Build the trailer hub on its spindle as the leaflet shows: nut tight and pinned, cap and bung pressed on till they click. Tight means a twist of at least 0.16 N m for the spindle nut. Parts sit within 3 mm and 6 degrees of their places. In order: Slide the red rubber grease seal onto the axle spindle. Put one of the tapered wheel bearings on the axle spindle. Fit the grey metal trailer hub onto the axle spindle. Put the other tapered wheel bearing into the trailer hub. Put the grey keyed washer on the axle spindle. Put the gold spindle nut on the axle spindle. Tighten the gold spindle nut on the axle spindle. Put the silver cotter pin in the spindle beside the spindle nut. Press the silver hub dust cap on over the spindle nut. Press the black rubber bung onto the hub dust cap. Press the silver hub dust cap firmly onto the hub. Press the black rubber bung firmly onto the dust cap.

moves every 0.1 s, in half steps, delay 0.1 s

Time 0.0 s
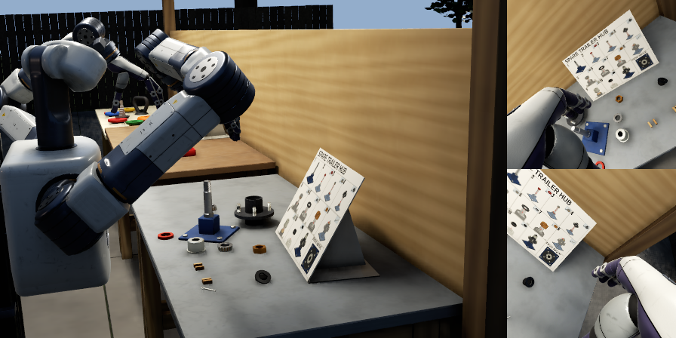C512 R473555613500600500596500528096t515488623i521606624m504606625r487607622l472604602e485520533 L422544678500600500404500472096t515512623i521394624m504394625r487393622l472396602e331542684

hold
R500498500
R500494500 L500502500
R500488500e500488500 Le498498503
R500482500e502480501 Le495494504
R500478500e502474501 Le495490504
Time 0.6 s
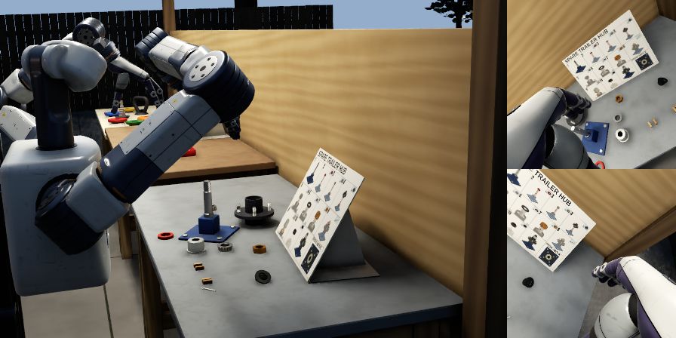C512 R473553613500600500596500528096t515488623i521606624m504606625r487607622l472604602e485519532 L422545678500600500404500472096t515512623i521394624m504394625r487393622l472396602e331542684

R500474500e500472500 Le495492504
R500468500e500468500 Le492490504
R500462500e500462500 Le490488503
R500460500e500460500 Le490484500
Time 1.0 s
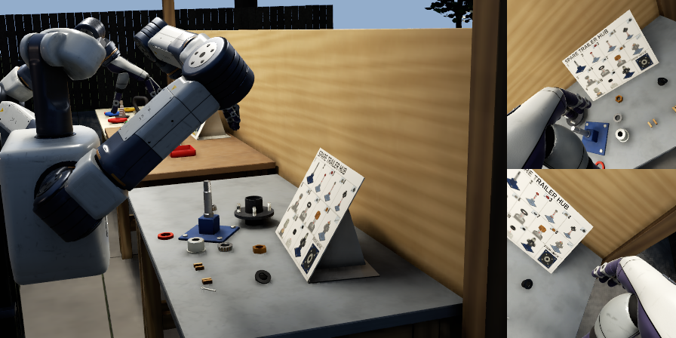C512 R473547613500600500596500528096t515488623i521606624m504606625r487607622l472604602e485513532 L422545678500600500404500472096t515512623i521394624m504394625r487393622l472396602e329540685

R500460500e500460500 Le490484500
R500458500e500458500 Le490484497
R500456500e500456500 Le488482496
R500456500e500456500 Le486478492
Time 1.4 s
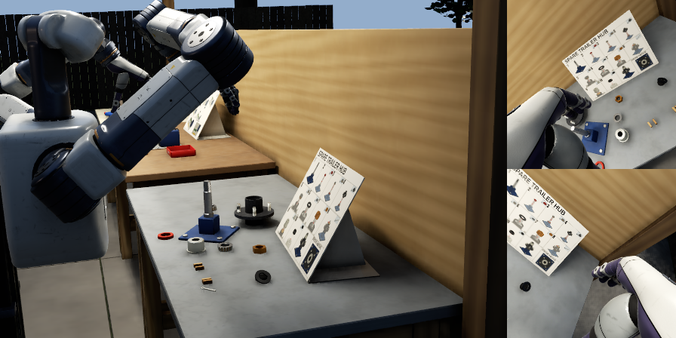C512 R473539613500600500596500528096t515488623i521606624m504606625r487607622l472604602e485504532 L422544678500600500404500472096t515512623i521394624m504394625r487393622l472396602e327536685

R500458500e500456500 Le486476492
R500460500e500458500 Le486476489
R500462500e500460500 Le486474489
R500466500e502464501 Le487478490
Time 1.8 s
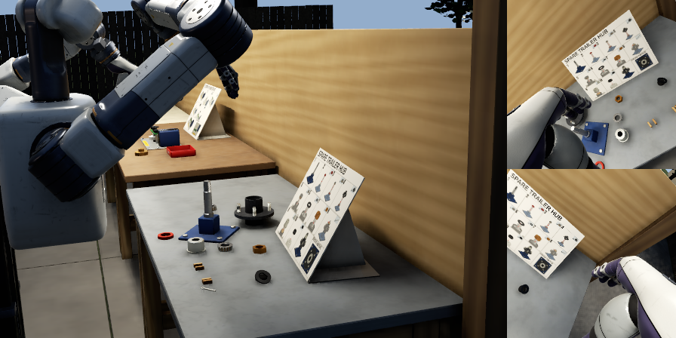C512 R473529613500600500596500528096t515488623i521606624m504606625r487607622l472604602e485495532 L422545678500600500404500472096t515512623i521394624m504394625r487393622l472396602e324532683

R500470500e502470501 Le490480493
R500474500e500474500 L500498500e492482491
R500480500e498480499 Le493486492
R500484500e498484499 Le495490496
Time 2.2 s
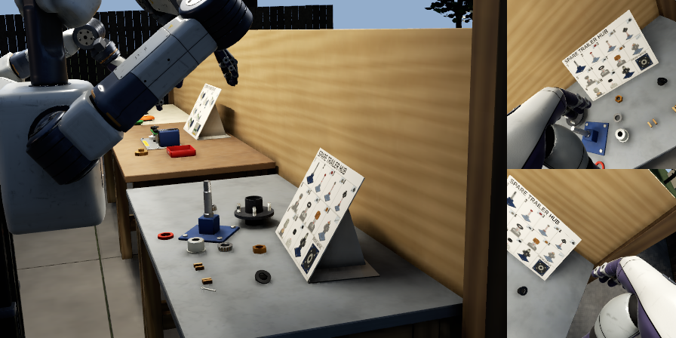C512 R473523613500600500596500528096t515488623i521606624m504606625r487607622l472604602e485488533 L422545678500600500404500472096t515512623i521394624m504394625r487393622l472396602e322527681

R500490500
hold
hold
hold
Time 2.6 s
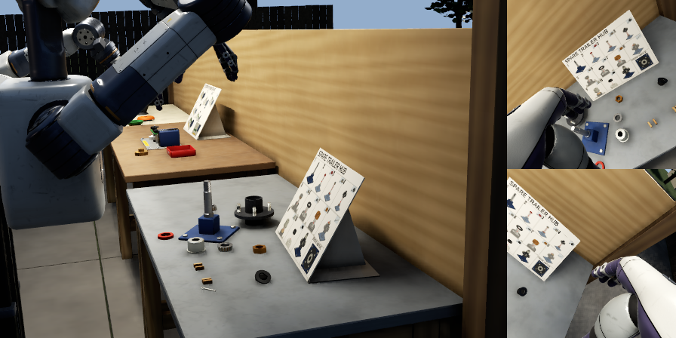C512 R473521613500600500596500528096t515488623i521606624m504606625r487607622l472604602e485486532 L422544678500600500404500472096t515512623i521394624m504394625r487393622l472396602e322526681

hold
Li498500500m500513500r500505501
Li496500500m500539491r500528499l501515506
Li495500500m501556468r501560478l505546502
Lm502546454r502558452l507563477
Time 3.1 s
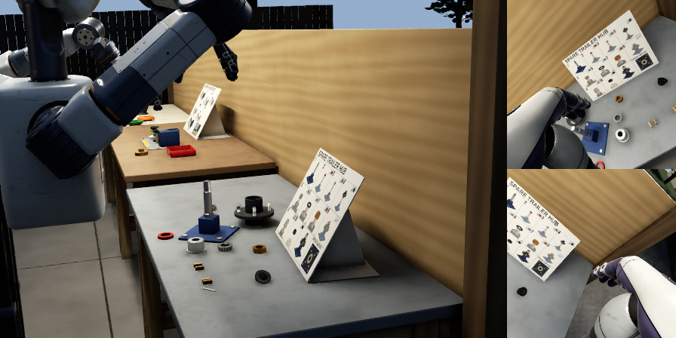C512 R473521613500600500596500528096t515488623i521606624m504606625r487607622l472604602e485486532 L422544678500600500404500472094t515512623i519394624m504411624r487403623l472399604e322526681

Li498500500m502522460r504534448l506547454
Lr502508467l504518458
Ll500500480
Lr500499497l501500496
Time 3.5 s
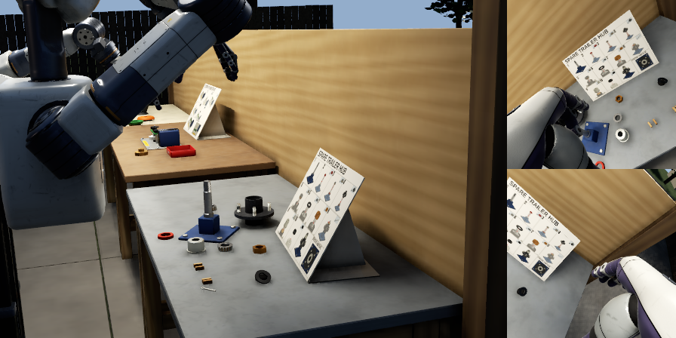C512 R473521613500600500596500528096t515488623i521606624m504606625r487607622l472604602e485486532 L422544678500600500404500472072t515512623i516395624m506456576r490460569l479462567e322526681

L501510508t500491501i500509501l500500497
L500538530498498499500t500488501i500511501r500500499
L498564552496498499500t500486501i500514501l500499498
L499578564492496497500t500488500i500513500
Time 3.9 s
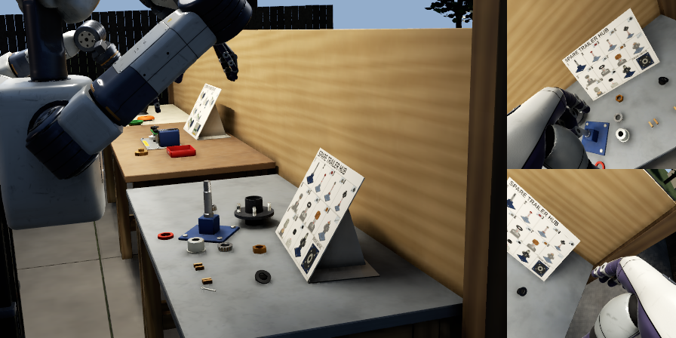C512 R473521613500600500596500528096t515488623i521606624m504606625r487607622l472604602e485486532 L422548681500600500404500472060t515504624i516403625m506456575r490460566l478461560e321527680

L498586572490494497500t500496501i500506501
L498588572490492497500t500483500i500517500m500500498r500500498l500500498
L498588572488492496500t500497500i500503500m500501500r500500501l501500500
L498586572489492494500t501483498i501517498m500500498r500500499l500500499
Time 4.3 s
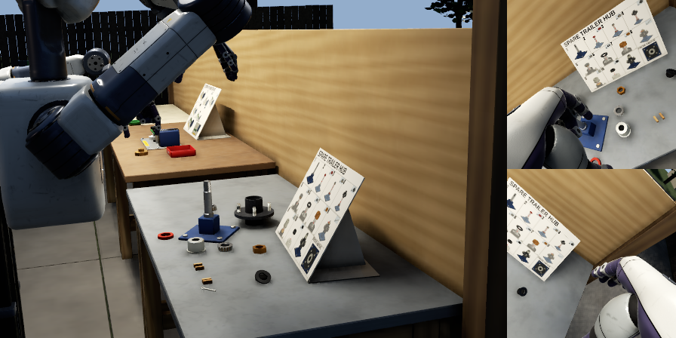C512 R473521613500600500596500528096t515488623i521606624m504606625r487607622l472604602e485486532 L422565695502600492405499468042t515493625i515416626m506456574r490460565l479461559e318531677

L497588573489492494500t500504500i500494500m500500501r500500501l500500501
L498588572488492496500e510522520
L498588572486492495500t499508500i499490500e519526527
L498588572486490495500e520530530
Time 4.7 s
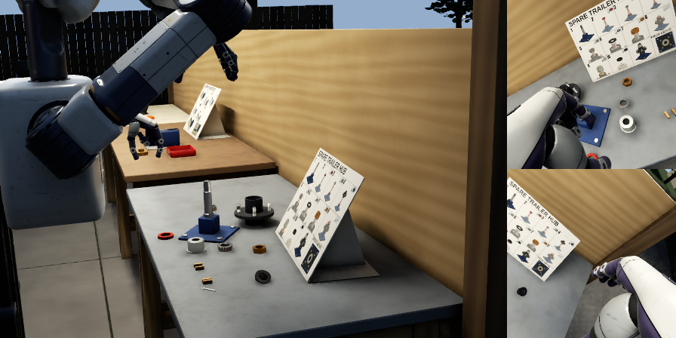C512 R473521613500600500596500528096t515488623i521606624m504606625r487607622l472604602e485486532 L421581708506599484407500464031t515485625i516422626m506456574r490460565l478461559e319534679

L497588573488490493500
L498588572488492493500
L496590570488492493500
L498586572489492494500
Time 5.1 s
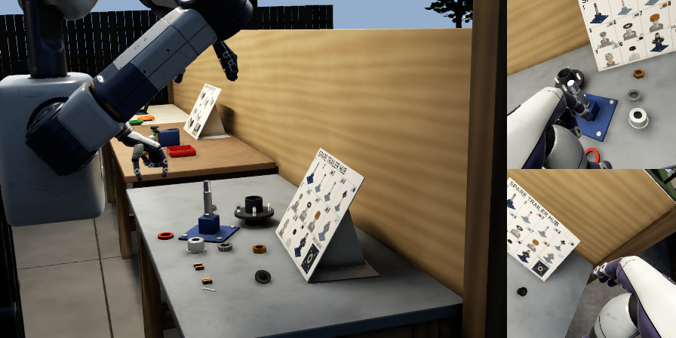C512 R473521613500600500596500528096t515488623i521606624m504606625r487607622l472604602e486486532 L421602724512595473409500458039t515490624i515416625m506456574r490460566l478461560e325541686

L498588572489490494500
L499586570489492494500
L498588569489492494500
L501590561491492496500
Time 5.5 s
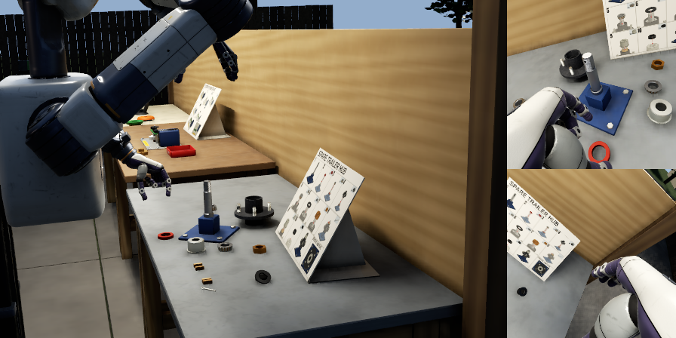C512 R473521613500600500596500528096t515488623i521606624m504606625r487607622l472604602e485486532 L421621739519592465412500453039t515491624i515416625m506456574r490460566l478461560e334550694

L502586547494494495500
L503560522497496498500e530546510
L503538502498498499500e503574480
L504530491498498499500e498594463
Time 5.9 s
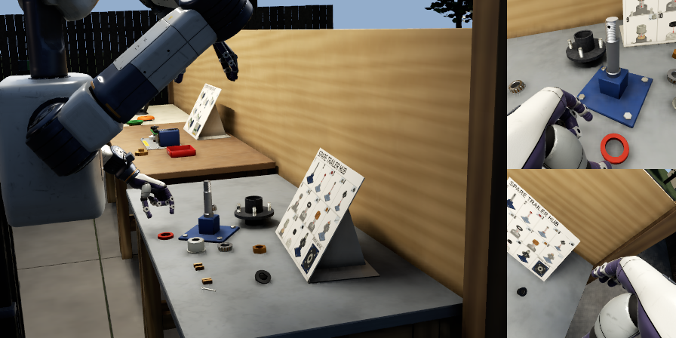C512 R473521614500600500596500528096t515488623i521606624m504606625r487607622l472604602e485486532 L421637748523589460414500449039t515491624i515416625m506456574r490460566l478461560e344560699

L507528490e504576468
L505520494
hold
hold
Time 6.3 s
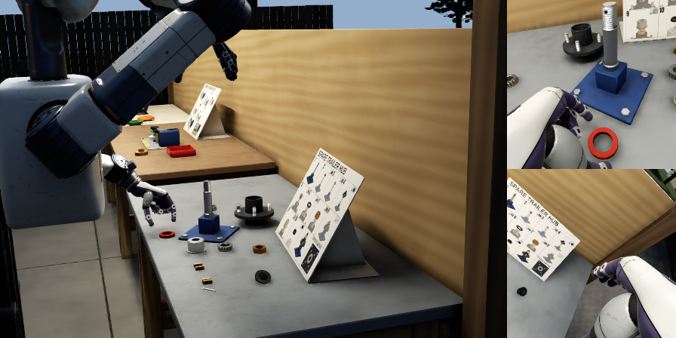C512 R473521613500600500596500528096t515488623i521606624m504606625r487607622l472604602e485486532 L423643747524588460414500449039t515491624i515416625m506456574r490460566l478461560e344574694

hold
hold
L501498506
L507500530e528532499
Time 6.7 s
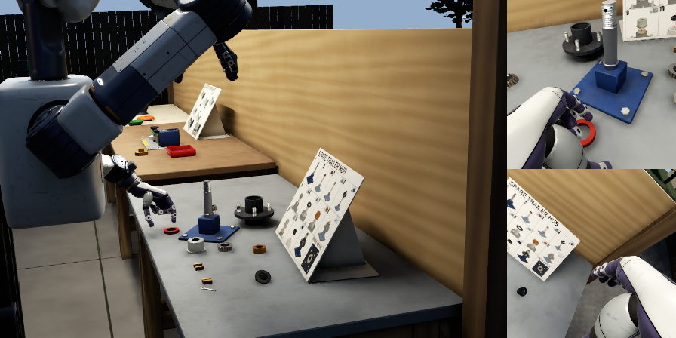C512 R473521613500600500596500528096t515488623i521606624m504606625r487607622l472604602e485486532 L422643747524588460414500449039t515491624i515416625m506456574r490460566l478461560e344574694

L513500553e556556503
L515502559e572554508
L513502553e571536512
L508500532e547520508
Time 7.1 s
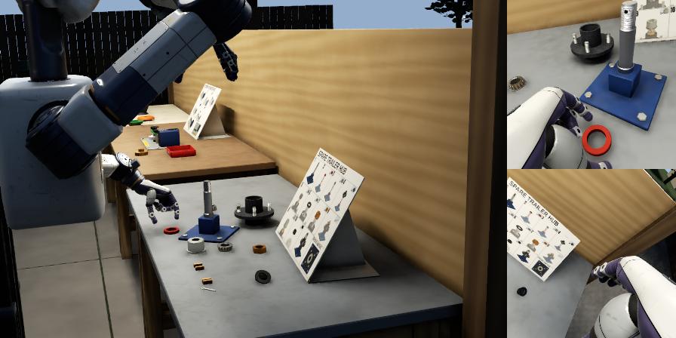C512 R473521613500600500596500528096t515488623i521606624m504606625r487607622l472604602e485486532 L424643755524588460414500449039t515491624i515416625m506456574r490460566l478461560e354582695

hold
hold
hold
L502514494
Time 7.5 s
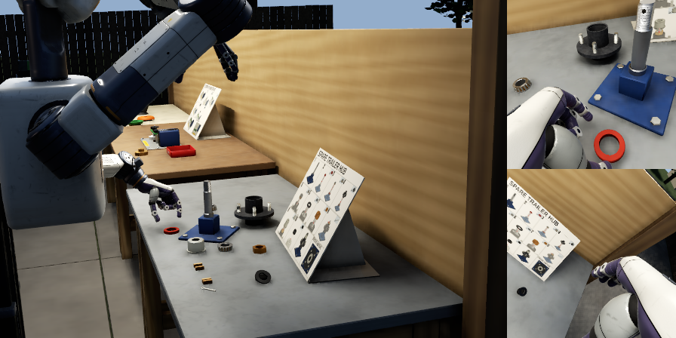C512 R473521613500600500596500528096t515488623i521606624m504606625r487607622l472604602e485486532 L425643759524588460414500449039t515491624i515416625m506456574r490460566l478461560e360585696

L506528489
L508534486e511526486
L508532486e513528483
L507528488e511522486
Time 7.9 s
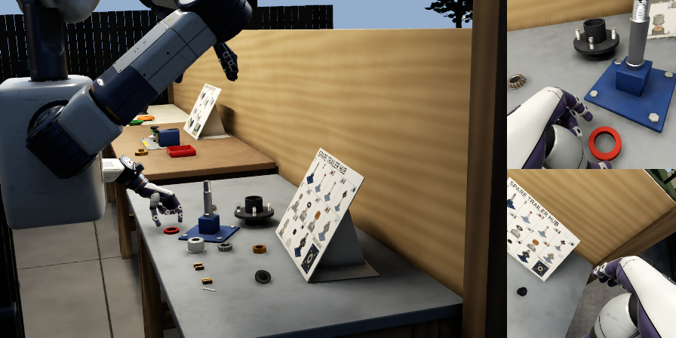C512 R473521613500600500596500528096t515488623i521606624m504606625r487607622l472604602e485486532 L426647758524588460414500449039t515491624i515416625m506456574r490460566l478461560e361588694

L507520490e507514490
L505512494
hold
hold
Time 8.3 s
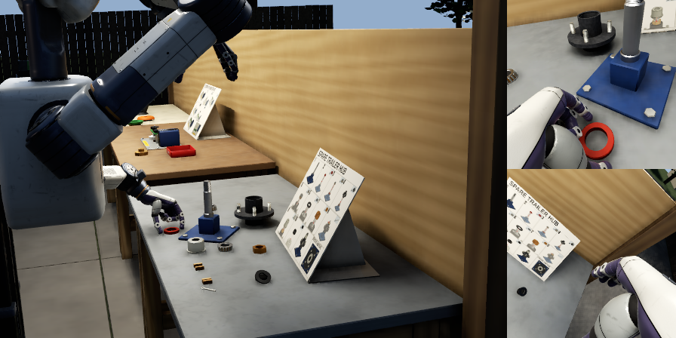C512 R473521613500600500596500528096t515488623i521606624m504606625r487607622l472604602e485486532 L428652755524588460414500449040t515491624i515416625m506456574r490460566l478461560e363591692

Lt500494500i500505500
hold
Li500505500
Lt500496500i500505500
Lt500497500i500505500
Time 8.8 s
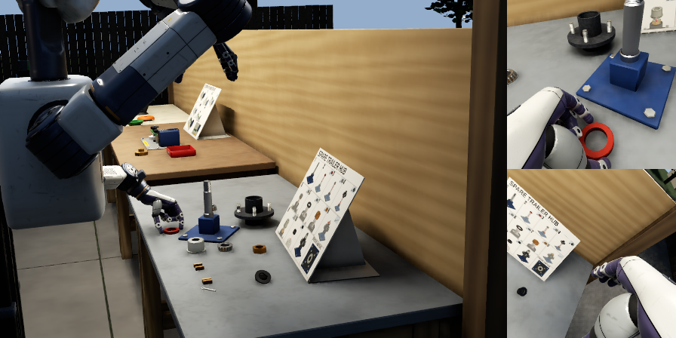C512 R473521613500600500596500528096t515488623i521606624m504606625r487607622l472604602e485486532 L428652755524588460414500449033t515486624i515421625m506456574r490460566l478461560e363591692

Lt500497500i500505500
Lt500499500i500501500
Lt500494499i501505499m500500498r500500498l501500498
Lt500493499i501506499m500500497r500500497
Lt500492499i501507499m500500497l501500497
Lm500500497r500500497
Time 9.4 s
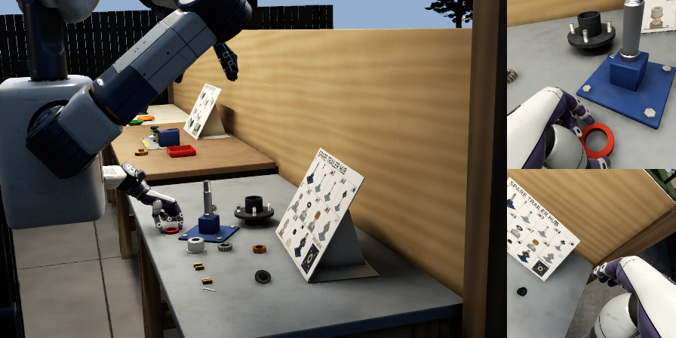C512 R473521613500600500596500528096t515488623i521606624m504606625r487607622l472604602e485486532 L428652755524588460414500449030t515485624i515424625m506456573r490460565l479461559e363591692

Lm500500497r500500497l501500497
Li500507499m500500497r500500497
L498494503m500500497r500500497l500500498
L494484508
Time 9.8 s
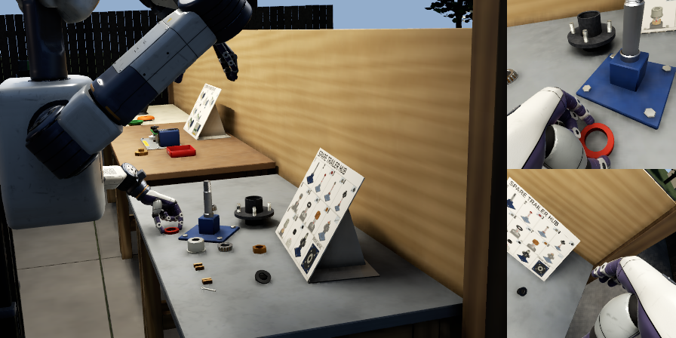C512 R473521613500600500596500528096t515488623i521606624m504606625r487607622l472604602e485486532 L428652755524588460414500449029t515484624i515424625m506456568r490460560l479461555e363591692

L493468512m500500497r500499498l500499498
L496458512
L505444506
L517428501m500499499r499498499l500499499
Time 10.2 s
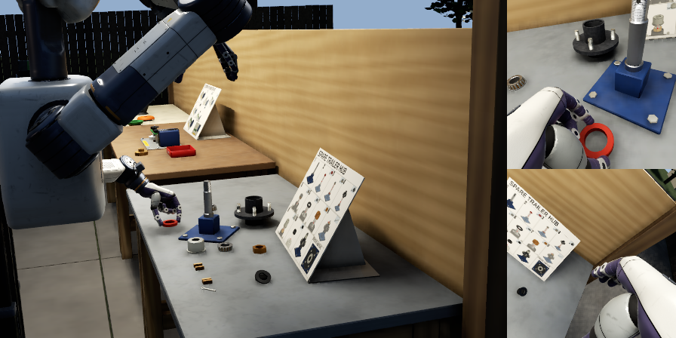C512 R473521613500600500596500528096t515488623i521606624m504606625r487607622l472604602e485486532 L427645758524588460414500449029t515484624i515424625m506456565r491460558l479460553e361589694

L526416495
L533406490
L538402486
L539400485e484456518
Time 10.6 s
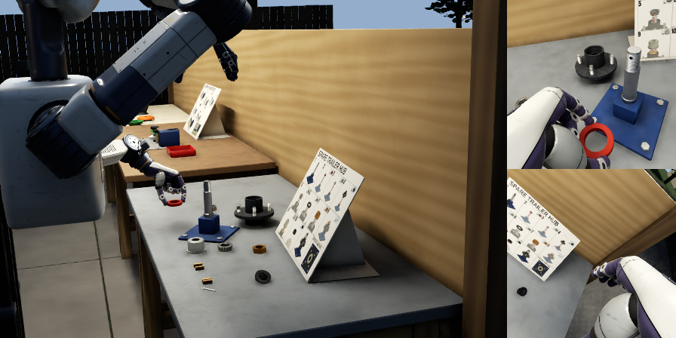C512 R473521613500600500596500528096t515488623i521606624m504606625r487607622l472604602e485486532 L433626756524589460414500449030t515484624i515424625m506455565r490458557l479459552e357584696

L543402483e481436525
L550406481e485426529
L561420476e498426532
L575436472e510424533
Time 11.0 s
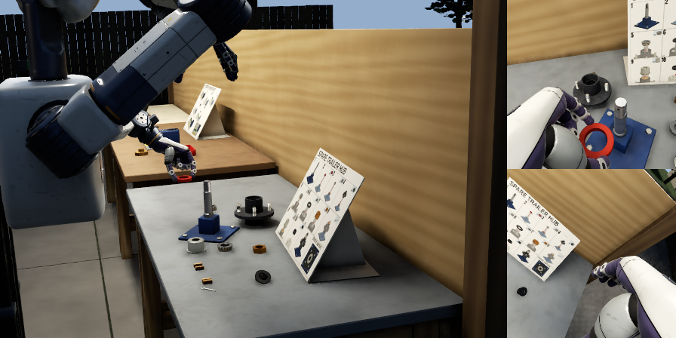C512 R473521613500600500596500528096t515488623i521606624m504606625r487607622l472604602e485486532 L442606753524589460414500449029t515484624i515424625m506455565r490458557l479459552e354571701

L579462470e518424532
L572494472e522428527
L552520482e523446520
L523536493e513466510
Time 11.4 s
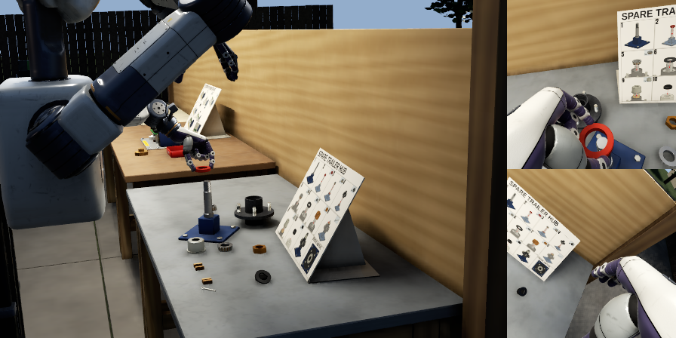C512 R473521613500600500596500528096t515488623i521606624m504606625r487607622l472604602e485486532 L456600747524588460414500449029t515484624i515424625m506455565r490458557l479459552e357555708

L504532501e505484504
L496518502e502496501
L499504502e498500499
Le498500499
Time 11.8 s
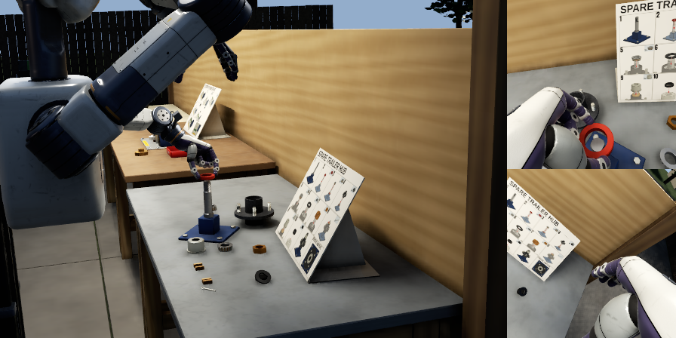C512 R473521613500600500596500528096t515488623i521606624m504606625r487607622l472604602e485486532 L459606746524588460414500449030t515484624i515424625m506455565r490458557l479459552e360551709

hold
hold
Le500496500
Le499482502
Le502476504
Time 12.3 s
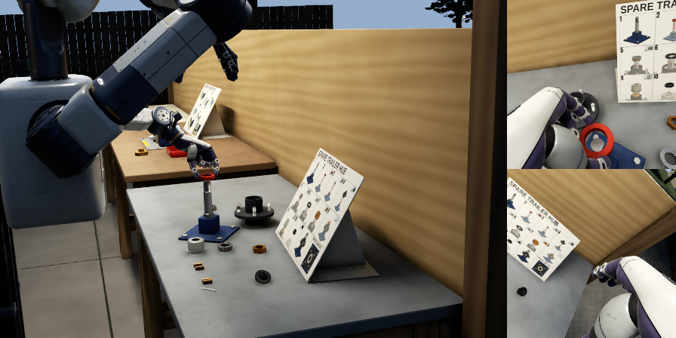C512 R473521613500600500596500528096t515488623i521606624m504606625r487607622l472604602e485486532 L459606746524588460414500449030t515484624i515424625m506455565r490458557l479459552e360550709

L501502498500500500500e500476503
Le503480502
hold
Le503484502
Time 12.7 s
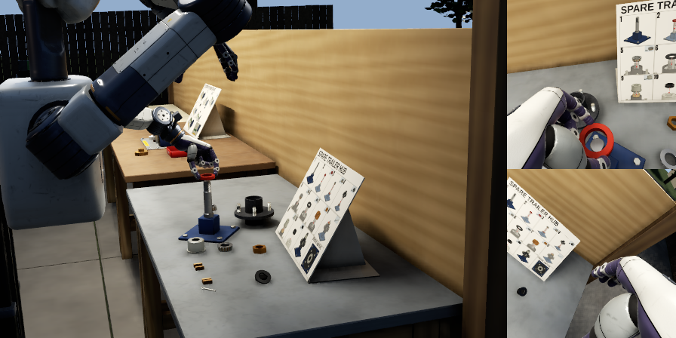C512 R473521613500600500596500528096t515488623i521606624m504606625r487607622l472604602e485486532 L459606746524588460414500448030t515484624i515424625m506455565r490458557l479459552e360546710

hold
Re498498499 Le503482502
hold
Re497500498 Le503488502
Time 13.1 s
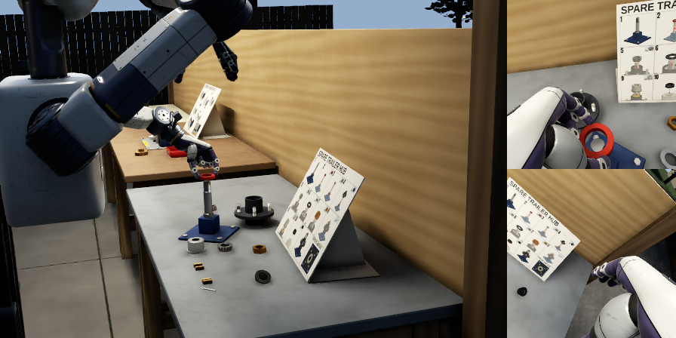C512 R473521613500600500596500528096t515488623i521606624m504606625r487607622l472604602e485486532 L460606747525588460414500448029t515484624i515424625m506455565r490458557l479459552e361543710

L500498500
Re498500499 Le503488502
hold
Re499500502 Le504488501
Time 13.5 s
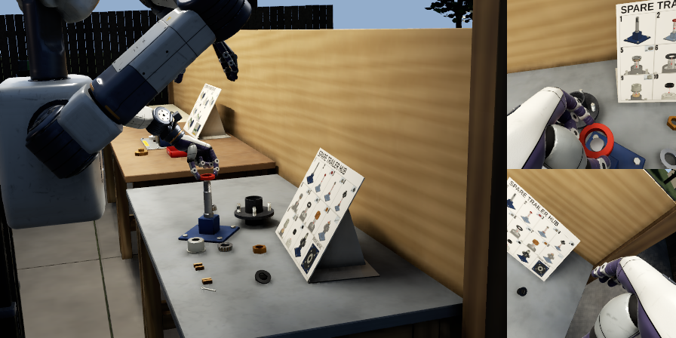C512 R473521613500600500596500528096t515488623i521606624m504606625r487607622l472604602e485486532 L459606746525588460414500448029t515484624i515424625m506455565r490458557l479459552e361541711

hold
hold
Re500500500 Le504490501
hold
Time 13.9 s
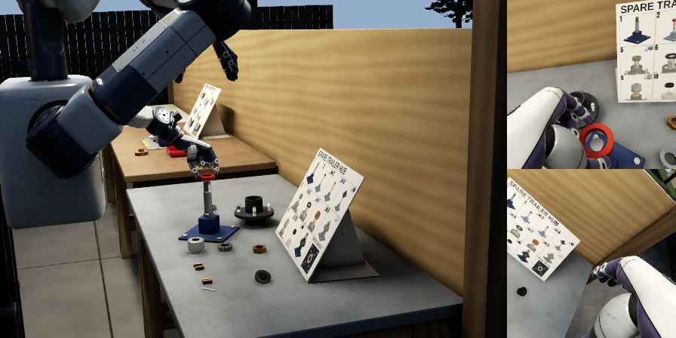C512 R473521613500600500596500528096t515488623i521606624m504606625r487607622l472604602e485486532 L459606746524588460414500448029t515484624i515424625m506455565r490458557l479459552e362539711

Re500500500 Le504488501
hold
Re500500500 Le504488501
hold
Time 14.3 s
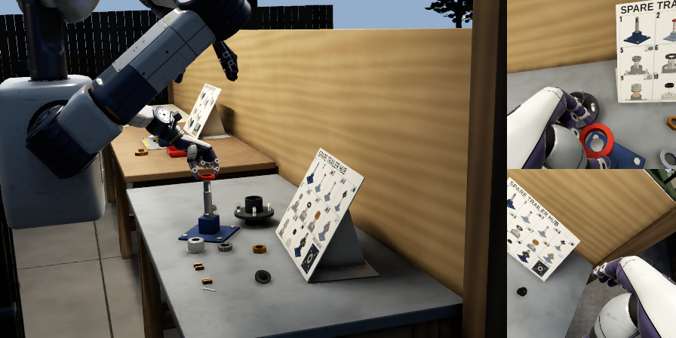C512 R473521613500600500596500528096t515488623i521606624m504606625r487607622l472604602e485486532 L459606746524588460414500448030t515484624i515424625m506455565r490458557l479459552e363537711

Le506488499
Re503506502
Re503506502 Le507486500
hold
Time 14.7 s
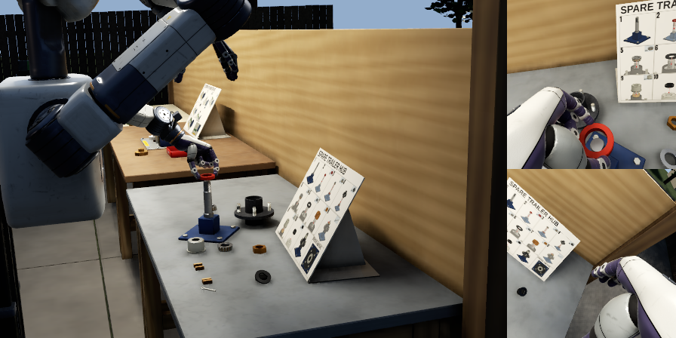C512 R473521613500600500596500528096t515488623i521606624m504606625r487607622l472604602e485486532 L459606746524588460414500448030t515484624i515424625m506455565r490458557l479459552e364535711

Le507484500
Le506484499
L497502500e510478500
Le510480500
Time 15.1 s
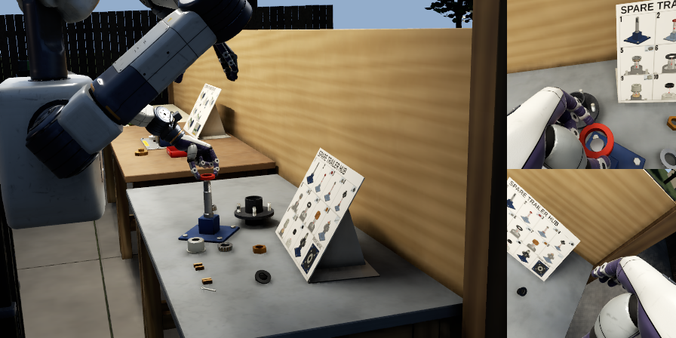C512 R473521613500600500596500528096t515488623i521606624m504606625r487607622l472604602e485486532 L459606746524588460414500448030t515484624i515424625m506455565r490458557l479459552e365532711

L500500500
Le510482500
L500500500
L498508499498500499500e509494502
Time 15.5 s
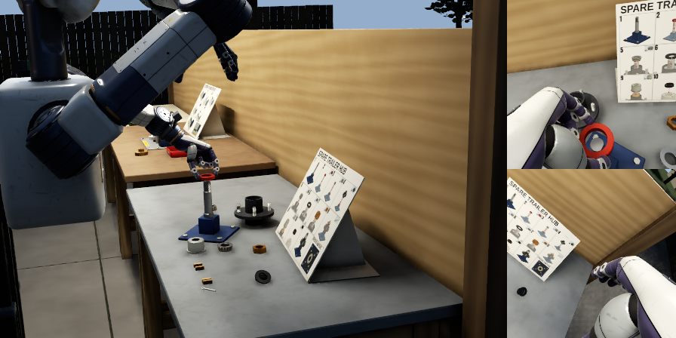C512 R473521613500600500596500528096t515488623i521606624m504606625r487607622l472604602e485486532 L460606746524588460414500449030t515484624i515424625m506455565r490458557l479459552e367528712

L500514500497500498500
L500524500
L500534500
L500544500
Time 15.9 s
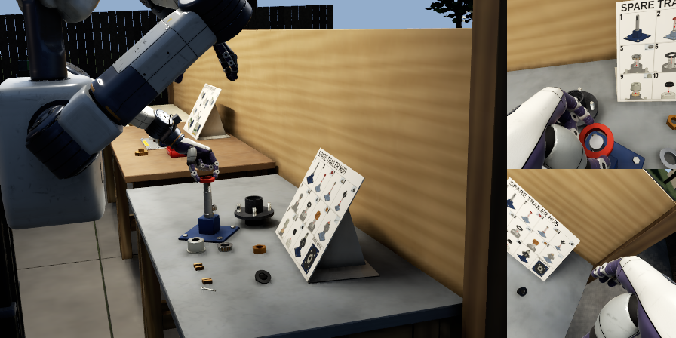C512 R473521613500600500596500528096t515488623i521606624m504606625r487607622l472604602e485486532 L459609746525588459414500449030t515484624i515424625m506455565r490458557l479459552e368529712

L500548500
L500550500
L500552500
L500552500
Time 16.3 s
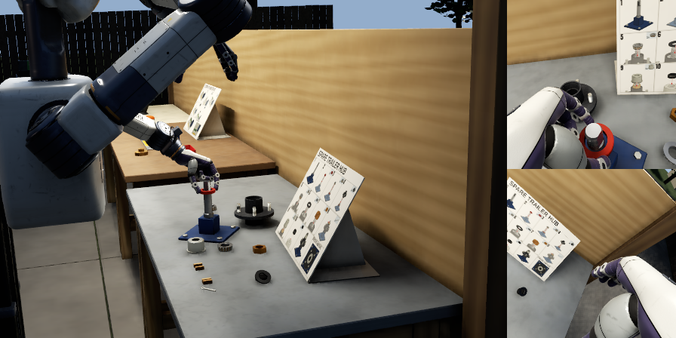C512 R473521613500600500596500528096t515488623i521606624m504606625r487607622l472604602e485486532 L459618746525588459414500449030t515484624i515424625m506455565r490458557l479459552e369538713

L500552500
L501552498
L501548498
L500534500
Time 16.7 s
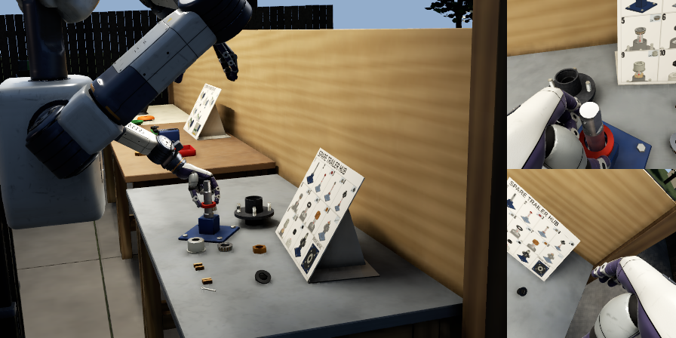C512 R473521613500600500596500528096t515488623i521606624m504606625r487607622l472604602e485486532 L459630746525588459414500449030t515484624i515424625m506455565r490458557l479459552e370548713

L500522500
L500516500
L498514499
L498510499
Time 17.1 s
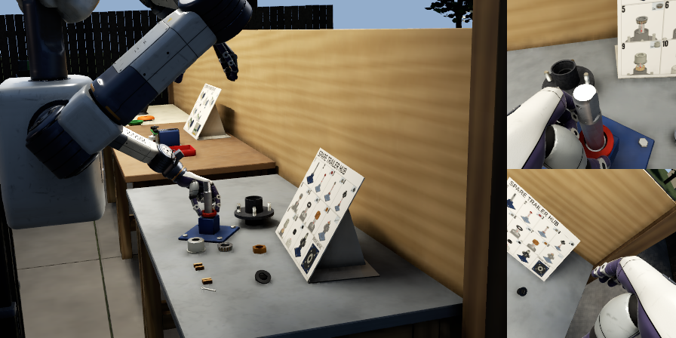C512 R473521613500600500596500528096t515488623i521606624m504606625r487607622l472604602e485486532 L460635746525588459414500448030t515484624i515424625m506455565r490458557l479459552e371553712

hold
hold
Lt500495500i500505500
Lt500499500i500501500
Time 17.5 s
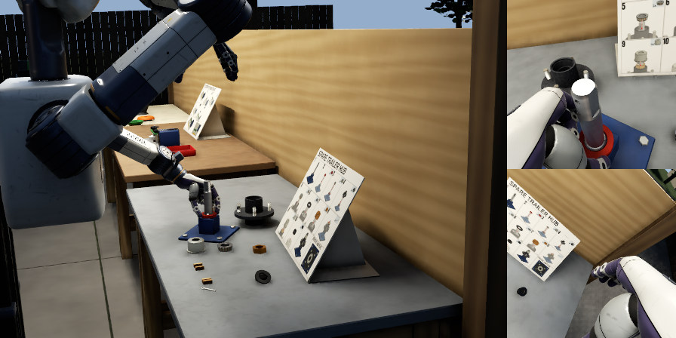C512 R473521613500600500596500528096t515488623i521606624m504606625r487607622l472604602e485486532 L459636746525588459414500448029t515484624i515424625m506455565r490458557l479459552e371554712

Lt500502500i500499500
Lt500504500i500497500
Lt500506500i500494500m500500501r500500501l500500501
Lt500504500i500493500m500501505r500501504l500501504
Li501493500m500500506
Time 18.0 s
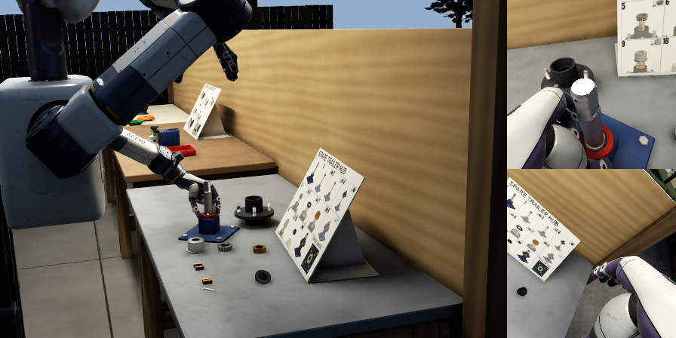C512 R473521613500600500596500528096t515488623i521606624m504606625r487607622l472604602e485486532 L459636746525588459414500449035t515488624i514421625m506455565r490458558l478459552e371554712

Li501498500m500500506l500501502
L502492501i500501500m500501505r500500502l500500502
L502474501r500500502
L500452500i500501500r500500502
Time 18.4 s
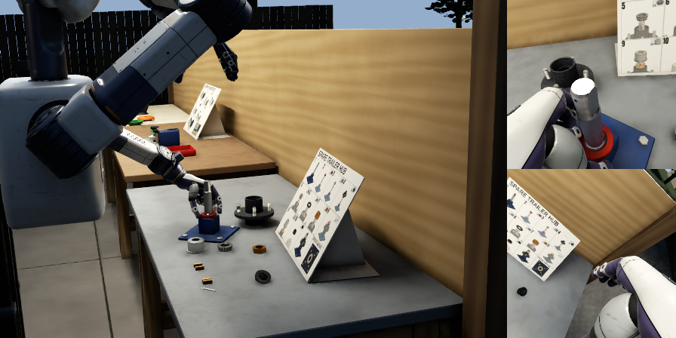C512 R473521613500600500596500528096t515488623i521606624m504606625r487607622l472604602e485486532 L459636746525588459414500448039t515490624i515416625m506456572r490459562l478460556e371553712

L500430500m500500501r500500502l501500502
L500412500r500500502
L500404500r500500502
L500404500l500501501e489426494
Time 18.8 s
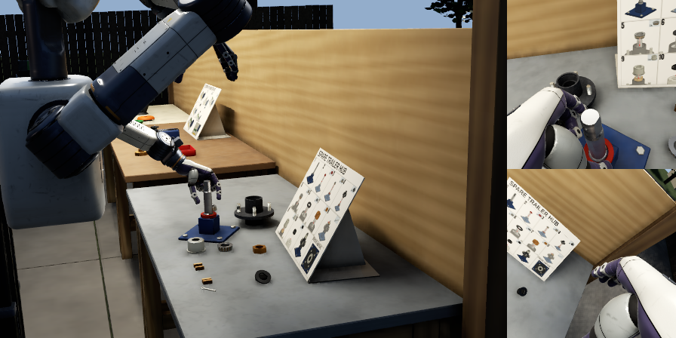C512 R473521613500600500596500528096t515488623i521606624m504606625r487607622l472604602e485486532 L460623746525588459414500448038t515490624i515417625m506457574r490459564l479460558e369541713

L500414500r500501501e486444492
L500432500e482466491
L498464499
L500490500
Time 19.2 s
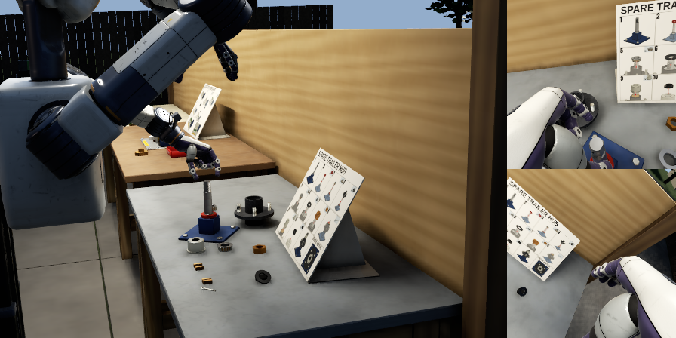C512 R473521613500600500596500528096t515488623i521606624m504606625r487607622l472604602e485486532 L459605746525588459414500448038t515490624i515417625m506457574r490460566l478461559e367528711

hold
hold
hold
hold
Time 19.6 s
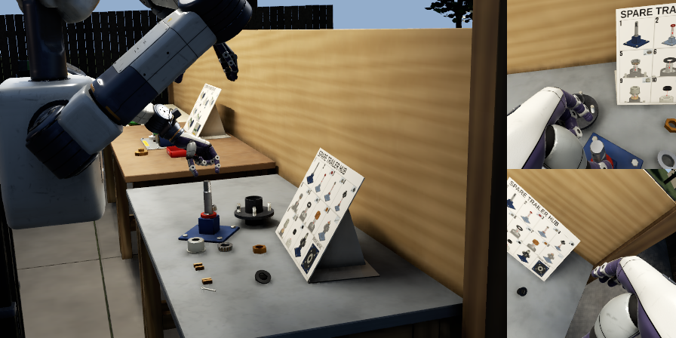C512 R473521613500600500596500528096t515488623i521606624m504606625r487607622l472604602e485486532 L459604746525588459414500448038t515490624i515417625m506457574r490460566l478461559e366528711

B500503500
B500509500
B500517500
B500525500
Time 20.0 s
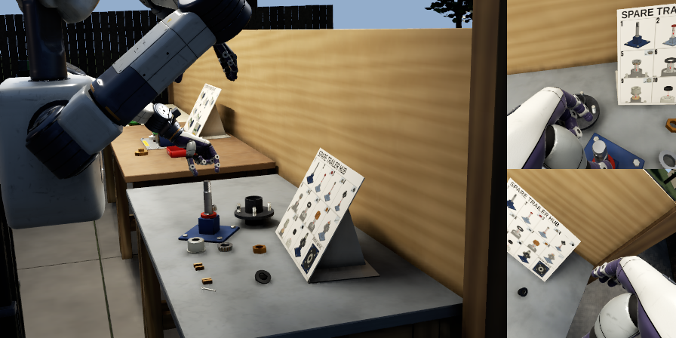C512 R472521615500600500596500528096t515488623i521606624m504606625r487607622l472604602e485486534 L459603748525588459414500448038t515490624i515417625m506457574r490460566l478461559e366528713

B500532500
B500540500
B500547501
B500553501
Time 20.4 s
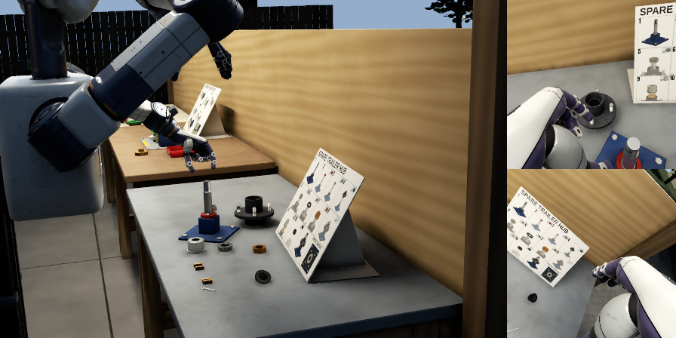C512 R468521629500600500596500528096t515488623i521606624m504606625r487607622l472604602e481486546 L455603762525588459414500448038t515490624i515417625m506457574r490460566l478461559e362528725

B500558500
B500563500
B500567501
B500570501
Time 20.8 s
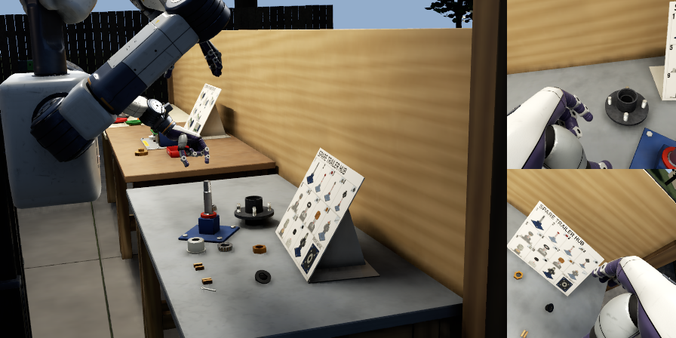C512 R461521654500600500596500528096t515488623i521606624m504606625r487607622l472604602e475486570 L448603786525588459414500448038t515490624i515417625m506457574r490460566l478461559e355528748

B500572500
B500574500
B500572501
B501573501
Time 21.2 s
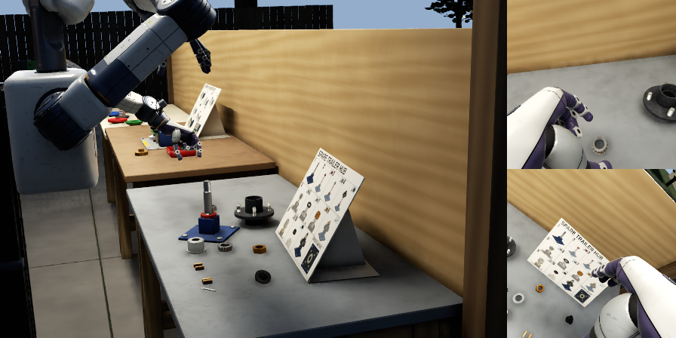C512 R452521684500600500596500528096t515488623i521606624m504606625r487607622l472604602e466486599 L439604816525588459414500448038t515490624i515417625m506457574r490460566l478461559e347528777

B501571500
B500569500
B500565501
B500562501
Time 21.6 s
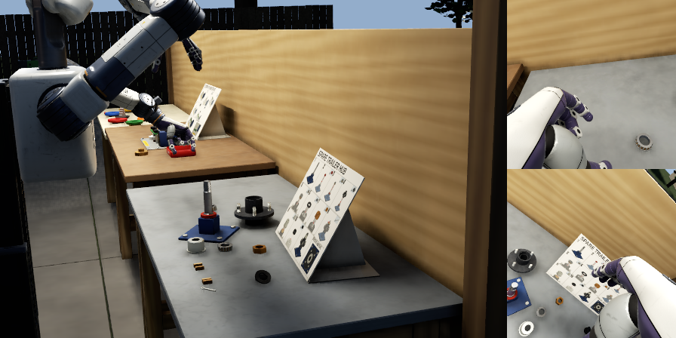C512 R444521713500600500596500528096t515488623i521606624m504606625r487607622l472604602e458486628 L430604845525588459415500448038t515490624i515417625m506457574r490460566l478461559e338528806

B500556500
B501550500
B501545500
B500538500
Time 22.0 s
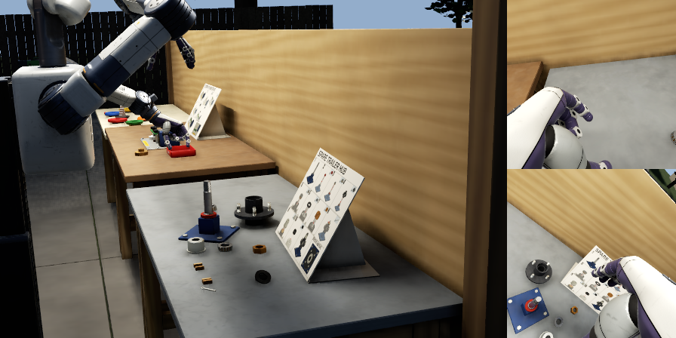C512 R438521735500600500596500528096t515488623i521606624m504606625r487607622l472604602e452486652 L424604868525588459415500448038t515490624i515417625m506457574r490460566l478461559e331528830

B500530500
B500522501
B500515501
hold
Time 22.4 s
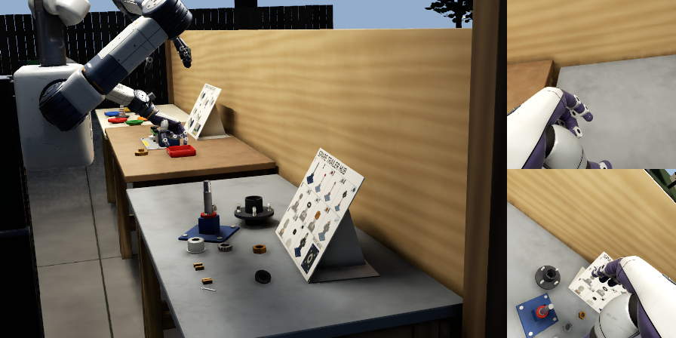C512 R434521747500600500596500528096t515488623i521606624m504606625r487607622l472604602e448486665 L420604879525588459415500448038t515490624i515417625m506457574r490460566l478461559e327528843

hold
hold
hold
L499500502
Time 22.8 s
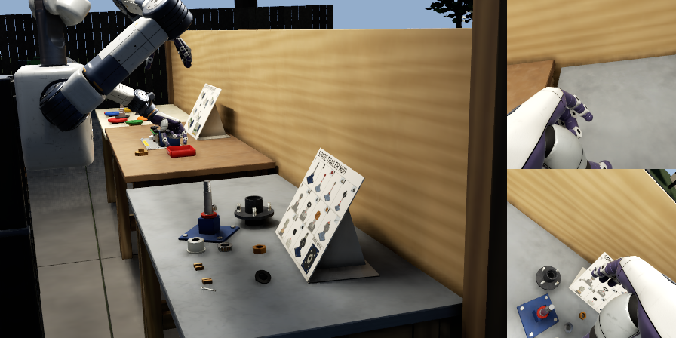C512 R435521747500600500596500528096t515488623i521606624m504606625r487607622l472604602e447486666 L420603879525588459415500448038t515490624i515417625m506457574r490460566l478461559e327528844

hold
hold
hold
hold
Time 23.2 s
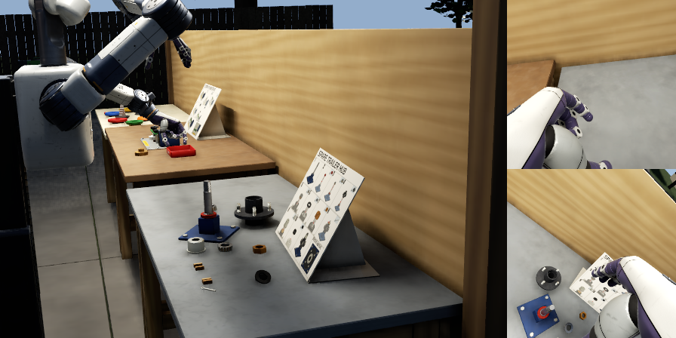C512 R434521747500600500596500528096t515488623i521606624m504606625r487607622l472604602e447486666 L420604880525588459415500448038t515490624i515417625m506457574r490460566l478461559e327528844

hold
hold
L516518472
L533536440i500501500e499518502
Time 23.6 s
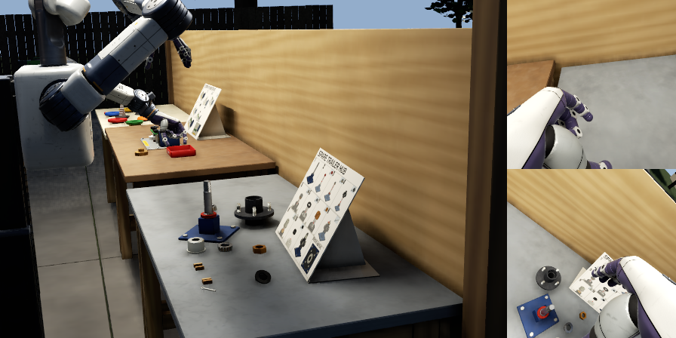C512 R434521747500600500596500528096t515488623i521606624m504606625r487607622l472604602e447486666 L420604879525588459415500448038t515490624i515417625m506457574r490460566l478461559e327528844

L546548417t500491500i500509500m500500499r500500499e506526505
L550548412t500497500i500503500m500499500r500500501
L547550412t501488499i501512499m500500499r500500499l501500499
L546548417t500502500i500498500m500500501r500500501l501500500
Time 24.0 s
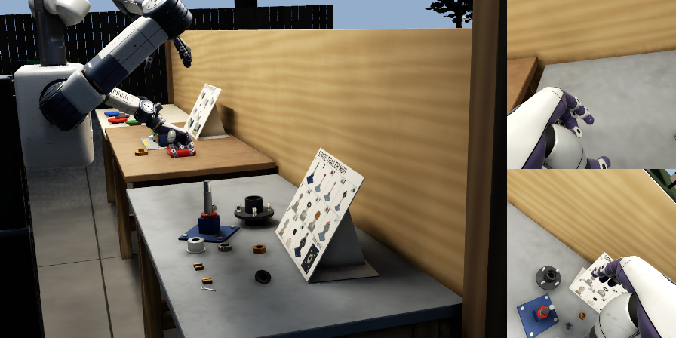C512 R434521747500600500596500528096t515488623i521606624m504606625r487607622l472604602e447486666 L430614862525588459415500448031t515485624i515422625m506456574r490460566l478461559e328533845

L542544422500502500500
L540544425
L542544422502500501500
L546548417i500499500
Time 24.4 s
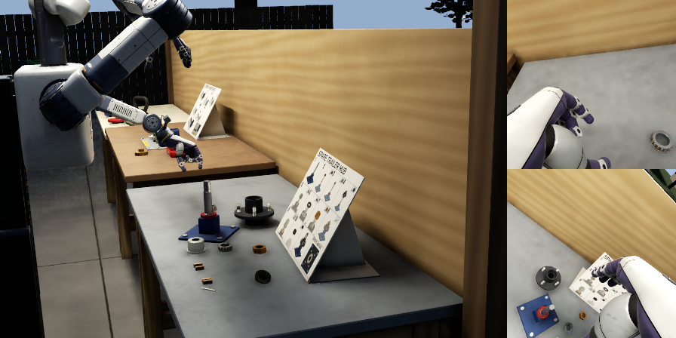C512 R434521747500600500596500528096t515488623i521606624m504606625r487607622l472604602e447486666 L439623846524588459414500449033t515486624i515421625m506457575r490460566l479461559e331545846

L549552414
L547556415
L543558424
L535562441
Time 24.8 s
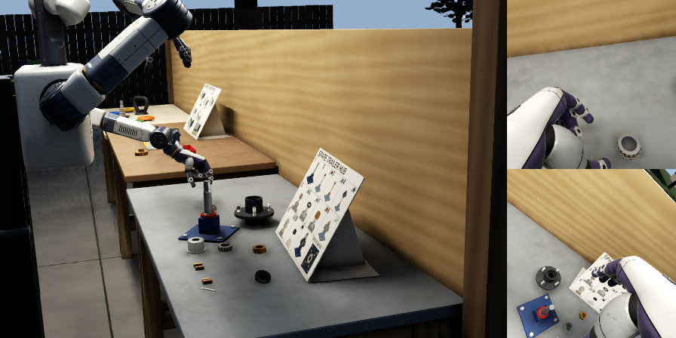C512 R434521747500600500596500528096t515488623i521606624m504606625r487607622l472604602e447486666 L449634828524588459414500448034t515487624i515420625m506457575r490460566l479461559e336566843

L522552464
L509528484
L501508496
hold
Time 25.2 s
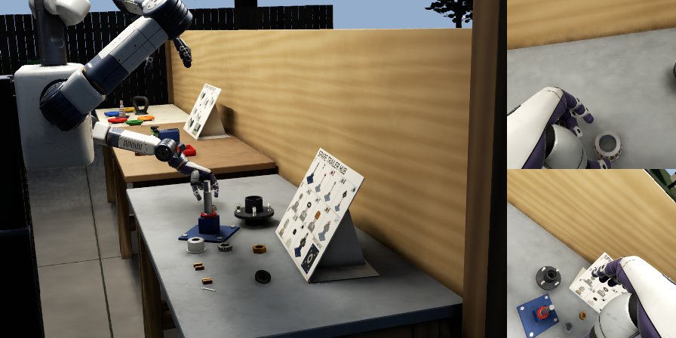C512 R434521747500600500596500528096t515488623i521606624m504606625r487607622l472604602e447486666 L453643821524588459414500448034t515487624i515420625m506457575r490460566l479461559e340579837

hold
L502514497
L506528492
L507534488
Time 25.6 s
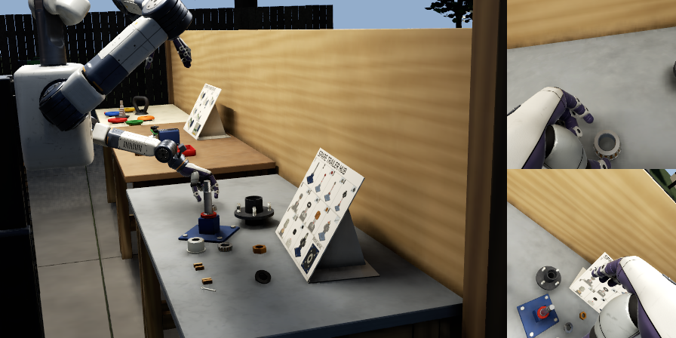C512 R434521747500600500596500528096t515488623i521606624m504606625r487607622l472604602e447486666 L453644821524588459414500448034t515487624i515420625m506457575r490460566l479461559e340580837

L508530486
L506526489
L504520491
L504512495
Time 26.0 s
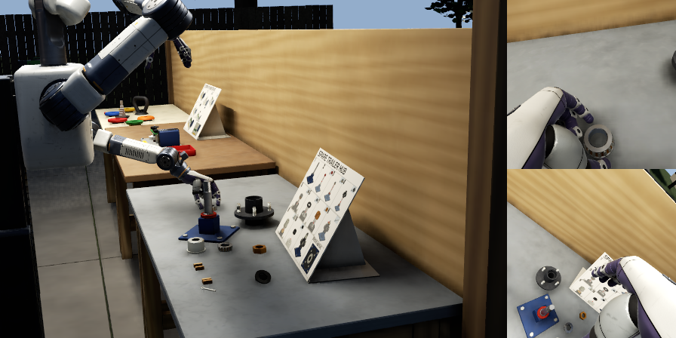C512 R434521747500600500596500528096t515488623i521606624m504606625r487607622l472604602e447486666 L454651818524588459414500448034t515487624i515420625m506457575r490460566l479461559e342585834

hold
hold
Lt500494500i500505500
hold
Li500505500
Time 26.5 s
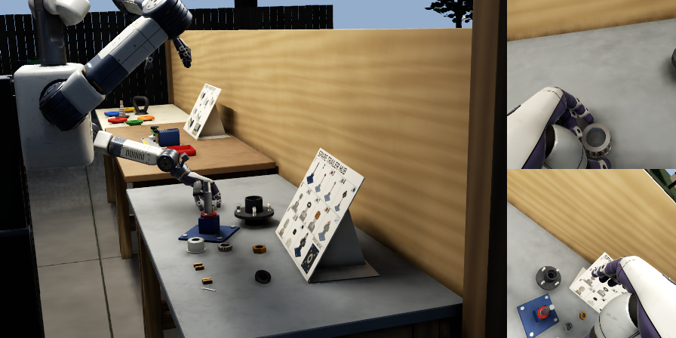C512 R434521747500600500596500528096t515488623i521606624m504606625r487607622l472604602e447486666 L455652818524588459414500448033t515487624i515421625m506457575r490460566l479461559e343586833

Lt500496500i500505500
Lt500496500i500505500
Lt499496500i500505500
Lt499500500i500501500
L500502500502502501500t500494499i501506499m500500499r500500499l500500499
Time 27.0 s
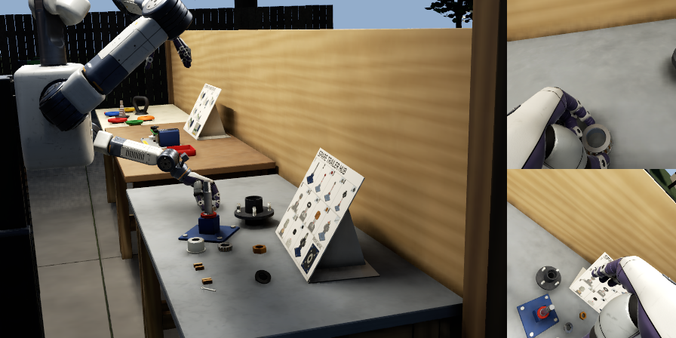C512 R434521747500600500596500528096t515488623i521606624m504606625r487607622l472604602e447486666 L455651818524588459414500448024t516481625i515427626m506457575r490460566l479461559e343586833

Lt500489498i501512498m500500497r500500497l500500498
L500502500500500500500t500486497i501515497l501500497
Lm500500497r500500497
Lt501485497i502515497m500500497r500500497l501499497
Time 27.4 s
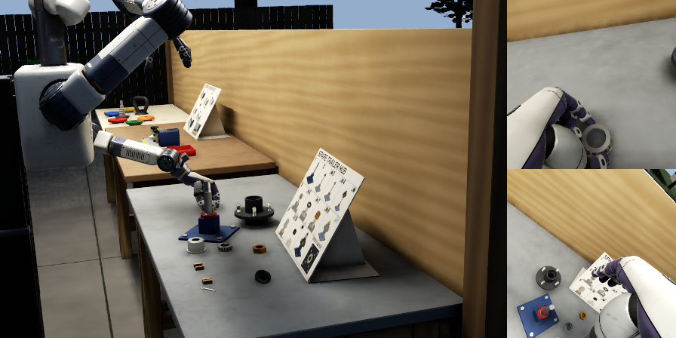C512 R434521747500600500596500528096t515488623i521606624m504606625r487607622l472604602e447486666 L455652818524588460414500449022t516480624i515428625m506456572r490460564l479461557e343586834

Lm500500497r500500497
Lm500500497r500500497l500500498
Lm500500497r500500497l500500498
L500500500
L496490505m500500497r500499497l500499498
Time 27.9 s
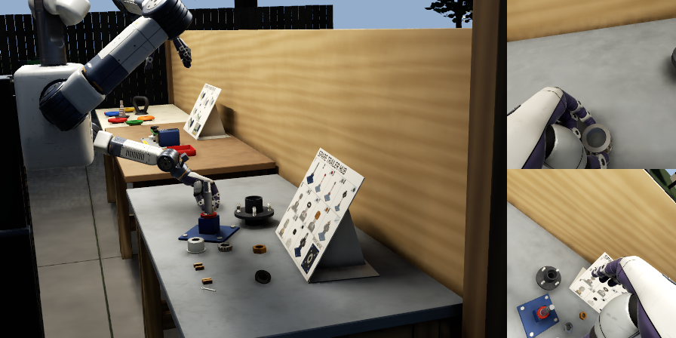C512 R434521747500600500596500528096t515488623i521606624m504606625r487607622l472604602e447486666 L455652818524588460414500449022t516480624i516428626m507456568r490460560l479461554e343586833

L494478508t500488498i501513497m500500497
L494462505t500492499i500508498
L495454494t500493499i500507499m500499499r499498499l500499499
L499448469t501491499i501508499l500499500
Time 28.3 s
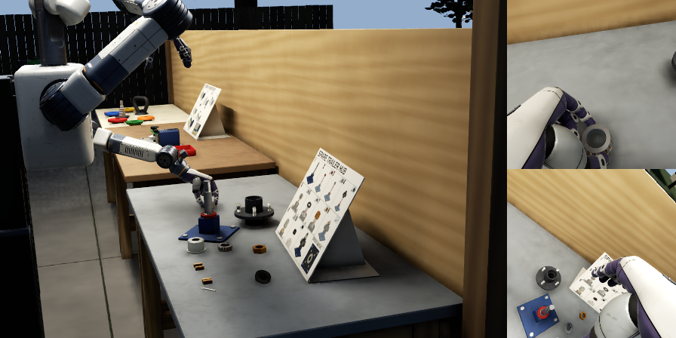C512 R434521747500600500596500528096t515488623i521606624m504606625r487607622l472604602e447486666 L454648819524588460414500449023t515480624i515428625m507456564r490459557l479460552e341584835

L501444443t501489498i501509498l500499500
L503444424t501488498i501512498m500499499
L506440414t501487498i501513497r500499499l500500499
L508442410t501486497i502514497
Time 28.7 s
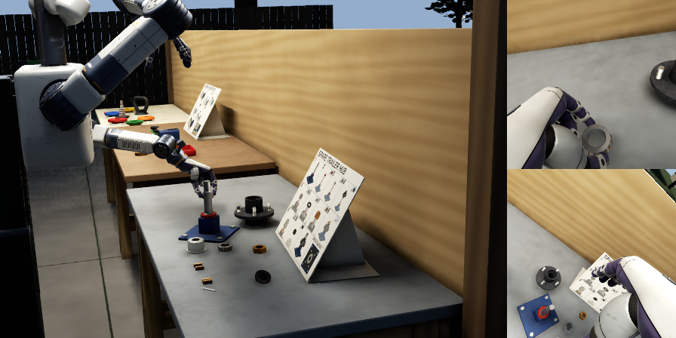C512 R434521747500600500596500528096t515488623i521606624m504606625r487607622l472604602e447486666 L454638811524588460414500449023t515480624i515428625m507455564r490458557l478459552e341583835

L508442410t501485497i502515497
L508444408
L508442408
L507444409
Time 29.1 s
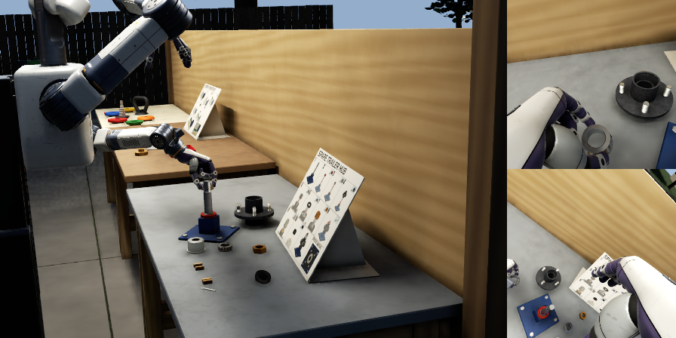C512 R434521747500600500596500528096t515488623i521606624m504606625r487607622l472604602e447486666 L455624789524588460414500448023t515479624i515428626m506455563r490457556l478459551e347591831

L508442408
L508444408
L509444409
L508446408
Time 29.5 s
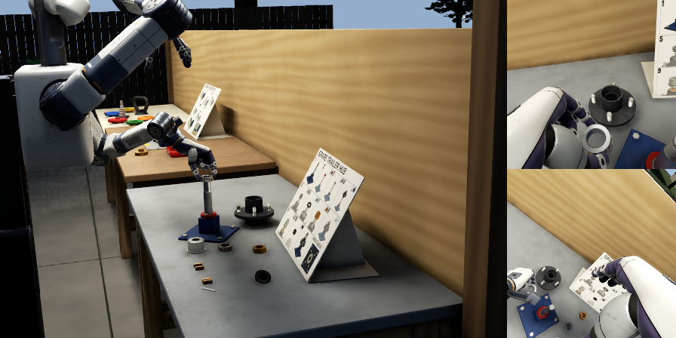C512 R434521747500600500596500528096t515488623i521606624m504606625r487607622l472604602e447486666 L457612770524588460414500449023t515479624i515428626m506455563r490457556l478459551e360599823

L505450411
L506464416e579514447
L505484431
L503512460
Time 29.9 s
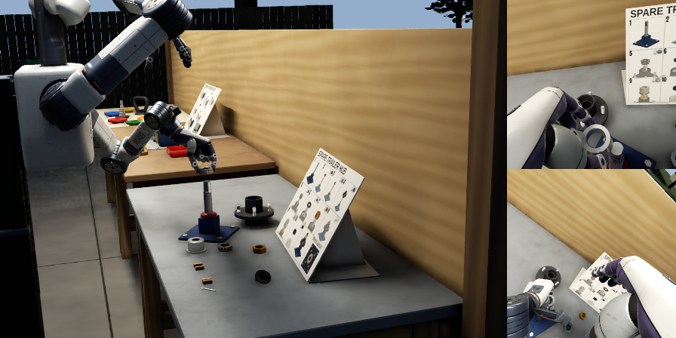C512 R434521747500600500596500528096t515488623i521606624m504606625r487607622l472604602e447486666 L459602752524588460414500449023t515479624i515428626m506455563r490457556l478459551e378604811

L501530486
L498526499
hold
hold
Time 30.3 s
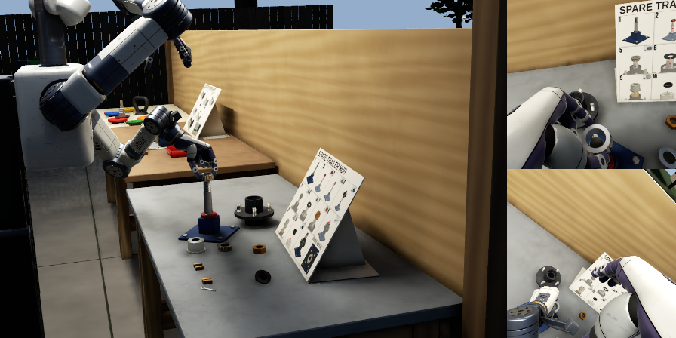C512 R434521747500600500596500528096t515488623i521606624m504606625r487607622l472604602e447486666 L459606746524588460414500449023t515479624i515428626m506455563r490457556l478459551e379606808

hold
L502506501498500499500
L503512502
L500522503497500500500
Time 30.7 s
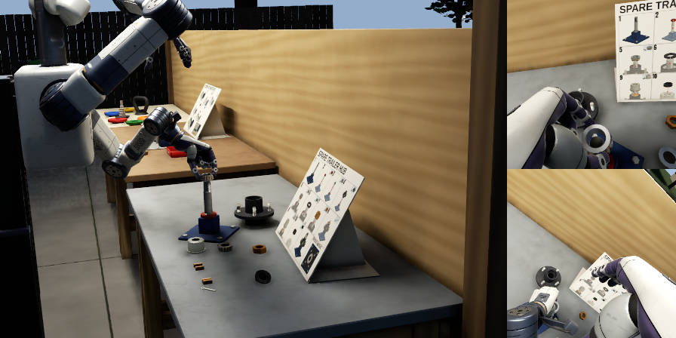C512 R434521747500600500596500528096t515488623i521606624m504606625r487607622l472604602e447486666 L459607746524588459414500449023t515479624i515428626m506455563r490457556l478459551e378606808

L500528500
L500534500
L500532500
L498534499
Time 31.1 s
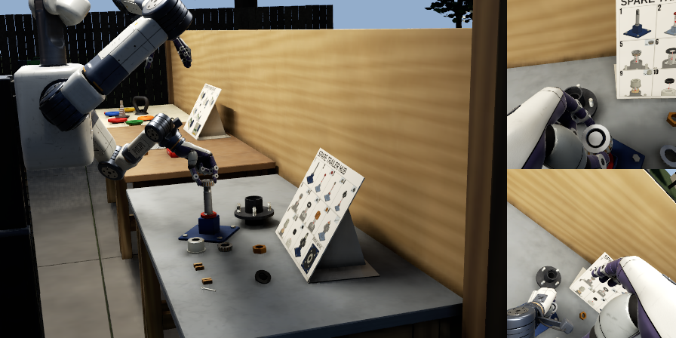C512 R434521747500600500596500528096t515488623i521606624m504606625r487607622l472604602e447486666 L459612747524588458414499449023t515479624i515428626m506455563r490457556l478459551e374607808

L500534500e482502504
L499544502e479504504
L499550502e476506502
L500556500e474508498
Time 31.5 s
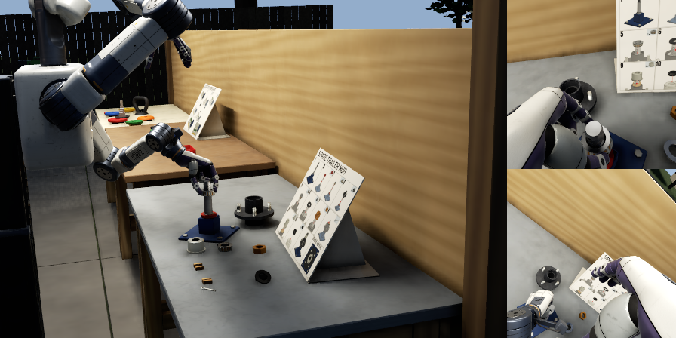C512 R434521747500600500596500528096t515488623i521606624m504606625r487607622l472604602e447486666 L459620747524588458414499449023t515480624i515428626m506455563r490457556l478459551e370608808

L500552500e477508497
L500540500e482506497
L500524500e490504497
L500516500e494502498
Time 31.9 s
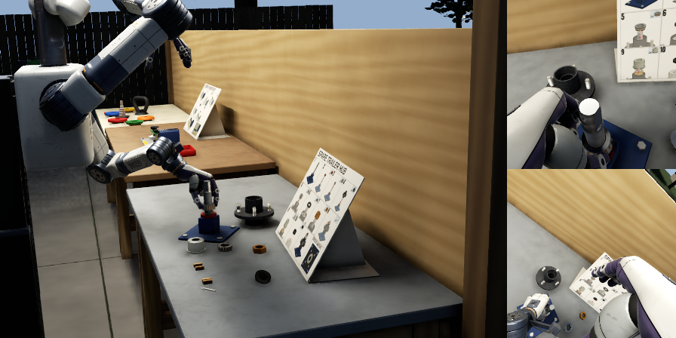C512 R434521747500600500596500528096t515488623i521606624m504606625r487607622l472604602e447486666 L459631747524588458414499449023t515479624i515428626m506455563r490457556l478459551e366610808

L500516500e496502499
hold
hold
hold
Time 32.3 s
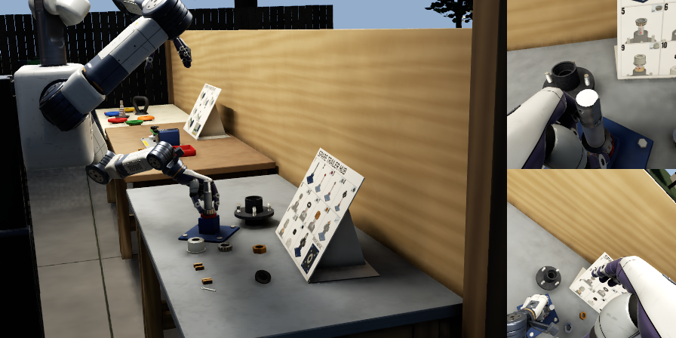C512 R434521747500600500596500528096t515488623i521606624m504606625r487607622l472604602e447486666 L459633747524588458414499449023t515480624i515429626m506455563r490457556l478459551e365610808

L500502500t500489498i502511498
Lt500496499i501504499
Lt500501500i500499500
Lt500503500i499497500
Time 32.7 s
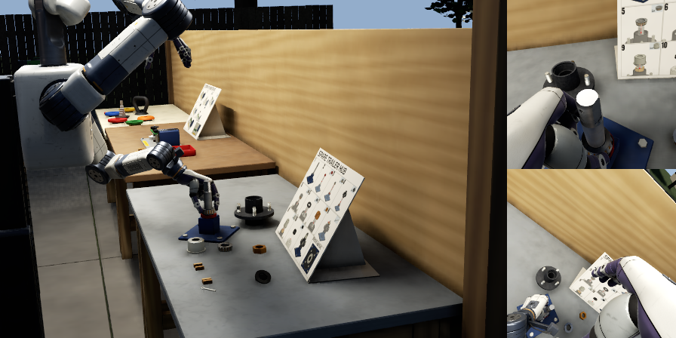C512 R434521747500600500596500528096t515488623i521606624m504606625r487607622l472604602e447486666 L459633747524588458414499449024t515480624i515428626m506455563r490457556l478459551e365610808

Lt500505500i499495500
Lt500508500i500491500m500501505r500502504l500501504
Lt500505500i501494500m500502507r500501504l500501503
Lt500502500m500502507r500502507l501502506
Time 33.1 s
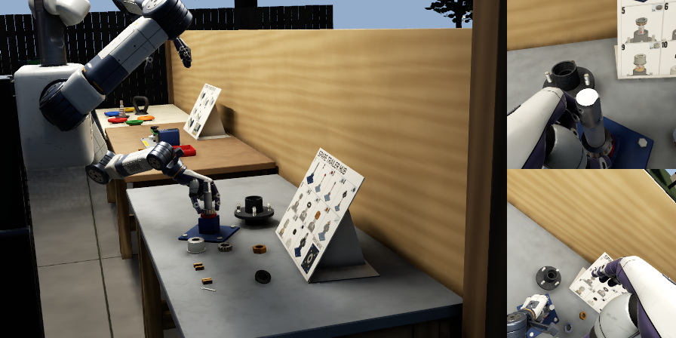C512 R434521747500600500596500528096t515488623i521606624m504606625r487607622l472604602e447486666 L459634747524588458414499449032t515485624i514422626m506455564r490458557l478459551e365610808

L500496500t500499500m500500506r500500504l501500503
L500480500m500500504r500500503l500500503
L500460500m500500503r500500502l500500502
L500440500r500500502
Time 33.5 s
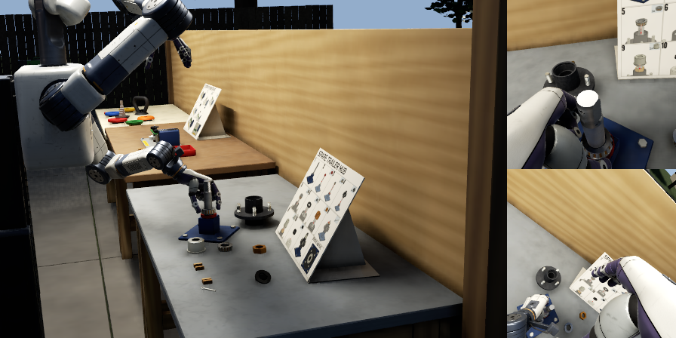C512 R434521747500600500596500528096t515488623i521606624m504606625r487607622l472604602e447486666 L459632747524588458414499449034t515487624i515419626m506456573r490459563l478460557e365610808

L500426500i500501500
L501416498r500500501l501500501e543484503
L501410498r500501501e550482503
L501416498e550482501
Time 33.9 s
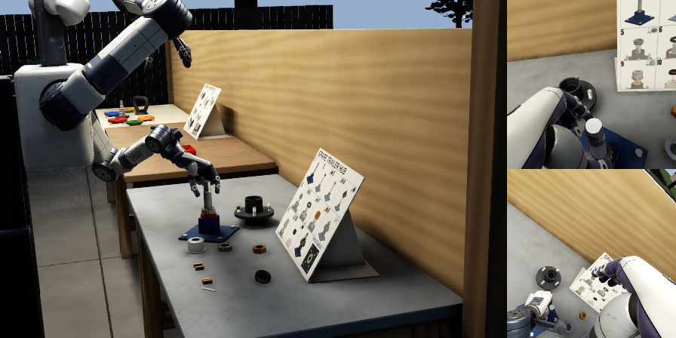C512 R434521747500600500596500528096t515488623i521606624m504606625r487607622l472604602e447486666 L459618747524588458414499449034t515487624i515420626m506457574r490459565l478461558e371608808

L500432500r500501501l500500501
L500462500
hold
hold
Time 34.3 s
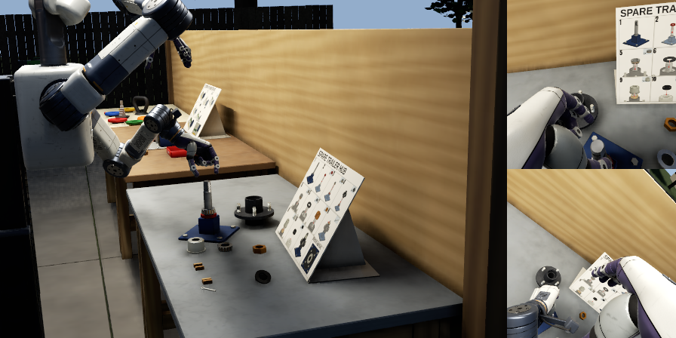C512 R434521747500600500596500528096t515488623i521606624m504606625r487607622l472604602e447486666 L459604747524588458414499449033t515487624i515420626m506457574r490460566l479461559e380605808

L500500500
hold
Lt500503500i500496500m499500504
Lt500510501i503487501m499495523
Lt500519500i505479500m498472544
Lt500521499i506480499m499448544
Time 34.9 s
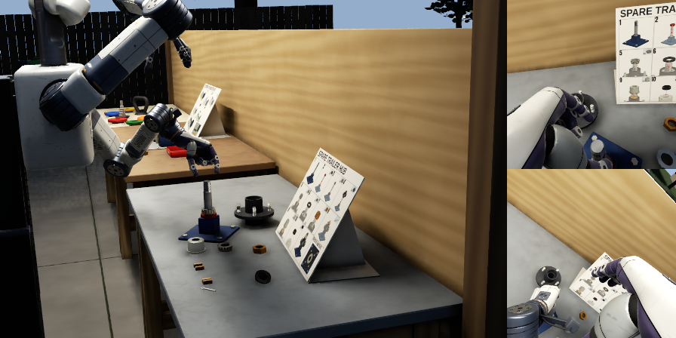C512 R434521747500600500596500528096t515488623i521606624m504606625r487607622l472604602e447486666 L459603746524588458414499449039t515490625i516415626m506457581r490460566l478461560e380605808

Lt500515497i506488497m500449526
Lt500508498m503463507
Lm502482500
hold
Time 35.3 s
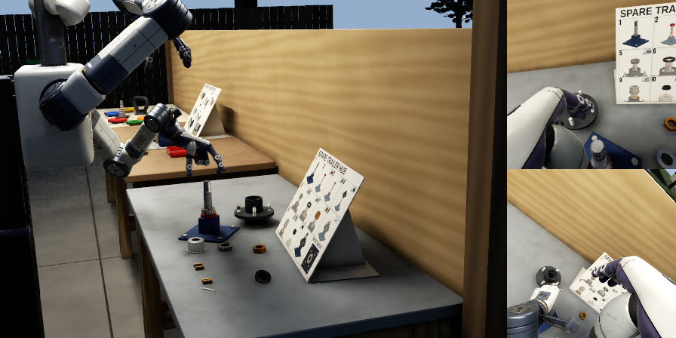C512 R434521747500600500596500528096t515488623i521606624m504606625r487607622l472604602e447486666 L459603746524588458414499449096t515511623i523398625m505402626r490460566l478461560e380605808

hold
hold
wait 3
Rt500509501i500491501m500491500r500491500l500493504 L520508530500494507500t500485502i500507500m500510500
R504506501t500512501i500488501m500488500r500488500l500491505 L539516558497486518500t500482502i500509500m500512500
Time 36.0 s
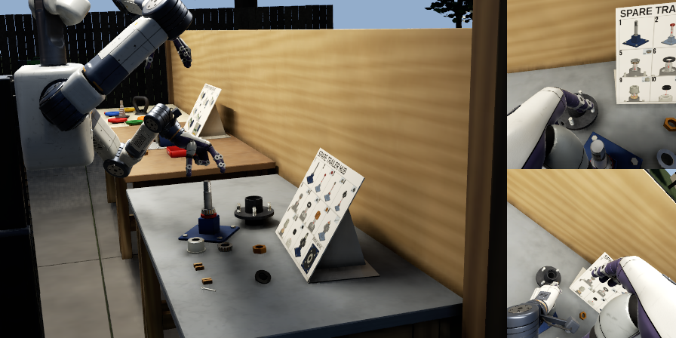C512 R434521747500600500596500528096t515488623i521606624m504606625r487607622l472604602e447486666 L459604747524588458414499449096t515512623i523398626m506394625r490460566l478461560e380605808

R525532504499506504500t500513501i500487501m500488500r500488500l501491504e496494489 L548518569492476530500i500509499m500512500
R549562505498514509500t500512500i500489500m500488500r500488500l501490504e492488481 L547518567488468539500t500489500i500508499m500512500
R566580503497528518500t500512500i500489500m500488500r500488500l500492503e506508495 L545518562483464542500t500489500i500511500m500512500
R572588502497538523500t500512500i500490500m500488500r500488500l500484502e525534509 L541516559478462541500t500488500i500512500m500512500
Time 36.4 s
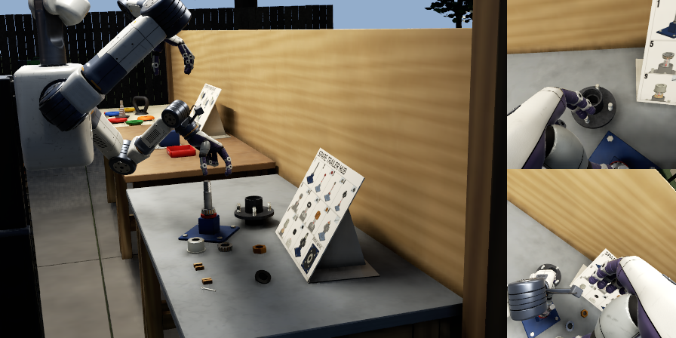C512 R439527748497600499597503524073t515503625i521590626m504592625r488592622l473593608e447485664 L467607759514589456425480437070t515494625i523409625m506408625r490460566l478461560e385602808

R572592505499544527500t500512500i500489500m500488500r500488500l500488500 L537516556477462540500t500489500i500512500m500512500
R572592505500548530500t500511500i500488500m500488500r500488500l500491499 L536518558474464538500t500491500i500512500m500512500e537472501
R573592503503550532500t500509500i500488500m500488500r500488500l500491499 L535518557469464534500t500491500i500512500m500512500e529458525
R572592502506552532500t500509500i500494500m500489500r500493500l500495500 L533518558466464532500t500497500i500504500m500505500e522450540
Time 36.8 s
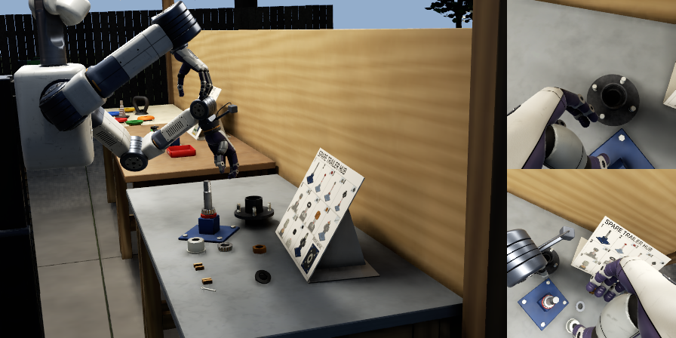C512 R453546748477597502597523493043t515517625i521576626m504576625r488576622l473578609e453495667 L475611771501582442455449427041t515480625i523425625m506424625r490460566l478461560e394598806

R573594500511556531500t500508500i500494500m500495500r500495500l500495500 L533520558462464529500t501490498i500505499m500505499r500500499l500500499e517458531
R571594499514558531500t500503500i500496500m500497500r500496500l500496500 L534522561461462525500t500496500i500504500m500505500r500499500l501500500e514476511
R571596496518558532500i500498500 L534528561459462521500t501488497i500506499m500506498r500500499l501500499
R568596497521556529500t500506499i500496499m500497500e529592475 L532536557459464517500t502475491i499513496m499512495r500500497l500500498
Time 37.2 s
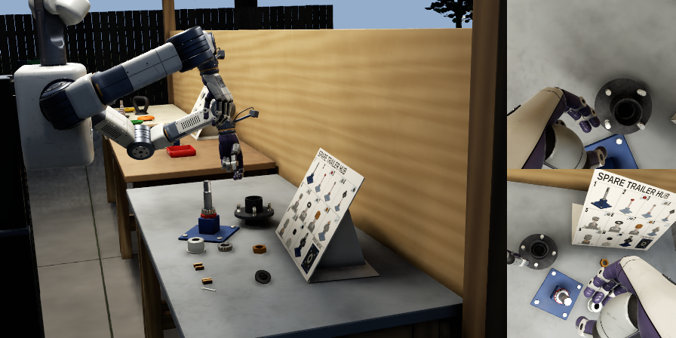C512 R468566750459589521579546459025t515527625i521567626m504567625r488568622l472570609e461510666 L482614783504563423487424437024t516472624i523433625m506432625r490460566l479461559e398590811

R568596497525558527500t500501500i500499500m500499500 L521552541466470512500t500496499i500502500m500502500r500501500l500501500
R567596498526558525500t500501500 L510560523474478508500t500492497i499504499m500504499r500499498l500500499
R564592499527556521500i500501500 L504540508488488503500t498516505i501493502m501494503r500500502l500500502
R564594496529554518500 L500514503l500500501
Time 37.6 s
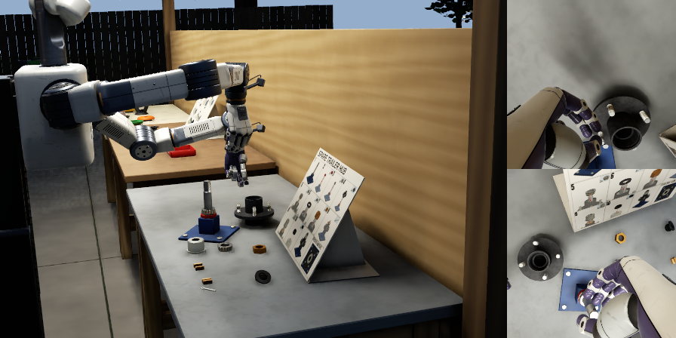C512 R482586751457573553546568443021t515528624i521565626m504565626r488566622l473568609e466529660 L487623791516542411507409458005t516459621i523440624m506439623r490460565l479461558e399591809

R562594497530552513500 L500502500500498500500r500500502
R561594499531550509500
R559598502528548506500 L500500500
R552598502526544505500
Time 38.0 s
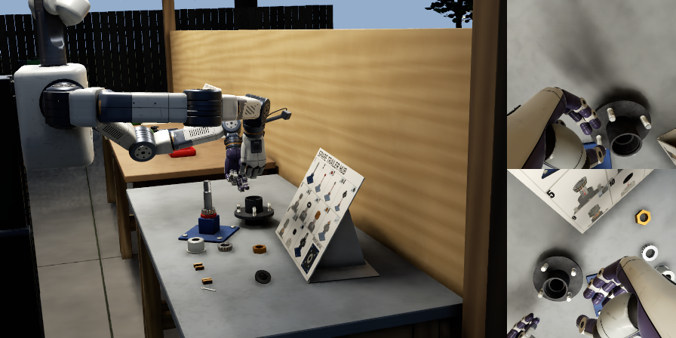C512 R496605751476555580516584447022t515528624i521565625m504565626r488566622l473568609e467545653 L488625792519541411509409460021t515471624i524435625m507435625r490460566l478461559e399592809

R532588502522532501500
R514572501514520498500
R504540501507510498500
R499514502
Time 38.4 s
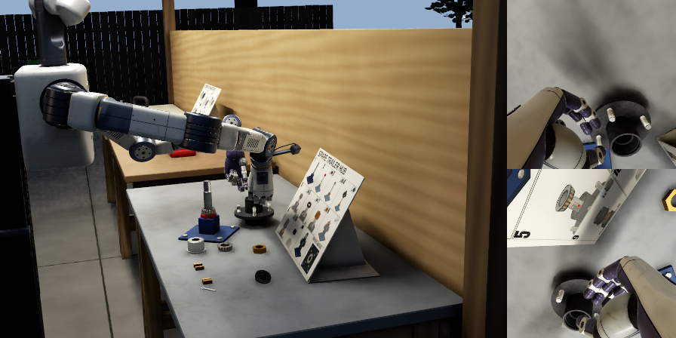C512 R505623752496541591502591459022t515528624i521565625m504565626r488566622l473568609e465559651 L488625792519541411509409460022t515471624i524435625m507435625r490460566l478461559e399592809

hold
hold
R499526502 L499526502
R498554503 L498554503
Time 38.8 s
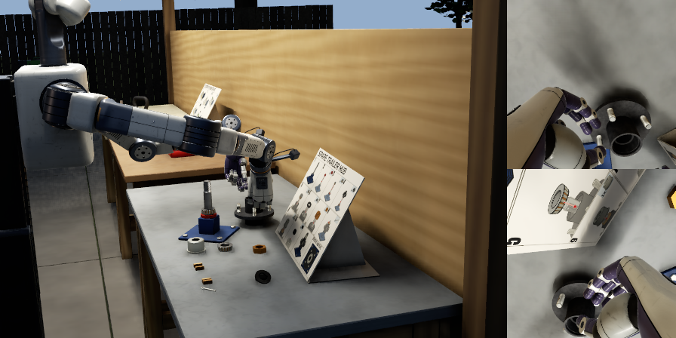C512 R505625752497540591501591460022t515528624i521565625m504565626r488566622l473568609e464560651 L488625792519541411508409460022t515471624i524435625m507435625r490460566l478461559e399592809

R496574505 L496576505
R498574506 L499576502
R498566516 L501564486
R497548530 L503548470
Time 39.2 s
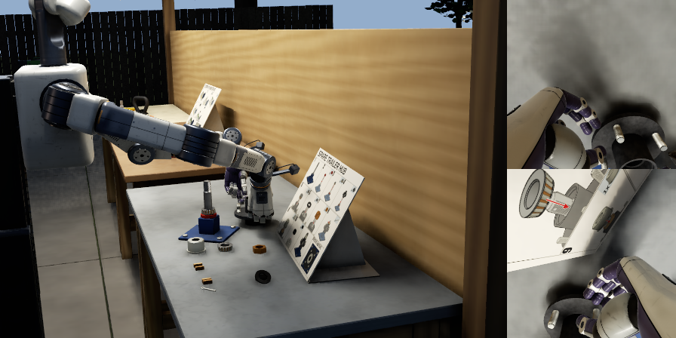C512 R504639753497540591501591460022t515528624i521565625m504565626r488566622l473568609e462568654 L487639792518541410508409460022t515471624i524435625m507435625r490460566l478461559e399594806

R499524537 L506526462
R500508536 L508508466
R500500523 L506500479
hold
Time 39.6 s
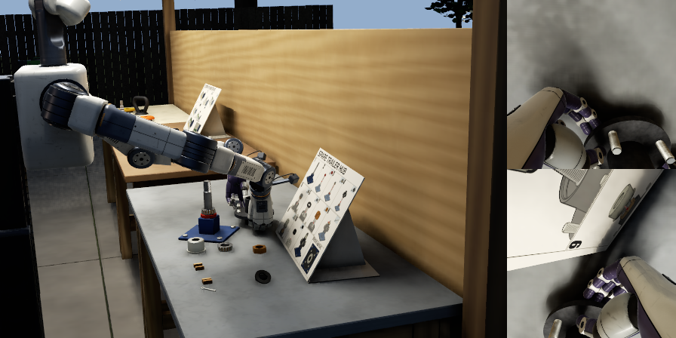C512 R504645760497540591501591460022t515528624i521565625m504565626r488566622l473568609e460572664 L488645786518541411508409460022t515471624i524435625m507435625r490460566l478461559e399597802

hold
Rt500505500i500495500m500495500r500495500l500495500 L500498500t500495500i500503500m500504500
hold
Rt500505500i500495500m500494500r500494500l500501500 Lt500495500i500504500m500504500
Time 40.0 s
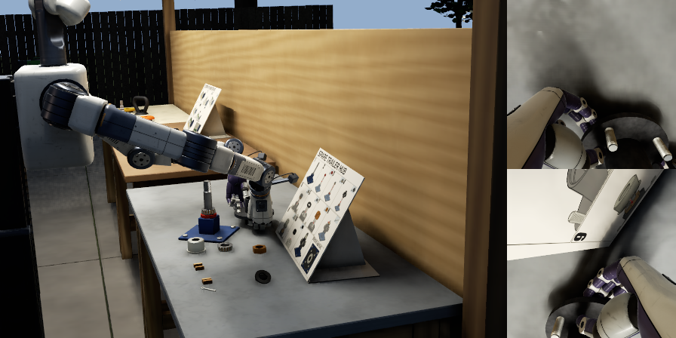C512 R504645761497541591501591460020t515529624i521565625m504564626r488565622l472568609e460572665 L489645785519541411508409460020t515471624i524435625m507435625r490460566l478461560e400597802

Rt500505500i500495500m500494500r500494500l500502500 Lt500496500i500504500m500505500
Rt500504500i500495500m500494500r500499500 Lt500496500m499500500
Rt500505500i500499500m500500499r500500499 Lt500496500i500499500
Rt500502499i500498499m500497498r500497499 Lt500496500m500499500
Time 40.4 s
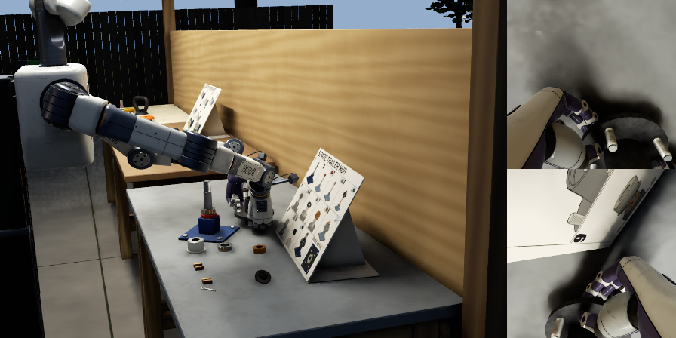C512 R504646761497541591501591459009t515535625i521559626m504559627r487560623l472568609e460572664 L489645785519541411509409460011t515465624i524439625m507439626r490460566l478461560e399597802

Rt500505498i500495498m500496498r500497499l500499500 Lt500499500i499502500m500502500
Rt501508497i499492498m500493498 Lt501495498i499504499m500505498r500500498l500500499
Rt501510497i499492498r501496499 Lt501491496i499507498m500507497r500500497l501500497
Rl500499500 Lt501490496r500500497
Lr500500497l501499497
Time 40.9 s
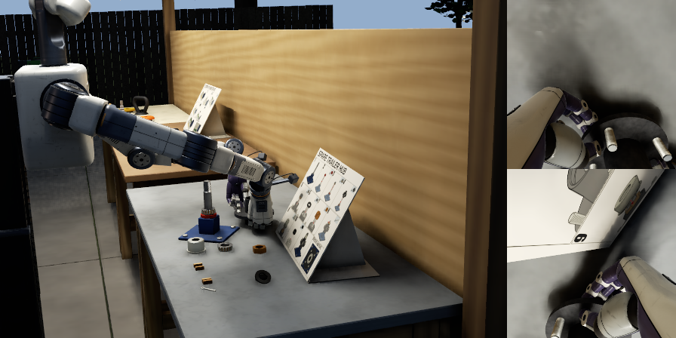C512 R504645761497541591501591459007t515537624i521559626m504559626r487560622l472567609e460572664 L489645785519541411509409460008t515462624i523440625m506440625r490460564l479461558e399597802

Rm501494497 Lr500500497l501499497
Ri500493497l500499500 Lm499506498r500500497
Lr500500497l500500498
hold
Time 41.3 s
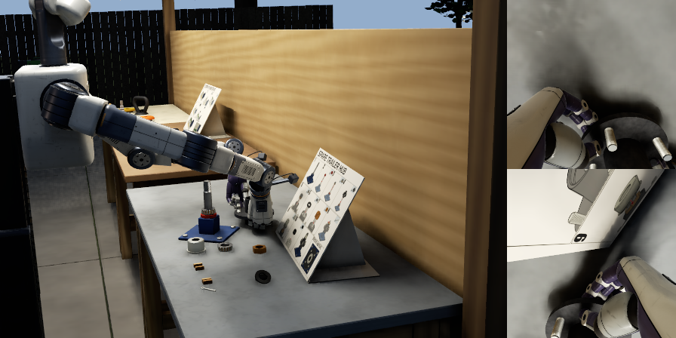C512 R504645761497540591502591460007t515537624i521559625m504558626r488560622l472566609e460572664 L489645785519541411509409460007t515462624i524440625m506440625r490460560l479460554e399597802

Lr500499497l500500498
R500496500
R500494500 L497498500
Lr499499499l500499499
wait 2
R498486499 L497488500r500499499l500499499
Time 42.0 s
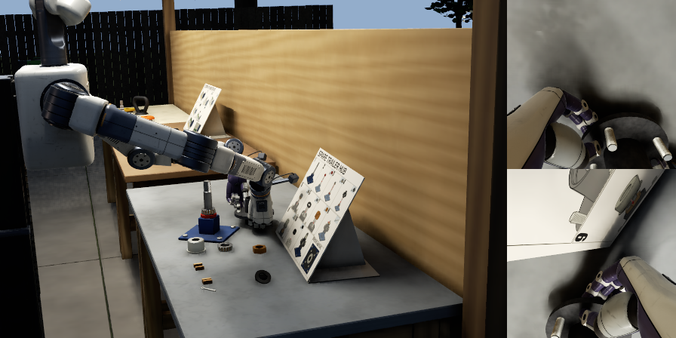C512 R504645761497540591502591460007t515537624i521559625m504559626r488560623l472566609e460572664 L489645785519541411508409460007t515462623i524440625m506440625r490459557l478459552e399597802

R498474499 L497478500
R501464498 L498466499t501494498i499507498m500508496r500498499
R498458496t501507497i499491497m500493497r500495498l501499500 L498456496t500496499m500510495
R496450489500498500500 L494448491500498497500t500497499i499509497
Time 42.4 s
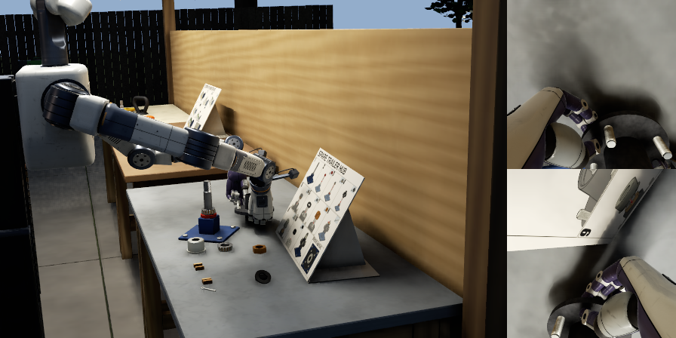C512 R504641761497541591502591459006t515538624i521560626m504559626r488561623l472566609e461570663 L489641785519541411509409460007t516459623i524437626m506437626r490457556l478458551e399597803

R498444483500494500500 L491442483500494497500m499510496
R499436479500492500500e513462473 L487436475500492500500e484506511
R496432472500490500500e513460467 L484432468500490500500e486506509
R493424467500486500500e510460460 L479424461500488500500e484510505
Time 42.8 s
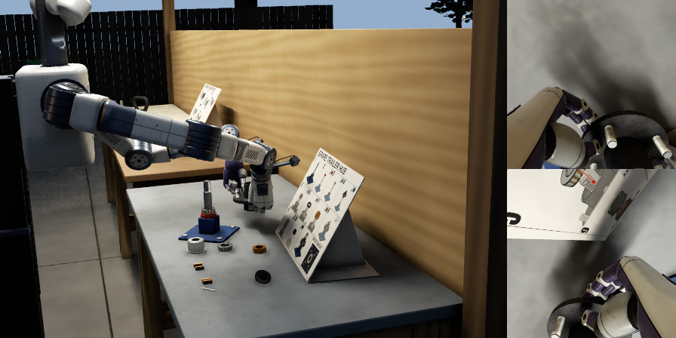C512 R504630758493541591504591459006t515538623i520560626m504559626r487560622l473566609e463564658 L487630781523541412510409460007t516460623i524438625m506438626r490457556l478458551e396598804

R488420463500484503500e508462456 L472422454500486500500e483514499
R481418463502484501500e505462454 L462420454498484499500e478516499
R470424464500484500500e502464454 L453424456498484499500e475514503
R459430468500482500500e501466456 L443430459500484500500e469506521
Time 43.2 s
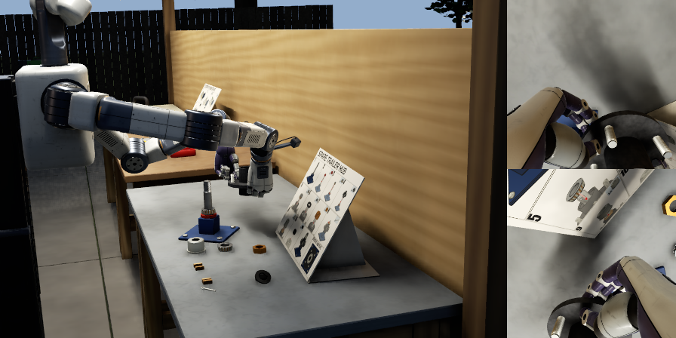C512 R501615751483541590508591460006t515538623i520560626m504559626r487560622l473566609e465556649 L482615772533541415515409462007t516460623i524438625m506438626r490457556l478458551e392601804

R452434473500482500500e499468459 L435436463500484500500e467502527
R444440477500482500500t500506498i500491497l499499500e496472462 L427440464498484499500e462496536
R440442477500484500500e495474464 L424444464498486499500e464498530
R437444477500484503500e494474465 L421446465500486500500e469504517
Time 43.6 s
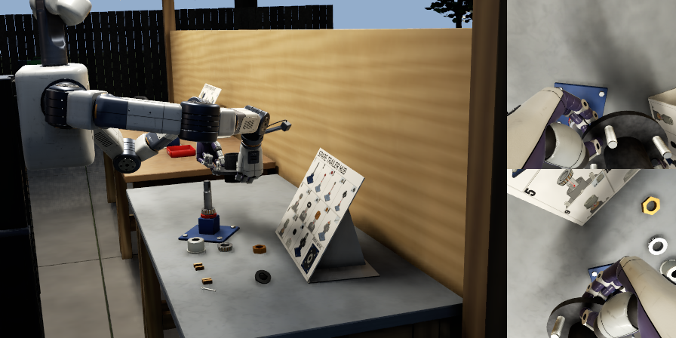C512 R491603745472541587513591461006t515538623i521560626m504559626r487560622l473566609e465550640 L469603764544541420519409464007t516460623i524438625m506438626r490457556l478458551e385602809

R437448477500484503500 L423448466500486500500e478508503
R440456479500486500500l501498500 L429456468500488500500e480502510
R446468481500488500500 L437468474500490500500t500497499e481490525
R460488487500492500500 L452488481500494500500e477494523
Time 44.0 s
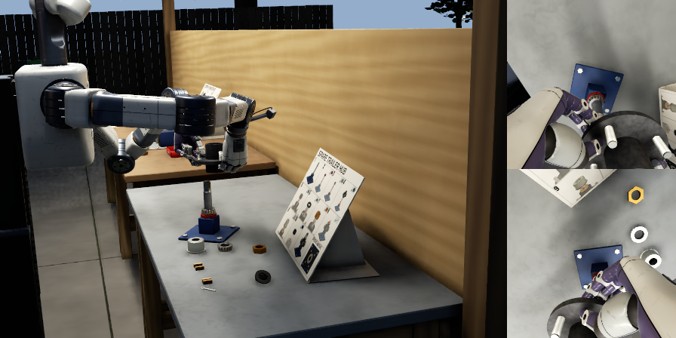C512 R478593741463541584517591463006t515538623i521560626m504559626r487560622l473565610e464545633 L454594757551541425523409466007t516460623i524438625m506438626r490457556l478458551e379602812

R473508492499494502500 L465508486498496499500m500509495e476504509
R486522495499496502500 L482522491
R495524496 L494524498499498502500
R500514497 L499512502
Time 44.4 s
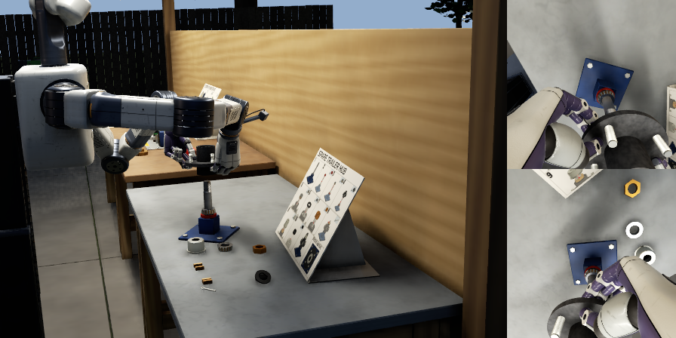C512 R473595739460541582518591463006t515538623i521559626m504559626r487560622l473565610e463545630 L449596754554540426523408467007t516460623i524438625m507439625r490457556l478458551e374603814

L497502500
hold
hold
hold
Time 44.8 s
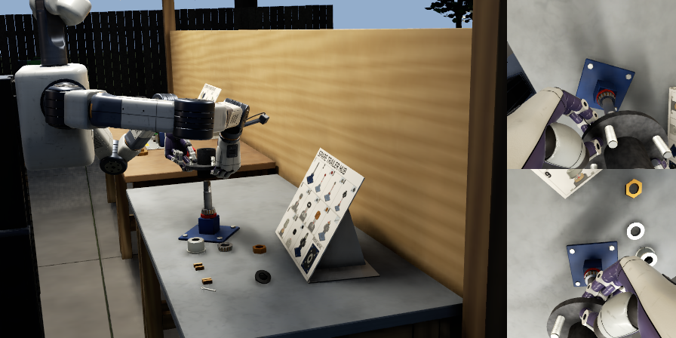C512 R473598739460541582518591463006t515538623i521560626m504559626r487560622l473565610e463547630 L449598755554540426524409468007t516460623i525438625m507438625r490457556l478458551e373604814

Rt500505499m501492497
L496496499m499510496
R497496498
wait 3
R496508495506500499500 L494504498507502498500
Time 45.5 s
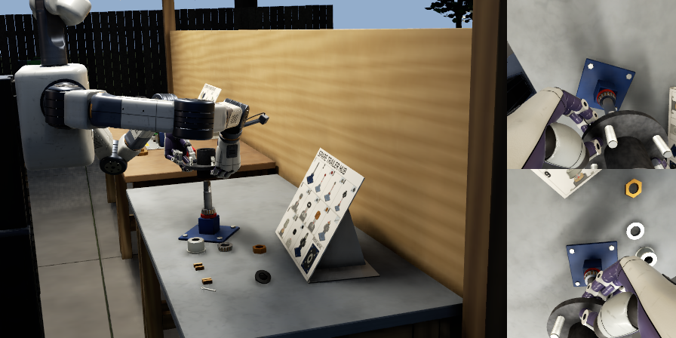C512 R473598739460541582518591463006t515538624i521559626m505559626r487560622l473564610e463547630 L449598754554540426524409468007t516460623i525438625m507439626r490457556l478458551e373604814

R495522494510502497500 L494516495512502497500
R495542494508502499500 L495536496
R496552495 L496552499
R497560498 L496562502
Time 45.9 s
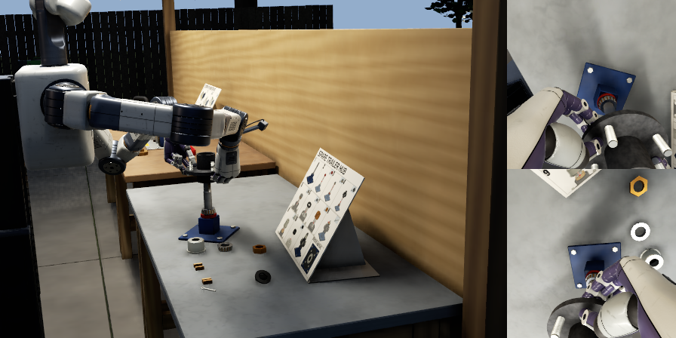C512 R473602739461537584519593467006t515538624i521559626m505559626r487560622l473564610e462551628 L449601754554543428523410463007t516460623i525438625m507439626r490457556l478458551e371604814

R497560500 L496562502
R497560500 L497562500
R497558498 L497558500
R498546496 L497546500
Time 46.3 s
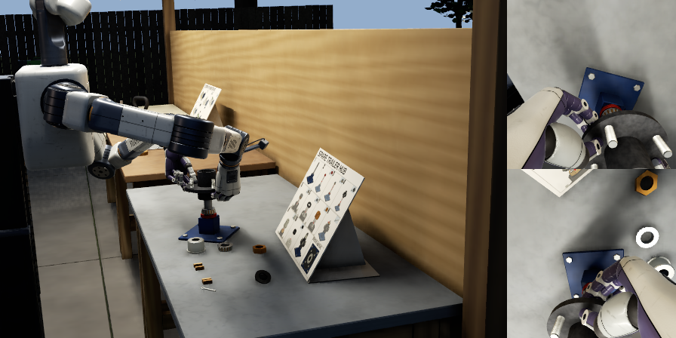C512 R472617739461537584518593468006t515538624i521559626m505559626r487560622l473564610e461558629 L448617754554544428523410463007t516460623i525438625m507439626r490457556l478458551e363607813

R498532499e500510507 L496532499
R498526499e501506508 L497526500
R498524499 L497524500
R498518499 L497520500t499496499
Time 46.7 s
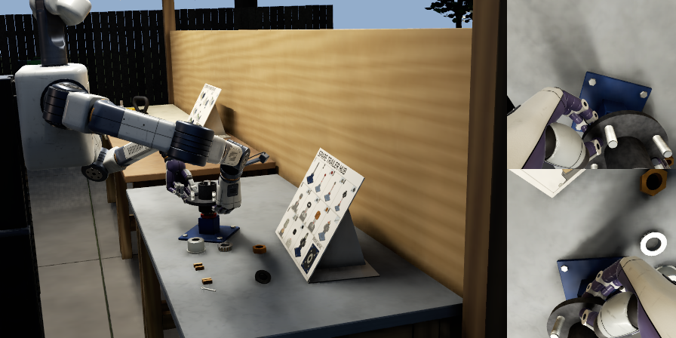C512 R473626739461536584518593468006t515538624i521559626m505559626r487560622l473564610e461561631 L449626754554544428523410463007t516460623i525438625m507439626r490457556l478458551e358609812

R498510499 L497512500
R497508498 L496508499
R497506498m500493496l501498499 L496506499t500496499
hold
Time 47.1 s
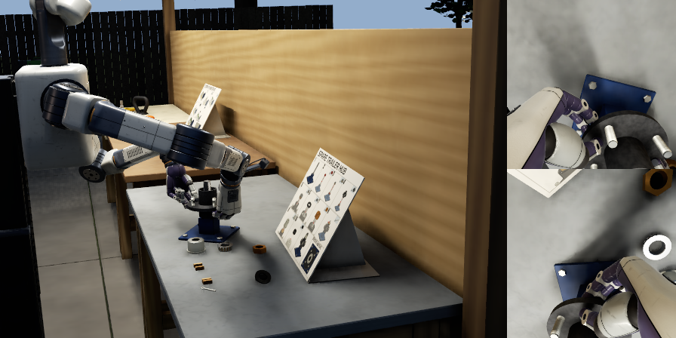C512 R472630739461537584518593468006t515538624i521559626m505559626r487560622l473564610e460563631 L449630754554544428523410463007t515460623i525438625m507439626r490457556l478458551e357609811

R498500499
Rt499507498r500497499l500501500
hold
R498502499t500506498i500494498m500495498r500498499 L498502499t500496499i499505499m499506497
Rt500502499i500498499m500498499r500499500l500499500 Lt500499500i500502500m500502499
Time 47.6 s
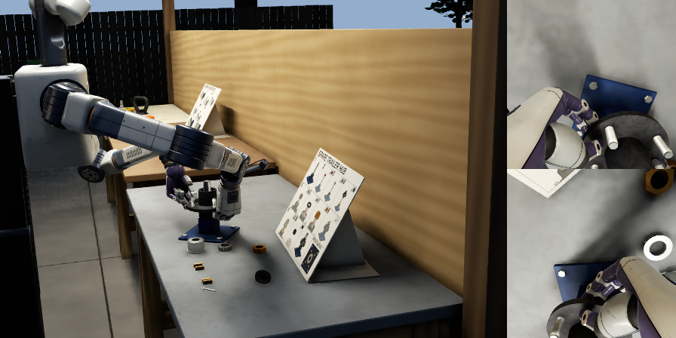C512 R472630739461536584519593468006t515537624i521558625m504558626r487559622l474564609e460564632 L448630754554543428523410463007t516461624i524439625m507440625r490457556l478458551e356610811

R498502496t500499500i500501500m500501500r500501500l500501500 L497502500t500501500i500499500m500499500
Rt500497500i500504500m500504500r500504500l500503500 Lt500503500i500496500m500496500
Rt500495500i500505500m500505500r500505500l500505500 Lt500503500i500495500m500496500
R500500500t500495500i500505500m500506500r500505500l499502500 Li500497500
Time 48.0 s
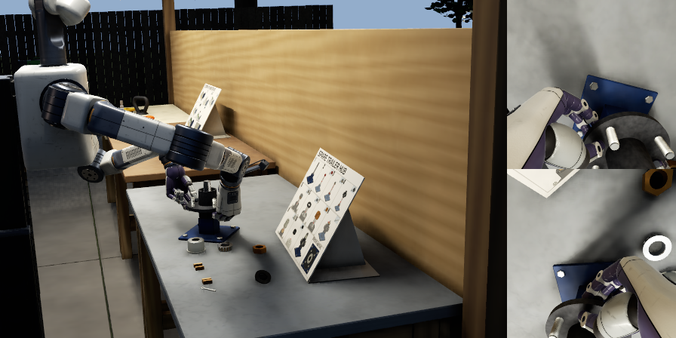C512 R472631738461537584518593468011t515534624i521561625m504560626r487561622l474566609e460564631 L448630754554544428523410463012t516465624i524437625m506438625r490457556l478458551e356609811

Rt500495500m500503500l499499500 Li500501500
Rt500498500i500501500l499499500
R502500497 L500500503
R508500483 L491500516
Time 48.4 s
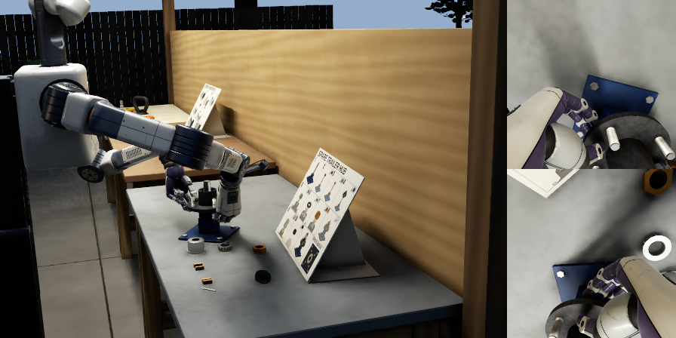C512 R472631738461537584518593468020t515529624i521565625m504564626r487565622l473567609e460564632 L448630754554544428523410462015t516466624i524436625m507436625r490457556l478458551e356610811

R514494468 L481494528e475482526
R514468465 L477468530
R512438471r501500500 L479438524t500502500r500501502l500501501
R507412485 L489412514t499503500i500499500r500504504l501503503
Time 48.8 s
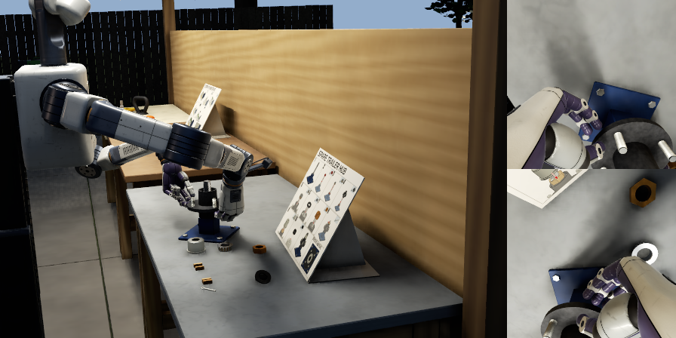C512 R475626733461537584518593468020t515529624i521565625m504564626r487565622l473567609e459562627 L444626759554544428523410462015t516466624i524437625m507436625r490457556l478458551e352607815

R504398495 L498396503t499504500r500501505l501502505
R502396501 L501398498i499499500r500501503
R500414500 L501414498r500499504l500500502
R498450499 L500450500500502500500r500499503l500499503
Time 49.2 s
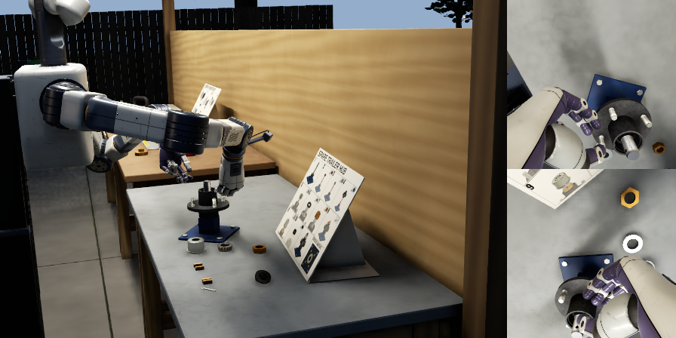C512 R476606731461537584519593468020t515529624i521565625m504564626r488565622l473567609e459553623 L443606760554544428523410462019t515470624i524436625m507436625r490459561l479461555e360603819

L500482500r500499503
L501498498r500500502
R500500503 Ll500500501
Lr500501501
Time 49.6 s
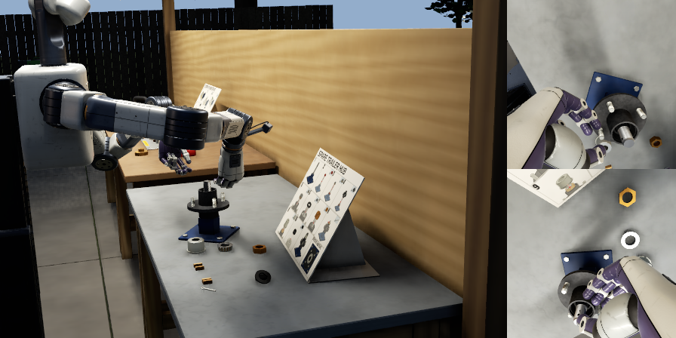C512 R476602731461537584518593468020t515529624i521565625m504564626r488565622l473567609e460550622 L443602760554544428522410462020t515470624i523436625m507436625r490458564l478460558e364601820

R500500500 Lr500501501 B500495497
Ll501501501 B500485492
Lr500501501 B500473485
B500463479
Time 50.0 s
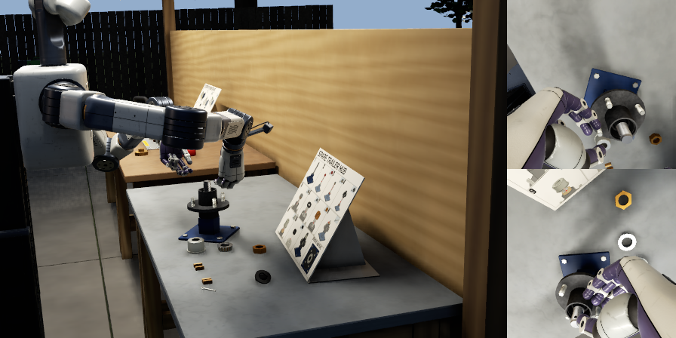C512 R476602729462537584518593467020t515529624i521565625m504564626r488565622l473567609e460551619 L444602758553543427522410462020t515470624i523436625m507436625r490459565l478460559e366601817

B500454474
B501447470
B503440466
B505435463
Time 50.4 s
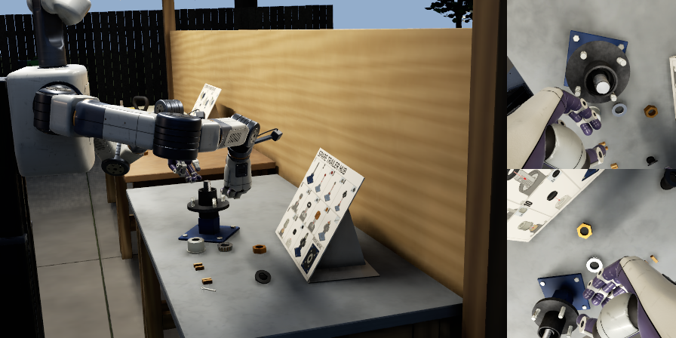C512 R484602696469537588515593466020t515529624i521565625m504564626r488565622l473567609e458551593 L455602728546544423519410460020t515470624i523436625m507436625r490460566l479461559e379601798

B507433462
B509432461
B511432462
B512436463
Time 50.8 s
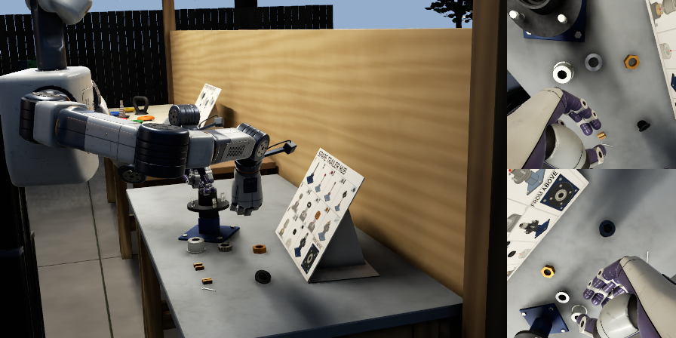C512 R493602654479537591511593465020t515529624i521565625m504564626r488565622l473567609e455551555 L468602689537544418514410458020t515470624i523436625m507436625r490460566l479461559e400601767

B513440465
B513446468
B513454473
B511463478
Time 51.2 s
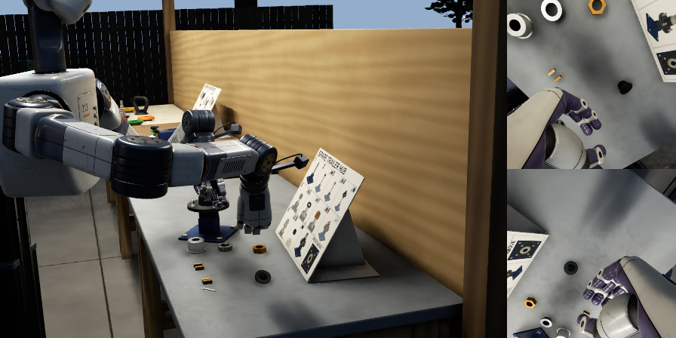C512 R499602616488536592508593464020t515529624i521565625m504564626r488565622l473567609e451551521 L477602654529544415510410457020t515470624i523436625m507436625r490460566l479461559e418601738

B508473484
B506483490
hold
hold
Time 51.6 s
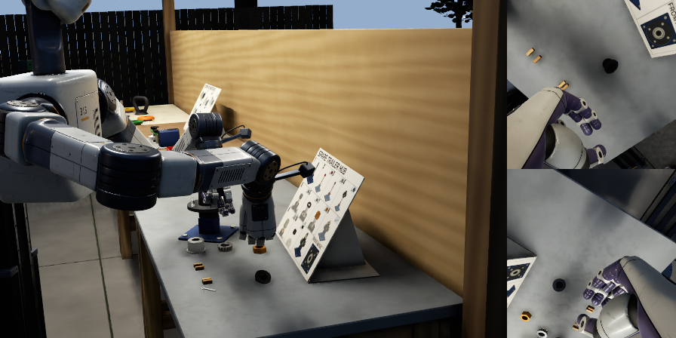C512 R502602601492536593506593464020t515529624i521565625m504564626r488565622l473567609e449551504 L481602639526544414508410456020t515470624i523436625m507436625r490460566l479461559e427601722

hold
hold
hold
hold
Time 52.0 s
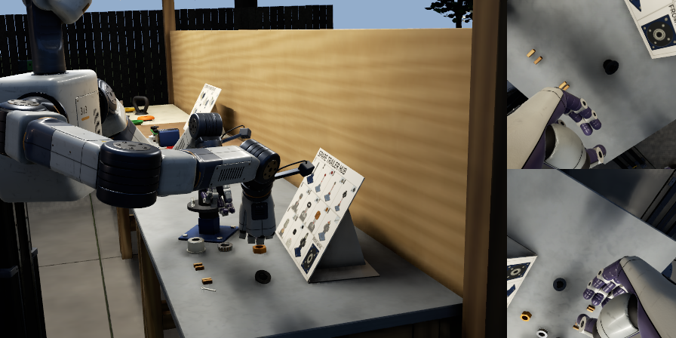C512 R501602602492537593506593464020t515529624i521565625m504564626r488565622l473567609e449551504 L481602640526544414508410457020t515470624i523436625m507436625r490460566l479461559e427601723

hold
hold
hold
R488482473494494498500 L496514532504504501500t500513500i500488500m500488500
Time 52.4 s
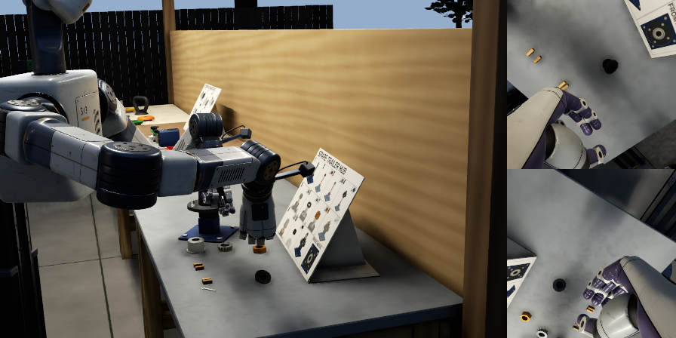C512 R502602601492537593506593464020t515529624i521565625m504564626r488565622l473567609e449551504 L481602639526544414508410457020t515470624i523436625m507436625r490460566l479461559e427601722

R478466443485486493500 L494528564510508503500t500519500i500481500m500481500
R472454431471476488500 L494534586524516505500t500517500
R471452435462466484500 L492534592535522507500
R476456439459462478500 L495536595542528504500
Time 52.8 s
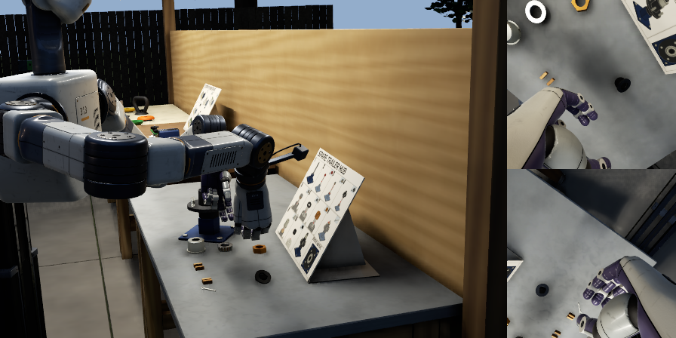C512 R497595590484550585517586452020t515529624i521565625m504564626r488565622l473567609e446545499 L480607653517555418506416446055t515488624i523418625m507418625r490460566l479461559e422597730

R477460442459462474500 L497538593548530504500e506430555
R475462443459460471500 L495538592552532502500e512416557
R473462447462460468500 L491536591551532499500e506424545
R473462449466462466500 L489538590551534496500e494450531
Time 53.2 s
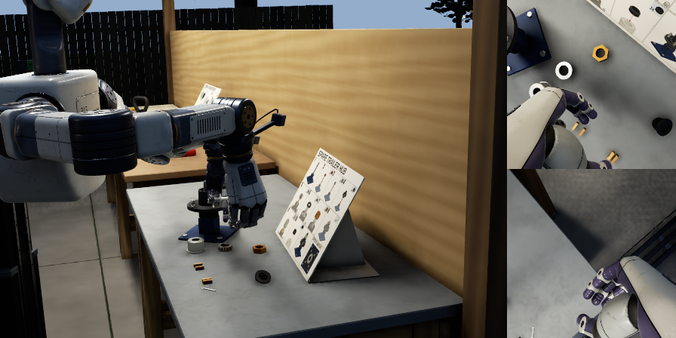C512 R492588577476576560548564439020t515529624i521565625m504564626r488565622l473567609e442535496 L478617674500580439493440421058t515490624i523417625m507417625r490460566l479461559e423582742

R473462449468460463500 L491538591550534493500e483464525
R473466447472462461500 L490540588550532491500e477470523
R471464442476462459500 L490542588547530488500e472466524
R466462439480462457500 L488548584544530486500
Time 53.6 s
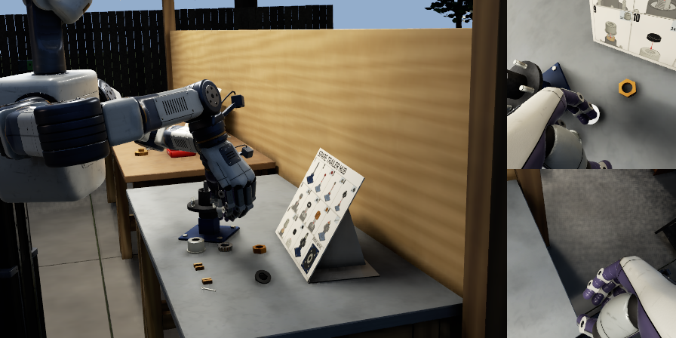C512 R487581564487592536578532446020t515529624i521565625m504564626r488565622l473567609e432530490 L476626694493596473470472409058t515490624i523417625m507417625r490460566l479461559e420573748

R466460436484462458500 L488554574538526486500
R467464437488470466500 L491560548529518489500
R474468445494480475500 L496560522519512492500
R486482469497490488500 L499540504
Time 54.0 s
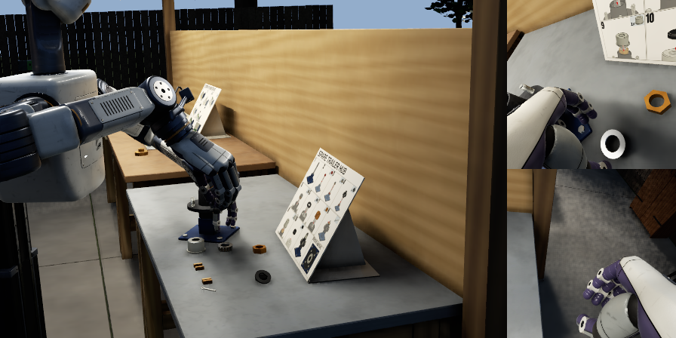C512 R480573551506597525594503465020t515529624i521565625m504564626r488565622l473567609e409533479 L473637708499600498453497412058t515490624i523417625m507417625r490460566l479461559e413569752

hold
R503500500
hold
hold
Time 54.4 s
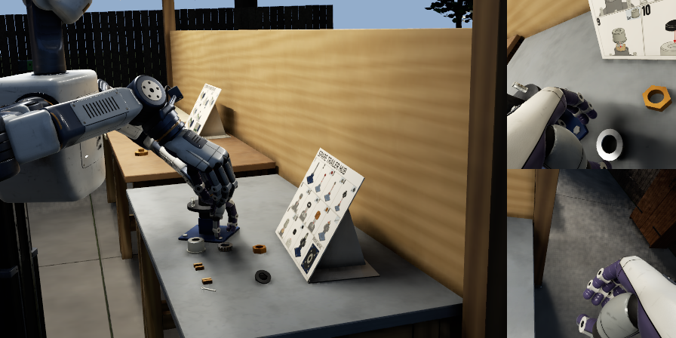C512 R479571548508597524595500468020t515529624i521565625m504564626r488565622l473567609e401535478 L474641709500600500452500412058t515490624i523417625m507417625r490460566l479461559e413571751

hold
L501500498
R502502501 L504500498
hold
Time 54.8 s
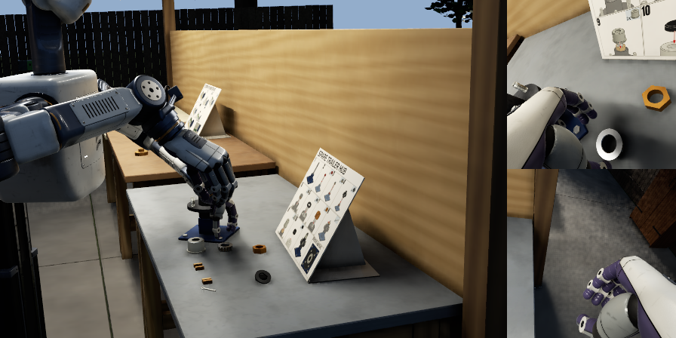C512 R479571548508597524595500468020t515529624i521565625m504564626r488565622l473567609e401535478 L474641709500600500452500412058t515490624i523417625m507417625r490460566l479461559e413571751

hold
hold
L499514502
L497530500
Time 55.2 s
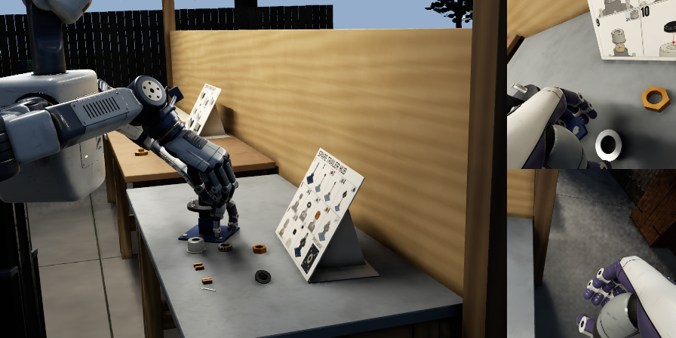C512 R479571548508597524595500468020t515529624i521565625m504564626r488565622l473567609e402535478 L474641709500600500452500412058t515490624i523417625m507417625r490460566l479461559e413571750

L497538500
L499536502
L499530502
L498524499501502498500
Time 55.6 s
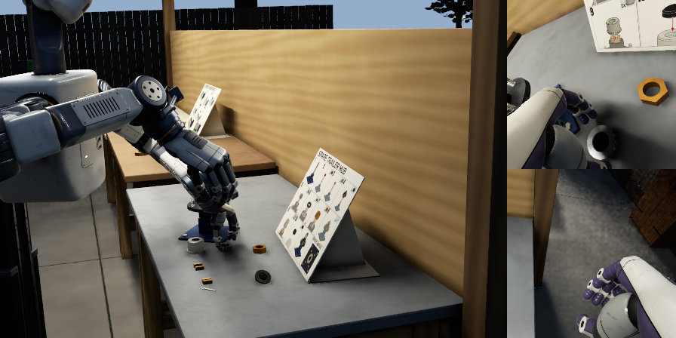C512 R480571548508597524595500468020t515529624i521565625m504564626r488565622l473567609e402535478 L474648709500600500452499412058t515490624i523417625m507417625r490460566l479461559e413574749

L500512500
L500504500500500500500
hold
Lt500494500i500505500m500505500
hold
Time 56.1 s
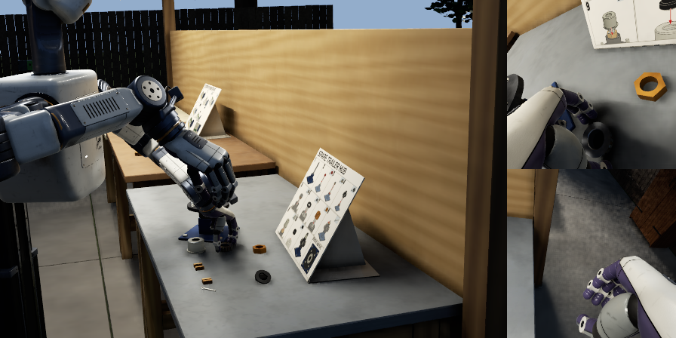C512 R480571548508597524595500468020t515529624i521565625m504564626r488565622l473567609e402535478 L474651709500600500452500412058t515490624i523417625m507417625r490460566l479461559e412576749

Lt500494500i500505500m500505500
Lt500496500i500505500m500505500
Lt500496500i500505500m500505500
Li500505500m500505500
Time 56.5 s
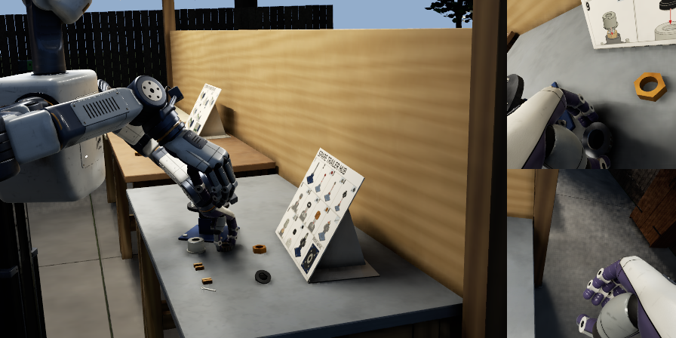C512 R479571548508597524595500468020t515529624i521565625m504564626r488565622l473567609e402535478 L474650709500600500452500412047t515484624i523422625m507422625r490460566l479461559e412576749

Lt500501500i500505500m500505500
Lt500498500i500501500m500501500
Lt501492499i500502500m500502499r500500498l500500499
Lt501486498i500503499m500503498r500500497l500500497
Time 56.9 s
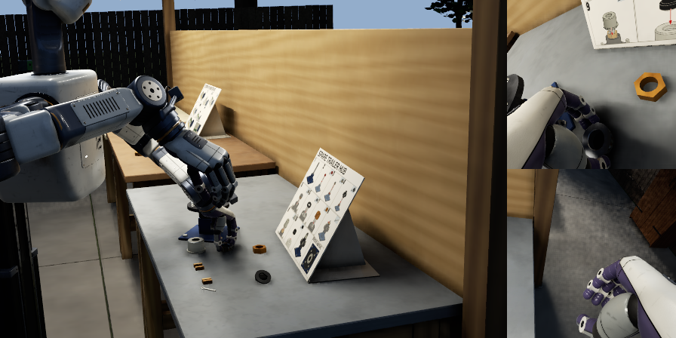C512 R480571548508597524595500468020t515529624i521565625m504564626r488565622l473567609e402535478 L474650709500600500452500412042t515484624i524427626m507427626r490460566l479461559e412576749

Lm500504498l501500497
Lt501488498i499507499m500507498r500500497
Lr500500497l501499498
Ll500500498
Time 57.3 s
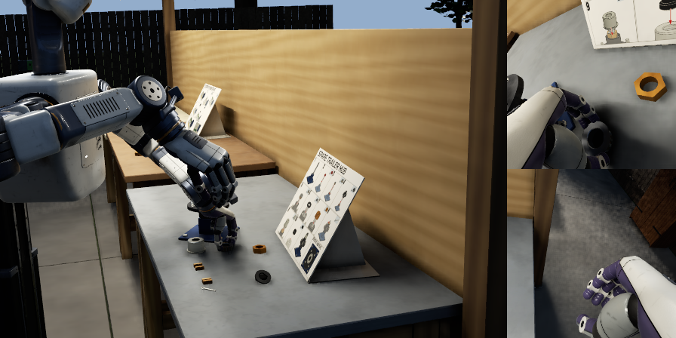C512 R480571548508597524595500468020t515529624i521565625m504564626r488565622l473567609e402535478 L474651709500600500452500412039t515481624i524427625m507426625r490460562l479461556e412576749

Lr500500497l500500498
L500498500l500500498
L500486500r500499497l500499498
L500472500
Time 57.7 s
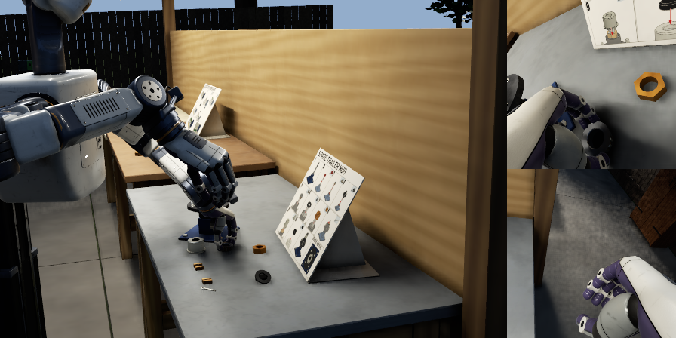C512 R480571548508597524595500468020t515529624i521565625m504564626r488565622l473567609e402535478 L474650709500600500452500412039t515481624i524427626m507427625r490460559l479460553e412576749

L500458500500504500500
L500446500500510500500r500499498l500499499
L500430507500518500500
L495418516500524500500
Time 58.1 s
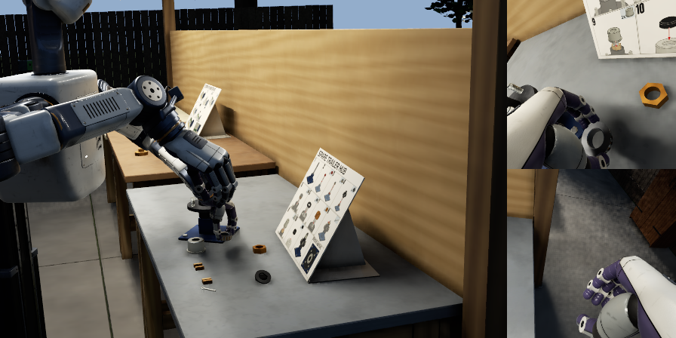C512 R480571548508597524595500468020t515529624i521565625m504564626r488565622l473567609e402535478 L474640709500600500447500415039t515481624i524427626m507427625r490459557l478459552e412571751

L487414533500530500500r499499499l500499499
L481418548500534500500
L475424562500536500500
L474430566500538500500e437310497
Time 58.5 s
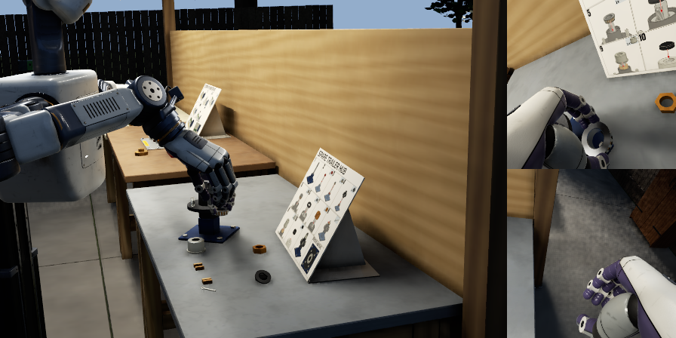C512 R480571548508597524595500468020t515529624i521565625m504564626r488565622l473567609e402535478 L471623717500600500430501429039t515481624i524427626m507427625r490458556l478458551e406547758

L473434568499538502500
L474434571499536502500
L473436575500536500500
L472436576498536499500
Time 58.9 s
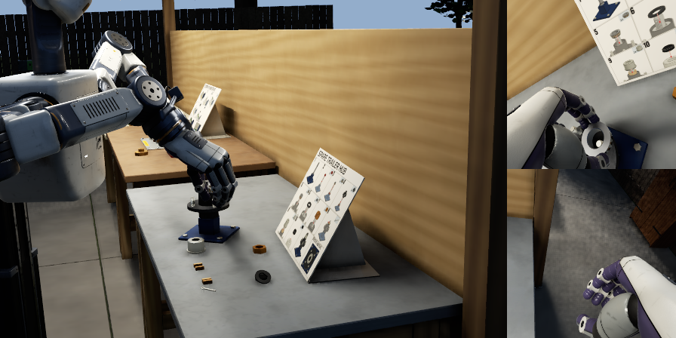C512 R480571548508597524595500468020t515529624i521565625m504564626r488565622l473567609e402535478 L465609731499600500413500450039t515481624i524427626m507427625r490458556l478458551e392510754

L472448572498530499500
L477468563500524500500
L486504537500516500500
L496530515497510500500
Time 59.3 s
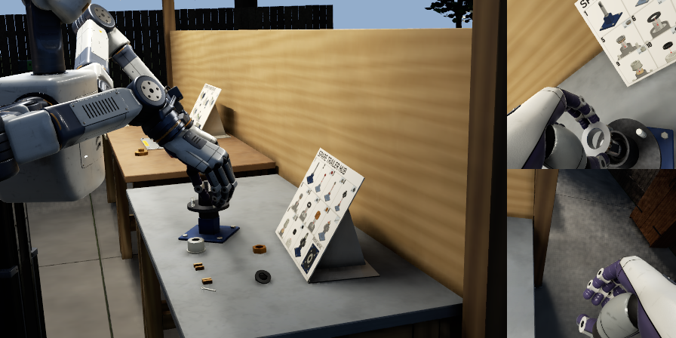C512 R479571548508597524595500468020t515529624i521565625m504564626r488565622l473567609e402535478 L459600745500600501405500469039t515481624i524427626m507427625r490458556l478458551e383490743

R502500501 L502530501
L502512501500500500500
hold
hold
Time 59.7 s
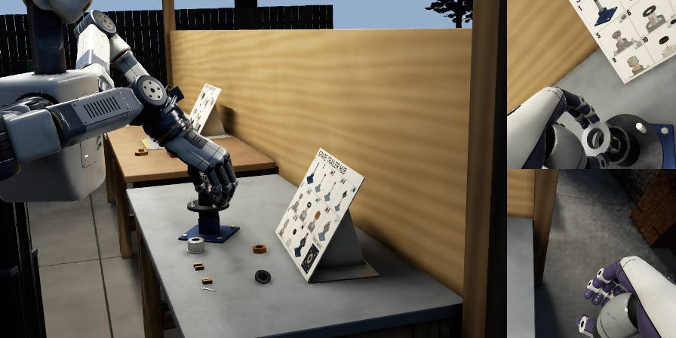C512 R480571548508597524595500468020t515529624i521565625m504564626r488565622l473567609e402535478 L460605746500600500404500472039t515481624i524427626m507427625r490458556l478458551e382494745

L500504497496500499500
L500510500490500500500
L500514500m500505499r500499500
L500516500496500499500
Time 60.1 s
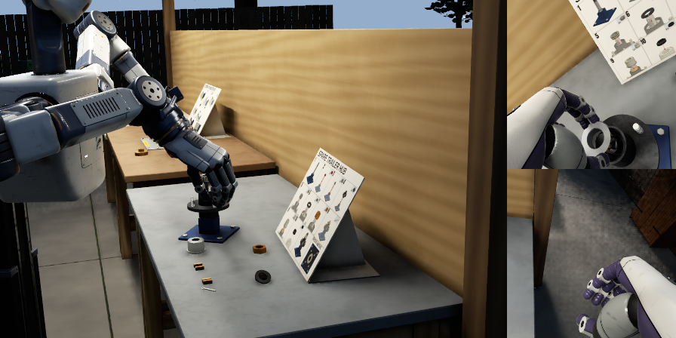C512 R480571548508597524595500468020t515529624i521565625m504564626r488565622l473567609e402535478 L459606746500600496404499472039t515481624i524427626m507427625r490458556l478458551e383495746

L500518500
L500518500
L498520499
L500520500
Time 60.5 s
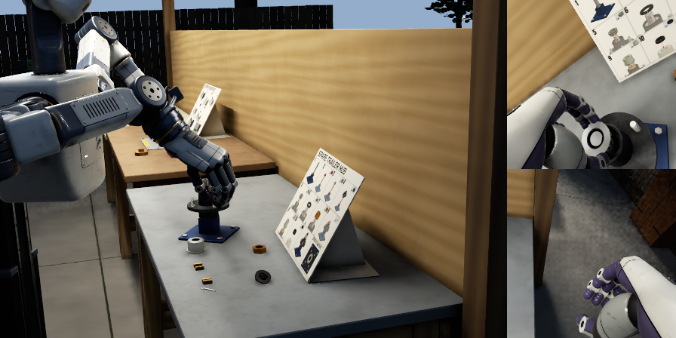C512 R480571548508597524595500468020t515529624i521565625m504564626r488565622l473567609e402535478 L459610746501600494404499472039t515481624i524427626m507426625r490457556l478458551e382499748

L500520500
L500520500
L500512500
hold
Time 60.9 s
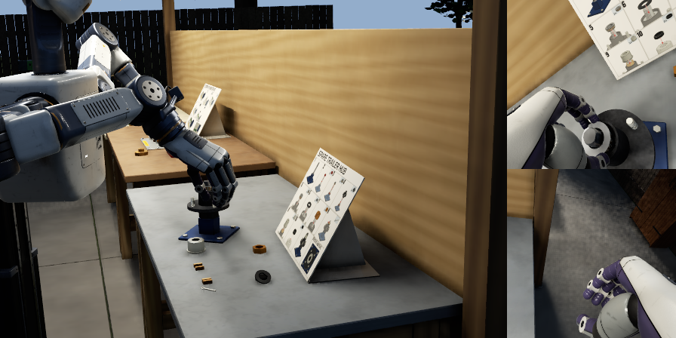C512 R480571548508597524595500468020t515529624i521565625m504564626r488565622l473567609e402535478 L459614746501600494404499472039t515481624i524427626m507426625r490457556l478458551e382504750

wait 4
L499502502
hold
hold
hold
Lt500494499i500503499m500503499
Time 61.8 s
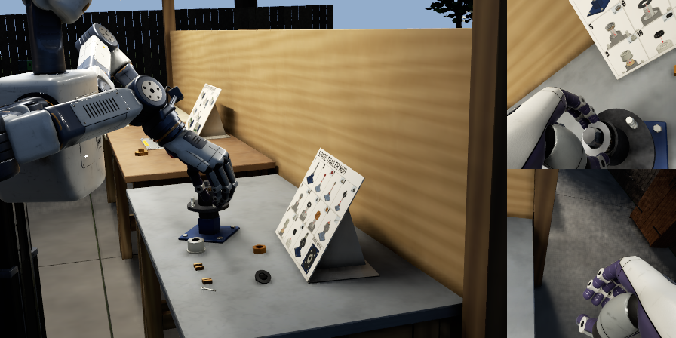C512 R480571548508597524595500468020t515529624i521565625m504564626r488565622l473567609e402535478 L459615746501600495404499472039t515481624i524427626m507426625r490457556l478458551e382505750

Lt500499500i500501500m500500501
Lt500502500i500498500m500498500
Lt500504500i500495500m500495500
Lt500505500i500492500m500493500r500501502l500501501
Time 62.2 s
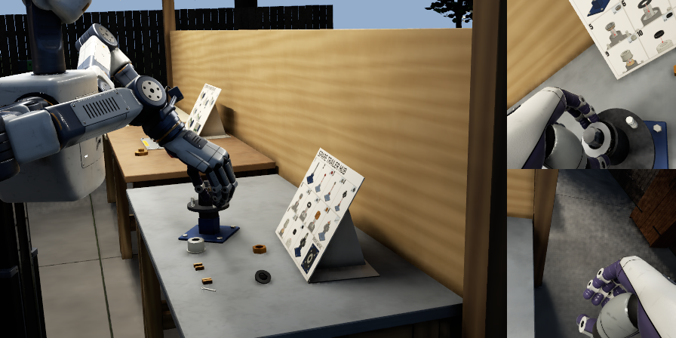C512 R480571548508597524595500468020t515529624i521565625m504564626r488565622l473567609e402535478 L459615746501600495404499472043t515483624i524426626m507426625r490457556l478458551e382505750

Li500494500m500493500r500503503l500500503
Lt500502500i500497500m499495500r500502506l500501503
Lm499498500r500501504l501502506
L501490498i500501500m500501500
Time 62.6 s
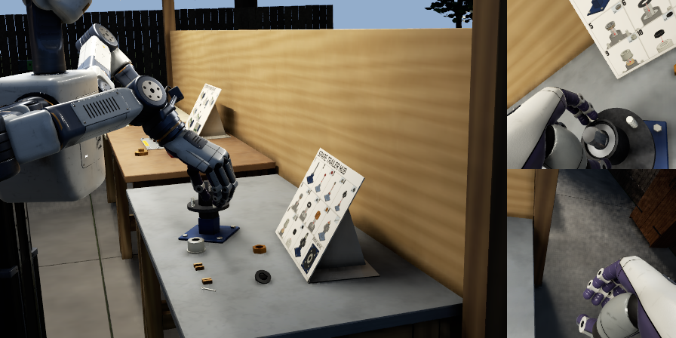C512 R480571548508597524595500468020t515529624i521565625m504564626r488565622l473567609e402535478 L459615746501600495404499472054t515487624i524419626m506418625r490460560l478459554e382505750

L501472498r500500502l500500503
L500454500r500500502l500500502
L499444502t500499500r500500502
L500454500r500500502
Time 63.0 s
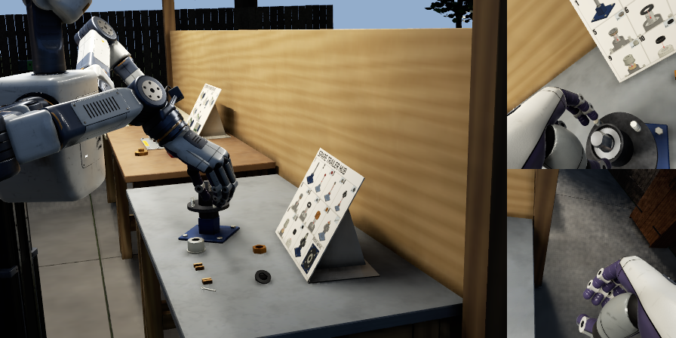C512 R480571548508597524595500468020t515529624i521565625m504564626r488565622l473567609e402535478 L459608746501600495404499472053t515487624i524420626m507419625r490460563l478460558e382499748

L501476498r500500502
Lr500500502
Ll501500501
hold
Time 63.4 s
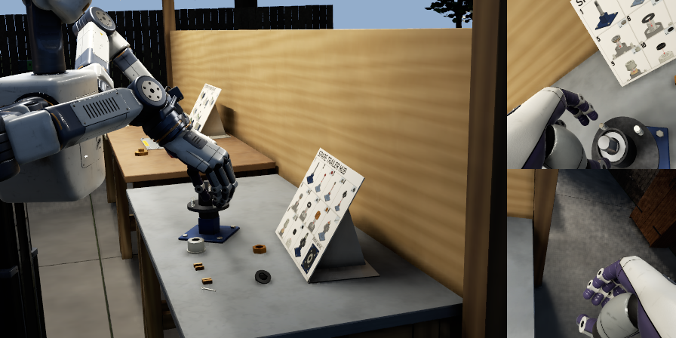C512 R480571548508597524595500468020t515529624i521565625m504564626r488565622l473567609e402535478 L459603746501600495404499472052t515487624i524420626m507419625r490460566l478461559e383493744

hold
hold
Lt500503501i499496501m499505499
Lt500510501i497488501m498518489
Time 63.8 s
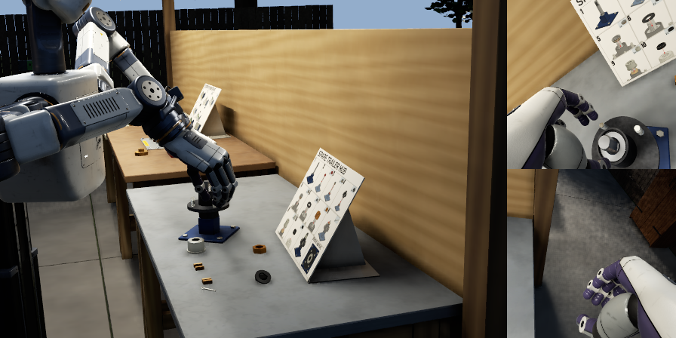C512 R480571548508597524595500468020t515529624i521565625m504564626r488565622l473567609e402535478 L459603746501600495404499472052t515487624i524420626m507419625r490460566l479461560e382493744

Lt500519500i494480499m499531472
Lt500521498i494480497m500530458
Lt500516498i494487497m502516465
Lm501506479
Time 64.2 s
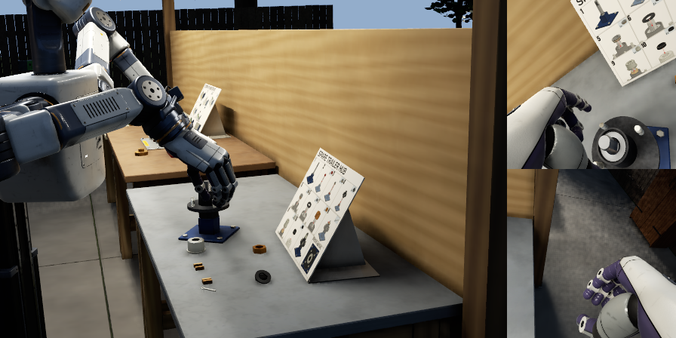C512 R480571548508597524595500468020t515529624i521565625m504564626r488565622l473567609e402535478 L459603746501600494404499472064t515504625i518400625m505451597r490460566l479461560e382493744

Lm500501491
hold
hold
hold
L512512469502500501500t500493502i500508502
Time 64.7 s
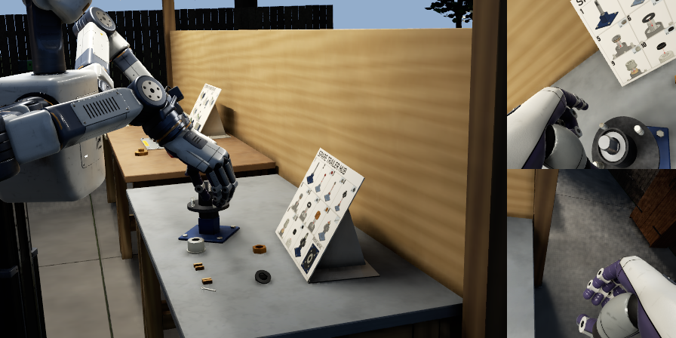C512 R480571548508597524595500468020t515529624i521565625m504564626r488565622l473567609e402535478 L459603746501600495404499472072t515512623i515394624m506456574r490460566l479461560e382493744

L524526435504500501500t500485502i500518499e525536524
L534536413509500502500t500486501i500516497e540556536
L539538406512498504500i500512491e554576544
L540538402514498505500i501510485e565602547
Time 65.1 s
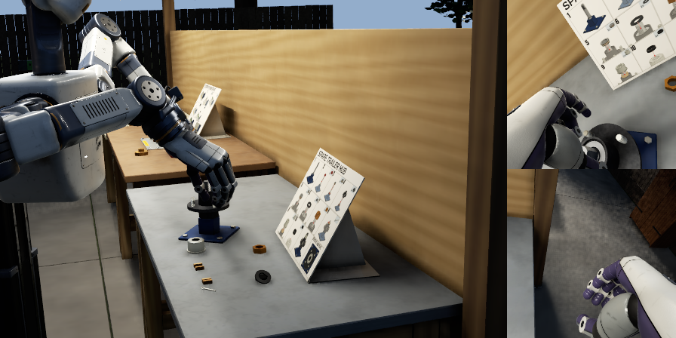C512 R479571548508597524595500468020t515529624i521565625m504564626r488565622l473567609e402535478 L464608735500600498404499472052t515501625i515411623m506456574r490460566l479461560e387499748

L540538402515498504500i500504493
L536538407516498502500t500500497i500503493
L534536413515496504500t501494492
L533534414516496505500t501489484
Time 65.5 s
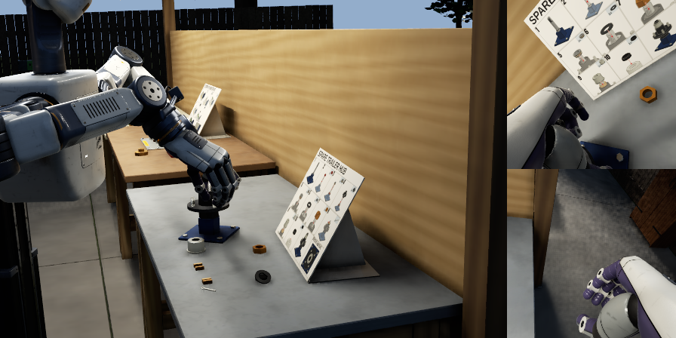C512 R480571548508597524595500468020t515529624i521565625m504564626r488565622l473567609e402535478 L472616715497600508404499471044t515496624i515419612m506456574r490460566l479461560e400526758

L534536413516498505500t501486492i500504500m500500499l500500499e572708459
L537536410518498506500t499500498i500500499m500501500l500501500e584682433
L540538402519498505500t499499497i500501500e592662409
L538538401519496505500t500493497i501507498m500500499r500500498l500500499e592634394
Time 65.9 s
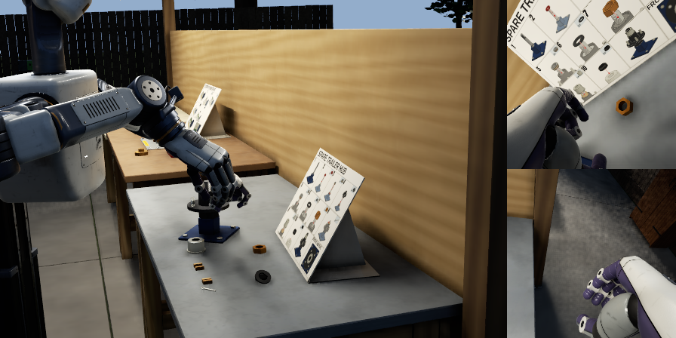C512 R479571548508597524595500468020t515529624i521565625m504564626r488565622l473567609e402535478 L479623698493598519405499468029t516484614i516423609m506456574r490460566l479461559e415568751

L538538401518496506500t500499494i500499500m500499500r500501500l500499500
L538538398518498506500t500497499i501504498m500500499r500500499l500500499
L537540400518498506500t500504497i499495500m500500501r500500501l500500501
L536538404516498505500e572536394
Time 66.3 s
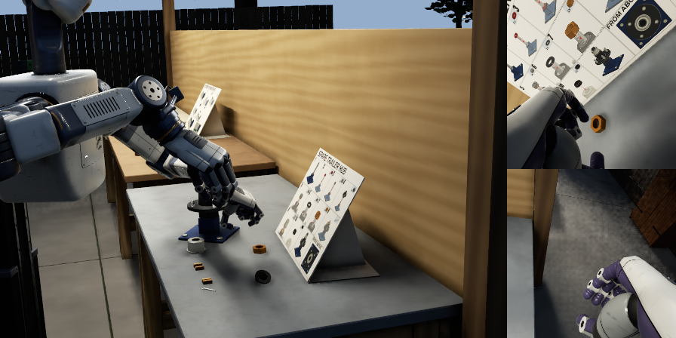C512 R480571548508597524595500468020t515529624i521565625m504564626r488565622l473567609e402535478 L487631677488594531406499466027t516482609i516424608m506456574r490460565l478461559e433592728

L534534413513500503500e590484418
L532532419513500503500e600456425
L535534416512498504500t500501500e589460410
L534534413509498504500e559484399
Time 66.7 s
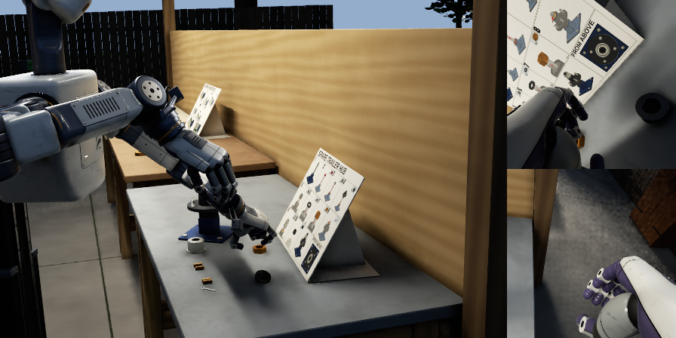C512 R480572548508597524595500468020t515529624i521565625m504564626r488565622l473567609e402535478 L495638659485589542406500465031t516484607i516421608m506456574r490460566l478461560e452592708

L531530420508498503500e533500404
L523524440e516506427
L512514469502500501500
hold
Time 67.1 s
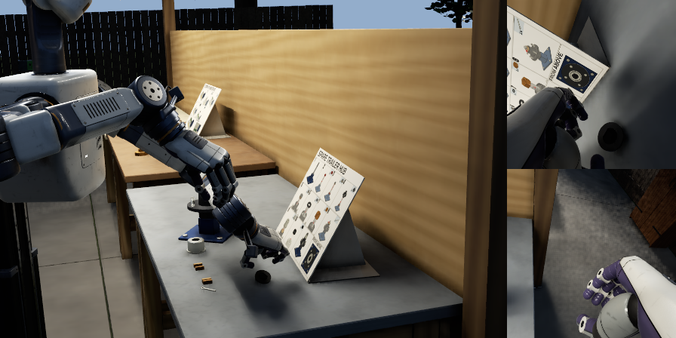C512 R480571548508597524595500468020t515529624i521565625m504564626r488565622l473567609e402535478 L501645643481586547407500463031t516485607i516421608m506456574r490460566l478461560e461591689

hold
hold
L499508504502488494500
L500516507504476491500e518482483
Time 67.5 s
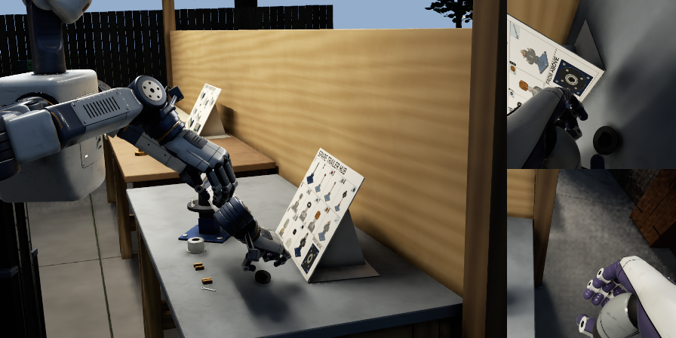C512 R480571548508597524595500468020t515529624i521565625m504564626r488565622l473567609e402535478 L502645642481586547407500464031t516485607i516421608m506456574r490460566l478461560e461591688

L497520510506468489500e534458476
L501516511506468489500e535454474
L500520513506474492500e517478478
L497522513504482495500e504498485
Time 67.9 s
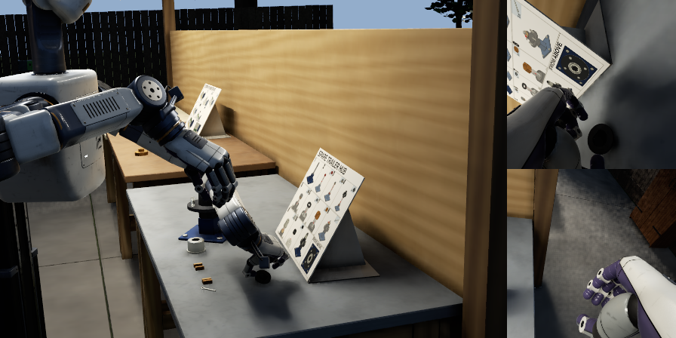C512 R480571548508597524595500468020t515529624i521565625m504564626r488565622l473567609e402535478 L501649644478586546416508446031t516485607i516421608m506456574r490460566l478461560e466585683

L495520514501490498500e497506498
L494518511
L497512508
hold
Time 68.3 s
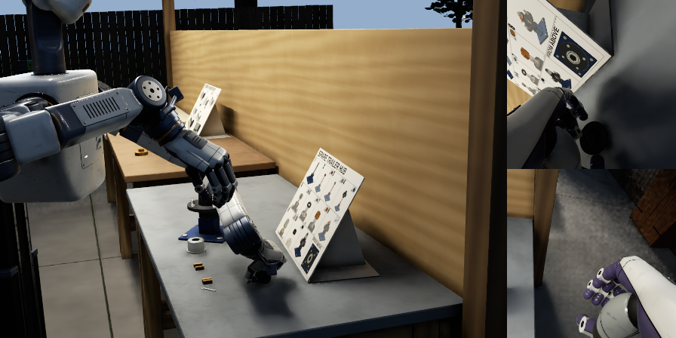C512 R480571548508597524595500468020t515529624i521565625m504564626r488565622l473567609e402535478 L500653646476585546422511439031t516485607i516421608m506456574r490460566l478461560e466585682

hold
Lt501496499i501505500
Lt501495499
hold
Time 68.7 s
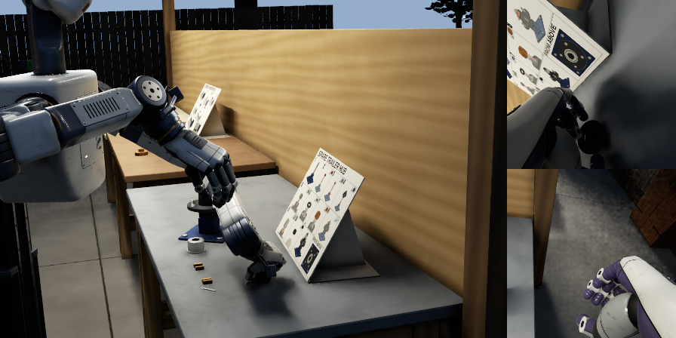C512 R480571548508597524595500468020t515529624i521565625m504564626r488565622l473567609e402535478 L500654647476585546422511439028t516483607i516424608m506456574r490460566l478461560e466586682

Lt500495500i500505500
Li500505500
Lt500502500i500501500
Lt500500499i500502498m500500499r500500499l501500499
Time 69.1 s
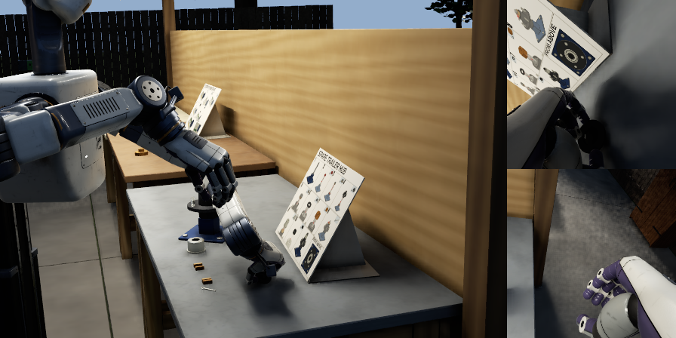C512 R480571548508597524595500468020t515529624i521565625m504564626r488565622l473567609e402535478 L500654647476585546422511439023t516480607i516428608m506456574r490460566l478461560e466586682

Lt500497499i501504498m500500497r500500497l501500497
Li500503499
Lt500496499i500503499m500500497r500500497l501500497
Lt501496499i501504499m500500497r500500497l500500498
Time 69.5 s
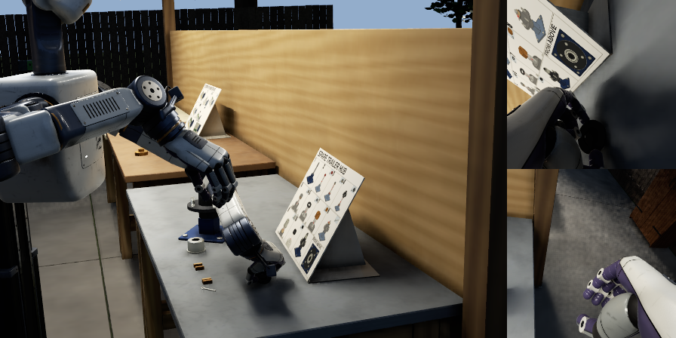C512 R480571548508597524595500468020t515529624i521565625m504564626r488565622l473567609e402535478 L500654647476585546422511439023t516480606i517428607m506456572r490460563l479461557e466586682

Lm500500497l500500498
Lm500500497r500500497l500500498
Lm500500497l501499498
L500500500
L502492497m500500497r500499498l500499498
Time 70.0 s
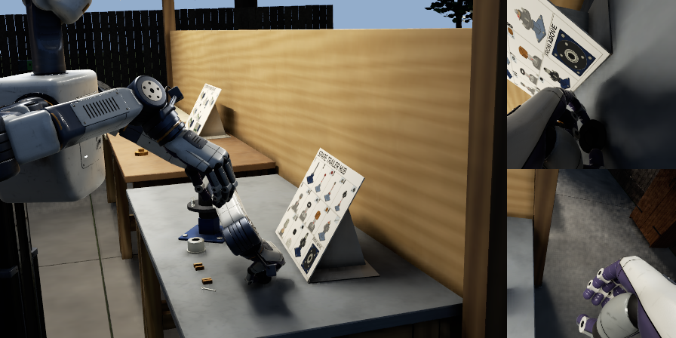C512 R480571548508597524595500468020t515529624i521565625m504564626r488565622l473567609e402535478 L500654647476585546422511439022t517479607i517428607m506456567r490460559l479460554e466586682

L504484491
L504474491500504500500e514476498
L502466497498508499500m500499499r500498499e520462510
L494460518497520498500e523448543
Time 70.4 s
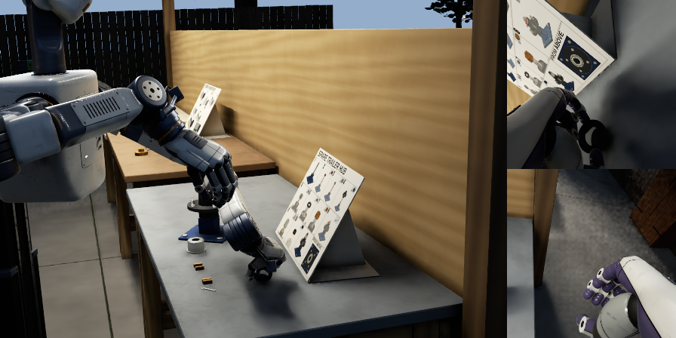C512 R480571548508597524595500468020t515529624i521565625m504564626r488565622l473567609e402535478 L501650645476585546421511440022t517479607i517429607m506456565r490459558l479459552e467583682

L482460544494532498500e516444578
L469458570491546498500e500440618
L461458586490556500500e479436643
L459460592489562501500e458430654
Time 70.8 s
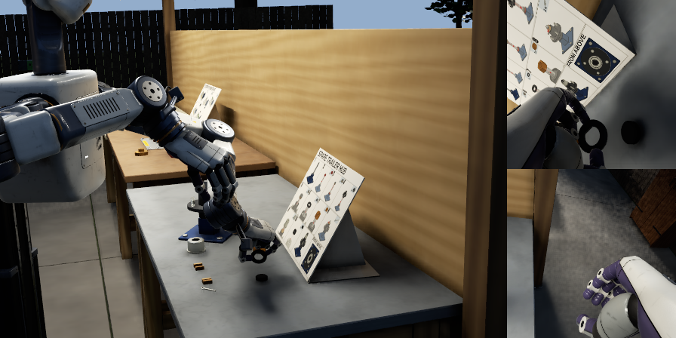C512 R480572548508597524595500468020t515529624i521565625m504564626r488565622l473567609e402535478 L498642653489588547410511459022t517479607i517429607m506455564r490458557l479459552e470572697

L458462591486566502500e429432662
L460464585486566502500e401434659
L461464584488566503500
L464466583488566506500
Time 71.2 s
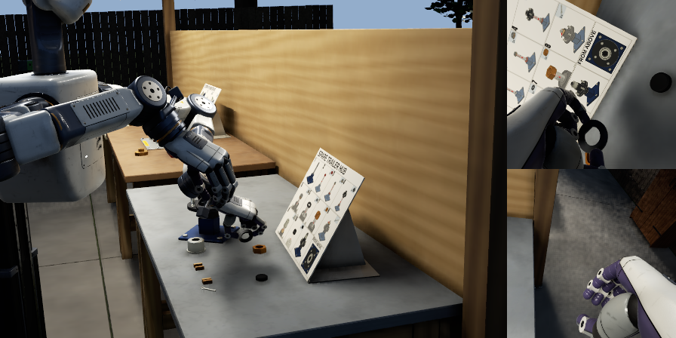C512 R480572548508597524595500468020t515529624i521565625m504564626r488565622l473567609e401535478 L490634672509592539400508504022t517479607i517429607m506455564r490458557l479459552e456558730

L465468582488566509500
L470470572490560507500
L474474563491554508500
L479478557492546507500
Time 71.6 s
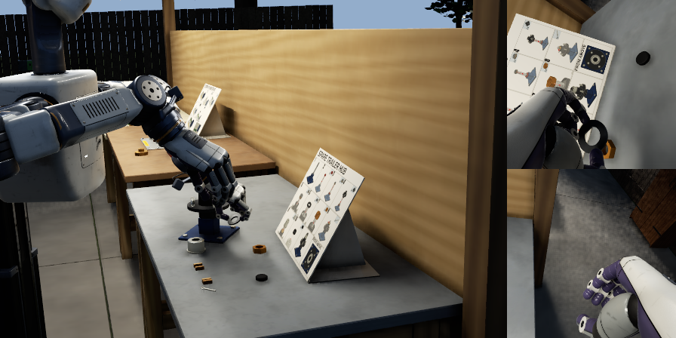C512 R479571548508597524595500468020t515529624i521565625m504564626r488565622l473567609e401535478 L482627689520595523415506552022t517479607i517429607m506455564r490458557l479459552e421544755

L486480547494538505500
L488484541495532506500
L489486537496530505500
L489486537496530505500
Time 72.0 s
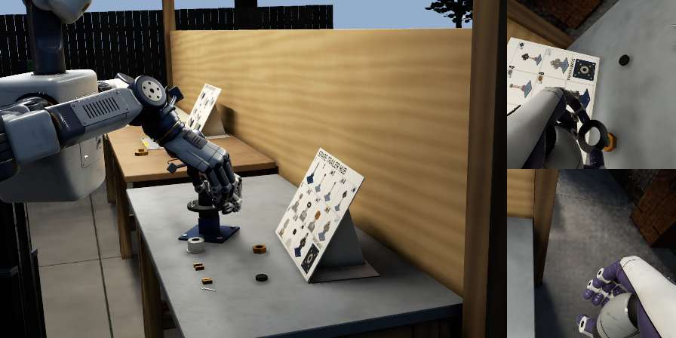C512 R480571548508597524595500468020t515529624i521565625m504564626r488565622l473567609e402535478 L479623698521597514431504573022t517479607i517429607m506455564r490458557l479459552e398542759

L488486539498530506500
L487484540498532506500
L485484539498534506500
L486484537498536506500t500496498i500504500l500499500
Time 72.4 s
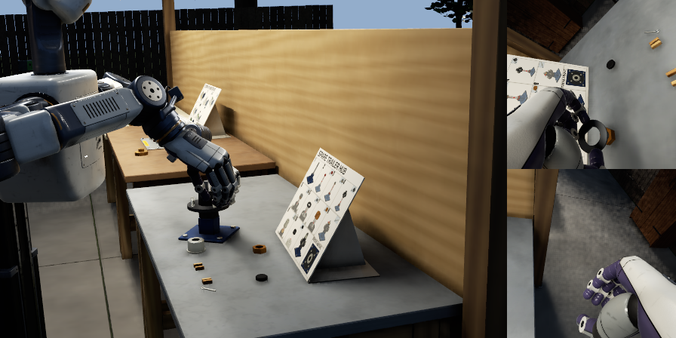C512 R480571548508597524595500468020t515529624i521565625m504564626r488565622l473567609e402535478 L476620706520598508449504586022t517479607i517429607m506455564r490458557l479459552e390541759

L481478551498546509500
L475472569499556512500
L471466581499566514500
L468464584501568516500
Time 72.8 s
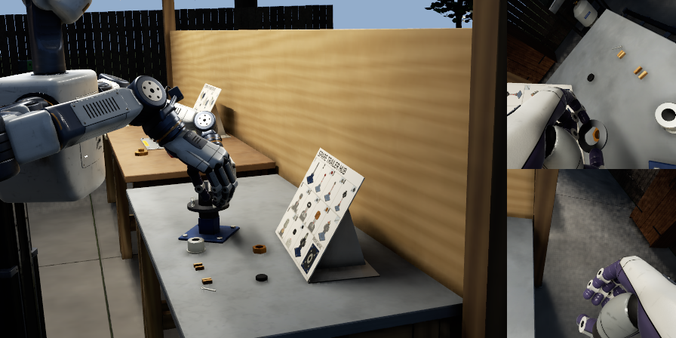C512 R480571548508597524595500468020t515529624i521565625m504564626r488565622l473567609e402535478 L472615716516599501476503597022t517479606i517428608m506455564r490458557l478458552e388541759

L469462587503568515500
L465464592506566515500
L467474588507562513500
L469490580507552510500
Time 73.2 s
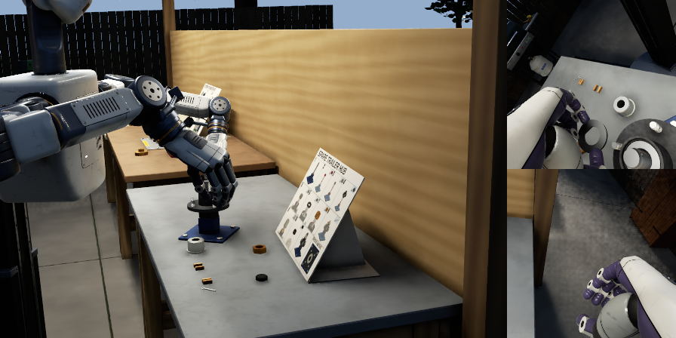C512 R480571548508597524595500468020t515529624i521565625m504564626r488565622l473567609e402535478 L463607737506600497529501596022t517479606i517428608m506455564r490458557l478458552e393541759

L479514554507538508500
L491536525505522506500
L498534506
L500516500503504502500
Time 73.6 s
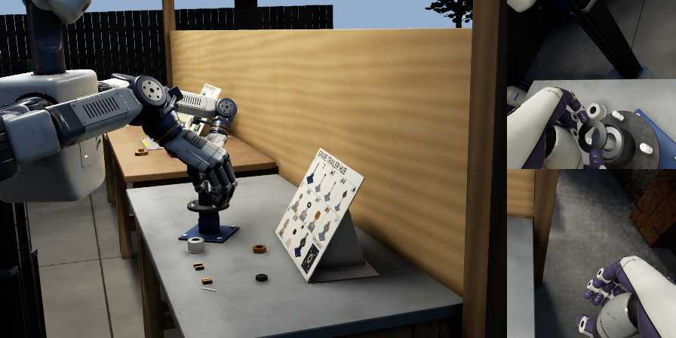C512 R479571548508597524595500468020t515529624i521565625m504564626r488565622l473567609e402535478 L460610746501600499551501586022t517479606i517428608m506455564r490458557l478458552e398540759

L500502500
hold
hold
L501502498507502500500
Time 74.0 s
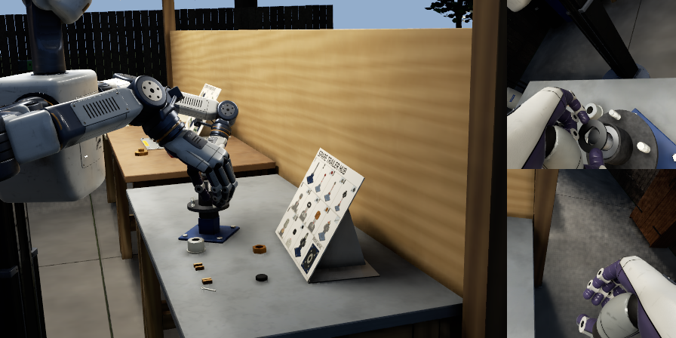C512 R479571548508597524595500468020t515529624i521565625m504564626r488565622l473567609e402535478 L460611746500600500552500586022t517479606i517428608m506455564r490458557l478458552e400541759

L502504497514504501500
L502506494519504502500
L502504494519504502500
L501502496513502503500
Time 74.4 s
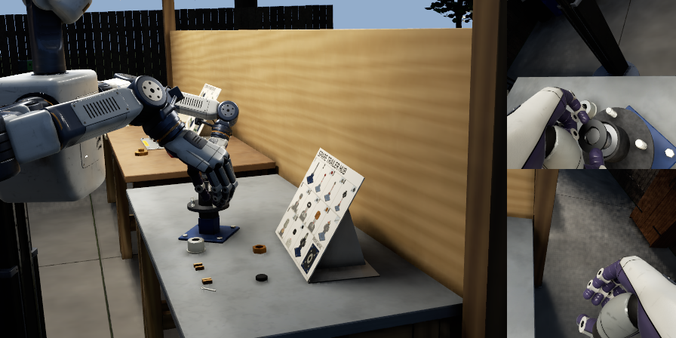C512 R480571548508597524595500468020t515529624i521565625m504564626r488565622l473567609e402535478 L460612746500600508554493584022t517479606i517428608m506455564r490458557l478458552e400540759

hold
hold
L500504500
L498506499500498500500
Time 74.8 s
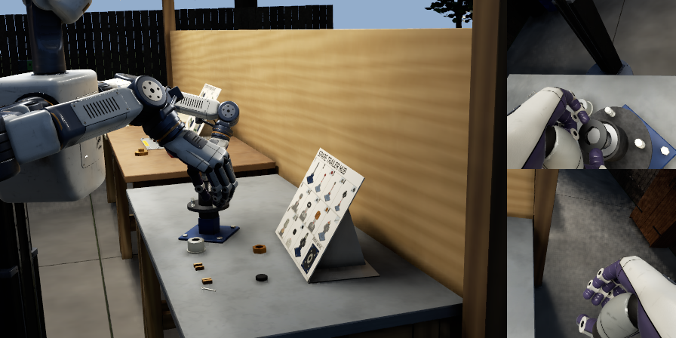C512 R480571548508597524595500468020t515529624i521565625m504564626r488565622l473567609e402535478 L460612745499599514554489583022t517479606i517428608m506455564r490458557l478458552e401540759

L498506499
L500506500
L500508500
L500510500
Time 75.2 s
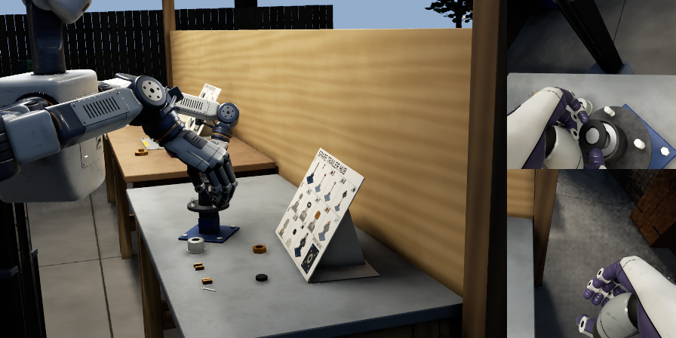C512 R480571548508597524595500468020t515529624i521565625m504564626r488565622l473567609e402535478 L460614745499599514554489584022t517479606i517428608m506455564r490458557l478458552e401541759

L500512500
L500516500
L500516500
L500516500
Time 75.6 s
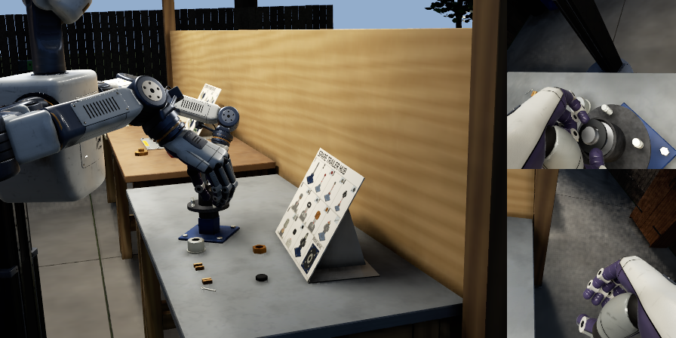C512 R480571548508597524595500468020t515529624i521565625m504564626r488565622l473567609e402535478 L460617745498599514554489584022t517479606i517428608m506455564r490458557l478458552e402541759

L500510500
hold
hold
L500500500t499498499i501504499
Lt500499500i500501500
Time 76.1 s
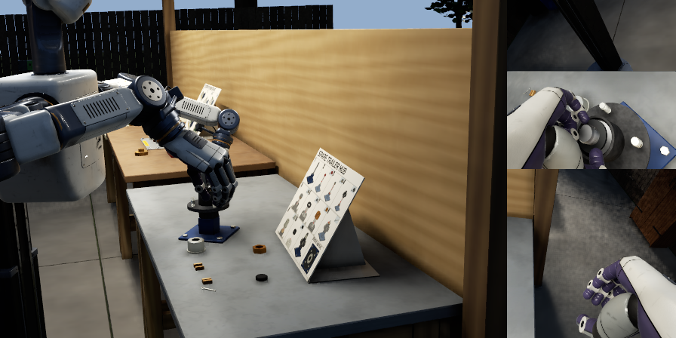C512 R480571548508597524595500468020t515529624i521565625m504564626r488565622l473567609e402535478 L460618745499599514554489584022t517479606i517428608m506455564r490458557l478458552e402541759

Lt500501500i500499500
Lt499503500i499497500
Lt499505500i499495499
Li499494499m500501505r500501504l500501502
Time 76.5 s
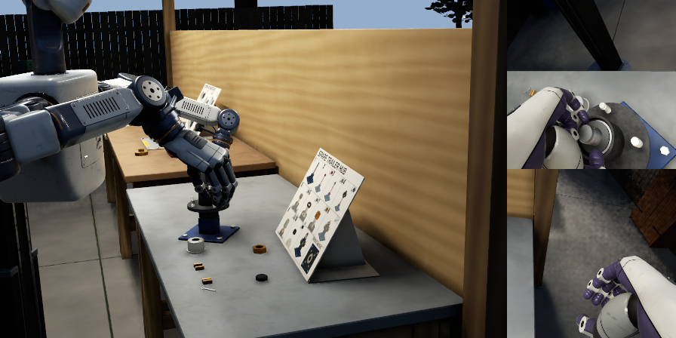C512 R480571548508597524595500468020t515529624i521565625m504564626r488565622l473567609e402535478 L460618745499599514554489584025t516481607i516426608m506455564r490458557l478458552e402541759

Li500497499m500501507l501503503
Li500499500m500501507l500501503
L500496500m500500503r500500502
L499478502m500500504r500500502l500500502
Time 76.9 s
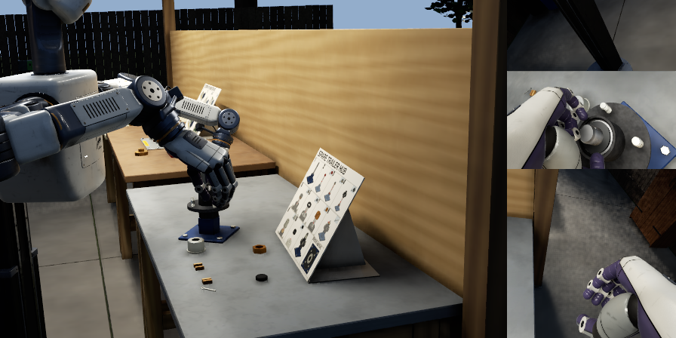C512 R480571548508597524595500468020t515529624i521565625m504564626r488565622l473567609e402535478 L460618745499599514554489584030t516484607i516422607m506457570r490459561l478460555e402541759

L499454502m500500504
L500432500r499500502l500500502
L498428499r499500502l500500502
L498452499
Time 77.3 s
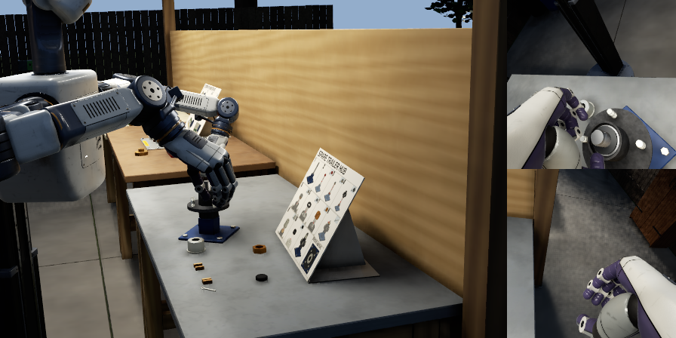C512 R480571548508597524595500468020t515529624i521565625m504564626r488565622l473567609e402535478 L460610746499599514554489584030t516484607i516422608m506457574r490459563l478461557e400540759

Lr500500502
Lr500501501l501500501
hold
Lr500501501
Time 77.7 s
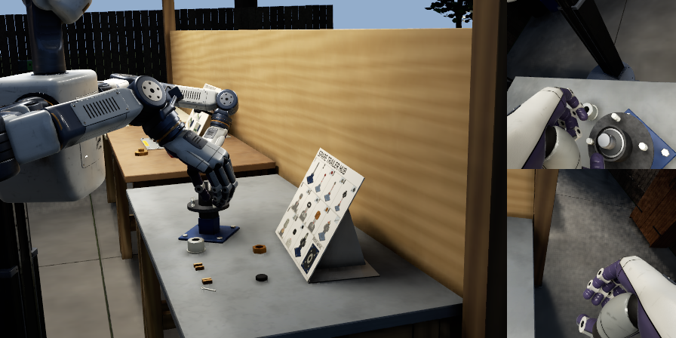C512 R480571548508597524595500468020t515529624i521565625m504564626r488565622l473567609e402535478 L460603745499599514554489584030t516484607i516422608m506457574r490459565l479461559e399540759

hold
Lt500501501i500499502
Lt501505508i500494510m500499511
Lt502513515i502483516m499485535
Lt499522515i504477513m499463547
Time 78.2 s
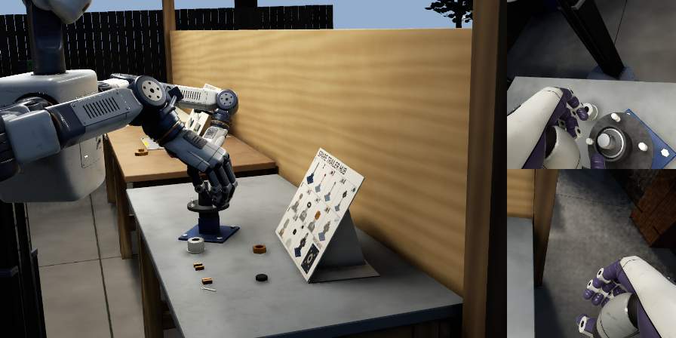C512 R480571548508597524595500468020t515529624i521565625m504564626r488565622l473567609e402535478 L460603745499599514554489584032t516485609i516419612m506457577r490460566l479461559e399540759

Lt499522508i507482506m501443537
Li506492501m501458517
Lt499506499i504498500m501473502
Lt499502499m500488499
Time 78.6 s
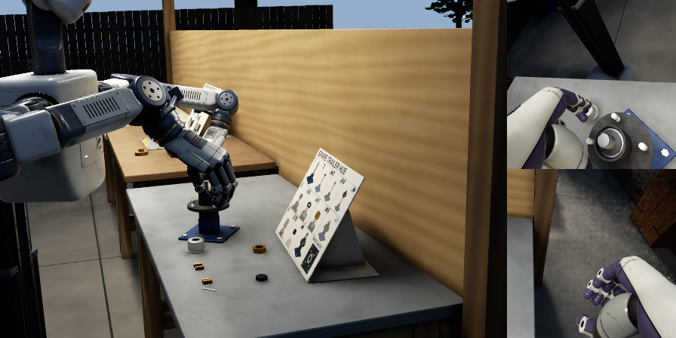C512 R480571548508597524595500468020t515529624i521565625m504564626r488565622l473567609e402535478 L460604745499599514554489584095t516510624i522395624m506405626r490460566l479461559e399540759

hold
hold
Lt500501500
L509506492500498500500t500485502i500509501m500509500
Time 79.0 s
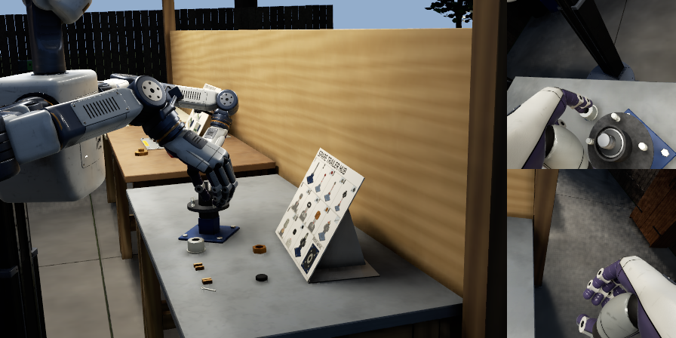C512 R480571548508597524595500468020t515529624i521565625m504564626r488565622l473567609e402535478 L460604745499599514554489584096t515512623i524395624m506394626r490460566l479461559e399540759

L529520469500490500500t500482502i500512501m500512500
L549536447497478500500t500485501i500512500m500511500
L562544432496460499500t500490500i500510500m500511500
L565548429494446498500t500489500i500511500m500512500
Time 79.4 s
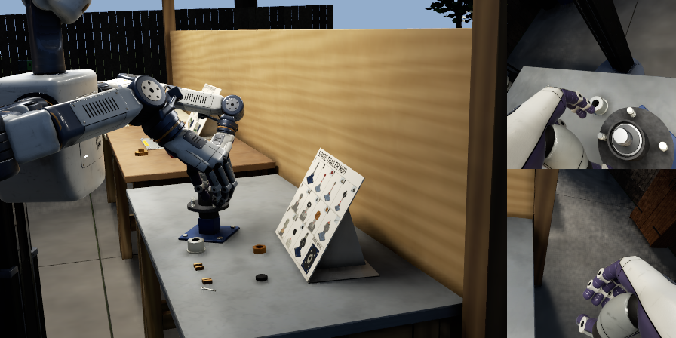C512 R479571548508597524595500468020t515529624i521565625m504564626r488565622l473567609e402535478 L467609738497599513544490589073t515495625i524408625m506406626r490460566l479461559e404540758

L562548429494438495500t500494500i500512500m500512500
L561546431492434494500t500496500i500504500m500506500
L561544431492434494500t500498500i500504500m500505500
L560544432495434494500m500504500
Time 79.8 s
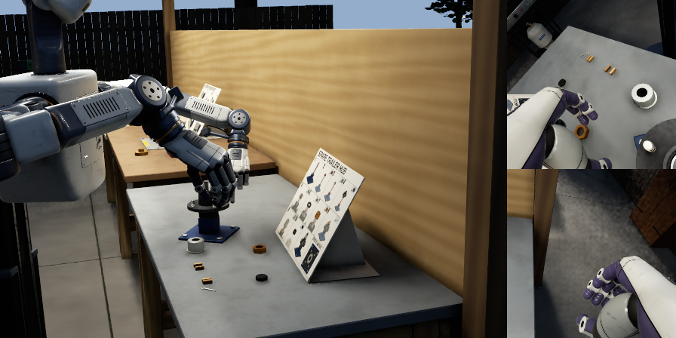C512 R479571548508597524595500468020t515529624i521565625m504564626r488565622l473567609e402535478 L480619723494600507501493600054t515487625i524419626m506418626r490460566l479461559e412542757

L560546432496434492500t500495499i500504499m500504499r500500499e522504497
L560550432494434491500t500499500i500501500m500502500r501500500
L560554432496436492500
L548562441498444493500
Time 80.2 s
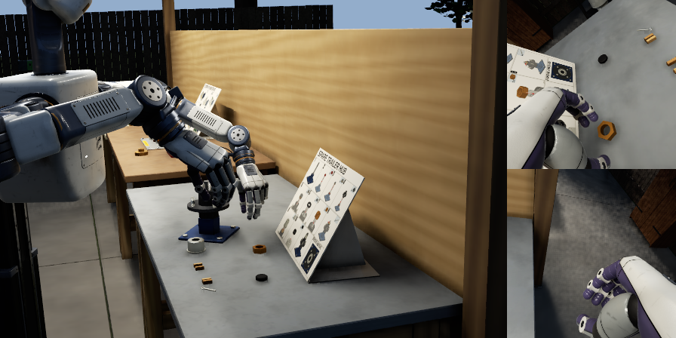C512 R480571548508597524595500468020t515529624i521565625m504564626r488565622l473567609e402535478 L493629709497600502455497589047t515484624i524422625m506422625r490460566l479461559e417543756

L529564462498460493500r499500500
L513556483498476493500r499500500
L505530496
L500510500
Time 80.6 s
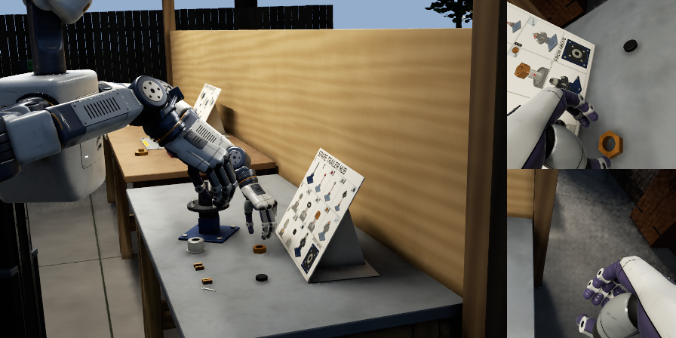C512 R480571548508597524595500468020t515529624i521565625m504564626r488565622l473567609e402535478 L499641701499600500434500575048t515485625i524421626m506422626r490460566l479461559e425547753

hold
hold
L500514500502498501500
L500530500
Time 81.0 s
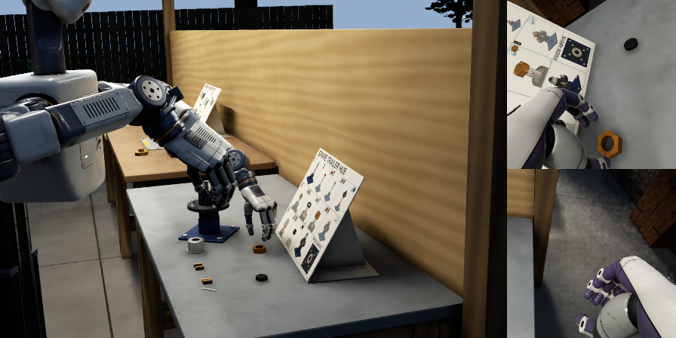C512 R480571548508597524595500468020t515529624i521565625m504564626r488565622l473567609e402535478 L499641701500600500434500575048t515485625i524421626m506422626r490460566l479461559e425547753

L500538500500498500500
L500536500
L500530500e516506492
L500522500e512502494
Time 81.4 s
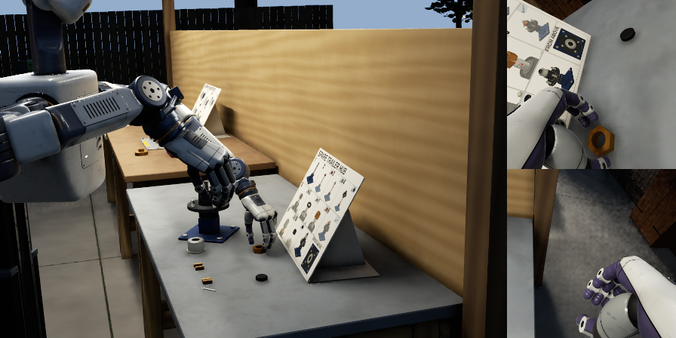C512 R480571548508597524595500468020t515529624i521565625m504564626r488565622l473567609e402535478 L499649702500600500433500574048t515485625i524421626m506422626r490460566l479461559e427550752

L501512498e505506496
Le497504500
hold
Lt500494500i500505500m500505500
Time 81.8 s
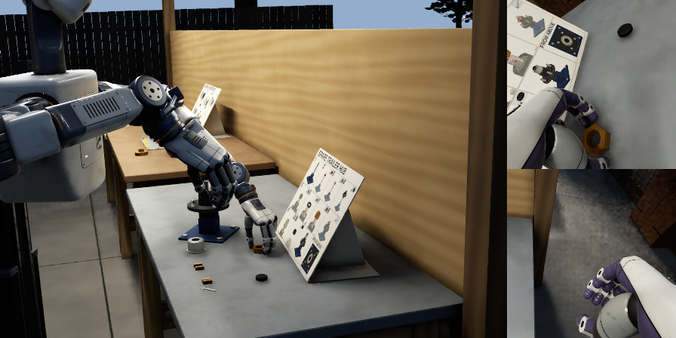C512 R480571548508597524595500468020t515529624i521565625m504564626r488565622l473567609e402535478 L499651701500600500433500574048t515485625i524421626m506422626r490460566l479461559e429551751

hold
Li500505500m500506500
Lt500495500i500506500m500506500
Lt500495500i500506500m500506500
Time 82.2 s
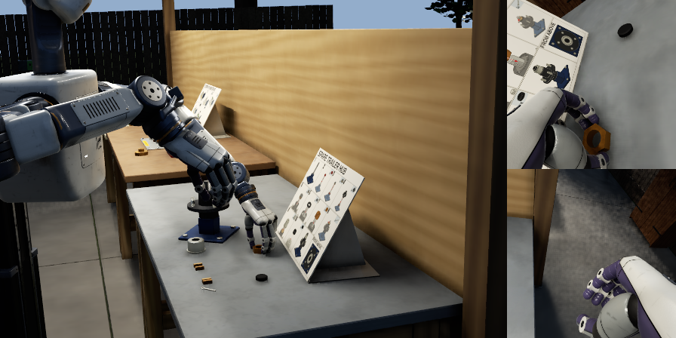C512 R480571548508597524595500468020t515529624i521565625m504564626r488565622l473567609e402535478 L499651701500600500433500574037t515479625i524427626m506428626r490460566l479461559e429551751

Lt500495500i500506500m501503500
Lt500497499i500502499
Lt500491498i500504499m500504498r500500499l500500499
Lt501484496i499506498m499507497r500500497l500500497
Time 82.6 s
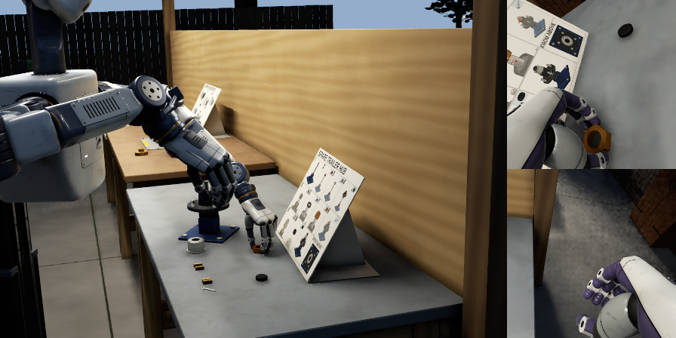C512 R480571548508597524595500468020t515529624i521565625m504564626r488565622l473567609e402535478 L499651701500600500433500574033t515478625i524431626m507430626r490460566l479461559e429551751

Lt501480495i499508498m499509496
Lr500500497
Li499509498m500509497r500500497l501499498
Ll501499498
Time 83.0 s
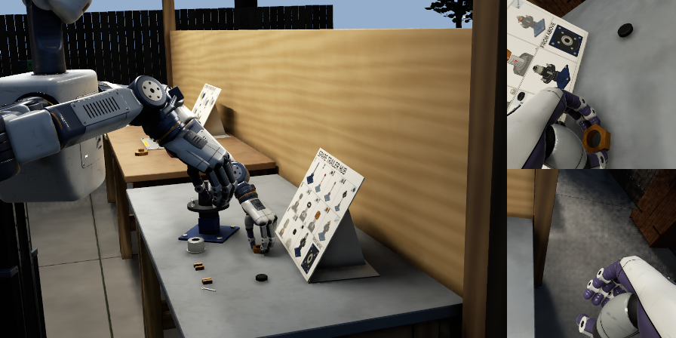C512 R480571548508597524595500468020t515529624i521565625m504564626r488565622l473567609e402535478 L499651701500600500433500574031t515477624i524431625m506431625r490460563l479460556e429551751

Lr500500497l501499498
Lt502482495r500499497l500500498
L500498500
L500486500r500499497l500500498
L499474502500498500500
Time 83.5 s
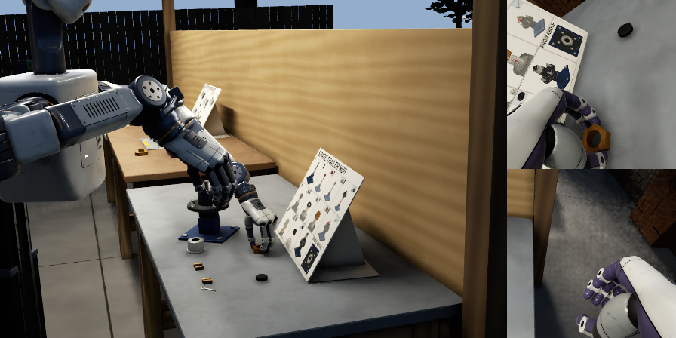C512 R480571548508597524595500468020t515529624i521565625m504564626r488565622l473567609e402535478 L499651701500600500433500574031t515477624i524431625m506431625r490460559l479459553e429551751

L495462506500492500500
L487452513500486500500r500499499l500499499
L477444527500474500500
L464440540500460500500
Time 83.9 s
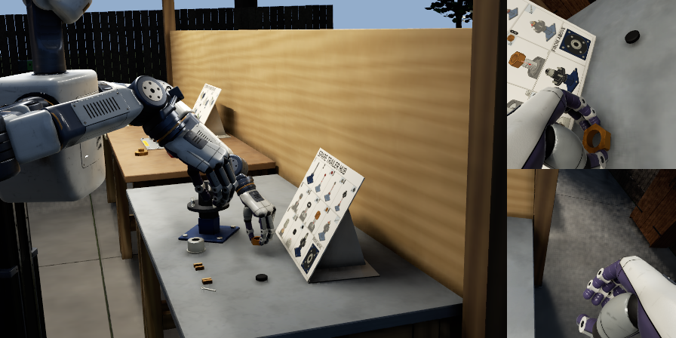C512 R480571548508597524595500468020t515529624i521565625m504564626r488565622l473567609e402535478 L498644703500600500429500570031t516477624i524431625m506431625r490459557l478459552e425547753

L453436552500448500500r499498499
L447434560500440500500
L447434563500436500500
L449436559500436500500e388498502
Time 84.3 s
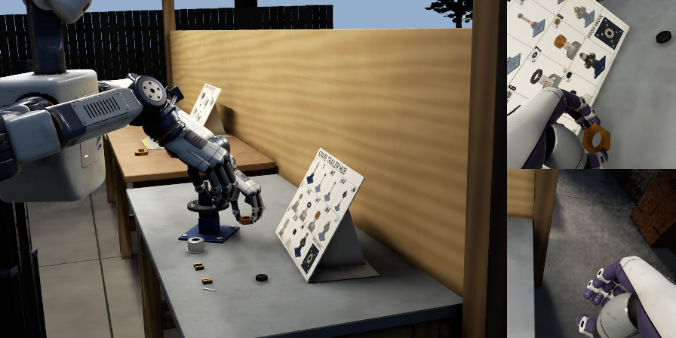C512 R480571548508597524595500468020t515529624i521565625m504564626r488565622l473567609e402535478 L488631713500600500409500542031t516477624i524431625m506431625r490457556l478458551e404542758

L449438559499434502500e392506496
L451440558499436502500e403508491
L449440559500436500500e413510486
L445438561502434501500e421514482
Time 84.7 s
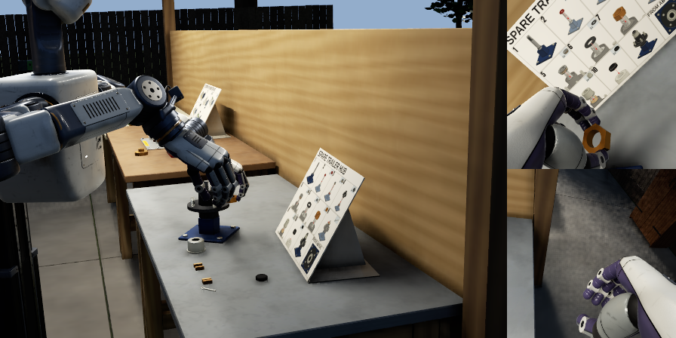C512 R480571548508597524595500468020t515529624i521565625m504564626r488565622l473567609e402535478 L479619724500600500400500502031t516477624i524431625m506431625r490457556l478458551e381542758

L445438561502436501500
L447440563499440502500
L449456559499450502500
L457476550500460503500
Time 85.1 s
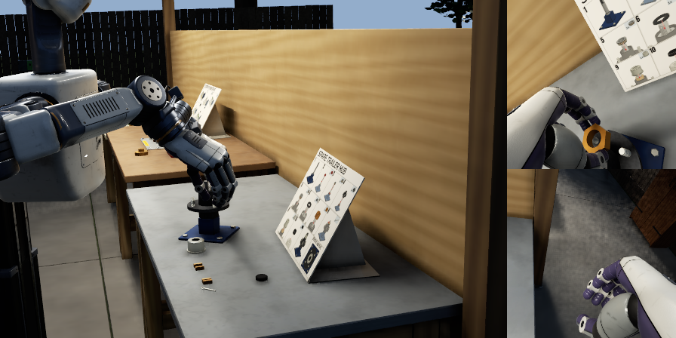C512 R480571548508597524595500468020t515529624i521565625m504564626r488565622l473567609e402535478 L466604739501600500413501451031t516477624i524431625m506431625r490457556l478458551e365545754

L474508531500474503500
L491530511502486501500e502506501
L500526503502494501500
L503510500
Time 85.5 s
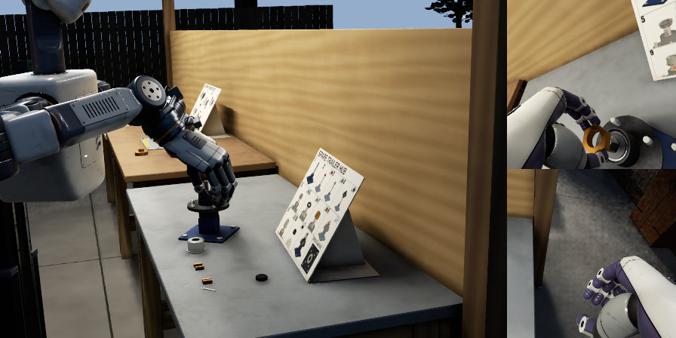C512 R479571548508597524595500468020t515529624i521565625m504564626r488565622l473567609e402535478 L459604746500600500425500434031t516477624i524431625m506431625r490457556l478458551e361545752

hold
L498500499
hold
L498506499497500498500
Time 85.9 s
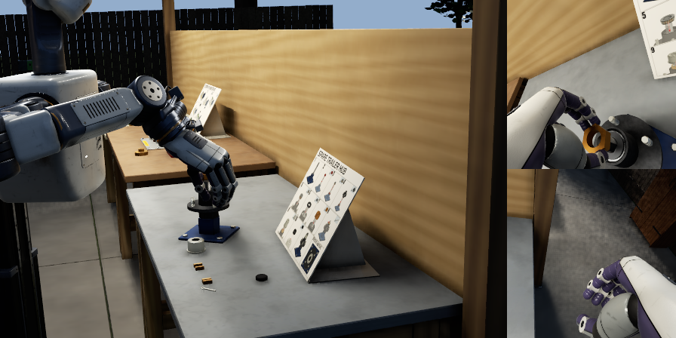C512 R480571548508597524595500468020t515529624i521565625m504564626r488565622l473567609e402535478 L460605746500600501426500433031t516477624i524431625m506431625r490457556l478458551e361546752

L500512500494500495500
L499514502
L500514500
L498518499
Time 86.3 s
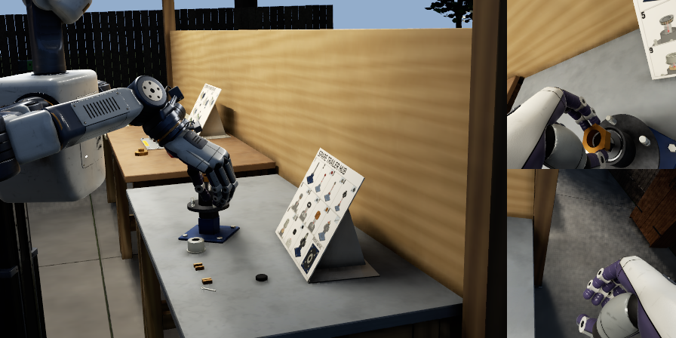C512 R480571548508597524595500468020t515529624i521565625m504564626r488565622l473567609e402535478 L460608746502600498426500433031t516477624i524431625m506431625r490457556l478458551e360546751

L500520500
L500520500
L498518499
L498510499
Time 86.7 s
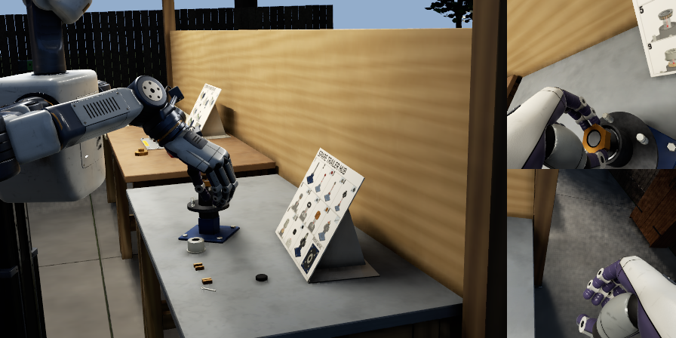C512 R480571548508597524595500468020t515529624i521565625m504564626r488565622l473567609e402535478 L459612746502600498426500433031t516477624i524431625m506431625r490457556l478458551e361546752

hold
hold
L500500500500540503500e483490492
L500500500505578504500
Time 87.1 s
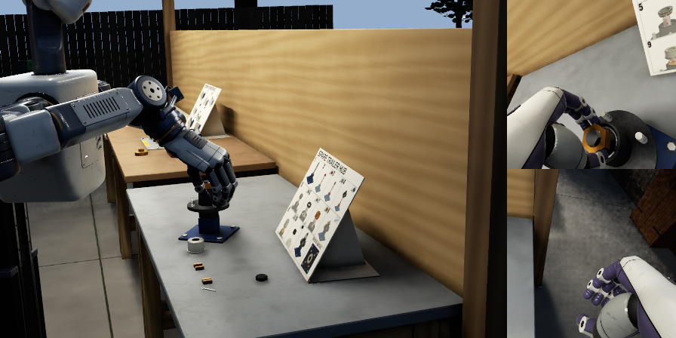C512 R480571548508597524595500468020t515529624i521565625m504564626r488565622l473567609e402535478 L459613746502600498426500433031t516476624i524431625m506430625r490457556l478458551e361546752

L498500499504586501500
L498500499502578501500e503444500
L500500500500570500500e516436505
L500500500500564500500
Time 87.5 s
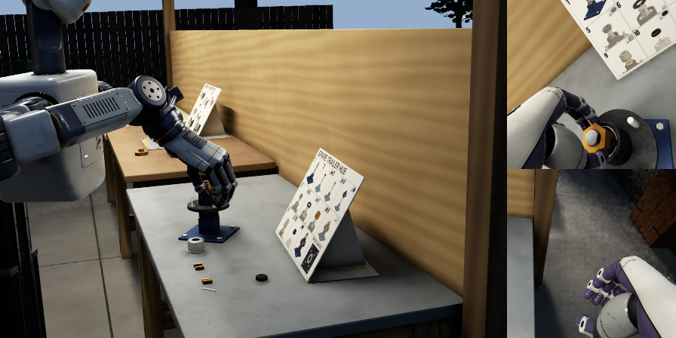C512 R480571548508597524595500468020t515529624i521565625m504564626r488565622l473567609e402535478 L459613746499600500402499482031t516476624i524430625m506430625r490457556l478458551e358537751

L499500502500556500500
L499500502500556500500
L500500500500564500500
L500500500498576499500
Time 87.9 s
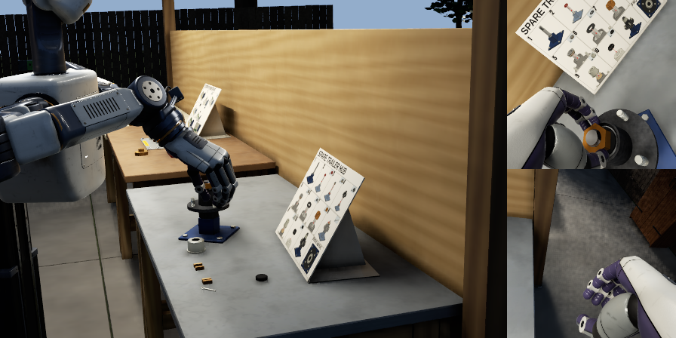C512 R480572548508597524595500468020t515529624i521565625m504564626r488565622l473567609e402535478 L459613746499600500403499525031t517476624i524430625m506431625r490457556l478458551e362532752

L500500500498586499500e538546516
L500500500500592500500t499483496i499510498
L500500500502596501500
L500500500502598501500
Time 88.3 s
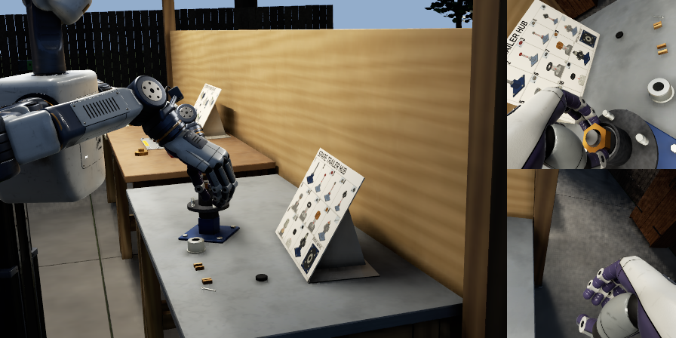C512 R480571548508597524595500468020t515529624i521565625m504564626r488565622l473567609e402535478 L459613746500600500428501569031t517476624i524430625m506431625r490457556l478458551e370540755

L500500500500576500500t500491498i500505499m500505499
L500500500500538500500t501500500i500499500m500499500
Lt500502500i500497500m500498500
L500500500502502501500t500503500i500495500m500495500
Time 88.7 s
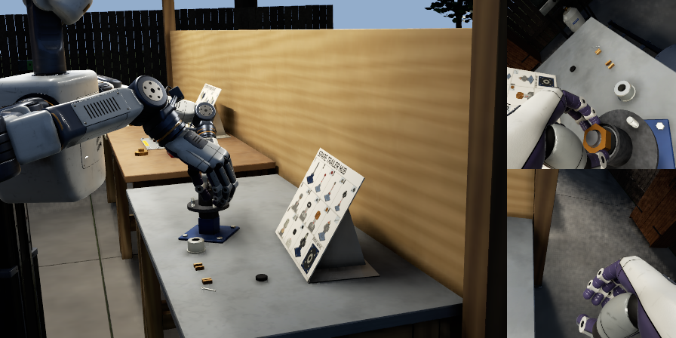C512 R480571548508597524595500468020t515529624i521565625m504564626r488565622l473567609e402535478 L459613745501600499480501598032t517478624i524430626m506431625r490457556l478458551e382541758

Lt499509500i500490500m500489500r500501502l500501501
Lt499514500i500487500m500486500r501503503l500500503
Lt499511500r500501505l500501504
Lr500501503
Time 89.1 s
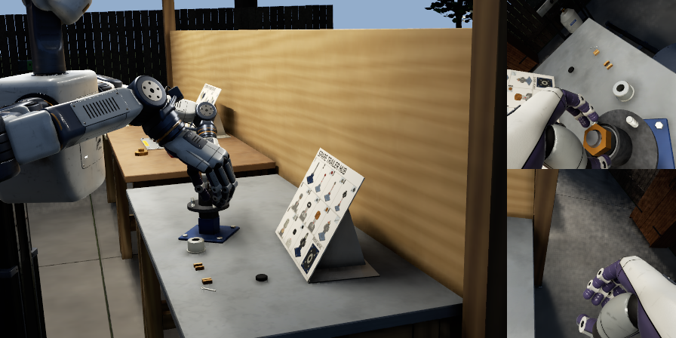C512 R480571548508597524595500468020t515529624i521565625m504564626r488565622l473567609e402535478 L459613745500600500481500598046t516484625i524422626m506422626r490458557l478459552e383541758

Lr500499505l501502504
Lr500501505
L500500493l501501503
L503500477t500499500r500500502
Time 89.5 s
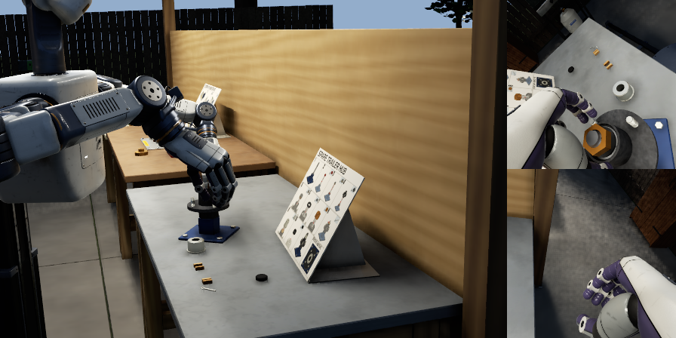C512 R479571548508597524595500468020t515529624i521565625m504564626r488565622l473567609e402535478 L459613745500600500481500598063t515492624i524415626m506415625r490459563l478461557e383541758

L513500470r500500501l500500502
L528500476l500500501
L534500478
L529500469t498494500
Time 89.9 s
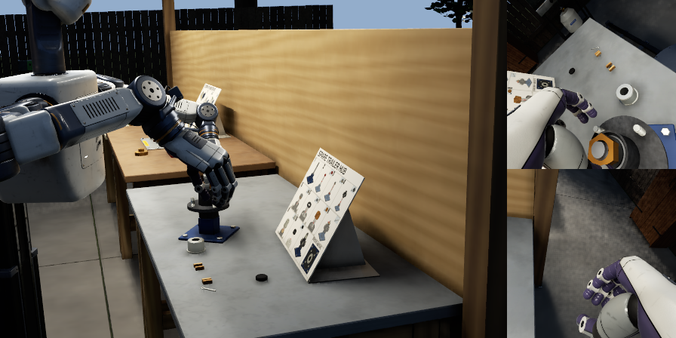C512 R479571548508597524595500468020t515529624i521565625m504564626r488565622l473567609e402535478 L461613741500600500481500598066t516495624i524415626m506415625r490460566l478461559e385541758

L513500460t498492500
L494498455t501490501
L476498462t504490501
L461498475t507492501e462504494
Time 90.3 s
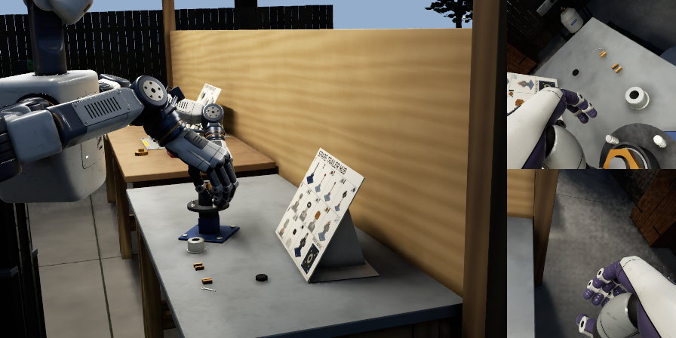C512 R480572548508597524595500468020t515529624i521565625m504564626r488565622l473567609e402535478 L466613734500600500481500598065t509495624i524415626m506415625r490460566l478461560e388541759

L456500499t508496500
L458502518t508501500
L470504532t506505500
L486504542t504509501
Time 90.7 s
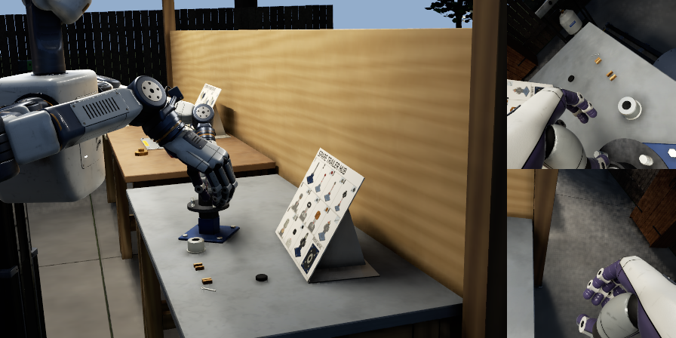C512 R479571548508597524595500468020t515529624i521565625m504564626r488565622l473567609e402535478 L458613732500600500481500598052t516482624i524415626m506415625r490460566l478461560e380541758

L504502544t500510501
L524502538t497511500
L537502524t494509500
L544500506t492506499
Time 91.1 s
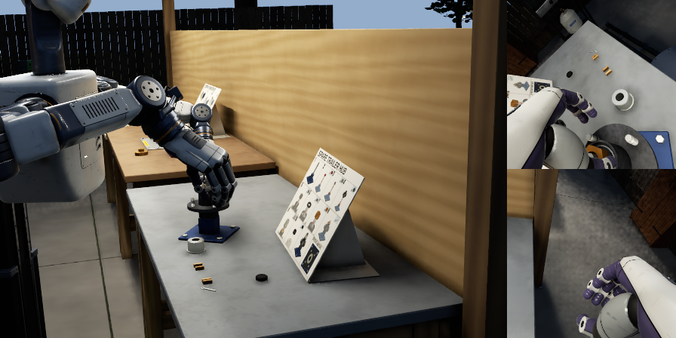C512 R479571548508597524595500468020t515529624i521565625m504564626r488565622l473567609e402535478 L458613740500600500481500598061t522490625i524415626m506415625r490460566l478461560e381541758

L541500486t492501499
L532498469t492497500
L513498460t495494500
L493498457t499492500
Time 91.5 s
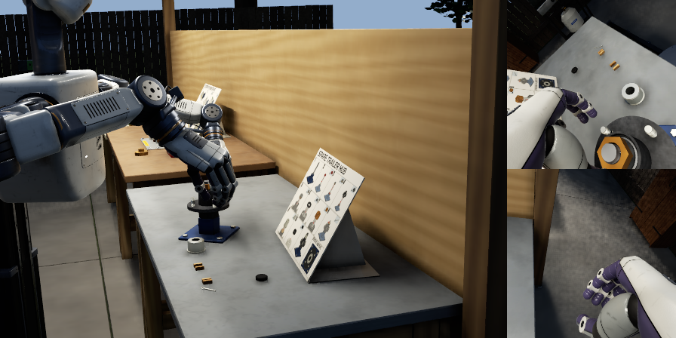C512 R480571548508597524595500468020t515529624i521565625m504564626r488565622l473567609e402535478 L465613738500600500481500598070t513499624i524415626m506415625r490460566l478461560e388541759

L475500463t502491501
L463500476t506491501
L455500496t509494501
L457502517t511500501e458504493
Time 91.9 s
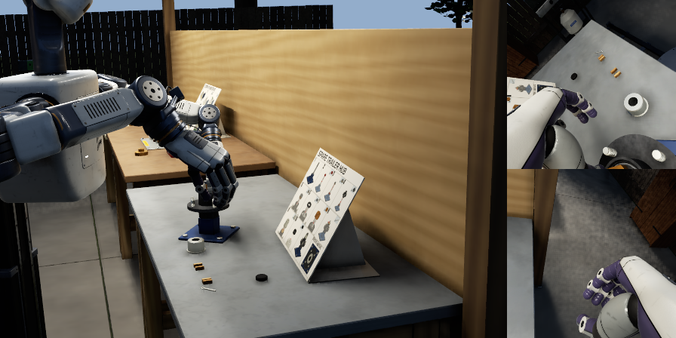C512 R480572548508597524595500468020t515529624i521565625m504564626r488565622l473567609e402535478 L463613731500600500482500598059t506488624i524415626m506415625r490460566l478461560e385540758

L469502534t510505501e466506494
L486504545t506509501
L506504545t502510500
L524504538t497511500
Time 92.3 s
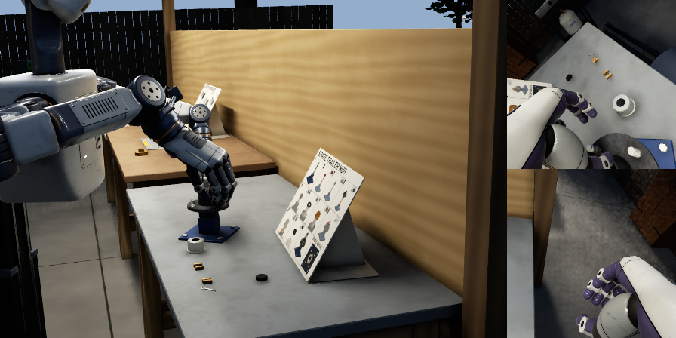C512 R479571548508597524595500468020t515529624i521565625m504564626r488565622l473567609e402535478 L456613736500600500481500598054t521484624i524415626m506415625r490460566l478461560e379541757

L536502522t495508499
L542500504t492505500
L539500485t491501500
L530500470t492497500
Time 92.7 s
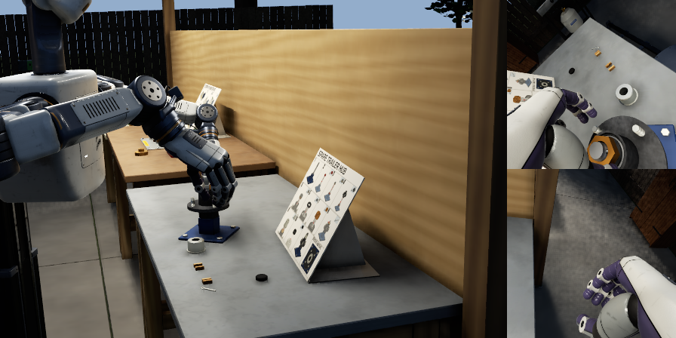C512 R479571548508597524595500468020t515529624i521565625m504564626r488565622l473567609e402535478 L462614741500600500481500598069t521498624i524415626m506415625r490460566l478461560e385541758

L513500460t494493500
L494498458t498491500
L475498463t502490500
L463500476t506491501
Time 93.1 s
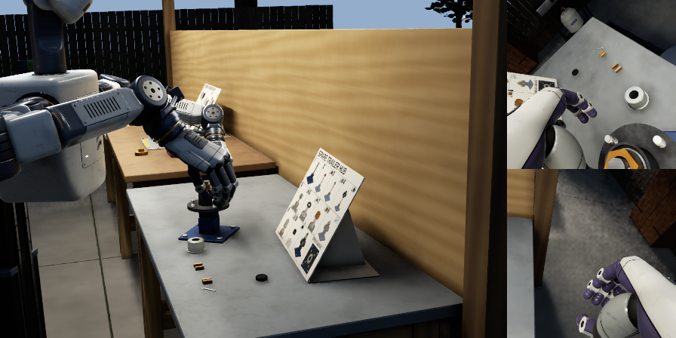C512 R480572548508597524595500468020t515529624i521565625m504564626r488565622l473567609e402535478 L466614735500600500481500598069t509499623i524415626m506415625r490460566l478461560e388541759

L455500496t509494501
L458502516t511500501
L467502533t509505501
L484504543t506508501
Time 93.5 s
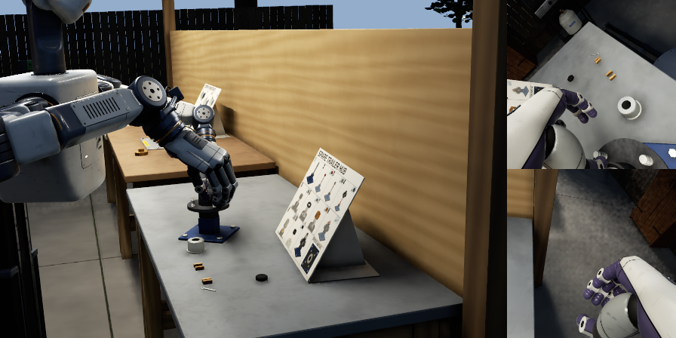C512 R480572548508597524595500468020t515529624i521565625m504564626r488565622l473567609e402535478 L458613732500600500481500598053t513482624i524415626m506415625r490460566l478461560e381540758

L506502545t502510501e503506500
L525502539t498511500e520508503
L537502524t495509500
L544502506t492506500
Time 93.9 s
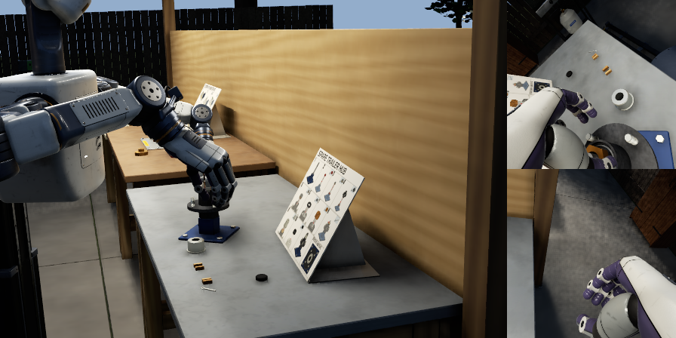C512 R479571548508597524595500468020t515529624i521565625m504564626r488565622l473567609e402535478 L458614740500600500481500598061t523490625i524415626m506415625r490460566l478461560e381541758

L539500485t491501500
L529500469t492497500
L513498460t494493500
L494498458t498490500
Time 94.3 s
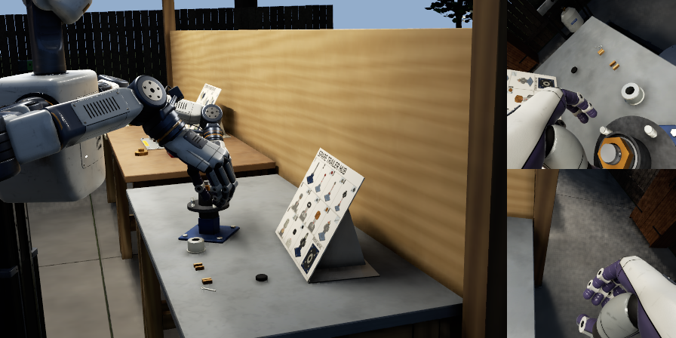C512 R480571548508597524595500468020t515529624i521565625m504564626r488565622l473567609e402535478 L465614738500600500481500598072t514501624i524415626m506415625r490460566l478461560e388541759

L475500463t502489500
L463500476t506490501
L455500496t509494501
L457502517t510500501
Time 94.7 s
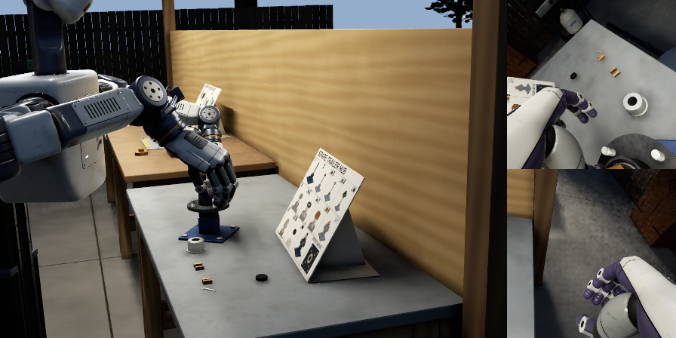C512 R480572548508597524595500468020t515529624i521565625m504564626r488565622l473567609e402535478 L463614731500600500482500598058t507488623i524415626m506415625r490460566l478461560e385541758

L469502534t509505501
L486502545t506508501
L506504545t502512500
L524504538t498512500
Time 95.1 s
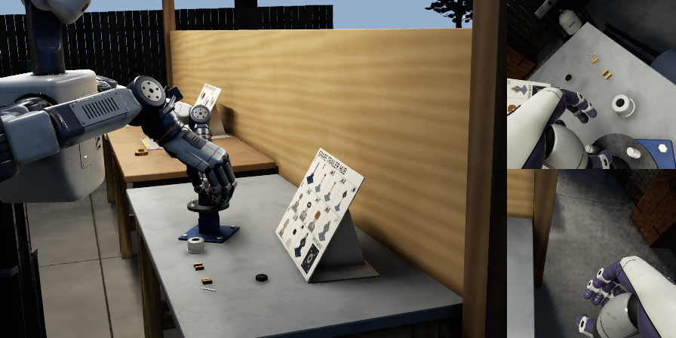C512 R479571548508597524595500468020t515529624i521565625m504564626r488565622l473567609e402535478 L456614736500600500481500598053t521483624i524415626m506415625r490460566l478461560e379541757

L527502523t496508500
L520498510t492505500
Lt494501500
hold
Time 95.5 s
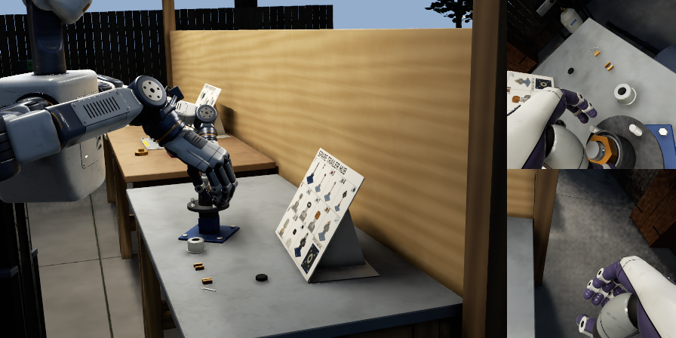C512 R480571548508597524595500468020t515529624i521565625m504564626r488565622l473567609e402535478 L460614741500600500481500598066t518496624i524415626m506415625r490460566l478461560e383541758

Lt496497500
L498500509500478500500t499500500i500505500m500505500
L496502525500440500500t500499500e443504489
L494502528500412500500m500505500e419504484
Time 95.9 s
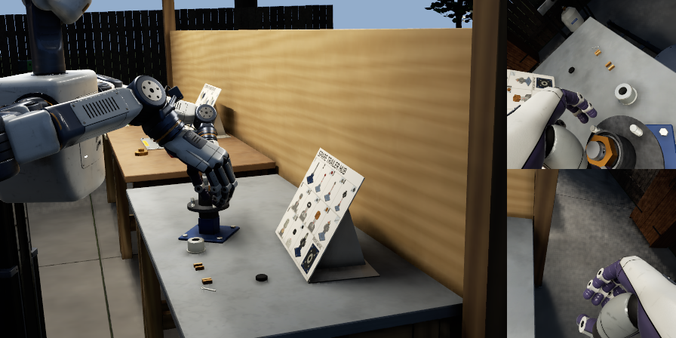C512 R480571548508597524595500468020t515529624i521565625m504564626r488565622l473567609e402535478 L460614742500600500476500597066t514496624i524416626m506415625r490460566l478461560e382541758

L496500515500402500500t501494501m500502500
L496500505500406500500t501480499i499508499m500508498r500500498l501500498
L500498500501416498500t500490500i500502500m500502500r500500501l501500500
L503500500501422498500t500488499i499508499m500507499r500500499l500500499
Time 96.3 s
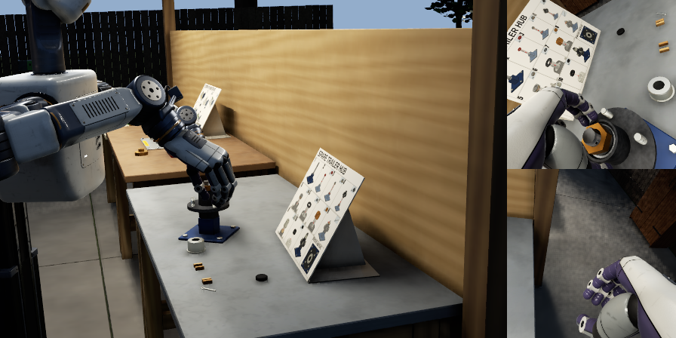C512 R479571548508597524595500468020t515529624i521565625m504564626r488565622l473567609e402535478 L459615746499600500421499561053t515489625i524421625m506422625r490460565l479461559e367539754

L501500498501432498500t499502500i500497500m500497501r500500501l500500501
L498500499498442499500e495460494
L498500499498448499500t500504500e489488494
L500500500500452500500t500495500i500504500m500505500
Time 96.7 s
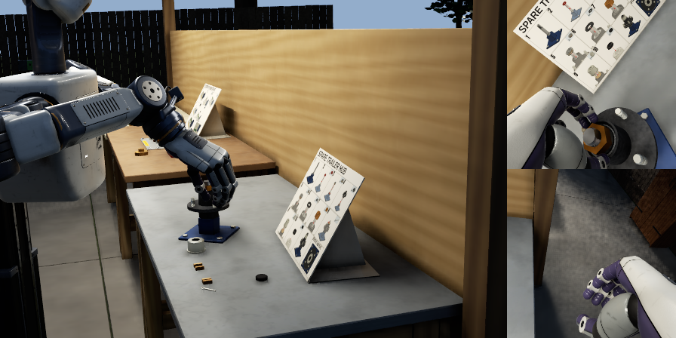C512 R480572548508597524595500468020t515529624i521565625m504564626r488565622l473567609e402535478 L459614746499600500401499516045t515483624i523423625m506423625r490460566l479461559e363529752

L502500501500470500500t500495500i500505500m500505500
Lt500495500m500505500
Lt500496500i500504500m500505500
Lt500496500i500504500m500505500
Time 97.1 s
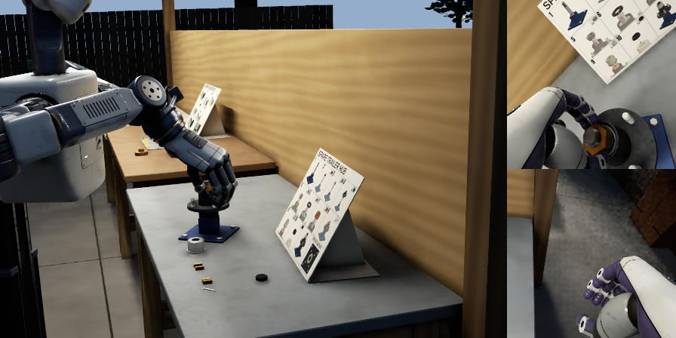C512 R480571548508597524595500468020t515529624i521565625m504564626r488565622l473567609e402535478 L460614746500600500400500493038t515479624i523426625m506427625r490460566l479461559e362530752

Lt500501500i500504500m500505500
Li500504500m500500499
L500500500t501490498m500505498
Lt502472492i499511497m499512495r500500497l500500498
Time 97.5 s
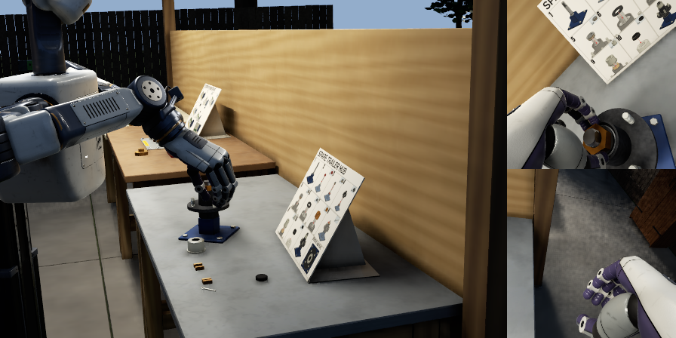C512 R480571548508597524595500468020t515529624i521565625m504564626r488565622l473567609e402535478 L460614746500600500400500493035t515479624i523430625m506430626r490460566l479461559e362530752

Lt504459484i498518494m499519492l501500497
Lt505459482i498520493m499521491r500500497
Lt505459482i498521493m499522491r500500497l501499497
L500500500500506500500r500500497
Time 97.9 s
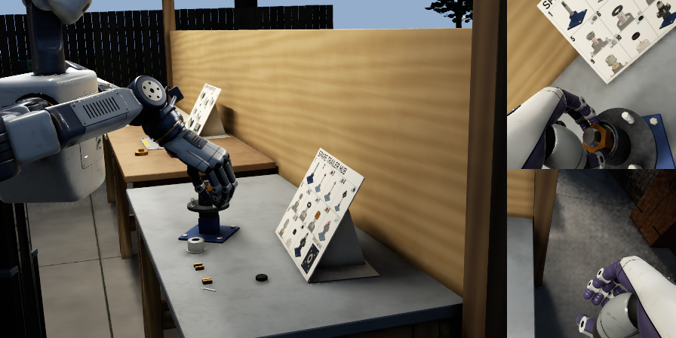C512 R480571548508597524595500468020t515529624i521565625m504564626r488565622l473567609e402535478 L459615746500600500400500493030t515476624i524431625m506431625r490460563l479461557e362530752

L500500500500522500500i497521493r500500497l500500498
L500500500500538500500r500500497l500500498e522464504
L500500500500548500500
L500500500500550500500t502459482m501520492r500499497l500499498
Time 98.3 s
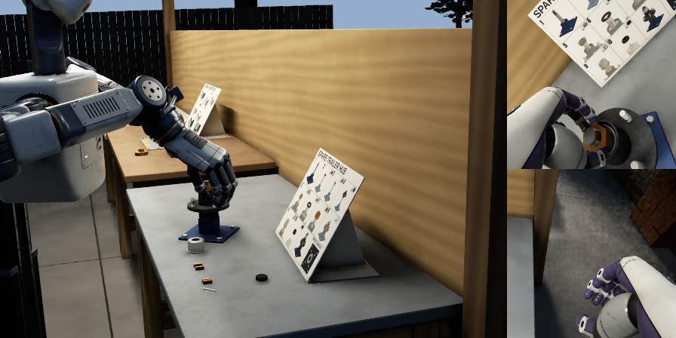C512 R480571548508597524595500468020t515529624i521565625m504564626r488565622l473567609e402535478 L459614746500600500400500504029t517476624i523431625m505432625r490460560l479460554e364526752

L498500499500554500500
L498500499500558500500t498459482l500499498
L498500496500560500500
L498500496500560500500r499499499l500499499
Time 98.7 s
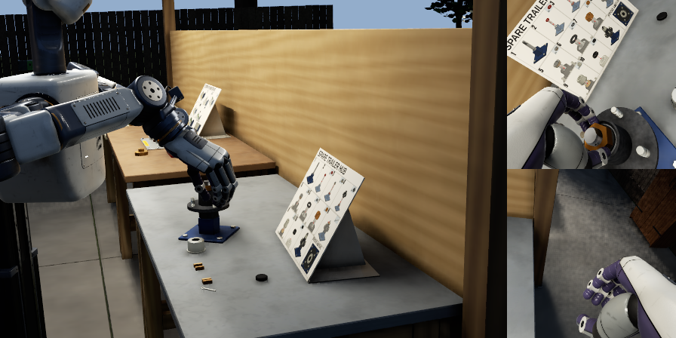C512 R480571548508597524595500468020t515529624i521565625m504564626r488565622l473567609e402535478 L460614746500600500408500539029t520475624i522430625m506433625r490459557l479459552e366532754

L498498496498548499500
L498498499501524498500t494459482m499517493r500498499
Lt493460482i498519494m499518492
L500500503500502500500
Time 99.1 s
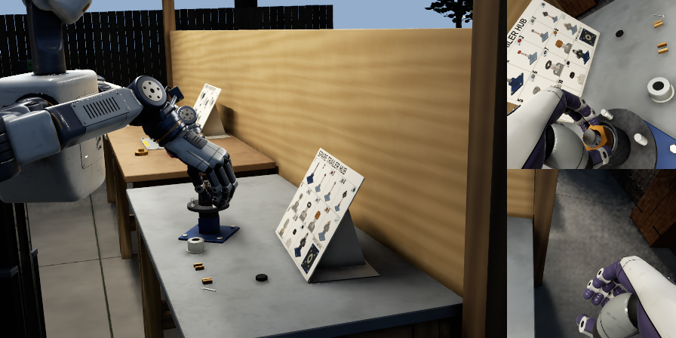C512 R480571548508597524595500468020t515529624i521565625m504564626r488565622l473567609e402535478 L459614745500600500428500569027t522475624i523433625m506433625r490458556l478458551e369537755

hold
Lt492461482i498518494m501519491
Lt496479493i499509497m501510496
Lt501500500i499500500m500501500
L502500501t500502500i499498500m499498500
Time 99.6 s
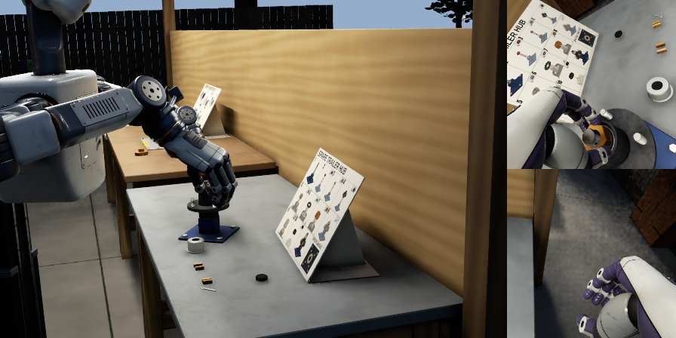C512 R480571548508597524595500468020t515529624i521565625m504564626r488565622l473567609e402535478 L459614745500600500428501569026t522474624i525433625m505433625r490457556l478458551e369537755

Lt499504500i499496500m499496500
Lt497510500i500490500m500490500r500501502l500501501
Lt494510500i500488500m501491500r500503503l501503503
Lt494506500i500494500m502495500r500502506l501502505
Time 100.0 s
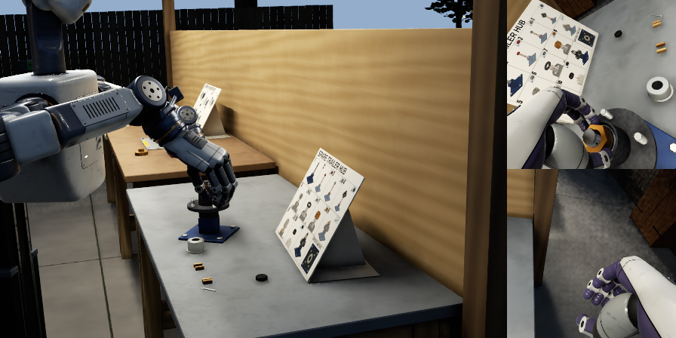C512 R480571548508597524595500468020t515529624i521565625m504564626r488565622l473567609e402535478 L459614746500600500428500570037t522480624i524428625m504428625r490457556l478459551e370537755

Lt496500500i499500500r500501504
L500490500t498498500i500502500l500500502
L500472500r500500502l500500502
L500454500t499499500
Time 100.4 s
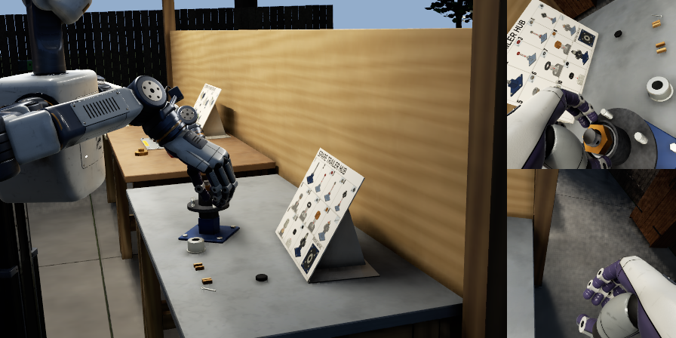C512 R480571548508597524595500468020t515529624i521565625m504564626r488565622l473567609e402535478 L460614746500600500428500570047t516485624i524422625m506423625r490459561l479461556e369537755

L498444499r500500502
L498454499r500500502l500500502
L500478500
Lr500500502
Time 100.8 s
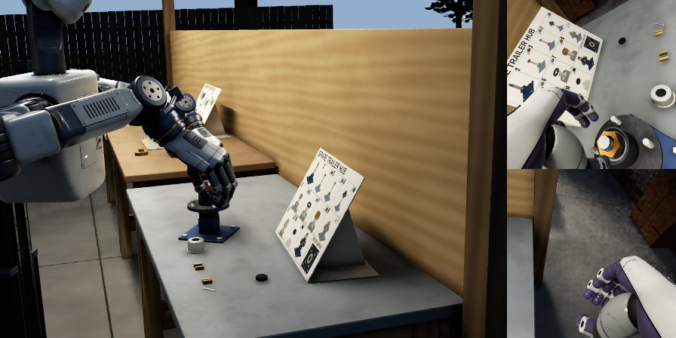C512 R479571548508597524595500468020t515529624i521565625m504564626r488565622l473567609e402535478 L459604745500600500428500570046t515484624i524422625m506423625r490460564l478461558e367535754

Ll501500501
hold
Lt500501501i499499501m500501500
Lt500507501i498492502m499509497
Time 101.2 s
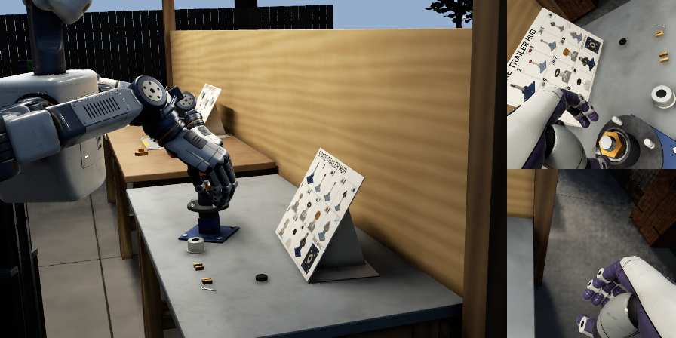C512 R480571548508597524595500468020t515529624i521565625m504564626r488565622l473567609e402535478 L460603746500600500428500570046t515484624i524422625m506423625r490460565l479461559e367535754

Lt500516501i495482501m499526480
L500500500t500523499i495477498m500532460
Lt500521498i494481497m500521460
Li495490497m501507472
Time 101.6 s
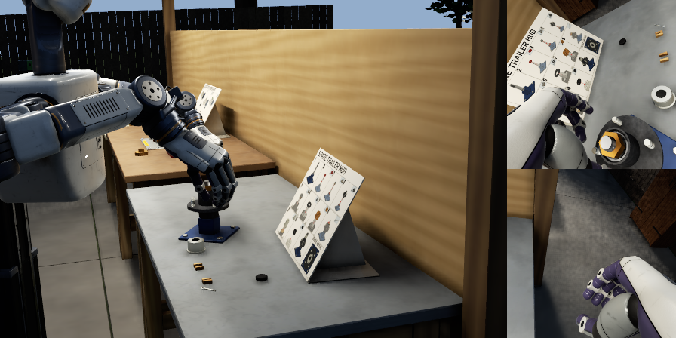C512 R480571548508597524595500468020t515529624i521565625m504564626r488565622l473567609e402535478 L460603746500600500428500570061t515503625i519401626m505454595r490460566l479461559e367535754

Li497496499
Lm501501494
Lt500501500
Lm500500498
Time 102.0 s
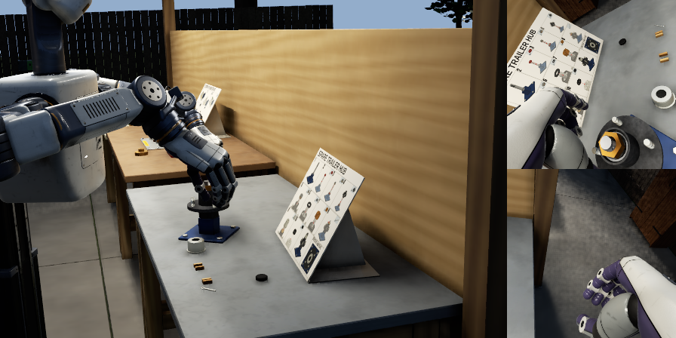C512 R480571548508597524595500468020t515529624i521565625m504564626r488565622l473567609e402535478 L459603746500600500428500570071t515512623i515394624m506456575r490460566l479461559e367535754

hold
L500504490500502500500t500492502i500507502
L501516456500506500500t500486502i500512502
L502526421500514500500t500486501i500515500
L502534398500524500500i500512495
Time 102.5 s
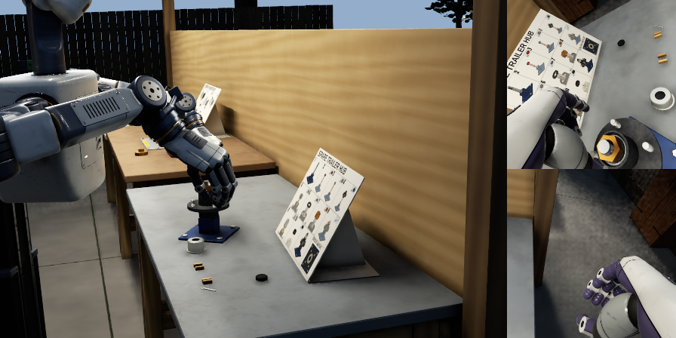C512 R480571548508597524595500468020t515529624i521565625m504564626r488565622l473567609e402535478 L459604744500600500429500570067t515509624i515398625m506456574r490460566l479461559e367535754

L502536393500532500500i500511488
L502536396500536500500i501512483
L502536398500538500500t500500497i501510488
L501534403500538500500t500495493i501510494
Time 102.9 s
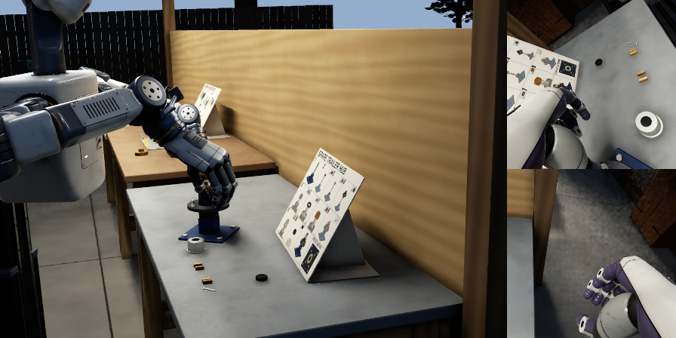C512 R480571548508597524595500468020t515529624i521565625m504564626r488565622l473567609e402535478 L460612720500600500446500584043t515496625i516420614m506456574r490460566l479461559e375535757

L502532406500538500500t501490486i501509499
L502532406497540500500t500489484i501508500
L502532408497540500500t501491488i501505500
L503530411500538500500t501491494i501504500
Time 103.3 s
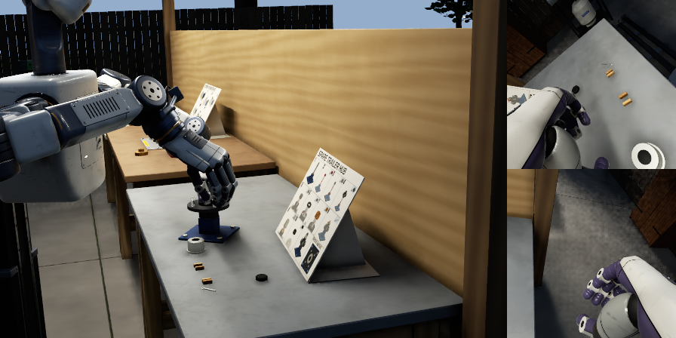C512 R480571548508597524595500468020t515529624i521565625m504564626r488565622l473567609e402535478 L461619700500600500472500596027t516486612i517431608m506456574r490460566l479461559e391538759

L501530413500538500500t501490498i500503500
L501530410500538500500t500495499i500503498
L502530408500538500500t500503500i500501500e604530476
L504530410500538500500t500498500e611526464
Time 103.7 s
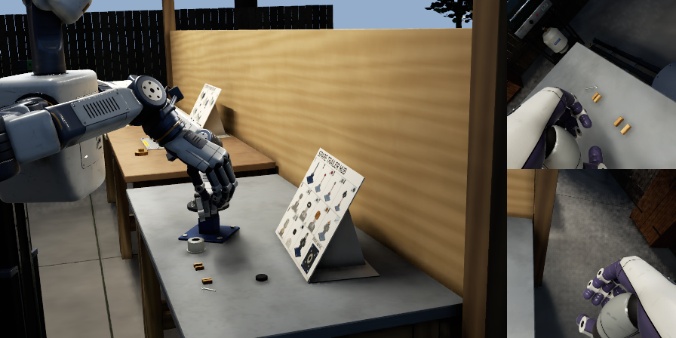C512 R480571548508597524595500468020t515529624i521565625m504564626r488565622l473567609e402535478 L461626681500600500500500600015t517475606i518435608m506456574r490460566l479461559e412544757

L503532407498538499500e610528456
L501534403498538499500e608534444
L501534400500536500500t501496500e607536433
L501534397500536500500t501493498i501507497m500500499r500500499l500500499e604538421
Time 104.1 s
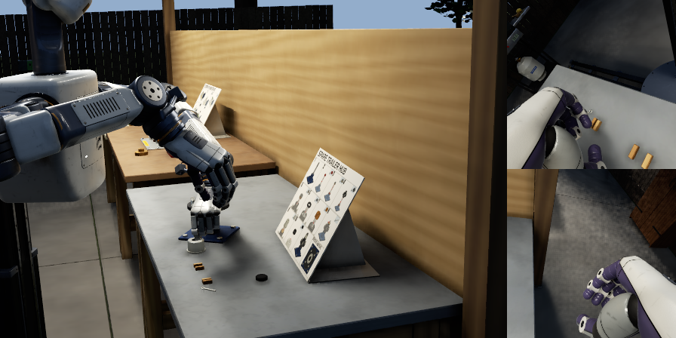C512 R480571548508597524595500468020t515529624i521565625m504564626r488565622l473567609e402535478 L462633661500600500528500596013t517474606i518435608m506456574r490460566l479461559e435551748

L501536397500534500500t501500500i499500500r499500500e594542413
L502530408498526499500t500500501i500499500m500500501l500500501e574536420
L502522428498516499500t500501501m500500501r500500501l500500501e551526436
L500512464
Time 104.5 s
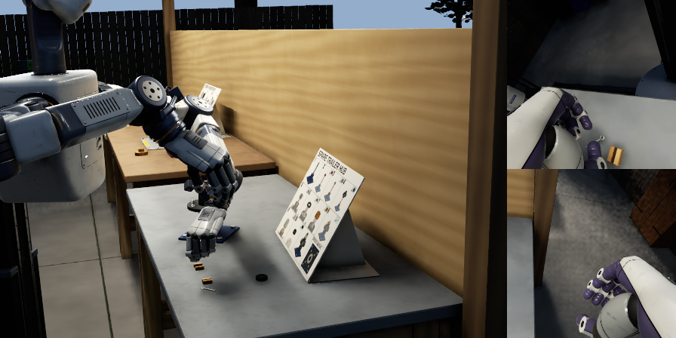C512 R480572548508597524595500468020t515529624i521565625m504564626r488565622l473567609e402535478 L462640640500600500550500587009t518471606i518437607m506456573r490460565l479461559e455559730

L499504489500502500500
hold
hold
hold
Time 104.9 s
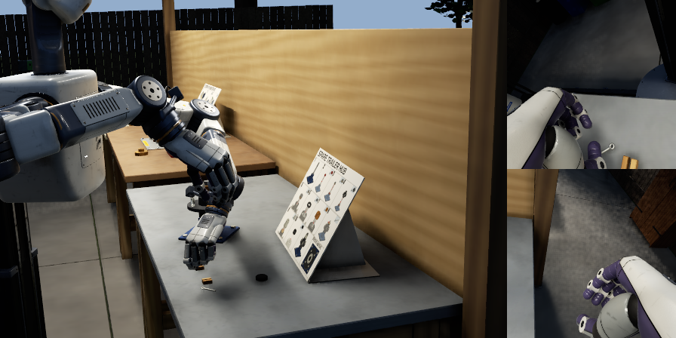C512 R479571548508597524595500468020t515529624i521565625m504564626r488565622l473567609e402535478 L462641636500600500553500585009t518470606i518436607m506456574r490460566l479461560e459561726

L500514500498516499500
L499528502498530499500
L499532502500536500500
L502532501500536500500
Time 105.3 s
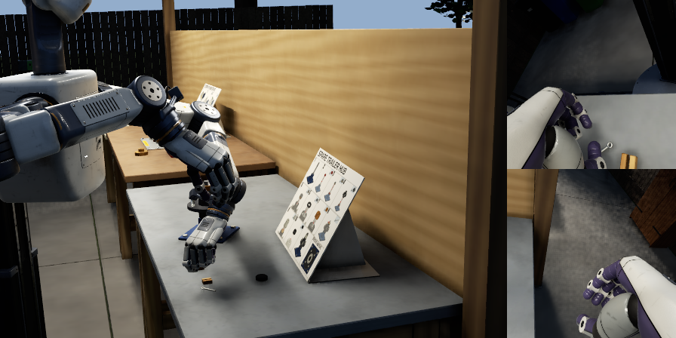C512 R479571548508597524595500468020t515529624i521565625m504564626r488565622l473567609e402535478 L462644636500600500562500579009t518470606i518436607m506456574r490460566l479461560e459563724

L500536500500532500500
L499540502500526500500
L499540502e508516476
L500534500500504500500
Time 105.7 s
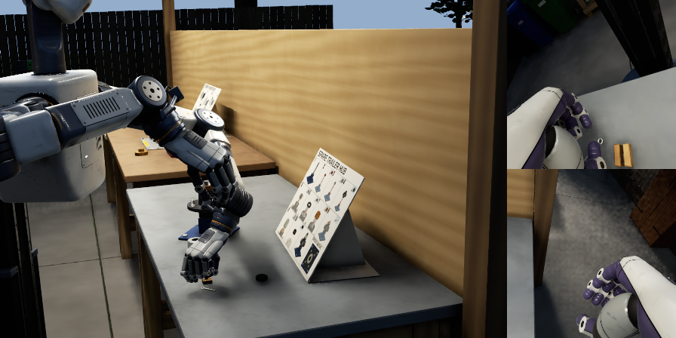C512 R480571548508597524595500468020t515529624i521565625m504564626r488565622l473567609e402535478 L462652636500600500578500562009t518470606i518436607m506456574r490460566l479461560e462568718

L500520500
hold
hold
Lt500495500i500504501
hold
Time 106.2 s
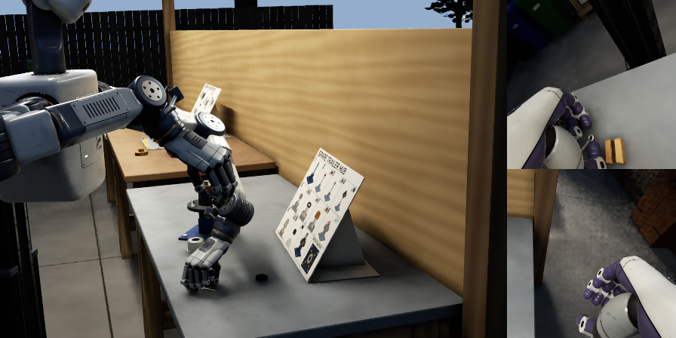C512 R480571548508597524595500468020t515529624i521565625m504564626r488565622l473567609e402535478 L462656636500600500579500561009t518470606i518436607m506456574r490460566l479461560e462569716

Li500505500
Lt500498500i501505500
Li501505500
Lt500502500i501505500
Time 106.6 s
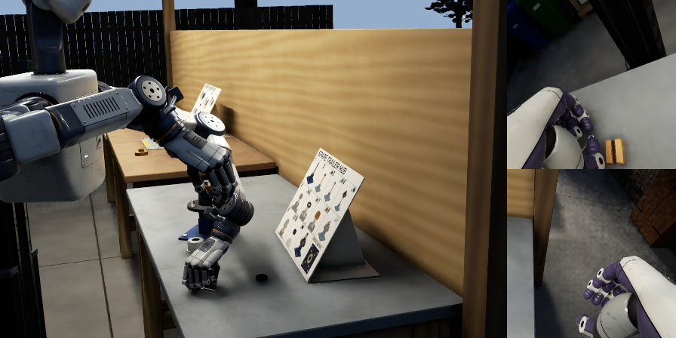C512 R480571548508597524595500468020t515529624i521565625m504564626r488565622l473567609e402535478 L462656636500600500579500561001t518465606i518441608m506456574r490460566l479461560e462569716

Lt500504500i500505500
Lt500502500i500503500
Lt500497499i500502499m500500499r500500499l500500499
Lt500494498i500502498m500500497r500500497l500500497
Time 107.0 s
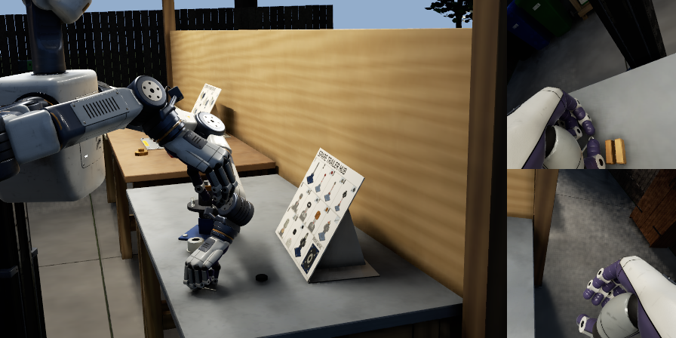C512 R480571548508597524595500468020t515529624i521565625m504564626r488565622l473567609e402535478 L462656636500600500579500561001t518468606i519447608m506456574r490460566l479461560e462569716

Ll501500497
Li501504498m500500497r500500497
Lm500500497r500500497l501499498
Lm500500497l500500498
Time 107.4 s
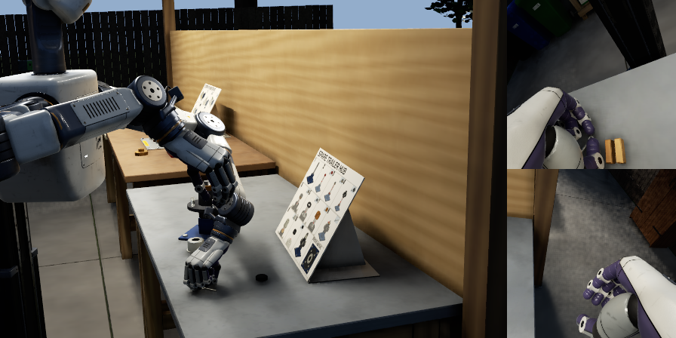C512 R480571548508597524595500468020t515529624i521565625m504564626r488565622l473567609e402535478 L462656636500600500579500561000t517466607i519446608m506456571r490460563l479461557e462569716

Lm500500497r500500497l500500498
R500486510500498500500 L500496500m500500497r500500497l500500498
R501464526498494499500 L500486500
R501466554497486498500 L500474503m500499497r499499498l500499499
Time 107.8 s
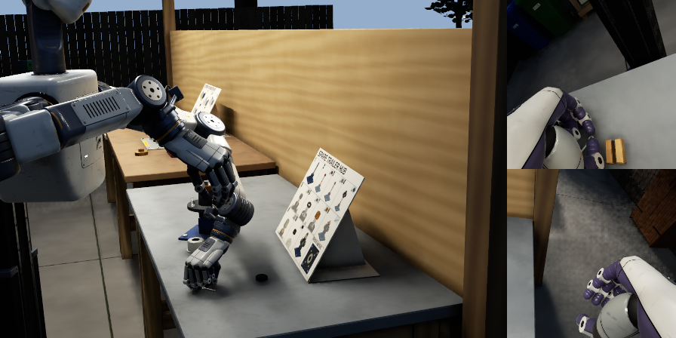C512 R479571548508597524595500468020t515529624i521565625m504564626r488565622l473567609e402534478 L462656636500600500579500561000t517466607i519446608m506456568r490460560l479461554e462569716

R503494585496478495500e573474523 L500466507l500499499
R504520606495472494500 L498462519t500497499i500503498m500499500r500498500l500499500
R503532611493470492500 L497462540500498500500m500501502r500499501
R502538610494468491500 L493462562m500501503r500500502l501500501
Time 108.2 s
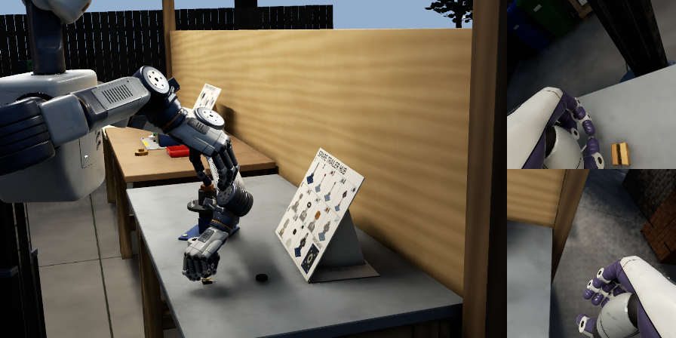C512 R480568564508597523598496482020t515529624i521565625m504564626r488565622l473567609e416530482 L462649638500600500579500561000t517466607i519446608m506455565r490459558l478459553e462566719

R502536610496466489500e595498550 L488462581501496498500l500500501e455462572
R501534607496466489500e592502558 L485462595503494500500e443458577
R502534605496466489500e587508561 L484462603e432456579
R502534602499466489500e578516562 L485462605500496500500e423460574
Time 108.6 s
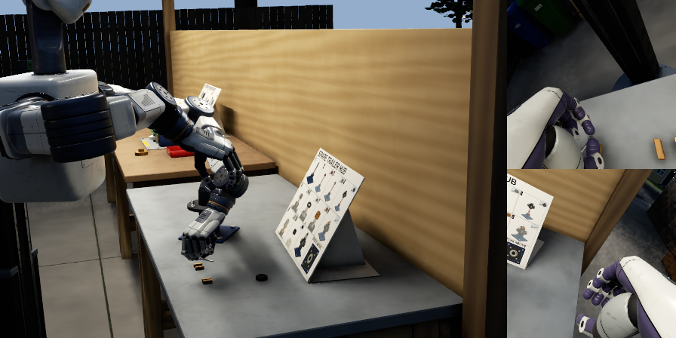C512 R480575585510597521599489504020t515529624i521565625m504564626r488565622l473567609e437529493 L460642651501600500578499563000t517466607i519446608m506456567r490459560l478459554e452558734

R502534600499466489500 L486462603501494498500e414462570
R501534597499464489500 L484464603503494500500t501496498e410466562
R500534596500464487500 L484464603503494500500e410468552
R497532593500466487500 L486464603503494500500t501495498i501504498m500500499r500499499l501500499e412466543
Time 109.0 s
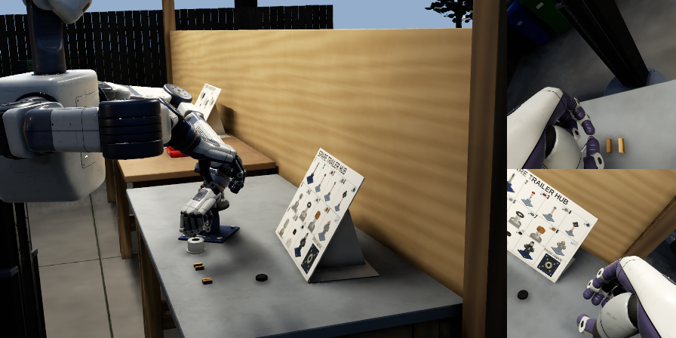C512 R481583609512597521593481532020t515529624i521565625m504564626r488565622l473567609e453533507 L456633676502600501575498566000t517466607i519446608m506456567r490459560l478459554e434550749

R491534594501466488500 L485462605503494500500m500499498r500499498
R487536593501466488500 L485462605503494500500
R482538592503464487500 L485464605503494500500i501505498l500500499
R477536589504466488500 L486464603501496498500m500500499
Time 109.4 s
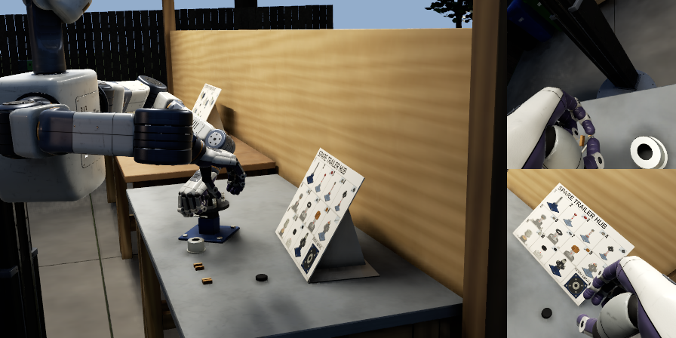C512 R479591629515596525580474554020t515529624i521565625m504564626r488565622l473567609e463539521 L453625698503600502572497570000t518466607i519446608m506455566r490458558l479459553e414543757

R473538588504466488500 L485464605503494500500
R469538590506464489500 L485462605503494500500
R468540591506464489500 L485464605503494500500
R468542591506466489500e511554564 L486464603e447498500
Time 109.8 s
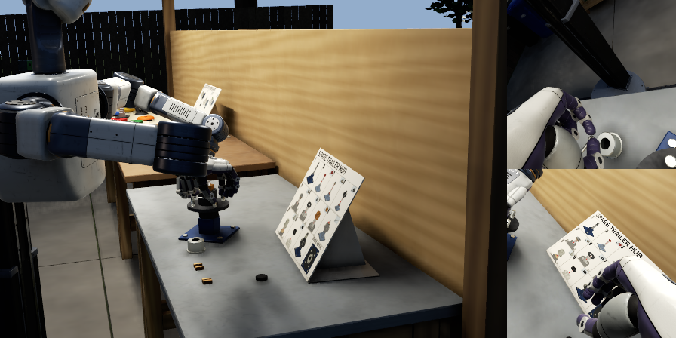C512 R473598649515594531561466572020t515529624i521565625m504564626r488565622l473567609e468547535 L450617720504600503569495573000t518466607i519446609m506455565r490458558l478459553e397540759

R465542594507466490500e500582563 L486466603502496501500
R466544597507466490500e489600564 L487474599503496500500
R467544598509468492500e480600565 L487490589503496500500
R468546594508470493500e472596567 L493510562
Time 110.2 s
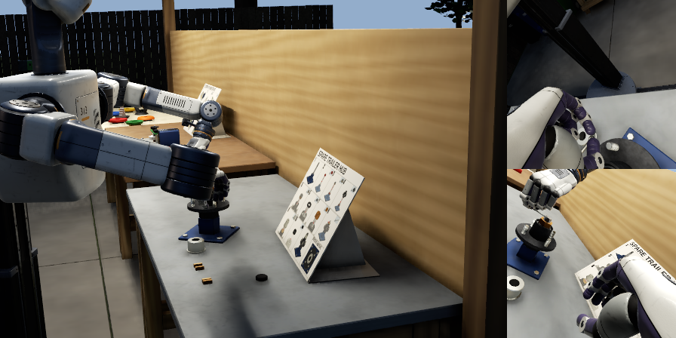C512 R466607669513591539538459583020t515529624i521565625m504564626r488565622l473567609e469563549 L446610742504600503566495575000t518466607i519446609m506455565r490458558l478459553e387539759

R468552591508470493500e466590567 L497532530502498501500
R475558572508476493500e463578552 L500534507
R488566541505484496500e462566529 L500518500
R496556515504490498500
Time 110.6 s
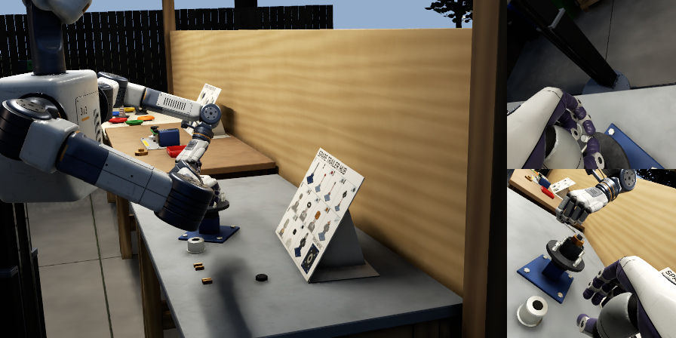C512 R459618688509589545518454587020t515529624i521565625m504564626r488565622l473567609e462580563 L445615751504600504565494576000t518466607i519446609m506455565r490458558l478459553e387539759

R499526502 L500500497
R501506498
hold
hold
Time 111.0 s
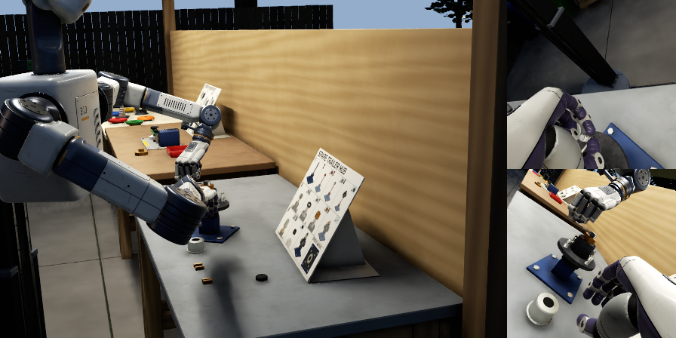C512 R458625690508588547513452587020t515529624i521565625m504564626r488565622l473567609e459585565 L445615750504600504565494576000t518466607i519446609m506455565r490458558l478459553e388539759

hold
L498498499
L500498497500500497500
L504498498
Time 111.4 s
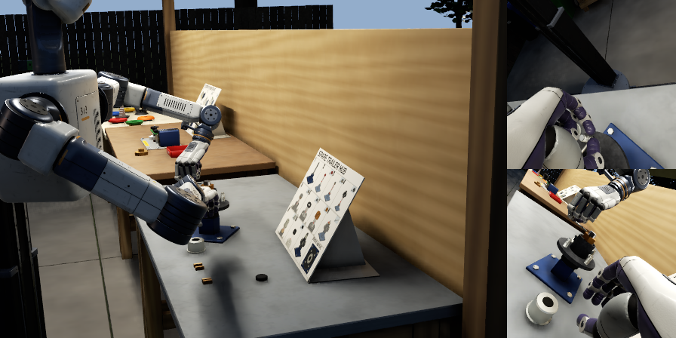C512 R458625690508588547514452587020t515529624i521565625m504564626r488565622l473567609e459585565 L445615750504600504565494576000t518466607i519446609m506455565r490458558l478459553e388539759

L507500498
L510500497
L510500497
L508500496
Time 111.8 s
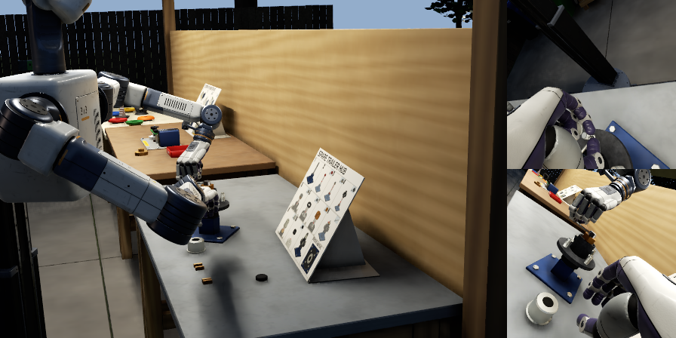C512 R458625690508588547514452587020t515529624i521565625m504564626r488565622l473567609e459585564 L447615750505600504565493576000t518466607i519446609m506455565r490458558l478459553e388539759

L507500498
L504500498
hold
hold
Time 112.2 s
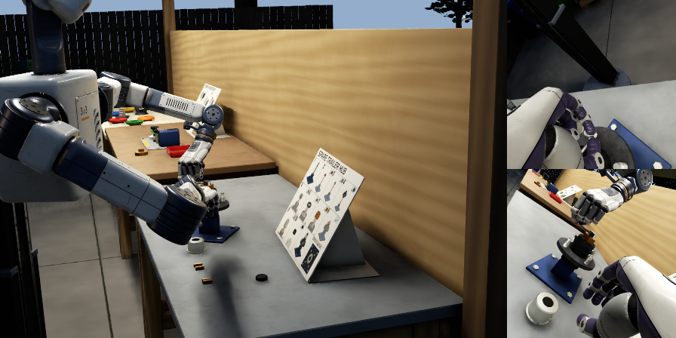C512 R458625690508588547514452587020t515529624i521565625m504564626r488565622l473567609e459585564 L448615749505600504565493576000t518466607i519446609m506455565r490458558l478459553e389539759

hold
L507500498
L514500495
L518500493
L518500493
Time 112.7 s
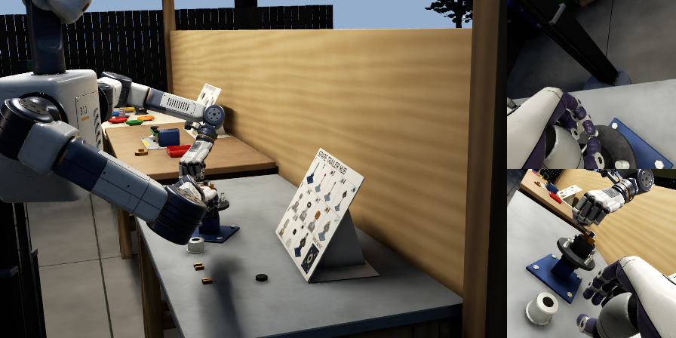C512 R458625690508588547514452587020t515529624i521565625m504564626r488565622l473567609e459585564 L449615749505600504565493576000t518466607i519446609m506455565r490458558l478459553e391539759

L518500493
L516500495
L516500495
L515500494
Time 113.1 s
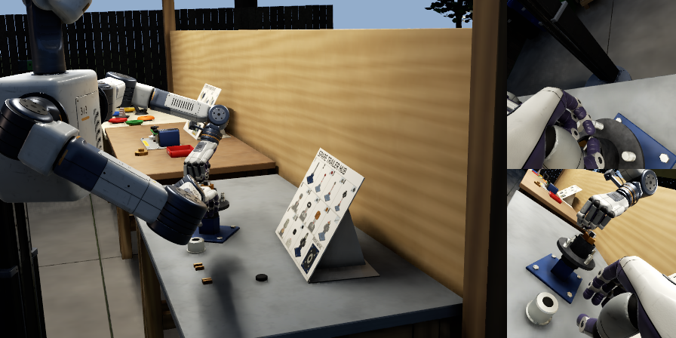C512 R458625690508588547514452587020t515529624i521565625m504564626r488565622l473567609e459585564 L453615747505600504565493576000t518466607i519446609m506455565r490458558l478459553e394540759

hold
hold
hold
Lt501496498i500503498r500500499
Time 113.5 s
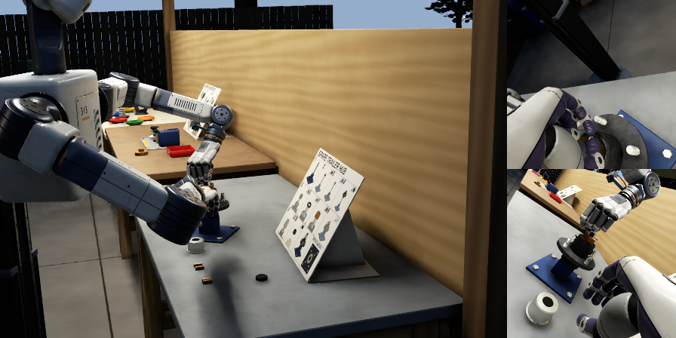C512 R458625690508588547514452587020t515529624i521565625m504564626r488565622l473567609e459585564 L455615747505600504565493576000t518466607i519446609m506455565r490458558l478459553e396540759

Lt500499499i500501499r500500499
Lt500501500i500499500r500500501
Lt500504501i500497500r500500501
Lt500506501i500494500
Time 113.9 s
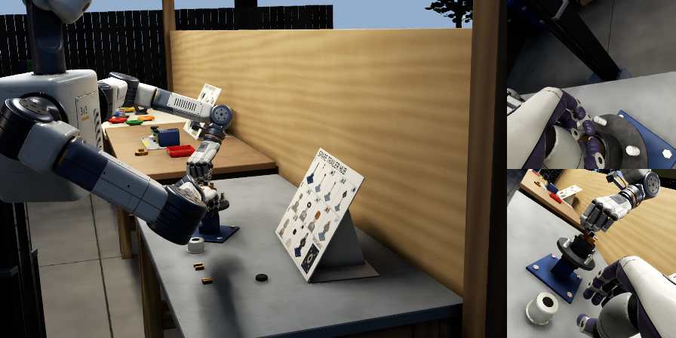C512 R458625690508588547514452587020t515529624i521565625m504564626r488565622l473567609e459585564 L455615747505600504565493576001t518466607i519446608m506455565r490458558l478459552e396540759

Lt500503500i499491500m500501504r500501503l500500502
Lt500500499m500500506r500501505l500501503
Li499497500m500500506
L502496501m500500505r500501504
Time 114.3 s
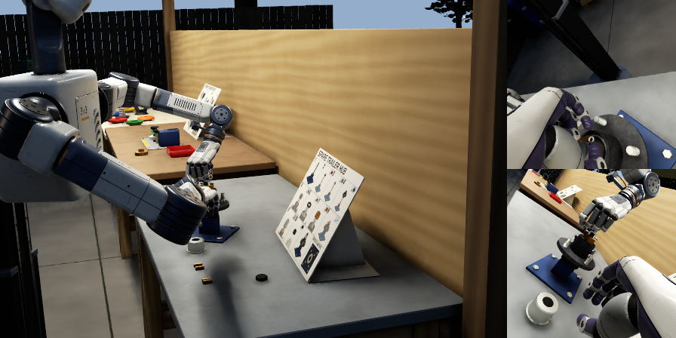C512 R458625690508588547514452587020t515529624i521565625m504564626r488565622l473567609e459585564 L455615747505600504565493576009t518471608i519438608m506456567r490459560l478459554e396540759

L502484501m500501504r500500502l500500502
L502470501i500500499r500500502
L502458504
L507450508l501500502
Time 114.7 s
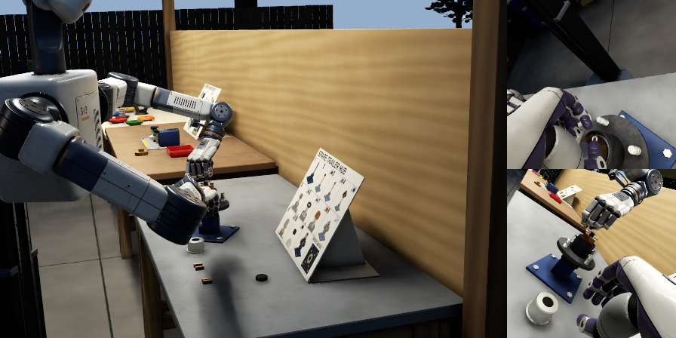C512 R458625690508588547514452587020t515529624i521565625m504564626r488565622l473567609e459585564 L455612747505600504565493576008t518470607i518437608m506457574r490459565l478460557e395540759

L508448509
L508454509
L507472508l500500501
L503490502l500501501
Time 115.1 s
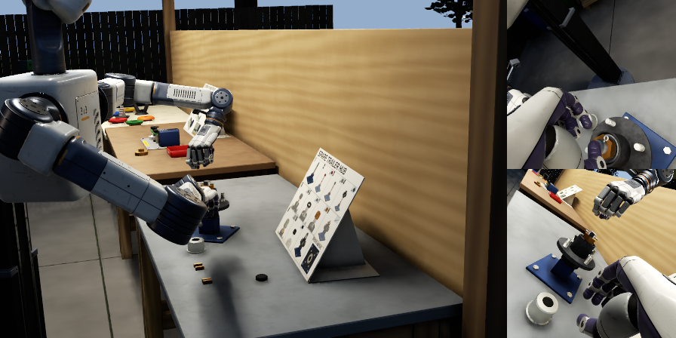C512 R458625690508588547514452587020t515529624i521565625m504564626r488565622l473567609e459585564 L456601749505600504565493576008t518470607i518437607m506457574r490459565l479460558e394539759

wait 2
Li500500501
Lt500503504i499496506m499500504
Lt500514513i499483515m499495522r500500501
Lt500529517i501467516m498472543
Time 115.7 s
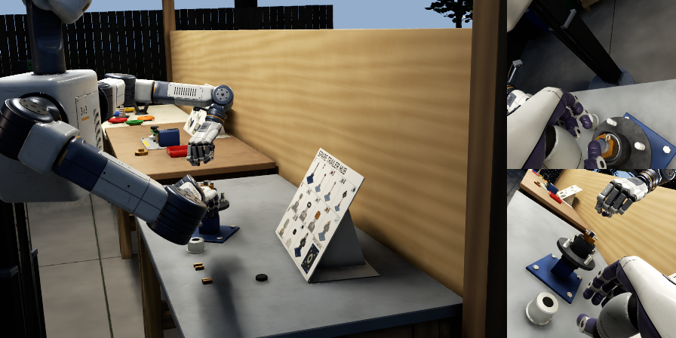C512 R458625690508588547514452587020t515529624i521565625m504564626r488565622l473567609e459585564 L456600749505600504565493576009t518470608i518436610m506457575r490459565l479461559e395539759

Lt498536512i505466510m500448544
Lt499528503i505477501m499445527
Lt498515499i505491499m502462508
Li503496499
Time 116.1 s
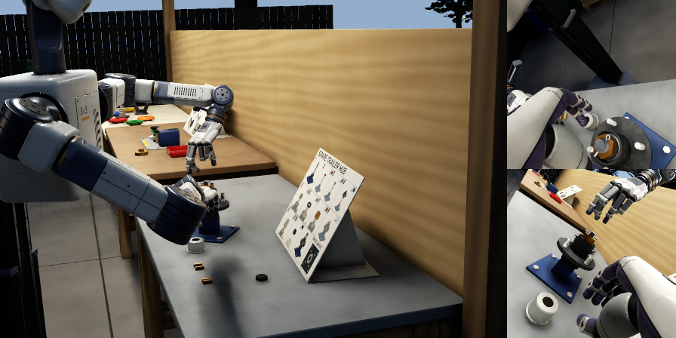C512 R458625690508588547514452587020t515529624i521565625m504564626r488565622l473567609e459585564 L456600749505600504565493576088t517507624i521398625m505410625r490459566l479461560e395539759

hold
R500496500 L499500494t499492501i500507501m501506499
R502472494499504502500 L496502462500494500500t499486501i500515501m501511500
R507446485498510503500 L493506427499484502500t500485501i500514501m500512500
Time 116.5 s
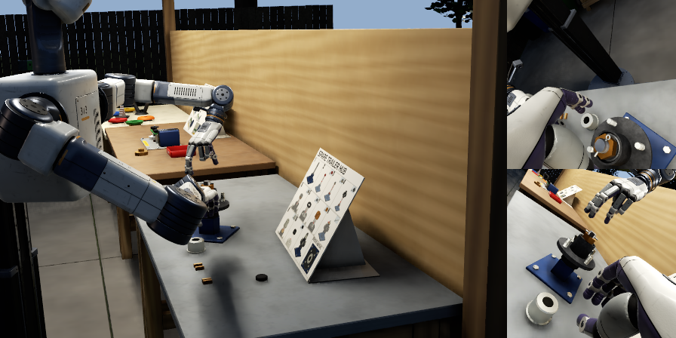C512 R458625690508588547514452587020t515529624i521565625m504564626r488565622l473567609e459585564 L456600749505600504565493576096t516511623i524394624m506395626r490459566l479461560e395539759

R517436455496518505500 L490514401499466502500t500488500i500511500m500512500
R527440422494526505500 L487524392498450503500t500496500i500501500m500503500e472502501
R532448406492530507500 L486538393496440502500t501481499i499510500m500510499r500500498l500499498e467502500
R534452403492532507500 L489550399494434501500t500494500i500501500m500502500r500501500l500499500e464500500
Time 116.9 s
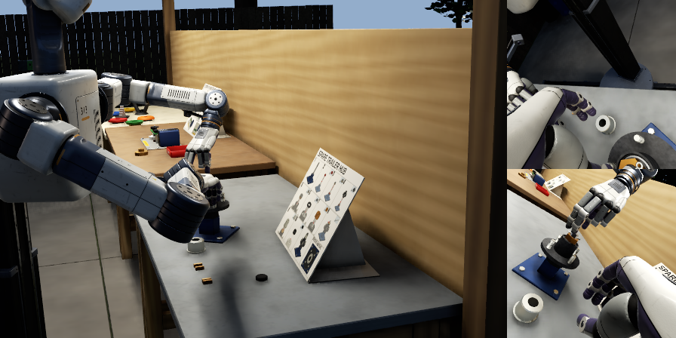C512 R462613681510589544525455586020t515529624i521565625m504564626r488565622l473567609e461583557 L455603731503600505547494588068t515494624i524412626m506410625r490459566l479461560e391539759

R536456404494532508500 L491566410494432501500t501482498i500508500m500509499r500500498l500500499e471496498
R536458404493534510500 L491582423494432501500t499508500i501498499m500500501r500500501l500500501e479498501
R536458404493534510500 L493594447496436499500m500499500
R535460406494534511500 L496602472495442496500i500497500
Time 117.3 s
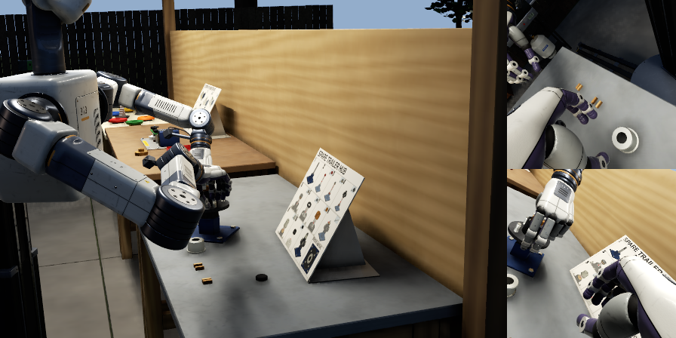C512 R469603660515592536548461579020t515529624i521565625m504564626r488565622l473567609e460580541 L453617711499600503501497600048t516480624i524418626m506417625r490460565l478461559e386539758

R533462407494536511500 L499598489497456498500t500505500m500499500
R532460409493536512500 L498580499498472499500
R528462411496536512500 L499546502498486499500
R525464408497536513500
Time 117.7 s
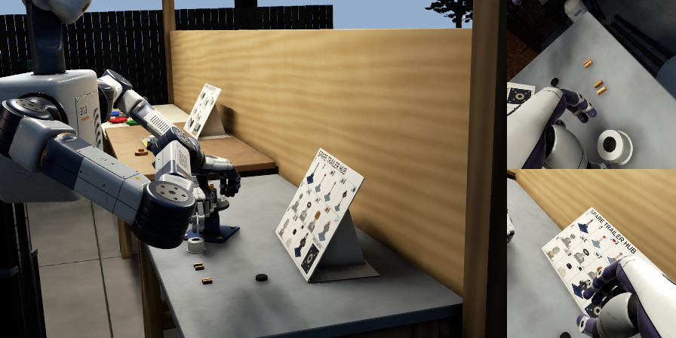C512 R476595641516594529569468565020t515529624i521565625m504564626r488565622l473567609e458574529 L452636707499600500469499595063t515492624i524414625m506414625r490460566l478461559e390539759

R519464406497534513500
R513464407497534513500
R507466405499536512500
R505468405499536512500
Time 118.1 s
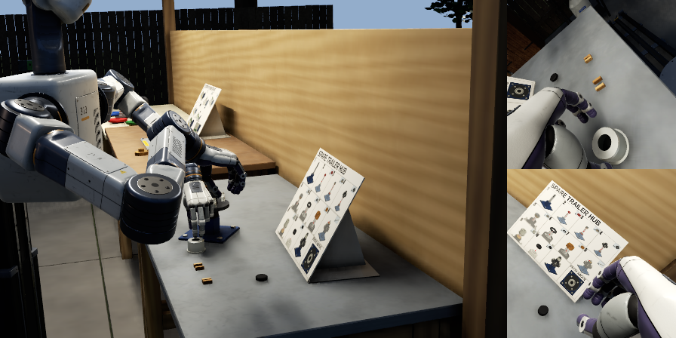C512 R480587621514596524586476546020t515529624i521565625m504564626r488565622l473567609e454568517 L452638707500600500467500594063t515492624i524414625m506414625r490460566l478461559e390539759

R501468403500536513500e464474442
R498466400500534513500e458474443
R498466398501536511500 L500500500
R498466398503536512500
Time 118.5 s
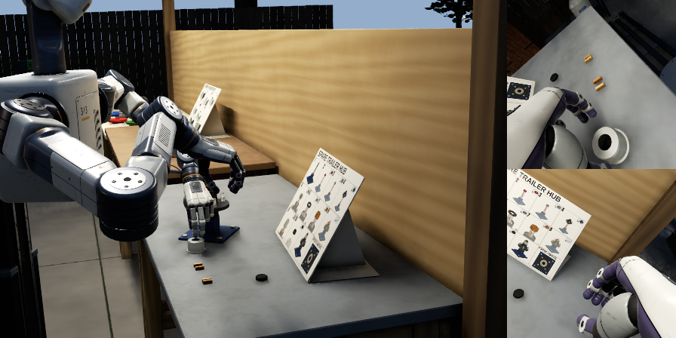C512 R481580600511597521596484522020t515529624i521565625m504564626r488565622l473567609e446562504 L452638707500600500467500594063t515492624i524414625m506414625r490460566l478461559e390539759

R498464395504536511500
R499464393504534511500
R498464390504532511500
R498464390506532509500
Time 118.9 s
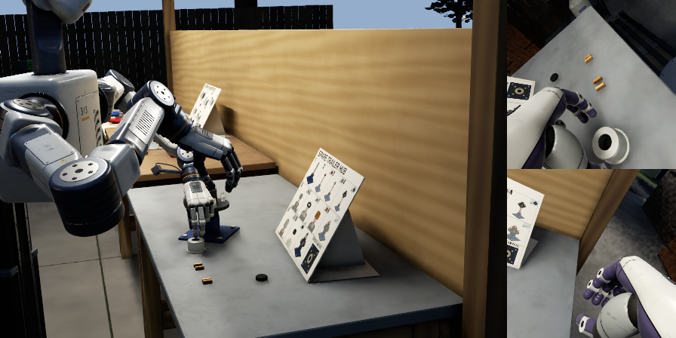C512 R480573578509597522600491496020t515529624i521565625m504564626r488565622l473567609e433555491 L452638707500600500467500594063t515492624i524414625m506414625r490460566l478461559e390539759

R498468390506530509500
R498476395504528508500
R498508418504520505500
R499536446503512502500
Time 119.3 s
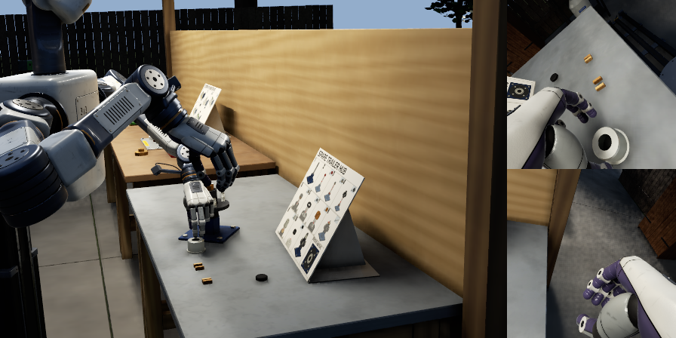C512 R480566555508597524597498474020t515529624i521565625m504564626r488565622l473567609e413547481 L452638707500600500467500594063t515492624i524414625m506414625r490460566l478461559e390539759

R498534473502506501500
R500514493
hold
R502500501
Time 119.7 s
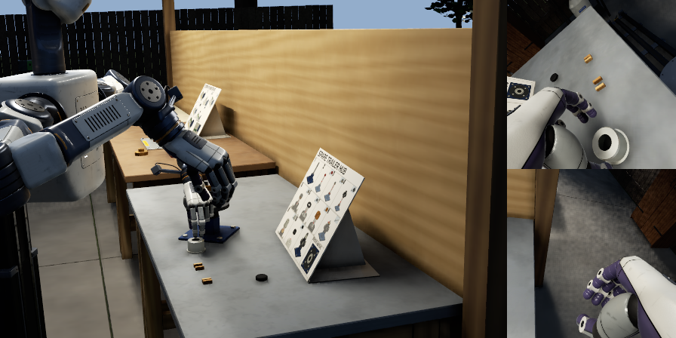C512 R479571548508596525595500468020t515529624i521565625m504564626r488565622l473567609e404546478 L452638707500600500467500594063t515492624i524414625m506414625r490460566l478461559e390539759

hold
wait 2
L501500498
hold
hold
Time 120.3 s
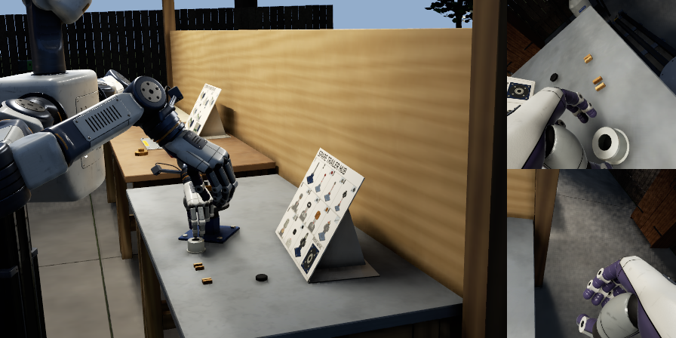C512 R480571548508597525595500468020t515529624i521565625m504564626r488565622l473567609e404546478 L452638707500600500467500594063t515492624i524414625m506414625r490460566l478461559e390539759

hold
L500514500
L500530500
L500538500
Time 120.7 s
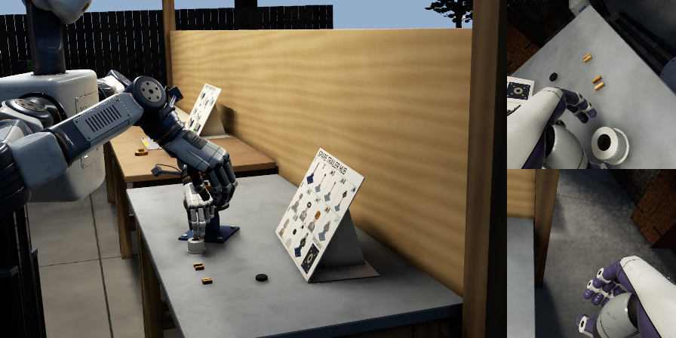C512 R479571548508597525595500468020t515529624i521565625m504564626r488565622l473567609e404546478 L452640707500600500467500594063t515492624i524414625m506414625r490460566l478461559e391540759

L502538501
L500532500
L500524500501500498500
L497514500
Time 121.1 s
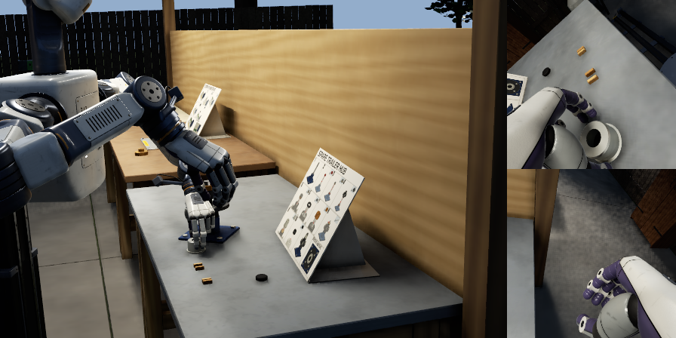C512 R480571548508597525595500468020t515529624i521565625m504564626r488565622l473567609e404546478 L452647707500600500467500594063t515492624i524414625m506414625r490460566l478461559e397541759

hold
hold
Lt500494500i500505500m500505500
hold
Li500505500m500505500
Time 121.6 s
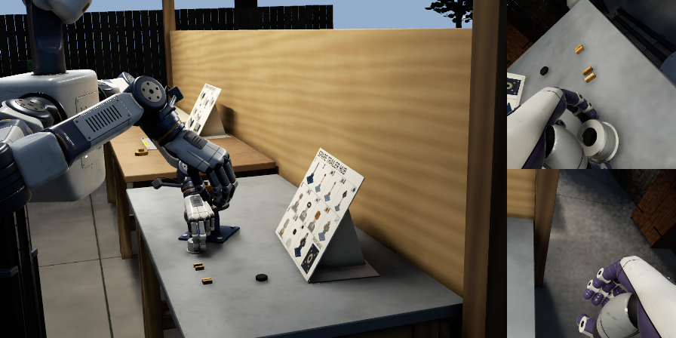C512 R480571548508597525595500468020t515529624i521565625m504564626r488565622l473567609e404546478 L452649707500600500467500594061t515491624i524415626m506415625r490460566l478461559e398542759

Lt500496500i500505500m500505500
Lt500496500i500505500m500505500
Lt500496500i500505500m500505500
Lt500496500i500505500m500505500
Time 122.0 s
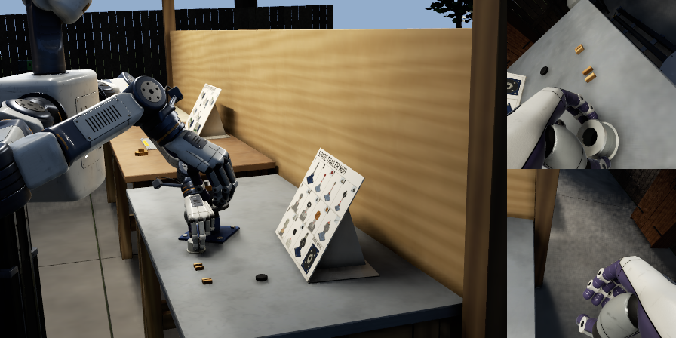C512 R480571548508597525595500468020t515529624i521565625m504564626r488565622l473567609e404546478 L452648707500600500467500594048t515485624i524422626m506422625r490460566l478461559e398542759

Lt500501500i500505500m500501500
Lt501485498i499507499m500507498r500500499l501500499
Lt503468492i499514497m500514495r500500497l501500497
Lt505455484i498520494m499520492
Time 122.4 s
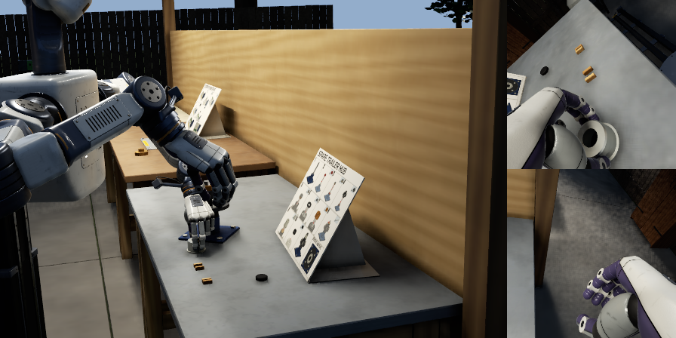C512 R480571548508597525595500468020t515529624i521565625m504564626r488565622l473567609e404546478 L452648707500600500467500594043t515483624i524426626m506425625r490460566l479461559e398542759

Lt504458484r500500497
Lt504456483i497523493m499522492r500500497l500500498
Ll500500498
Lr500500497l500499498
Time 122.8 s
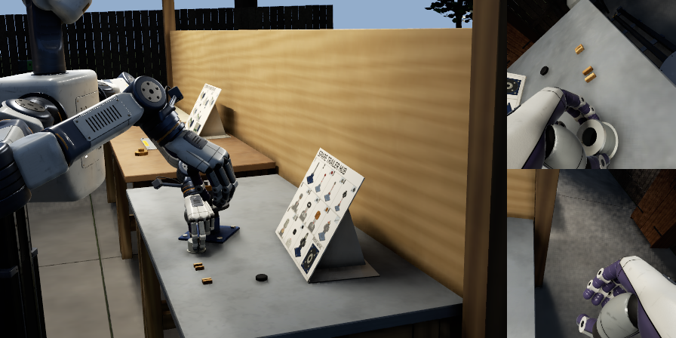C512 R480571548508597525595500468020t515529624i521565625m504564626r488565622l473567609e404546478 L452648707500600500467500594040t515481624i524426625m506425625r490460562l479460556e398542759

L500498500r500500497l501499498
L501486498
L502472501r500499497l500499498
L500460503
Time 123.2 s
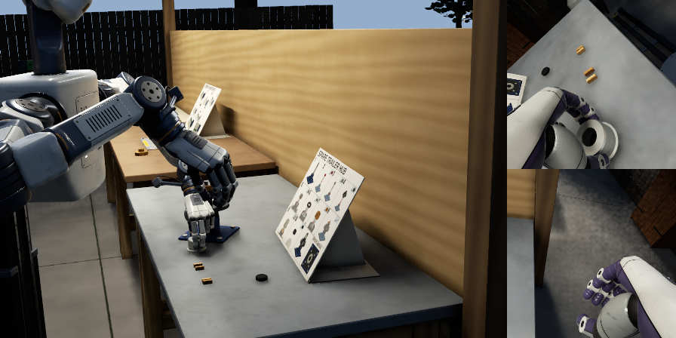C512 R480571548508597525595500468020t515529624i521565625m504564626r488565622l473567609e404546478 L452647707500600500467500594040t515481624i523426625m506425625r491460559l479459553e398542759

L501448508
L504434518r499499499l500499499
L505420529
L506410538
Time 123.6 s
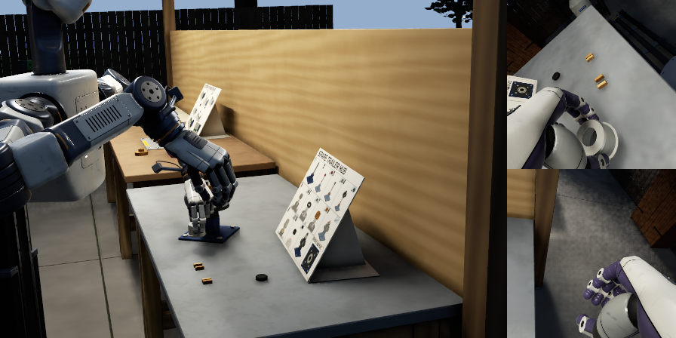C512 R480571548508597525595500468020t515529624i521565625m504564626r488565622l473567609e404546478 L453634710500600501467500594040t515481624i523426625m506425625r490458557l478458552e389539759

L507404543t504457483r500499499
L510402546e449498491
L511402549499500502500e456504492
L512408557
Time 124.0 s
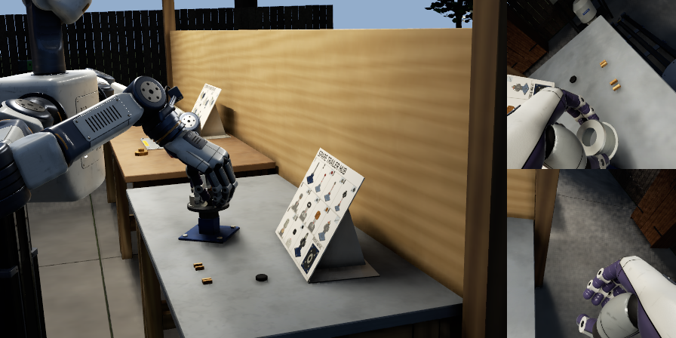C512 R480572548508597525595500468020t515529624i521565625m504564626r488565622l473567609e404546478 L454614719501600500467500594040t515481624i523426625m506425625r490458556l478458551e377536757

L511416564
L514432577
L519450587
L518480585
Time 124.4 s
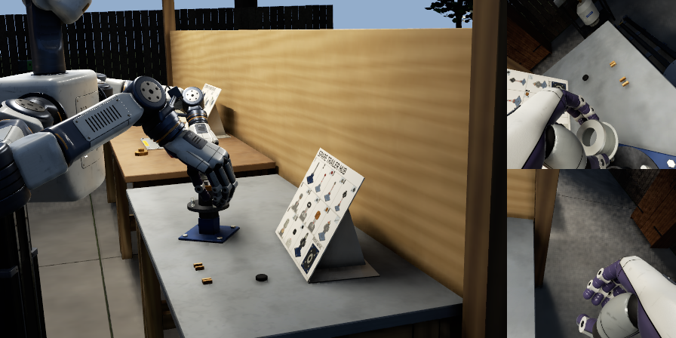C512 R480571548508597525595500468020t515529624i521565625m504564626r488565622l473567609e404546478 L457598733500600500467500594040t515481624i523426625m506425625r490458556l478458551e372537756

L515508569
L508532542
L502538514
L499526502
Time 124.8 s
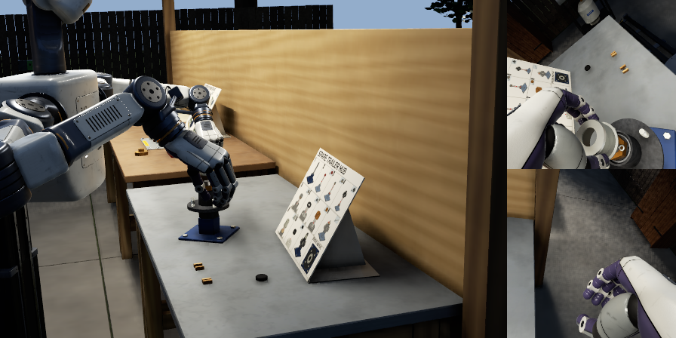C512 R480571548508597525595500468020t515529624i521565625m504564626r488565622l473567609e404546478 L459600746500600500467500594040t515481624i523426625m506425625r490458556l478458551e376537757

hold
L500502500
hold
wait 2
L500504497502500501500
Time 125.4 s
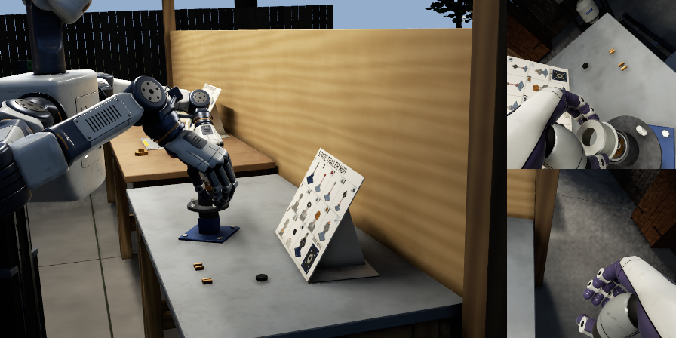C512 R480571548508597525595500468020t515529624i521565625m504564626r488565622l473567609e404546478 L459603746500600500467500594040t515481624i523426625m506425625r490458556l478458551e377537757

L501510496
L500516497502500501500
L500520500
L500522500
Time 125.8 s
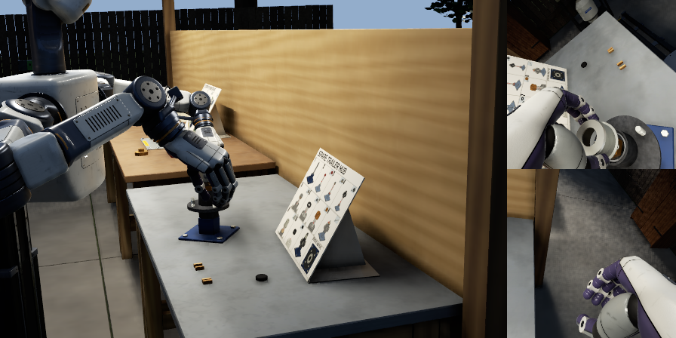C512 R480571548508597525595500468020t515529624i521565625m504564626r488565622l473567609e404546478 L459605745499600501467499594040t515481624i523426625m506425625r490458556l478458551e378537757

L500522500
L500522500
L500520500
L500518500
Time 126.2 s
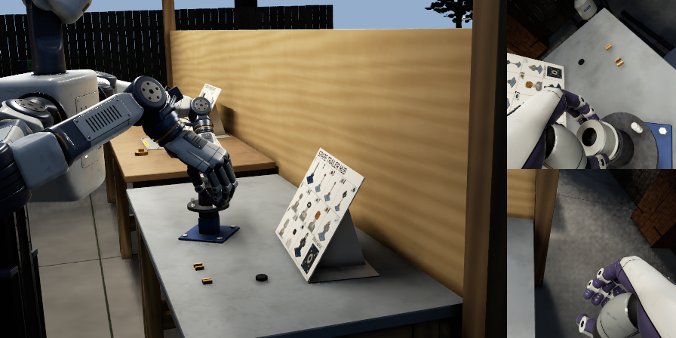C512 R480571548508597525595500468020t515529624i521565625m504564626r488565622l473567609e404546478 L459609745499600501467499594040t515481624i523426625m506425625r490458556l478458551e379537757

L500514500
L500508500
hold
hold
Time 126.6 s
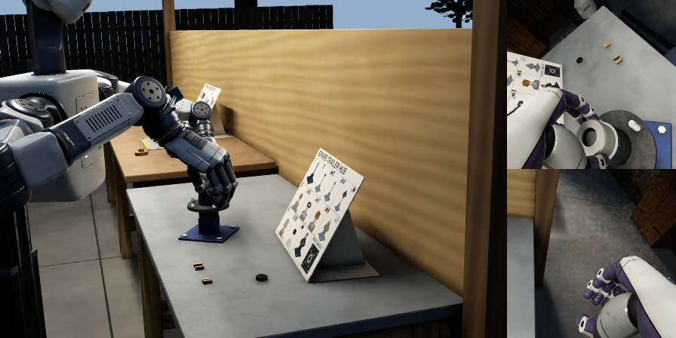C512 R480571548508597525595500468020t515529624i521565625m504564626r488565622l473567609e404546478 L459612745499600501467499594040t515481624i523426625m506425625r490458556l478458551e380537758

L500508500
L500514500
L500518500
L500524500
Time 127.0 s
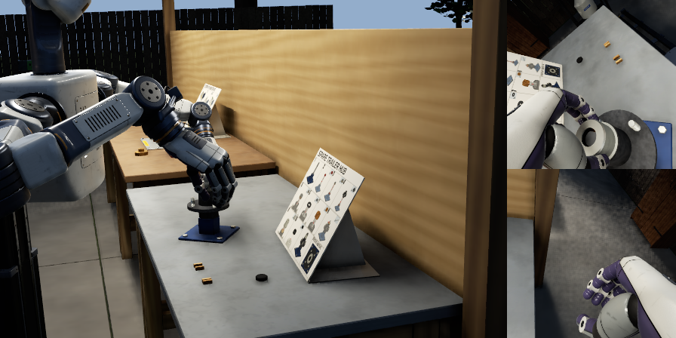C512 R479571548508596525595500468020t515529624i521565625m504564626r488565622l473567609e404546478 L459613745499600501467499594040t515481624i523427625m506426625r490458556l478458551e380537758

Lt504456483m500521494r500499500
Lt505456483m500521493
L500520503
hold
L499518502
L499512502
L500506503
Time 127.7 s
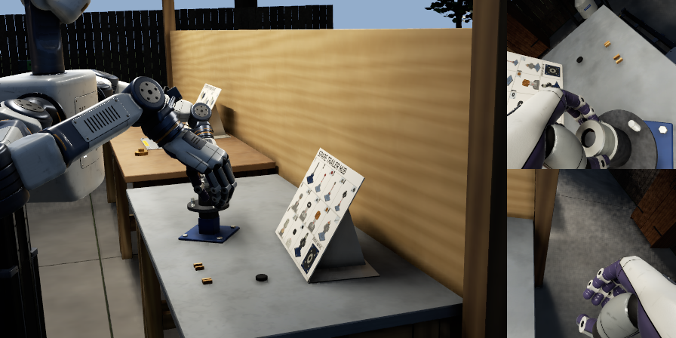C512 R479572547508596525595500468020t515529624i521565625m504564626r488565622l473567609e404546478 L459613745500600501467499594040t515483624i523428625m506427624r490457556l478458551e380537758

L500500503
L499494502
L499494502
hold
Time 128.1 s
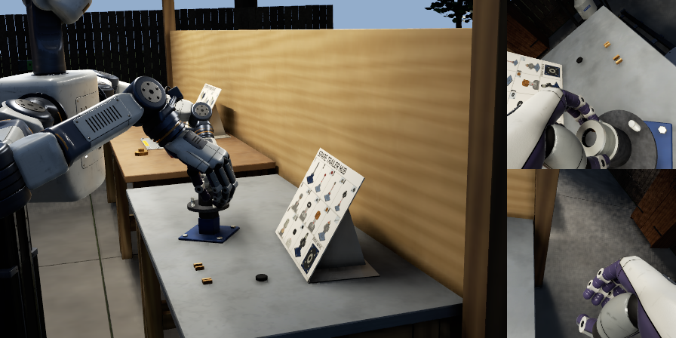C512 R480572548508597525595500468020t515529624i521565625m504564626r488565622l473567609e404546478 L459613745499600501467499594040t515482624i523427625m506426625r490457556l478458551e380537758

hold
Lt503466490i498517496m499517495
Lt501488498i500506499m500506499
Lt500501500i500499500m500499500
Lt500503500i500497500m501497500
Lt500505500i500495500m500495500
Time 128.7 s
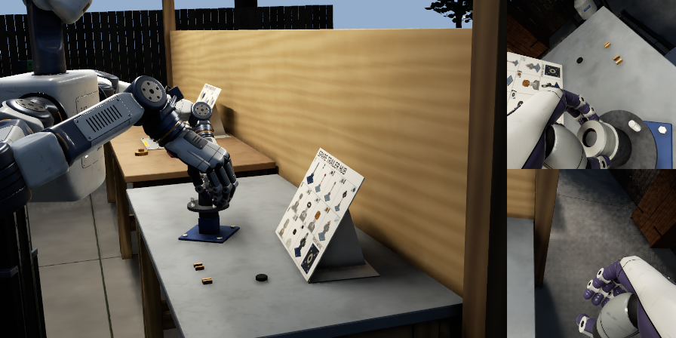C512 R480571548508597525595500468020t515529624i521565625m504564626r488565622l473567609e404546478 L459612745499600501467499594044t515484624i524425625m506424625r490457556l478458551e380537758

Lt500510500i500489500m500490500r500502503l500502503
Lt500507500i500491500r500501503l500501503
Lt500502500i500496500m500497500r500502507l501502505
Li500501500r500500504l500500503
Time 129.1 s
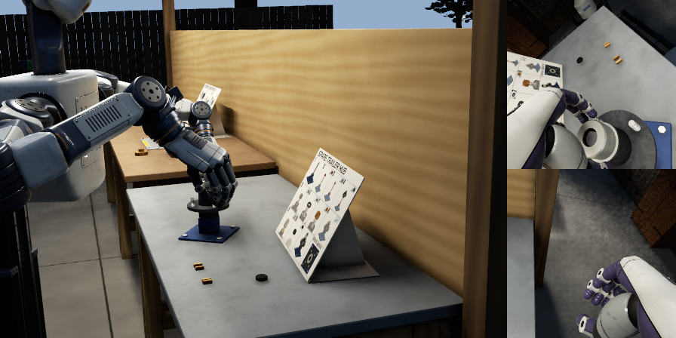C512 R480571548508597525595500468020t515529624i521565625m504564626r488565622l473567609e404546478 L459612745499600501467499594062t515492624i524415625m506415625r490458559l478459554e380537758

Lt500498500r500500502l500500503
Lr500500502l500500502
hold
hold
L500462500r500500502l500501501e484506498
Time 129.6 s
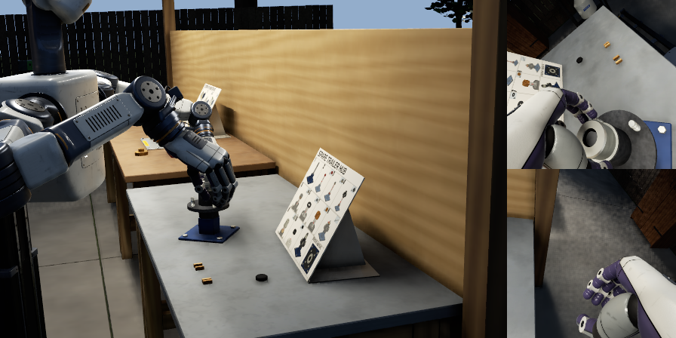C512 R480571548508597525595500468020t515529624i521565625m504564626r488565622l473567609e404546478 L459612745499600501467499594059t515490624i524417625m506416625r490459564l478460558e380537758

L502426494t500495500i500505500m500505500r500501502l501501502
L514426465
L526454434t500495500i500505500m500505500
L537494412t500496500i500505500m500505500
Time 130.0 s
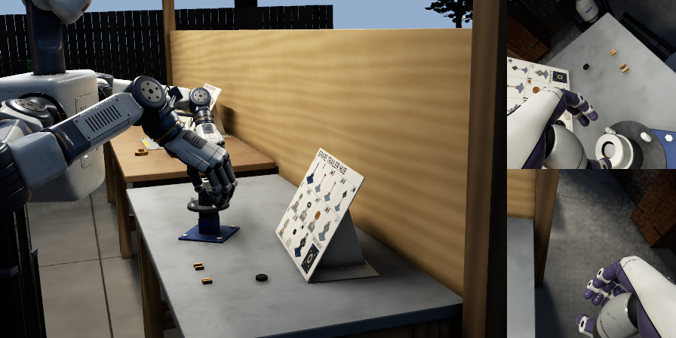C512 R479571548508597525595500468020t515529624i521565625m504564626r488565622l473567609e404546478 L461600741499600501467499594050t515486624i524421625m506421625r490460566l479461560e377538757

L542528406t500496500
L541544403t500496500m500503500
L538548401498500499500t500492499i500504499m500504499r500500499l500500499
L539548404t499498500i500501500m500501500r499500500
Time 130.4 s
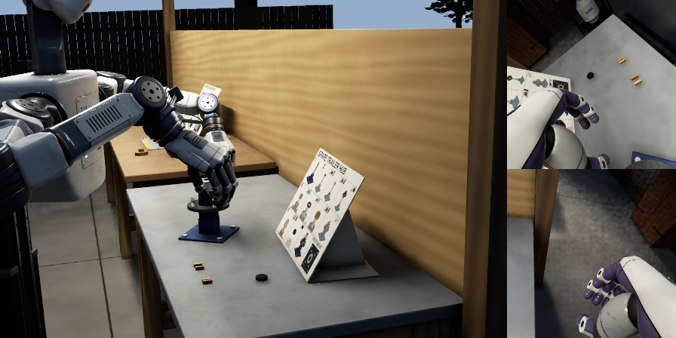C512 R480571548508597525595500468020t515529624i521565625m504564626r488565622l473567609e404546478 L469605721499600501467498594041t516482624i524425625m506425625r490460566l479461560e386538759

L539548404
L540550402r500500501
L540548402l500500501
L540548402t500501500
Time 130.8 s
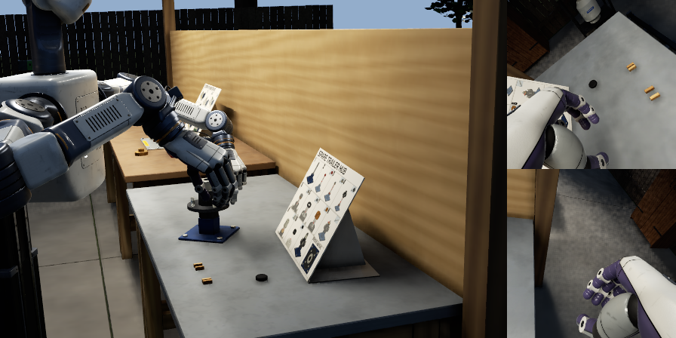C512 R480571548508597525595500468020t515529624i521565625m504564626r488565622l473567609e404546478 L478616700499600501467499594039t515480624i524426625m506426625r490460566l479461559e402541759

L539548404
L540548402e595522472
L540548402e596524463
L540546405500500497500e595524455
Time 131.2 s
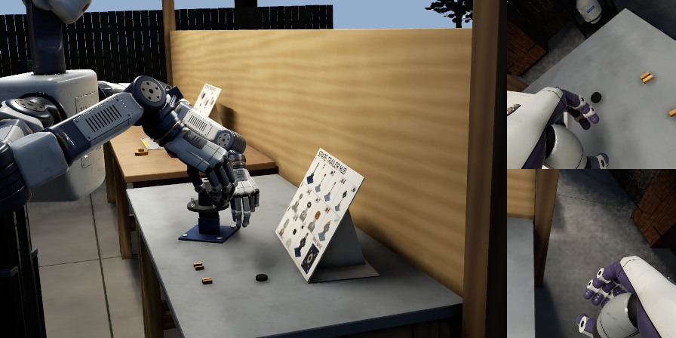C512 R480571548508597525595500468020t515529624i521565625m504564626r488565622l473567609e404546478 L485625682499600501467499594040t515481624i524426625m506426625r490460566l479461560e423546754

L538550401
L539546404
L536546407498500499500
L534540420
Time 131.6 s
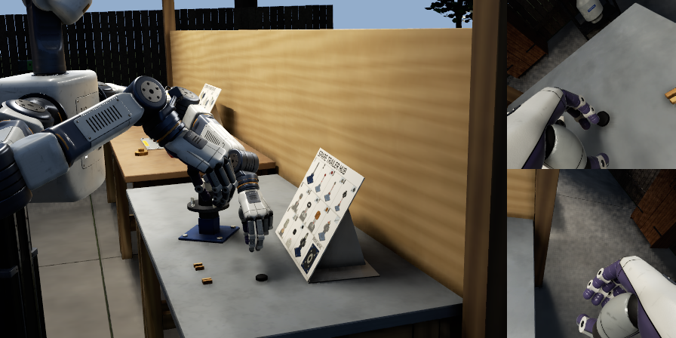C512 R480571548508597525595500468020t515529624i521565625m504564626r488565622l473567609e404546478 L495636659499600501467499595040t515481624i524426625m506426625r490460566l479461560e443552743

L528534433
L515520461
L505506486
hold
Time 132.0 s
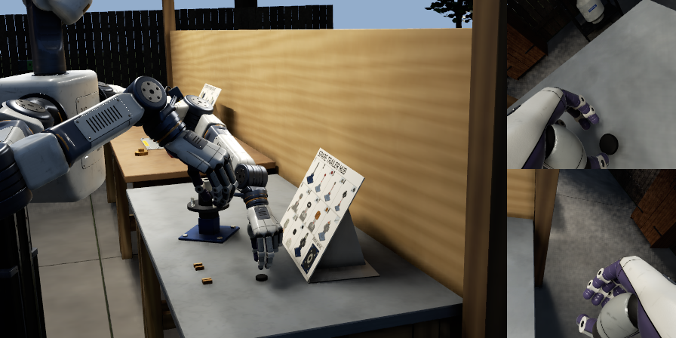C512 R480572548508597525595500468020t515529624i521565625m504564626r488565622l473567609e404546478 L500642647499600500467500595040t515481624i524426625m506426625r490460566l479461560e453558732

hold
hold
hold
L502502501
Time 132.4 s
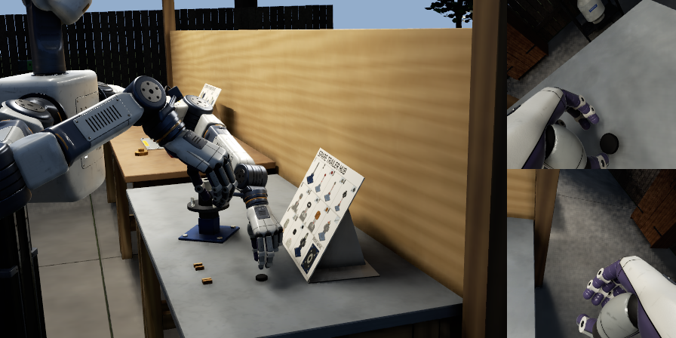C512 R480571548508597525595500468020t515529624i521565625m504564626r488565622l473567609e404546478 L500642648500600500467500594040t515481624i524426625m506426625r490460566l479461560e453558733

hold
L499500502
hold
hold
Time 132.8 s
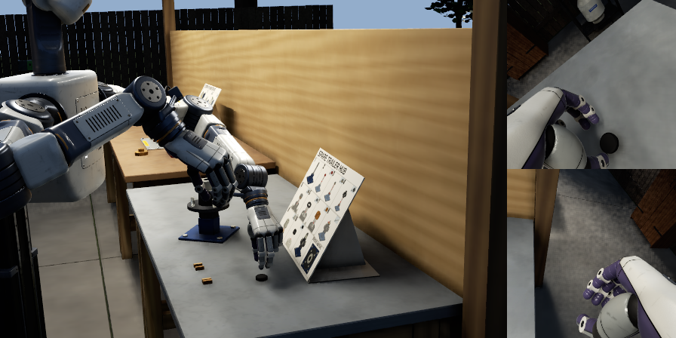C512 R480571548508597525595500468020t515529624i521565625m504564626r488565622l473567609e404546478 L500642648500600500467500595040t515481624i524426625m506426625r490460566l479461560e453558733

L501514498e505502494
L501530498e509506489
L501538498e506514489
L501536498
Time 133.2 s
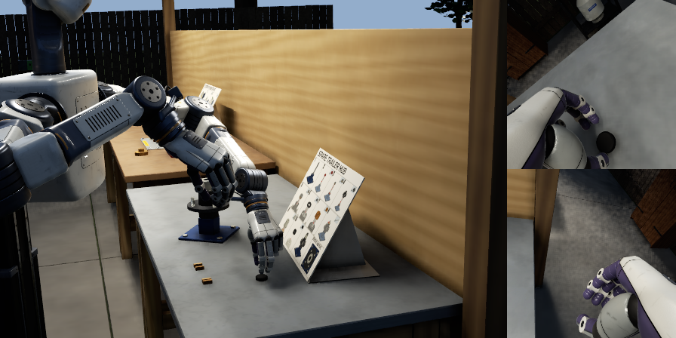C512 R480571548508597525595500468020t515529624i521565625m504564626r488565622l473567609e404546478 L500646648500600500467500595040t515481624i524426625m506426625r490460566l479461560e454559731

L501530498
L500522500
L499514502
L500504500
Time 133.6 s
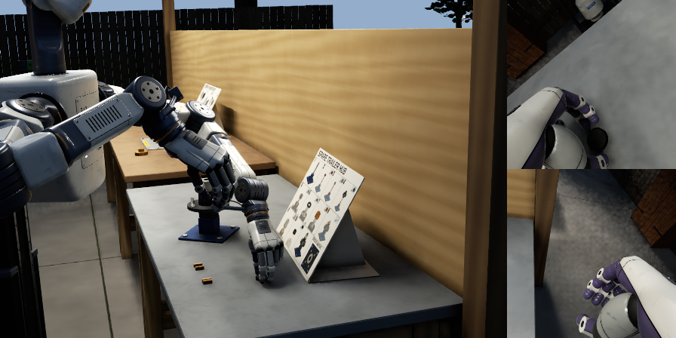C512 R480571548508597525595500468020t515529624i521565625m504564626r488565622l473567609e404546478 L500651648500600500467500595040t515481624i524426625m506426625r490460566l479461560e455562730

hold
Lt500495500i500505500m500505500
hold
Lt500495500i500505500m500505500
Lt500495500i500505500m500505500
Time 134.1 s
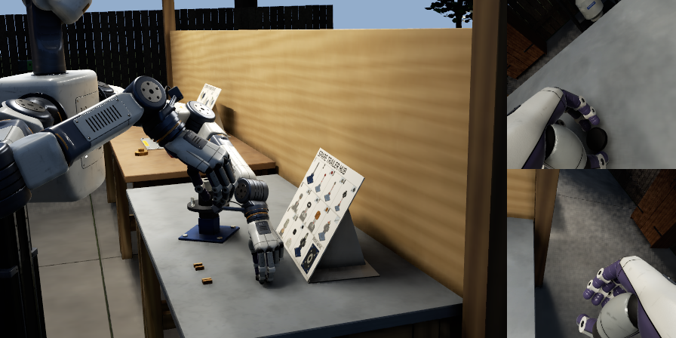C512 R480571548508597525595500468020t515529624i521565625m504564626r488565622l473567609e404546478 L500652648500600500467500595033t515478624i524430625m506430625r490460566l479461560e455562730

Li500505500m500505500
Lt500495500i500505500m500505500
Lt500498500i500501500m500501500
Lt501493498i499502499m500502499r500500498l500500499
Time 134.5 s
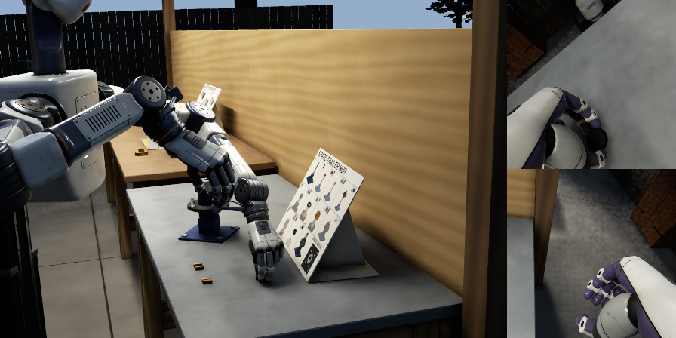C512 R480571548508597525595500468020t515529624i521565625m504564626r488565622l473567609e404546478 L500651647500600500467500595026t515475625i524434626m506434626r490460566l479461560e455562730

Lt501488497i499504499m500504498r500500497l501500497
Lt501487497i499505499m500505498
Li499507498m500506498r500500497l501500497
Lr500500497l501500497
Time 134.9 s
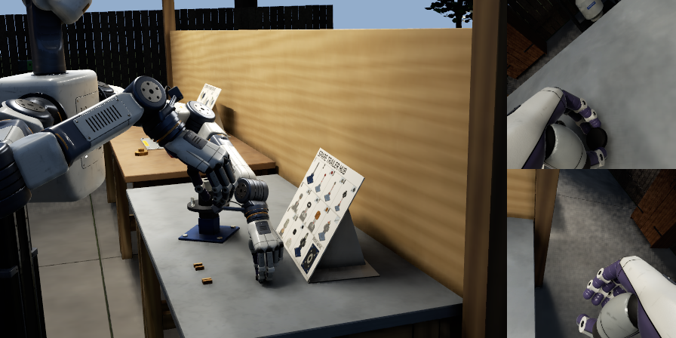C512 R480571548508597525595500468020t515529624i521565625m504564626r488565622l473567609e404546478 L500652648500600500467500595025t515473624i524434626m506434625r490460564l479461557e455562730

Lr500500497
Lr500500497l500500498
Lr500500497l500500498
L500498500
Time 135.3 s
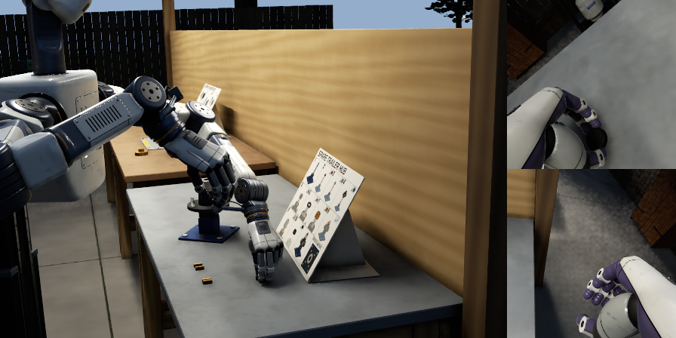C512 R480571548508597525595500468020t515529624i521565625m504564626r488565622l473567609e404546478 L500652648500600500467500594024t515474624i524434625m506434625r490460560l479461554e455562730

L500488500r500499498l500499498
L500474503
L497460510
L491454521r499499499l500499499
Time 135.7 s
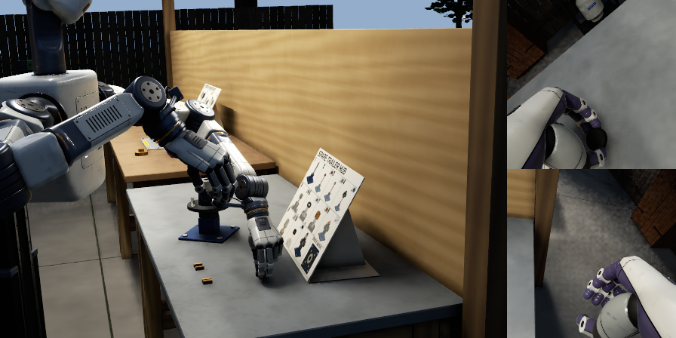C512 R480571548508597525595500468020t515529624i521565625m504564626r488565622l473567609e404546478 L500648648500600500467500595024t515474624i523434625m506434625r491460558l479460552e454561730

L482452544
L474452566
L467452583r500499499l500499499e431462563
L462454589e423462562
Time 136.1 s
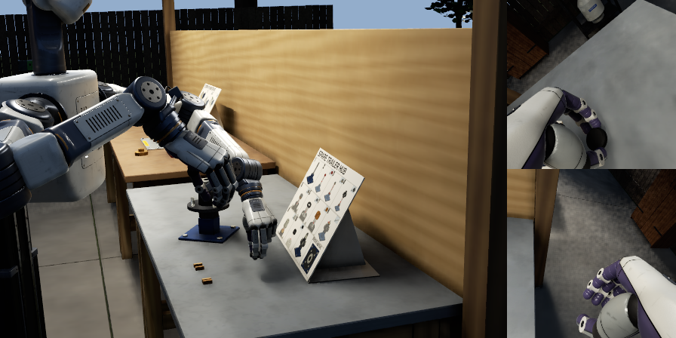C512 R480571548508596525595500468020t515529624i521565625m504564626r488565622l473567609e404546478 L495638659500600500467500594024t515474624i523434625m506434625r490459557l478459551e447556739

L461454594e416464557
L461456594
L463454595
L461456596
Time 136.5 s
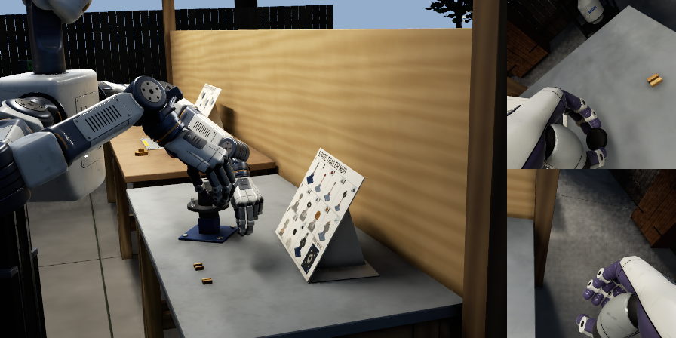C512 R480571548508596525595500468020t515529624i521565625m504564626r488565622l473567609e404546478 L488629676500600500467500594024t515474624i523434625m506434625r490458556l478458551e429548751

L463458595
L464456596
L463456595
L462456592
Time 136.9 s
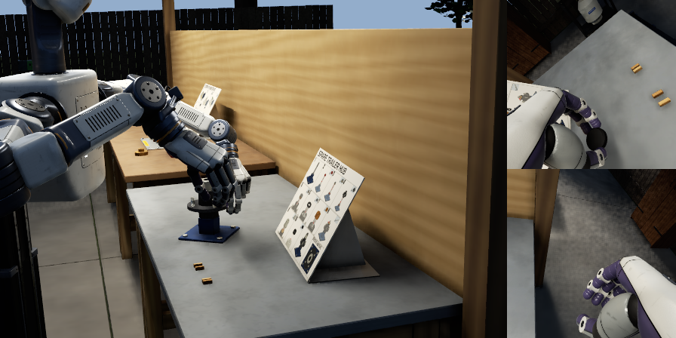C512 R480571548508596525595500468020t515529624i521565625m504564626r488565622l473567609e404546478 L480620696501600500467500594024t515474624i523434625m506434625r490458556l478458551e409542758

L463456595
L463456595e425490503
L463456595
L461456596
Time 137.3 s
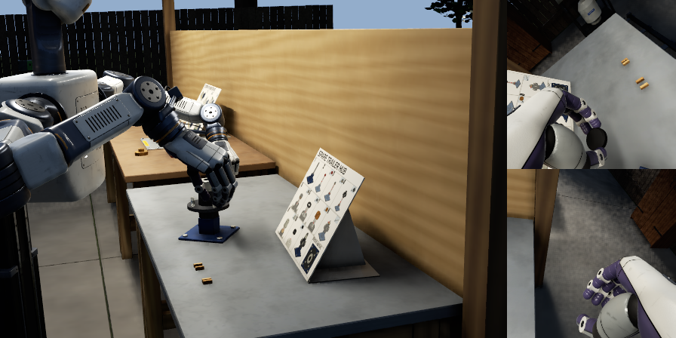C512 R480571548508597525595500468020t515529624i521565625m504564626r488565622l473567609e404546478 L472610716501600500467500595024t515474624i523434625m506434625r490458556l478458551e392538759

L463456595
L464460593
L467474586
L472494572e480504497
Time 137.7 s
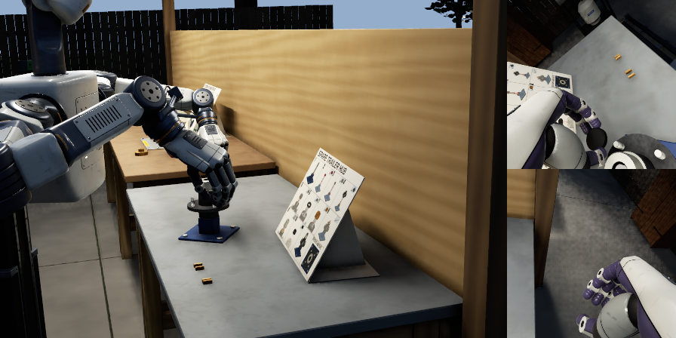C512 R480571548508597525595500468020t515529624i521565625m504564626r488565622l473567609e404546478 L463601736501600500467500595024t515474624i523434625m506434625r490458556l478458551e380537758

L483518545
L495536516
L500528503
L501512498
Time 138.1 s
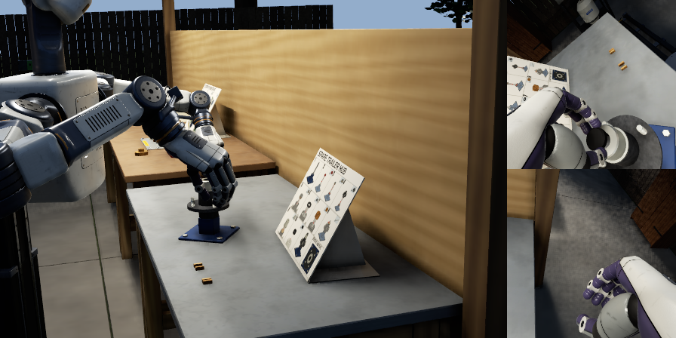C512 R480571548508597525595500468020t515529624i521565625m504564626r488565622l473567609e404546478 L459604746500600500467500595024t515474624i523435625m506434625r490458556l478458551e378537757

hold
hold
Lt500488497i500505499m500506498r500499500
hold
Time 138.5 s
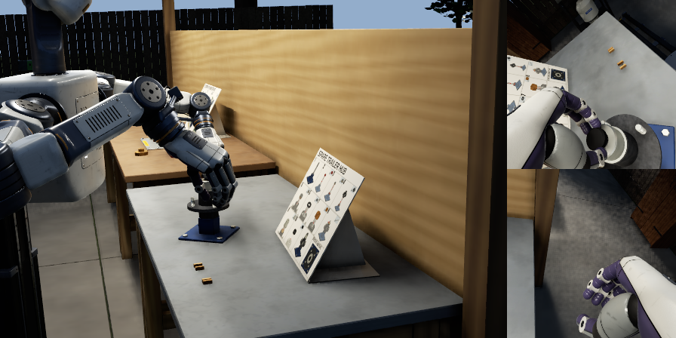C512 R480571548508597525595500468020t515529624i521565625m504564626r488565622l473567609e404546478 L459605746500600500467500595024t515474624i524434625m506434625r490458556l478458551e378537757

L501502498
L502508497
L502510497
L501508498
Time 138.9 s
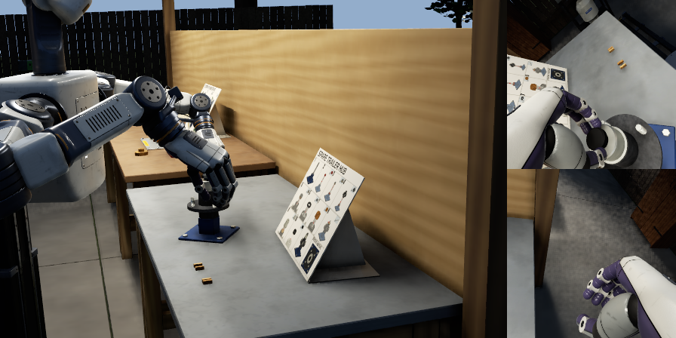C512 R480571548508597525595500468020t515529624i521565625m504564626r488565622l473567609e404546478 L460606745500600500467500595024t514474624i524434625m506434625r490457556l478458551e378537757

L500506500
L500506500
hold
hold
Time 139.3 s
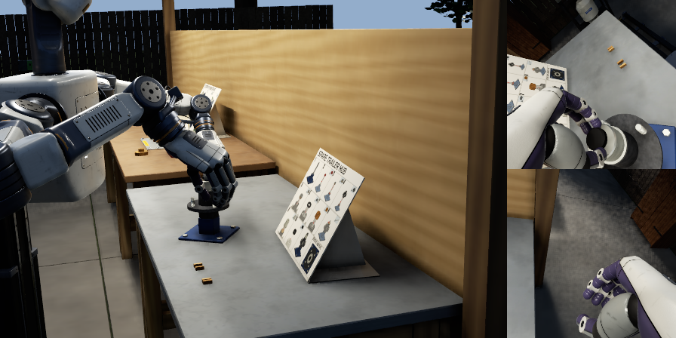C512 R480571548508597525595500468020t515529624i521565625m504564626r488565622l473567609e404546478 L460607745500600500467500595024t514474624i524435625m506434625r490457556l478458551e379537757

hold
Lt500494499i499503500m500503499
Lt499500500i499500500m500501500
Lt500502500i500498500m500498500
Lt500504500i500495500m500495500
Lt501504500i500492500m500493500r500501502l500501501
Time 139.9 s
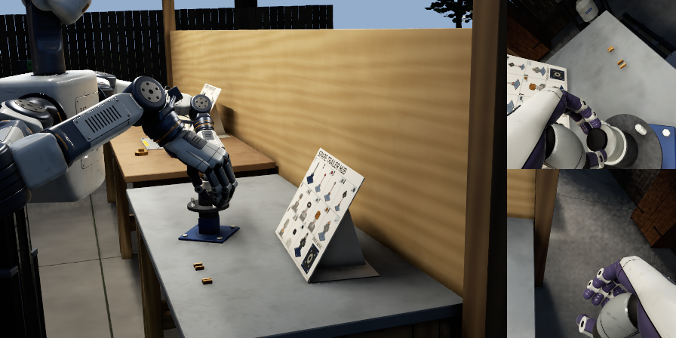C512 R479571548508597525595500468020t515529624i521565625m504564626r488565622l473567609e404546478 L460607745500600500467500595027t514476625i524435625m506434625r490457556l478458551e379537757

L500504500i500491500m500493500r500501504l501503503
Lt501501500i500495500m500494500l500501504
Li500499500m500494501r500501507l500501503
L499492502t500499500i500501500m500498501r500501505l500501505
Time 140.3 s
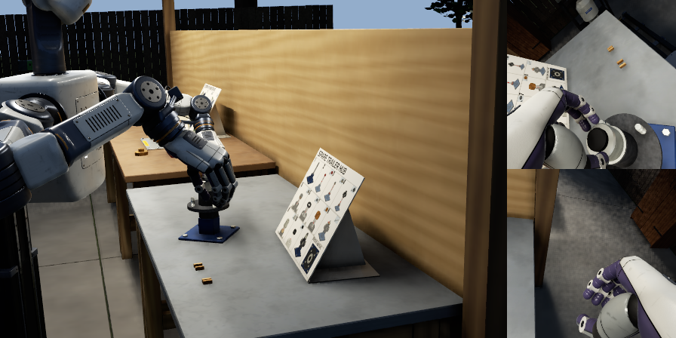C512 R480571548508597525595500468020t515529624i521565625m504564626r488565622l473567609e404546478 L460607745500600500467500595038t515480625i524426625m506428625r490458560l478460553e379537757

L498476506m500501500r500501505
L498472506t500494500i500505500m500505500l501500504
Lt500494500m500505500
Lt500494500i500505500m500505500
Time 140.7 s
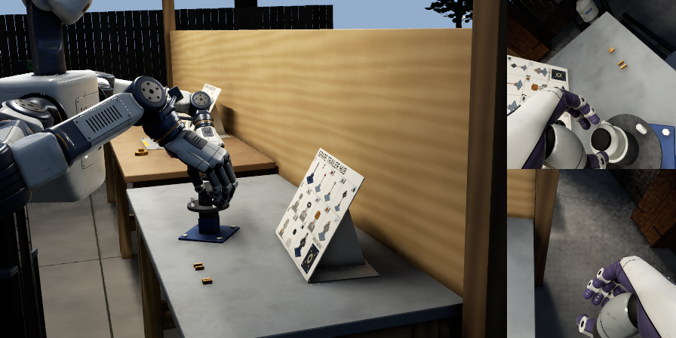C512 R480571548508597525595500468020t515529624i521565625m504564626r488565622l473567609e404546478 L459604746500600500467500595035t515478625i524428625m506427625r490460566l478461558e378537757

Lt500495500i500505500m500505500
Lt500495500i500505500m500505500
Lt500495500i500505500m500505500
Lt500495500i500505500m500505500
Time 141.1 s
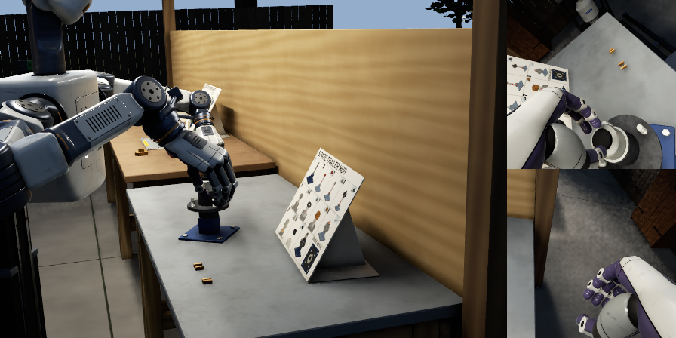C512 R480571548508597525595500468020t515529624i521565625m504564626r488565622l473567609e404546478 L459603746500600500467500595021t515471625i524435625m506434625r490460566l479461560e378537757

Lt500495500i500505500m500505500
Lt500495500i500505500m500505500
Lt500495500i500505500m500505500
Lt500495500i500505500m500505500
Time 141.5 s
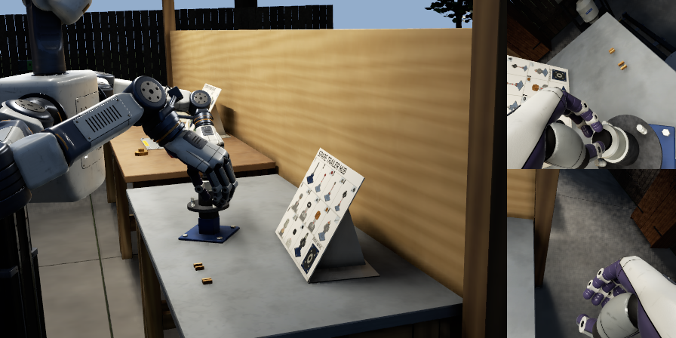C512 R480571548508597525595500468020t515529624i521565625m504564626r488565622l473567609e404546478 L459603746500600500467500595009t515465625i524441625m506440625r490460566l479461560e378537757

Lt500494500i500505500m500505500
Li500506500m500505500
Lt500498499i500502499m500501499
L500504500t501488495i498506497m500505497r500500499l500500499
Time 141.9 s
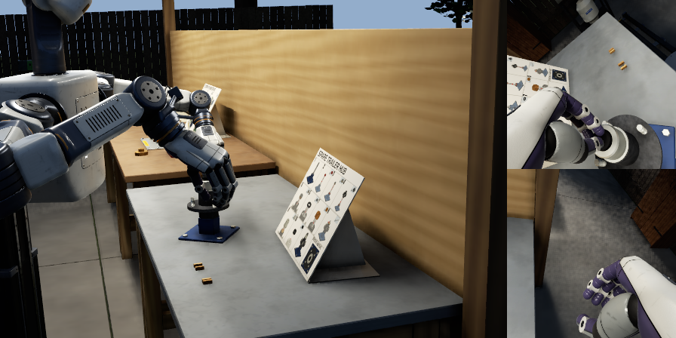C512 R480571548508597525595500468020t515529624i521565625m504564626r488565622l473567609e404546478 L459603746500600500467500595000t515458625i524447626m506446626r490460566l479461560e378537757

L500510500t503474488i496512495m499512494r500500497l500500497
L500514500t504470485i496514494m499514493l501500497
L500516500t502480492i498510496m499509496r500500497
L500516503t501490496i500505498m500503498r500500497l501499498
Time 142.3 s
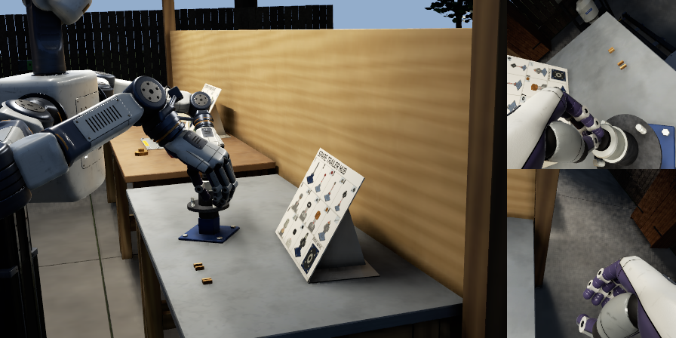C512 R480571548508597525595500468020t515529624i521565625m504564626r488565622l473567609e404546478 L459604746500600500467500595000t514453623i523449625m505449624r490460564l479461557e378537757

L500516503t501500500i501500500m502499501r500500497l500500498
Lt502485493i499506497m500506497r500500497l500500498
Lt505470483i496513493m499514491r500500497l500500498
Lt506462476i495518490m499519488l500499498
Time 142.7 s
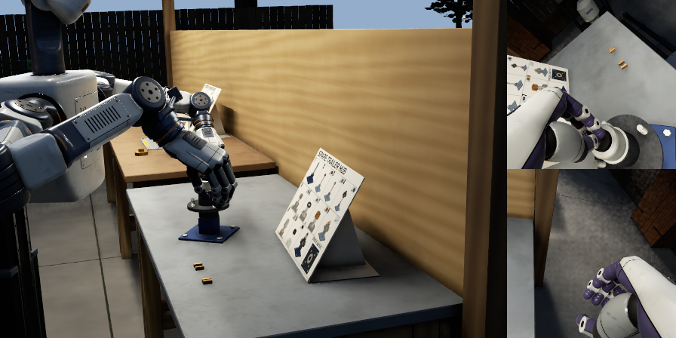C512 R479572547508596525595500468020t515529624i521565625m504564626r488565622l473567609e404546478 L460605746501600500467500594000t514454623i524450625m505448625r490460560l479460555e378537757

L498510503t505469483i496515493m499514492r500499498l500499498
L499498504t503477488i498512495m498510494r499499498l500499498
L501492506t504482491i499509496m500507496r500500499l500500499
Lt502500498i501498499m501496499r500500502l501501502
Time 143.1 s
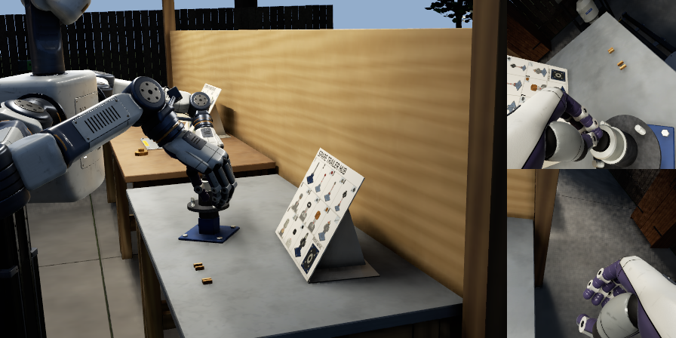C512 R479572548508596525595500468020t515529624i521565625m504564626r488565622l473567609e404546478 L459604746500600500467500595000t514451622i522448625m505449624r490459558l479459552e378537757

Lt500521502i500481502m500484501r500501506l500501503
Lt500527502i500482500m500481501l500501507
Lt499525503i500485500m500483502l500501505
Lr500500502
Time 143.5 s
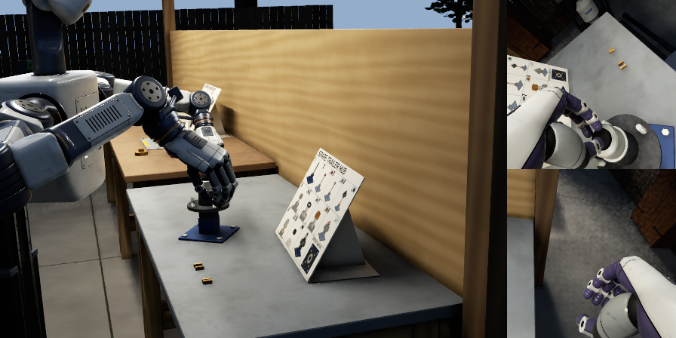C512 R480571548508597525595500468020t515529624i521565625m504564626r488565622l473567609e404546478 L459604746500600500467500595017t516466624i524434626m506436625r490460562l479460555e378537757

Li500497500m500497500r500500502l500500502
Lt500501500r500500502
Li500499500
Lr500499501
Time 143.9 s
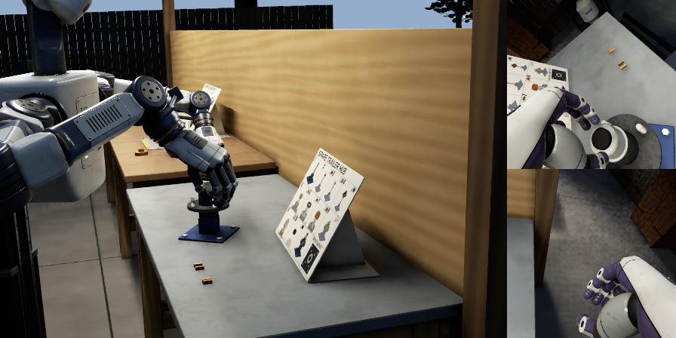C512 R480571548508597525595500468020t515529624i521565625m504564626r488565622l473567609e404546478 L459604746500600500467500595037t515479625i524428625m506427625r490460564l478461559e378537757

hold
hold
L501504498
L502510497
L501514496
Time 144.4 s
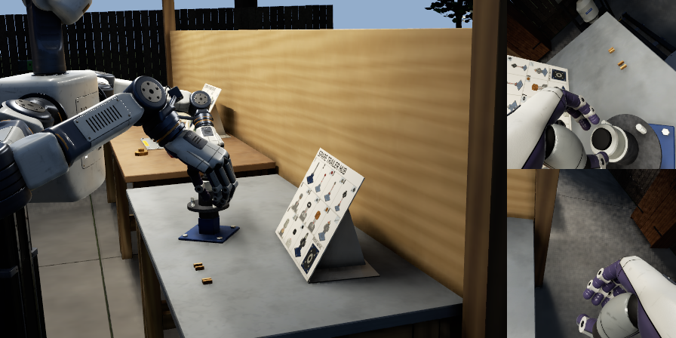C512 R480571548508597525595500468020t515529624i521565625m504564626r488565622l473567609e404546478 L459604746500600500467500595037t515479625i524427625m506427625r490460566l478461560e378537757

L501516496
L502512497
hold
hold
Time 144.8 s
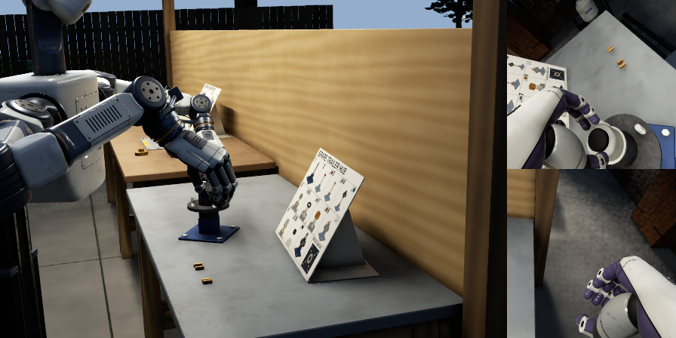C512 R480571548508597525595500468020t515529624i521565625m504564626r488565622l473567609e404546478 L460607745500600500467500595037t515479625i524427625m506427625r490459566l478461560e379537757

Lt500494500i500505500m500505500
hold
Lt500494500i500505500m500505500
Lt500500499i500505500m500500499
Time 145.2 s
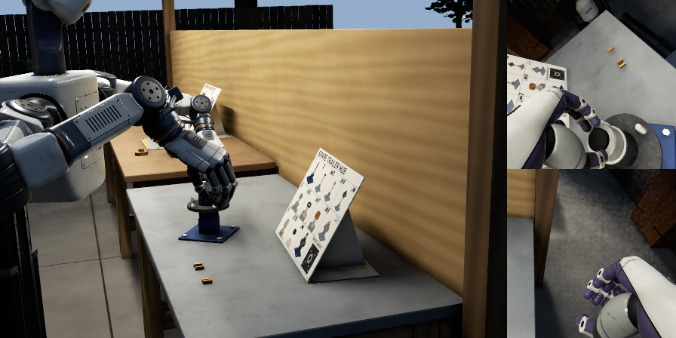C512 R480571548508597525595500468020t515529624i521565625m504564626r488565622l473567609e404546478 L460607745500600500467500595030t515476625i524431625m506430626r490459566l478461560e379537757

Li500505500m500500499
Li500505500
Lt501494499i499501499m500502500l501500499
Lt501492499i499502499m500503500r500500497l501500497
Li499501499m500502500
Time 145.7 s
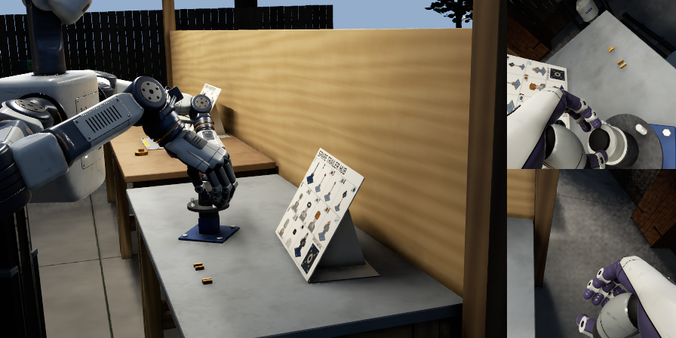C512 R480571548508597525595500468020t515529624i521565625m504564626r488565622l473567609e404546478 L460607745500600500467500595029t515477624i524434626m506431625r490459566l479461560e379537757

Lt500495499i500503499r500500497
Lr500500497l500500498
Lt501495499
Lr500499498l500499498
hold
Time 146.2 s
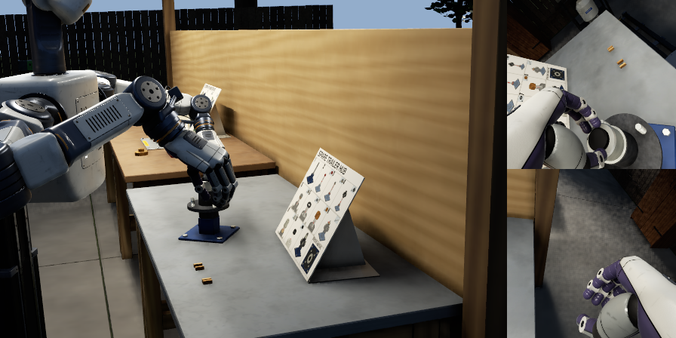C512 R480571548508597525595500468020t515529624i521565625m504564626r488565622l473567609e404546478 L460607745500600500467500595027t515475624i524433625m506433625r490459561l479460555e379537757

L498498499m500501500r499499498l500499498
L498496499
L501496498
hold
hold
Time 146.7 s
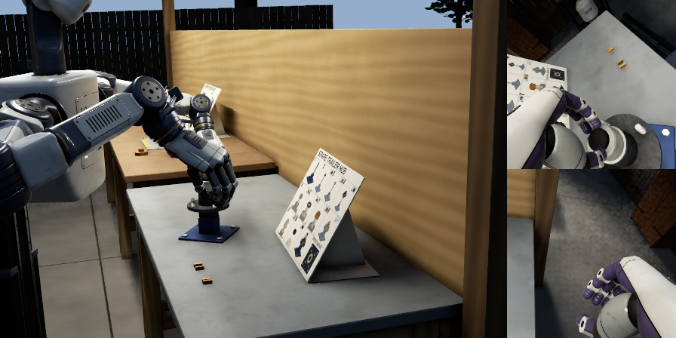C512 R480571548508597525595500468020t515529624i521565625m504564626r488565622l473567609e404546478 L460606745500600500467500595025t515474624i524435625m506433625r490459559l478459554e379537757

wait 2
Lt500499500i500501500
Lt500501500i500499500m500499500
Lt500504500i500496500m500496500
Lt500505500i500494500m500494500
Lt500508500i500492500m500493500r500500502l500501502
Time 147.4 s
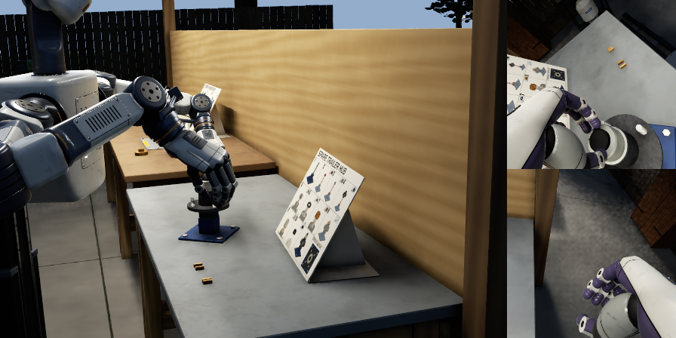C512 R480571548508597525595500468020t515529624i521565625m504564626r488565622l473567609e404546478 L460606745500600500467500595029t515476624i524433625m506431625r490459559l478459553e379537757

Lt500505500i500494500r500500503l501502503
Li500496501r500500504
L499496502t500505501i500493501m500494501r500499503l501501503
L499480502t500514501i500485501m500485501r500500502
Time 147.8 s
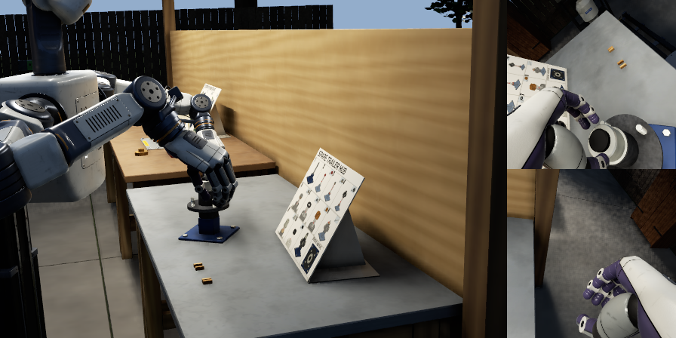C512 R480571548508597525595500468020t515529624i521565625m504564626r488565622l473567609e404546478 L460606745500600500467500595041t515482624i524425625m506425625r490459562l479461556e379537757

L498460499t500513500i500486500r500500502
L494442498l500500501
L487430497l500500501
L479422494r500501501e468502493
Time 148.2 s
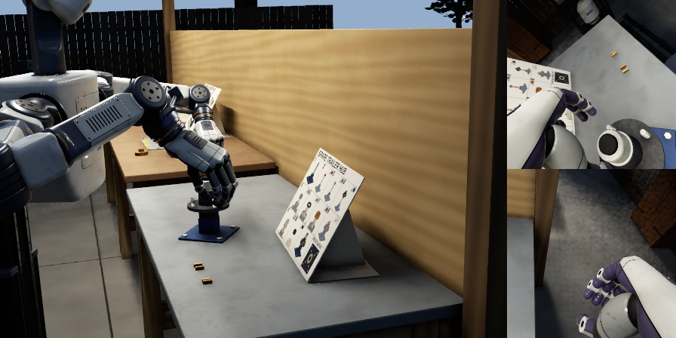C512 R480571548508597525595500468020t515529624i521565625m504564626r488565622l473567609e404546478 L459599745500600500467500595068t515494624i524411626m506411626r490459564l479461558e377536757

L472420491e466502492
L473430492r500501501e475502493
L478444493
L488470496
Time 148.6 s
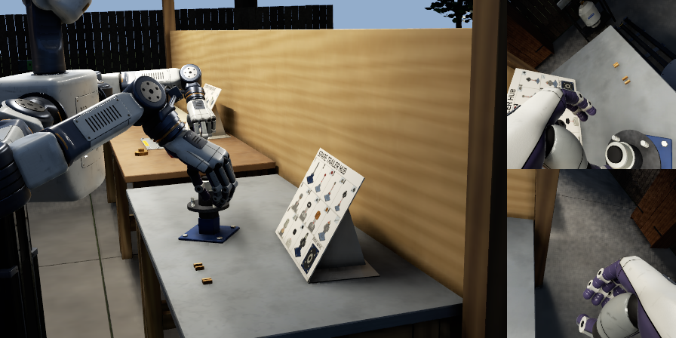C512 R479571548508597525595500468020t515529624i521565625m504564626r488565622l473567609e404546478 L454581743500600500467500595070t515496624i524410626m506411626r490460566l479461559e370537755

L496490499
hold
hold
hold
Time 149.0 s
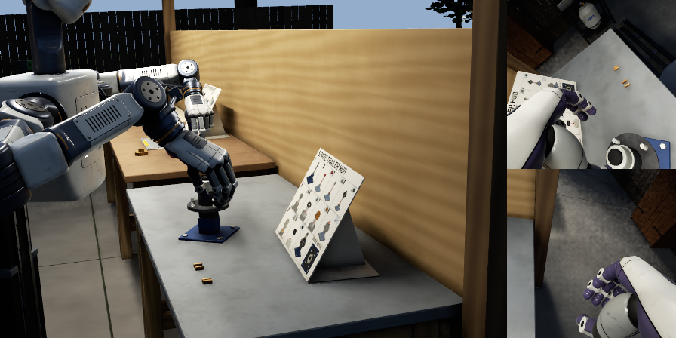C512 R480572548508597525595500468020t515529624i521565625m504564626r488565622l473567609e404546478 L453579743500600500467500595070t515496624i524410626m506411626r490460566l479461559e369537755

hold
hold
hold
hold
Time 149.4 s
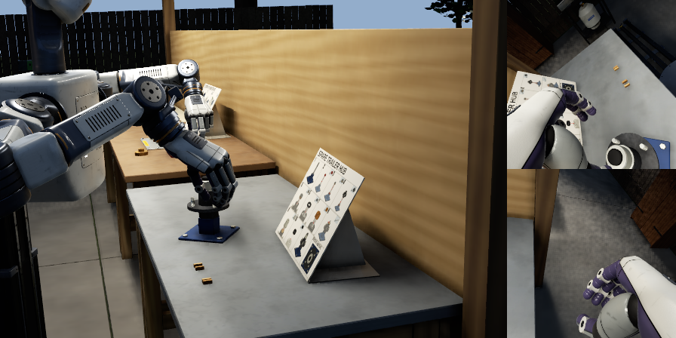C512 R480571548508597525595500468020t515529624i521565625m504564626r488565622l473567609e404546478 L452579743500600500467500595070t515496624i524410626m506411626r490460566l479461559e369537755

hold
hold
hold
hold
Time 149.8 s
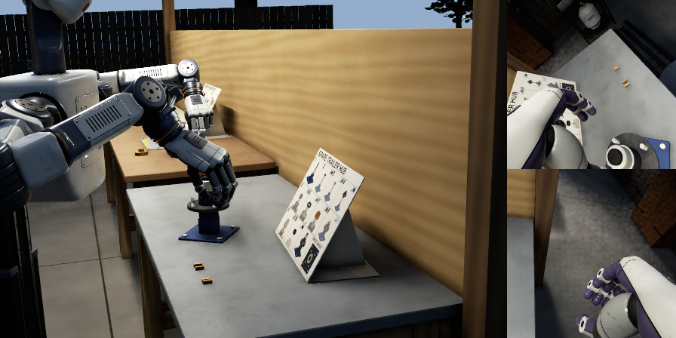C512 R480571548508597525595500468020t515529624i521565625m504564626r488565622l473567609e404546478 L453579743500600500467500595070t515496624i524410626m506411626r490460566l479461559e369537755

done
